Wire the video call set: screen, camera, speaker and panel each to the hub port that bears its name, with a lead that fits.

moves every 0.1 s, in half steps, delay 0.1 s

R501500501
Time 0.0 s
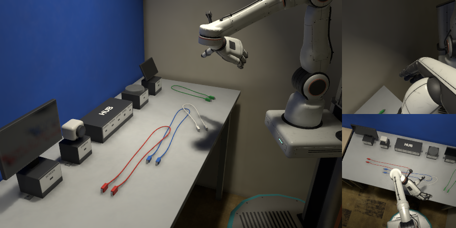C527 R562610610485560578599507514136t521485675i530648677m506649678r482650673l460647646e634535561

Ri499500500m500498500
Ri497500500m500473498r500485502l500497502
Ri494500500m501437479r501441491l502469509
Ri493500499m502424446r502417458l509424494
Rm503447440r503431425l510415454
Rm502479458r502470436l506447436
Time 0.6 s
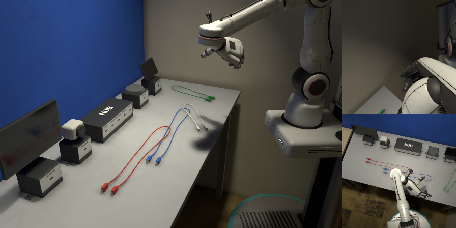C527 R562610610485560578599507514103t521484675i523645677m507572638r484572645l467586649e634535561

Rm501495485l501486452
Rm500498491r501500492l500501482
Ri500501500m500500494r501500497l501502492
R500500497494486497500t500506501i500496500m500500495
R498504491485464495500t500511501i500490500
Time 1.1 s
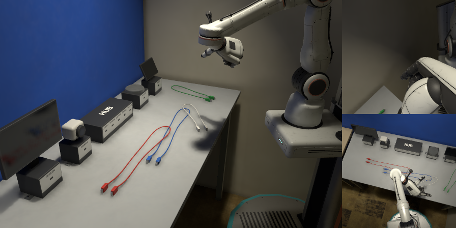C527 R562610610485560578599507514097t521484675i522643678m509562607r486557595l469554588e634535561

R494510484480450494500t500514501i500488500
R487518477482446492500t500513500i500489500
R476524471481446491500t500512500i500488500
R473528468481446491500t500513500i500488500
R470530465481446491500t500513500i500489500
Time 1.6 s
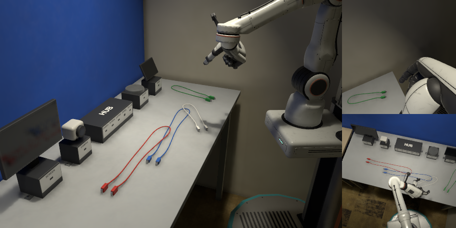C527 R557615604461573556585505552069t522504677i522626678m509562606r486557594l470555585e650534563

R469532463482444492500t499512500i499488500
R465534462483444494500t500510500i500488500
R462536462482444495500t500510500i500488500
R459538459483444496500t500510500i500488500
R458538457485442498500t500510500i500487500
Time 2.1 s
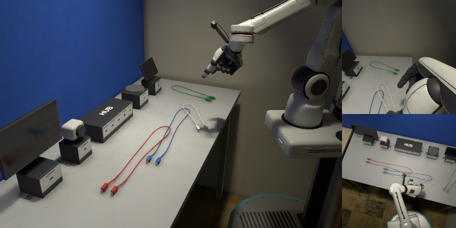C527 R545627591446583516545513588038t521523677i522605678m509562605r486557594l470555585e664536565

R457542456486442499500t500510500i500487500
R454544456487442501500t500510500i500487500
R450546451489442502500t500511500i500493500
R447550448490442504500t500511500i500495500
R446552447491444508500t500500499i500497499
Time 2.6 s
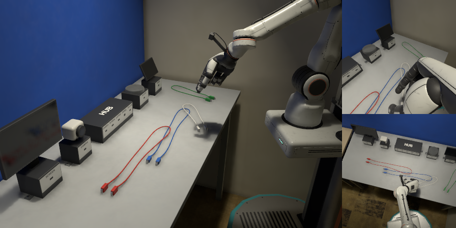C527 R532639575449583477494523597013t521540677i522587679m509562605r486557594l470555585e662535562

R444556445492444512500t501508497i502488496m500500498r500501498l500500498
R443556444494448514500t500502500i500500499m500501500r499500500l500500499
R443558441495450515500t500502501i499503501m500500501
R443558441495452518500t500500501r500500501
R444556442498456521500t500502500i499500500
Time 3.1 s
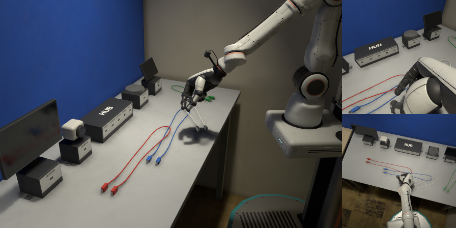C527 R518654559459577451449525582006t522545676i523583677m509562605r486557593l470555584e645534562

R447552445499460523500t500501500i500501500
R448550450502466526500t500504499i501496499m500500499
R455548454502472523500t501512497i502488497m500500496r500501496l501501497
R465542459502476520500t501519494i503482493m500499495r500500496l501501496
R473536465502480520500t499497501i499506501m500500501r500500501l500500501
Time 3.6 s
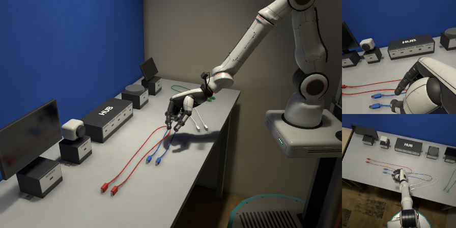C527 R503669542466570437418511556000t522554674i524576676m509562603r486558591l470556582e612540564

R479532471503482521500t499491503
R485524478503486519500
R495514491501494510500
hold
hold
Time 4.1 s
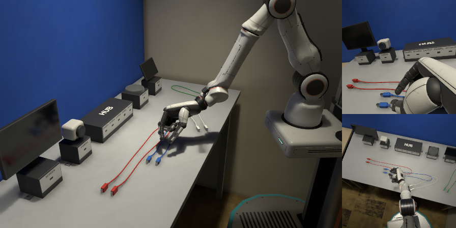C527 R499675536465567435411498545004t521547677i523585677m509562606r486557594l469556584e601546564

hold
hold
R491516481t500498500i499503501
R479534462
R472544455t500498500
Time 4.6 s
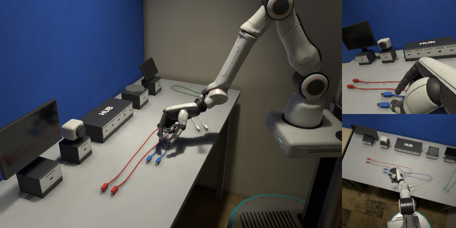C527 R498678533465567434411499545006t521546677i522586678m509562606r486557594l469556584e600547564

R474544454499498501500
R479542459
R486538470
R494532481501500501500
R499524490
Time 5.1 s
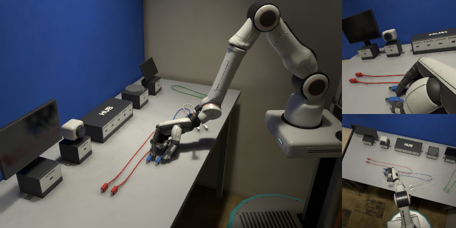C527 R491689523466567434410498544008t521545677i522587678m509562606r486557594l469556584e587556558

R500514497
Rt497499500i500502500
R503512497t496499500l501500501
R503512497t494499500i499503500
hold
R503510497t496503500i500497500
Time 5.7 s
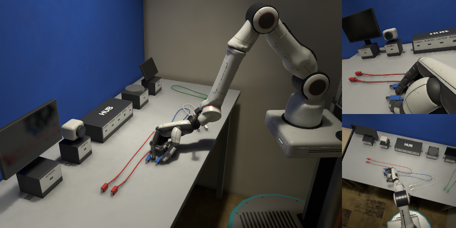C527 R491690522466567434410497544007t525546676i522587678m509562606r486557594l470556585e585558557

R501508499
R501506499t497504500i501496500
Rt496504500i500496500
Rt496504500i500496500
Rt496505500i500496500
Rt497505498i501496498l500500499
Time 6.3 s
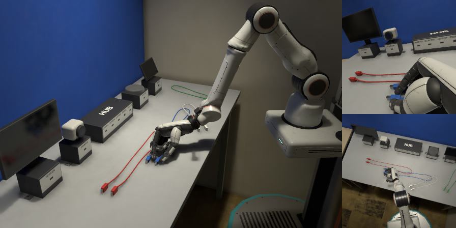C527 R491690522466567434410498544002t525549677i522582678m509562605r486557594l470556585e586558557

Rt498514495i502487495m500500496r500500496l500500497
R503498500t499523491i504479491l500500496
R503484500t499525491i504477491m500500495r500500496l501501496
R504470507499504499500m500500495r500500496l501501496
R506458524499512493500t499517494i502484494r500500496
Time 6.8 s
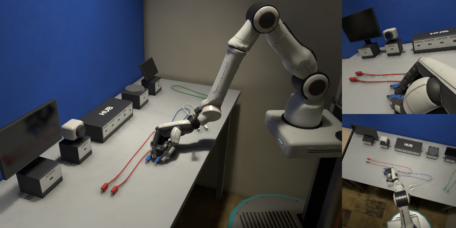C527 R491688522466567434411498545000t524551676i523581677m509562601r486557589l470556580e588555557

R509458546499520490500t499513496i502487496m500500496r499501496l500501497
R511462566498524489500t500516495i503485495m500500496r499501496l500501497
R514470583498528486500t500519493i503482493m500500496r500501496l500501497
R516472597495532483500t500521492i503479492m500500496r500501496l500501497
R517474610494536481500t501524491i504477491m500500496l500501497
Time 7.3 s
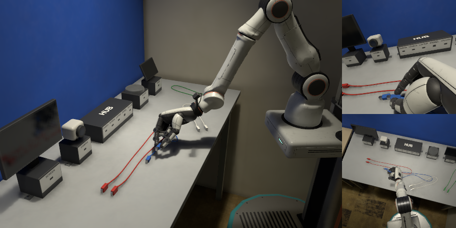C527 R493679538460570441422509563000t524551676i523581678m509563594r486558583l470558575e601546561

R518480617492538480500m500500496r499502498
R518482622490540480500m500501497r499502498
R516484624488542481500l500501499
R517486625485542481500
R517490625482542481500
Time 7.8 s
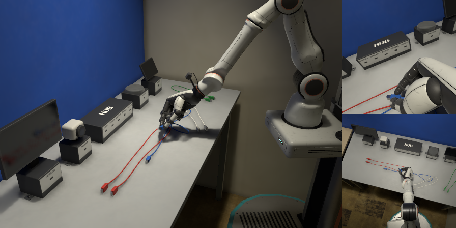C527 R497675567453571448449526582000t524552676i524581678m509564590r485560580l469559572e610541567

R516492618481540482500
R514494598484532485500
R513496585485526489500
R514498583485524492500
R516500597481530491500
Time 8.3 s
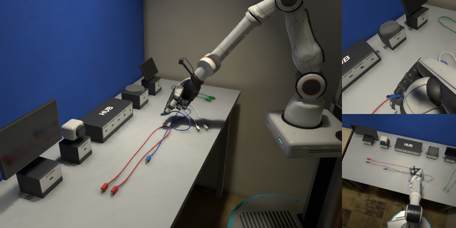C527 R500672595446570453485547587000t524552676i524581678m509564589r485560580l469560572e613541574

R518500614474536489500
R519500624469540490500
R519502624466540493500
R519504621465538494500
R518504622465536497500t502523492r500501499
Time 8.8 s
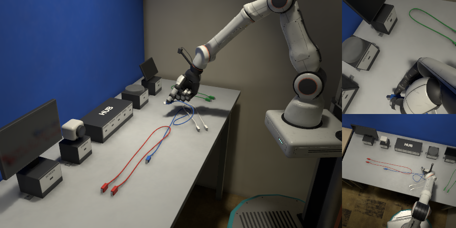C527 R504672627435561454517570569000t524552676i524581678m509564589r485560580l469560572e609546588

R518504622466534501500
R518506622466532504500
R516510618467530506500
R515512614468528510500
R511512607471524513500
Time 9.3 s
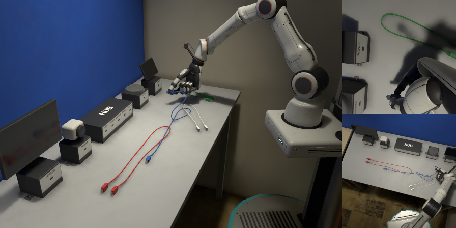C527 R507673659420544459531589534000t525552676i524581678m509564589r486561579l469560572e607558609

R510512597475520515500
R508514585480516513500
R507514575481514512500
R502516564482512513500
R498516551485510514500
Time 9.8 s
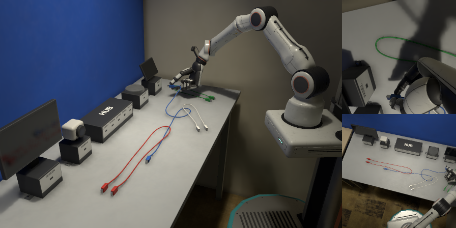C527 R509676683411528464525596511000t525552676i524581678m509564589r486561579l469560572e607572623

R496520539487508512500
R493518525485506511500
R497514511490504507500
R500502503
Rt502521493i502480492m500500499
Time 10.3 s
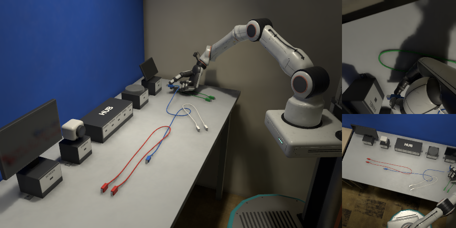C527 R507680693407514467516599496000t525552676i524581678m509564589r486561579l469560572e607585633

Rt501514495i501487495
Rt501509497i501491497
hold
R500498497
R502496496
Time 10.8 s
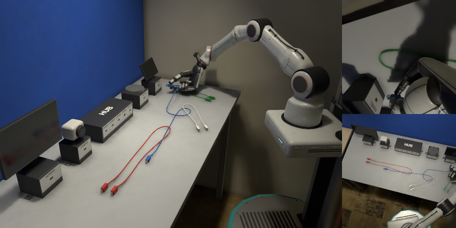C527 R507680693407514467516599496000t525551676i523581678m509564589r486561579l469560572e607585633

hold
hold
hold
hold
R486500499501498504500
R473504500505496509500
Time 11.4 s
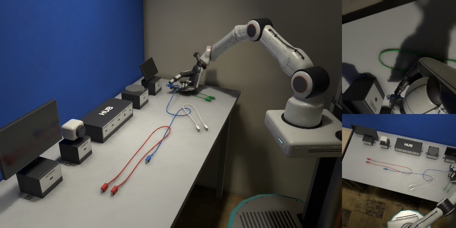C527 R507680692407514467516599496000t525551676i523581678m509564589r486561579l469560572e607585632

R467506500507494510500t500511497i501490497
R470502503508494512500t501514496i502487496
R474502505507496507500t501516495i503484495
R481502503504500504500t501519494i503482493
R490498501t498522492i504478491
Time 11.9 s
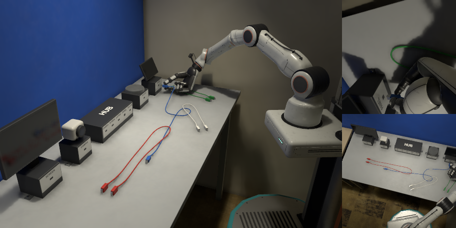C527 R498681693408508463508600503000t526551676i523581678m509564589r486561579l469560572e604592634

R499498499501500501500t497515495i502485495
Rt497510497i502490497
hold
hold
Rt499511497
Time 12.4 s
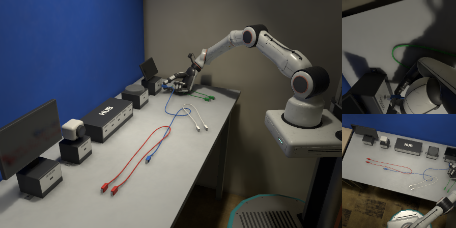C527 R498681693407508463507600503000t523551676i523581678m509564588r486561579l469560572e603593634

hold
R499496499497498500500
R494496503490494495500
R493496507488492492500t500513496i502487496
R494496505t500515495i502485495
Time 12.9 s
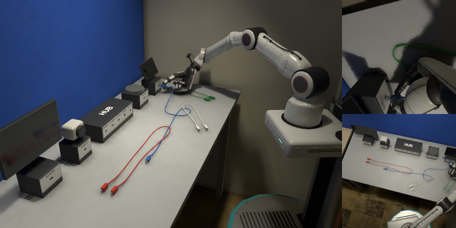C527 R497681694409509459511599498000t523551676i523581678m509564589r486561579l469560572e602599636

R496498501497498500500t500518494i502482493
R494498500t500517495i502483494
R494498500t500511497i502489497
hold
Ri502488496
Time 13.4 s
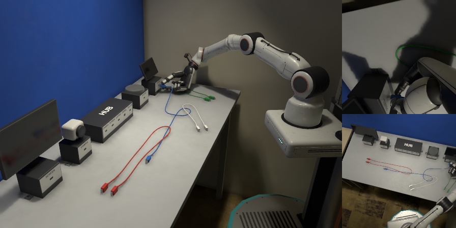C527 R495681695410509458511599497000t522552676i523582678m509564588r486561579l469560572e602602636

hold
hold
R497496500497500503500
R493496501493500504500
R492494500t500513496i502486495
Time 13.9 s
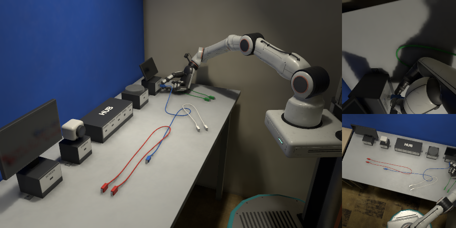C527 R495681695409508458511599495000t522551676i523581678m509564588r486561579l469560572e602603636

R489492500497500503500t501517495i503483494
R486490499t501519494i503480493
R487494498t502521493i504478492
R489492497t502523492i504476491
Rt503524491i505474490
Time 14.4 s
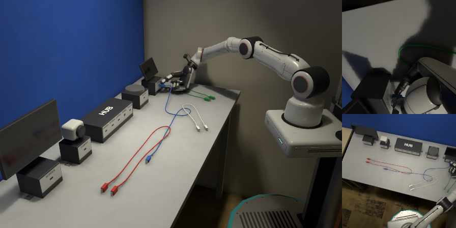C527 R494680696409506458510599493000t521553676i522582678m509564588r486561579l469560572e601608637

hold
Rt503523491
hold
hold
R487490495497500503500
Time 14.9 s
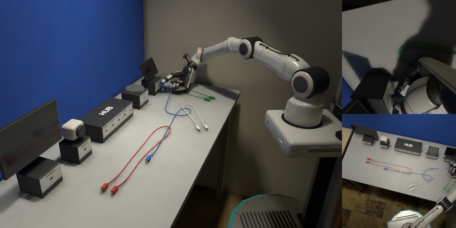C527 R493681696409506458510599492000t521554676i525583679m509564588r486561579l469560572e601608637

R483490496
R483492496498500504500
R482492495
R482492498
hold
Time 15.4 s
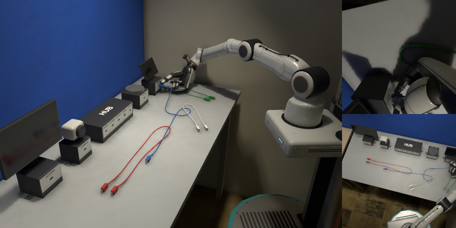C527 R492681696409505458509599491000t520555675i524583679m509564588r486561579l469560572e601611638

hold
R487492495
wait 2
R497496497
R506498497
R506498497
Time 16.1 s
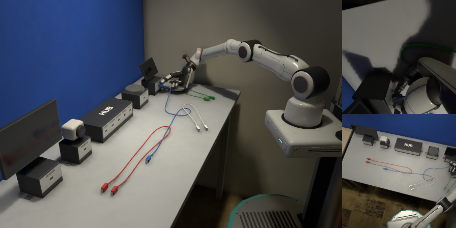C527 R492681696409504458509599491000t521554675i525583679m509564588r486561579l469560572e601611638

hold
Rt503520493i502475490
Rt501512496i500483494
Rt501509497i500486495
Rt502512496i502484494
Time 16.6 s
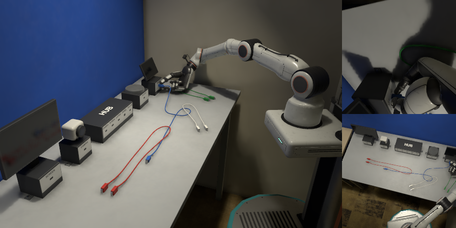C527 R492681696409504458509599491000t521553676i523582679m509564588r486561579l469560572e601611638

Rt502515495i503481493
Rt502514496i503484495m500500502r500500501l501499501
R503498500t501506498i501492497m500501505r500498506l502497504
Rt501497500i500501499m500499512r500497512l501498507
Rt501494501i499504500m500499509r500499508l501498507
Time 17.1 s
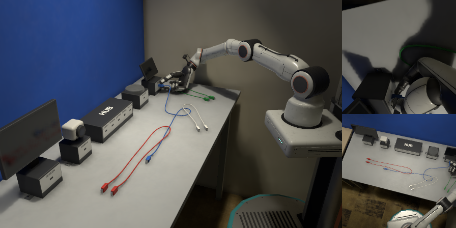C527 R492681696409504458509599491000t521552676i523583678m509564592r486559583l470558575e601611638

Rt501493501m499499507r500499504l500499504
Rt500495501i499502500m499500506r500500503l500499502
R511500500500500500500m499500507l500500502
R525500504504500499500m500501508r500500503l500500502
R539492504513500496500m500500507r500499502l501500502
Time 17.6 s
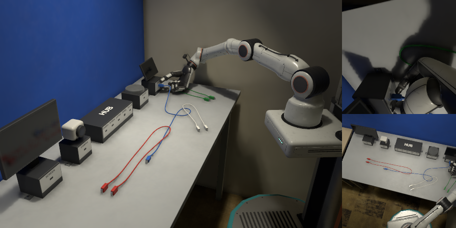C527 R494680697409506458510599492007t521546677i522587678m509562606r486558592l469556582e602608638

R549478503524500491500t500501500l501500502
R548460499533500486500m500500501
R544442492537500485500i500499500m500499498l500499502
R540436485538498482500m500500495
R541432479536500483500m500500497
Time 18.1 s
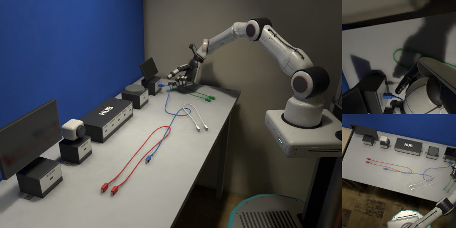C527 R506671696411527463521596521006t521546677i522586678m509562608r486557594l469555585e607578628

R541430476532500484500m500500498
R539438475525500488500m500500499
R532450479519498491500
R518472487
R504490496
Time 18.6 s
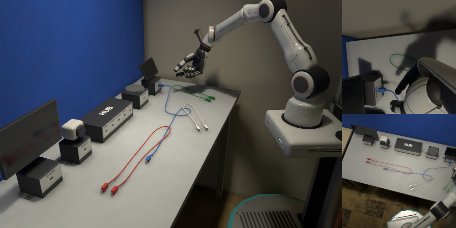C527 R515659691414542470528587540006t521546677i522586678m509562606r486557594l469555585e613560615

R499500499499500499500
hold
hold
B500501500
B502507500
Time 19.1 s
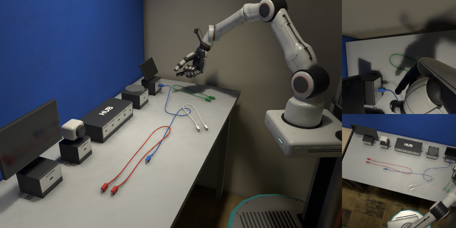C527 R515659691415542470529587540006t521546677i522586678m509562606r486557594l469555585e613559614

B505519500
B509532500
B512543500
B514551500
B515556500
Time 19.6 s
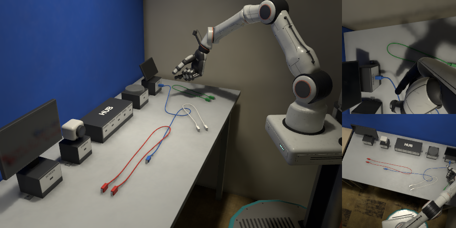C527 R511659672415542470529587540006t521546677i522586678m509562606r486557594l469555585e609559596

R503498500 B515559500
B516560500
B515558501
B514552501
B512544500
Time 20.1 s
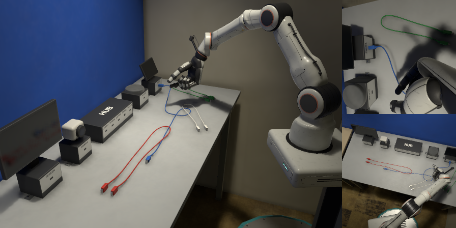C527 R504659643415543470529587540006t521546677i522586678m509562606r486557594l469555585e603559570

B509533500
B505521500
B502509500
hold
hold
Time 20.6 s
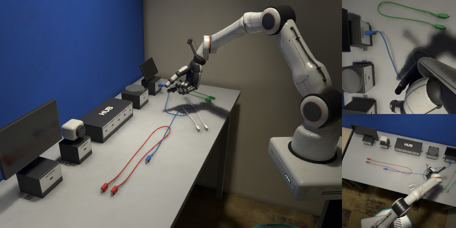C527 R502659631415543470529587540006t521546677i522586678m509562606r486557594l469555585e599559554

hold
hold
R499490484505488506500
R496484472511476512500
R493488454514470515500
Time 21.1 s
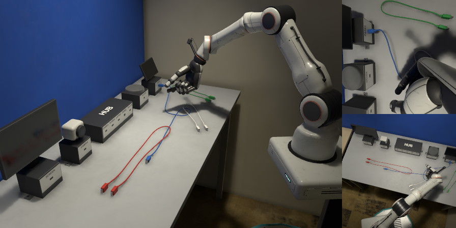C527 R501657628416540464522586545006t521546677i522586678m509562606r486557594l469555585e600558554

R490498442514466515500
R486508426515462516500
R484512417516460518500
R481516409520456519500
R481518406523456522500
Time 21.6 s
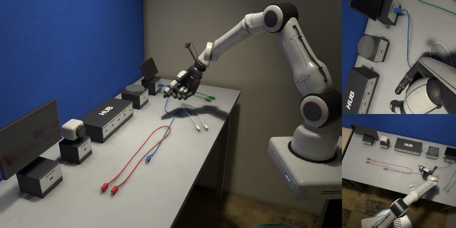C527 R498659609425536444493580559006t521546677i522586678m509562606r486557594l469555585e600556551

R481520406524458524500
R481522406527458524500
R481522406529460522500
R481522403530462524500
R480522402532464523500
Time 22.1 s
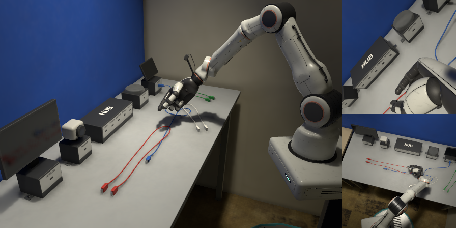C527 R493665584444539427453557567006t521546677i522586678m509562606r486557594l469555585e597556548

R480524399534464523500
R480524399534464523500
R482524400533466521500
R484524406530470518500
R485522413528474515500
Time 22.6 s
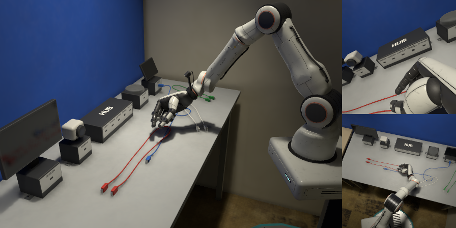C527 R488672557459554426423523559006t521546677i522586678m509562606r486557594l469555585e591555542

R486520426523478514500
R488520437522480512500
R492520450521484511500
R493516460518486511500
R497510476511492506500
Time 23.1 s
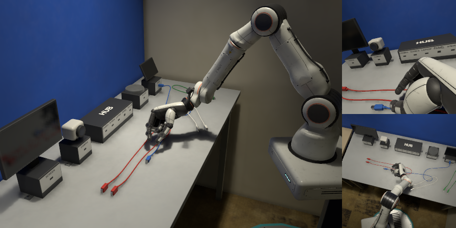C527 R485679540466566433411501546006t521546677i522586678m509562606r486557594l469555585e586556537

hold
R503498500499500501500
hold
hold
R495504477t500498500i500502500
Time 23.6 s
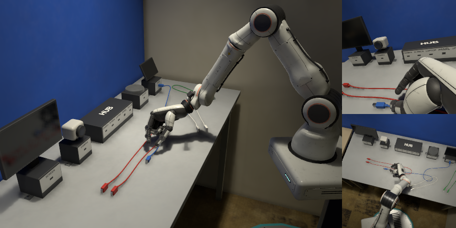C527 R484680539466567434410498544006t521546677i522586678m509562606r486557594l469555585e585556536

R490510457
R488516446
R489518450
R492522459500498500500
R494526473
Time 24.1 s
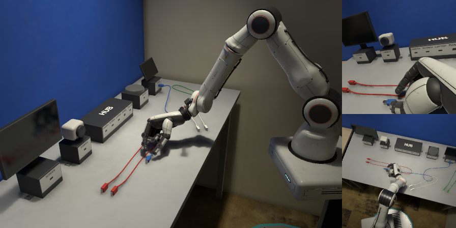C527 R481684528467567434410498544009t521544677i522587678m509562606r486557594l469555585e581557533

R496524484
R500520492
R502510496
hold
hold
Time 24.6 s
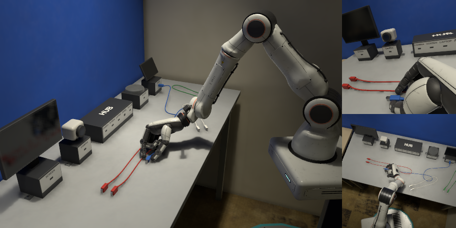C527 R480689525467568434410498543008t523545677i522587678m509562606r486557594l470555585e577560532

R501506499t498506500i500495500
hold
Rt498507499i500495500
R503506497t498507499i501495500
Rt498506498i501496499
Rt498515495i502486495m500500496r500501497l500501497
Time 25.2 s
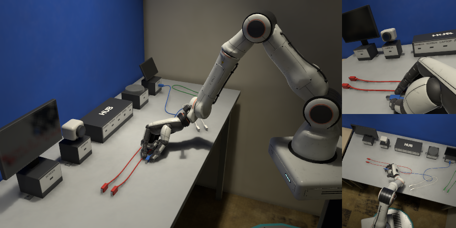C527 R480689525467568434410498543001t524550677i522582679m509562606r486557594l470555585e577560532

Rt500525491i504476491m500499495r500500496l501501496
R503502497t500528490i505474490m500500495r500500496
R503490497m500500495r500500496l501501496
R501474501493504498500m500500496r500500496
R498462518478512493500t500523492i501477491m500500496r500501496l501501497
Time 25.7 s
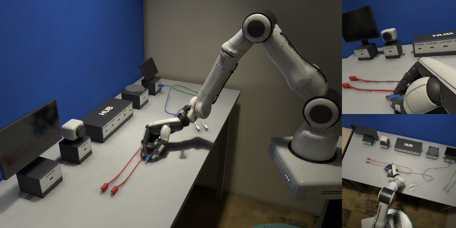C527 R480688525467568434410498543000t523552677i526581679m509562599r486557588l470557579e578559532

R494458535464522490500t500520493i499480492m500500496r500501496l500501497
R488460549455526487500t501523492i501478491m500500496r500501496l500501497
R485466555453528484500t502525491i504475490m500500496r499501496l500501497
R485474560453528481500t502527490i505474489m500500496r499501497l500501497
R488480560453528481500m500501497r499501497
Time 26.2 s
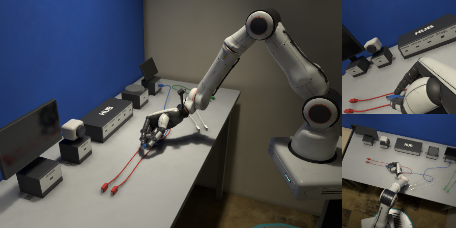C527 R477677535458545421423528557000t523552677i525581679m509562592r486558582l470559574e581559537

R488486560454528480500i502474489m500502498r500502498l500501498
R489490562454530477500m500502498
R490490560457530477500
R492494562457530477500
R492496565457532474500
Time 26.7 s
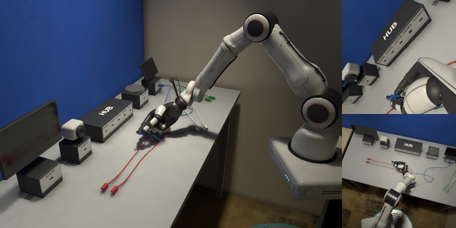C527 R473673552443520420448566554000t522552677i523581678m509564589r486560580l469560572e582563544

R493498566457532474500
R493500566460532474500
R493504569461532473500
R493504572461534473500
R494508573463536474500
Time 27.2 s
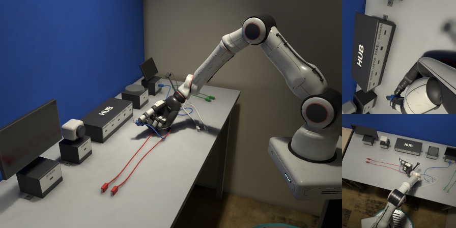C527 R469673571424507435481593532000t522552677i523581678m509564589r486560580l469560572e582568550

R494510573466536475500
R496514572470534476500
R495514562477528481500
R492514551482522484500
R489510538485520487500
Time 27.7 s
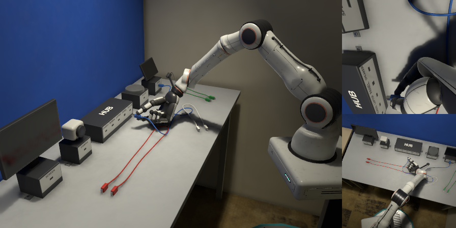C527 R467677590410509456506600507000t522552677i523581678m509564589r486560580l469560572e581573554

R488508525488518490500
R493504510492510494500
R499498501
Rt500524491i504477491r499502499
Rt500516495i503485495
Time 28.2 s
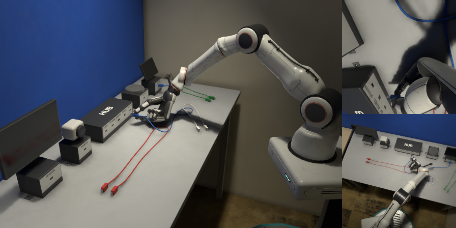C527 R464680597407513466515599496000t522552677i523581678m509564589r486560580l469560572e579577556

Rt499513496i502488496
hold
hold
hold
hold
R489502502497498500500
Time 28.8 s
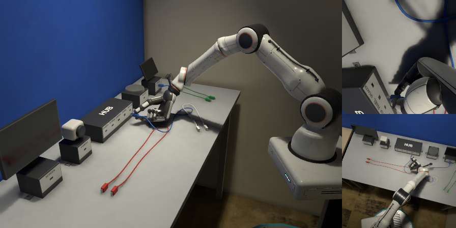C527 R464680597407512466515599496000t522551677i523581678m509564589r485561579l469560572e579577556

R474506505494496500500
R473506506493496501500t500514495i502486495
R479502506494498500500t501517494i503483494
R487498504t501519494i504481493
R490496501t501522493i504479492
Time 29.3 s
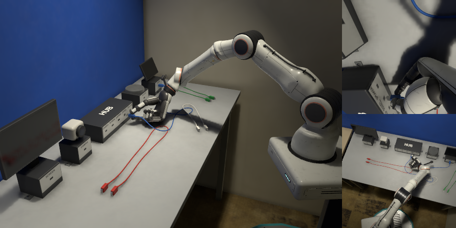C527 R459681598408511463516598492000t522551677i523581678m509564589r485561579l469560572e576584559

R496496501t501520494i503480493
R496498501t500513496i501488496
hold
Rt501514496i502486495
Rt502516495i502483494
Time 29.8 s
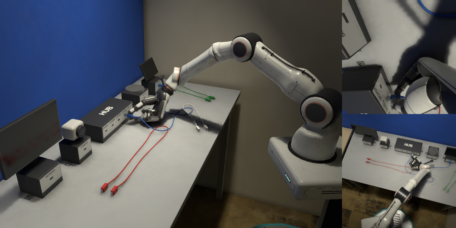C527 R457681599408512463516598491000t521552677i523582679m509564589r485561579l469560572e575586559

Rt502519494i503480493
R501496499t503523492i504477491
R509496495t503525491i504475490
R514496492t503526490i504473489
R513496493t502520494i502480493
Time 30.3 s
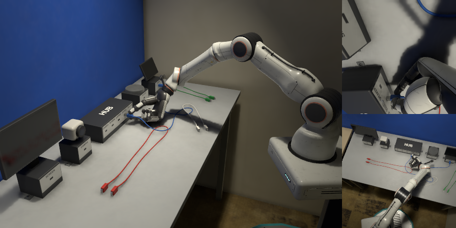C527 R457681599408511463515598492000t521552677i523581678m509564589r485561579l469560572e576585559

Rt501512496i502487496
hold
hold
R500498500494500500500
R496498501490500501500
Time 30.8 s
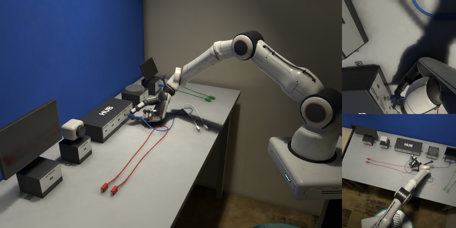C527 R459681598408511463516598491000t521552677i523582679m509564589r485561579l469560572e576585559

R496498501t502514496i502486495
R497498500t502517495i503483494
R496496501t502515496i503485495
R496498501t502513496i502487496
R497498500
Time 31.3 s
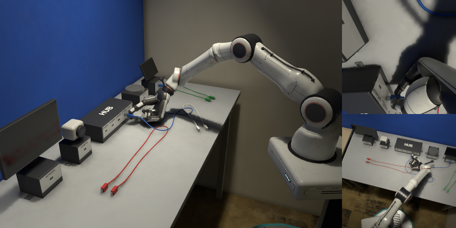C527 R457681599408509463515598487000t521552677i523581678m509564589r485561579l469560572e576587560

R499496499500500500500t502515495i502485495
R499496499t503518494i503482493
Rt503520493i503479492
R501496499t504524492i504476491
R507496496t504526490i505474489
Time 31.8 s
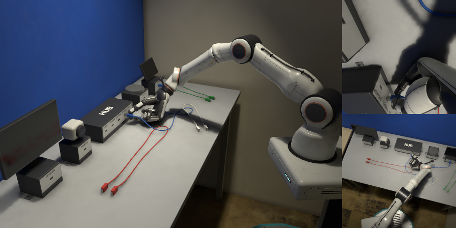C527 R457681599408510463516598487000t521552677i523581678m509564589r485561579l469560572e575588560

R514496492t503523492i504477491
R513498493t502516495i501484494
R507498496t502512496i501488496
hold
Ri502487496
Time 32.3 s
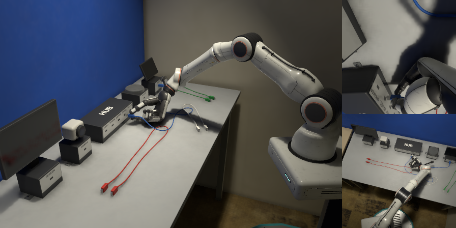C527 R459681598408510463515598487000t522552677i523582678m509564589r485561579l469560572e576586560

hold
R501496499501498501500
R497498500504498504500
R496498501505498506500
R497498500
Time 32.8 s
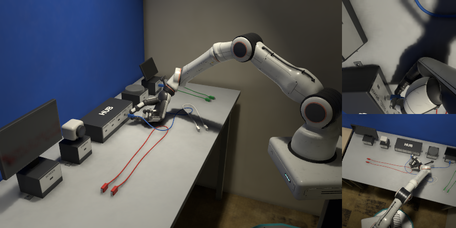C527 R458681598408509462514598488000t522552677i523582678m509564589r485561579l469560572e576586560

R497496500
R496496501
R496498501
R499498499
hold
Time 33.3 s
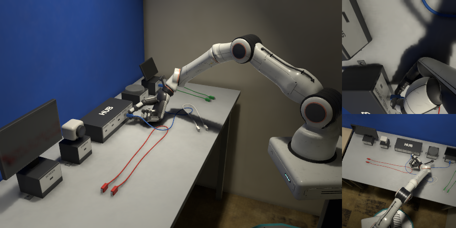C527 R457681599408508461513599490000t522552677i523582678m509564589r485561579l469560572e575588560

hold
hold
R503498500
R501496501499500501500
R499496501
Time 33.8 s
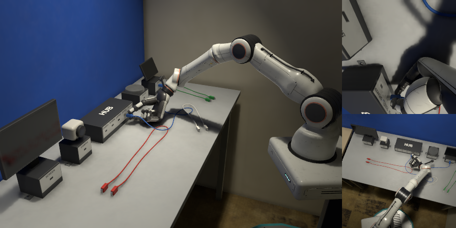C527 R456681599408508462513599490000t522552677i522582678m509564589r485561579l469560572e575588560

R496496501
R493494498t501514496i503486495
R490492498t501516495i503483494
R487490498t502519494i503480493
R487490498t502521493i503478492
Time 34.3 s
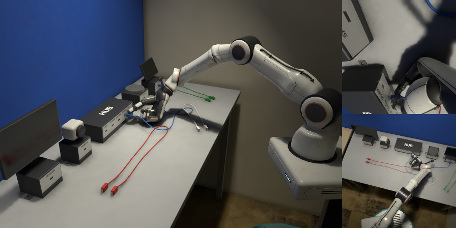C527 R455681600408508461513599489000t521552676i523582678m509564589r485561579l469560572e575590560

R490490498t503523492i504476491
Rt504525491i505473489
hold
hold
R490492495
R489492497
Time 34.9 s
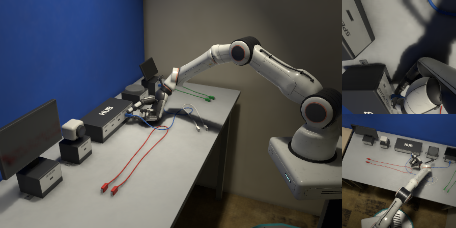C527 R455681600408508461513599489000t521553676i523582678m509564589r485561579l469560572e575590560

R486492497
R486492497
R483492496
hold
R485494498
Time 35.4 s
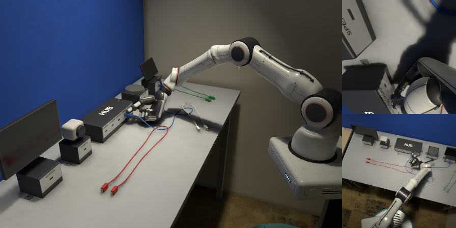C527 R454681600408508461513599489000t521553676i523582678m509564589r485561579l469560572e574591560

hold
R487492498
hold
hold
R499494499
R509496498
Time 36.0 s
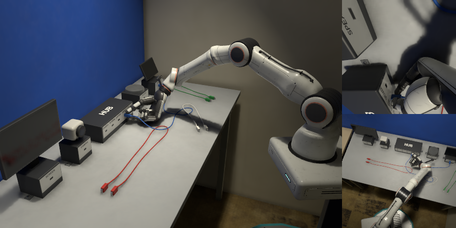C527 R453681600408508461513599489000t520553676i523582678m509564589r485561579l469560572e574591561

R509496498
hold
hold
R504496499t501513496i502486496
Rt499500500i500499500
R503498500t500499500i500501500
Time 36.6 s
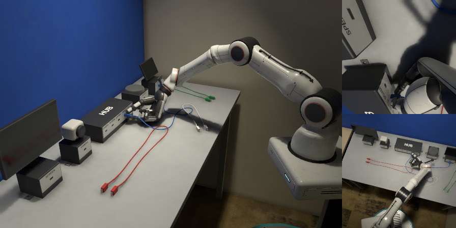C527 R454681600408507462512599489000t521552677i523583679m509564589r485561579l469560572e574590560

Rt500498500i500501500
Ri500501499
R506496500t501498499i500502499
R517496504501500499500t500497499i499503499
R531494510506500497500t500497500
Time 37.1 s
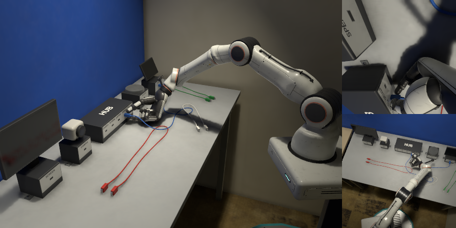C527 R455681600408508462513599489004t522549676i523585678m509564589r485561579l469560572e574590561

R543482512519500494500i499501500m500498504r500498503l501498503
R552466509532498490500m500499506r500498505l500498505
R552452504539490489500m500499511r501497510l500497508
R552448501540480493500m500499509l500499505
R557456502535466500500m500501506r500500505l500501504
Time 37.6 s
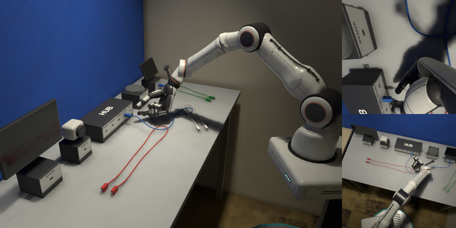C527 R469673603412524460518597518006t521547676i522587678m509562599r486558589l469557580e583572555

R566472504529454508500m500500503r499500503l501500502
R572484507525448512500m500500503r499500503l501500502
R569490507523448514500m499500503
R565494508525450515500m499500503r500499502l500499502
R562496505525450518500
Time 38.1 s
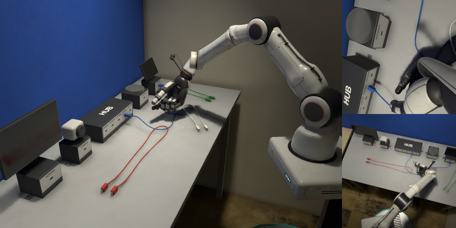C527 R488669603434530432493589545006t521547676i522587678m509562604r485558593l469557583e590569559

R559498505523450519500l501499501
R556500505523450519500r500500501l501499501
R554500505525452521500
R552500504523452522500
R552500501523452525500
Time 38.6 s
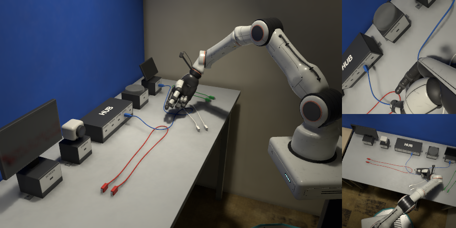C527 R504670604463538415455572552006t521547676i522587678m508562605r486557594l470555584e595573565

R552504501522452526500
R552504501522452526500
R554504499523454528500
R555504498521454529500
R560504497520454531500
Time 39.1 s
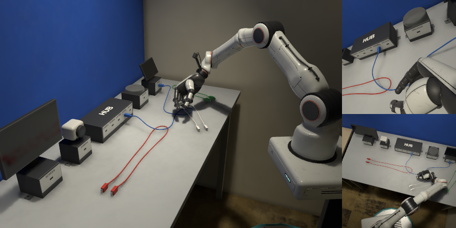C527 R520672604489551415419545537006t521547676i522587678m508562605r486557594l470555584e598576569

R562508497518456532500
R564510496518458532500
R564512493516460532500
R561514490513462532500
R547518486510464532500
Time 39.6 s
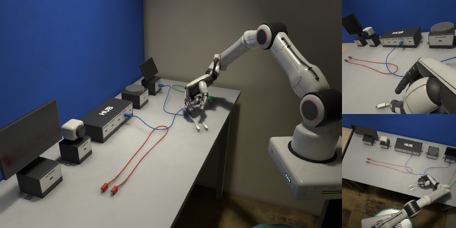C527 R537676604502565424401512508006t521547676i522587678m508562605r486557594l470555584e603578573

R536518486510468529500
R519512488505482517500
Ri501499500
R501500499499498499500
hold
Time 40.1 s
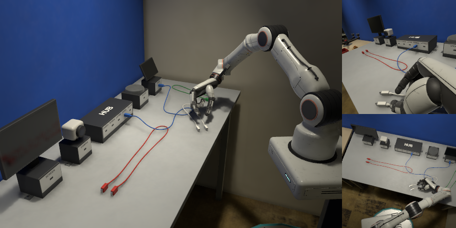C527 R542679602503569428400498494006t521547676i523586678m508562605r486557594l470555584e604581575

R500498497
R500500494t500498500i499502500
R504506478
R507514461500498500500
R509522451
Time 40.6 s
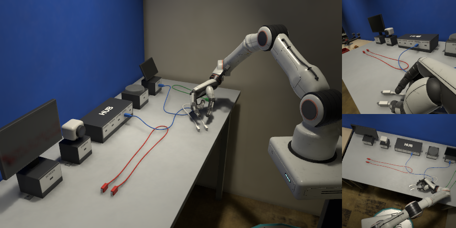C527 R543680598504569428400499493008t521545677i523587678m508562605r486557594l470555584e604579574

R510524452500498500500
R507526461500498500500
R505528473500496500500
R504526483
R503520492
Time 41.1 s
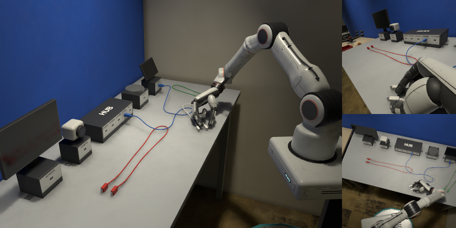C527 R544687589506569428400499490008t521545677i523587678m508562605r486557594l470555584e603578572

R502510496
hold
Rt497499500
hold
Rt497501500i500498500
Rt497503500i499496500
R502504496i500496500
Rt498504500i500496500
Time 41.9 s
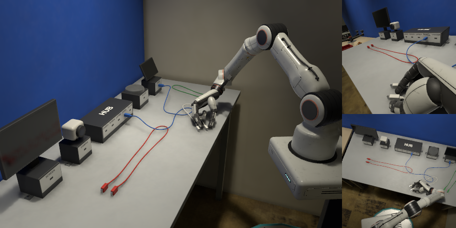C527 R544689589506569427400499490006t524546677i522585678m508562605r486557594l470555584e603579573

Rt497504500i500495500
Rt497504500i500495500
Rt497505500i500495500
Rt497505500i500494500
Rt498505498i501495498
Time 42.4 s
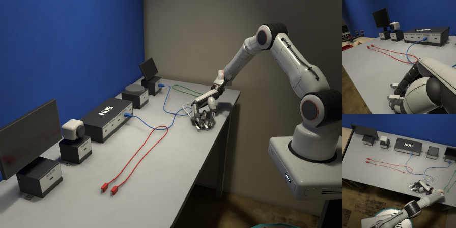C527 R544689589506568427400499490000t524550677i523580679m508562605r486557594l470555584e603579573

Rt499514495i503486494m501500497r500501496l501501497
Rt499523491i504478490m501500495r500500496l501501496
Rt499526490i504476490r500500496
Rm500500495r500500496l501501496
Rm500500496r500500496
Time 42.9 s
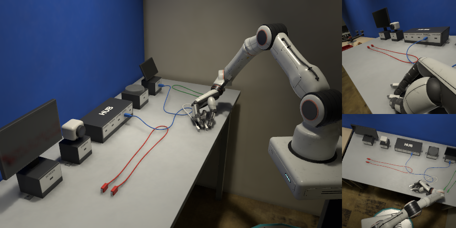C527 R544689589506568427400499490000t525552676i523578678m509562600r486557590l470556580e603579573

Rm500500496r500501496l501501497
Rm500500496r500501496l500501497
hold
Rm500500496r500501496l500501497
R501502499m500500496r500501496l500501497
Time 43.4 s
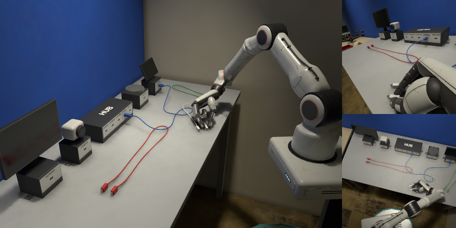C527 R544689589506568427400498491000t525552676i523578678m509563594r486558584l470558575e603579573

R501490499
R497476497500504497500m500501497r499502498
R482466492495514488500t500521492i504479491
R465466486490522480500t499513496i503486495m500501498r499502498l500501499
R444470478485526475500t499515495i503484494r500502499
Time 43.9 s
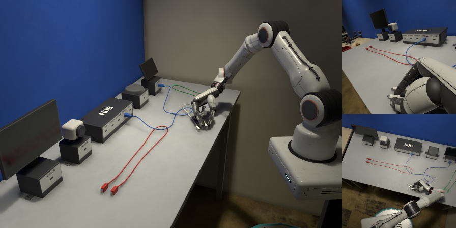C527 R542684588505566425400504497000t524552676i523578678m509564590r486560580l469559573e603574570

R431476469484526474500t499518494i502482493
R422478466481532471500t500521493i503479492
R418480467479538468500t500523492i504477491
R419484468476540468500t501524491i505476490
R418488467476540468500
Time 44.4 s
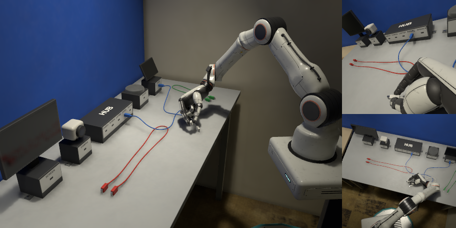C527 R521677579498550413409534522000t524552676i523578678m510564589r486561579l469560572e595571563

R419492468477540469500i503476490
R419492468476544471500
R422494468477544472500
R422494468476544474500
R422494471476544474500
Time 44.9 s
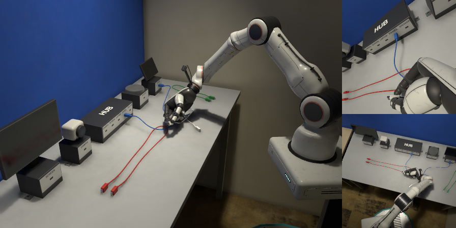C527 R498675571476531408435566539000t523552676i523578678m510564589r486561579l469560572e588569556

R423496473474544475500
R425496471474544475500
R428498471474546475500
R432500473473546476500
R435502473471546478500
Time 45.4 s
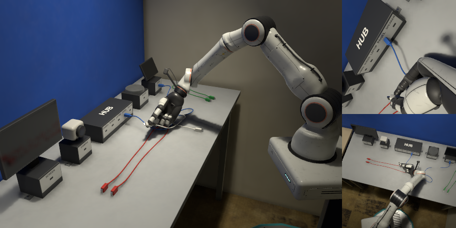C527 R478674565449519416467586539000t523552676i523578678m510564589r486561579l469560572e582568551

R437504473471546478500
R437504473473544479500
R440508473471544480500
R444512475470544482500
R448512479474540483500
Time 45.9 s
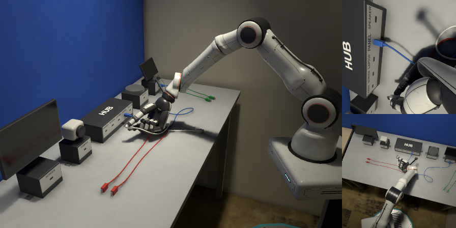C527 R458675560422511439499598520000t523552676i523578678m510564589r486561579l469560572e576568543

R453510484479532486500
R461508487483528491500
R471510492485524492500
R485504495492514497500
Rt501522492i504478491
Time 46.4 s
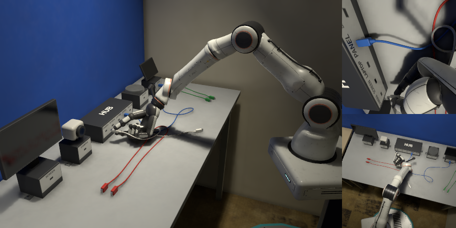C527 R445679557408512463513599497000t523552676i523578678m510564589r486561579l469560572e570571538

R504496499500500500500t501519494i504480493
Rt500512497i502488496
R501498499t500511497
hold
hold
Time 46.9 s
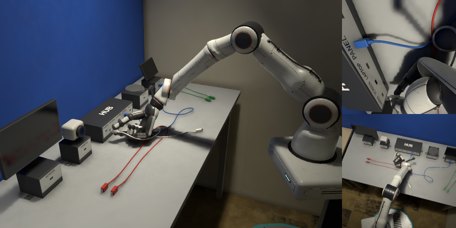C527 R444679557407511464514599496000t523552677i523579678m509564589r486561579l469560572e570571538

hold
R496504504497498500500
R490512509493498501500
R487512509494498503500
R488506508496498501500t500515496i502485495
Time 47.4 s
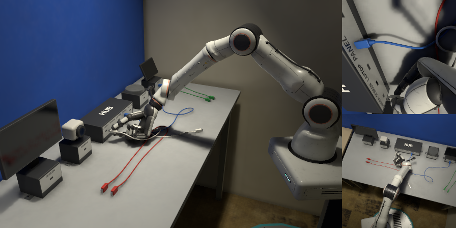C527 R443681558408510463514599494000t523552677i523579678m510564589r486561579l469560572e568574540

R491500505t500513496i502487496
R494498503t500512496
R496498501t500512496
R494498503
hold
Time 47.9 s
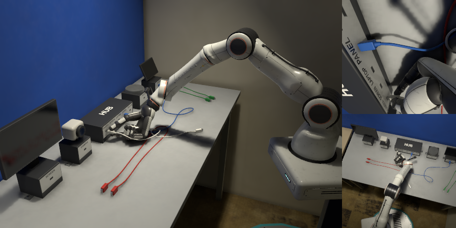C527 R440682560408509462513599492000t522552677i523579679m509564589r486561579l469560572e567578541

hold
Rt501515495i503484494
Rt501518494i503481493
Rt502521493i504478492
R506496497t502524491i504476490
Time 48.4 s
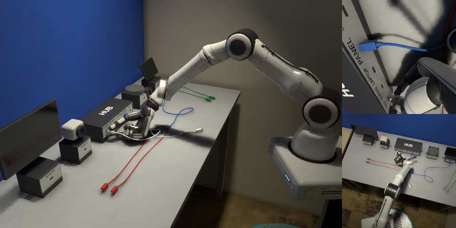C527 R440682560408509462513599492000t522552677i523579679m509564589r486561579l469560572e567578541

R509498498t502526491i505473489
Rt502523492i504476491
R503498500t501516495i503484494
R499498501t500512496i502487495
R496498501
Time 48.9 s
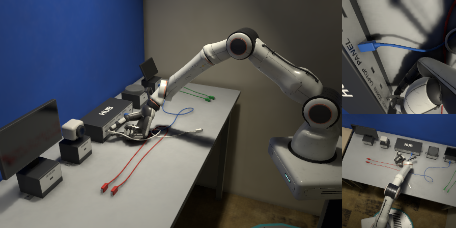C527 R441682560408509462513599492000t522552677i523578679m509564589r486561579l469560572e567578541

Rt501513496
R499496499
Rt502516496i503484495
Rt501518494i503481493
Rt502522493i504477492
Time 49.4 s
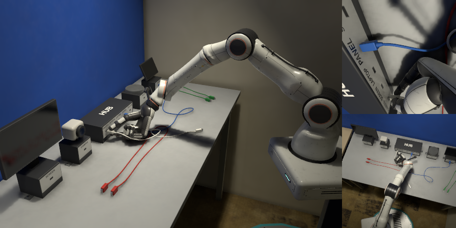C527 R440682560408509462513599492000t521552677i523579679m509564589r486561579l469560572e567578541

R497494500499500501500t502524491i504475490
R493492501497500503500t503526490i505472488
R489490502497500503500
R487490501
R487488501
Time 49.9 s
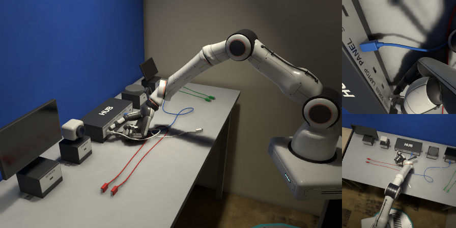C527 R439681560408508462513599490000t522554676i527579679m509564589r486561579l469560572e566579542

hold
hold
hold
R489488500497502503500
R489488500494502505500
R486486499
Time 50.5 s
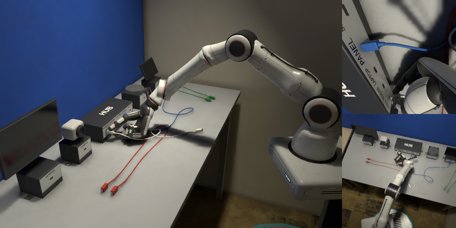C527 R439681560408507462513598488000t521556675i529580680m509564589r486561579l469560572e566580542

R484486501
R483486499
R482488501
R482488501
R482490501
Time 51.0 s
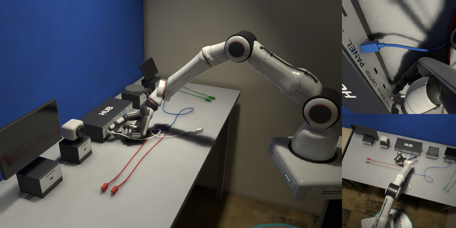C527 R438681561408506462512598487000t520557675i529581680m509564589r486561579l469560572e566581543

hold
R483488499
hold
hold
R494494497
R504498496
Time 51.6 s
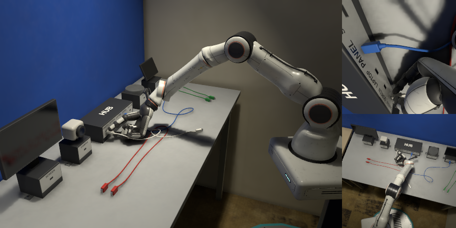C527 R438681561408506462512598486000t519557675i529581680m509564589r486561579l469560572e566581543

R510498496
R514498495
R522494491
R527490488
R517492492t506519493i498474489
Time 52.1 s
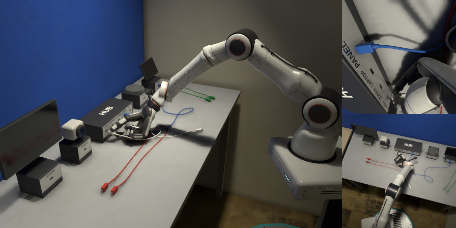C527 R441681559408505462511599487000t517557675i530579679m509564589r486562579l469560572e567579542

Rt506518494i497475490
Rt506515495i498478491
Rt507509498i501484495
hold
Rt507508498i502486495
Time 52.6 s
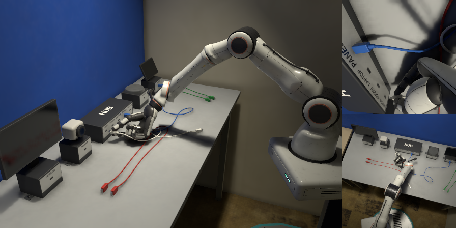C527 R443680559407505462511599487000t516554676i523580679m509564589r486562579l469560572e568577542

Ri501488496
Rt505508498
Ri502489497
Rt505508499i502490497m500500501l501499501
Rr500499501
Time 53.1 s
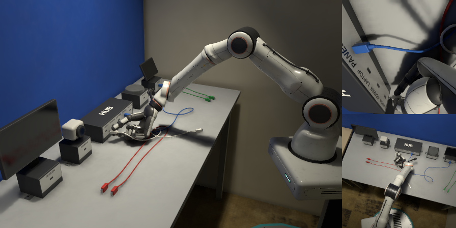C527 R443681559408505462511599487000t517553676i523579679m509564589r486562579l469560572e568577542

Rt504507498m500500502
Rt504510497i501489496l501499501
Rt503512497i501487496l500500501
Rt503513497i502487496m500500499
Rr499501499l500501499
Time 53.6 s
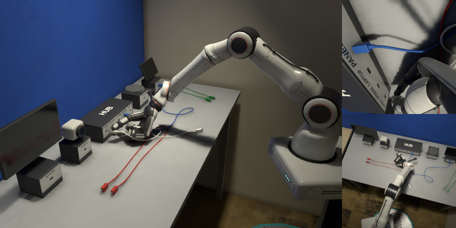C527 R443681559408505462511599487000t519552677i523579679m510564591r486560580l469559573e568577542

Ri502486495
hold
hold
hold
hold
hold
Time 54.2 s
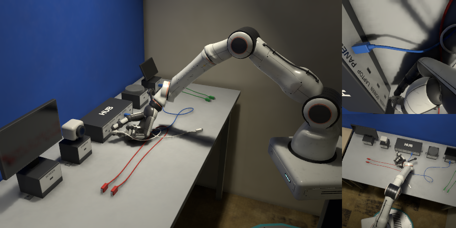C527 R443681559408505462511599487000t519552677i523578679m510564590r485561580l468560572e568577542

hold
hold
hold
hold
hold
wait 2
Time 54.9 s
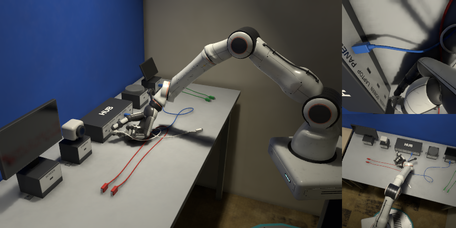C527 R443680559408505462511599487000t519552677i523578679m510564590r485561580l468560572e568577542

hold
hold
hold
hold
hold
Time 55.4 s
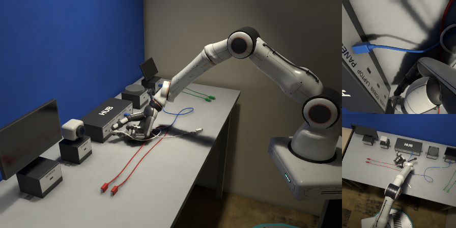C527 R443680559408505462511599487000t519551677i523578679m510564590r485561580l468560572e568577542

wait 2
R516494494
R532488487
R540476482511500500500t503515495i502486495
R541466479524500500500
R532466479541502500500
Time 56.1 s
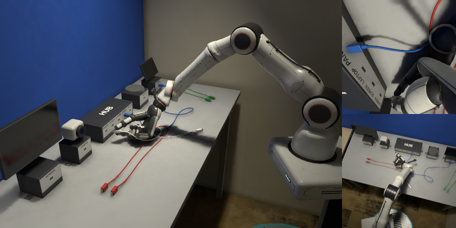C527 R448678557407506463511599490000t519551677i523578679m510564590r485561580l468560572e571571540

R521474481555502498500t504517495i503483495
R509484481561500495500t504520494i503481493
R504488483561500493500t504522493i504478492
R502494485561500490500t504524492i504476491
R499494484558500490500t505527491i505474490
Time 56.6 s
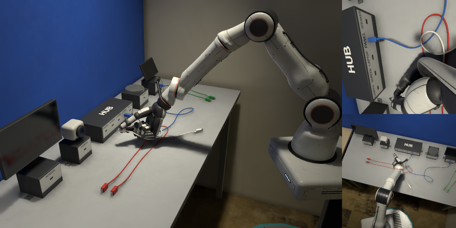C527 R453674553408525469513592537000t519551677i523577679m510564590r485561580l468560572e578557526

R496494487544500492500
R500498492527500494500i501474489
R502500496520502492500i492478490m500500499
R500500494517502492500t510517494i491485493
R499500493517500492500i496490495
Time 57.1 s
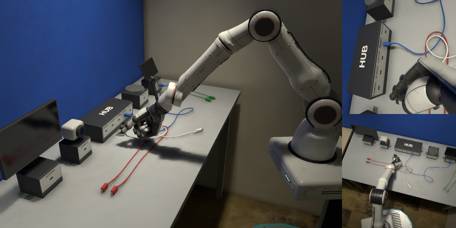C527 R453675551412543481519569569000t513569671i528563675m510564589r485561580l468560572e577555517

R499500496519500494500t511510497i501488494
R496500493532500490500t512510497
R495504486545498483500
R492508483553498475500
R489514483554500473500i499490495
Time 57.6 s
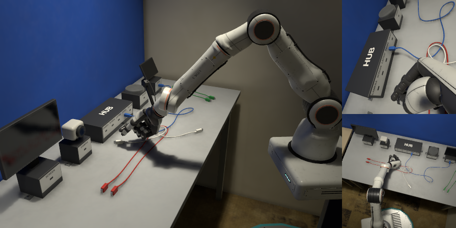C527 R452676549417555492523548584000t513569671i529562674m510564589r485561580l468560572e574557512

R491528484548502475500t509505499i497494498m500501498r500501498l500501498
R493538487536502480500t507497501i496502501m500501496r500501497l500501497
R497538494522502488500t506490503i496508503m500501497r500501497l500501498
R499532499i500507503m500499503r500499502l501499502
R500520500t509493503m500498507r501498505l502498505
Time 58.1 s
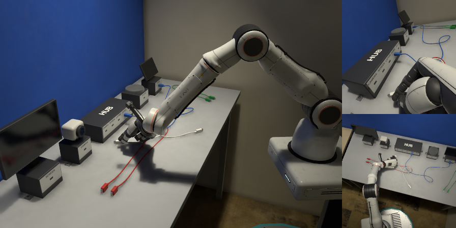C527 R451686548430570515529508595000t511566672i526563675m510565585r485562577l468561570e562569504

Rt508493503i501507503m500498508r501498506l502497506
Ri501508503m499499506r500499504
Rr500499503l500499503
R501496501501498501500t506493502i502509503m500500502
R505486506506486503500t505488503i501512504m500499504r500499503l500500502
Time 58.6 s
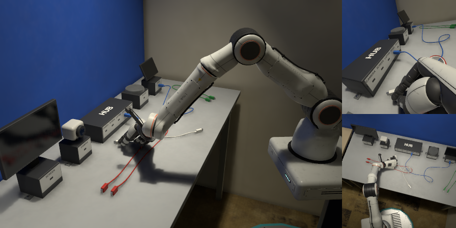C527 R451687548430570516529508595000t512565672i528564676m509563595r486559584l469557576e561570503

R509476510510476505500t504481503i501520505m500499507r500498506l500500502
R518474516510470505500t503479503i500524505m500500508r499499507l500500502
R523480519510472505500t503487501i498519502m500500506r499499506l500500502
R530482524510476505500t503495501i497517501r500500503l501500502
R534486525506484503500i497509499r500500502l501500502
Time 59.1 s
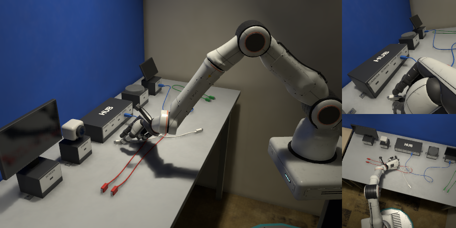C527 R454682551425566505507500600010t517543675i527587682m509562605r486557593l469557580e568562509

R533490524501492501500t502501501i498500498l500500502
R527494521i498496498l500500502
R516496512l500499502
Rt501501500i498499499
Ri499499500l501499501
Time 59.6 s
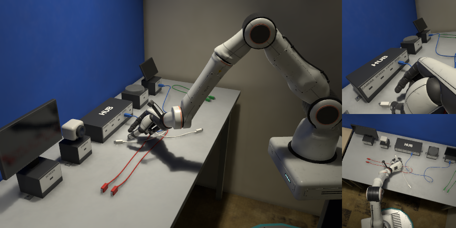C527 R460681555425566502501499600010t519544676i524589679m509562605r486557594l469557583e571559512

Rt501500501l501499501
Rt501500501i499500500
hold
R501498501
hold
R501498501
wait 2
R479512498
R455524495
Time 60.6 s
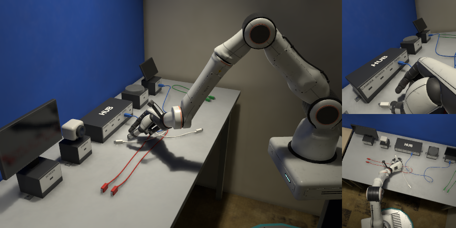C527 R460681556425566502502499600010t521544677i522589679m509562605r486557594l470556584e571559512

R451532494
R463532493501500501500
R479530495
R490524498
R497512500t501501500i500499499
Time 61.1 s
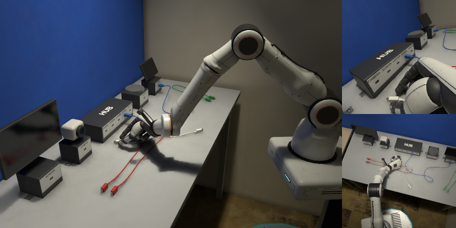C527 R450690555424565503502498600009t522544677i522589679m509562605r486557594l470555584e562570512

hold
Rl500500501
R501508499t497500500
Rt498502500i500499501
R499508496t498504500i500497501
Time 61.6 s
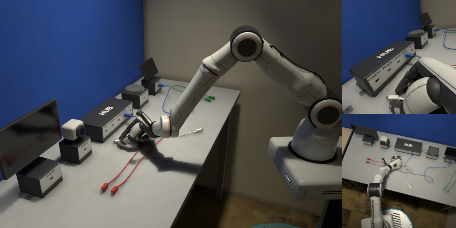C527 R449690554425566503501498600007t523546677i522587678m509562605r486557594l470555584e562570512

R497508494t498505500i500496500
Rt498505500i500494500
R500506497t497504500i500494500
Rt497505500i500494500
Rt497501499i500498499
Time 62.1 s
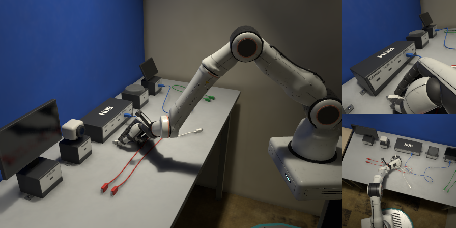C527 R449690554425566502501498600000t523551677i522581679m509562605r486557594l470556585e562570511

Rt499511497i502488496m500500498r500500498l500500498
Rt500520493i504478492m500500495r500500496l501501496
R503492500t501528490i505472489r500500496
R503478500494502503500m500500495r500500496l501501496
R504462502478506509500m500500496r500500496l501501497
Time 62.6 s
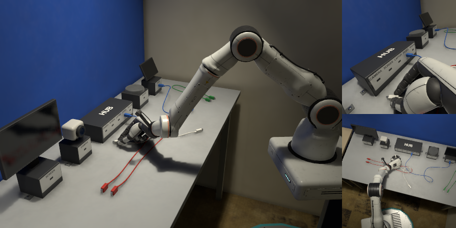C527 R449689554425566502501498600000t523552677i523578678m509562601r486557590l470557581e562570511

R507454505463510513500t500520493i504480493m500500496r500500496l501501497
R508460509450512513500t500517494i503483494m500500496r500501496l500501497
R507470507446512512500t500519494i503481493m500500496r500501496l500501497
R507482507444510510500t500522492i503478491m500500496r500501496l500501497
R507486507446510509500t501524491i504475490m500500496r500501496l500501497
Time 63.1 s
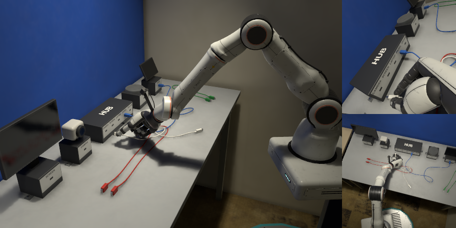C527 R449680554417554486510538592000t523552677i523579679m509562594r486558584l470558576e570561515

R505490509444512508500t501527490i504473489m500501496l500501497
R504494507443510506500r499502498
R503496506443510506500m500502498r499502498
R504498507443510506500m500501499
R503502506445510505500
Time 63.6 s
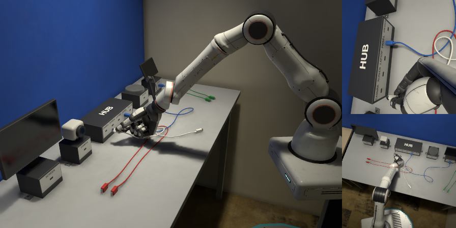C527 R449677555410535472515582555000t523553677i523578679m509564589r486560580l469560572e575559524

R498504507445510505500
R495508507443508503500
R490510509443508503500
R484514512452506504500
R483516511463502504500
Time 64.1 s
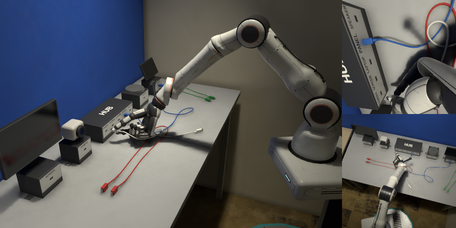C527 R447678557407517469515598510000t523553677i523578679m509564589r486560580l469560572e573564532

R490510507480500502500
R497504503493500501500
Rt501524491i504476490r500501499
Rt500517495i503483494m500500499r500502499
Rt499513496i502487495
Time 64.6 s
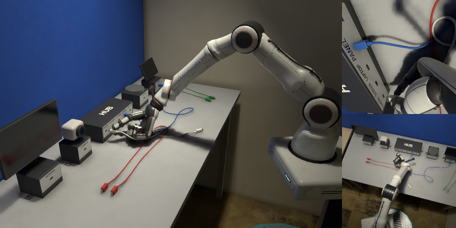C527 R444680558406512468514599497000t523552677i523578679m509564589r486561579l469560572e570571537

hold
Rt500514496
R502498496i502486496
hold
hold
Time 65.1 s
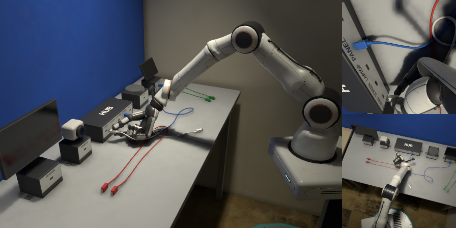C527 R444680558406512468514599497000t522552677i523579679m509564588r486562579l469560572e570571537

hold
R494504505497502500500
R488510511493502501500
R490508509
R493502504
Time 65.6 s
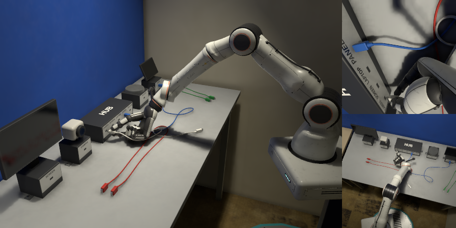C527 R442681559406511468514599494000t522552677i523579679m509564588r486562579l469560572e569573538

R493496501t500515496m500500501
R494496500
R497498500500502500500
Rt501516495i503483494
R500498500t501519494i503480493
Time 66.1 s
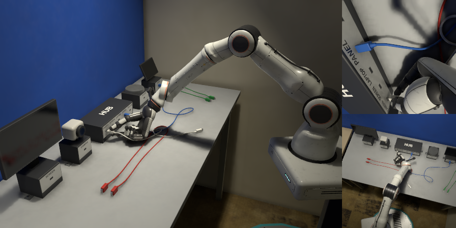C527 R441682560406511469513599494000t522552677i523579679m509564589r486562579l469560572e568575539

Rt502521493i504478492
R500496500t502525491i505474490
R497494500499500501500t502527490i505472489
R493490501494500503500t502528489i504471488
R489488502
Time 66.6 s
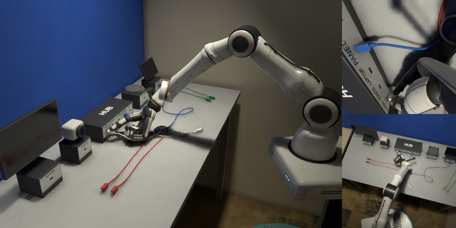C527 R441681560406510468513599492000t521554677i526579680m509564589r486562579l469560572e568575539

R489486502
hold
R492490500
hold
hold
R490490498
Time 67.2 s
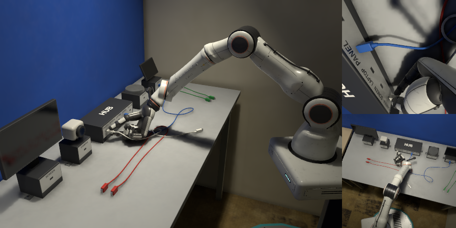C527 R440681560406510468513599491000t521554677i523579679m509564589r486562579l469560572e567576539

R487490498
R486490499
R484490501
R482490501
hold
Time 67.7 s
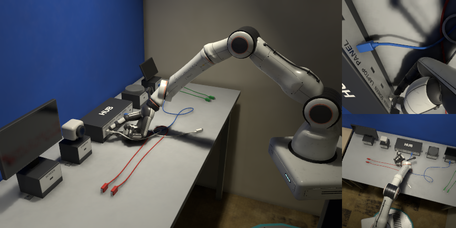C527 R440681560406510468513599491000t521554677i523579679m509564589r486562579l469560572e567576539

R486492499
R487490501
hold
hold
R496496498
R506500497
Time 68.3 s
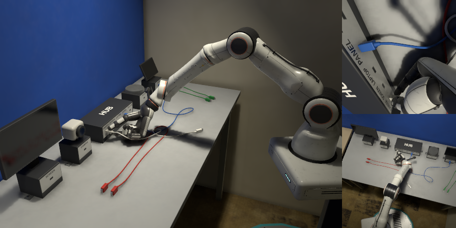C527 R439681560406510468513599491000t520554677i523579679m509564589r486562579l469560572e567577540

R506500497
Rt503525491i505474489
Rt502522492i504476491
Rt502515495i502483494m500500499
Rt501514496i501485495
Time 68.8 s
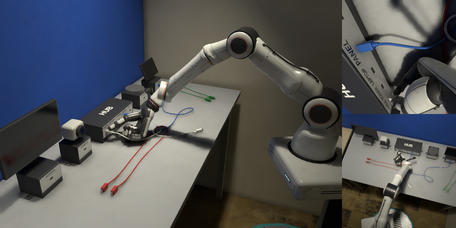C527 R439681560406509468512599491000t521553677i523579679m509564589r486562579l469560572e567576540

Rt502517495i503482494
Rt502515495i503484494m500499502r500499501l500500501
Rt501507497i501493497m500498507r500499502l501499502
R501496499t501498499i500503499m500498512r500498507l501497507
Rt500495500i499506499m500499509r500497508l501497510
R503498500t500495500i499506499r500498507
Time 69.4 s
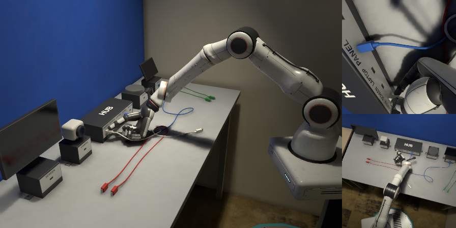C527 R439681560406509468512599491000t521551676i523581679m509562598r486559584l469557577e567576540

Rt500496500i499505500m499500503r500499505l501499506
R508498503t500499500i499502500m499500503r500500504l500500502
R524496508503500500500i500501500m500500503r500500503l500500502
R539490513510500496500m500500503r500500503
R548478513522500491500r500499502
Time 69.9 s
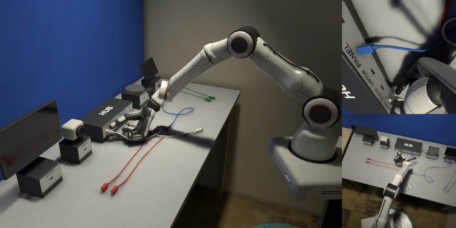C527 R441681561406509468512599492005t521547677i522586678m509562603r486558592l469556584e568575540

R548462508533500486500
R547446498542500483500i500499500
R544436489540500485500
R542430481536500486500
R541434473530502486500
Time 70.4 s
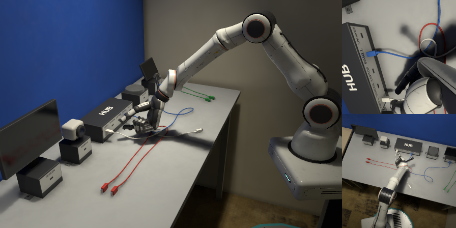C527 R454672563408529474524595521005t521547677i522586678m509562605r486557594l469556585e579558531

R548442469526502490500
R557454467519500494500
R558470468510500496500
R551486475
R530496486501500499500
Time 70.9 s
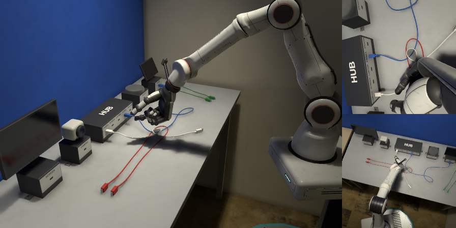C527 R470660555411542481532586540005t521547677i522585678m509562605r486557594l469556585e595543517

hold
R501498499
hold
hold
hold
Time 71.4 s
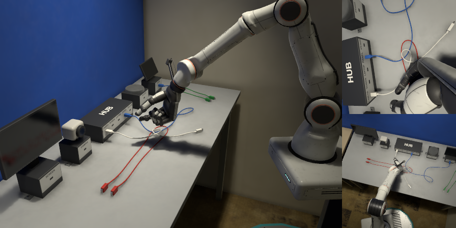C527 R472659554411542481532586540005t521547677i522585678m509562605r486557594l469556585e596543517

hold
R501498501
hold
R503498500
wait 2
B502502500
B508506500
B516513500
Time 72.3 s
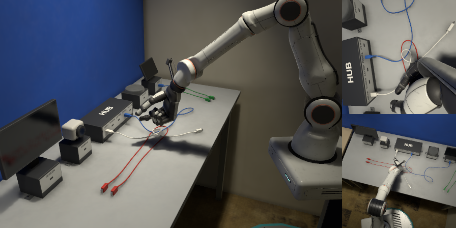C527 R472659554411542481532586540005t521547677i522585678m509562605r486557594l469556585e595543516

B524521501
B532527501
B539532501
B543536501
B547540501
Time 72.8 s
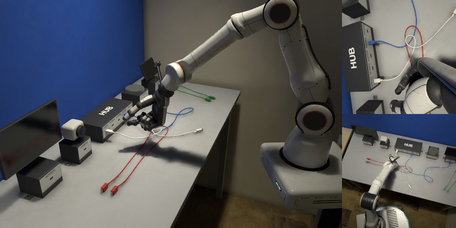C527 R458659541411542481532586540005t521547677i522585678m509562605r486557594l469556585e582543504

B550542501
B551543501
B551543501
B549541501
B545538501
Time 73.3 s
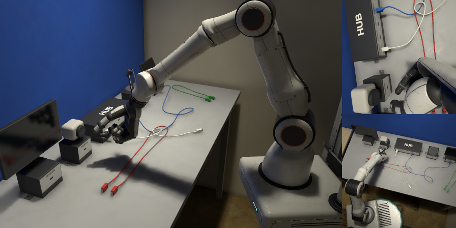C527 R429659514411542481532586540005t521547677i522585678m509562605r486557594l469556585e551543475

B541534501
B534528500
B527523500
B520517501
B511510501
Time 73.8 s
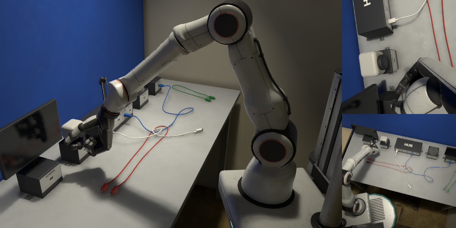C527 R412659498411542481532586541005t521547677i522585678m509562605r486557594l469556585e537543462

hold
hold
hold
hold
hold
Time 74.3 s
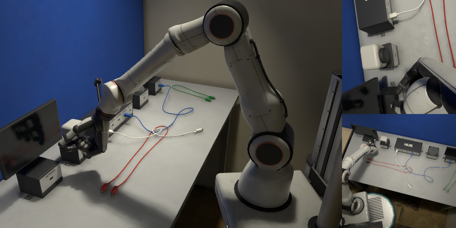C527 R410659495411542481532586540005t521547677i522585678m509562605r486557594l469556585e534543459

hold
hold
R514488509495502494500
R528480518492506488500
R544480530491508484500
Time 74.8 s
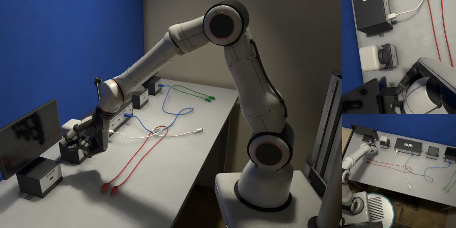C527 R412657497413545481536586537005t521547677i522585678m509562605r486557594l469556585e536542459

R556490538491512481500
R567494547491514476500
R576496550491518473500
R585500557491522467500
R594504563492528461500
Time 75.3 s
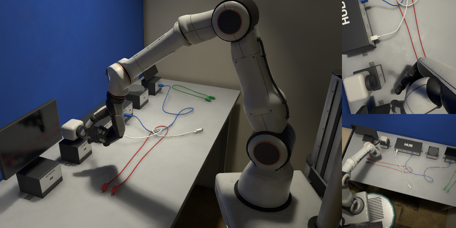C527 R429657508421560487556579524005t521547677i522585678m509562605r486557594l469556585e540541460

R595506568495532459500
R595510568495534456500
R592512565498536453500
R587514562501536453500
R582516560503538453500
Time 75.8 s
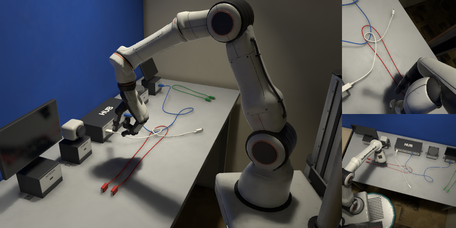C527 R456660526449586503586551499005t521547677i522585678m509562605r486557594l469556585e538543466

R580516557508540455500
R576516556509540456500
R574518554509540456500
R573520553510542458500
R573522553514542460500
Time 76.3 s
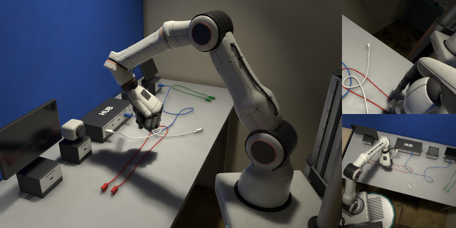C527 R479665542490598519593516468005t521547677i522585678m509562605r486557594l469556585e528552477

R571524554516542461500
R570524552517544462500
R573526553518546464500
R573526553520546465500
R571528551521544470500
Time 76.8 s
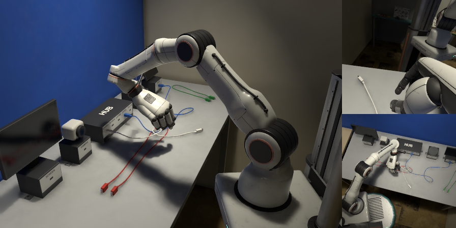C527 R500670556533591527574493433005t521547677i522585678m509562605r486557594l469556585e519569492

R566528548521542473500
R562526544521538475500
R552524536521534478500
R543522529521532481500
R530520521520528484500
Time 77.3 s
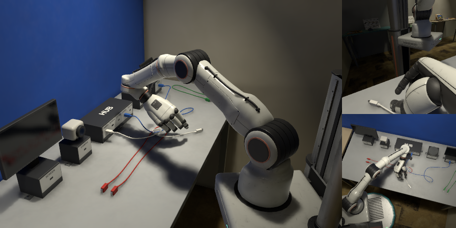C527 R518677568564573524540495408005t521547677i522585678m509562605r486557594l469556585e519592509

R516512512513516491500
R507502505504504496500
R501498499
hold
hold
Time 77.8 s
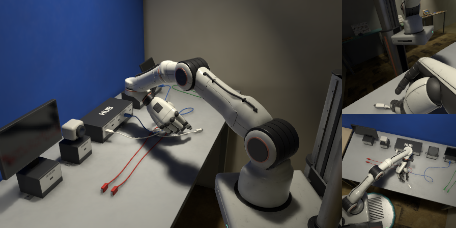C527 R520679570569569523533498406005t521547677i522585678m509562605r486557594l469556585e519596512

hold
R519506509t500498500i499503500
R537516520
R547524527t500498500
R544524524
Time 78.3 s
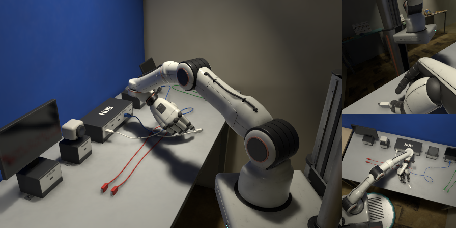C527 R526682574569569523533498406008t521545677i522587678m509562605r486557594l469556585e522598514

R536526518
R526528514
R515526508
R508520503
R504510499
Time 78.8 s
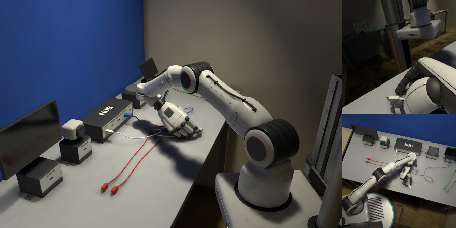C527 R532689578569568523533498405008t523546677i522587678m509562605r486557594l469556585e524602517

hold
Ri500501500
Rt497498500m499500500
Rt497502500i500499500m500499500
Rt498504500i500497500
hold
Rt498504500i500497500
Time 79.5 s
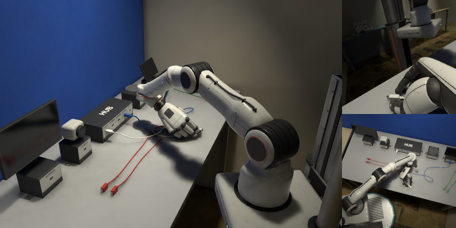C527 R532689578569568523533499406004t524548677i522586678m509561605r486557594l469556585e524601517

Rt497504500i500497501m500501500
Rt497504500i500497501
Rt497505500i500495500
Rt498506500i501494500
Rt497502499i500497499
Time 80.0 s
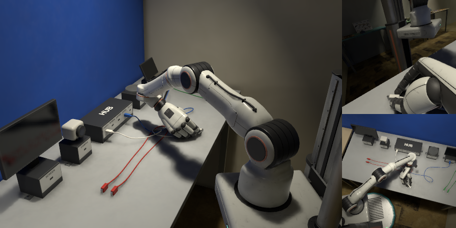C527 R532689578569568523533499406000t524552677i523582679m509562605r486557594l469556585e524602517

Rt499510496i502489496m500500498r500500498l501500498
Rt499520492i503480492m500499495r500500496l501500496
Rt500527490i504475490r500500496
R503500497m500500495r500500496l501501496
R502488496499500501500m500500495r500500496l501501496
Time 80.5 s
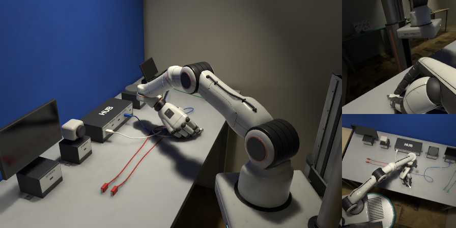C527 R533689578569569523533498406000t524553677i523579678m509562600r486557589l470556581e524602517

R499472496495498507500r500500496
R492460491485492522500m500500496r500501496l500501497
R482458484473484539500m500500496r500501496l500501497
R470462476470480547500
R459468467470478547500m500500496r499501497l500501497
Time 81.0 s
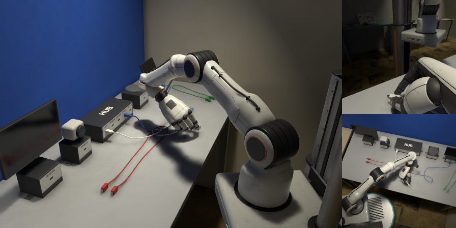C527 R527682574547587516544493411000t524554677i523580678m509562594r487557583l470558575e528586513

R453474464471476548500
R451480464474474548500m500501497r499502498l500501498
R452482465477474551500
R451486464478476550500m500501498r500502498
R452488465479478552500
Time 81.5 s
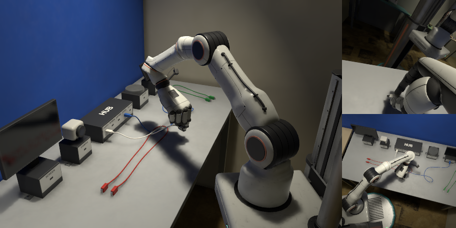C527 R513678565506600502565498424000t524554677i523580678m509563590r486559581l469559573e532573507

R451490464482476554500
R451492464485478555500
R449494462486478556500
R446498462489478556500
R445500461493480558500
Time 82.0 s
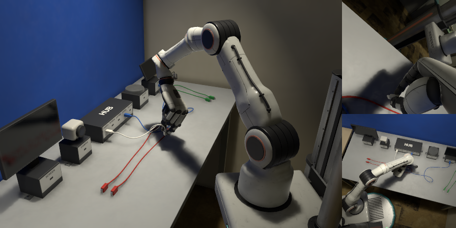C527 R494676554454587482575527439000t524554677i523580678m509564589r486560580l469559573e540561501

R439502458496480558500
R437502458499482558500
R431504455503484560500
R424506450507484558500
R416508444513484556500i505474489r499501499
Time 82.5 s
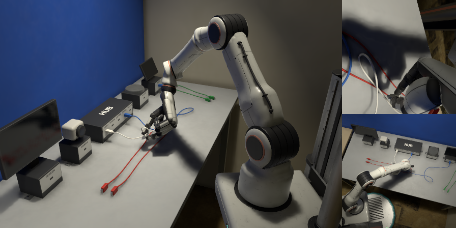C527 R473676541419552471559565452000t524554677i523580678m509564589r486560580l469559573e543557497

R408508444518484555500
R405508444522486550500
R407508447524488543500
R413508450525490536500
R424508459524492526500
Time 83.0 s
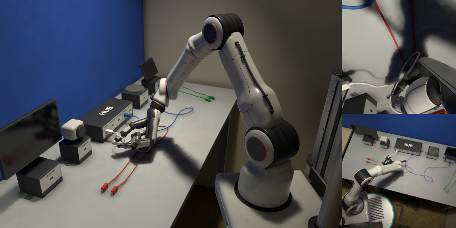C527 R446676527408519466529592475000t524554677i525580678m509564589r485561579l469559573e537557494

R435508468523492519500
R442510472522494518500
R454512483518498513500
R466512490517500509500
R483506496511500506500
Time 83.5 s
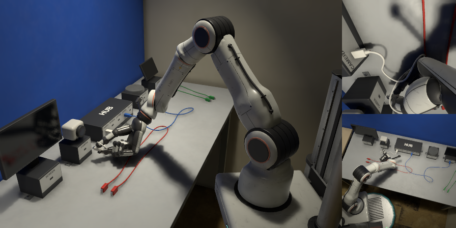C527 R432679522407512464515599494000t524554677i525580678m509564589r485561579l469559573e531559491

R497502497504502502500
Rt500523492i501477491l500500499
R500498497t499515495i500484494m500501499r500501499
Rt499512496i501488496
Rr500501500
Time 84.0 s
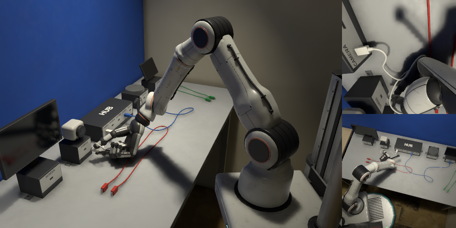C527 R431679522407512465514599496000t523553677i523580678m509564588r485561579l468559572e531558491

hold
Rm500500501
R497500500501500501500
R486506502501498504500
R479508503503498506500
R480506505
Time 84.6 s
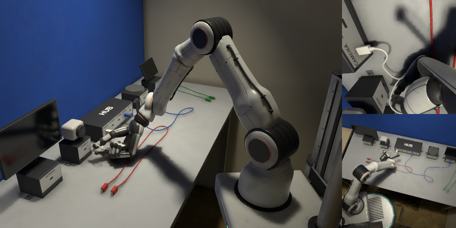C527 R429680522407510464512599497000t523553677i523580678m509565589r486561579l468559572e529561492

R486500502501500501500t500515495i503485495
R491498502501500501500t500514496i502486495
R494498503t500512496i502487496
R494500503
R496498501i502487496
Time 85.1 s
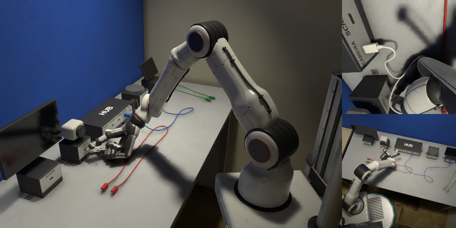C527 R425681523407509464511599498000t523553677i523580679m509565589r486561579l468559572e527562493

hold
Rt500515495i502484494
Rt500517494i503482493
Rt501520493i504479492
Rt501523492i504476491l501500501
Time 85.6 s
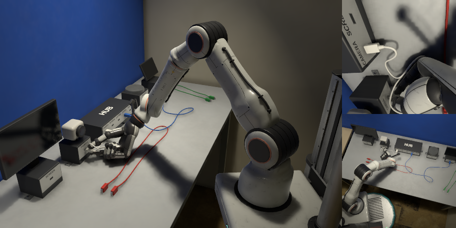C527 R425681523407510464511599498000t523554676i523580678m509565589r486561579l468559572e527562493

R497494500499500501500t501526490i504474489
R493490501496500501500
R489490502497500503500
R486490502
hold
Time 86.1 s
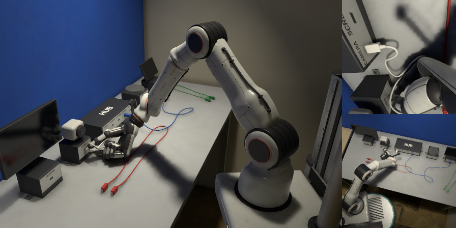C527 R424680524407509464511599496000t523554676i523580678m509565589r485562579l469559572e527563493

hold
R489494500503500500500
hold
R487492501504502502500
R484494501
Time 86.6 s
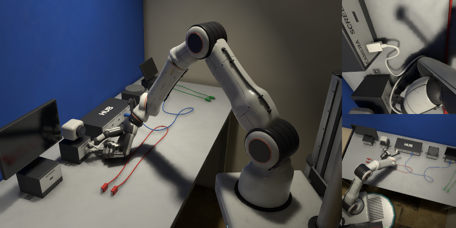C527 R424680524407510464511599497000t523555676i523580678m509565589r485562579l469559572e527563493

R483494502
R482494501
R482494501
R486494502
hold
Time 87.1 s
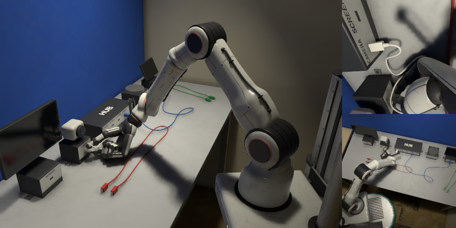C527 R422680524407510464511599498000t522555676i523581678m509565589r485562579l469559572e526563493

hold
R496496498
R503498497
R504498496
R503498497
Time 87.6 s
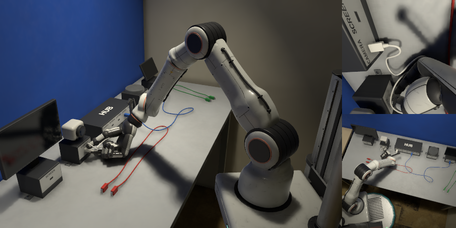C527 R423681524407510465511599498000t522555676i523581678m509565589r485562579l469559572e526563493

hold
Rt501521492i504476491
Rt501514495i503483494m500500499l500500499
Rt500510497i502487496
R503498497l501500500
R504496496t500511497
Rt500513496i502485495m500499500
Rt501515495i503483494
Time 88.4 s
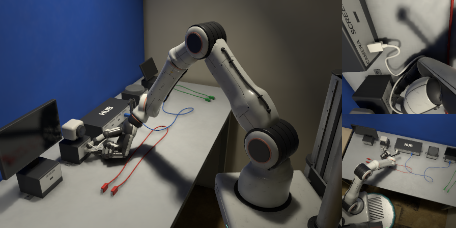C527 R423681524407509465511599498000t522554677i523581679m509565588r486562579l469559572e527563493

R503498497t501518494i504480493
Rt501520493i504478492
R503498497500498500500t501518494i503480493m500500502r500499501l500500501
R501498499t500508497i501490496m500501505r500497504l501500504
Rt498497500i499501499m499498512r500498507l501497509
Rt499493500i499505499m499498513r500498508l501497510
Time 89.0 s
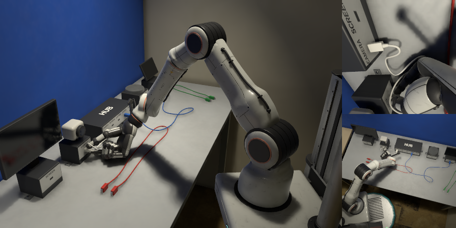C527 R423681524407510464511599498000t523553676i523581678m509563595r486559584l469558576e526563493

R501496499t498493500i499505500
Rt499494500i499505500m500499505r500500503l501499504
R510496502t499495500m500500502r500500503
R524498508501500499500r500500503
R539490513512500495500t500499500r500499504
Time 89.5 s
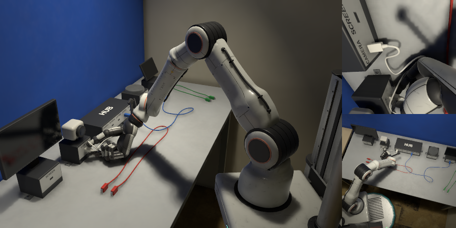C527 R425681524407510464511599499006t521546676i522586678m509562605r486558591l470555584e528562493

R549474515526500490500t501506499i501495499m500500499r500499501l500500499
R552456506536500486500t501515497i502487496m500500495r500500497l501501496
R550440495543500482500t502522494i503479493r500500496
R546430485543500482500i502485494m500500495r500500496l501501496
R543424476537502485500t499489503i498510504m500500503r500500503l500500503
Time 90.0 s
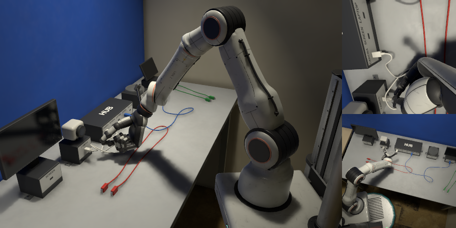C527 R437672526410530470522594527000t522559674i524575675m509562601r486558589l470556581e537550482

R541432473532502487500m500500503r500500503l500499504
R535442473524500491500m500500503
R523462481514498495500m500500503r500500502
R510482491
R500496497501500499500
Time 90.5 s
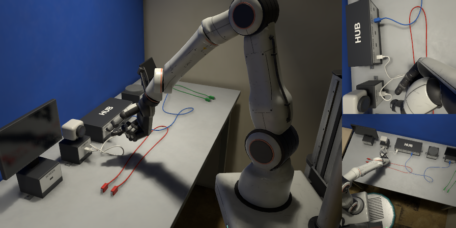C527 R447659521413544479531583546004t521548677i522585679m509562605r486557593l470555584e551538462

hold
hold
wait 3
R500500500
hold
hold
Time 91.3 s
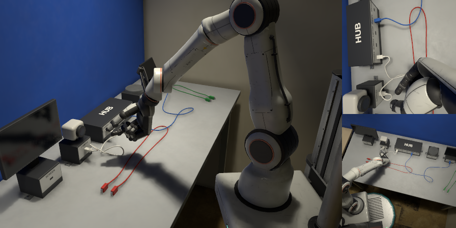C527 R446659521413545479531583547004t521547677i522585679m509562606r486557593l470555584e552538462

hold
R504490496507482502500
R509482489514464503500
R512488484515458505500
R512502478517456506500
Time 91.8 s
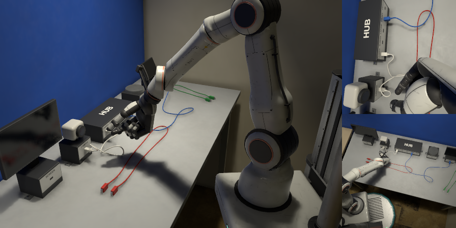C527 R447656519417545467521580557005t521547677i522585679m509562606r486557593l470555584e553537462

R512512478517454506500
R512512478517454509500
R512514478518456511500
R512518475519458512500
R511518474521458514500
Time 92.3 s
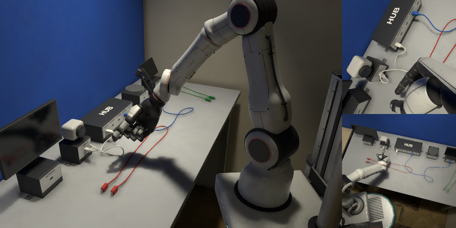C527 R451660512433546442487569571005t521547677i522585679m509562606r486557593l470555584e552539466

R511518474521458516500
R511520474522460518500
R511522471523462519500
R511522468526464519500
R513522469527466521500
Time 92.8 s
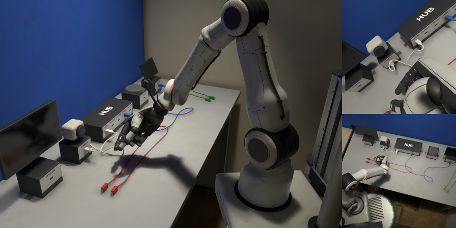C527 R454666504450551430450549572005t521547677i522585679m509562606r486557593l470555584e549541472

R513524467529466522500
R513528464532466523500
R512530459532468523500
R510532458530472521500
R507532461529474520500
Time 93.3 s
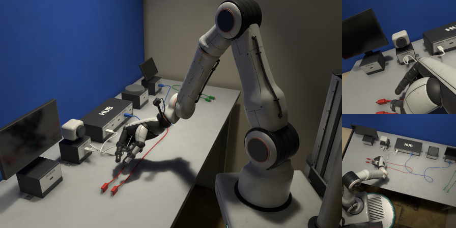C527 R458674493460564434421512560005t521547677i522585679m509562606r486557593l470555584e545545478

R504526469526478517500
R504516480517486509500
hold
hold
hold
R492508480t500499500i500502500
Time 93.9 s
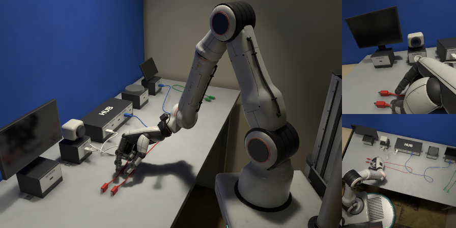C527 R459678489462569439414499552005t521547677i522585679m509562606r486557593l470555584e542546479

R485518460t500497500i500503500
R484524450
R484524453
R487526463500500503500
R491528473
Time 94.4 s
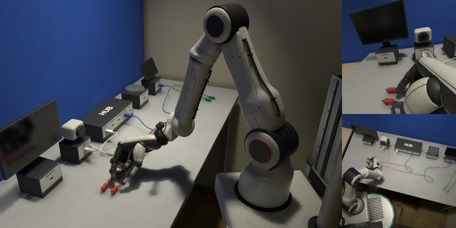C527 R455683480462569438414499551009t521545677i522587679m509562606r486557593l470555584e537548478

R496526484
R498520491
R500512497
hold
hold
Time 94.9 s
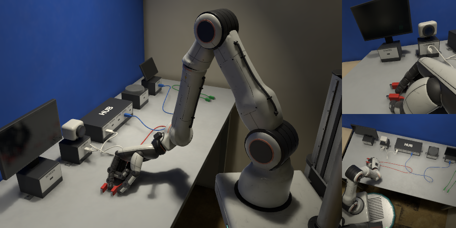C527 R453689476461568438414498551008t524545677i522587678m509562606r486557593l470555584e532552481

R500504497t497503500i500496500
Rt497505500i500494500
Ri500493500
Rt497505500i500493500
Rt498505500i501493500
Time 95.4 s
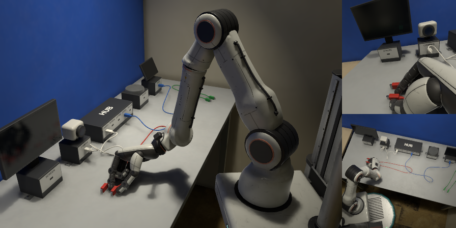C527 R453689476461568438414498552002t524549677i522582679m509562606r486557593l470555584e532552481

Rt497505499i501492499
Rt498506498i502492497m500500499
R503502497t499515494i503483493m500500496r500500497l500501497
R501490499t499525491i504475489m500499495r500500496l501501496
R500472503497502500500t499526490i504474489m500500495r500500496
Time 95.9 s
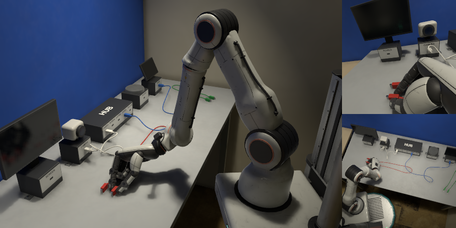C527 R453689476461568438414498551000t524551676i523578678m509562602r486557591l470556582e532551480

R498456515487508501500t500523492i504477491m500500495r500500496l501501496
R493448528477514499500t501520493i504479492m500500496r500500496
R478442542470516500500t500523492i504477491m500500496r500501496l501501497
R465438551466516501500t501525491i505474489m500500496r500501496l500501497
R463442561459516497500m500500496r500501496l500501497
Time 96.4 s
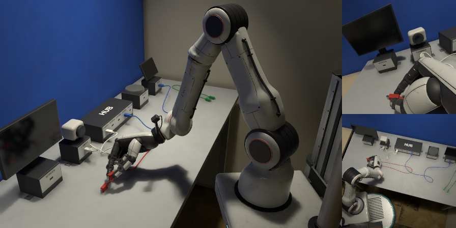C527 R448674484453554430421510560000t524551676i524578679m509562595r486558585l470558577e538548479

R467446574452520492500m500500496r499501496l500501497
R477458581448522488500m500501496r499501497l500501497
R484468583445524485500
R489478586448524482500t504525491i497474488m500502498r500502498
R494484587451526480500
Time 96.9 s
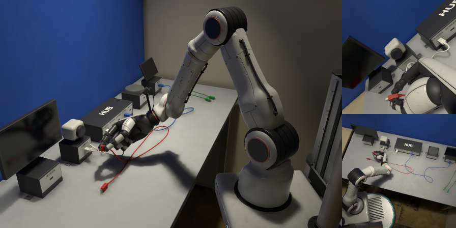C527 R442662505443523421437549560000t522551676i530578679m509563590r486559580l469559573e539552487

R501492589451526477500t506525491r500502499
R505498591453526475500
R509506592454528474500
R513512591456528473500
R519518591457528471500
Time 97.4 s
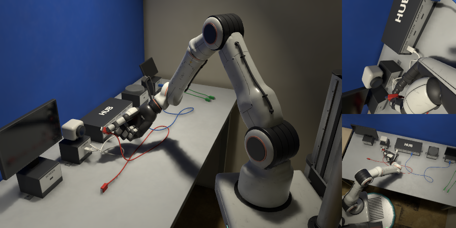C527 R442661529429505430463582544000t524551677i528578679m509564589r486561580l469559572e539557495

R522522591459530470500t505526491
R526530590462532470500
R528534586466530472500t506526490
R529536579471526475500
R527536568477522481500
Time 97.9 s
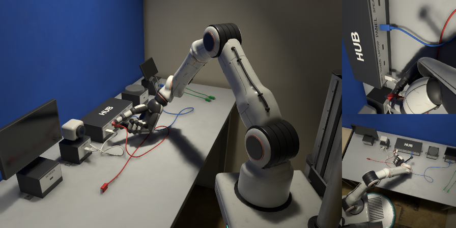C527 R449671557413505452499599512000t526551677i528578679m509564589r486561580l469559572e541568508

R520532557482520484500
R512528549486518485500
R503522536488514487500t498525491
R496518522489510488500
R494510511493506493500
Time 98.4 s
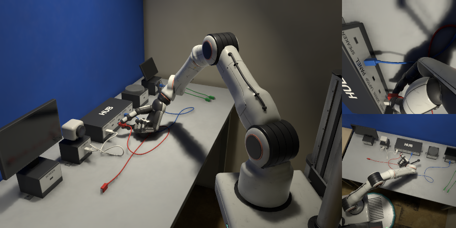C527 R451678569408510463512599498000t525551676i528578679m509564589r486561580l469559572e541575513

hold
hold
Rt500519494i498480492m500500499
Rt499511497i497487496r499501499l500501499
hold
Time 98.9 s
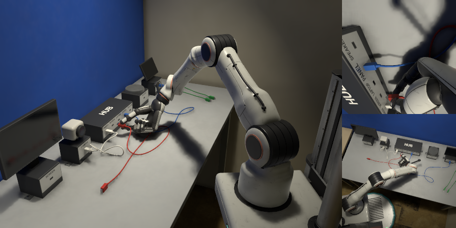C527 R451679570407512464514599496000t522551677i524578679m509564588r486561579l469560572e541577514

Rt501513496i502486495
Rt501514496l501499500
hold
R499500499
R490506504497498500500
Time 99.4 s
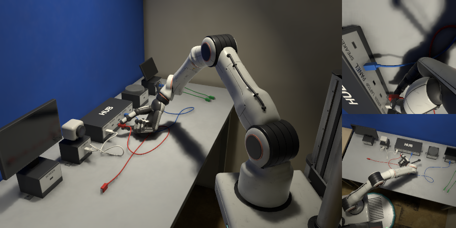C527 R450679570407512464514599496000t522550677i523578679m509564588r485562579l469559572e541577514

R481512506492496500500
R480510508492496500500t501515496i502484495m500500501
R483504505496496501500t501518495i503482494
R487500504t501520493i503479492
R491500502t502523492i504476491
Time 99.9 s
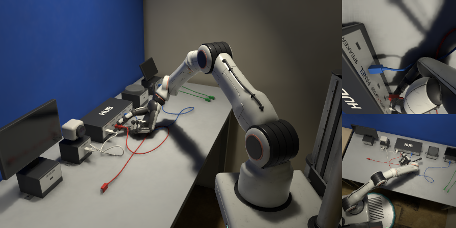C527 R446682572409510461515599491000t522550677i523578679m509564589r485562579l469559572e538584517

R494496503t501520493i503479492
R494498500t501514496i503486495m500500499
hold
hold
Rt501517495i502482494
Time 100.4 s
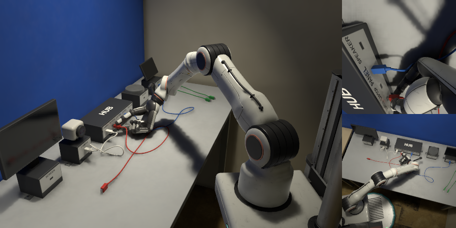C527 R445682573409510461514599491000t521551677i524578679m509564588r485562579l469559572e537585518

Rt502520494i503479493
R497494500496500501500t502523493i503476491m500500501
R493490501493500504500t502520494i503478492
R490490501493500504500t503523492i505475490
R489490500t503525491i505472489
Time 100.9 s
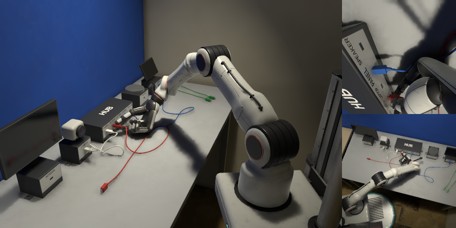C527 R444681573408507460513598487000t521551677i523578679m509564589r485562579l469559572e537587518

R487490501t503528490i505470488
hold
Ri501469487
hold
hold
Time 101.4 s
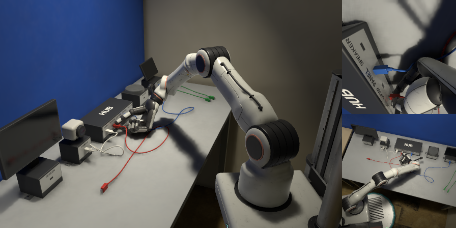C527 R444681573408507460514598486000t520553676i525580680m509564589r485562579l469559572e537588519

R490492498
R486492499
R483492499
R483492499
R480490499
R480492499
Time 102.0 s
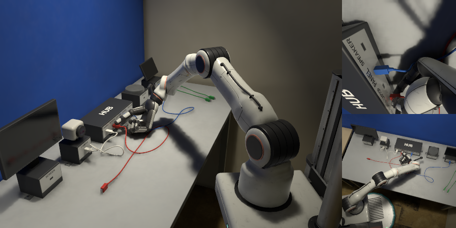C527 R443681573408507460514598486000t520554676i525580680m509564589r485562579l469559572e536589519

R486492499
hold
hold
R496496498
R506498497
R506498497
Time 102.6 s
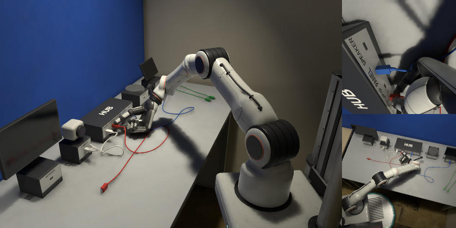C527 R443681574408507460513598486000t520553676i525579680m509564589r485562579l469559572e536589519

R504498499
Rt503524492i502471489m500500499
Rt503521493i502475490
Rt502523492i498473489
Rt502526491i494471488
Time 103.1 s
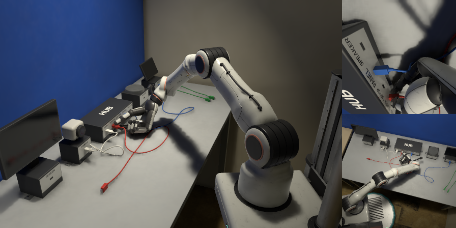C527 R443681573408507460513598486000t522553677i534577680m509564589r485562579l469559572e537589519

Rt505528490i502469487
Rt506528490
Rt506523492i503475490m500499503r500499502l501499502
R503498494t505510497i501494497m500495506r501495505l501499505
Rt504498499i499505498m500498513r500497512l502496508
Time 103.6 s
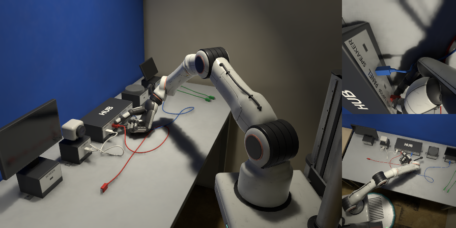C527 R443681574408507461513598487000t518552677i525578680m509563590r485560580l469559573e537589519

Rt503495499i497509499m499502511r500498507l501498506
Rt503495500i498507499m499502509r500500504
R503498500t502496500i498506499m500500503r500500503l500500502
R513498505t501499500m500499502l500500502
R528498510504500499500i499503500m500499501r500500503l500500502
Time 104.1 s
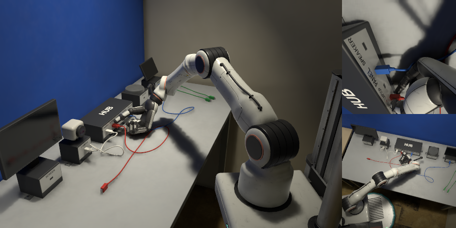C527 R443681574408507460513598487006t522546676i522585677m509562604r486557591l470556581e537589519

R545488513514500495500t500501500r500500503l500500503
R552474512526500490500t499501500i499503501m500500501
R548454499536496492500i500499501r500500501
R538444479541488497500l501500501
R511446449538478509500
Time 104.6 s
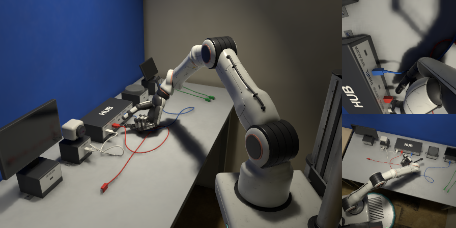C527 R454675576410520462518598509006t521547676i522587678m509562606r486557594l469556584e543571511

R482452421530468518500i500499500
R467462408527462521500
R468466410530460524500
R473474411533460527500
R477480416533462527500
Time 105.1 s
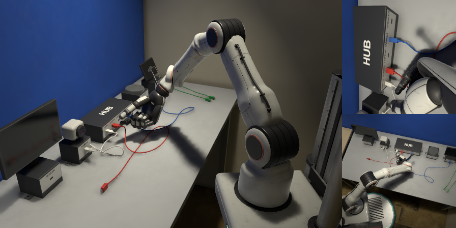C527 R450664553422519441492591540005t521547676i522586678m509562606r486557594l470556585e543560500

R479486416534464525500
R484490417536466527500
R488494416537466526500
R492498420539468524500
R493504419541468524500
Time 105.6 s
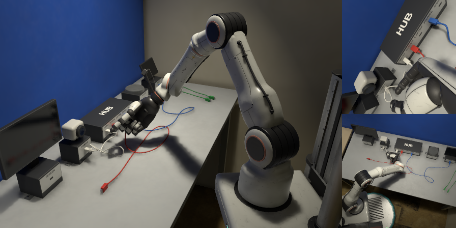C527 R446662530439526425456567560005t521547676i522586678m509562606r486557594l470556585e541554493

R498508421541470524500
R500514421542470522500
R503518427543472520500
R507526428545472519500
R513532431545474516500
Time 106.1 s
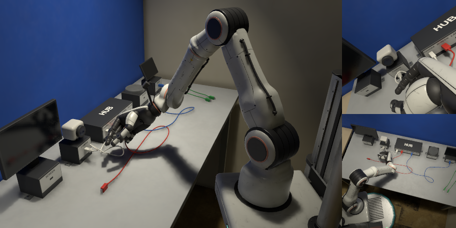C527 R446667510453547425428528563005t521547676i522586678m509562606r486557594l470556585e540550486

R515536437538478511500
R514536444532480508500
R509532454528482507500
R502524460522484507500
R500512473514488503500
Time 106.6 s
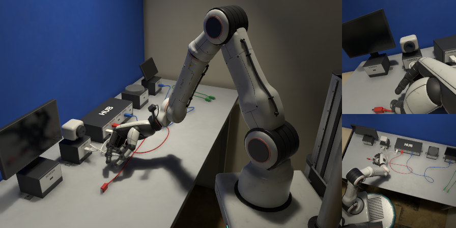C527 R449677496461565435416503554005t521547676i522586678m509562606r486557594l470556585e538549483

hold
R501498499
R501498501500500500500
R501500499t500498501i500502500
R495506483
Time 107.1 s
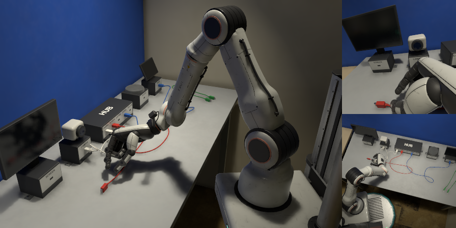C527 R449679493463569437413498550005t521547676i522586678m509562606r486557594l470556585e537550482

R489516464t500498500
R485522454
R484526453
R488528460
R491528470
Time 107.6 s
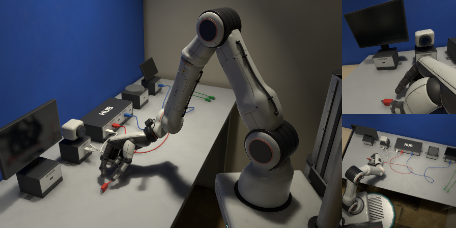C527 R445684484463569437413499549008t521545676i522587678m509562606r486557594l470556585e531552481

R495526483
R499524490
R500512494
R502506496
Ri499501500
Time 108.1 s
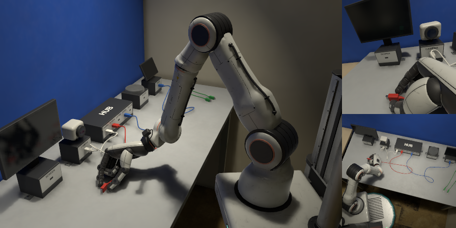C527 R444689480463568437413498550007t524546677i522587678m509562606r486557594l470556585e528554482

Rt497498501
Rt497500501i500499500
Rt497504500i500495500
Rt497505500
Rt497506500i500494500
Rt497505500i500494500
Rt497506500i501494500
Rt498504498i501496498
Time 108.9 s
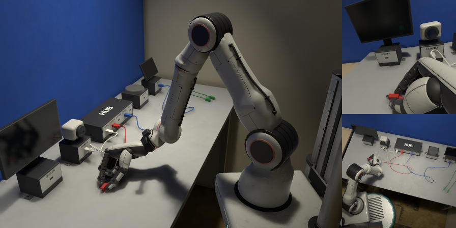C527 R444689480463568437413498550000t524550678i522581679m509562606r486557594l470556585e528554482

Rt498514495i502487495m500500497r500500497l500500498
Rt499522491i504478491m500499495r500500496l501500496
Rt499527490i504475490r500500496
Rm500500495r500500496l501501496
R501492499500500500500t499525491m500500495r500500496l501501496
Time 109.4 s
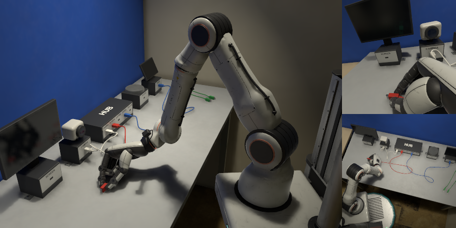C527 R444689480463568437413498550000t524553676i523579678m509561601r486557590l470556581e528554482

R501478499497502500500r500500496
R494462497482512495500t500523492i504477491m500500496r500501496l500501497
R489456491465522489500t499516494i503484494m500500496r500501496l500501497
R482462487455526484500m500500496r500501496l500501497
R477470486454526483500t499519493i503481493m500500496r499501496l500501497
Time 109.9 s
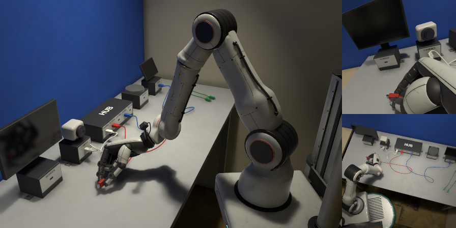C527 R442681479459558430420513558000t524552676i523580678m509562594r486558583l470558575e531550478

R475480488454526483500t500522493i504478492m500501496
R477486486454528480500t500524491i504476490r499502498l500501498
R478490488456530478500t500525491i504475490m500501498
R476490489457530480500i505475490r500502499
R476492492457530480500t500526491m500501499r500502499
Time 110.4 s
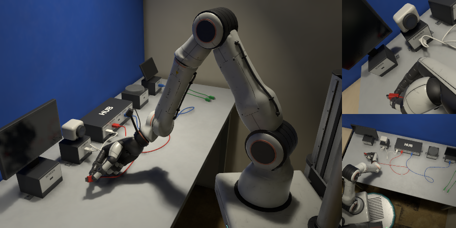C527 R435676475449536422440550562000t524553677i523579678m509563590r486559580l469559572e530550475

R476496492456532478500
R476498492457532477500
R476498492457532477500
R475500493459534476500
R475502493459534476500
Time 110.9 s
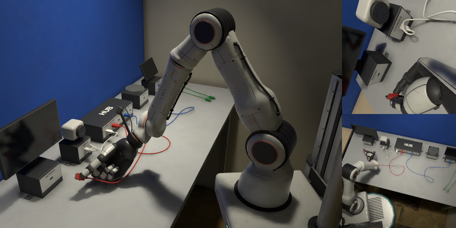C527 R426674473430515430474585545000t524553677i526580679m509564589r486561579l469559572e527550472

R472504493460534477500
R469506493461534476500
R468512494461536476500
R465514497463536477500
R466516501468530480500
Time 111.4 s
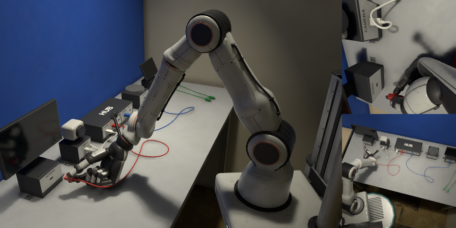C527 R417677473413510453504599513000t524553677i526580679m509564589r486561579l469559572e523552469

R470512503477524486500
R484508504486514491500
hold
Rt500524491
R501498499t499517494i499482493m500500499
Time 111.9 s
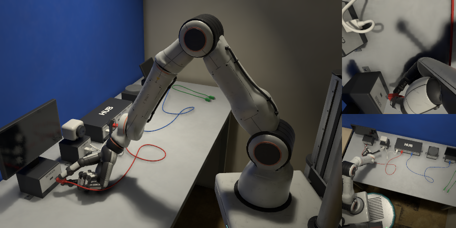C527 R411679474407512464515599496000t524553677i526580679m509564589r486561579l469559572e520553468

R501498499t499512496i499487495
Ri500487496
hold
Rm500500501
R499500501499500501500
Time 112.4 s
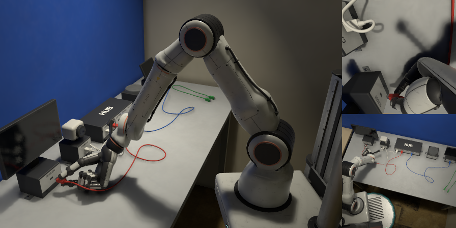C527 R411679474408512464515599496000t523553677i523581679m509564588r486561579l469559572e520553468

R493506507496500504500
R487510512493498504500
R487508509
R488502508497498503500
R493500504
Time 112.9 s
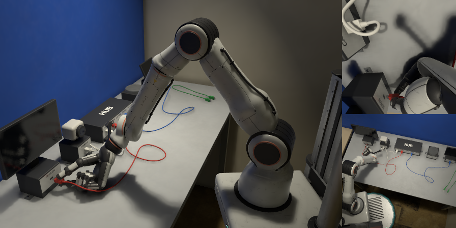C527 R408681476408509462512599493000t523553677i523581679m509564589r486561579l469559572e517557472

R494498505
R494498503
R496498501
hold
Rt500515495i502484494
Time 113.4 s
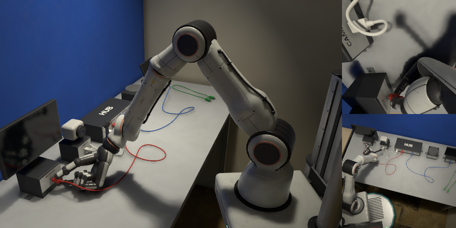C527 R406681477408508462512599492000t523553677i523581679m509564589r486561579l469559572e516558472

Rt501518494i503481493
Rt501520493i504479492
R499496501t501524491i504475490
R494492503499502501500t501526490i504473489
R491490502
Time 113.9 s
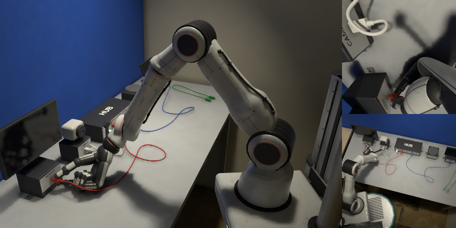C527 R406681477408508462512599492000t522553676i523580678m509564589r486561579l469559572e516558472

R489490502499500501500
R489490502
R490490504
hold
hold
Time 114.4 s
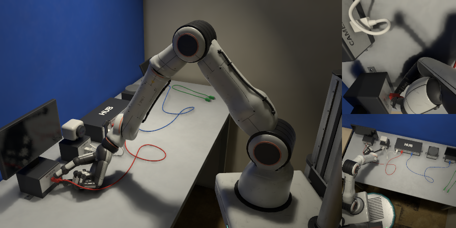C527 R405680477408508462512599491000t522554676i523580679m509564589r486561579l469559572e516558472

R489492502503502500500
R487492504507502499500
R486492502
R484492504
R484492504501500501500
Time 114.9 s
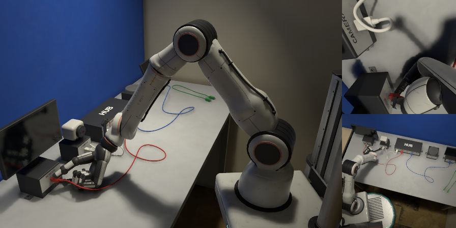C527 R405680477408511462514599494000t522554676i523580679m509564589r486561579l469559572e516558471

R484494504
R487494504
R487494504
hold
hold
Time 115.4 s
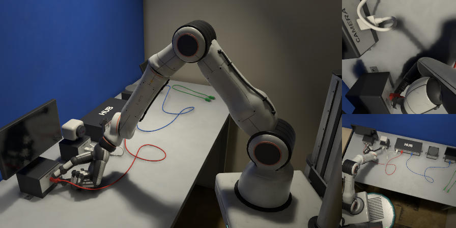C527 R404681478408511462514599495000t521554676i522581679m509564589r486561579l469559572e516558472

hold
R497496500
R506498497
R506498497
hold
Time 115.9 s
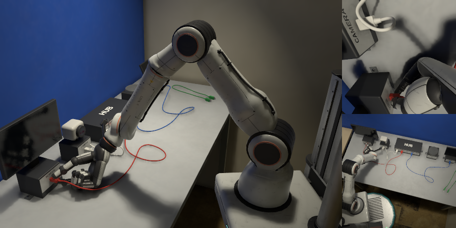C527 R404681477408510462513599495000t522554676i523581679m509564589r486561579l469559572e516558471

Rt502522492i504476490
Rt503524491i505474489
Rt502525491i505473489
Rt501518494i503480493m500500503r500499502l501499502
R501498499t500504498i500494497m500498509r500497509l501497508
R501498499t499495500i499504499m500499510l501498508
Rt499494500i499505499m500499506r500498511l501498509
R503498500t499494501i499505500m499500503l500499507
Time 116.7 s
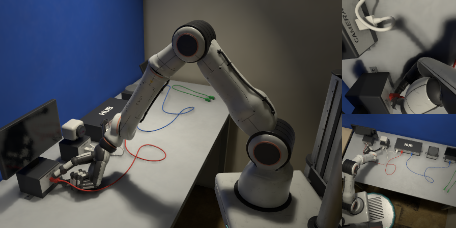C527 R404681477408510462513599495001t522551676i522583678m509563599r486558588l470557580e516558471

R504498502m499500503r500500503l500499505
R517498506503500500500t500499500i500501500r500500501l500500503
R532494511506500497500m500500503
R545482513517502492500i500499500m500500503l500500499
R549468512530500489500
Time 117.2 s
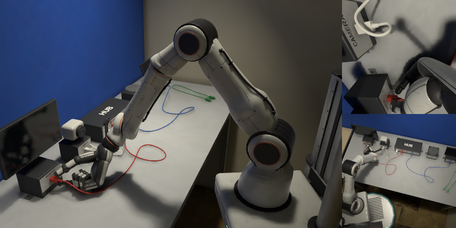C527 R407681479408512462514599497006t521547677i522586678m509563602r486557593l470556586e518556471

R548454502536500486500m500499502
R543444493537500485500
R533444489533502486500
R523454490524502491500
R518462487517500495500
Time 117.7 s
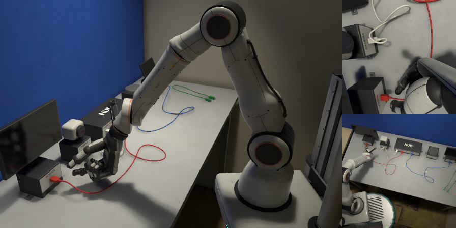C527 R420670479411535470527592528005t521547676i522586678m509562605r486557593l469555585e537541457

R518464487516500494500
R520462484516500494500
R522460483514500495500
R523462481513502496500
R516474488509502498500
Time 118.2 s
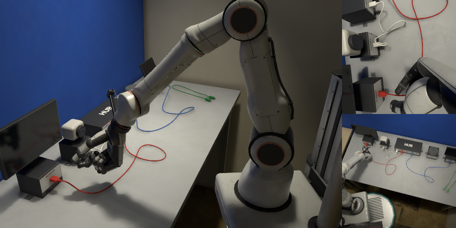C527 R427661476414544476532585541005t521547676i522586678m509562605r486557593l469555585e548537451

hold
hold
hold
R501498499
B499499500
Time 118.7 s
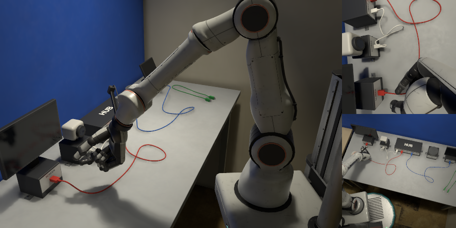C527 R428659475414546478533584543005t521547676i522585678m509562605r486557593l469555585e550536450

B495493500
B489485500
B482475500
B476467500
B471460500
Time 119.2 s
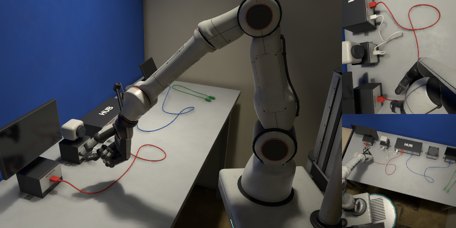C527 R433659483414546478533584543005t521547676i522585678m509562605r486557593l469555585e554536456

B468455500
B464450500
B462448500
B461446500
B461446500
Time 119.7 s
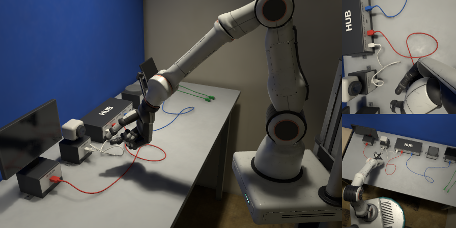C527 R451659510414546478533584543005t521547676i522585678m509562605r486557593l469555585e570536482

B463448500
B465452500
B469457500
B473463500
B479470500
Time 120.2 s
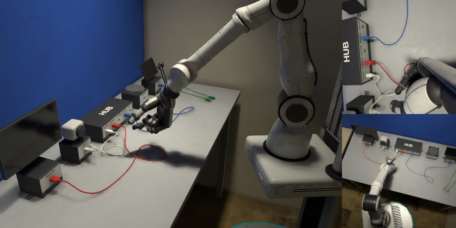C527 R468659537414545477533584543005t521547676i522585678m509562605r486557593l469555585e589536510

B485479500
B491488500
hold
hold
hold
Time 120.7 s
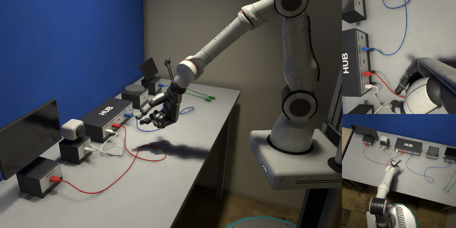C527 R473659545414545477533584543005t521547676i522585678m509562605r486557593l469555585e595536520

hold
hold
R511492512504500504500
R519486526507500507500
R525486539508502509500
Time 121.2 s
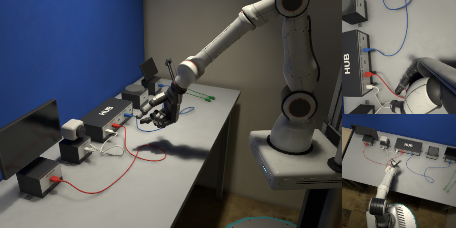C527 R474658547413544478532584545005t521547676i522586678m509562605r486557593l469555585e596536520

R526492552510504507500
R530498565512506508500
R534500575512508508500
R545504584515510505500
R554508591518512505500
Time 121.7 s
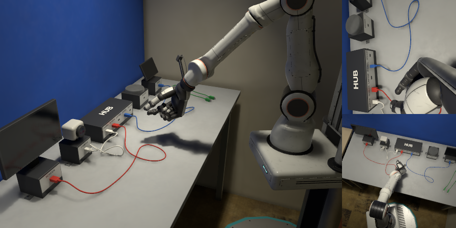C527 R482656563409540486528581552005t521547676i522585678m509562605r486557593l469555585e601535521

R562512600521514502500
R573516609524516500500
R577518611526518498500
R582520610527518494500
R582522604524518491500
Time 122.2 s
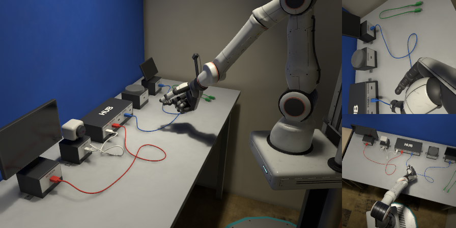C527 R501659593409541507535567565005t521547676i522585678m509562605r486557593l469555585e603535524

R584522600525520488500
R585522596525522485500
R585520590525520483500
R587522586523520481500
R588522584522522480500
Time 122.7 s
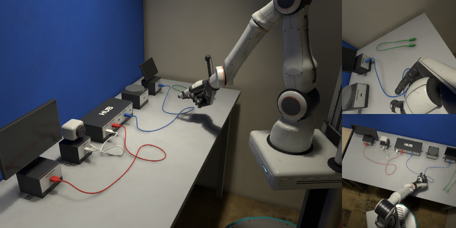C527 R522664617417548527551548571005t521547676i522585678m509562605r486557593l469555585e601536530

R591522582521522478500
R592522579518520475500
R589522573517520474500
R584522564515520475500
R581522553512518478500
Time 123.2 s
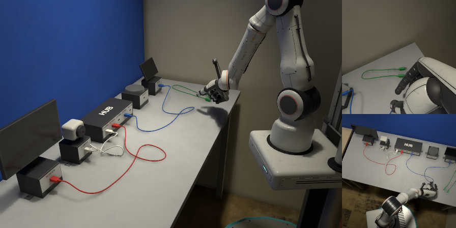C527 R549672641436559549571521567005t521547676i522585678m509562605r486557593l469555585e597541543

R575520546509516478500
R562518538506516480500
R550518533506514483500
R537518531508510482500
R523518528505506482500
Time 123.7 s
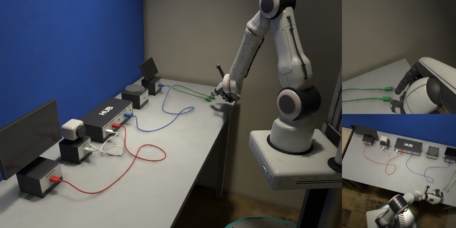C527 R566677652452566559580504560005t521547676i522585678m509562605r486557593l469555585e595545552

R509512516503502489500
R500502506502502496500
hold
R499498499
hold
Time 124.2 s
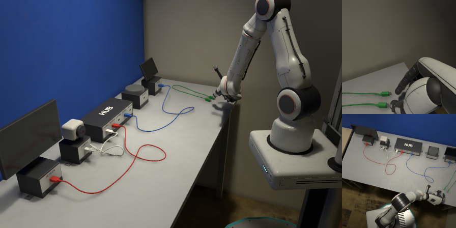C527 R568679654457568560581499559005t521547676i522585678m509562605r486557593l469555585e593547555

hold
R499498499
hold
R499498499
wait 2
R487510515t500498500i499503500
R472520531500498500500
R464528538
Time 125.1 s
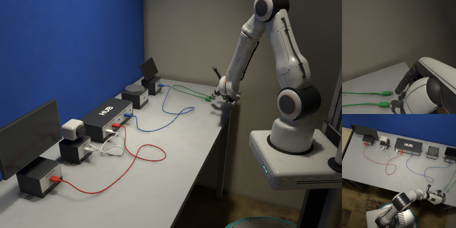C527 R566680656457567560580499559007t521546676i522587678m509562606r486557593l469555585e592548556

R466528537500498500500i500501500
R472530529501496501500
R479530519
R490526509
R494522505
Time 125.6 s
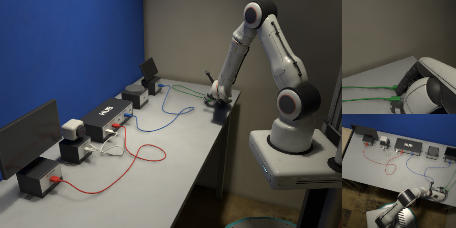C527 R558689665455567559579499561008t521545676i522587678m509562606r486557593l469555585e586556565

R499512501
Rl501500500
hold
Rt496498500
R502506496500500500500t497501500i500499500
Rt497503500i500497500
R502506493
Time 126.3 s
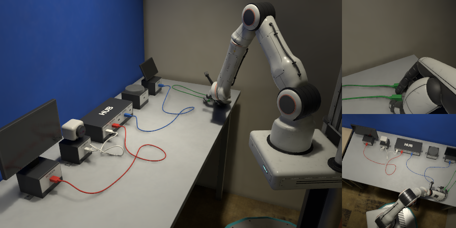C527 R557690665455567559579499562007t524546676i522587678m509562606r486557593l470556585e585558567

Rt497504500i500496500
Rt497504500i500496500
Rt497504500
Rt497505500i500496501
Rt497505500i501496501
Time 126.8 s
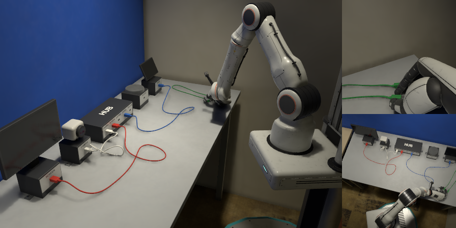C527 R557690665455567559578499562000t525550677i523581678m509562605r486557593l470556585e585558567

R503504497t497502499i500499499
R503494497t498508497i501494497m500500498r500500499l500500498
R502480493500502500500t498515495i502487495m500499495r500500496l500500496
R498468477503508503500t500516495i502485495r500500496l501500496
R493466457504516504500t500509497i501491497m500500495r500500496l501501496
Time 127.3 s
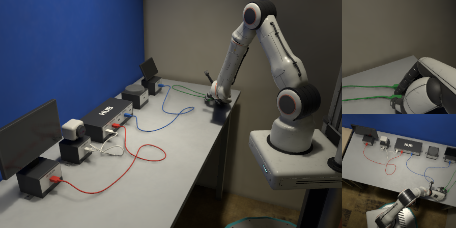C527 R557687664455567559579499561000t523553677i523580678m509561602r486557591l470556582e585557566

R490476433504522504500t500508497i501492497m500500495r500500496l501501496
R486482417503524503500t501510497i502490497r500500496
R486490405501526501500t501512496i502488496m500500496r500501496l500501497
R482494394503528500500t501514495i502487495m500500496r499501496l500501497
R481498387501532499500t501516495i502485494m500500496r499501496l500501497
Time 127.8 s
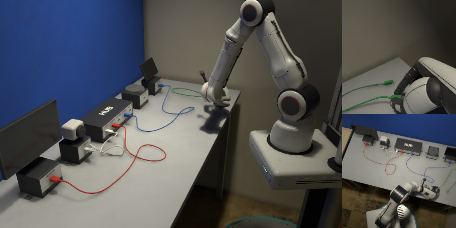C527 R555682644468564570591500542000t523552676i523579678m509562596r486557585l470557576e579552554

R481502387499534499500t501517494i503484494m500500496r499501497l500501497
R480506396497532500500m500501496r500502498
R483508404497530500500r500502498l500501498
R485512419496526498500m500502498
R487516433496524498500t502517495r499502499
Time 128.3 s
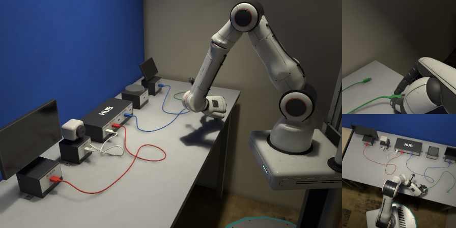C527 R551682617490565576599499514000t523553676i523579678m509563590r486560580l469559573e567553541

R491524451494524500500
R493530469494520500500
R496530484496512501500
R500526494
R503516500t501514495i502486495r500501499
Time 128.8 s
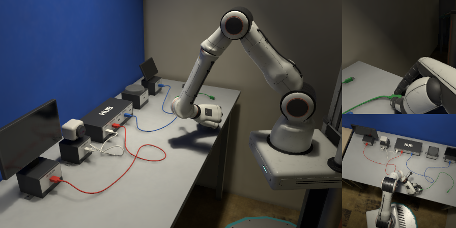C527 R550689607503567574600498498000t524553676i523579678m509564589r485561580l469559572e559559539

Rt500508497i501492497m500500499
Rt499510497i501490497
Rt500513496i502488496
Rt500510497i501491497
Rt500504499i500497499
R503502500t500499500i500501500
Rt500499500i500502500
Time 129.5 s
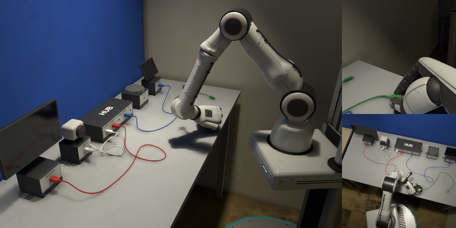C527 R550690607502567574600499498000t525551677i523579678m509564588r486561579l469559572e558560539

Rt500498500i500503500
Rt499498500i499503500
R501498499i499503500
R501486499t499498499i499503500
R501472501i499503500
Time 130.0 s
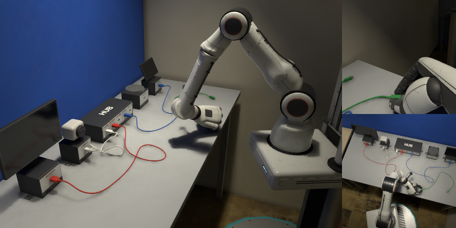C527 R550689607502567574600499498003t525549676i523583677m509564588r486561579l469559572e559559539

R504460504491490505500t498499500m500501505r500499502l500499502
R508456506484478512500i500502501m500497510r500497509l501497508
R514460512478466517500t498500501i500501501m500498511r501498506l500498506
R513468518474458522500t498500500m500499505r501498509l501497505
R512476522474454522500m500500503r500498507l501498504
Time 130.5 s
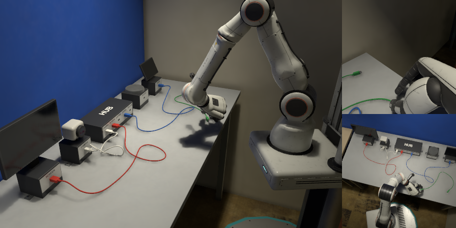C527 R550680609478577560597512520005t522548677i523586678m509562599r487558587l469556579e581543534

R510480523477450519500m499500503r500498505
R509484524481448518500r499500503
R508486523484446515500m500500503l501501502
R508488523487446512500m500500503
R506490524490444509500m500500503l500501502
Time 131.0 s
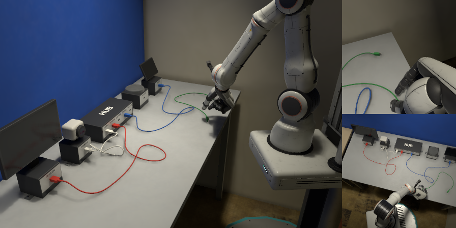C527 R550677614444578526573533559005t522547676i523585678m509562604r486557594l470555583e604535528

R505492526491444508500
R503494524495444507500
R502494523498446507500
R501496521498448507500
R499494523500448508500
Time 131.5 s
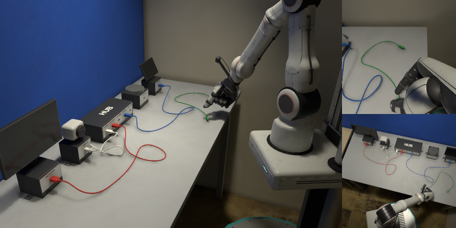C527 R549675617434574489532541586005t522547676i523585678m509562605r486557594l469556584e608536534

R498498521502446509500
R498500521504446510500
R496500520505444512500
R495500518505444512500
R495502518505446512500
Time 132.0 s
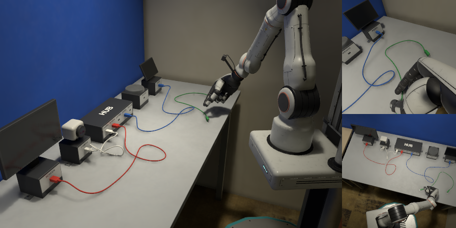C527 R549675621442570458481538590005t522547676i523585678m509562605r486557594l469556584e609542551

R494502517505446514500
R492502515506446516500
R492502515508446514500
R490502512508446514500
R490504512509446516500
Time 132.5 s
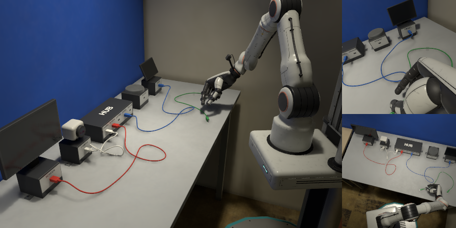C527 R548675624461568437434527570005t522547676i523585678m509562605r486557594l469556584e609553570

R490504509508446517500
R490504507506446516500
R490504507506446516500
R490506507505446517500
R490508504503446519500
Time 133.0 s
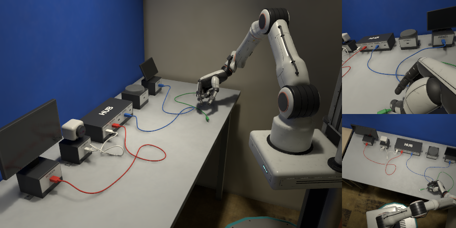C527 R547676626486569429405510529005t522547676i523585678m509562605r486557594l469556584e604569584

R490512498501446518500
R490516493499448517500
R495514494497466511500
R496506496497486506500
hold
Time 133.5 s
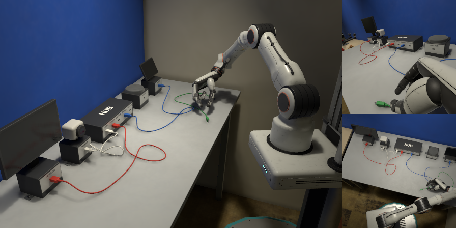C527 R546678626503569428400498494005t522547676i523585678m509562605r486557594l469556584e598583592

R499500499
Rt500498501i499502500
R504508483i499503500
R509516462500502500500t500498500
R511522449500504500500
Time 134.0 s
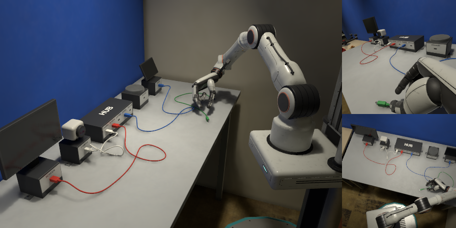C527 R547680623503569427400498494007t521546677i522587678m509562605r486557594l469556584e598583592

R512524448501506499500
R510528455501508499500
R508528468500508500500
R504526480
R503524489500502500500
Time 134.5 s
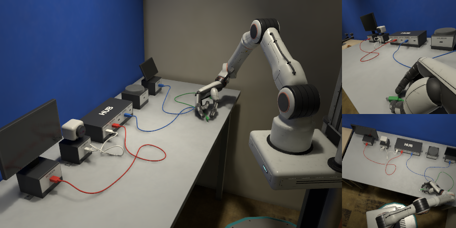C527 R549688612499569427400498500008t521545677i522587678m509562606r486557594l469556584e600577589

R500514494
R502508496
Rt497499500l501500500
Rt496499500
Rt496501500i499498500
Rt497504500i500495500
hold
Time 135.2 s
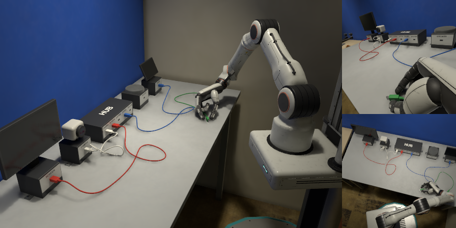C527 R549689612498569427400498501007t524546677i522587679m509562605r486557594l470556584e600578589

Rt498505500i501493500
Rt497505500i500493500
Rt497505500i500493500
Rt497505499i501492499
Ri501493498
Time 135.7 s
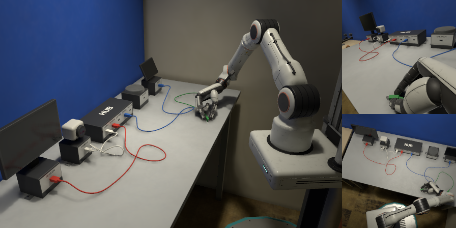C527 R549689612498569427400498501000t524550677i523580680m509562605r486557594l470556584e600578589

Rt498514496i502483495m500500497r500500497l500500498
Rt499523492i504475490m500499495r500500496l500500496
Rt500528490i505471488r500500496l501500496
R502496496i505471488m500500495r500500496l501501496
R500482494500502497500m500500495r500500496l501501496
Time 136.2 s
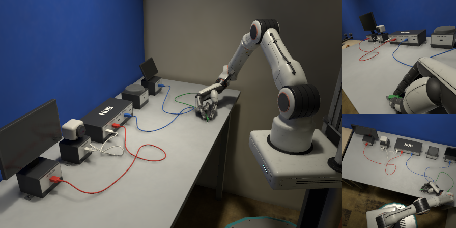C527 R549689612498569427400498501000t525551677i524577679m509561601r486557590l470556580e600578589

R487468504491514487500t500526491i504473489r500501496
R472462517481528474500t498519494i501480493m500500496r500501496l500501497
R459468527476536468500t499519494m500500496r500501496l500501497
R451476532475538466500t500521492i504478491m500500496r500501496l500501497
R448484532475538466500t500524492i504475490m500501496r500501496l500501497
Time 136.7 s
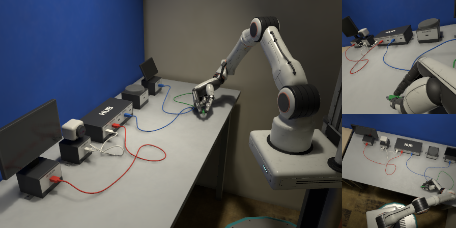C527 R541680616494556417406523523000t523551677i523577679m509561593r486558583l470558574e598575587

R446490530474540469500t501527490i505473489r500501497l500501498
R449494530474542469500t501528490i505472488m500502498r499502498l500501499
R452496528473542471500
R455496525473542473500m500501499r499502499
R456496526473542473500
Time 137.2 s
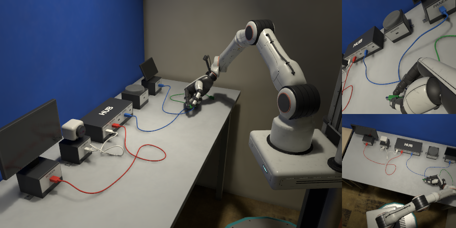C527 R526678624475536410430557543000t524551677i526577679m509564589r485560580l469559572e594579589

R457496524471542475500
R457498524471542475500
R457500521471544475500
R455500522471544475500
R455500522470542476500
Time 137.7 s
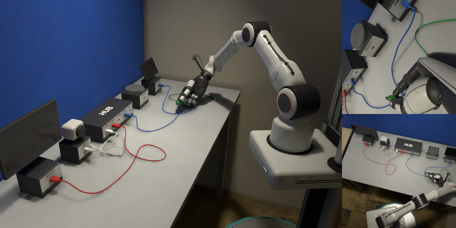C527 R513677632447520418465583543000t524551677i526577679m509564589r485561580l469559572e591580588

R454500521468542477500
R450500522468544477500
R448500523468544477500
R444500525470542479500
R441502524471542480500
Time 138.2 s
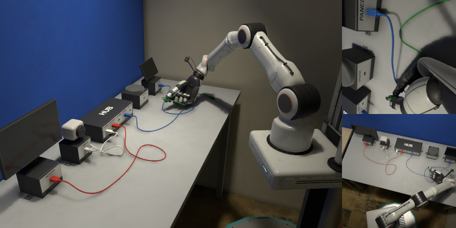C527 R497677640422512439498598522000t524551677i526577679m509564589r485561580l469559572e586582588

R444504522474538483500
R451506518477532486500
R460506515481528488500
R470508509482526489500
R481506503489516494500
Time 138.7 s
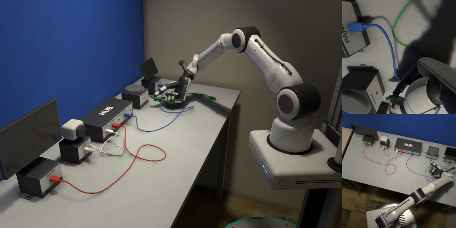C527 R484679646409512462514599498000t524551677i526577679m509564589r485561580l469559572e580586587

hold
R501496499500502500500t500523492i501476490
Rt499515495i500484494m500500499r500501499l500500499
Rt499514496i501485495
hold
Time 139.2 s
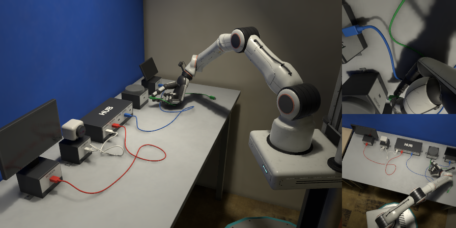C527 R483680646408513464515599496000t523551677i523578679m509564589r485561579l468559572e580585587

Ri502485495l501500500
hold
hold
R503498497
hold
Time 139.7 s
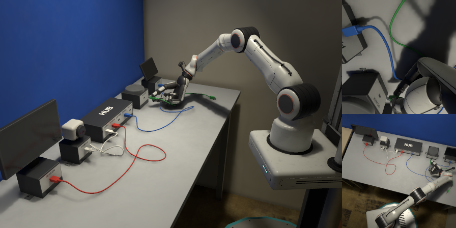C527 R483680646408513464515599496000t523551677i523578679m509564588r486561579l469559571e580585587

R501498499
hold
R497500500
R487506507496498501500
R480508510493498501500
R480508510493498501500t500517495i503482494m500500501
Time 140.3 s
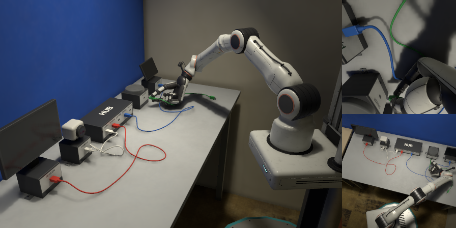C527 R481681647408512463515599494000t523551677i523578679m509564588r486561579l469559571e579591589

R483502508496500501500t500520493i503479492
R490500504t500523492i503477491
R493498501
R493498501t500515496i503485495m500500499
hold
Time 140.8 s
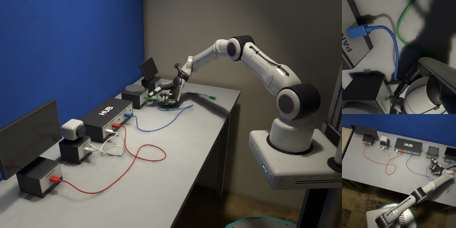C527 R477682649408510462515599491000t523551677i523577679m509564589r486561579l469559571e577596590

hold
R499496499
hold
Rt500516495i502483494m500500501
R500498500499500501500t501520493i503479492
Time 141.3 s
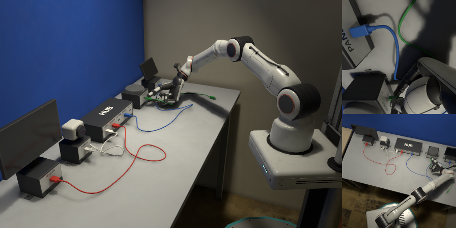C527 R477682649408510462515599491000t522551678i524578679m509564588r486561579l469559571e577596590

R500498500494500503500t501523492i503476491
R499498499493500504500t502525491i505474490
R494494500494500503500t502528490i505471489
R492488500t502528489i503470487
R490486498i496471487
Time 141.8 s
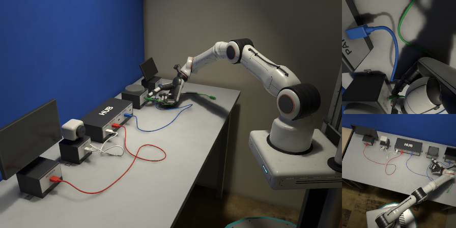C527 R477682650408508462513598487000t520554677i532577680m509564589r486561579l469559571e577599591

R489488497t505527490i501469487
hold
hold
hold
R499496496
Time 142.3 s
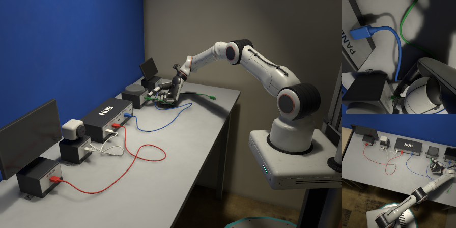C527 R476681650408508462514598487000t517554676i524578680m509564589r486561579l469559571e577600591

R504498499
R509498498
R510496496
Rt506525492i504472489
Rt506517495i503479493m500500499
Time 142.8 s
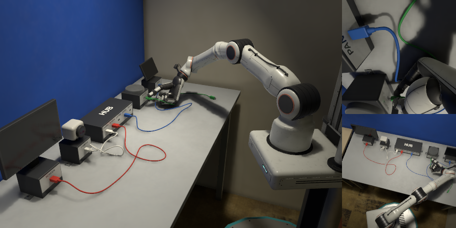C527 R477681650408507462513598487000t517553676i524578680m509564589r486561579l469559571e577599591

Rt506513496i501483494
Rt506514496
Ri501483494
hold
R507498496t505514497i501485495
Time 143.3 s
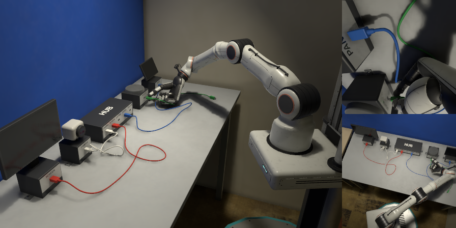C527 R477681650408507462513598487000t517552677i524577679m509564588r486561579l469559571e577599591

R522496491t505512497i501486496
R536492483503500503500t505512497i502488496m500500501
R545484472507500513500r500500501l501500501
R545480464513498523500i502487496
R541482459523500531500t505513497i502486496
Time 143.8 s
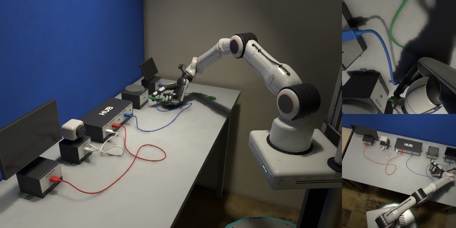C527 R484679647407504462508599489000t517551677i523578679m509564589r486561579l469559572e581591590

R532488457532502535500t505514496i502485495r500500499
R524492459541502530500t505515496i502484495
R516496464547504522500t505516496i502483495
R510500466550506516500
R506500468553506511500
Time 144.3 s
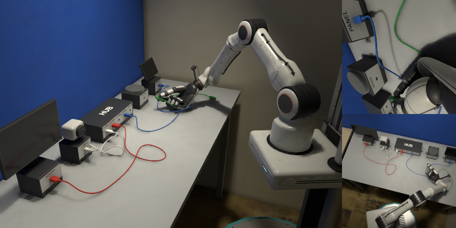C527 R491675637408491462481596522000t517551677i523577679m509564589r486561579l469559572e587576584

R504498472554504505500
R501498475552504498500
R498500474554502494500
R494498476553500489500
R491496476552498485500
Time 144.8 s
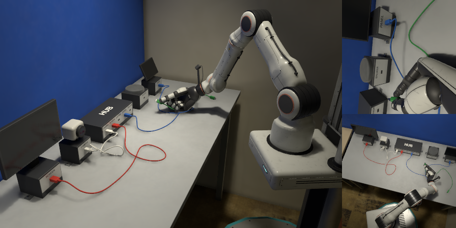C527 R492677629407512465482568571000t517550678i523575679m509564589r486561579l469559572e585563573

R490496477552496482500
R487500477550494478500
R481502477548492475500
R475506479546488474500
R470512482545486472500
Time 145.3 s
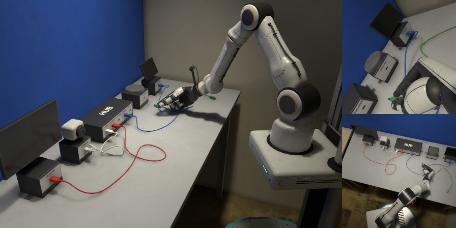C527 R490679625414542472487536592000t517550678i523575679m509564589r486561579l469559572e583557565

R464518490539486472500
R465522494529490479500
R480524499515496489500
R494522500
R500510500501500501500t505516496i502487496
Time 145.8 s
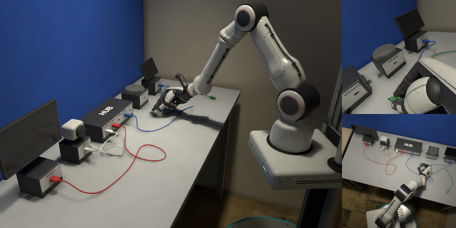C527 R484687623428566480482510598000t517550678i523575679m509564589r486561579l469559572e576559562

Rt505513497i502490497
Rt505512497i502492497m500499502r500499502l501499502
Rm500499504r500499503l501499503
Rm500499504r500499503l501499503
Ri500492498r500499502
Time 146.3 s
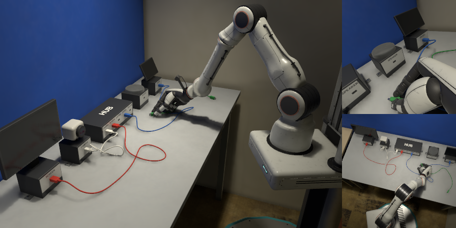C527 R483688623428566480482510598000t517548678i524574679m509563592r486560582l469558574e576559562

R499496499
hold
hold
hold
hold
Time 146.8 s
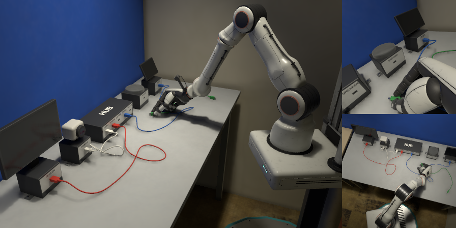C527 R483688623428566480482510598000t518550678i523577679m509563594r486559584l469557576e576559562

Rm500500501r500500501l500499501
hold
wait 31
Rm500500501
R501500499t504507498i501495498m500499503r500499502l501500502
Rt504499499i499510501m500499508r500497505l501499505
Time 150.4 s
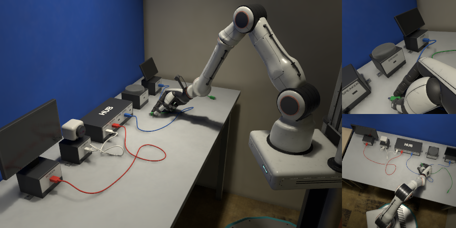C527 R483688623428566480482510598000t518550678i523577679m509563595r486559584l469557576e576559562

Rt503495499i499510499m500500503r500499504l500499504
Rt502493499i499510498m500500503r500500503l500499503
Rt500495500i499505499m500500503r500500503l500500504
Rm500499505l501500504
Rm500500503r500500503l501500505
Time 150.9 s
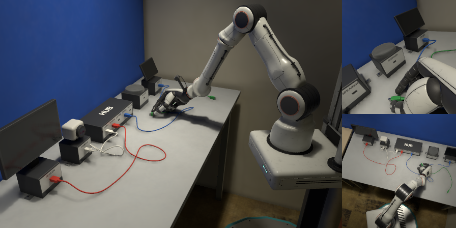C527 R483688623428566480482510598009t521545676i522588678m509562602r486558590l470555582e576559562

Ri500499500m500500502r500500503
Rl500500503
R500500497501500501500
R502502496508504503500l500500501
R502506493514506503500
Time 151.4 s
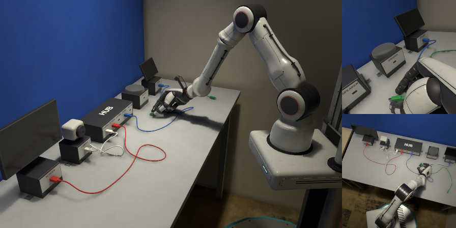C527 R483688623427566481482508598009t521544677i522588678m509561605r486557594l470555587e575559561

R503512492515506502500l500500499
R506514495511504503500
R504510496506504503500l500500498
hold
Rt498501500
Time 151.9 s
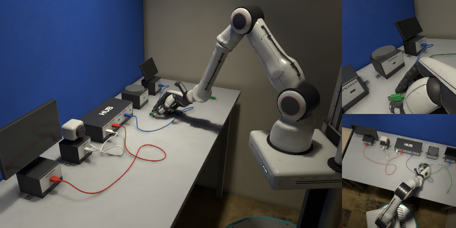C527 R484689623426567491486497599009t523544677i522588678m509561605r486557594l470555586e573560561

hold
Rt497501500l499500499
R504504496
R509502498t496501499
R510504499
R508506500499500501500
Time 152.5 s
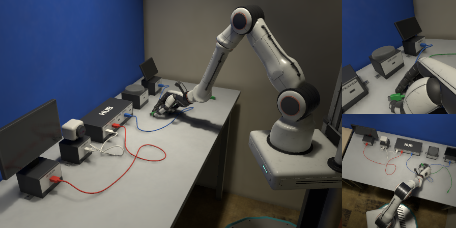C527 R484689623426567491487498599008t522546676i522588678m509561605r486557594l470555584e573560561

hold
Rt496499500
hold
hold
Rt498501501i501495500
Rt499503501i501494500
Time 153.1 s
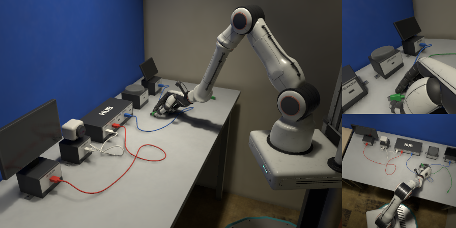C527 R485689623426567491486498599008t522546676i522588678m509561605r486557594l470555584e573560561

Rt499504500i501493500
Rt498506500i500494500
Rt498506500i500494500
R503504497t498501500i500495500
Rt498506498i501493498m500500499r499500499
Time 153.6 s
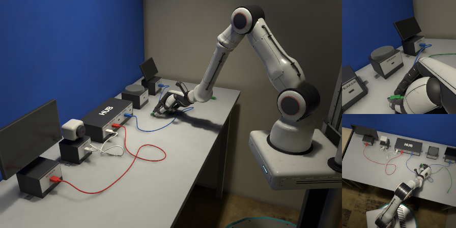C527 R485689623426567491486498599000t523550678i523580680m509561605r486557594l470555584e574560561

Rt499511496i502488496m500500496r499500496l500501497
Rt499512497m500499495l501501496
Rm500500495r500500496
Rm500500495r500500496l501501497
Rm500500495r500500496l501501497
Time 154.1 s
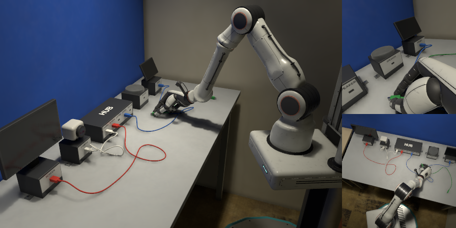C527 R485689623426567491486498599000t523550677i523578679m509561600r486557590l470556580e574560561

Rm500500496r500501496l500501497
Rm500500496r500501496l500501497
Rt499515495i502486495m500500496r500501496l500501497
Rt499518494i503482494m500501496r500501496l500501497
Rm500501497r500501497l500501497
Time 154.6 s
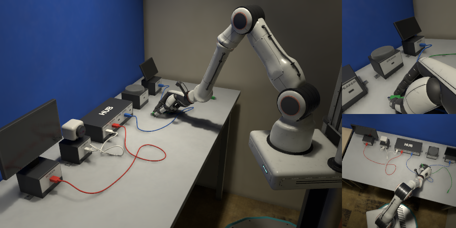C527 R485689623426567491486498599000t523551677i523578679m509562593r486558583l470559575e574560561

Rm500502498r500501497
Rm500502498r499502498
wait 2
Rt500525491i504476490r500501499
R502502496t501528490i505473489
R502490496i505473488r500501499
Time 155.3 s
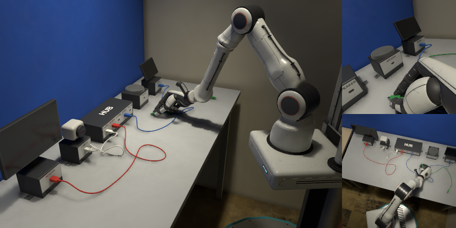C527 R485689623426566491486498599000t523551677i523577679m509564589r486560580l469559573e574560561

R504474496497502503500
R516460499488504514500t500526491i504475490l500500499
R528454501478508523500t500518494i502483494m500500499r499501499
R532460508465510530500t500516495i503485495
R528466515458508534500t500519494i503482494
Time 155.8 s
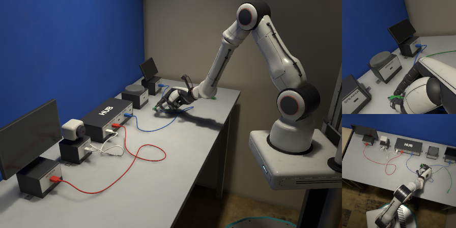C527 R489679623416553486491512599000t523550677i523577679m509564588r485561579l469560572e580556560

R523478519453506532500t501521493i503479492
R519484521451506532500t501524492i504477491m500500501
R513492520449504528500t502526491i505475490
R509494522447500525500t502529489i505473488
R506496521445498520500i502472488
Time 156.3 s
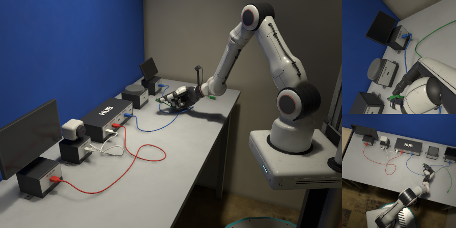C527 R492674627406522475488549587000t522551677i529576679m509564589r485561579l469560572e584558567

R505498523446498515500
R502500523446496509500
R500500524446494506500
R498500524446494501500
R495500524448494494500
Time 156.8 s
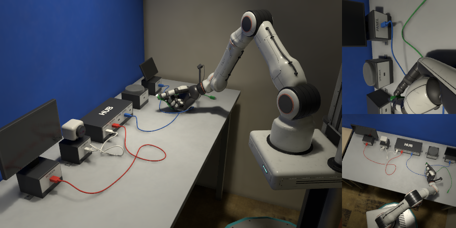C527 R492672634405494468479586546000t520551677i523577679m509564589r485561579l469560572e587568578

R490502525451494485500
R486504529454494480500
R482504533460494474500
R475508534466496469500
R467512533473500468500
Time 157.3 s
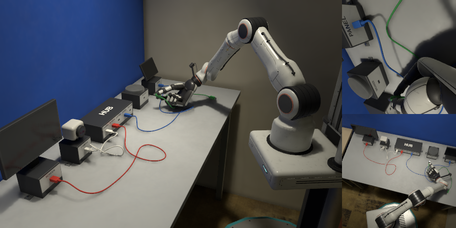C527 R488674642406499466497600506000t520551677i523577679m509564589r485561579l469560572e585577584

R461516528483500470500
R464516523490500477500
R473512514495502486500
R486506505499502493500
hold
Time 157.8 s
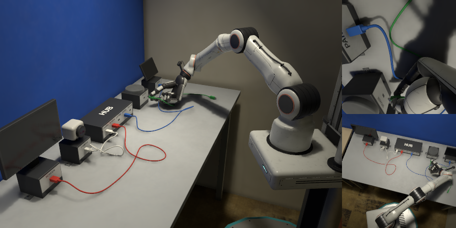C527 R480679648407513466516599495000t520551677i523577679m509564589r485561579l469560572e579586586

Rt503526491i504475490
R501498499t502518495i503482494m500500499
R500498500499500499500t502515496i502486495
R496504501493502495500i503485495
R491508502486506494500
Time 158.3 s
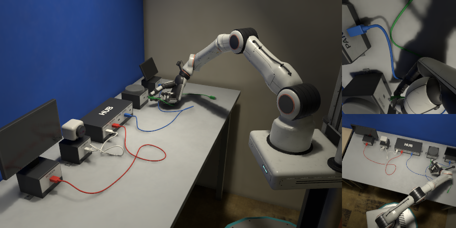C527 R479680648407514467518598493000t520550677i523577679m509564588r485561579l469560572e578588587

R490508504486506494500t502517495i503484495
R490504504490504495500t503520494i503481493m500500501
Rt503522493i503478492
Rt503525492i504476491
Rt503523492i504478491
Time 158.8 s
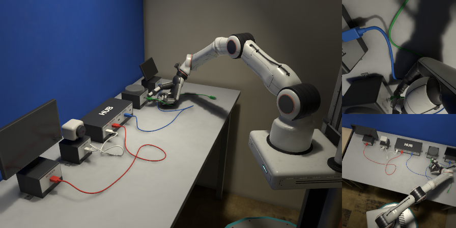C527 R477681649406516468521597485000t521551677i523577679m509564589r485561579l469560572e577592588

Rt502516496i502485495m500500499
Rt502516495
hold
hold
hold
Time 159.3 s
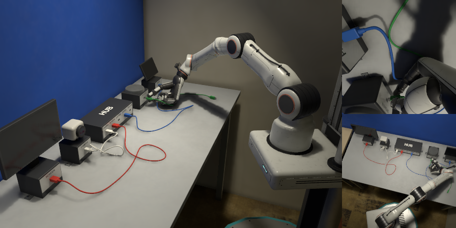C527 R477681649406515469521597485000t521551677i525578680m509564588r485561579l469560572e577592588

Rt502514496i501486495
Rt501513497i500487496
Rt501512497
Ri501488496m500500501
Rl501500501
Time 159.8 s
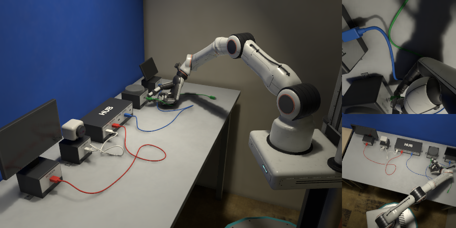C527 R477681649406515469521597485000t520550678i523577679m509564588r485561579l469560572e577592588

Rt501514496i502487496
Rt502515496i503485496
hold
Rt502516496
Ri502486495
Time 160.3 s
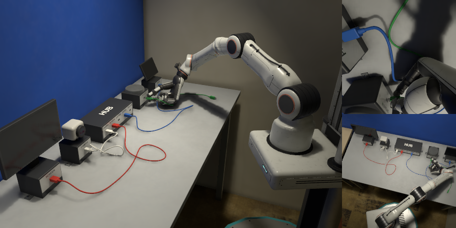C527 R477681649406515468521597485000t521549678i524576679m509564589r485561579l469560572e577592588

hold
hold
Rt502521494i501487495
hold
hold
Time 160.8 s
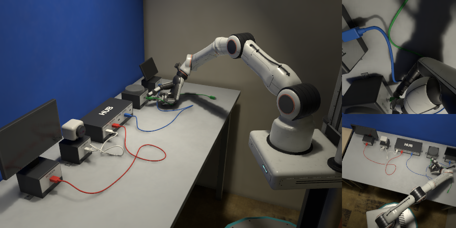C527 R477681649406515469521597485000t520547679i524573678m509564589r485561579l469560572e577592588

R503496497t502520495i502489497
Rt502519495i502490497
hold
hold
Rt502517496r500500501
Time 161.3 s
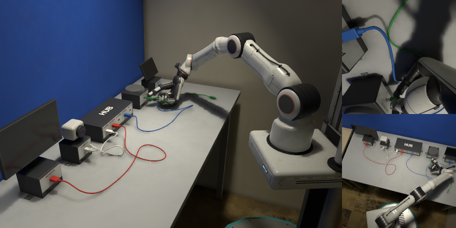C527 R478681649406515469521597485000t520548679i524575679m509564589r485561579l469560572e577592588

R510496496i501489497m500499501
R523492490l501499501
R532482482504496504500
R531472474514486509500t502516495i502486495
R521468470525476515500t502518495i502484495r500500499
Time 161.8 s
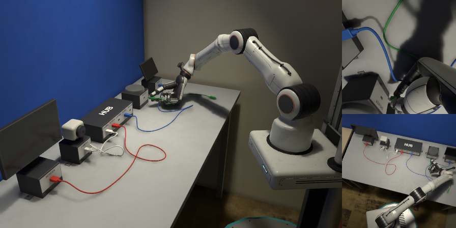C527 R483678645407514465518598491000t520550678i523577679m509563590r485561581l469559573e580585586

R507468466533470521500t502519494i503483494m500500499l500501499
R500474465536466521500t502520494i503481494
R499482466537466523500t503521494i504480493
R498490469537466523500t503522494i504479493
R498492472539468521500
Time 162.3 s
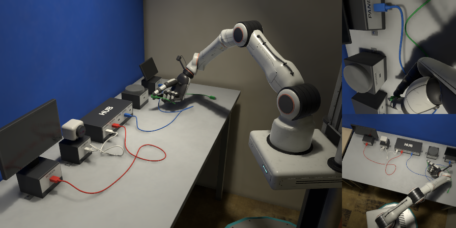C527 R484673636417511445497597523000t520551678i524577679m509563589r486561580l469560572e581578583

R497494473540468520500
R498496472540468520500t503522493m500501500
R500500473540470520500
R498500474542470519500
R498502474543470517500
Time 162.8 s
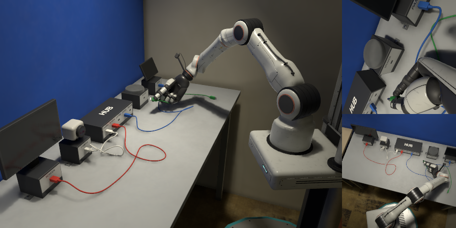C527 R484673628436523427465576555000t520550679i525576679m509564589r486561580l469560572e581575581

R500506473543470517500
R501510475542470516500
R501510475542470516500
R500514476543470515500
R502522476543470515500
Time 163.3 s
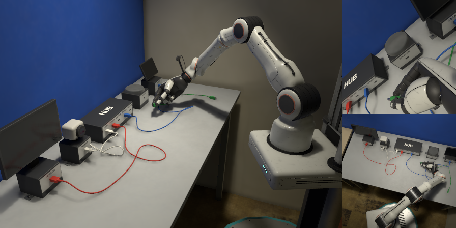C527 R485677621453546425438544565000t520550679i525576679m509564589r486561580l469560572e580573579

R501530477542470513500
R501534480539472510500
R502536485531480507500
R503530492515490505500
R503522497
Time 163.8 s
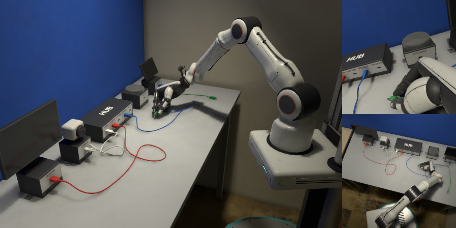C527 R485688618464565433422518559000t520550679i525576679m509564589r486561580l469560572e577574578

hold
R501500499t502521494i501482494r500501499
Rt502518495i501485495
Rt502515496i501488496
Rm500499501r500499501l501499501
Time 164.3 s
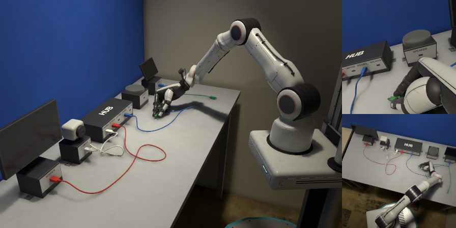C527 R485689618464565433422518559000t519549679i523576679m509564589r486562579l469560572e577575579

Rt502515496i501489497
Rt502510497i500497499m500498505r500497503l501499502
Rt502501498i499507500m500499508r500497509l501497507
Rt502496498i499512499m499501511r500498507l501498506
Rt501495498i498513499m499500511r500499505
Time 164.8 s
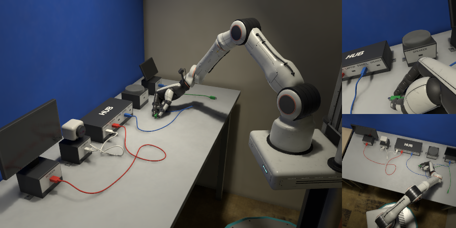C527 R485688618464565433422518560000t520549678i523579679m509562596r486557586l470556577e577575579

Rt501495499i499510499r500500504l500499504
Rt500498500m500499502r500500505l500499505
Rm500499500r500500506l500499506
Rr500500507l501500506
Rr500501506l501501505
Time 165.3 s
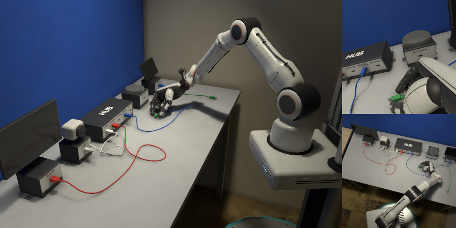C527 R485688618464565433422518560010t521545677i522590677m509562605r486556594l470555585e577575579

R501498499500498503500i499500501
R504486504507490513500i500499501
R511474515512486519500i500498500
R520466531513486520500r500500498l500500499
R525468536511488517500r500500497l500500498
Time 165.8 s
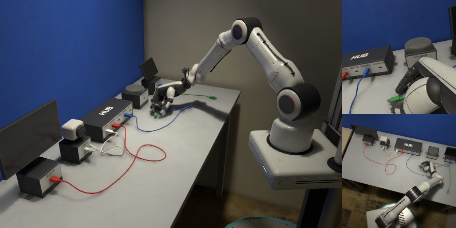C527 R487684622462567436416504554009t521545677i522589678m509562605r486558598l470556588e580575580

R524478535505492512500l500500497
R519484529r500499497
R512492516
hold
R500498497
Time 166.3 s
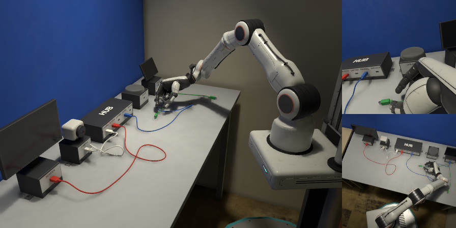C527 R491680628461567437414498551009t521545677i522589678m509562605r486557594l470556585e583577583

hold
R496502493500498500500
R478512476500492500500
R466524463500486500500
R469530460501478499500
R480532469500478500500i501500500m499500501
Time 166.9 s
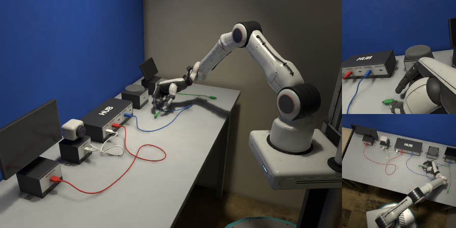C527 R486684623466567434410499545009t521545677i522589678m509562605r486557594l470556585e578582584

R490528480500486500500
R498522489m499500500
R500510494
Ri499500500
Rt496499500
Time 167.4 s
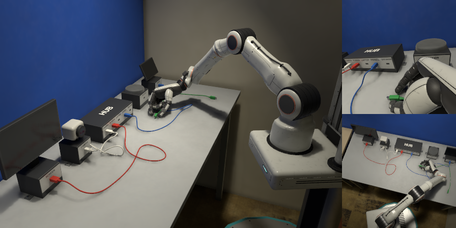C527 R485689619472567431407499536008t524545676i523588678m508562605r486557594l470556585e576587585

Rm501500500l500499499
Rt496502500i499497500
Rt497504500i499496500
hold
Rt497505500i500495500
Rt497504500i500495500
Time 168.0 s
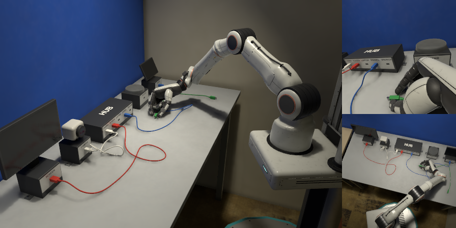C527 R484689619472567431407499536005t524547677i522586678m509562605r486557594l470555584e576587585

Rt497505500i500494500
Rt497505500i500494500
Rt497506500i501493500
Rt498508497i502491497m500500499l500501500
Rt499519493i503480493m500500496r500501497l500501497
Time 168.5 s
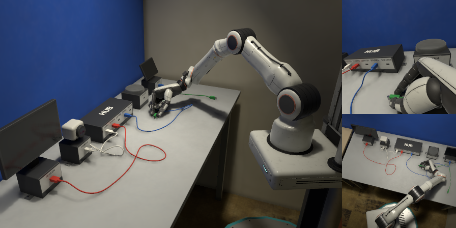C527 R484689619472567431407498536000t524551678i523580680m509562605r486557594l470555584e576587585

Rt500529489i505472488m500499495r500500496l501500496
Rt500530489i505471488m500500495r500500496l501501496
R502502496m500500495r500500496l501501496
R502488496m500500496r500500496
R501474499494504497500m500500496r500501496l500501497
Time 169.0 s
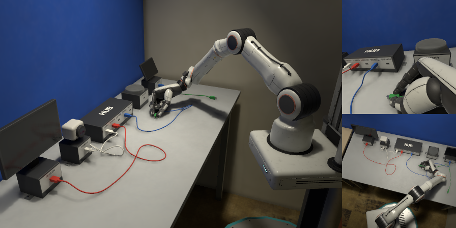C527 R485689619472567431407499536000t524553677i524579679m509562598r486557588l470557579e576586585

R501458504481516491500t500525492i503475491m500500496r499501496l500501497
R504452507468526483500t499518495i502482494m500500496r499501496l500501497
R505456506461528479500t501521493i504479492m500500496r500501496l500501497
R505464506458530478500t501524492i504476491m500501496r500501497l500501497
R504474510460530477500t502527490i505474490r500502498
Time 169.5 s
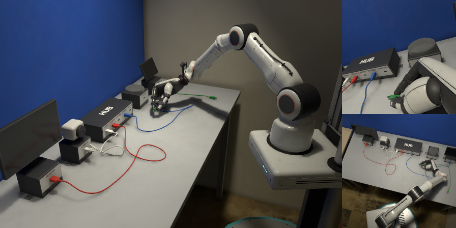C527 R485678620466552421416522550000t522552678i523579679m509562592r486558582l469558574e578581583

R504478513460530477500t502530489i505472489m500502498l500501499
R502482514460532477500i504471488r499502499
R504488516461532479500r499502499
R502490517463530477500t503529489i500471487
R499492520463532477500
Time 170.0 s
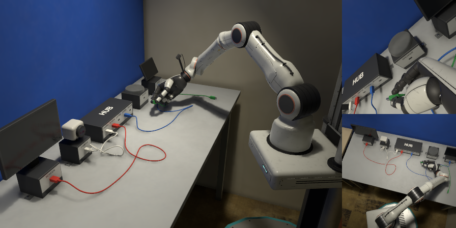C527 R485673623452531418439555557000t521554677i531578680m509564589r486560580l469560572e580579583

R501496521463532477500t510527489
R502498523461534479500t508528490
R503500524461534479500
R503502524463534477500
R503504527463534477500
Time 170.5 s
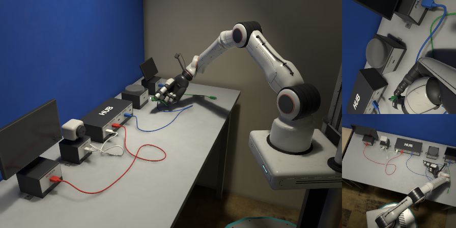C527 R484672630432514428470585544000t516553677i523578679m509564589r485561580l469560572e581579584

R502508528466534477500
R503514530466534477500
R502516531464536479500
R501520534468534480500
R497522532472530482500
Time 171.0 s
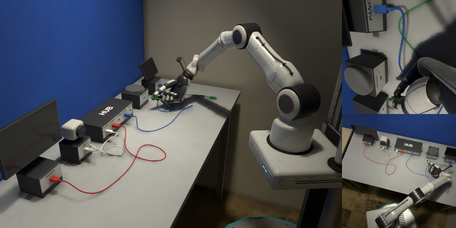C527 R483675641413509452503599513000t516553677i523578679m509564589r485561580l469560572e581582585

R492520527478526485500
R488512516483518491500
R491504505492510494500
hold
R501496499t507525492i504476491r500501499
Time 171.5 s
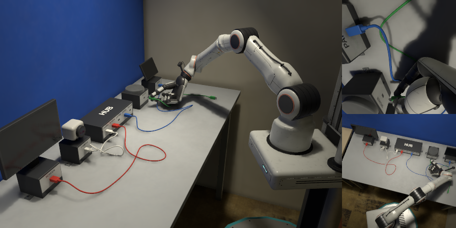C527 R481680647407512466514599496000t516553677i523578679m509564589r485561580l469560572e579586587

Rt507517495i503483494m500500499l500500499
Rt506515496i502485495
Ri502485495
R500492489t505514496i502486495l501500500
R501484475t505513496i502487496
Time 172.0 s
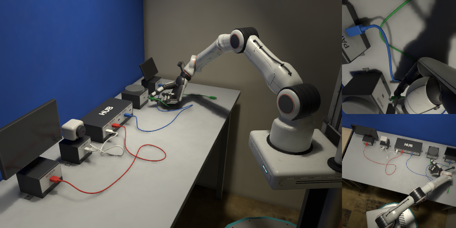C527 R481679647407512466514599496000t517553677i523578679m509564588r486562579l468560571e579586587

R500478459m500500501l501500501
R496476449t505515496i502486495
R490480436t506516496i503484495
R485484427t506517495i503483494
R481490423499498499500t506519495i503482494
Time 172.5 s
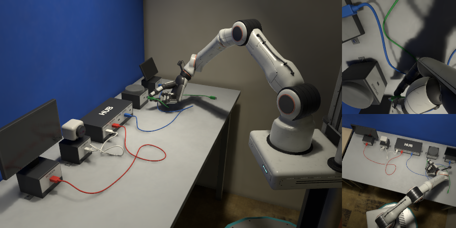C527 R479675634406512467514599496000t517553677i523579679m509564589r486562579l469560572e579573578

R476494421t506520494i503480493
R473500427
R472504434t505520494
R470508444
R468512456
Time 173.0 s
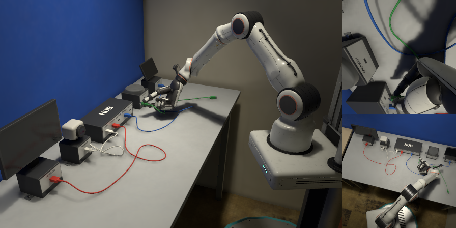C527 R472675617407512466514599496000t517553677i523579679m509564589r486562579l469560572e576567571

R471514472
R477516481t505518495i502482494
R486508491
R496502496t505514496i502486495m500500499
Rt505512497i502488497
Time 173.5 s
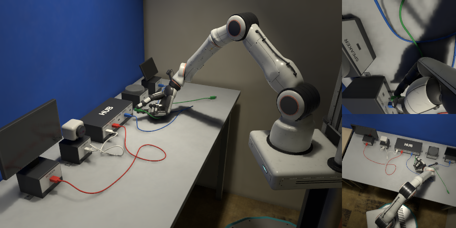C527 R465678609407512466514599496000t517553678i523579680m509564589r486562579l469560572e571568569

Rm500500501r500499500
Rr500499501l501499501
Rt504513497i502487496
hold
hold
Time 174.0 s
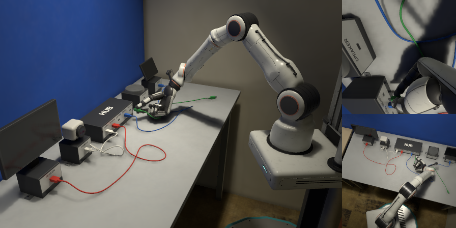C527 R465679609407512466515599496000t518552678i523578680m509564590r486561580l469559573e571568569

hold
hold
hold
hold
hold
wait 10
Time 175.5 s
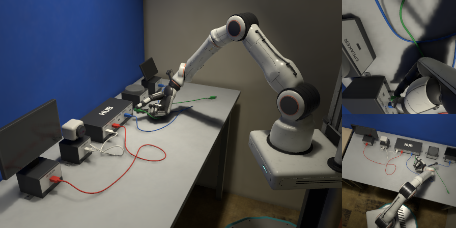C527 R465679609407512466515599496000t518552678i523579680m509564590r486561580l469559573e571568569

hold
hold
hold
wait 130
R497502503492504497500
R494508508486508494500
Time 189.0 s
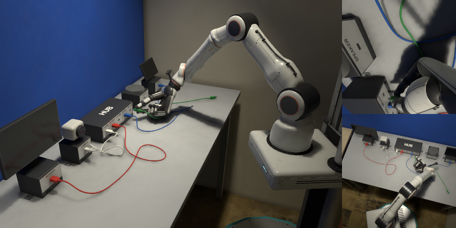C527 R465679609407512466515599496000t518552678i523579680m509564590r486561580l469559573e571568569

R491510508486508494500t505514496i502486496
R491506505490506495500t504516495i502485495
R496502501t505518495i503483495m500500499r500501499
R500498500t504516496i502485495l500501499
R501498499500500500500t504514497i501487496
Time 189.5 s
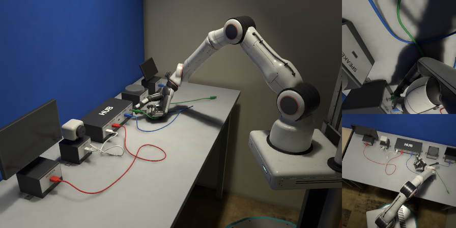C527 R463681612406514470519597485000t518553678i524578680m509564590r486561580l469559573e569572571

Ri501488496l501500500
Ri502489497m500500501
Rr499499501
hold
hold
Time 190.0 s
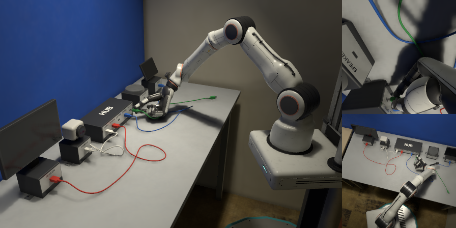C527 R463681612406514470519597485000t517550679i524576679m509564590r486561580l469559572e569572571

hold
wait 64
Ri501489497m500499501l500500501
Rt505515496i501490497m500499502r500500501l501499502
Rm500499503r500499502l501499502
Rr500499502l501499502
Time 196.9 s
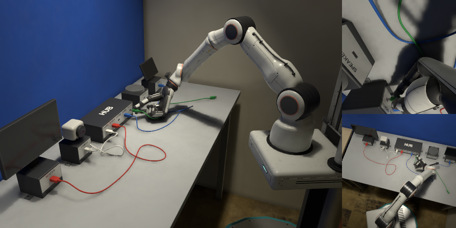C527 R463681612406514470519597485000t517551679i523576679m509563592r485560581l469558574e569572571

Rm500500502r500499502l501500502
Ri501491497m500500502
Rr500500501l501500501
Rt504514497r500500501
Rm500500501l501500501
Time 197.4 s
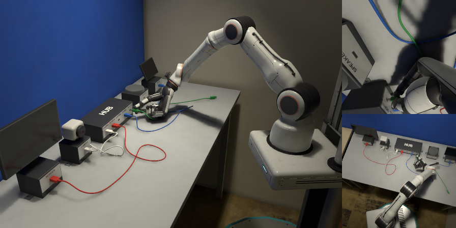C527 R463681612406514470519597485000t517550679i523575679m509563595r486559584l469558576e569572571

hold
Rr500500501l501500501
hold
hold
hold
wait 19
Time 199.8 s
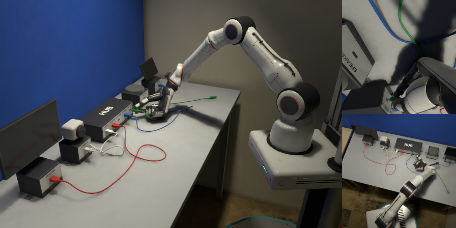C527 R463681612406514470519597485000t517549679i523575679m509563595r486559585l470557577e569572571

hold
hold
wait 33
R501500499496500501500
R500502500493500504500t505518495i502490497r500500499
R499502501t505519495i502489497m500500498r500500498l500500498
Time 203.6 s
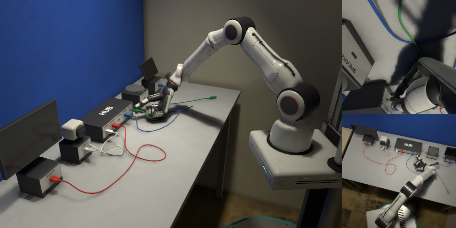C527 R463681612406512469518597482000t517549679i523575679m509563595r486559585l470557577e569574572

R496498501499500501500i502490497m500500497r500501497l500501498
R494496500l500501498
R494498500m500500498
hold
Ri501486496r500500499l501500499
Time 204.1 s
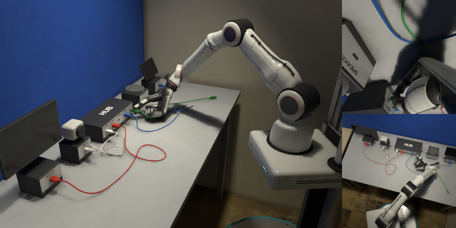C527 R461682612406511469517597481000t517552678i524578680m509563592r486560582l469558575e569575573

Rt505517495i502484495m500501499r500501498
Rt505519495i502483494m500501498l500501498
Rt506521494i503481494r499501498
R502496496t506523493i503481493
R506496495t506523494i503483495m500500499
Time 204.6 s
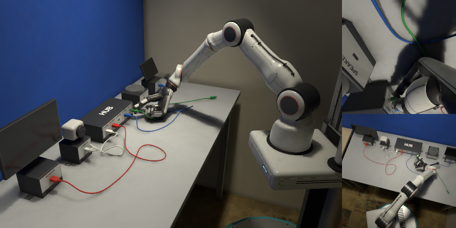C527 R461682613405511469517597481000t517550679i524575679m509564590r485561580l469559573e569575573

Rt505521494i502485495
Rt505517496i501489497
Rm500500501
Rr500500501l501499501
hold
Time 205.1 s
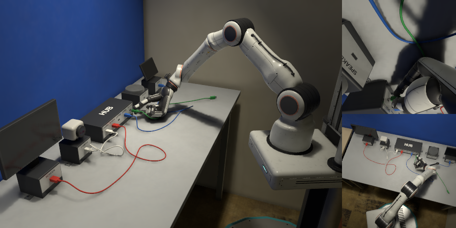C527 R462681612405511469517597481000t517552679i523578680m509564590r485561580l469559573e569574572

hold
R499496499
R496496498
R494496500
hold
Rt505516496m500499501
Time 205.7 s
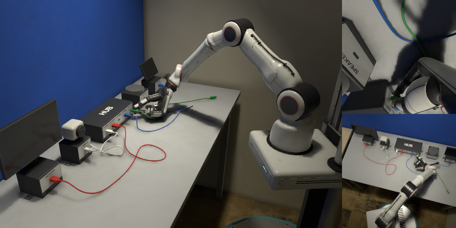C527 R461681612406511469517597482000t517552679i523578680m509564590r485561581l469559574e569575572

Rt505518495i502485495m500499500r500500499
Rt505519495i502483495m500500499l501501499
Rt505520494i502482494
R501498499499500501500t505517496i502485496r500501499l500501499
R504500499496500501500t505515496i502486496
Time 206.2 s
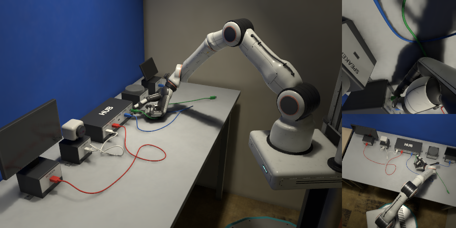C527 R461681612405511469517597481000t517553678i523578680m509564590r486561580l469559573e568575572

R503500500494500503500m500500501l501499501
R500498500r500499501
R497496500
Ri502486496
R496496498t506518495i503485495r500501499
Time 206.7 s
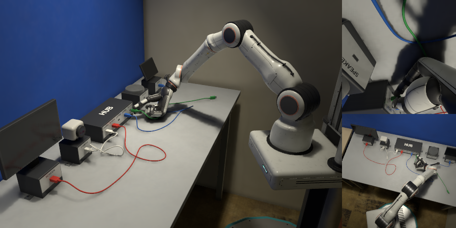C527 R461681613405509469516596479000t517552678i523578680m509564591r486560581l469559574e568576574

Rt506519495i503483495m500500499l500501499
Rt506520494i503481494
Rt506521494i503480493
Rt506522493i503478492r499500499
Rt506527491i504474490
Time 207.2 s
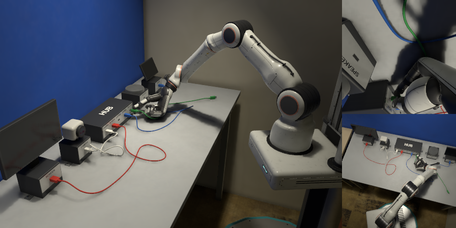C527 R461681613405509469516596479000t517553678i523578680m509564590r486561580l469559573e568576574

R499494499t507528491i505473490
R497492500t507528491i505472490
R494490500
R493490498
R493494495i494490495m500501499
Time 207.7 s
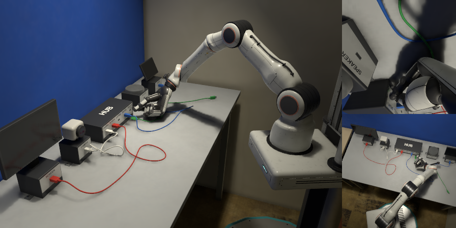C527 R460680613405509469516596479000t517569674i533562675m509564590r485561580l469559572e568576573

R494494497i494490495
Rt506491503i492510503m500499504r500499503l501498503
Rm500498509r501498507l502497506
Rm500498511r501497509l502497508
Rt511494503m500499509r500498508l501498507
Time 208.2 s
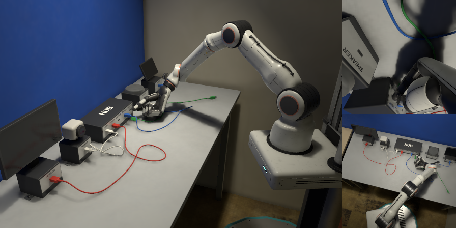C527 R459680613405509469516596479000t510566674i525565676m509562596r486559585l470557577e568576573

Rt510494503i499509503m500500506r500499506l500499505
Rt510493502m500500504l500500503
Rt509493502i500509503m500500503r500500502
Ri500510503
Rt508493502i500510503r500500501l500500501
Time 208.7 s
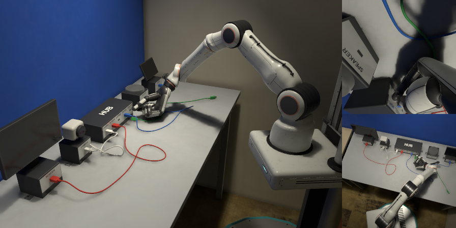C527 R459680613405509469516596479000t511565673i526565676m509562605r486557593l470556584e568576573

Ri501509503
Rt507494502m500500499l501500500
Rt507495502i501509503m500500498r500500499l501500498
Rt506495502i501509503m500500497r500500497l501501497
Rm500500497r500500496l500501497
Rt505495502i501509503m500500497r500501497l500501498
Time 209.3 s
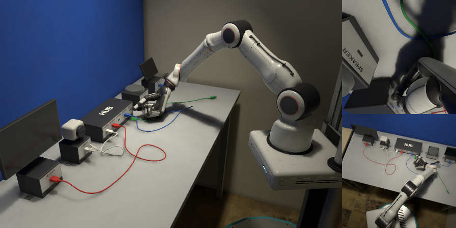C527 R459680613405509469516596479000t512565672i528565676m509562603r486557591l470556582e568576573

Rm500500497r500501497l500500498
Ri501509503m500500497l500500498
Rt504496501i501506502r499500498
Ri502503501m500500498
R510492493510500496500t501497500i501503501m500501500
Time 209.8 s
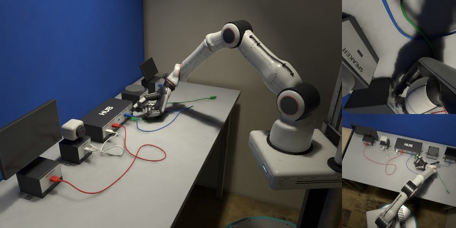C527 R459680613405509469516596479000t515560674i529573679m509562598r486558587l469557579e568576573

R525484488524500491500t501491501i500508502m500500504r500500503l501500502
R533474486532500487500t502487501i498513501m500500507r500499506l500500502
R535474484533500486500t502488501i497515501m500500506r500499506l500500502
R536470483533500486500t502494502i497510500r500500503l500500502
R542468483529500487500t502498501i498503499r500500501l501500502
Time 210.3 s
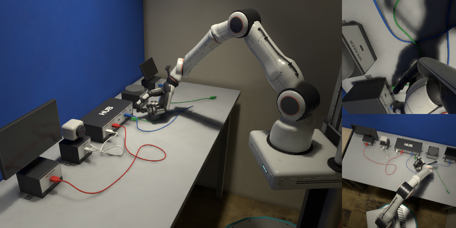C527 R466676610407524473525597502007t518546675i528587680m509562605r486557593l469557581e572564565

R543466485519502491500i498498499l501500502
R542468486509500495500t502501501i498498499l501499502
R530476489t501501501i497499499
hold
Rt501501500
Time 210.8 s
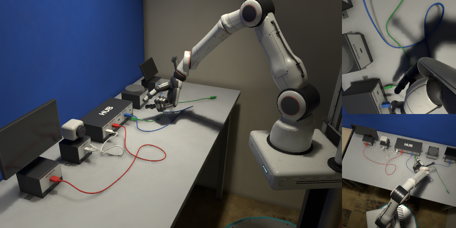C527 R476670607408533477530594513006t520546677i523586679m509562605r486557594l470556584e580552554

Ri499500500
R501498499
R506496497518498499500
R507494496541494497500i499500500
R507494493555490495500
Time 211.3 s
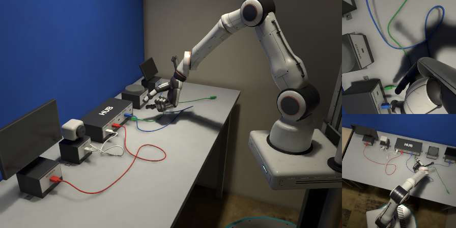C527 R476670607409536479530591527006t521547676i522586679m509562605r486557594l470556584e581550551

R503498494561488493500
R502502496560488491500
R499504496558490490500
R497508497560490488500
R496510496561488487500
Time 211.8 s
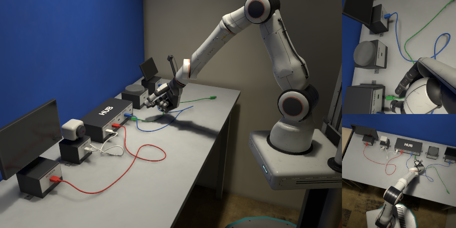C527 R476671607415551491531564570006t521547676i522586679m509562605r486557594l470556584e580546543

R496514496560488483500
R493514495560488483500
R489520494559488481500
R483524494559486481500
R487518495542492486500
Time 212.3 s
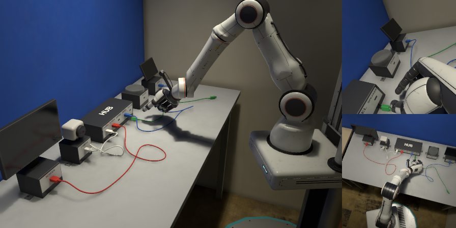C527 R474677608425565511525512596006t521547676i522586679m509562605r486557594l470556584e572550540

R494508497517498495500
hold
hold
R487508498t501499500i500501500
R469520496t501496500i500504500
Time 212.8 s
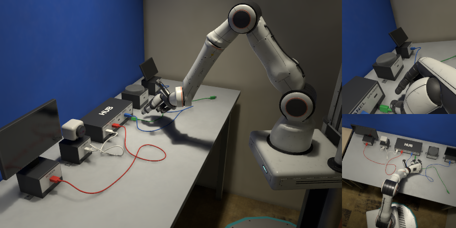C527 R472679608427566518522498597006t521547676i522586679m509562605r486557594l470556584e565555540

R459528494
R461528493
R469528493
R478526493
R487522495
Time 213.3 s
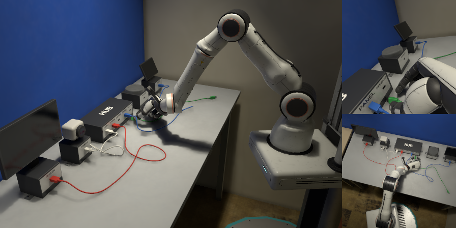C527 R463687607427566518522498597012t521543676i522590679m509562605r486557594l470556584e557561540

R494518497
R499508499i500500499
R500506497500500503500
hold
hold
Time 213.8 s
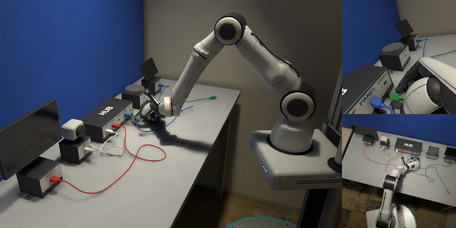C527 R461690606428567518522497597011t522543676i522589678m509562605r486557594l470556584e554564541

hold
Rt499500500l500500501
Rt500504500i500498500
R499502499
Rt500504500i500497500
Rt500504500
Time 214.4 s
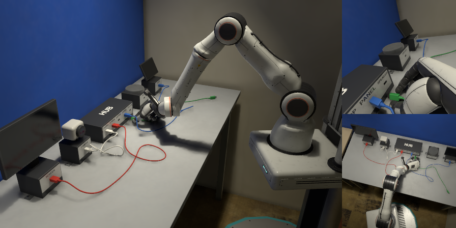C527 R461690606428567518522498597008t522546676i522588678m509562605r486557594l470556585e554564541

Rt499504500i500497500
Rt499504500
Rt500504500i500497500
Rt500504500i500497500
Rt500504500i500497500
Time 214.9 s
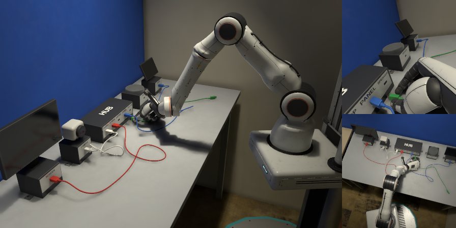C527 R461689606428567518522498597000t521552677i522584678m509562605r486557594l470556585e554564541

Rt500502499i500498499l500500499
R500500500t501507498i501494498m500499497r500501497l500500497
Rt501511497i502490497m500499495r500500496l501500496
Rr500500496l501501496
Rm500500495r500500496l501501496
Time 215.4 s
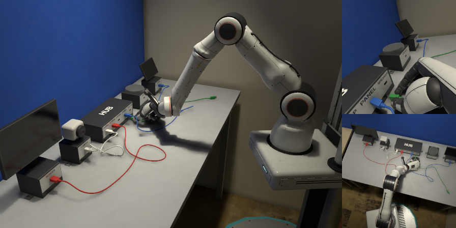C527 R461689606428566518522498597000t521554677i523582677m509562602r486557591l470556582e554564541

Rm500500496r500500496l501501496
Rm500500496r500501496
Rm500500496r500501496l500501497
Rm500500496r500501496l500501497
R506496500500492503500m500500496r500501496l500501497
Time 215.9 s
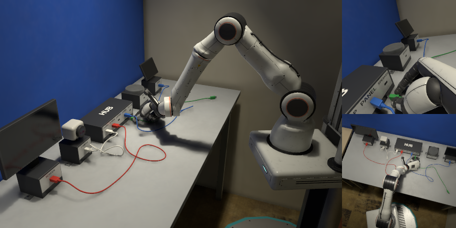C527 R461689606427566518522498598000t521554677i523582677m509562596r486558585l470557577e554564541

R513486502500478503500m500500496r499501497l500501497
R524480505500468503500
R534480504499464501500m500501497r499502498l500501498
R540480502499462501500
R543482496500462500500
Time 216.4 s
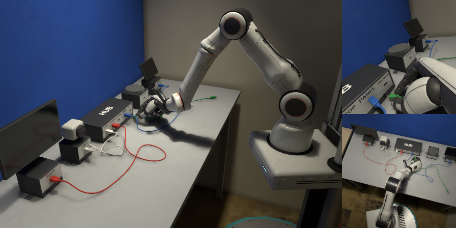C527 R465687606425566503502498600000t521554677i523582677m509562590r486559581l469559573e561560546

R550484489500462500500m500501500r500502499
R556488478499462501500
R559492467499462501500
R558498457499462499500
R554502450499464499500
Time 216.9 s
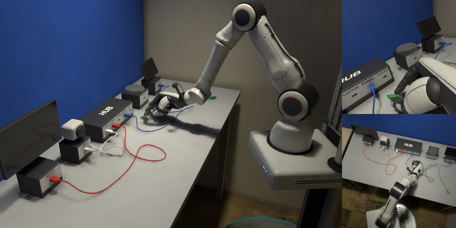C527 R479683599429566476465497594000t521554677i523582678m510564589r486561579l469560572e575554554

R547508448499472501500
R540510452499482501500
R529508460
R520504471t502508497i501493498
R512502484t501507498i500494499
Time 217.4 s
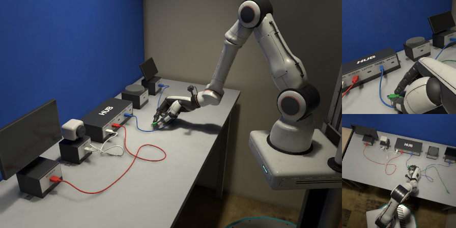C527 R489685588434566464450497587000t520554677i523582678m510564589r486561579l469560572e578553555

Rt502504499i500497500l500500501
R501500499t501504499i500496499m500499503r500499502l501499502
Rm500499504r500499503l501498503
Rm500499504r500499503l501498503
R501498499500498500500
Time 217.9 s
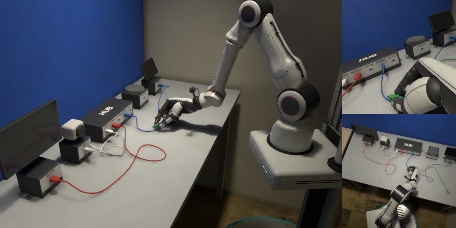C527 R490686586434566463450498587000t520554677i523582678m510563592r486560581l469558574e578553555

R503502497t501503499i500497499m499500502r500499502l501500502
R504508496m499500502r500499502
R503510497m500500502l501500502
R501510499m500500502r500500501
R501508499
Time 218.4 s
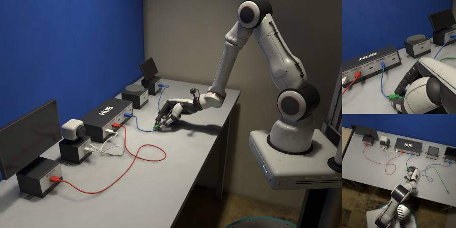C527 R490688585434566463449498586000t520553677i522583678m509562595r486559585l470557577e578554556

R501506499
R501504499
R500506497
hold
hold
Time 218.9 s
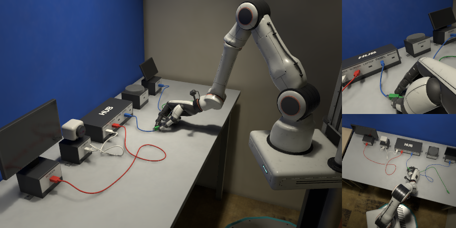C527 R490689585434566463449498586000t521554676i523582678m509562596r486559585l470557578e577555557

hold
hold
hold
hold
Rt500504499
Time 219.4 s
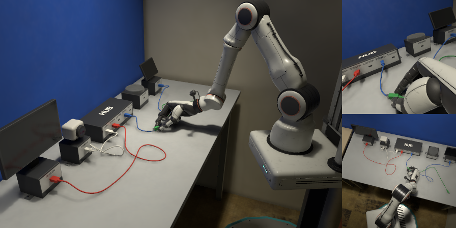C527 R490690585434566463449498586000t522554676i522582678m509562596r486559585l470557578e577555557

Ri501496499m500500499l500500499
Rt500505499r500500499
Rm500500498
Rr499500498
Ri500495498l500501499
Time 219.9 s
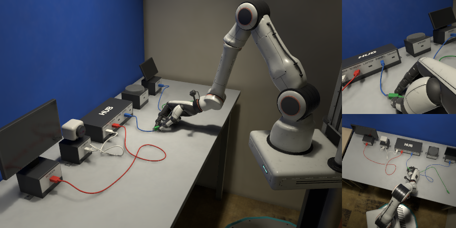C527 R490690585434566463449498586000t522554677i523583678m509563595r486559585l469557577e577555557

Rt500505498m500500499
Rr500501499
Ri501495499m500500499l501500499
Rt500504499i501497499l501500500
Rt500507498i501494498m500500501r500500501l501499501
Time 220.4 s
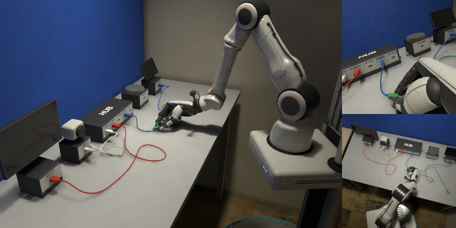C527 R490690585434566463449498586000t522554676i523582678m509563594r486560583l469558576e577555557

Rt500511497i501490497m500500499r500500499l501500500
R500494500t500512497i501489497m500501497r500501498l500501498
R500482500r500501497
R499466501500506497500m500501497r500501497l500501498
R494454505499520490500
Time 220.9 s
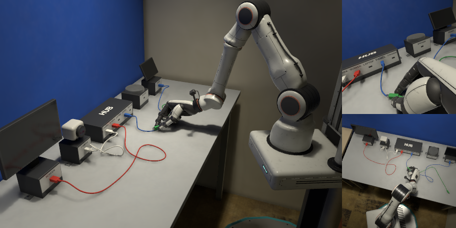C527 R490688585434566463449498586000t521555677i522582678m509564592r486560582l469559574e577554556

R487452509495532483500t501512496i502488496m500500498
R478458517488538478500t502515495i503485495l501500499
R474470522481542479500t502517494i503483494
R475478523474542481500t502520493i503480493
R478486520468538486500t502522492i503478492
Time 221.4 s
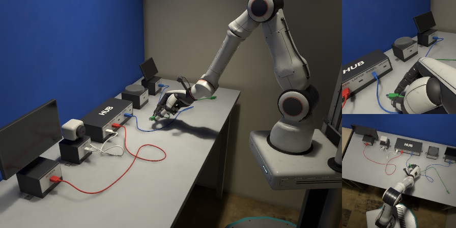C527 R486678591436573476481515597000t522555676i523582678m509564589r486561580l469559572e583544539

R479486522464534490500t502524490i504476490
R486492521468530492500
R494496517480518494500
R498498510487508498500t503524491
R498496507490506501500
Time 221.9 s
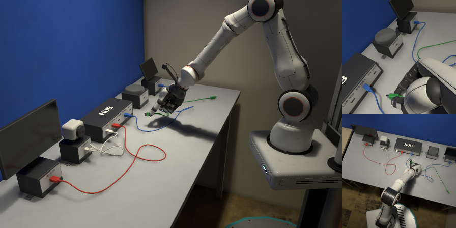C527 R481676595435571474507540591000t521556676i523581678m509564589r486561580l469559572e582544539

R500498506490504501500
R500498506490504501500t503522492i504479492r499501499
R498498504490504501500t503523491i504478491
R498498504492506500500t502517494i503483494m500500499
R498498504492506500500t501510497i501490497
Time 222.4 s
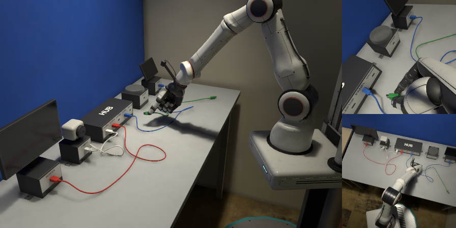C527 R480675596433568471512549586000t522555676i523581678m509564589r485561579l469559572e581545541

R498498504490506501500t501513496i502487496
R495498507484510501500t501511496i501489496
R489500515470518503500t502513496i502488496
R486504521456524505500t501511496i501489496
R485506525447526508500t501514495i502487495m500500501
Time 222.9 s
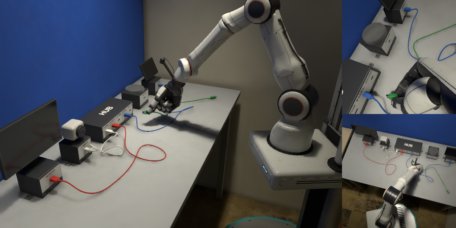C527 R478675599428561467521565573000t521555676i523582678m509564588r485561579l469559572e579548546

R485506525446524512500t502517494i503484494
R483508523447520516500t502519493i503482493
R481510523448520518500t503522492i504479492
R478514523447518519500t503524491i504477491
R476518522450516522500i504476491
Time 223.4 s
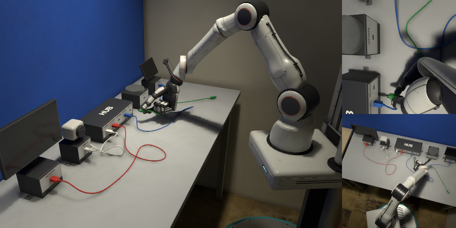C527 R471676605414532460522593528000t521555676i523581678m510564589r485561579l469559572e574559561

R477520519454514524500
R481518512464512520500
R491510505481508512500
R500502500494502505500
Ri504477491
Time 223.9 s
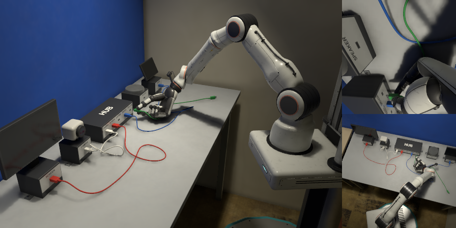C527 R466679609407507463509599496000t521555676i523581678m510564589r485561579l469559572e571570570

Rt501516494i502484494m500500499
Rt501510497i501490497
hold
R500498497
Rt501511497
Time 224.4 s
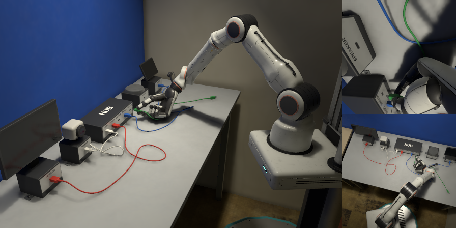C527 R466679609407506463509600496000t521555676i523582678m510564588r485561579l469559572e571570571

hold
hold
R493504504497502497500
R484508509497502494500
R486506508499502496500
R490498504t501512496i501489496m500500501
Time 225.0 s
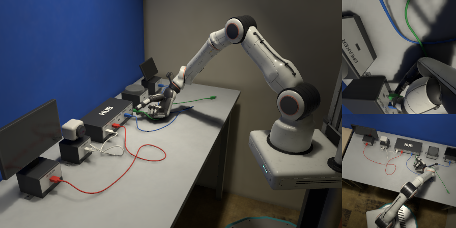C527 R464681610407508464511599494000t521555676i523582678m510564588r485561579l469559572e570572571

R493498501
R494498500500500500500
R497498500
R500496500
Rt503514496i503486496
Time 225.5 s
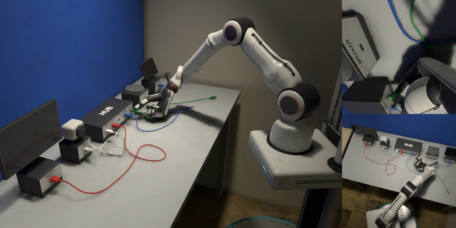C527 R462681611407508464511599494000t520555676i522582678m510564589r485561579l469559572e569573572

Rt503516495i503483495
Rt502512496i502487496m499500499
R497492500497500503500t502515495i502484494
R493490501494500503500t503518494i503481493
R490490501494500503500t503520493i503479492
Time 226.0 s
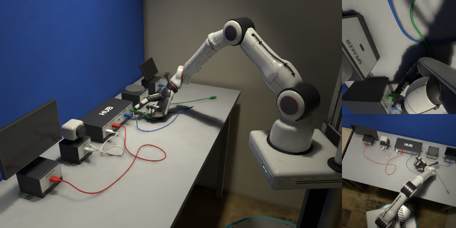C527 R462680611407508464511599493000t520556676i523582678m509564589r485561579l469559572e569574572

R489490500t503522491i504477491
R490492501t504525490i505474490
hold
hold
R492492500t503524491
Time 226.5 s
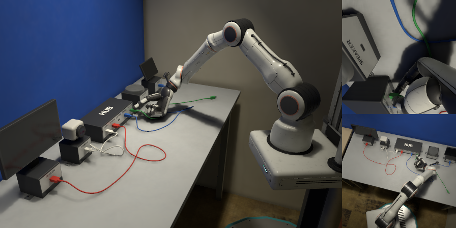C527 R461680611407506464511599490000t521557676i524582678m509564588r485561579l469559572e569575573

hold
R487492501
R483492502
R483492502
R483492502
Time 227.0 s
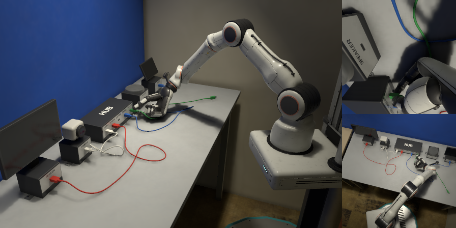C527 R460680611407507464511599490000t520557676i524583678m509564588r485561579l469559572e568575573

R487494501
R487492501
R487492501
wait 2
R497496500
R506500497
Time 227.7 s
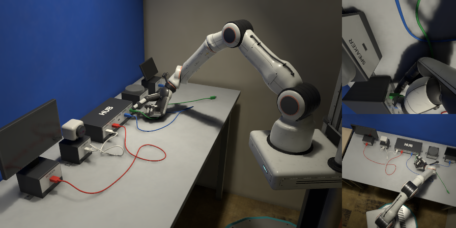C527 R459680612407506464511599490000t520557676i524583678m509564588r485561579l469559572e568576573

R506500497
R504498496t503521492i502477491
Rt502514495i500484494
Rt502512496i500486495
Rt502513496i502485495
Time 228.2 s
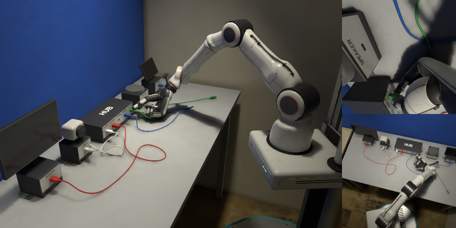C527 R460680611407506464510599490000t520556676i523582678m509564588r485561579l469559572e568575573

R503498497t502508497i502490497m500500503r500499502l501499502
Rt501499499i500497499m500498510r500499506l501499505
Rt501493500i499503500m500500511r501495510l502496509
Rt501492501m500499512r500497511l501497509
Rt501493501i499503500r500499509
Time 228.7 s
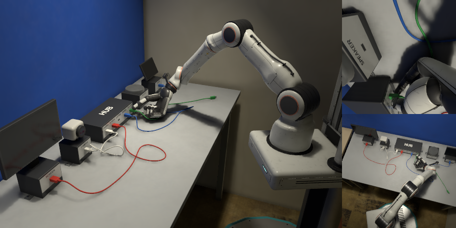C527 R460680611407506464510599490001t521551676i522584678m509563599r486557588l470556579e568576573

R504498499501500499500t500497501m500499505r500501507
R517498506504500499500r500501505l500500502
R532494511507500499500t500501500
R548482513517500492500
R552466509530500489500i500499500r500500499
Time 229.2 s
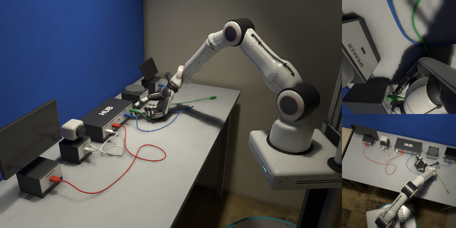C527 R464680613407509464512599494005t521547677i522586678m509562605r486557597l470555585e572571572

R551444502540500485500r500500498
R549432491545500481500r500500497
R545424481540500482500
R542428475535500484500
R538436476527500488500
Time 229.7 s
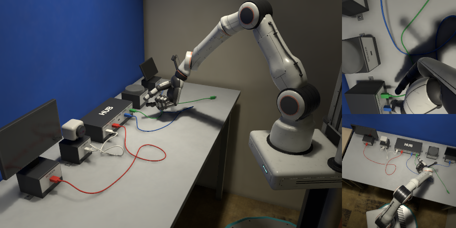C527 R478666612410534472526592529005t521547677i522585678m509562605r486557594l470555585e583549552

R531450477517500492500
R519472485510500496500
R505490493
hold
hold
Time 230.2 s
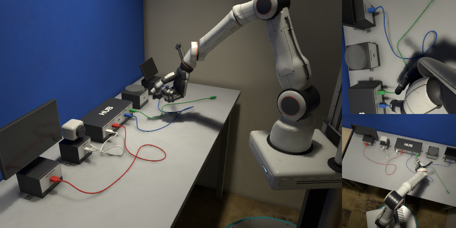C527 R484659609412541477530587540005t521547677i522585678m509562605r486557594l470555585e588544545

R501488499
R501476499
R501468499
R501470499
R501478499
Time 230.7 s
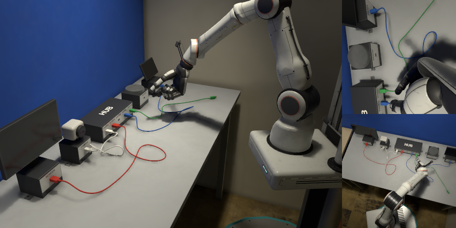C527 R484655609412541477530587540005t521547677i522585678m509562605r486557594l470555585e590543543

hold
hold
hold
B502496500
B507485500
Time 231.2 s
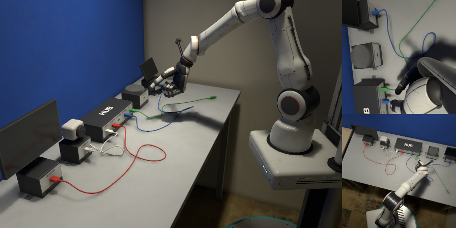C527 R484652609412541477530587540005t521547677i522585678m509562605r486557594l470555585e591542542

B513471500
B518460500
B521454499
B520455499
B517461500
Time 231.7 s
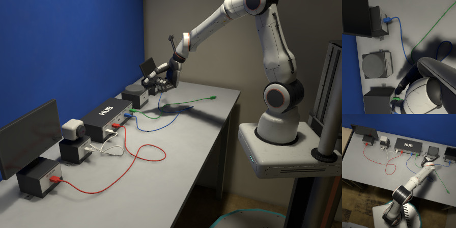C527 R473652630412541477530587540005t521547677i522585678m509562605r486557594l470555585e580542563

B511474500
B505489500
hold
hold
hold
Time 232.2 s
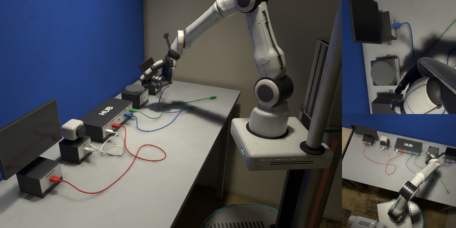C527 R470652636412541477530587540005t521547677i522585678m509562605r486557594l470555585e577542569

hold
hold
hold
R514490503492504494500
R531482510482510489500
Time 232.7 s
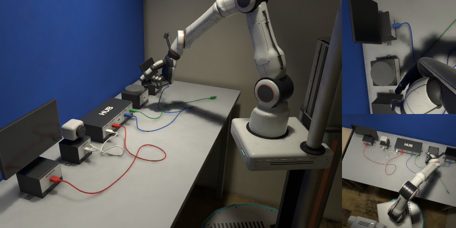C527 R471652636412542477532587537005t521547677i522585678m509562605r486557594l470555585e577542569

R550484519478514482500
R564496522477518478500
R573504526474522472500
R580510527473526465500
R579512530476530459500
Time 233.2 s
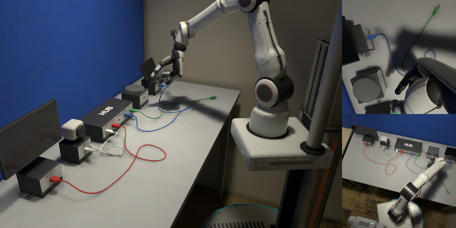C527 R486651642418554481553584513005t521547677i522585678m509562605r486557594l470555585e579542571

R578514529479532457500
R573514526483534455500
R568516524486534453500
R561516522491534454500
R559518522495536453500
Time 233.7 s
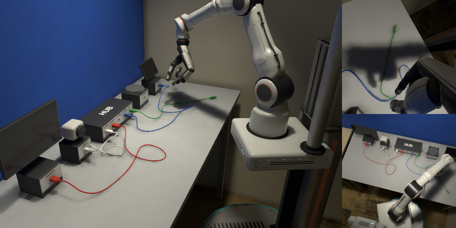C527 R509657650445583494582553477005t521547677i522585678m509562605r486557594l470555585e574548580

R556520519499536452500
R553520519501536453500
R550520519503536453500
R550522519506536454500
R549524518509536454500
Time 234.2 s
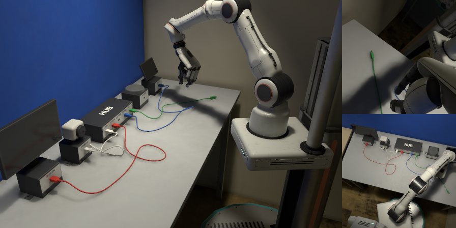C527 R524662656480598506585520451005t521547677i522585678m509562605r486557594l470555585e567555587

R549526518513536455500
R547528516515536457500
R549528518516538455500
R549530518519538455500
R549534518522536458500
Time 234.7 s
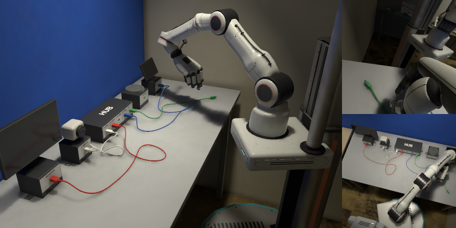C527 R539669662525595517566496425005t521547677i522585678m509562605r486557594l470555585e558569597

R547536519523536460500
R545536519524534461500
R535536514526532463500
R525534507527528467500
R514522503519516480500
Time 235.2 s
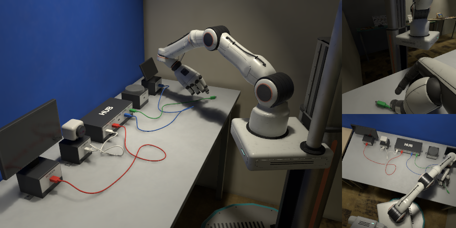C527 R553678667565573521535496406005t521547677i522585678m509562605r486557594l470555585e552593609

hold
hold
hold
R518512511500504500500t500498500i500502500
R534526525500506500500t500497500i500503500
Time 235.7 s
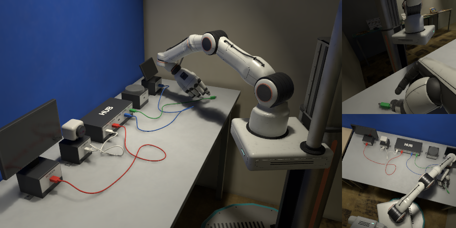C527 R553679668568570522533499405005t521547677i522585678m509562605r486557594l470555585e552594609

R541536527499510501500
R533534518499510501500
R519530509
R510524505
R506514500
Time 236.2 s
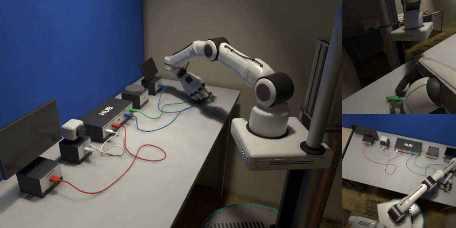C527 R561688673569570517526498403009t521544677i522588678m509562605r486557594l470555585e556604615

hold
Rt497499500
Ri499501500
Rt497503500i500497500
Rt497505500i500495500
hold
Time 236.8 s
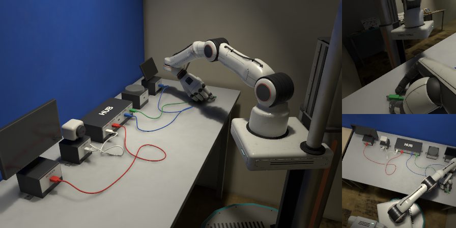C527 R561689673569570518526498404005t524547677i522586678m509562605r486557594l470555585e556604615

Rt497506500i500494500
Rt497506500i500494500
Rt497506500i500494500
Rt497503499i500497499
Rt498507497i501493497m500500499r500500499l501500499
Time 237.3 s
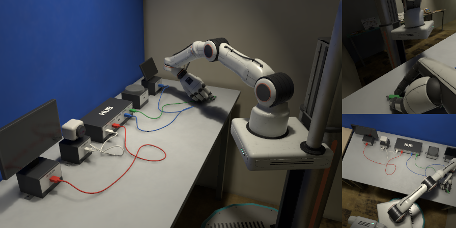C527 R561689673569570518526498404000t524551678i522581679m509562605r486557594l470555585e556604615

Rt498511496i502489496m500500495r500500496l501500496
Rt498513496i502488496
Rm500500495r500500496l501501496
Rm500500496r500500496l501501496
Rm500500496r500500496
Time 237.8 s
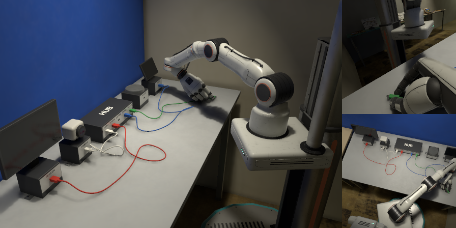C527 R561689673569570518526498404000t524552677i523579678m509562599r486557589l470556579e556604615

Rm500500496r500501496l500501497
Rm500500496r500501496l500501497
R503500497m500500496r500501496l500501497
R503488497m500500496r499501496l500501497
R500472497496498504500m500501496r499501497
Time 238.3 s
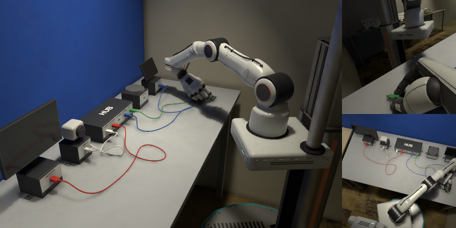C527 R562689673569570517526498404000t524552677i523579678m509562593r486558583l470558575e556604615

R494460497487488518500
R487458495477476532500t500512496m500501498r500502498l500501499
R478458493474468540500
R469462493476468541500
R465466494478468542500
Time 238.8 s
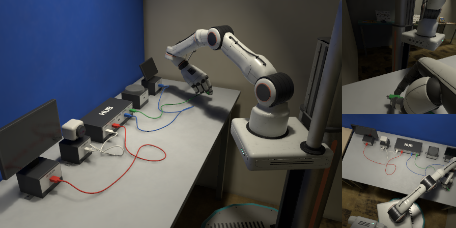C527 R555680672542589515549492413000t523552677i523579678m509564590r486560580l469559573e559585610

R463472496481466542500
R462474494483466543500
R462476494484466545500
R461480496487466545500
R461482496490466545500
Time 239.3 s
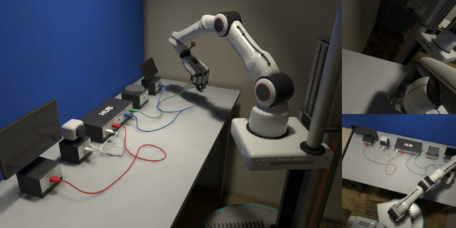C527 R542674671499600507575505434000t523552677i523579678m509564590r486560580l469559573e565571603

R461482496492466545500
R459482497494464546500
R458486495497464547500
R455488495501464548500
R453490497505466547500
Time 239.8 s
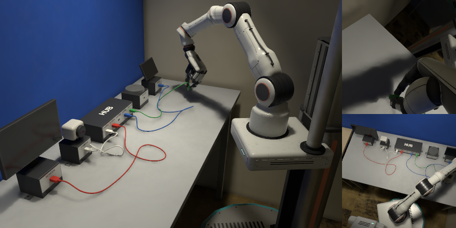C527 R529671670461592496584534458000t523552677i523579678m509564590r486560580l469559572e570562599

R451490497508466544500
R448490496511466544500
R442490496517464545500
R439494496521466543500
R432494494524468541500
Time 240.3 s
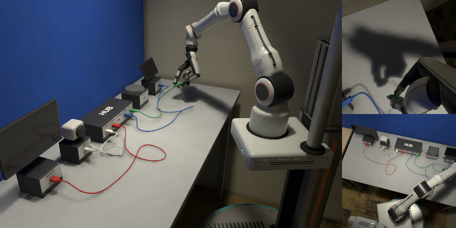C527 R512668669430569485571570490000t523552677i523579678m509564590r486560580l469559572e576556594

R427494494528468539500
R420494495532468535500
R421498497534472531500t501512496r499501499
R424498497533478524500
R432502497530482518500
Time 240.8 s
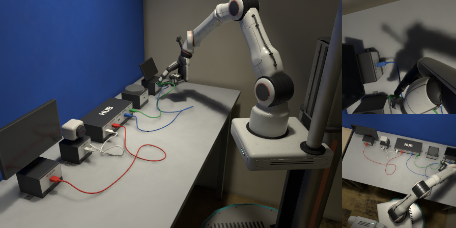C527 R490666668416549477542586530000t524552677i523579678m509564590r486561579l469559572e576554591

R441504500526486514500
R456508502522490509500
R467508503518494508500
R483504499511498506500
Rt499512496i502488496
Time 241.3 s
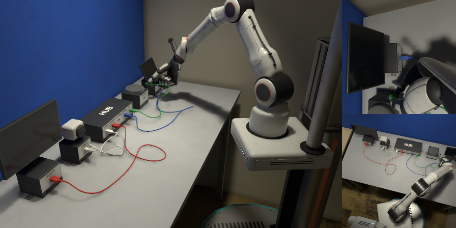C527 R477668669414545477529581552000t524552677i523579678m509564590r485561579l469559572e571555591

Rt499510497i502490497m500500499
Rt498507498i501493498
R499500499t499505499i501495499m500500502r500500501l501499501
R492506494t499505499m500499504r500499503l501499503
R486512488m500499505r500499504
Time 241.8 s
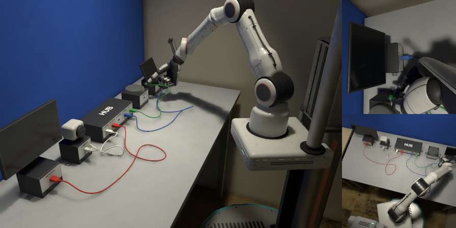C527 R476668669413545478529581552000t523552677i523580679m509564590r485561580l469559573e571555591

R489512485m500499504r500499504l501499503
R493508487m500499503l501499502
R498504489l501499502
R499502493
R499502493
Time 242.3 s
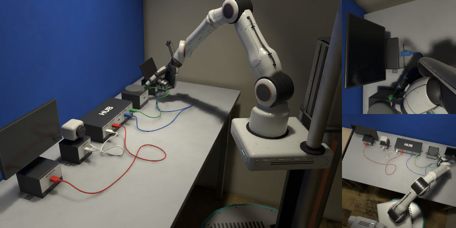C527 R474671667413545478529581552000t523552677i523580679m509562596r486559585l469557577e569556590

R498504491
hold
Rt499506498i501493498
Rt499507498l501500500
Ri501492498m500501499r500500499l501501499
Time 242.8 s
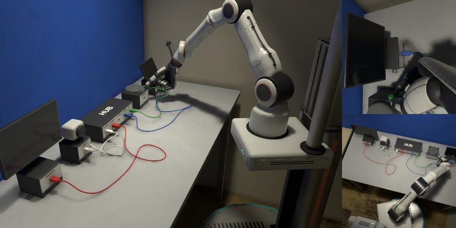C527 R474671666413545478529580552000t523553677i523580679m509562596r486559585l469557577e569556590

R499500493t499507498m500501498r500500498l500501498
Ri501492497
Rm500500498
hold
hold
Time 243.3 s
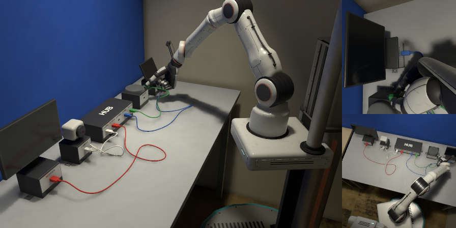C527 R474671666413545478529580552000t523553677i523581679m509563593r486559583l469558575e569556590

Rt498505498i500493498m500500501
Rt498505499m500500502r500500501l501500501
Ri501494499m500499503r500500502l501499502
Rt499504499
Rm500500502r500499502l501499502
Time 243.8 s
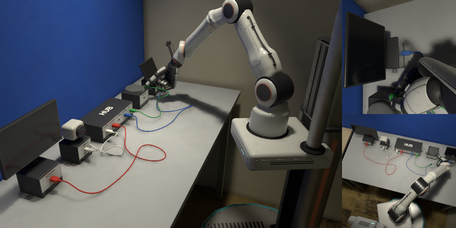C527 R474671666413545478529580552000t523553677i523581679m509562596r486559585l469557577e569556590

Rm500500502r500499502
Ri500494498
Rm499500502r500500501l500500501
R499502493r500500501
hold
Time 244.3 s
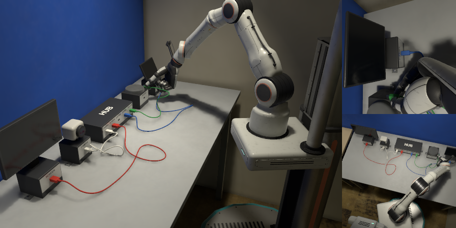C527 R474671666413545478529580552000t523553677i522581679m509562598r486558587l469556579e569556590

R498504491l501500501
R499504490
R499504490
R498502491
hold
hold
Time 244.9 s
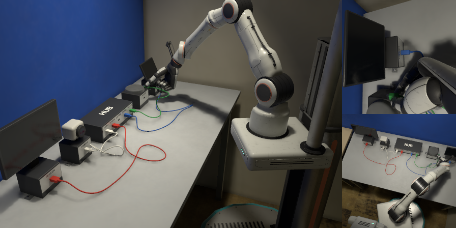C527 R474672666413545478529580552000t523553677i522581679m509562599r486558588l470556580e569556590

R499500496t498506499i501492498m500500501r500500501
R503498497t499513496i503484495m501500500r500500499
R514494501t500522492i504476491m500500497r500501497l500501498
R527490500t501527490i505472489m500500496r500501496l501501497
R541490495493500501500t501520493i504479492m500500496r500501496l501501497
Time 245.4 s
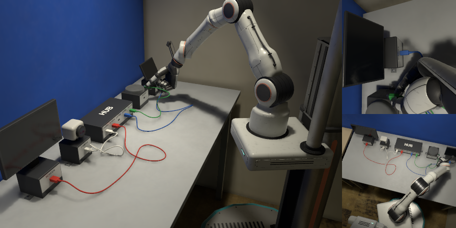C527 R476671666413545478529581552000t523554677i523580679m509562597r486559586l470557578e571555590

R546496485486500502500t500512496i502486495m500500496r499501496l500501497
R542502478479500506500t500514496i501484495m500500496r499501496l500501497
R531508472473500509500t500517495i502482494m500500496l500501497
R521512467468500510500t501520493i504479492m500501496r500501497
R511514462467500509500t502523492i504477491l500501498
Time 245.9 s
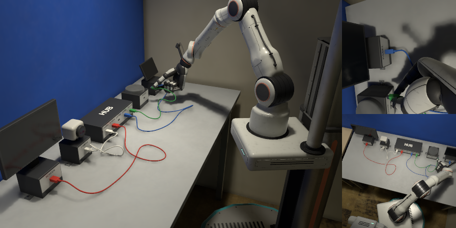C527 R485671660411536472525590536000t522553677i523579679m509563591r485560581l469559574e575554591

R505516458467500509500t502526491i505474490r500501499
R499520455468500510500t502528489i505472488
R492524459473500509500
R485526463477500508500
R480526472487500504500t503525491i505475490
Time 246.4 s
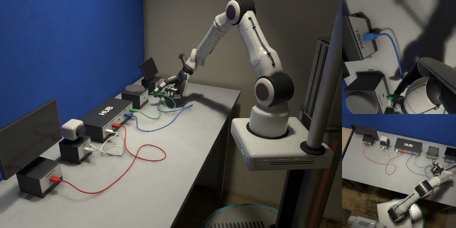C527 R484676648408519465517598507000t521553677i523579679m509564589r486561579l469560572e573560598

R482520484496500501500t502518495i503482494m500501499r500501499
R490508493t502519494i502481493
R497502497t502518494i501482493
Rt501515495i502485495
hold
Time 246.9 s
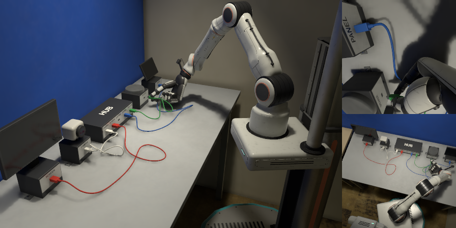C527 R481679647408517464517598505000t521553677i523579679m509565588r486561579l469560572e572562599

Rm500500501
R499500499494500500500
R491504502486502497500
R487508504483502496500t502516495i503483494
R486506505485500498500t502519494i503481493
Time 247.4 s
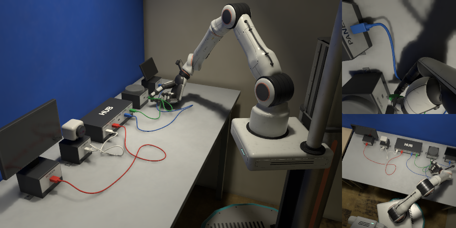C527 R480680647408517464518598499000t520553677i523580679m509565589r486561579l469560572e571564600

R490502504489500500500t503521493i504478492r499500500
Rt503524492i504476491
Rt503526491i505474490
Rt502520494i503480493m500500499
Rt502514496i502485495
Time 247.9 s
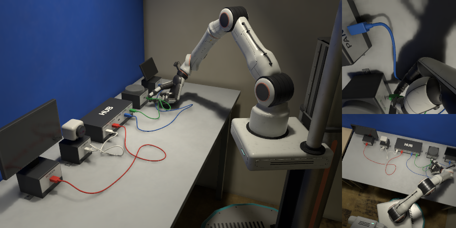C527 R478681648408515463519598492000t521554677i525579679m509565589r485561579l468560572e569568603

hold
Rt502515495
Rm500500501
R500500497
R499500499497500500500
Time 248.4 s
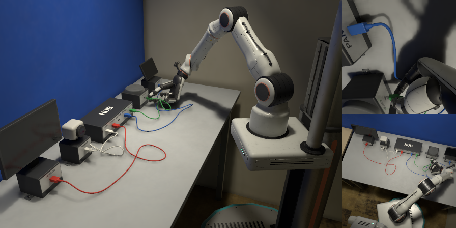C527 R478681648408515463519598492000t521553677i523579679m509565589r485561579l468560572e569568603

R496500501496500501500
R496498501
R496498501
R496498501
R496498501
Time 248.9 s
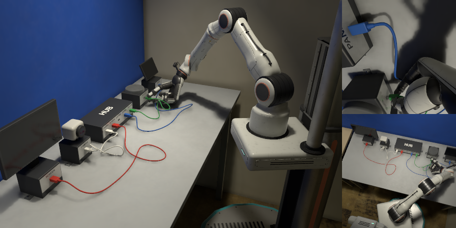C527 R477681649408514463518598490000t520553677i523579679m509565589r485561579l468560572e568569604

hold
Rt503518495i503482494
Rt503520493i503479492
Rt503523492i503477491
R496496498499500501500t504526490i505473489
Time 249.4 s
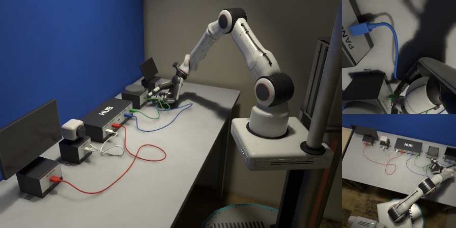C527 R477681649408514463518598490000t520553677i523579679m509565589r485561579l468560572e568569604

R494494500493500504500t504529489i505471488
R490492501491502505500
R489490502
R487488501
R487488501500500503500
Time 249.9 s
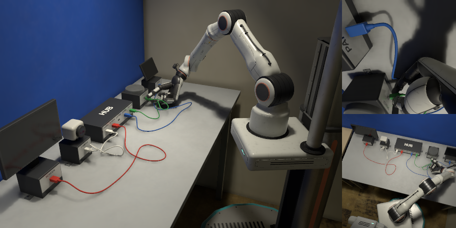C527 R476681649408511463517597485000t519557676i531580680m509565589r485561579l468560572e568571606

hold
hold
R496494498
R503498497503500503500t505521492i496473489
R507496496507500499500t505518494i496476491
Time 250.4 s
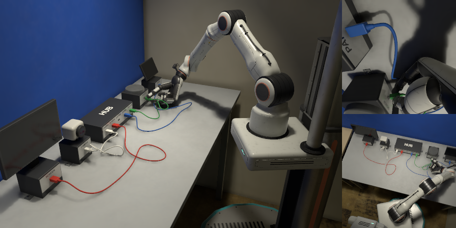C527 R476681649408510463517597485000t519557676i531580680m509565589r485561579l468560572e568572606

R512494495511500498500t505517494i498478491
R513494493t507515495i503480493
R513498493t507513496i502483494
R507498496t507512497i502486495
Rt507508499i502490497
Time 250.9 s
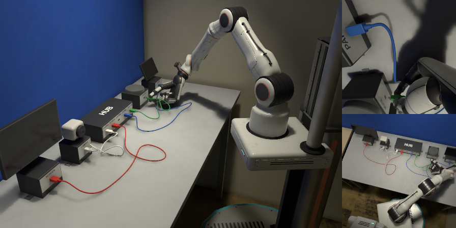C527 R479680648408513463518598490000t515554676i523580679m509565589r485561579l468560572e569568604

Rm500499501r500500501l501499501
Rr500500502
Rm500499502l501499502
hold
R501496499t505508498i501491498m500499502r500499501
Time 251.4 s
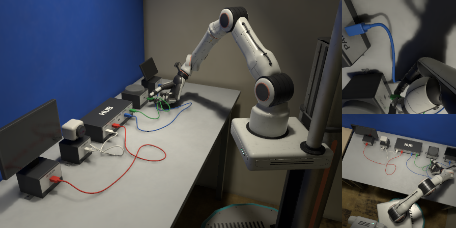C527 R479680648408513463518598490000t517553677i523580679m509563591r485561581l469558574e569568604

R503496500t504507498m500499503r500499502l501499502
R503496500m500499503r500499503l501499503
Rt504508498m500500503r500499503
hold
Rm500500502l501500501
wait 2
R513488505507500499500
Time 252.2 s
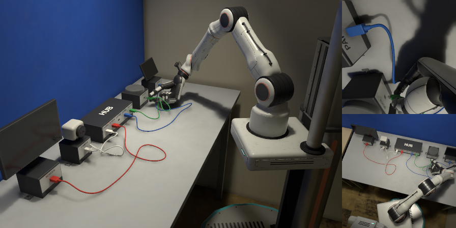C527 R479680648408513463518598490000t518553677i523580680m509562596r486559585l470557577e570568604

R524480511516500496500
R528472518526502495500
R524472524531502496500
R520468533534502496500
R517470536536502494500
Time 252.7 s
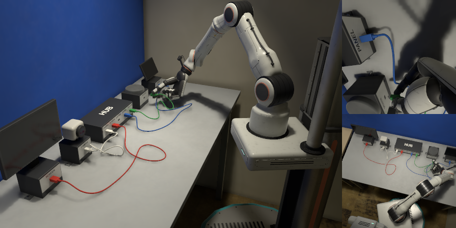C527 R484675653408523468520597510000t518553677i523580680m509562596r486559585l470557577e574559597

R510472534537502496500
R503474533536504497500t504509498i501491497
R490478531534504496500m500500499
R478482529533504494500
R462488524524502497500
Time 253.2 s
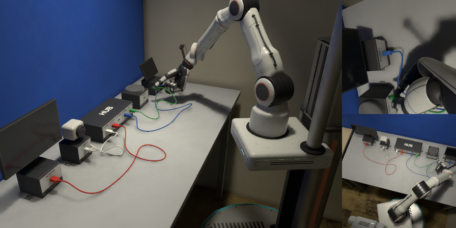C527 R485670664409535478524588540000t518553677i523580680m509562596r486559585l470557577e575553590

R455494519
R457500512503502500500
R467504503
R479504495
R492504491t504508498
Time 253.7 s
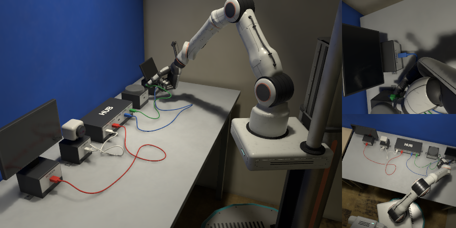C527 R475670668409537482525585547000t518553677i523580680m509562596r486559585l470557577e570556591

R499504490
R499504490m500500501
R499502493
hold
hold
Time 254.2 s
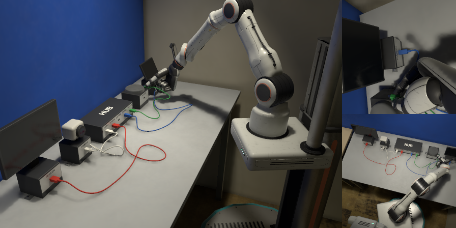C527 R474671666409537482525585547000t518553677i523580680m509562596r486559585l470557577e570556591

R500500494500502497500
R499500493499504496500
R499500490496506493500t503508498i501492498m500500501r500500501
R499500487495508488500l501500501
R499498487495508486500t502507498m500500501r500499502
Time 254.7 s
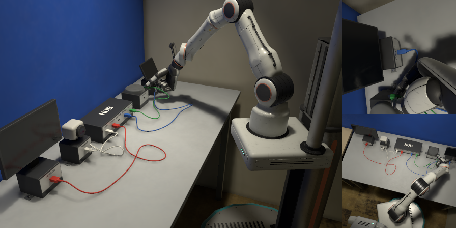C527 R474671666410541485531584544000t520553677i523580680m509562597r486559586l470557578e569555589

R498498489495508486500m500500501l500500501
R498500491498506491500
Rm500500501l500500501
R500500497
Rm500500501r500500501
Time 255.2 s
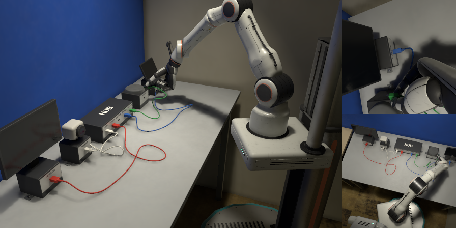C527 R474671665413547488540583540000t521553677i523580680m509562598r486558587l469557579e568554587

Rt500509498i501490497m500500501l501499501
Rt501517495i502483494m499500500r500500499l501500500
Rt502526491i504474490m500500497r500501497l501501498
R501498499t503530489i506470488m500500496r500501496l501501497
R506496500m500500496r500501496l501501497
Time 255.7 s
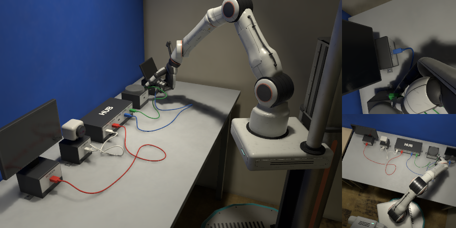C527 R474671665413548488540583540000t521553677i523579679m509562596r486559586l470557578e568554587

R515492502t503527490i505473489m500500496r500501496l500501497
R530488503499500501500t502519494i504480493m500500496r500501496l500501497
R544490495493500504500t502515495i503484494m500500496r499501496l500501497
R549496485486500508500m500501497r499501497
R541504476478500515500t501517495i502482494m500502498r499502498
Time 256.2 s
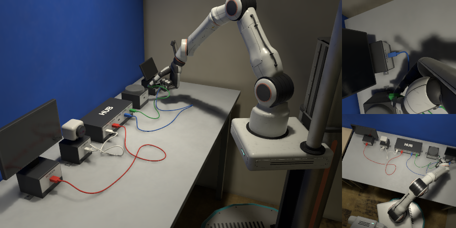C527 R481670664412545487538585537000t521553677i523580679m509562591r486560580l469559573e572553587

R528510471474498519500t502520494i503480493l500500499
R517514468471498519500t503522493i504477492
R510518464471498519500t503525491i505474490
R503520459471498519500t503527490i504472489
R496524455471496519500t504529489i504470487
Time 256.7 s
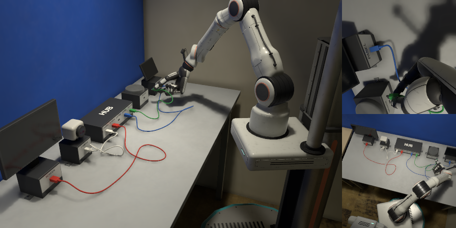C527 R486672656406526478523596514000t520554677i525580680m509564589r485561579l468559572e576554592

R489526458475498517500
R483530464481498515500
R480528472487498509500
R479520484
R488510492
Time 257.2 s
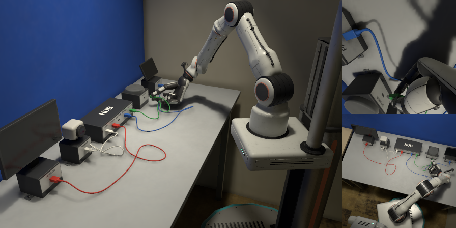C527 R481679647404509473511599496000t520554677i523579679m509564590r485561579l468559572e572562599

Rt504526490i505473489m500500499
Rt503519494i503480493
Rt503515496i503484495
hold
hold
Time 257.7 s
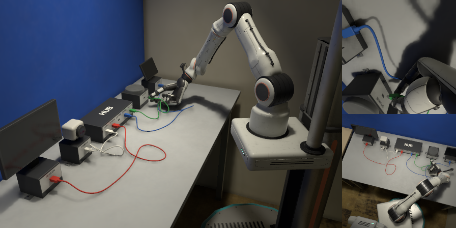C527 R481680646404510473511599496000t520553678i523580680m509564589r485561579l468559572e572563600

R494500500494500497500
R487500501489500494500t502514496i502484495
R484500504490500495500t502515495
R489502502494500497500t502517495i502482494
R494502500t503519494i503480493
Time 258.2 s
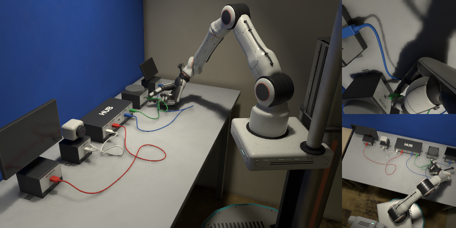C527 R478681647404511473515598490000t520554678i523580680m509564589r485561579l468559572e570565601

R499498499499500501500t503516495i503482494
Rt502513496i502486495
R501498499500500500500
R501498499i502486496
hold
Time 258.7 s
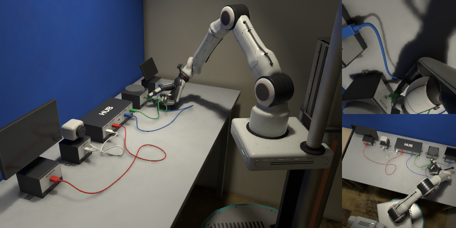C527 R478681647404511472514598489000t520553678i523580680m509564589r485561579l468559572e570565601

R500498500
R499500501499500501500
R497500500496500501500
R497500500
R494498500
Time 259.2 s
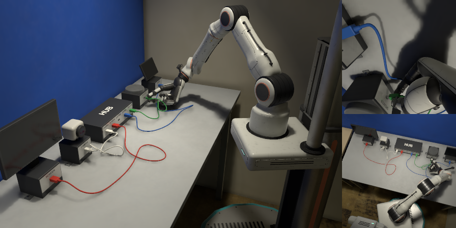C527 R477681648404510472514598487000t520553678i523580680m509564589r485561579l468559572e570566602

R494498500
R494498500
Rt503514496i502485495
Rt503516495i502483494
Rt504518494i503481493
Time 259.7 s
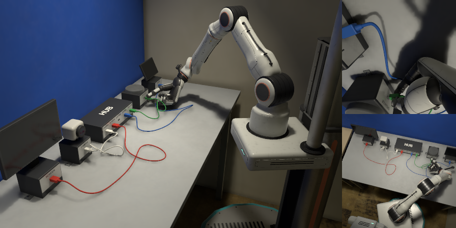C527 R476681648404510472514598487000t519553678i523580680m509564589r485561579l468559572e569567602

Rt504520494i504479493
R497494500499500501500t504524492i504475491
R494492503497500503500t504526491i504473490
R493492504497500503500
hold
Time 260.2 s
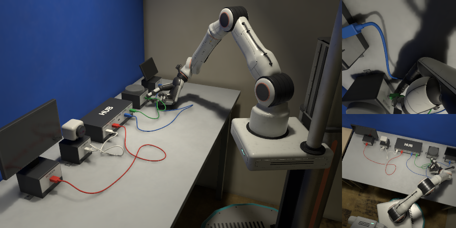C527 R476680648404509472513598486000t519555677i522580680m509564589r485561579l468559572e569567603

R493492501
hold
hold
R490492504t505526491i506471489
R486490502503502500500t505526490i506470488
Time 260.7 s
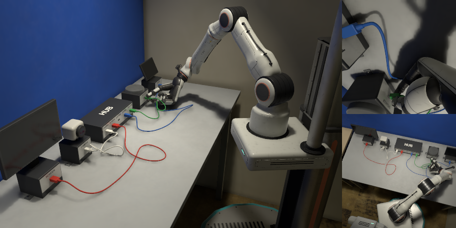C527 R475680648405509471513598485000t519556677i527581680m509564589r485561579l468559572e569568603

Rt504526490i501469487
hold
hold
hold
hold
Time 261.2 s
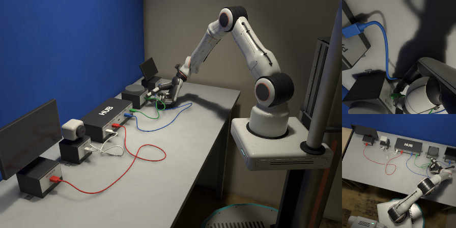C527 R475680649404510473514598486000t516557676i526581680m509564589r485561579l468559572e569567603

R499496499
R506498497
R510498496
R516494494
R527486500510498499500
R532474511520498495500
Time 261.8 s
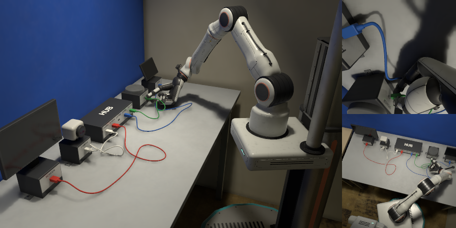C527 R477680648404509473514598487000t513557676i527579680m509564589r485561579l468559572e570565601

R529472520527496491500t511522493i501473490
R524470526533496491500t511524491i501471488
R523468531537498490500
R520468533537498487500
R514470533536498489500
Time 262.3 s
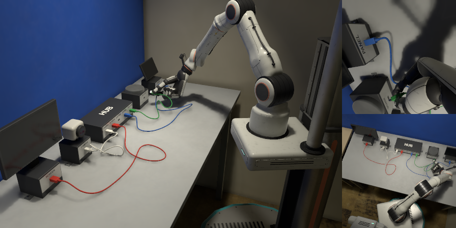C527 R484674654406522474520597512000t512558675i530577680m509564589r485561579l468559572e574557595

R506474533536498489500
R495476529536498489500
R482478528534498490500
R464486525526500493500
R450494522516500496500
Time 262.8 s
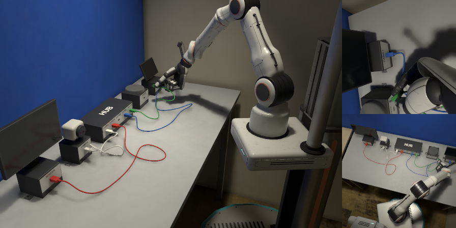C527 R484669664410539481528586543000t511559675i530576679m509564589r485561579l468559572e575552588

R453500516
R464502508
R481498503
hold
Rt512516495i497480492
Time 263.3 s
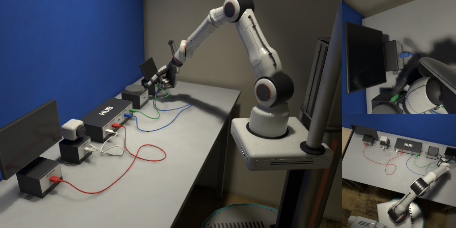C527 R474669668411542483530582549000t511559675i530576679m509564589r485561579l468559572e570555589

R500498497t511510498i495487495
hold
hold
hold
hold
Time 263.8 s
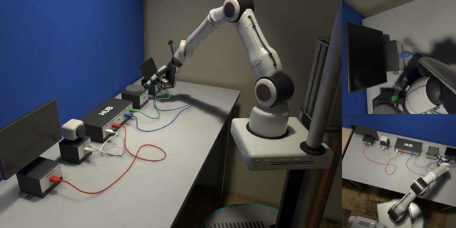C527 R474669668411542484530582549000t511555676i523578679m509564589r485561579l468559572e570555589

hold
hold
hold
hold
hold
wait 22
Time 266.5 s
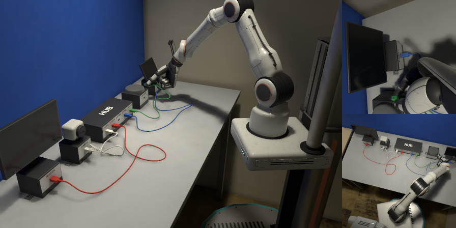C527 R474669668411542484530582549000t512554676i523578679m509564589r485561579l468559572e570555589

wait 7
R503496500t510514497i502486496
R504496502t510512497i502488496
Rt510510498i502489496m500499501l501500501
R501496499i501489497m500499502r500499502
Rt508509498i501490497m500499503r500499503l501499502
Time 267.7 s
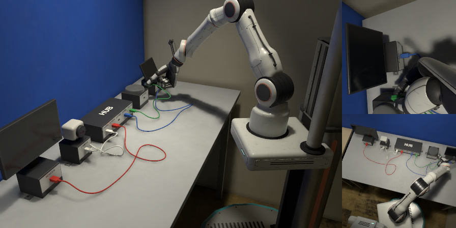C527 R474668669411542484530582549000t513554677i523579680m509564589r485561579l469559572e570555589

Rt508509498m500499504r500498503l501499503
Rm500499504r500499503l501499503
Rm500500503r500499503l501499503
Rm500500503
R507498496
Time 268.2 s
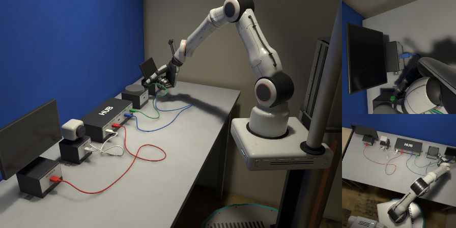C527 R474668669411542484530582549000t516550678i523576679m509563595r486559584l469557577e570555589

R521496494
R539494489
R556492484
R570492485506506497500
R582492495517518495500
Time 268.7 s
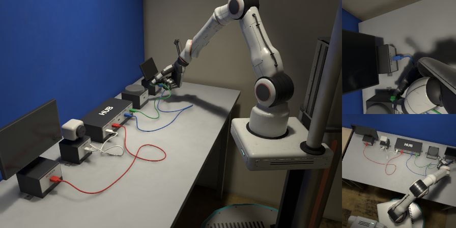C527 R486667666411543486531581550000t516550678i523576679m509562596r486559585l469557577e576550585

R590496504526530490500
R591506514533538483500t505514497i501493498
R576510517535536482500t505515497i501492498m500500499
R549510512526526484500m500500498r500500499l501501499
R531512507515518486500t506516496i502491497m500500497r500501498l501501498
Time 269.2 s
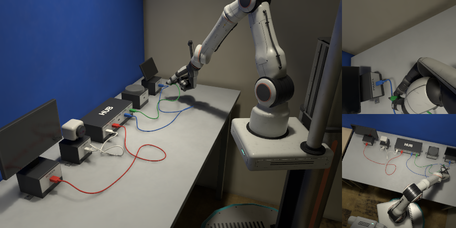C527 R506668671417552521553563557000t516550678i523576679m509562596r486559585l469557577e581543575

R527514505510514488500t506514497m500501497r500501497
R522512504510512488500t505514497l500501498
R521508505512512489500
R525508510516514485500
R538516514521520475500
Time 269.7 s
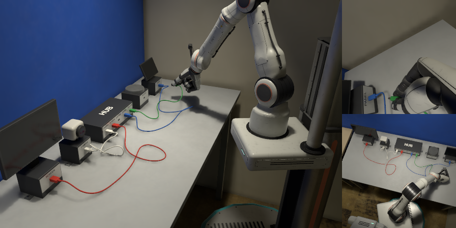C527 R513671674426557536566550557000t516549679i524575679m509563592r486560582l469559574e579543574

R547526519524526467500
R549530523524528461500
R542534522523526460500
R535536517518522464500t506517496m500500499r500500499
R525540512515518470500
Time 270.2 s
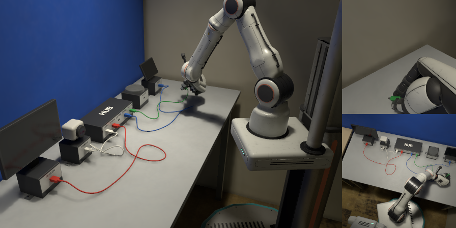C527 R527679681457566561587514547000t516549679i524575679m509563592r486560582l469559574e568550579

R512540508511512479500
R503538503506508489500
R500530500503504494500t506516496i500494498
R501518499t506514497i500495499m500499502r500500501l501499501
Rm500499503r500499502l501499502
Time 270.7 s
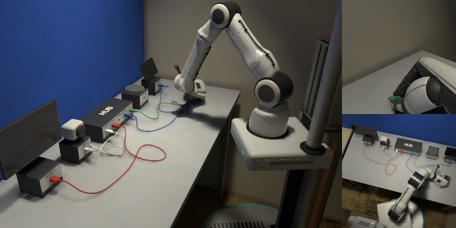C527 R530688683471567568591498541000t518549679i524576679m509563592r486560582l469559574e557561587

R501506499m500499503r500499503l501499503
Rt503514497i501493498m500500502
Rt502514496i501491497
Rt501511497i501493498
Rt500504499i500497499
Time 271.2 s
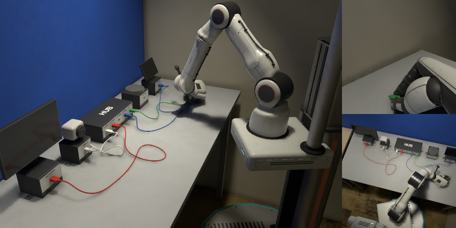C527 R530689683471567568591498541000t520550679i523577679m509563595r486559585l469557577e557561587

Rt500499500i500501500m500500499
R500502500i500502501
R500502500t500499500i500503501
Rt499499500i499504501
Rt500497499i499507500m500500502r500500501
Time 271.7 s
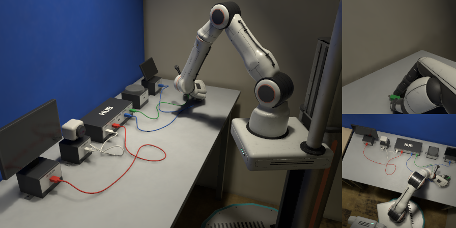C527 R530689683471567568591498541002t521547679i523580680m509563594r486559585l469557577e557561587

Rt500494498i498514499m500499506r500498504l500499503
Rt500493497i499509498m500499508r500498506l501498504
Ri499505498m500500503r500499506l501498504
Rt500498498i500499499m500500503r500500503l501499503
Rt501503500m500500503r500500503l500500503
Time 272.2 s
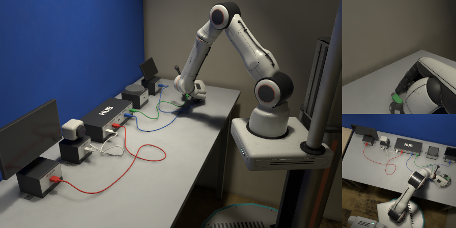C527 R530689683471567568591498541013t521541676i522588679m509562601r486557592l470555582e557561587

Rt500505501
Rt500498501i500498499m500500502
Rt501501500i501493499m499500500r500500499l501500500
Rt500502499i500495499m500500496r500500496l501501497
Ri500497499l501501496
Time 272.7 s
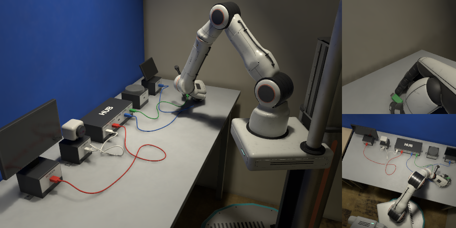C527 R530689683471567568591498541009t521542676i523584678m509562604r486557593l470555584e557561587

Rt500503499i500496499m500500495r500500496
Rm500500495r500500496l500500497
Rr500501496l500501497
Rm500500496l500501497
R500498494500508500500t501503500r499502498
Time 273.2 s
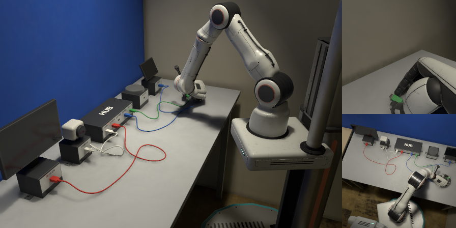C527 R530689683471567568591498540006t521544676i523581677m509562597r486558586l470557578e557561587

R496498490500518500500r499502498
R493498487500522500500t501504499m500500499l500500499
R493500487500522500500t501504499i501497499
R496500493500516500500t500502500i500498500
Rt500501500i500499500m500500501r500500501l501500501
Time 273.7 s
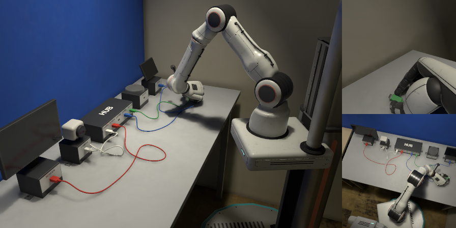C527 R530689681482567572597498525005t522545676i523581677m509562595r486559584l469557576e553564586

Rt500501500m500500502r500499502l501500502
Rm500500503r500499503l501499503
Ri500499500
Rt500501500m500500499r500500499l500500499
R501496499t500499500i500501500r500501498
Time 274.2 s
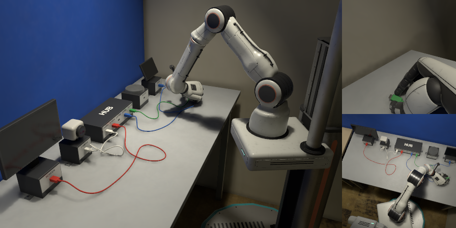C527 R530689681484568572597498524006t521544676i523581678m509562597r486558587l469557579e552565586

hold
Rt500498500i500502500
Rt500497500i499503500
Rt500495500i499507500m500500501r500500501
Rt500497500i499509500m500500503r500498504l500500502
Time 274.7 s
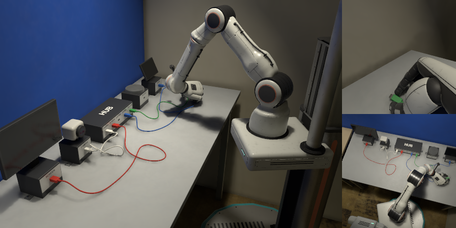C527 R530689681484568572597498524011t521541676i522585678m509562596r486559585l469557577e552564586

Rt500500501m499501505r500497505l501499505
Rt500502500m499501505r500498505l501499506
Rm500500503r500500503l501499504
Rm500500503r500500503
R501496499r500501502l500500501
R503486497m500500502
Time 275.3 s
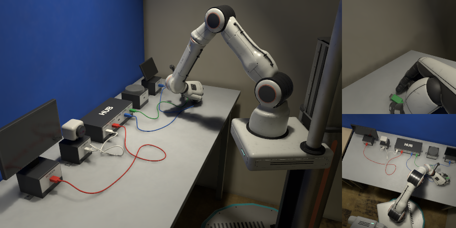C527 R530689681484568572597498524015t521541676i522592678m509563602r486557592l470556583e552564586

R503472494m500499502
R505456487
R508444482
R509446478
R509454478
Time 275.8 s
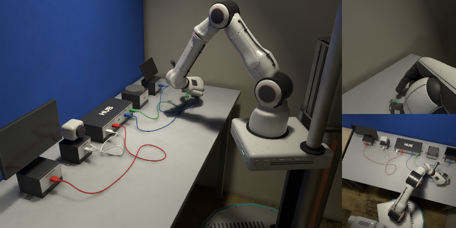C527 R531679678483567572597498524014t521541676i522592678m509562605r486557593l469556584e557556580

R506472486
R505488493
hold
hold
hold
hold
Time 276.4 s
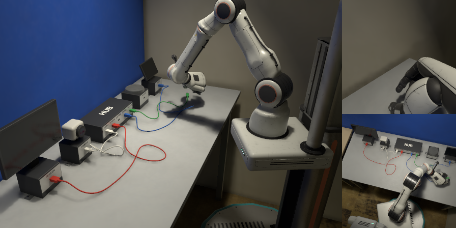C527 R532674676483568572597498524014t521541676i522592678m509562605r486557593l469556584e559554578

R499478499t500504500i500496500
R500460500
R501466499t500504500i500496500
Rt500499500i499500500
Rt500503499i500496499m500500499r500500499l501500499
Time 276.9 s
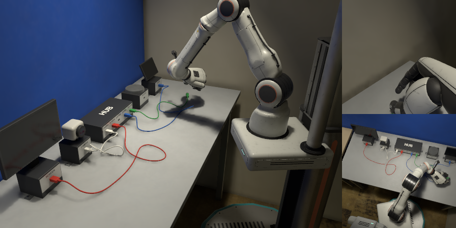C527 R532669676483568572597498524008t521545676i522588678m509562605r486557593l469556584e562551576

Rt500501500i500498500m500500501r500500501l501500501
Rm500500501r500500501l501500500
Rt500503499i500496499m500500497r500500498l500500498
Rt500502500i500499500m500500497
Rt500488503i499515503
Rt499467505i498530505m500500501
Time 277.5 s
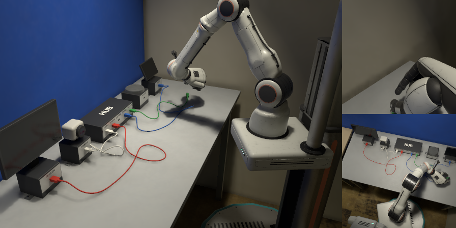C527 R532669676483568572597498524004t522548676i522585678m509562603r486557591l470556582e562551576

Rt500449501i497547501m499500502r500500502l500500501
Rt500452496i499544496m499500503l500500502
Ri502529495r500500502
Rt500486497i502515496m500500501
Rl501500501
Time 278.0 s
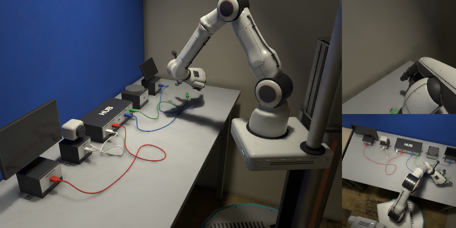C527 R532669676483568572597498524094t521487676i521644678m508562606r486557593l469556584e562551576

Ri500503499
hold
R502496496t500506502i500490502
R499486487496506501500t500511501i500484502
R498486477490512501500t500515501i500484501
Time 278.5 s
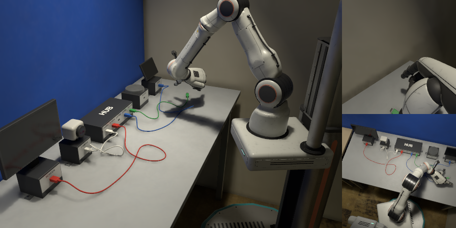C527 R532669676483568572597498524096t521486676i522646677m509562606r486557594l470556585e562551576

R498512469480518499500t500511500i500488500
R497542467473522497500t500510500i500488500
R495556474472520496500t500512500i500488500
R495558483476518498500t500511500i500488500
R497550497483514499500t500510500i500488492
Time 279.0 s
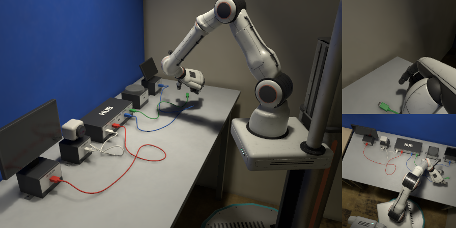C527 R531675668495579561600500508063t521506677i522621678m509562606r486557594l470556585e558554577

R497536506489508500500t500510499i500488485
R501518504493504501500t500510495i502489480
Rt500509491i502490487
Rt501509483i502490494
Ri500497499
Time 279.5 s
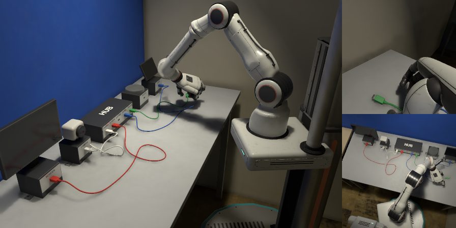C527 R531684668500585553600500500036t522523672i523600658m509562606r486557594l470556585e554560582

Rt501507488i500495500
Rt501511494i500497500
Rt502510497i501496500
Rt501504500i500499499
Rt500498500i500496499m500500499r500500499l500500499
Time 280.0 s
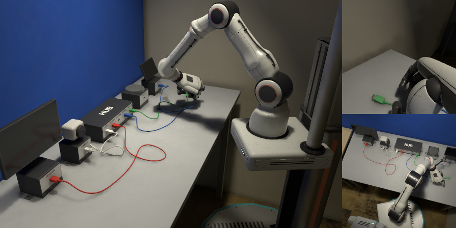C527 R531683668499585553600500501016t524539655i525593657m509562605r486557594l470556585e554559582

Rt500499500i500499500m500501500r499500500l500499500
hold
Rt501504499i501497499m500500499r500500499l500500499
Rt501503500i500499500m500500501r500500501l500501500
Rt500503499i500498499m500499500r501500500
Rt500501500i499501500m500500501r500500501l501500501
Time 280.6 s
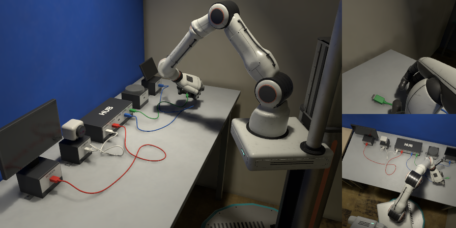C527 R531683668499585553600500501013t525541654i525590656m509561605r486557594l469556584e554559582

hold
hold
R495508518
R491518538
R491526546500502500500
R492526545
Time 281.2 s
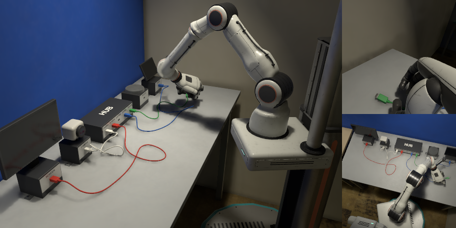C527 R530686672500585553600500501013t524542654i525591656m509562605r486557594l470556585e553563585

R494528538
R497528527501502501500
R501526516
R501520507
R501510501
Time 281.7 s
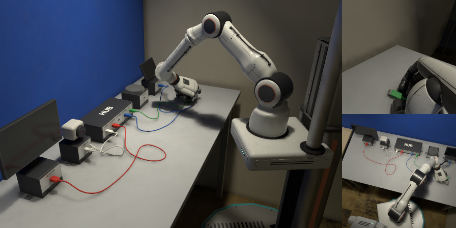C527 R528694681501585553600500498013t524542654i525591656m509562605r486557594l470556585e550572592

hold
Ri500501501
hold
Rt500502501i500498501
Rt499504501i500496501
R501504499
Rt499504500i500495500
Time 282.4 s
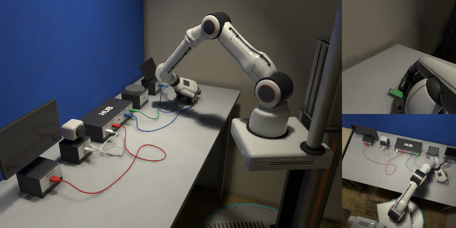C527 R528695682500585553600500499009t525544655i525588656m509562605r486557594l470556585e549572592

Ri500495500
Ri500495500
Rt499503500i500495500
Rt499498500i500500501
Rt499501499i500499499m500500499r500500499l500500499
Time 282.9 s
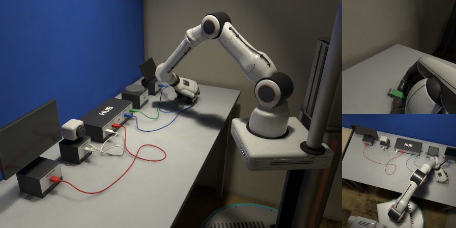C527 R528695682500585553600501499003t525547655i525583657m509561605r486557594l470556585e549572592

Rt500504498i501496498m500500496r500501496l500500497
Rt501511496i502491495m500500495r500500496l500500496
Rt501517493i503485492m500500495r500500496l501501496
Rt501517493i503485492m500500495r500500496l501501496
Rt501517493i503483492m500500496r500500496
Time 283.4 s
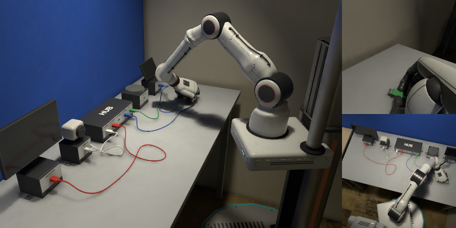C527 R528695682500585553600501499001t526549653i526582655m509562600r486557590l470556581e549572592

Rm500500496r500501496l500501497
Rm500500496r500501496l500501497
Ri501483491m500500496r500501496l500501497
Rm500501496r500501496l500501497
hold
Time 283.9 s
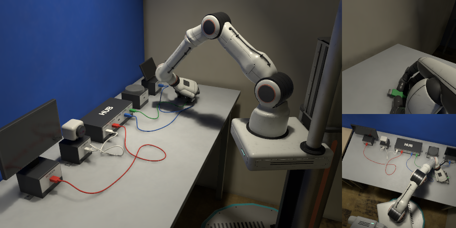C527 R528695682500585553600501499001t525549653i527581656m509562593r486558583l470558576e549572592

R502488496m500502498r499502498l500501498
R500472494501498499500
R493454490503490500500t502516493i503485492m500501498r499502498
R485446481504480502500t502511495i502489494m500501498l500501498
R469444466504468502500t501508497i501492496r500502498
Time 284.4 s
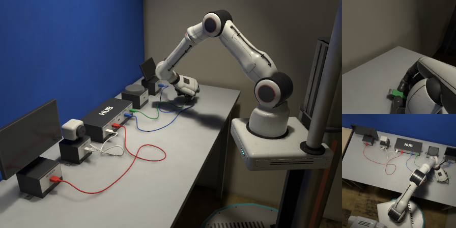C527 R527688680497584554600501504002t525549654i526581656m509564589r486560580l469559573e552565588

R452450454506458500500t502510496i502490495l500500499
R439458442504450499500t501512495i502488494r500501500
R435468438501446499500t502514494i503486493m500499501l501499501
R429474438503444500500t502516493i503485492
R428482439500442500500t502517492i503483490
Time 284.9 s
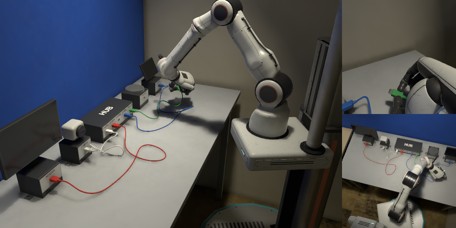C527 R513678668477583551591500542002t525549654i526581656m509564588r486562579l468560571e557554575

R425492439497442500500
R425496442497446500500
R427502447497452500500t503517492
R432508456497458500500
R442516466497464500500
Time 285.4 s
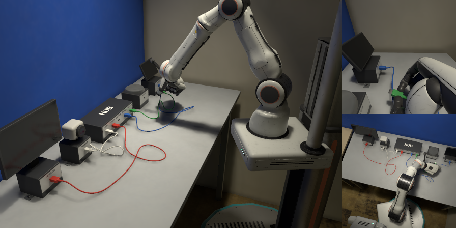C527 R489677650455584531556499583001t525549654i526581656m509564589r486562579l469559572e561548566

R450520478497472500500
R464520490497482500500
R475520499497488500500
R487512501
hold
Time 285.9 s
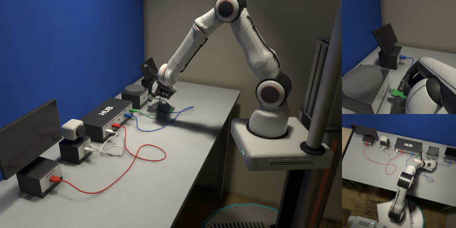C527 R478682645452585520538500592002t525549654i526581656m509564589r486562579l469559572e557551568

Rt502515493i503485492
Rt501511495i502489494m500501499r500500499l500501499
R501498501500498500500t501507498i501493497
hold
R501500501499500496500l501500501
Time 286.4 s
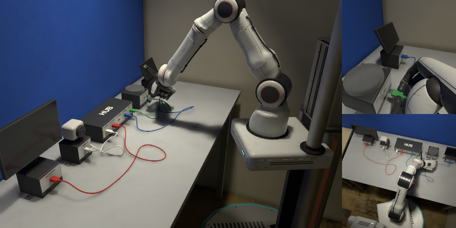C527 R477682646451585519537501593003t525549654i526582656m509565588r486561578l468560571e557551568

R500502503495504486500m500500501
R498502504492506477500
R496502504491504473500t502508496i502492495r499500500
R493502504491502476500t502510495i502490494
R490502504492502480500t502512495i502488494m500499500
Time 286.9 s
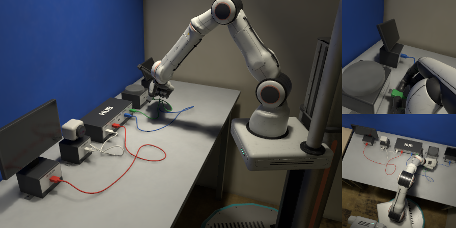C527 R477684647466593515540499592003t526549654i526581656m509565589r485561579l468560572e553554569

R491500502495502488500t501514494i502487493
Rt502516493i503485492
Rt502517492i503483491
R503498500500500500500t502513494i503487493
Rt502509497i502491496m500501498r500501499l500500499
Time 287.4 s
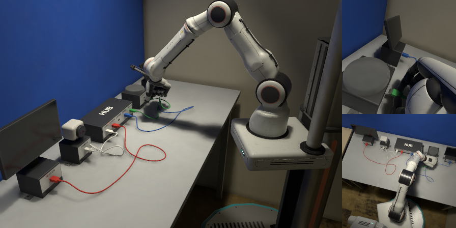C527 R476684647473596513541499591002t525549654i526581656m509564589r485561579l468560572e551555570

R501498499t501507498i501493497m500501499
Rl501500500
R497498500m500500501
R496500501501498499500r500499501
R496500501
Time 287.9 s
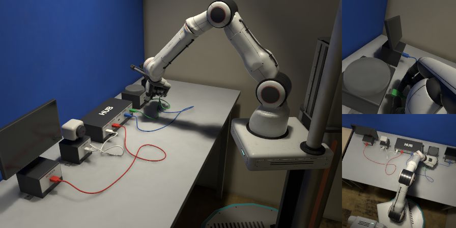C527 R475684648474596513540499591003t526549654i526581656m509565588r485562579l468560571e551556570

R496498501
R494496503
hold
R499498501t502508496i502492495
Rt502510495i502490494
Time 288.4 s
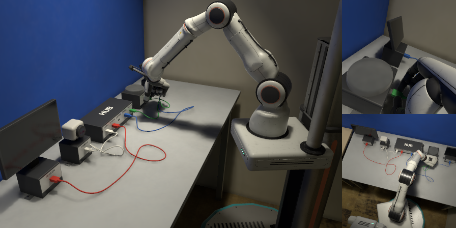C527 R474684648474596513540498592003t525549654i526582656m509565588r486561579l468560572e550557570

Rt502512495i502488494
Rt502514494i502486493
Rt502516493i503485492
Rt503517492i504483491
Ri503483491
R499498501
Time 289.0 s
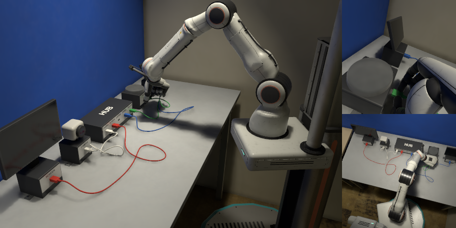C527 R475684648474596513540498591002t525550653i529581656m509565588r486561579l468560572e550557571

R494498500
R493496501
R494496500
R494498500
hold
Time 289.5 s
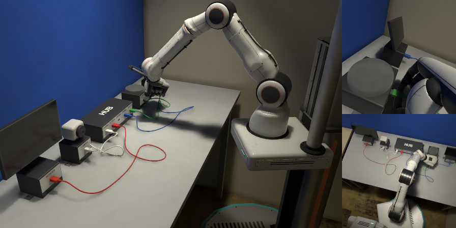C527 R474684648474596513540498591002t524550653i526581656m509565588r486561579l468560572e550557571

hold
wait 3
R492498500
R489498500
R487498501
R484498501
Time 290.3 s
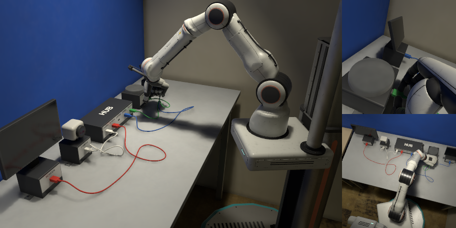C527 R473685648474596513541498591002t524550653i526581656m509565588r486561579l468560572e549558571

R483498502
R483498502
hold
hold
R499498499
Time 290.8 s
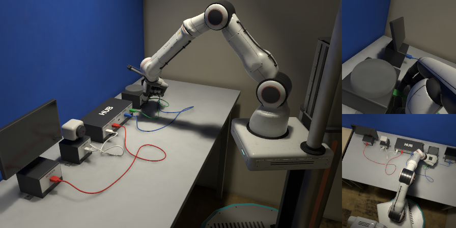C527 R472685649474596513541498591002t524550653i526581656m509565588r486561579l468560572e549558571

R504498499
R504498499500500500500
R504498499
Rt503515494i503485492
Rt503511496i502489494r500501499
Rt502507498i501493497m500500499
hold
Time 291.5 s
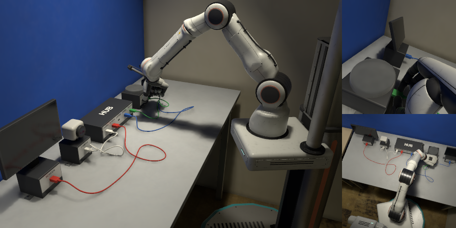C527 R473684649474596513540499591003t526549654i526582656m509565588r486562579l469560572e549557571

Rt502508497i502492496m500499500
R506500500t502507497i501492496m500500501
Rt502508497m500500501
R503498500i501492496
Rt502510496i502490495r500499500
Rt502512495i502488494
Rt502511496i502490495
R503498500t501504498i501496498r500501500
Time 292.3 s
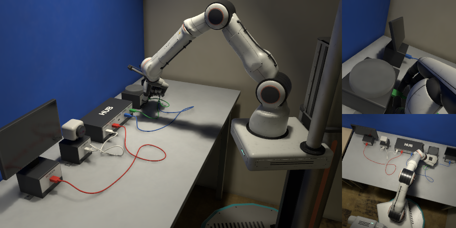C527 R473684649474596513540498591003t526548654i526581656m509564589r486562579l469560572e549557571

Rt500499500i500501500
Rt500499500i500502500
Rt500498500i499502500
Rt500498500i499502500
Rt500495500i499506500m500499502r500499501l500499501
R509488498t499492502i499508500m500499508r500497504l501498505
R517476492t499495500i499507500m500497511r500495507l502495506
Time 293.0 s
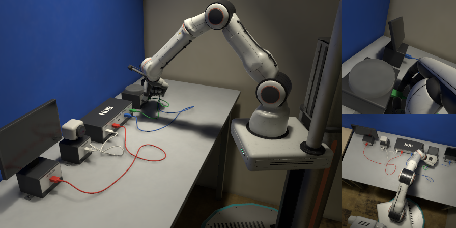C527 R473684649474596513541498591009t526544654i525585656m509564589r486562579l468560572e549557571

R525464488t499499500m500498511r500499507l501499506
R532458487m500499508r500499504l500499503
R540450485r500500503l500500502
R549446479m500501503r500500503l500500502
R553448478r499501504l501500502
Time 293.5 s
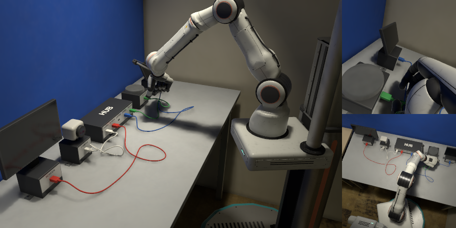C527 R480675646473595513540498591015t525540655i524593656m509561604r486558588l469556579e557550567

R553454478r500500503l501500502
R549462479r500500503l501500502
R540468482r500499502l500500503
R526482490r500499502
R510494496l500499502
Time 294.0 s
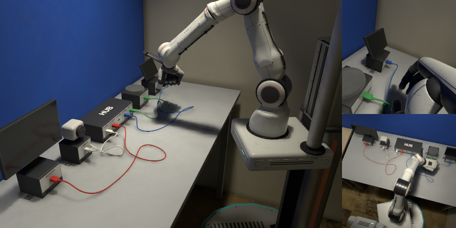C527 R493663640473595514540498591015t525540655i524593656m509562605r486558593l469556584e573541559

hold
hold
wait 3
R500498500
hold
hold
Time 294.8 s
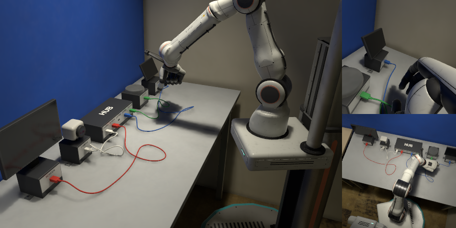C527 R494663640474596513540499591015t525540655i524593656m509562605r486557594l469555585e572541559

hold
R490498477497500506500t500504500i501496500
R478496455497498511500t500505498i501496498m500500499r500500499l501500499
R471498439497496514500t500501500i500498500m500500501r499500500l501500500
R466504431492496515500t500501499i500497499m499500500r500500499l501500499
R455508419489498518500t500507497i501491497m500500497r500501497l500501497
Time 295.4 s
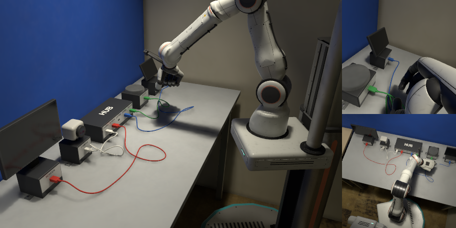C527 R489663632467594511539503592010t525544654i525589655m509562605r486557593l470555584e574540556

R447510410486498521500t500499500i500500501m500500501r500500501l500501500
R442514404483498523500t500505499i500495499m500500499r500500499l500500499
R439518398482500525500t499497502i499504502m500500502r500500502l500499502
R438522397479500525500r500500501
R438524400478500523500t500497502
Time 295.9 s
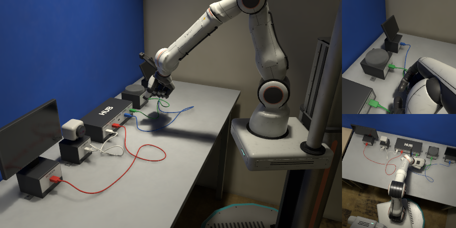C527 R474666608450586501537521591004t525548653i525585655m509561604r486557593l469556583e573539551

R442524407478502520500
R444524413480502516500
R449524424481500515500
R455524436484500512500
R460524447487500509500
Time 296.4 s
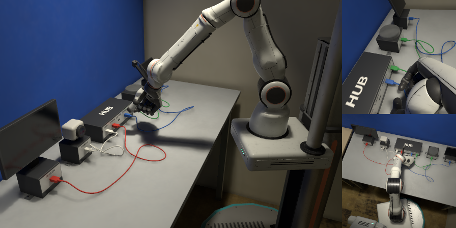C527 R455673581435574487533544584009t524545655i525588656m509562605r486557594l469555585e563543547

R466522458487500507500
R472522469488502505500
R480520481493502504500
R489512491
R497502497499500501500
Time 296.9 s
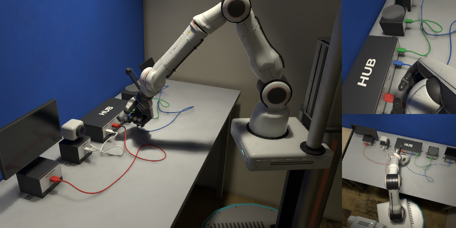C527 R447678572431570482533552579009t524545655i525588656m509562605r486557594l469555585e557546546

R503498500499500501500
R503498500
R501500499
R497510494
R492522488
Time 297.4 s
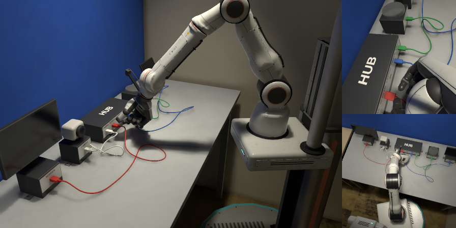C527 R447679571430569482532553578009t524545655i525588656m509562605r486557594l469555585e556547546

R491526487
R495520488
R500508494
hold
R503498500
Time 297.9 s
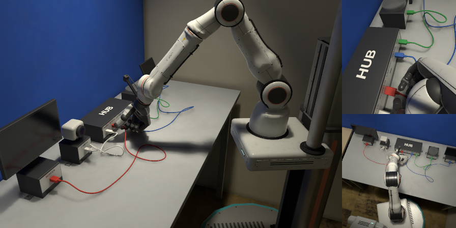C527 R445684568430570482532553578009t524545655i525588656m509562605r486557594l469555585e552549546

hold
Rt500505500i500497500
Rt500507500i501495500
hold
Ri501495500
Rt500502500i500495500
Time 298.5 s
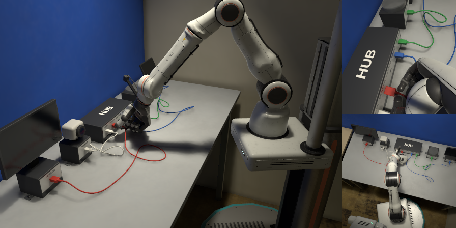C527 R445684568430570482532553578000t524551655i526584657m509561605r486557594l469555585e552549546

Rt500502500i500495500
Rt500503500i500495500
Rt500504500i501495500
Rt500500499i500499499
Rt501504498i501496498m500500499r500500498l501501498
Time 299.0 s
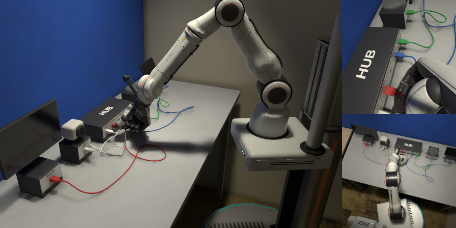C527 R445684568430570482532553578000t524553656i526579657m509561605r486557594l469555585e552549546

Rt501507496i501494497m500500495r500500496l501501496
Rr500500496
Rm500500495r500500496l501501496
Ri501494498m500500496r500500496l501501496
Rm500500496r500500496
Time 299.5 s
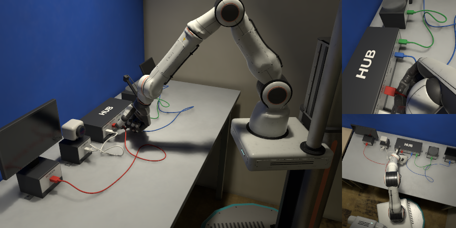C527 R445684568430569482532553578000t524553655i526577656m509561600r486557589l470556580e552549546

Rt501508496m500500496r500501496l500501497
Ri501494497m500500496r500501496l500501497
Rm500500496r500501496l500501497
Rm500501496r499501496l500501497
hold
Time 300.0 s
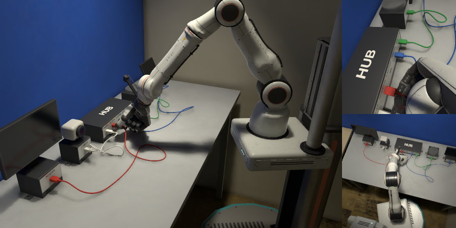C527 R445684568430569482532553578000t524553655i527577657m509562593r486558583l470558575e552549546

Rm500502498r499502498l500501498
hold
R503498503
Rm500500499r500502499
hold
hold
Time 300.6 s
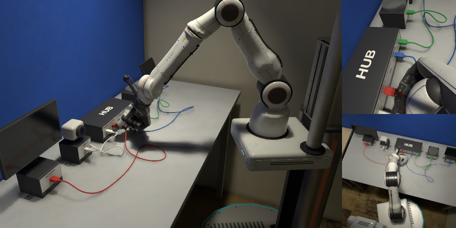C527 R445684569430569482532553578000t524553655i527576657m509564589r486561579l469559572e552549546

R500498503
R497498503
R496498504
R493496504
R493496504
R491496505
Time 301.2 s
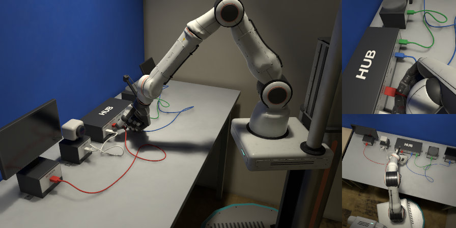C527 R444685569431570482532553578000t523553655i527576655m509564589r486561579l469559572e552550546

hold
R490496504
hold
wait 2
R490498504
hold
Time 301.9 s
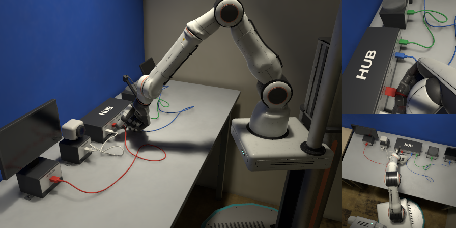C527 R444685569430570482533553578000t522553655i527575655m509564589r486561579l469559572e551550546

hold
R490496504
hold
hold
R493496504
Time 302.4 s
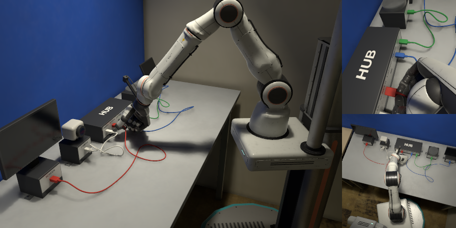C527 R444685569430569482533553578000t522553655i527575655m509564589r486561579l469559572e551550546

R494496503t503503498i500501500m500500503r500499502l501499502
R496496501t502496499i498508501m500498510r500497509l501497507
R499496501t502491500i498514502m499500510r500499509l501498508
R501496501t502490500i498513502m499499512r500499506l501498509
Rt501492501i499508501r500500503
R504498499t501496500i500502500m500499505r500500503l501499504
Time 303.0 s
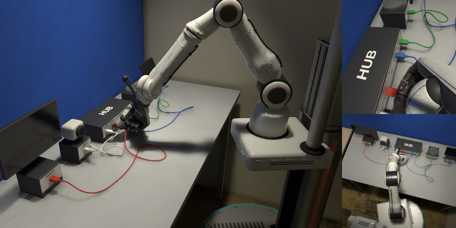C527 R444685569430569482532553578008t524546655i525588657m509562600r486559588l470557581e551550546

R507498499t500499500m500500502r500500503
R508494500t500501500r500500503l500500501
R508490503r500499502
R510484507
R512478510r500499501
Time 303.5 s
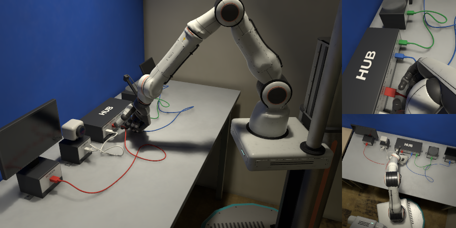C527 R445684569430569482532553578011t525543655i525590657m509561605r486558593l470556585e553549546

R514472512
R516470512
R512482508
hold
hold
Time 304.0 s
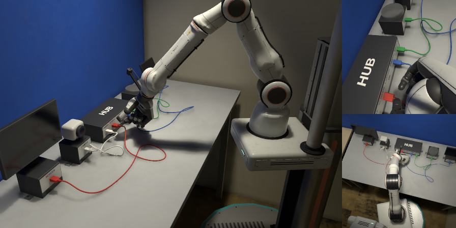C527 R448678572430569482532553578011t525543655i525590657m509561605r486557594l470556585e558546547

hold
R521478499
R544458498
R557448494
R561448490
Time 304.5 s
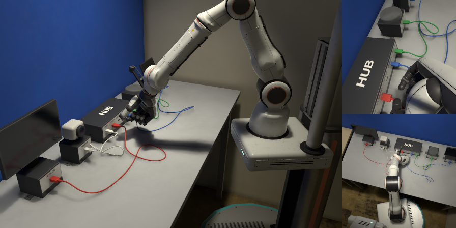C527 R452674572430569482532553578011t525543655i525590657m509561605r486557594l470556585e563543546

R563448486
R564448484
R560450483
R556456484
R534474490
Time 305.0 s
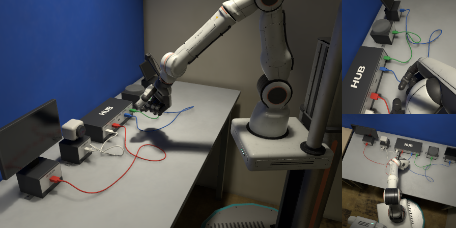C527 R469660568430569482532553579011t525543655i525590657m509561605r486557594l470556585e586535543

hold
hold
hold
hold
hold
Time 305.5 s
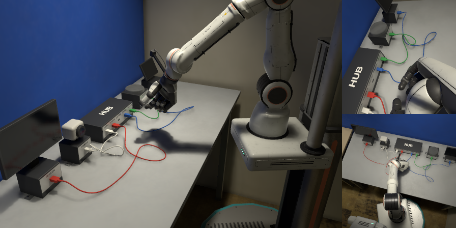C527 R473657567430569482532553578011t525543655i525590657m509561605r486557594l470556585e592534542

hold
hold
hold
hold
hold
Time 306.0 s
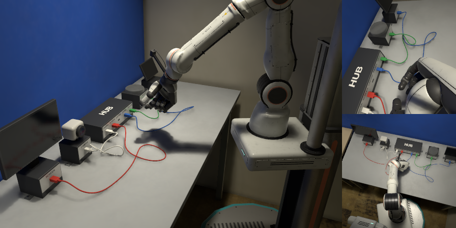C527 R473657567430569482532553578011t525543655i525590657m509561605r486557594l470556585e592534542

hold
hold
hold
hold
hold
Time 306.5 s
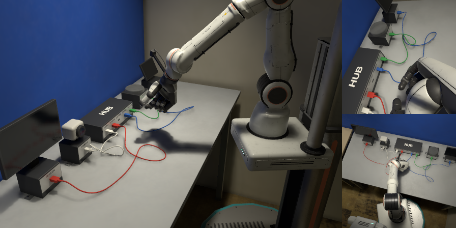C527 R473657567430569482532553578011t525543655i525590657m509561605r486557594l470556585e592534542

done
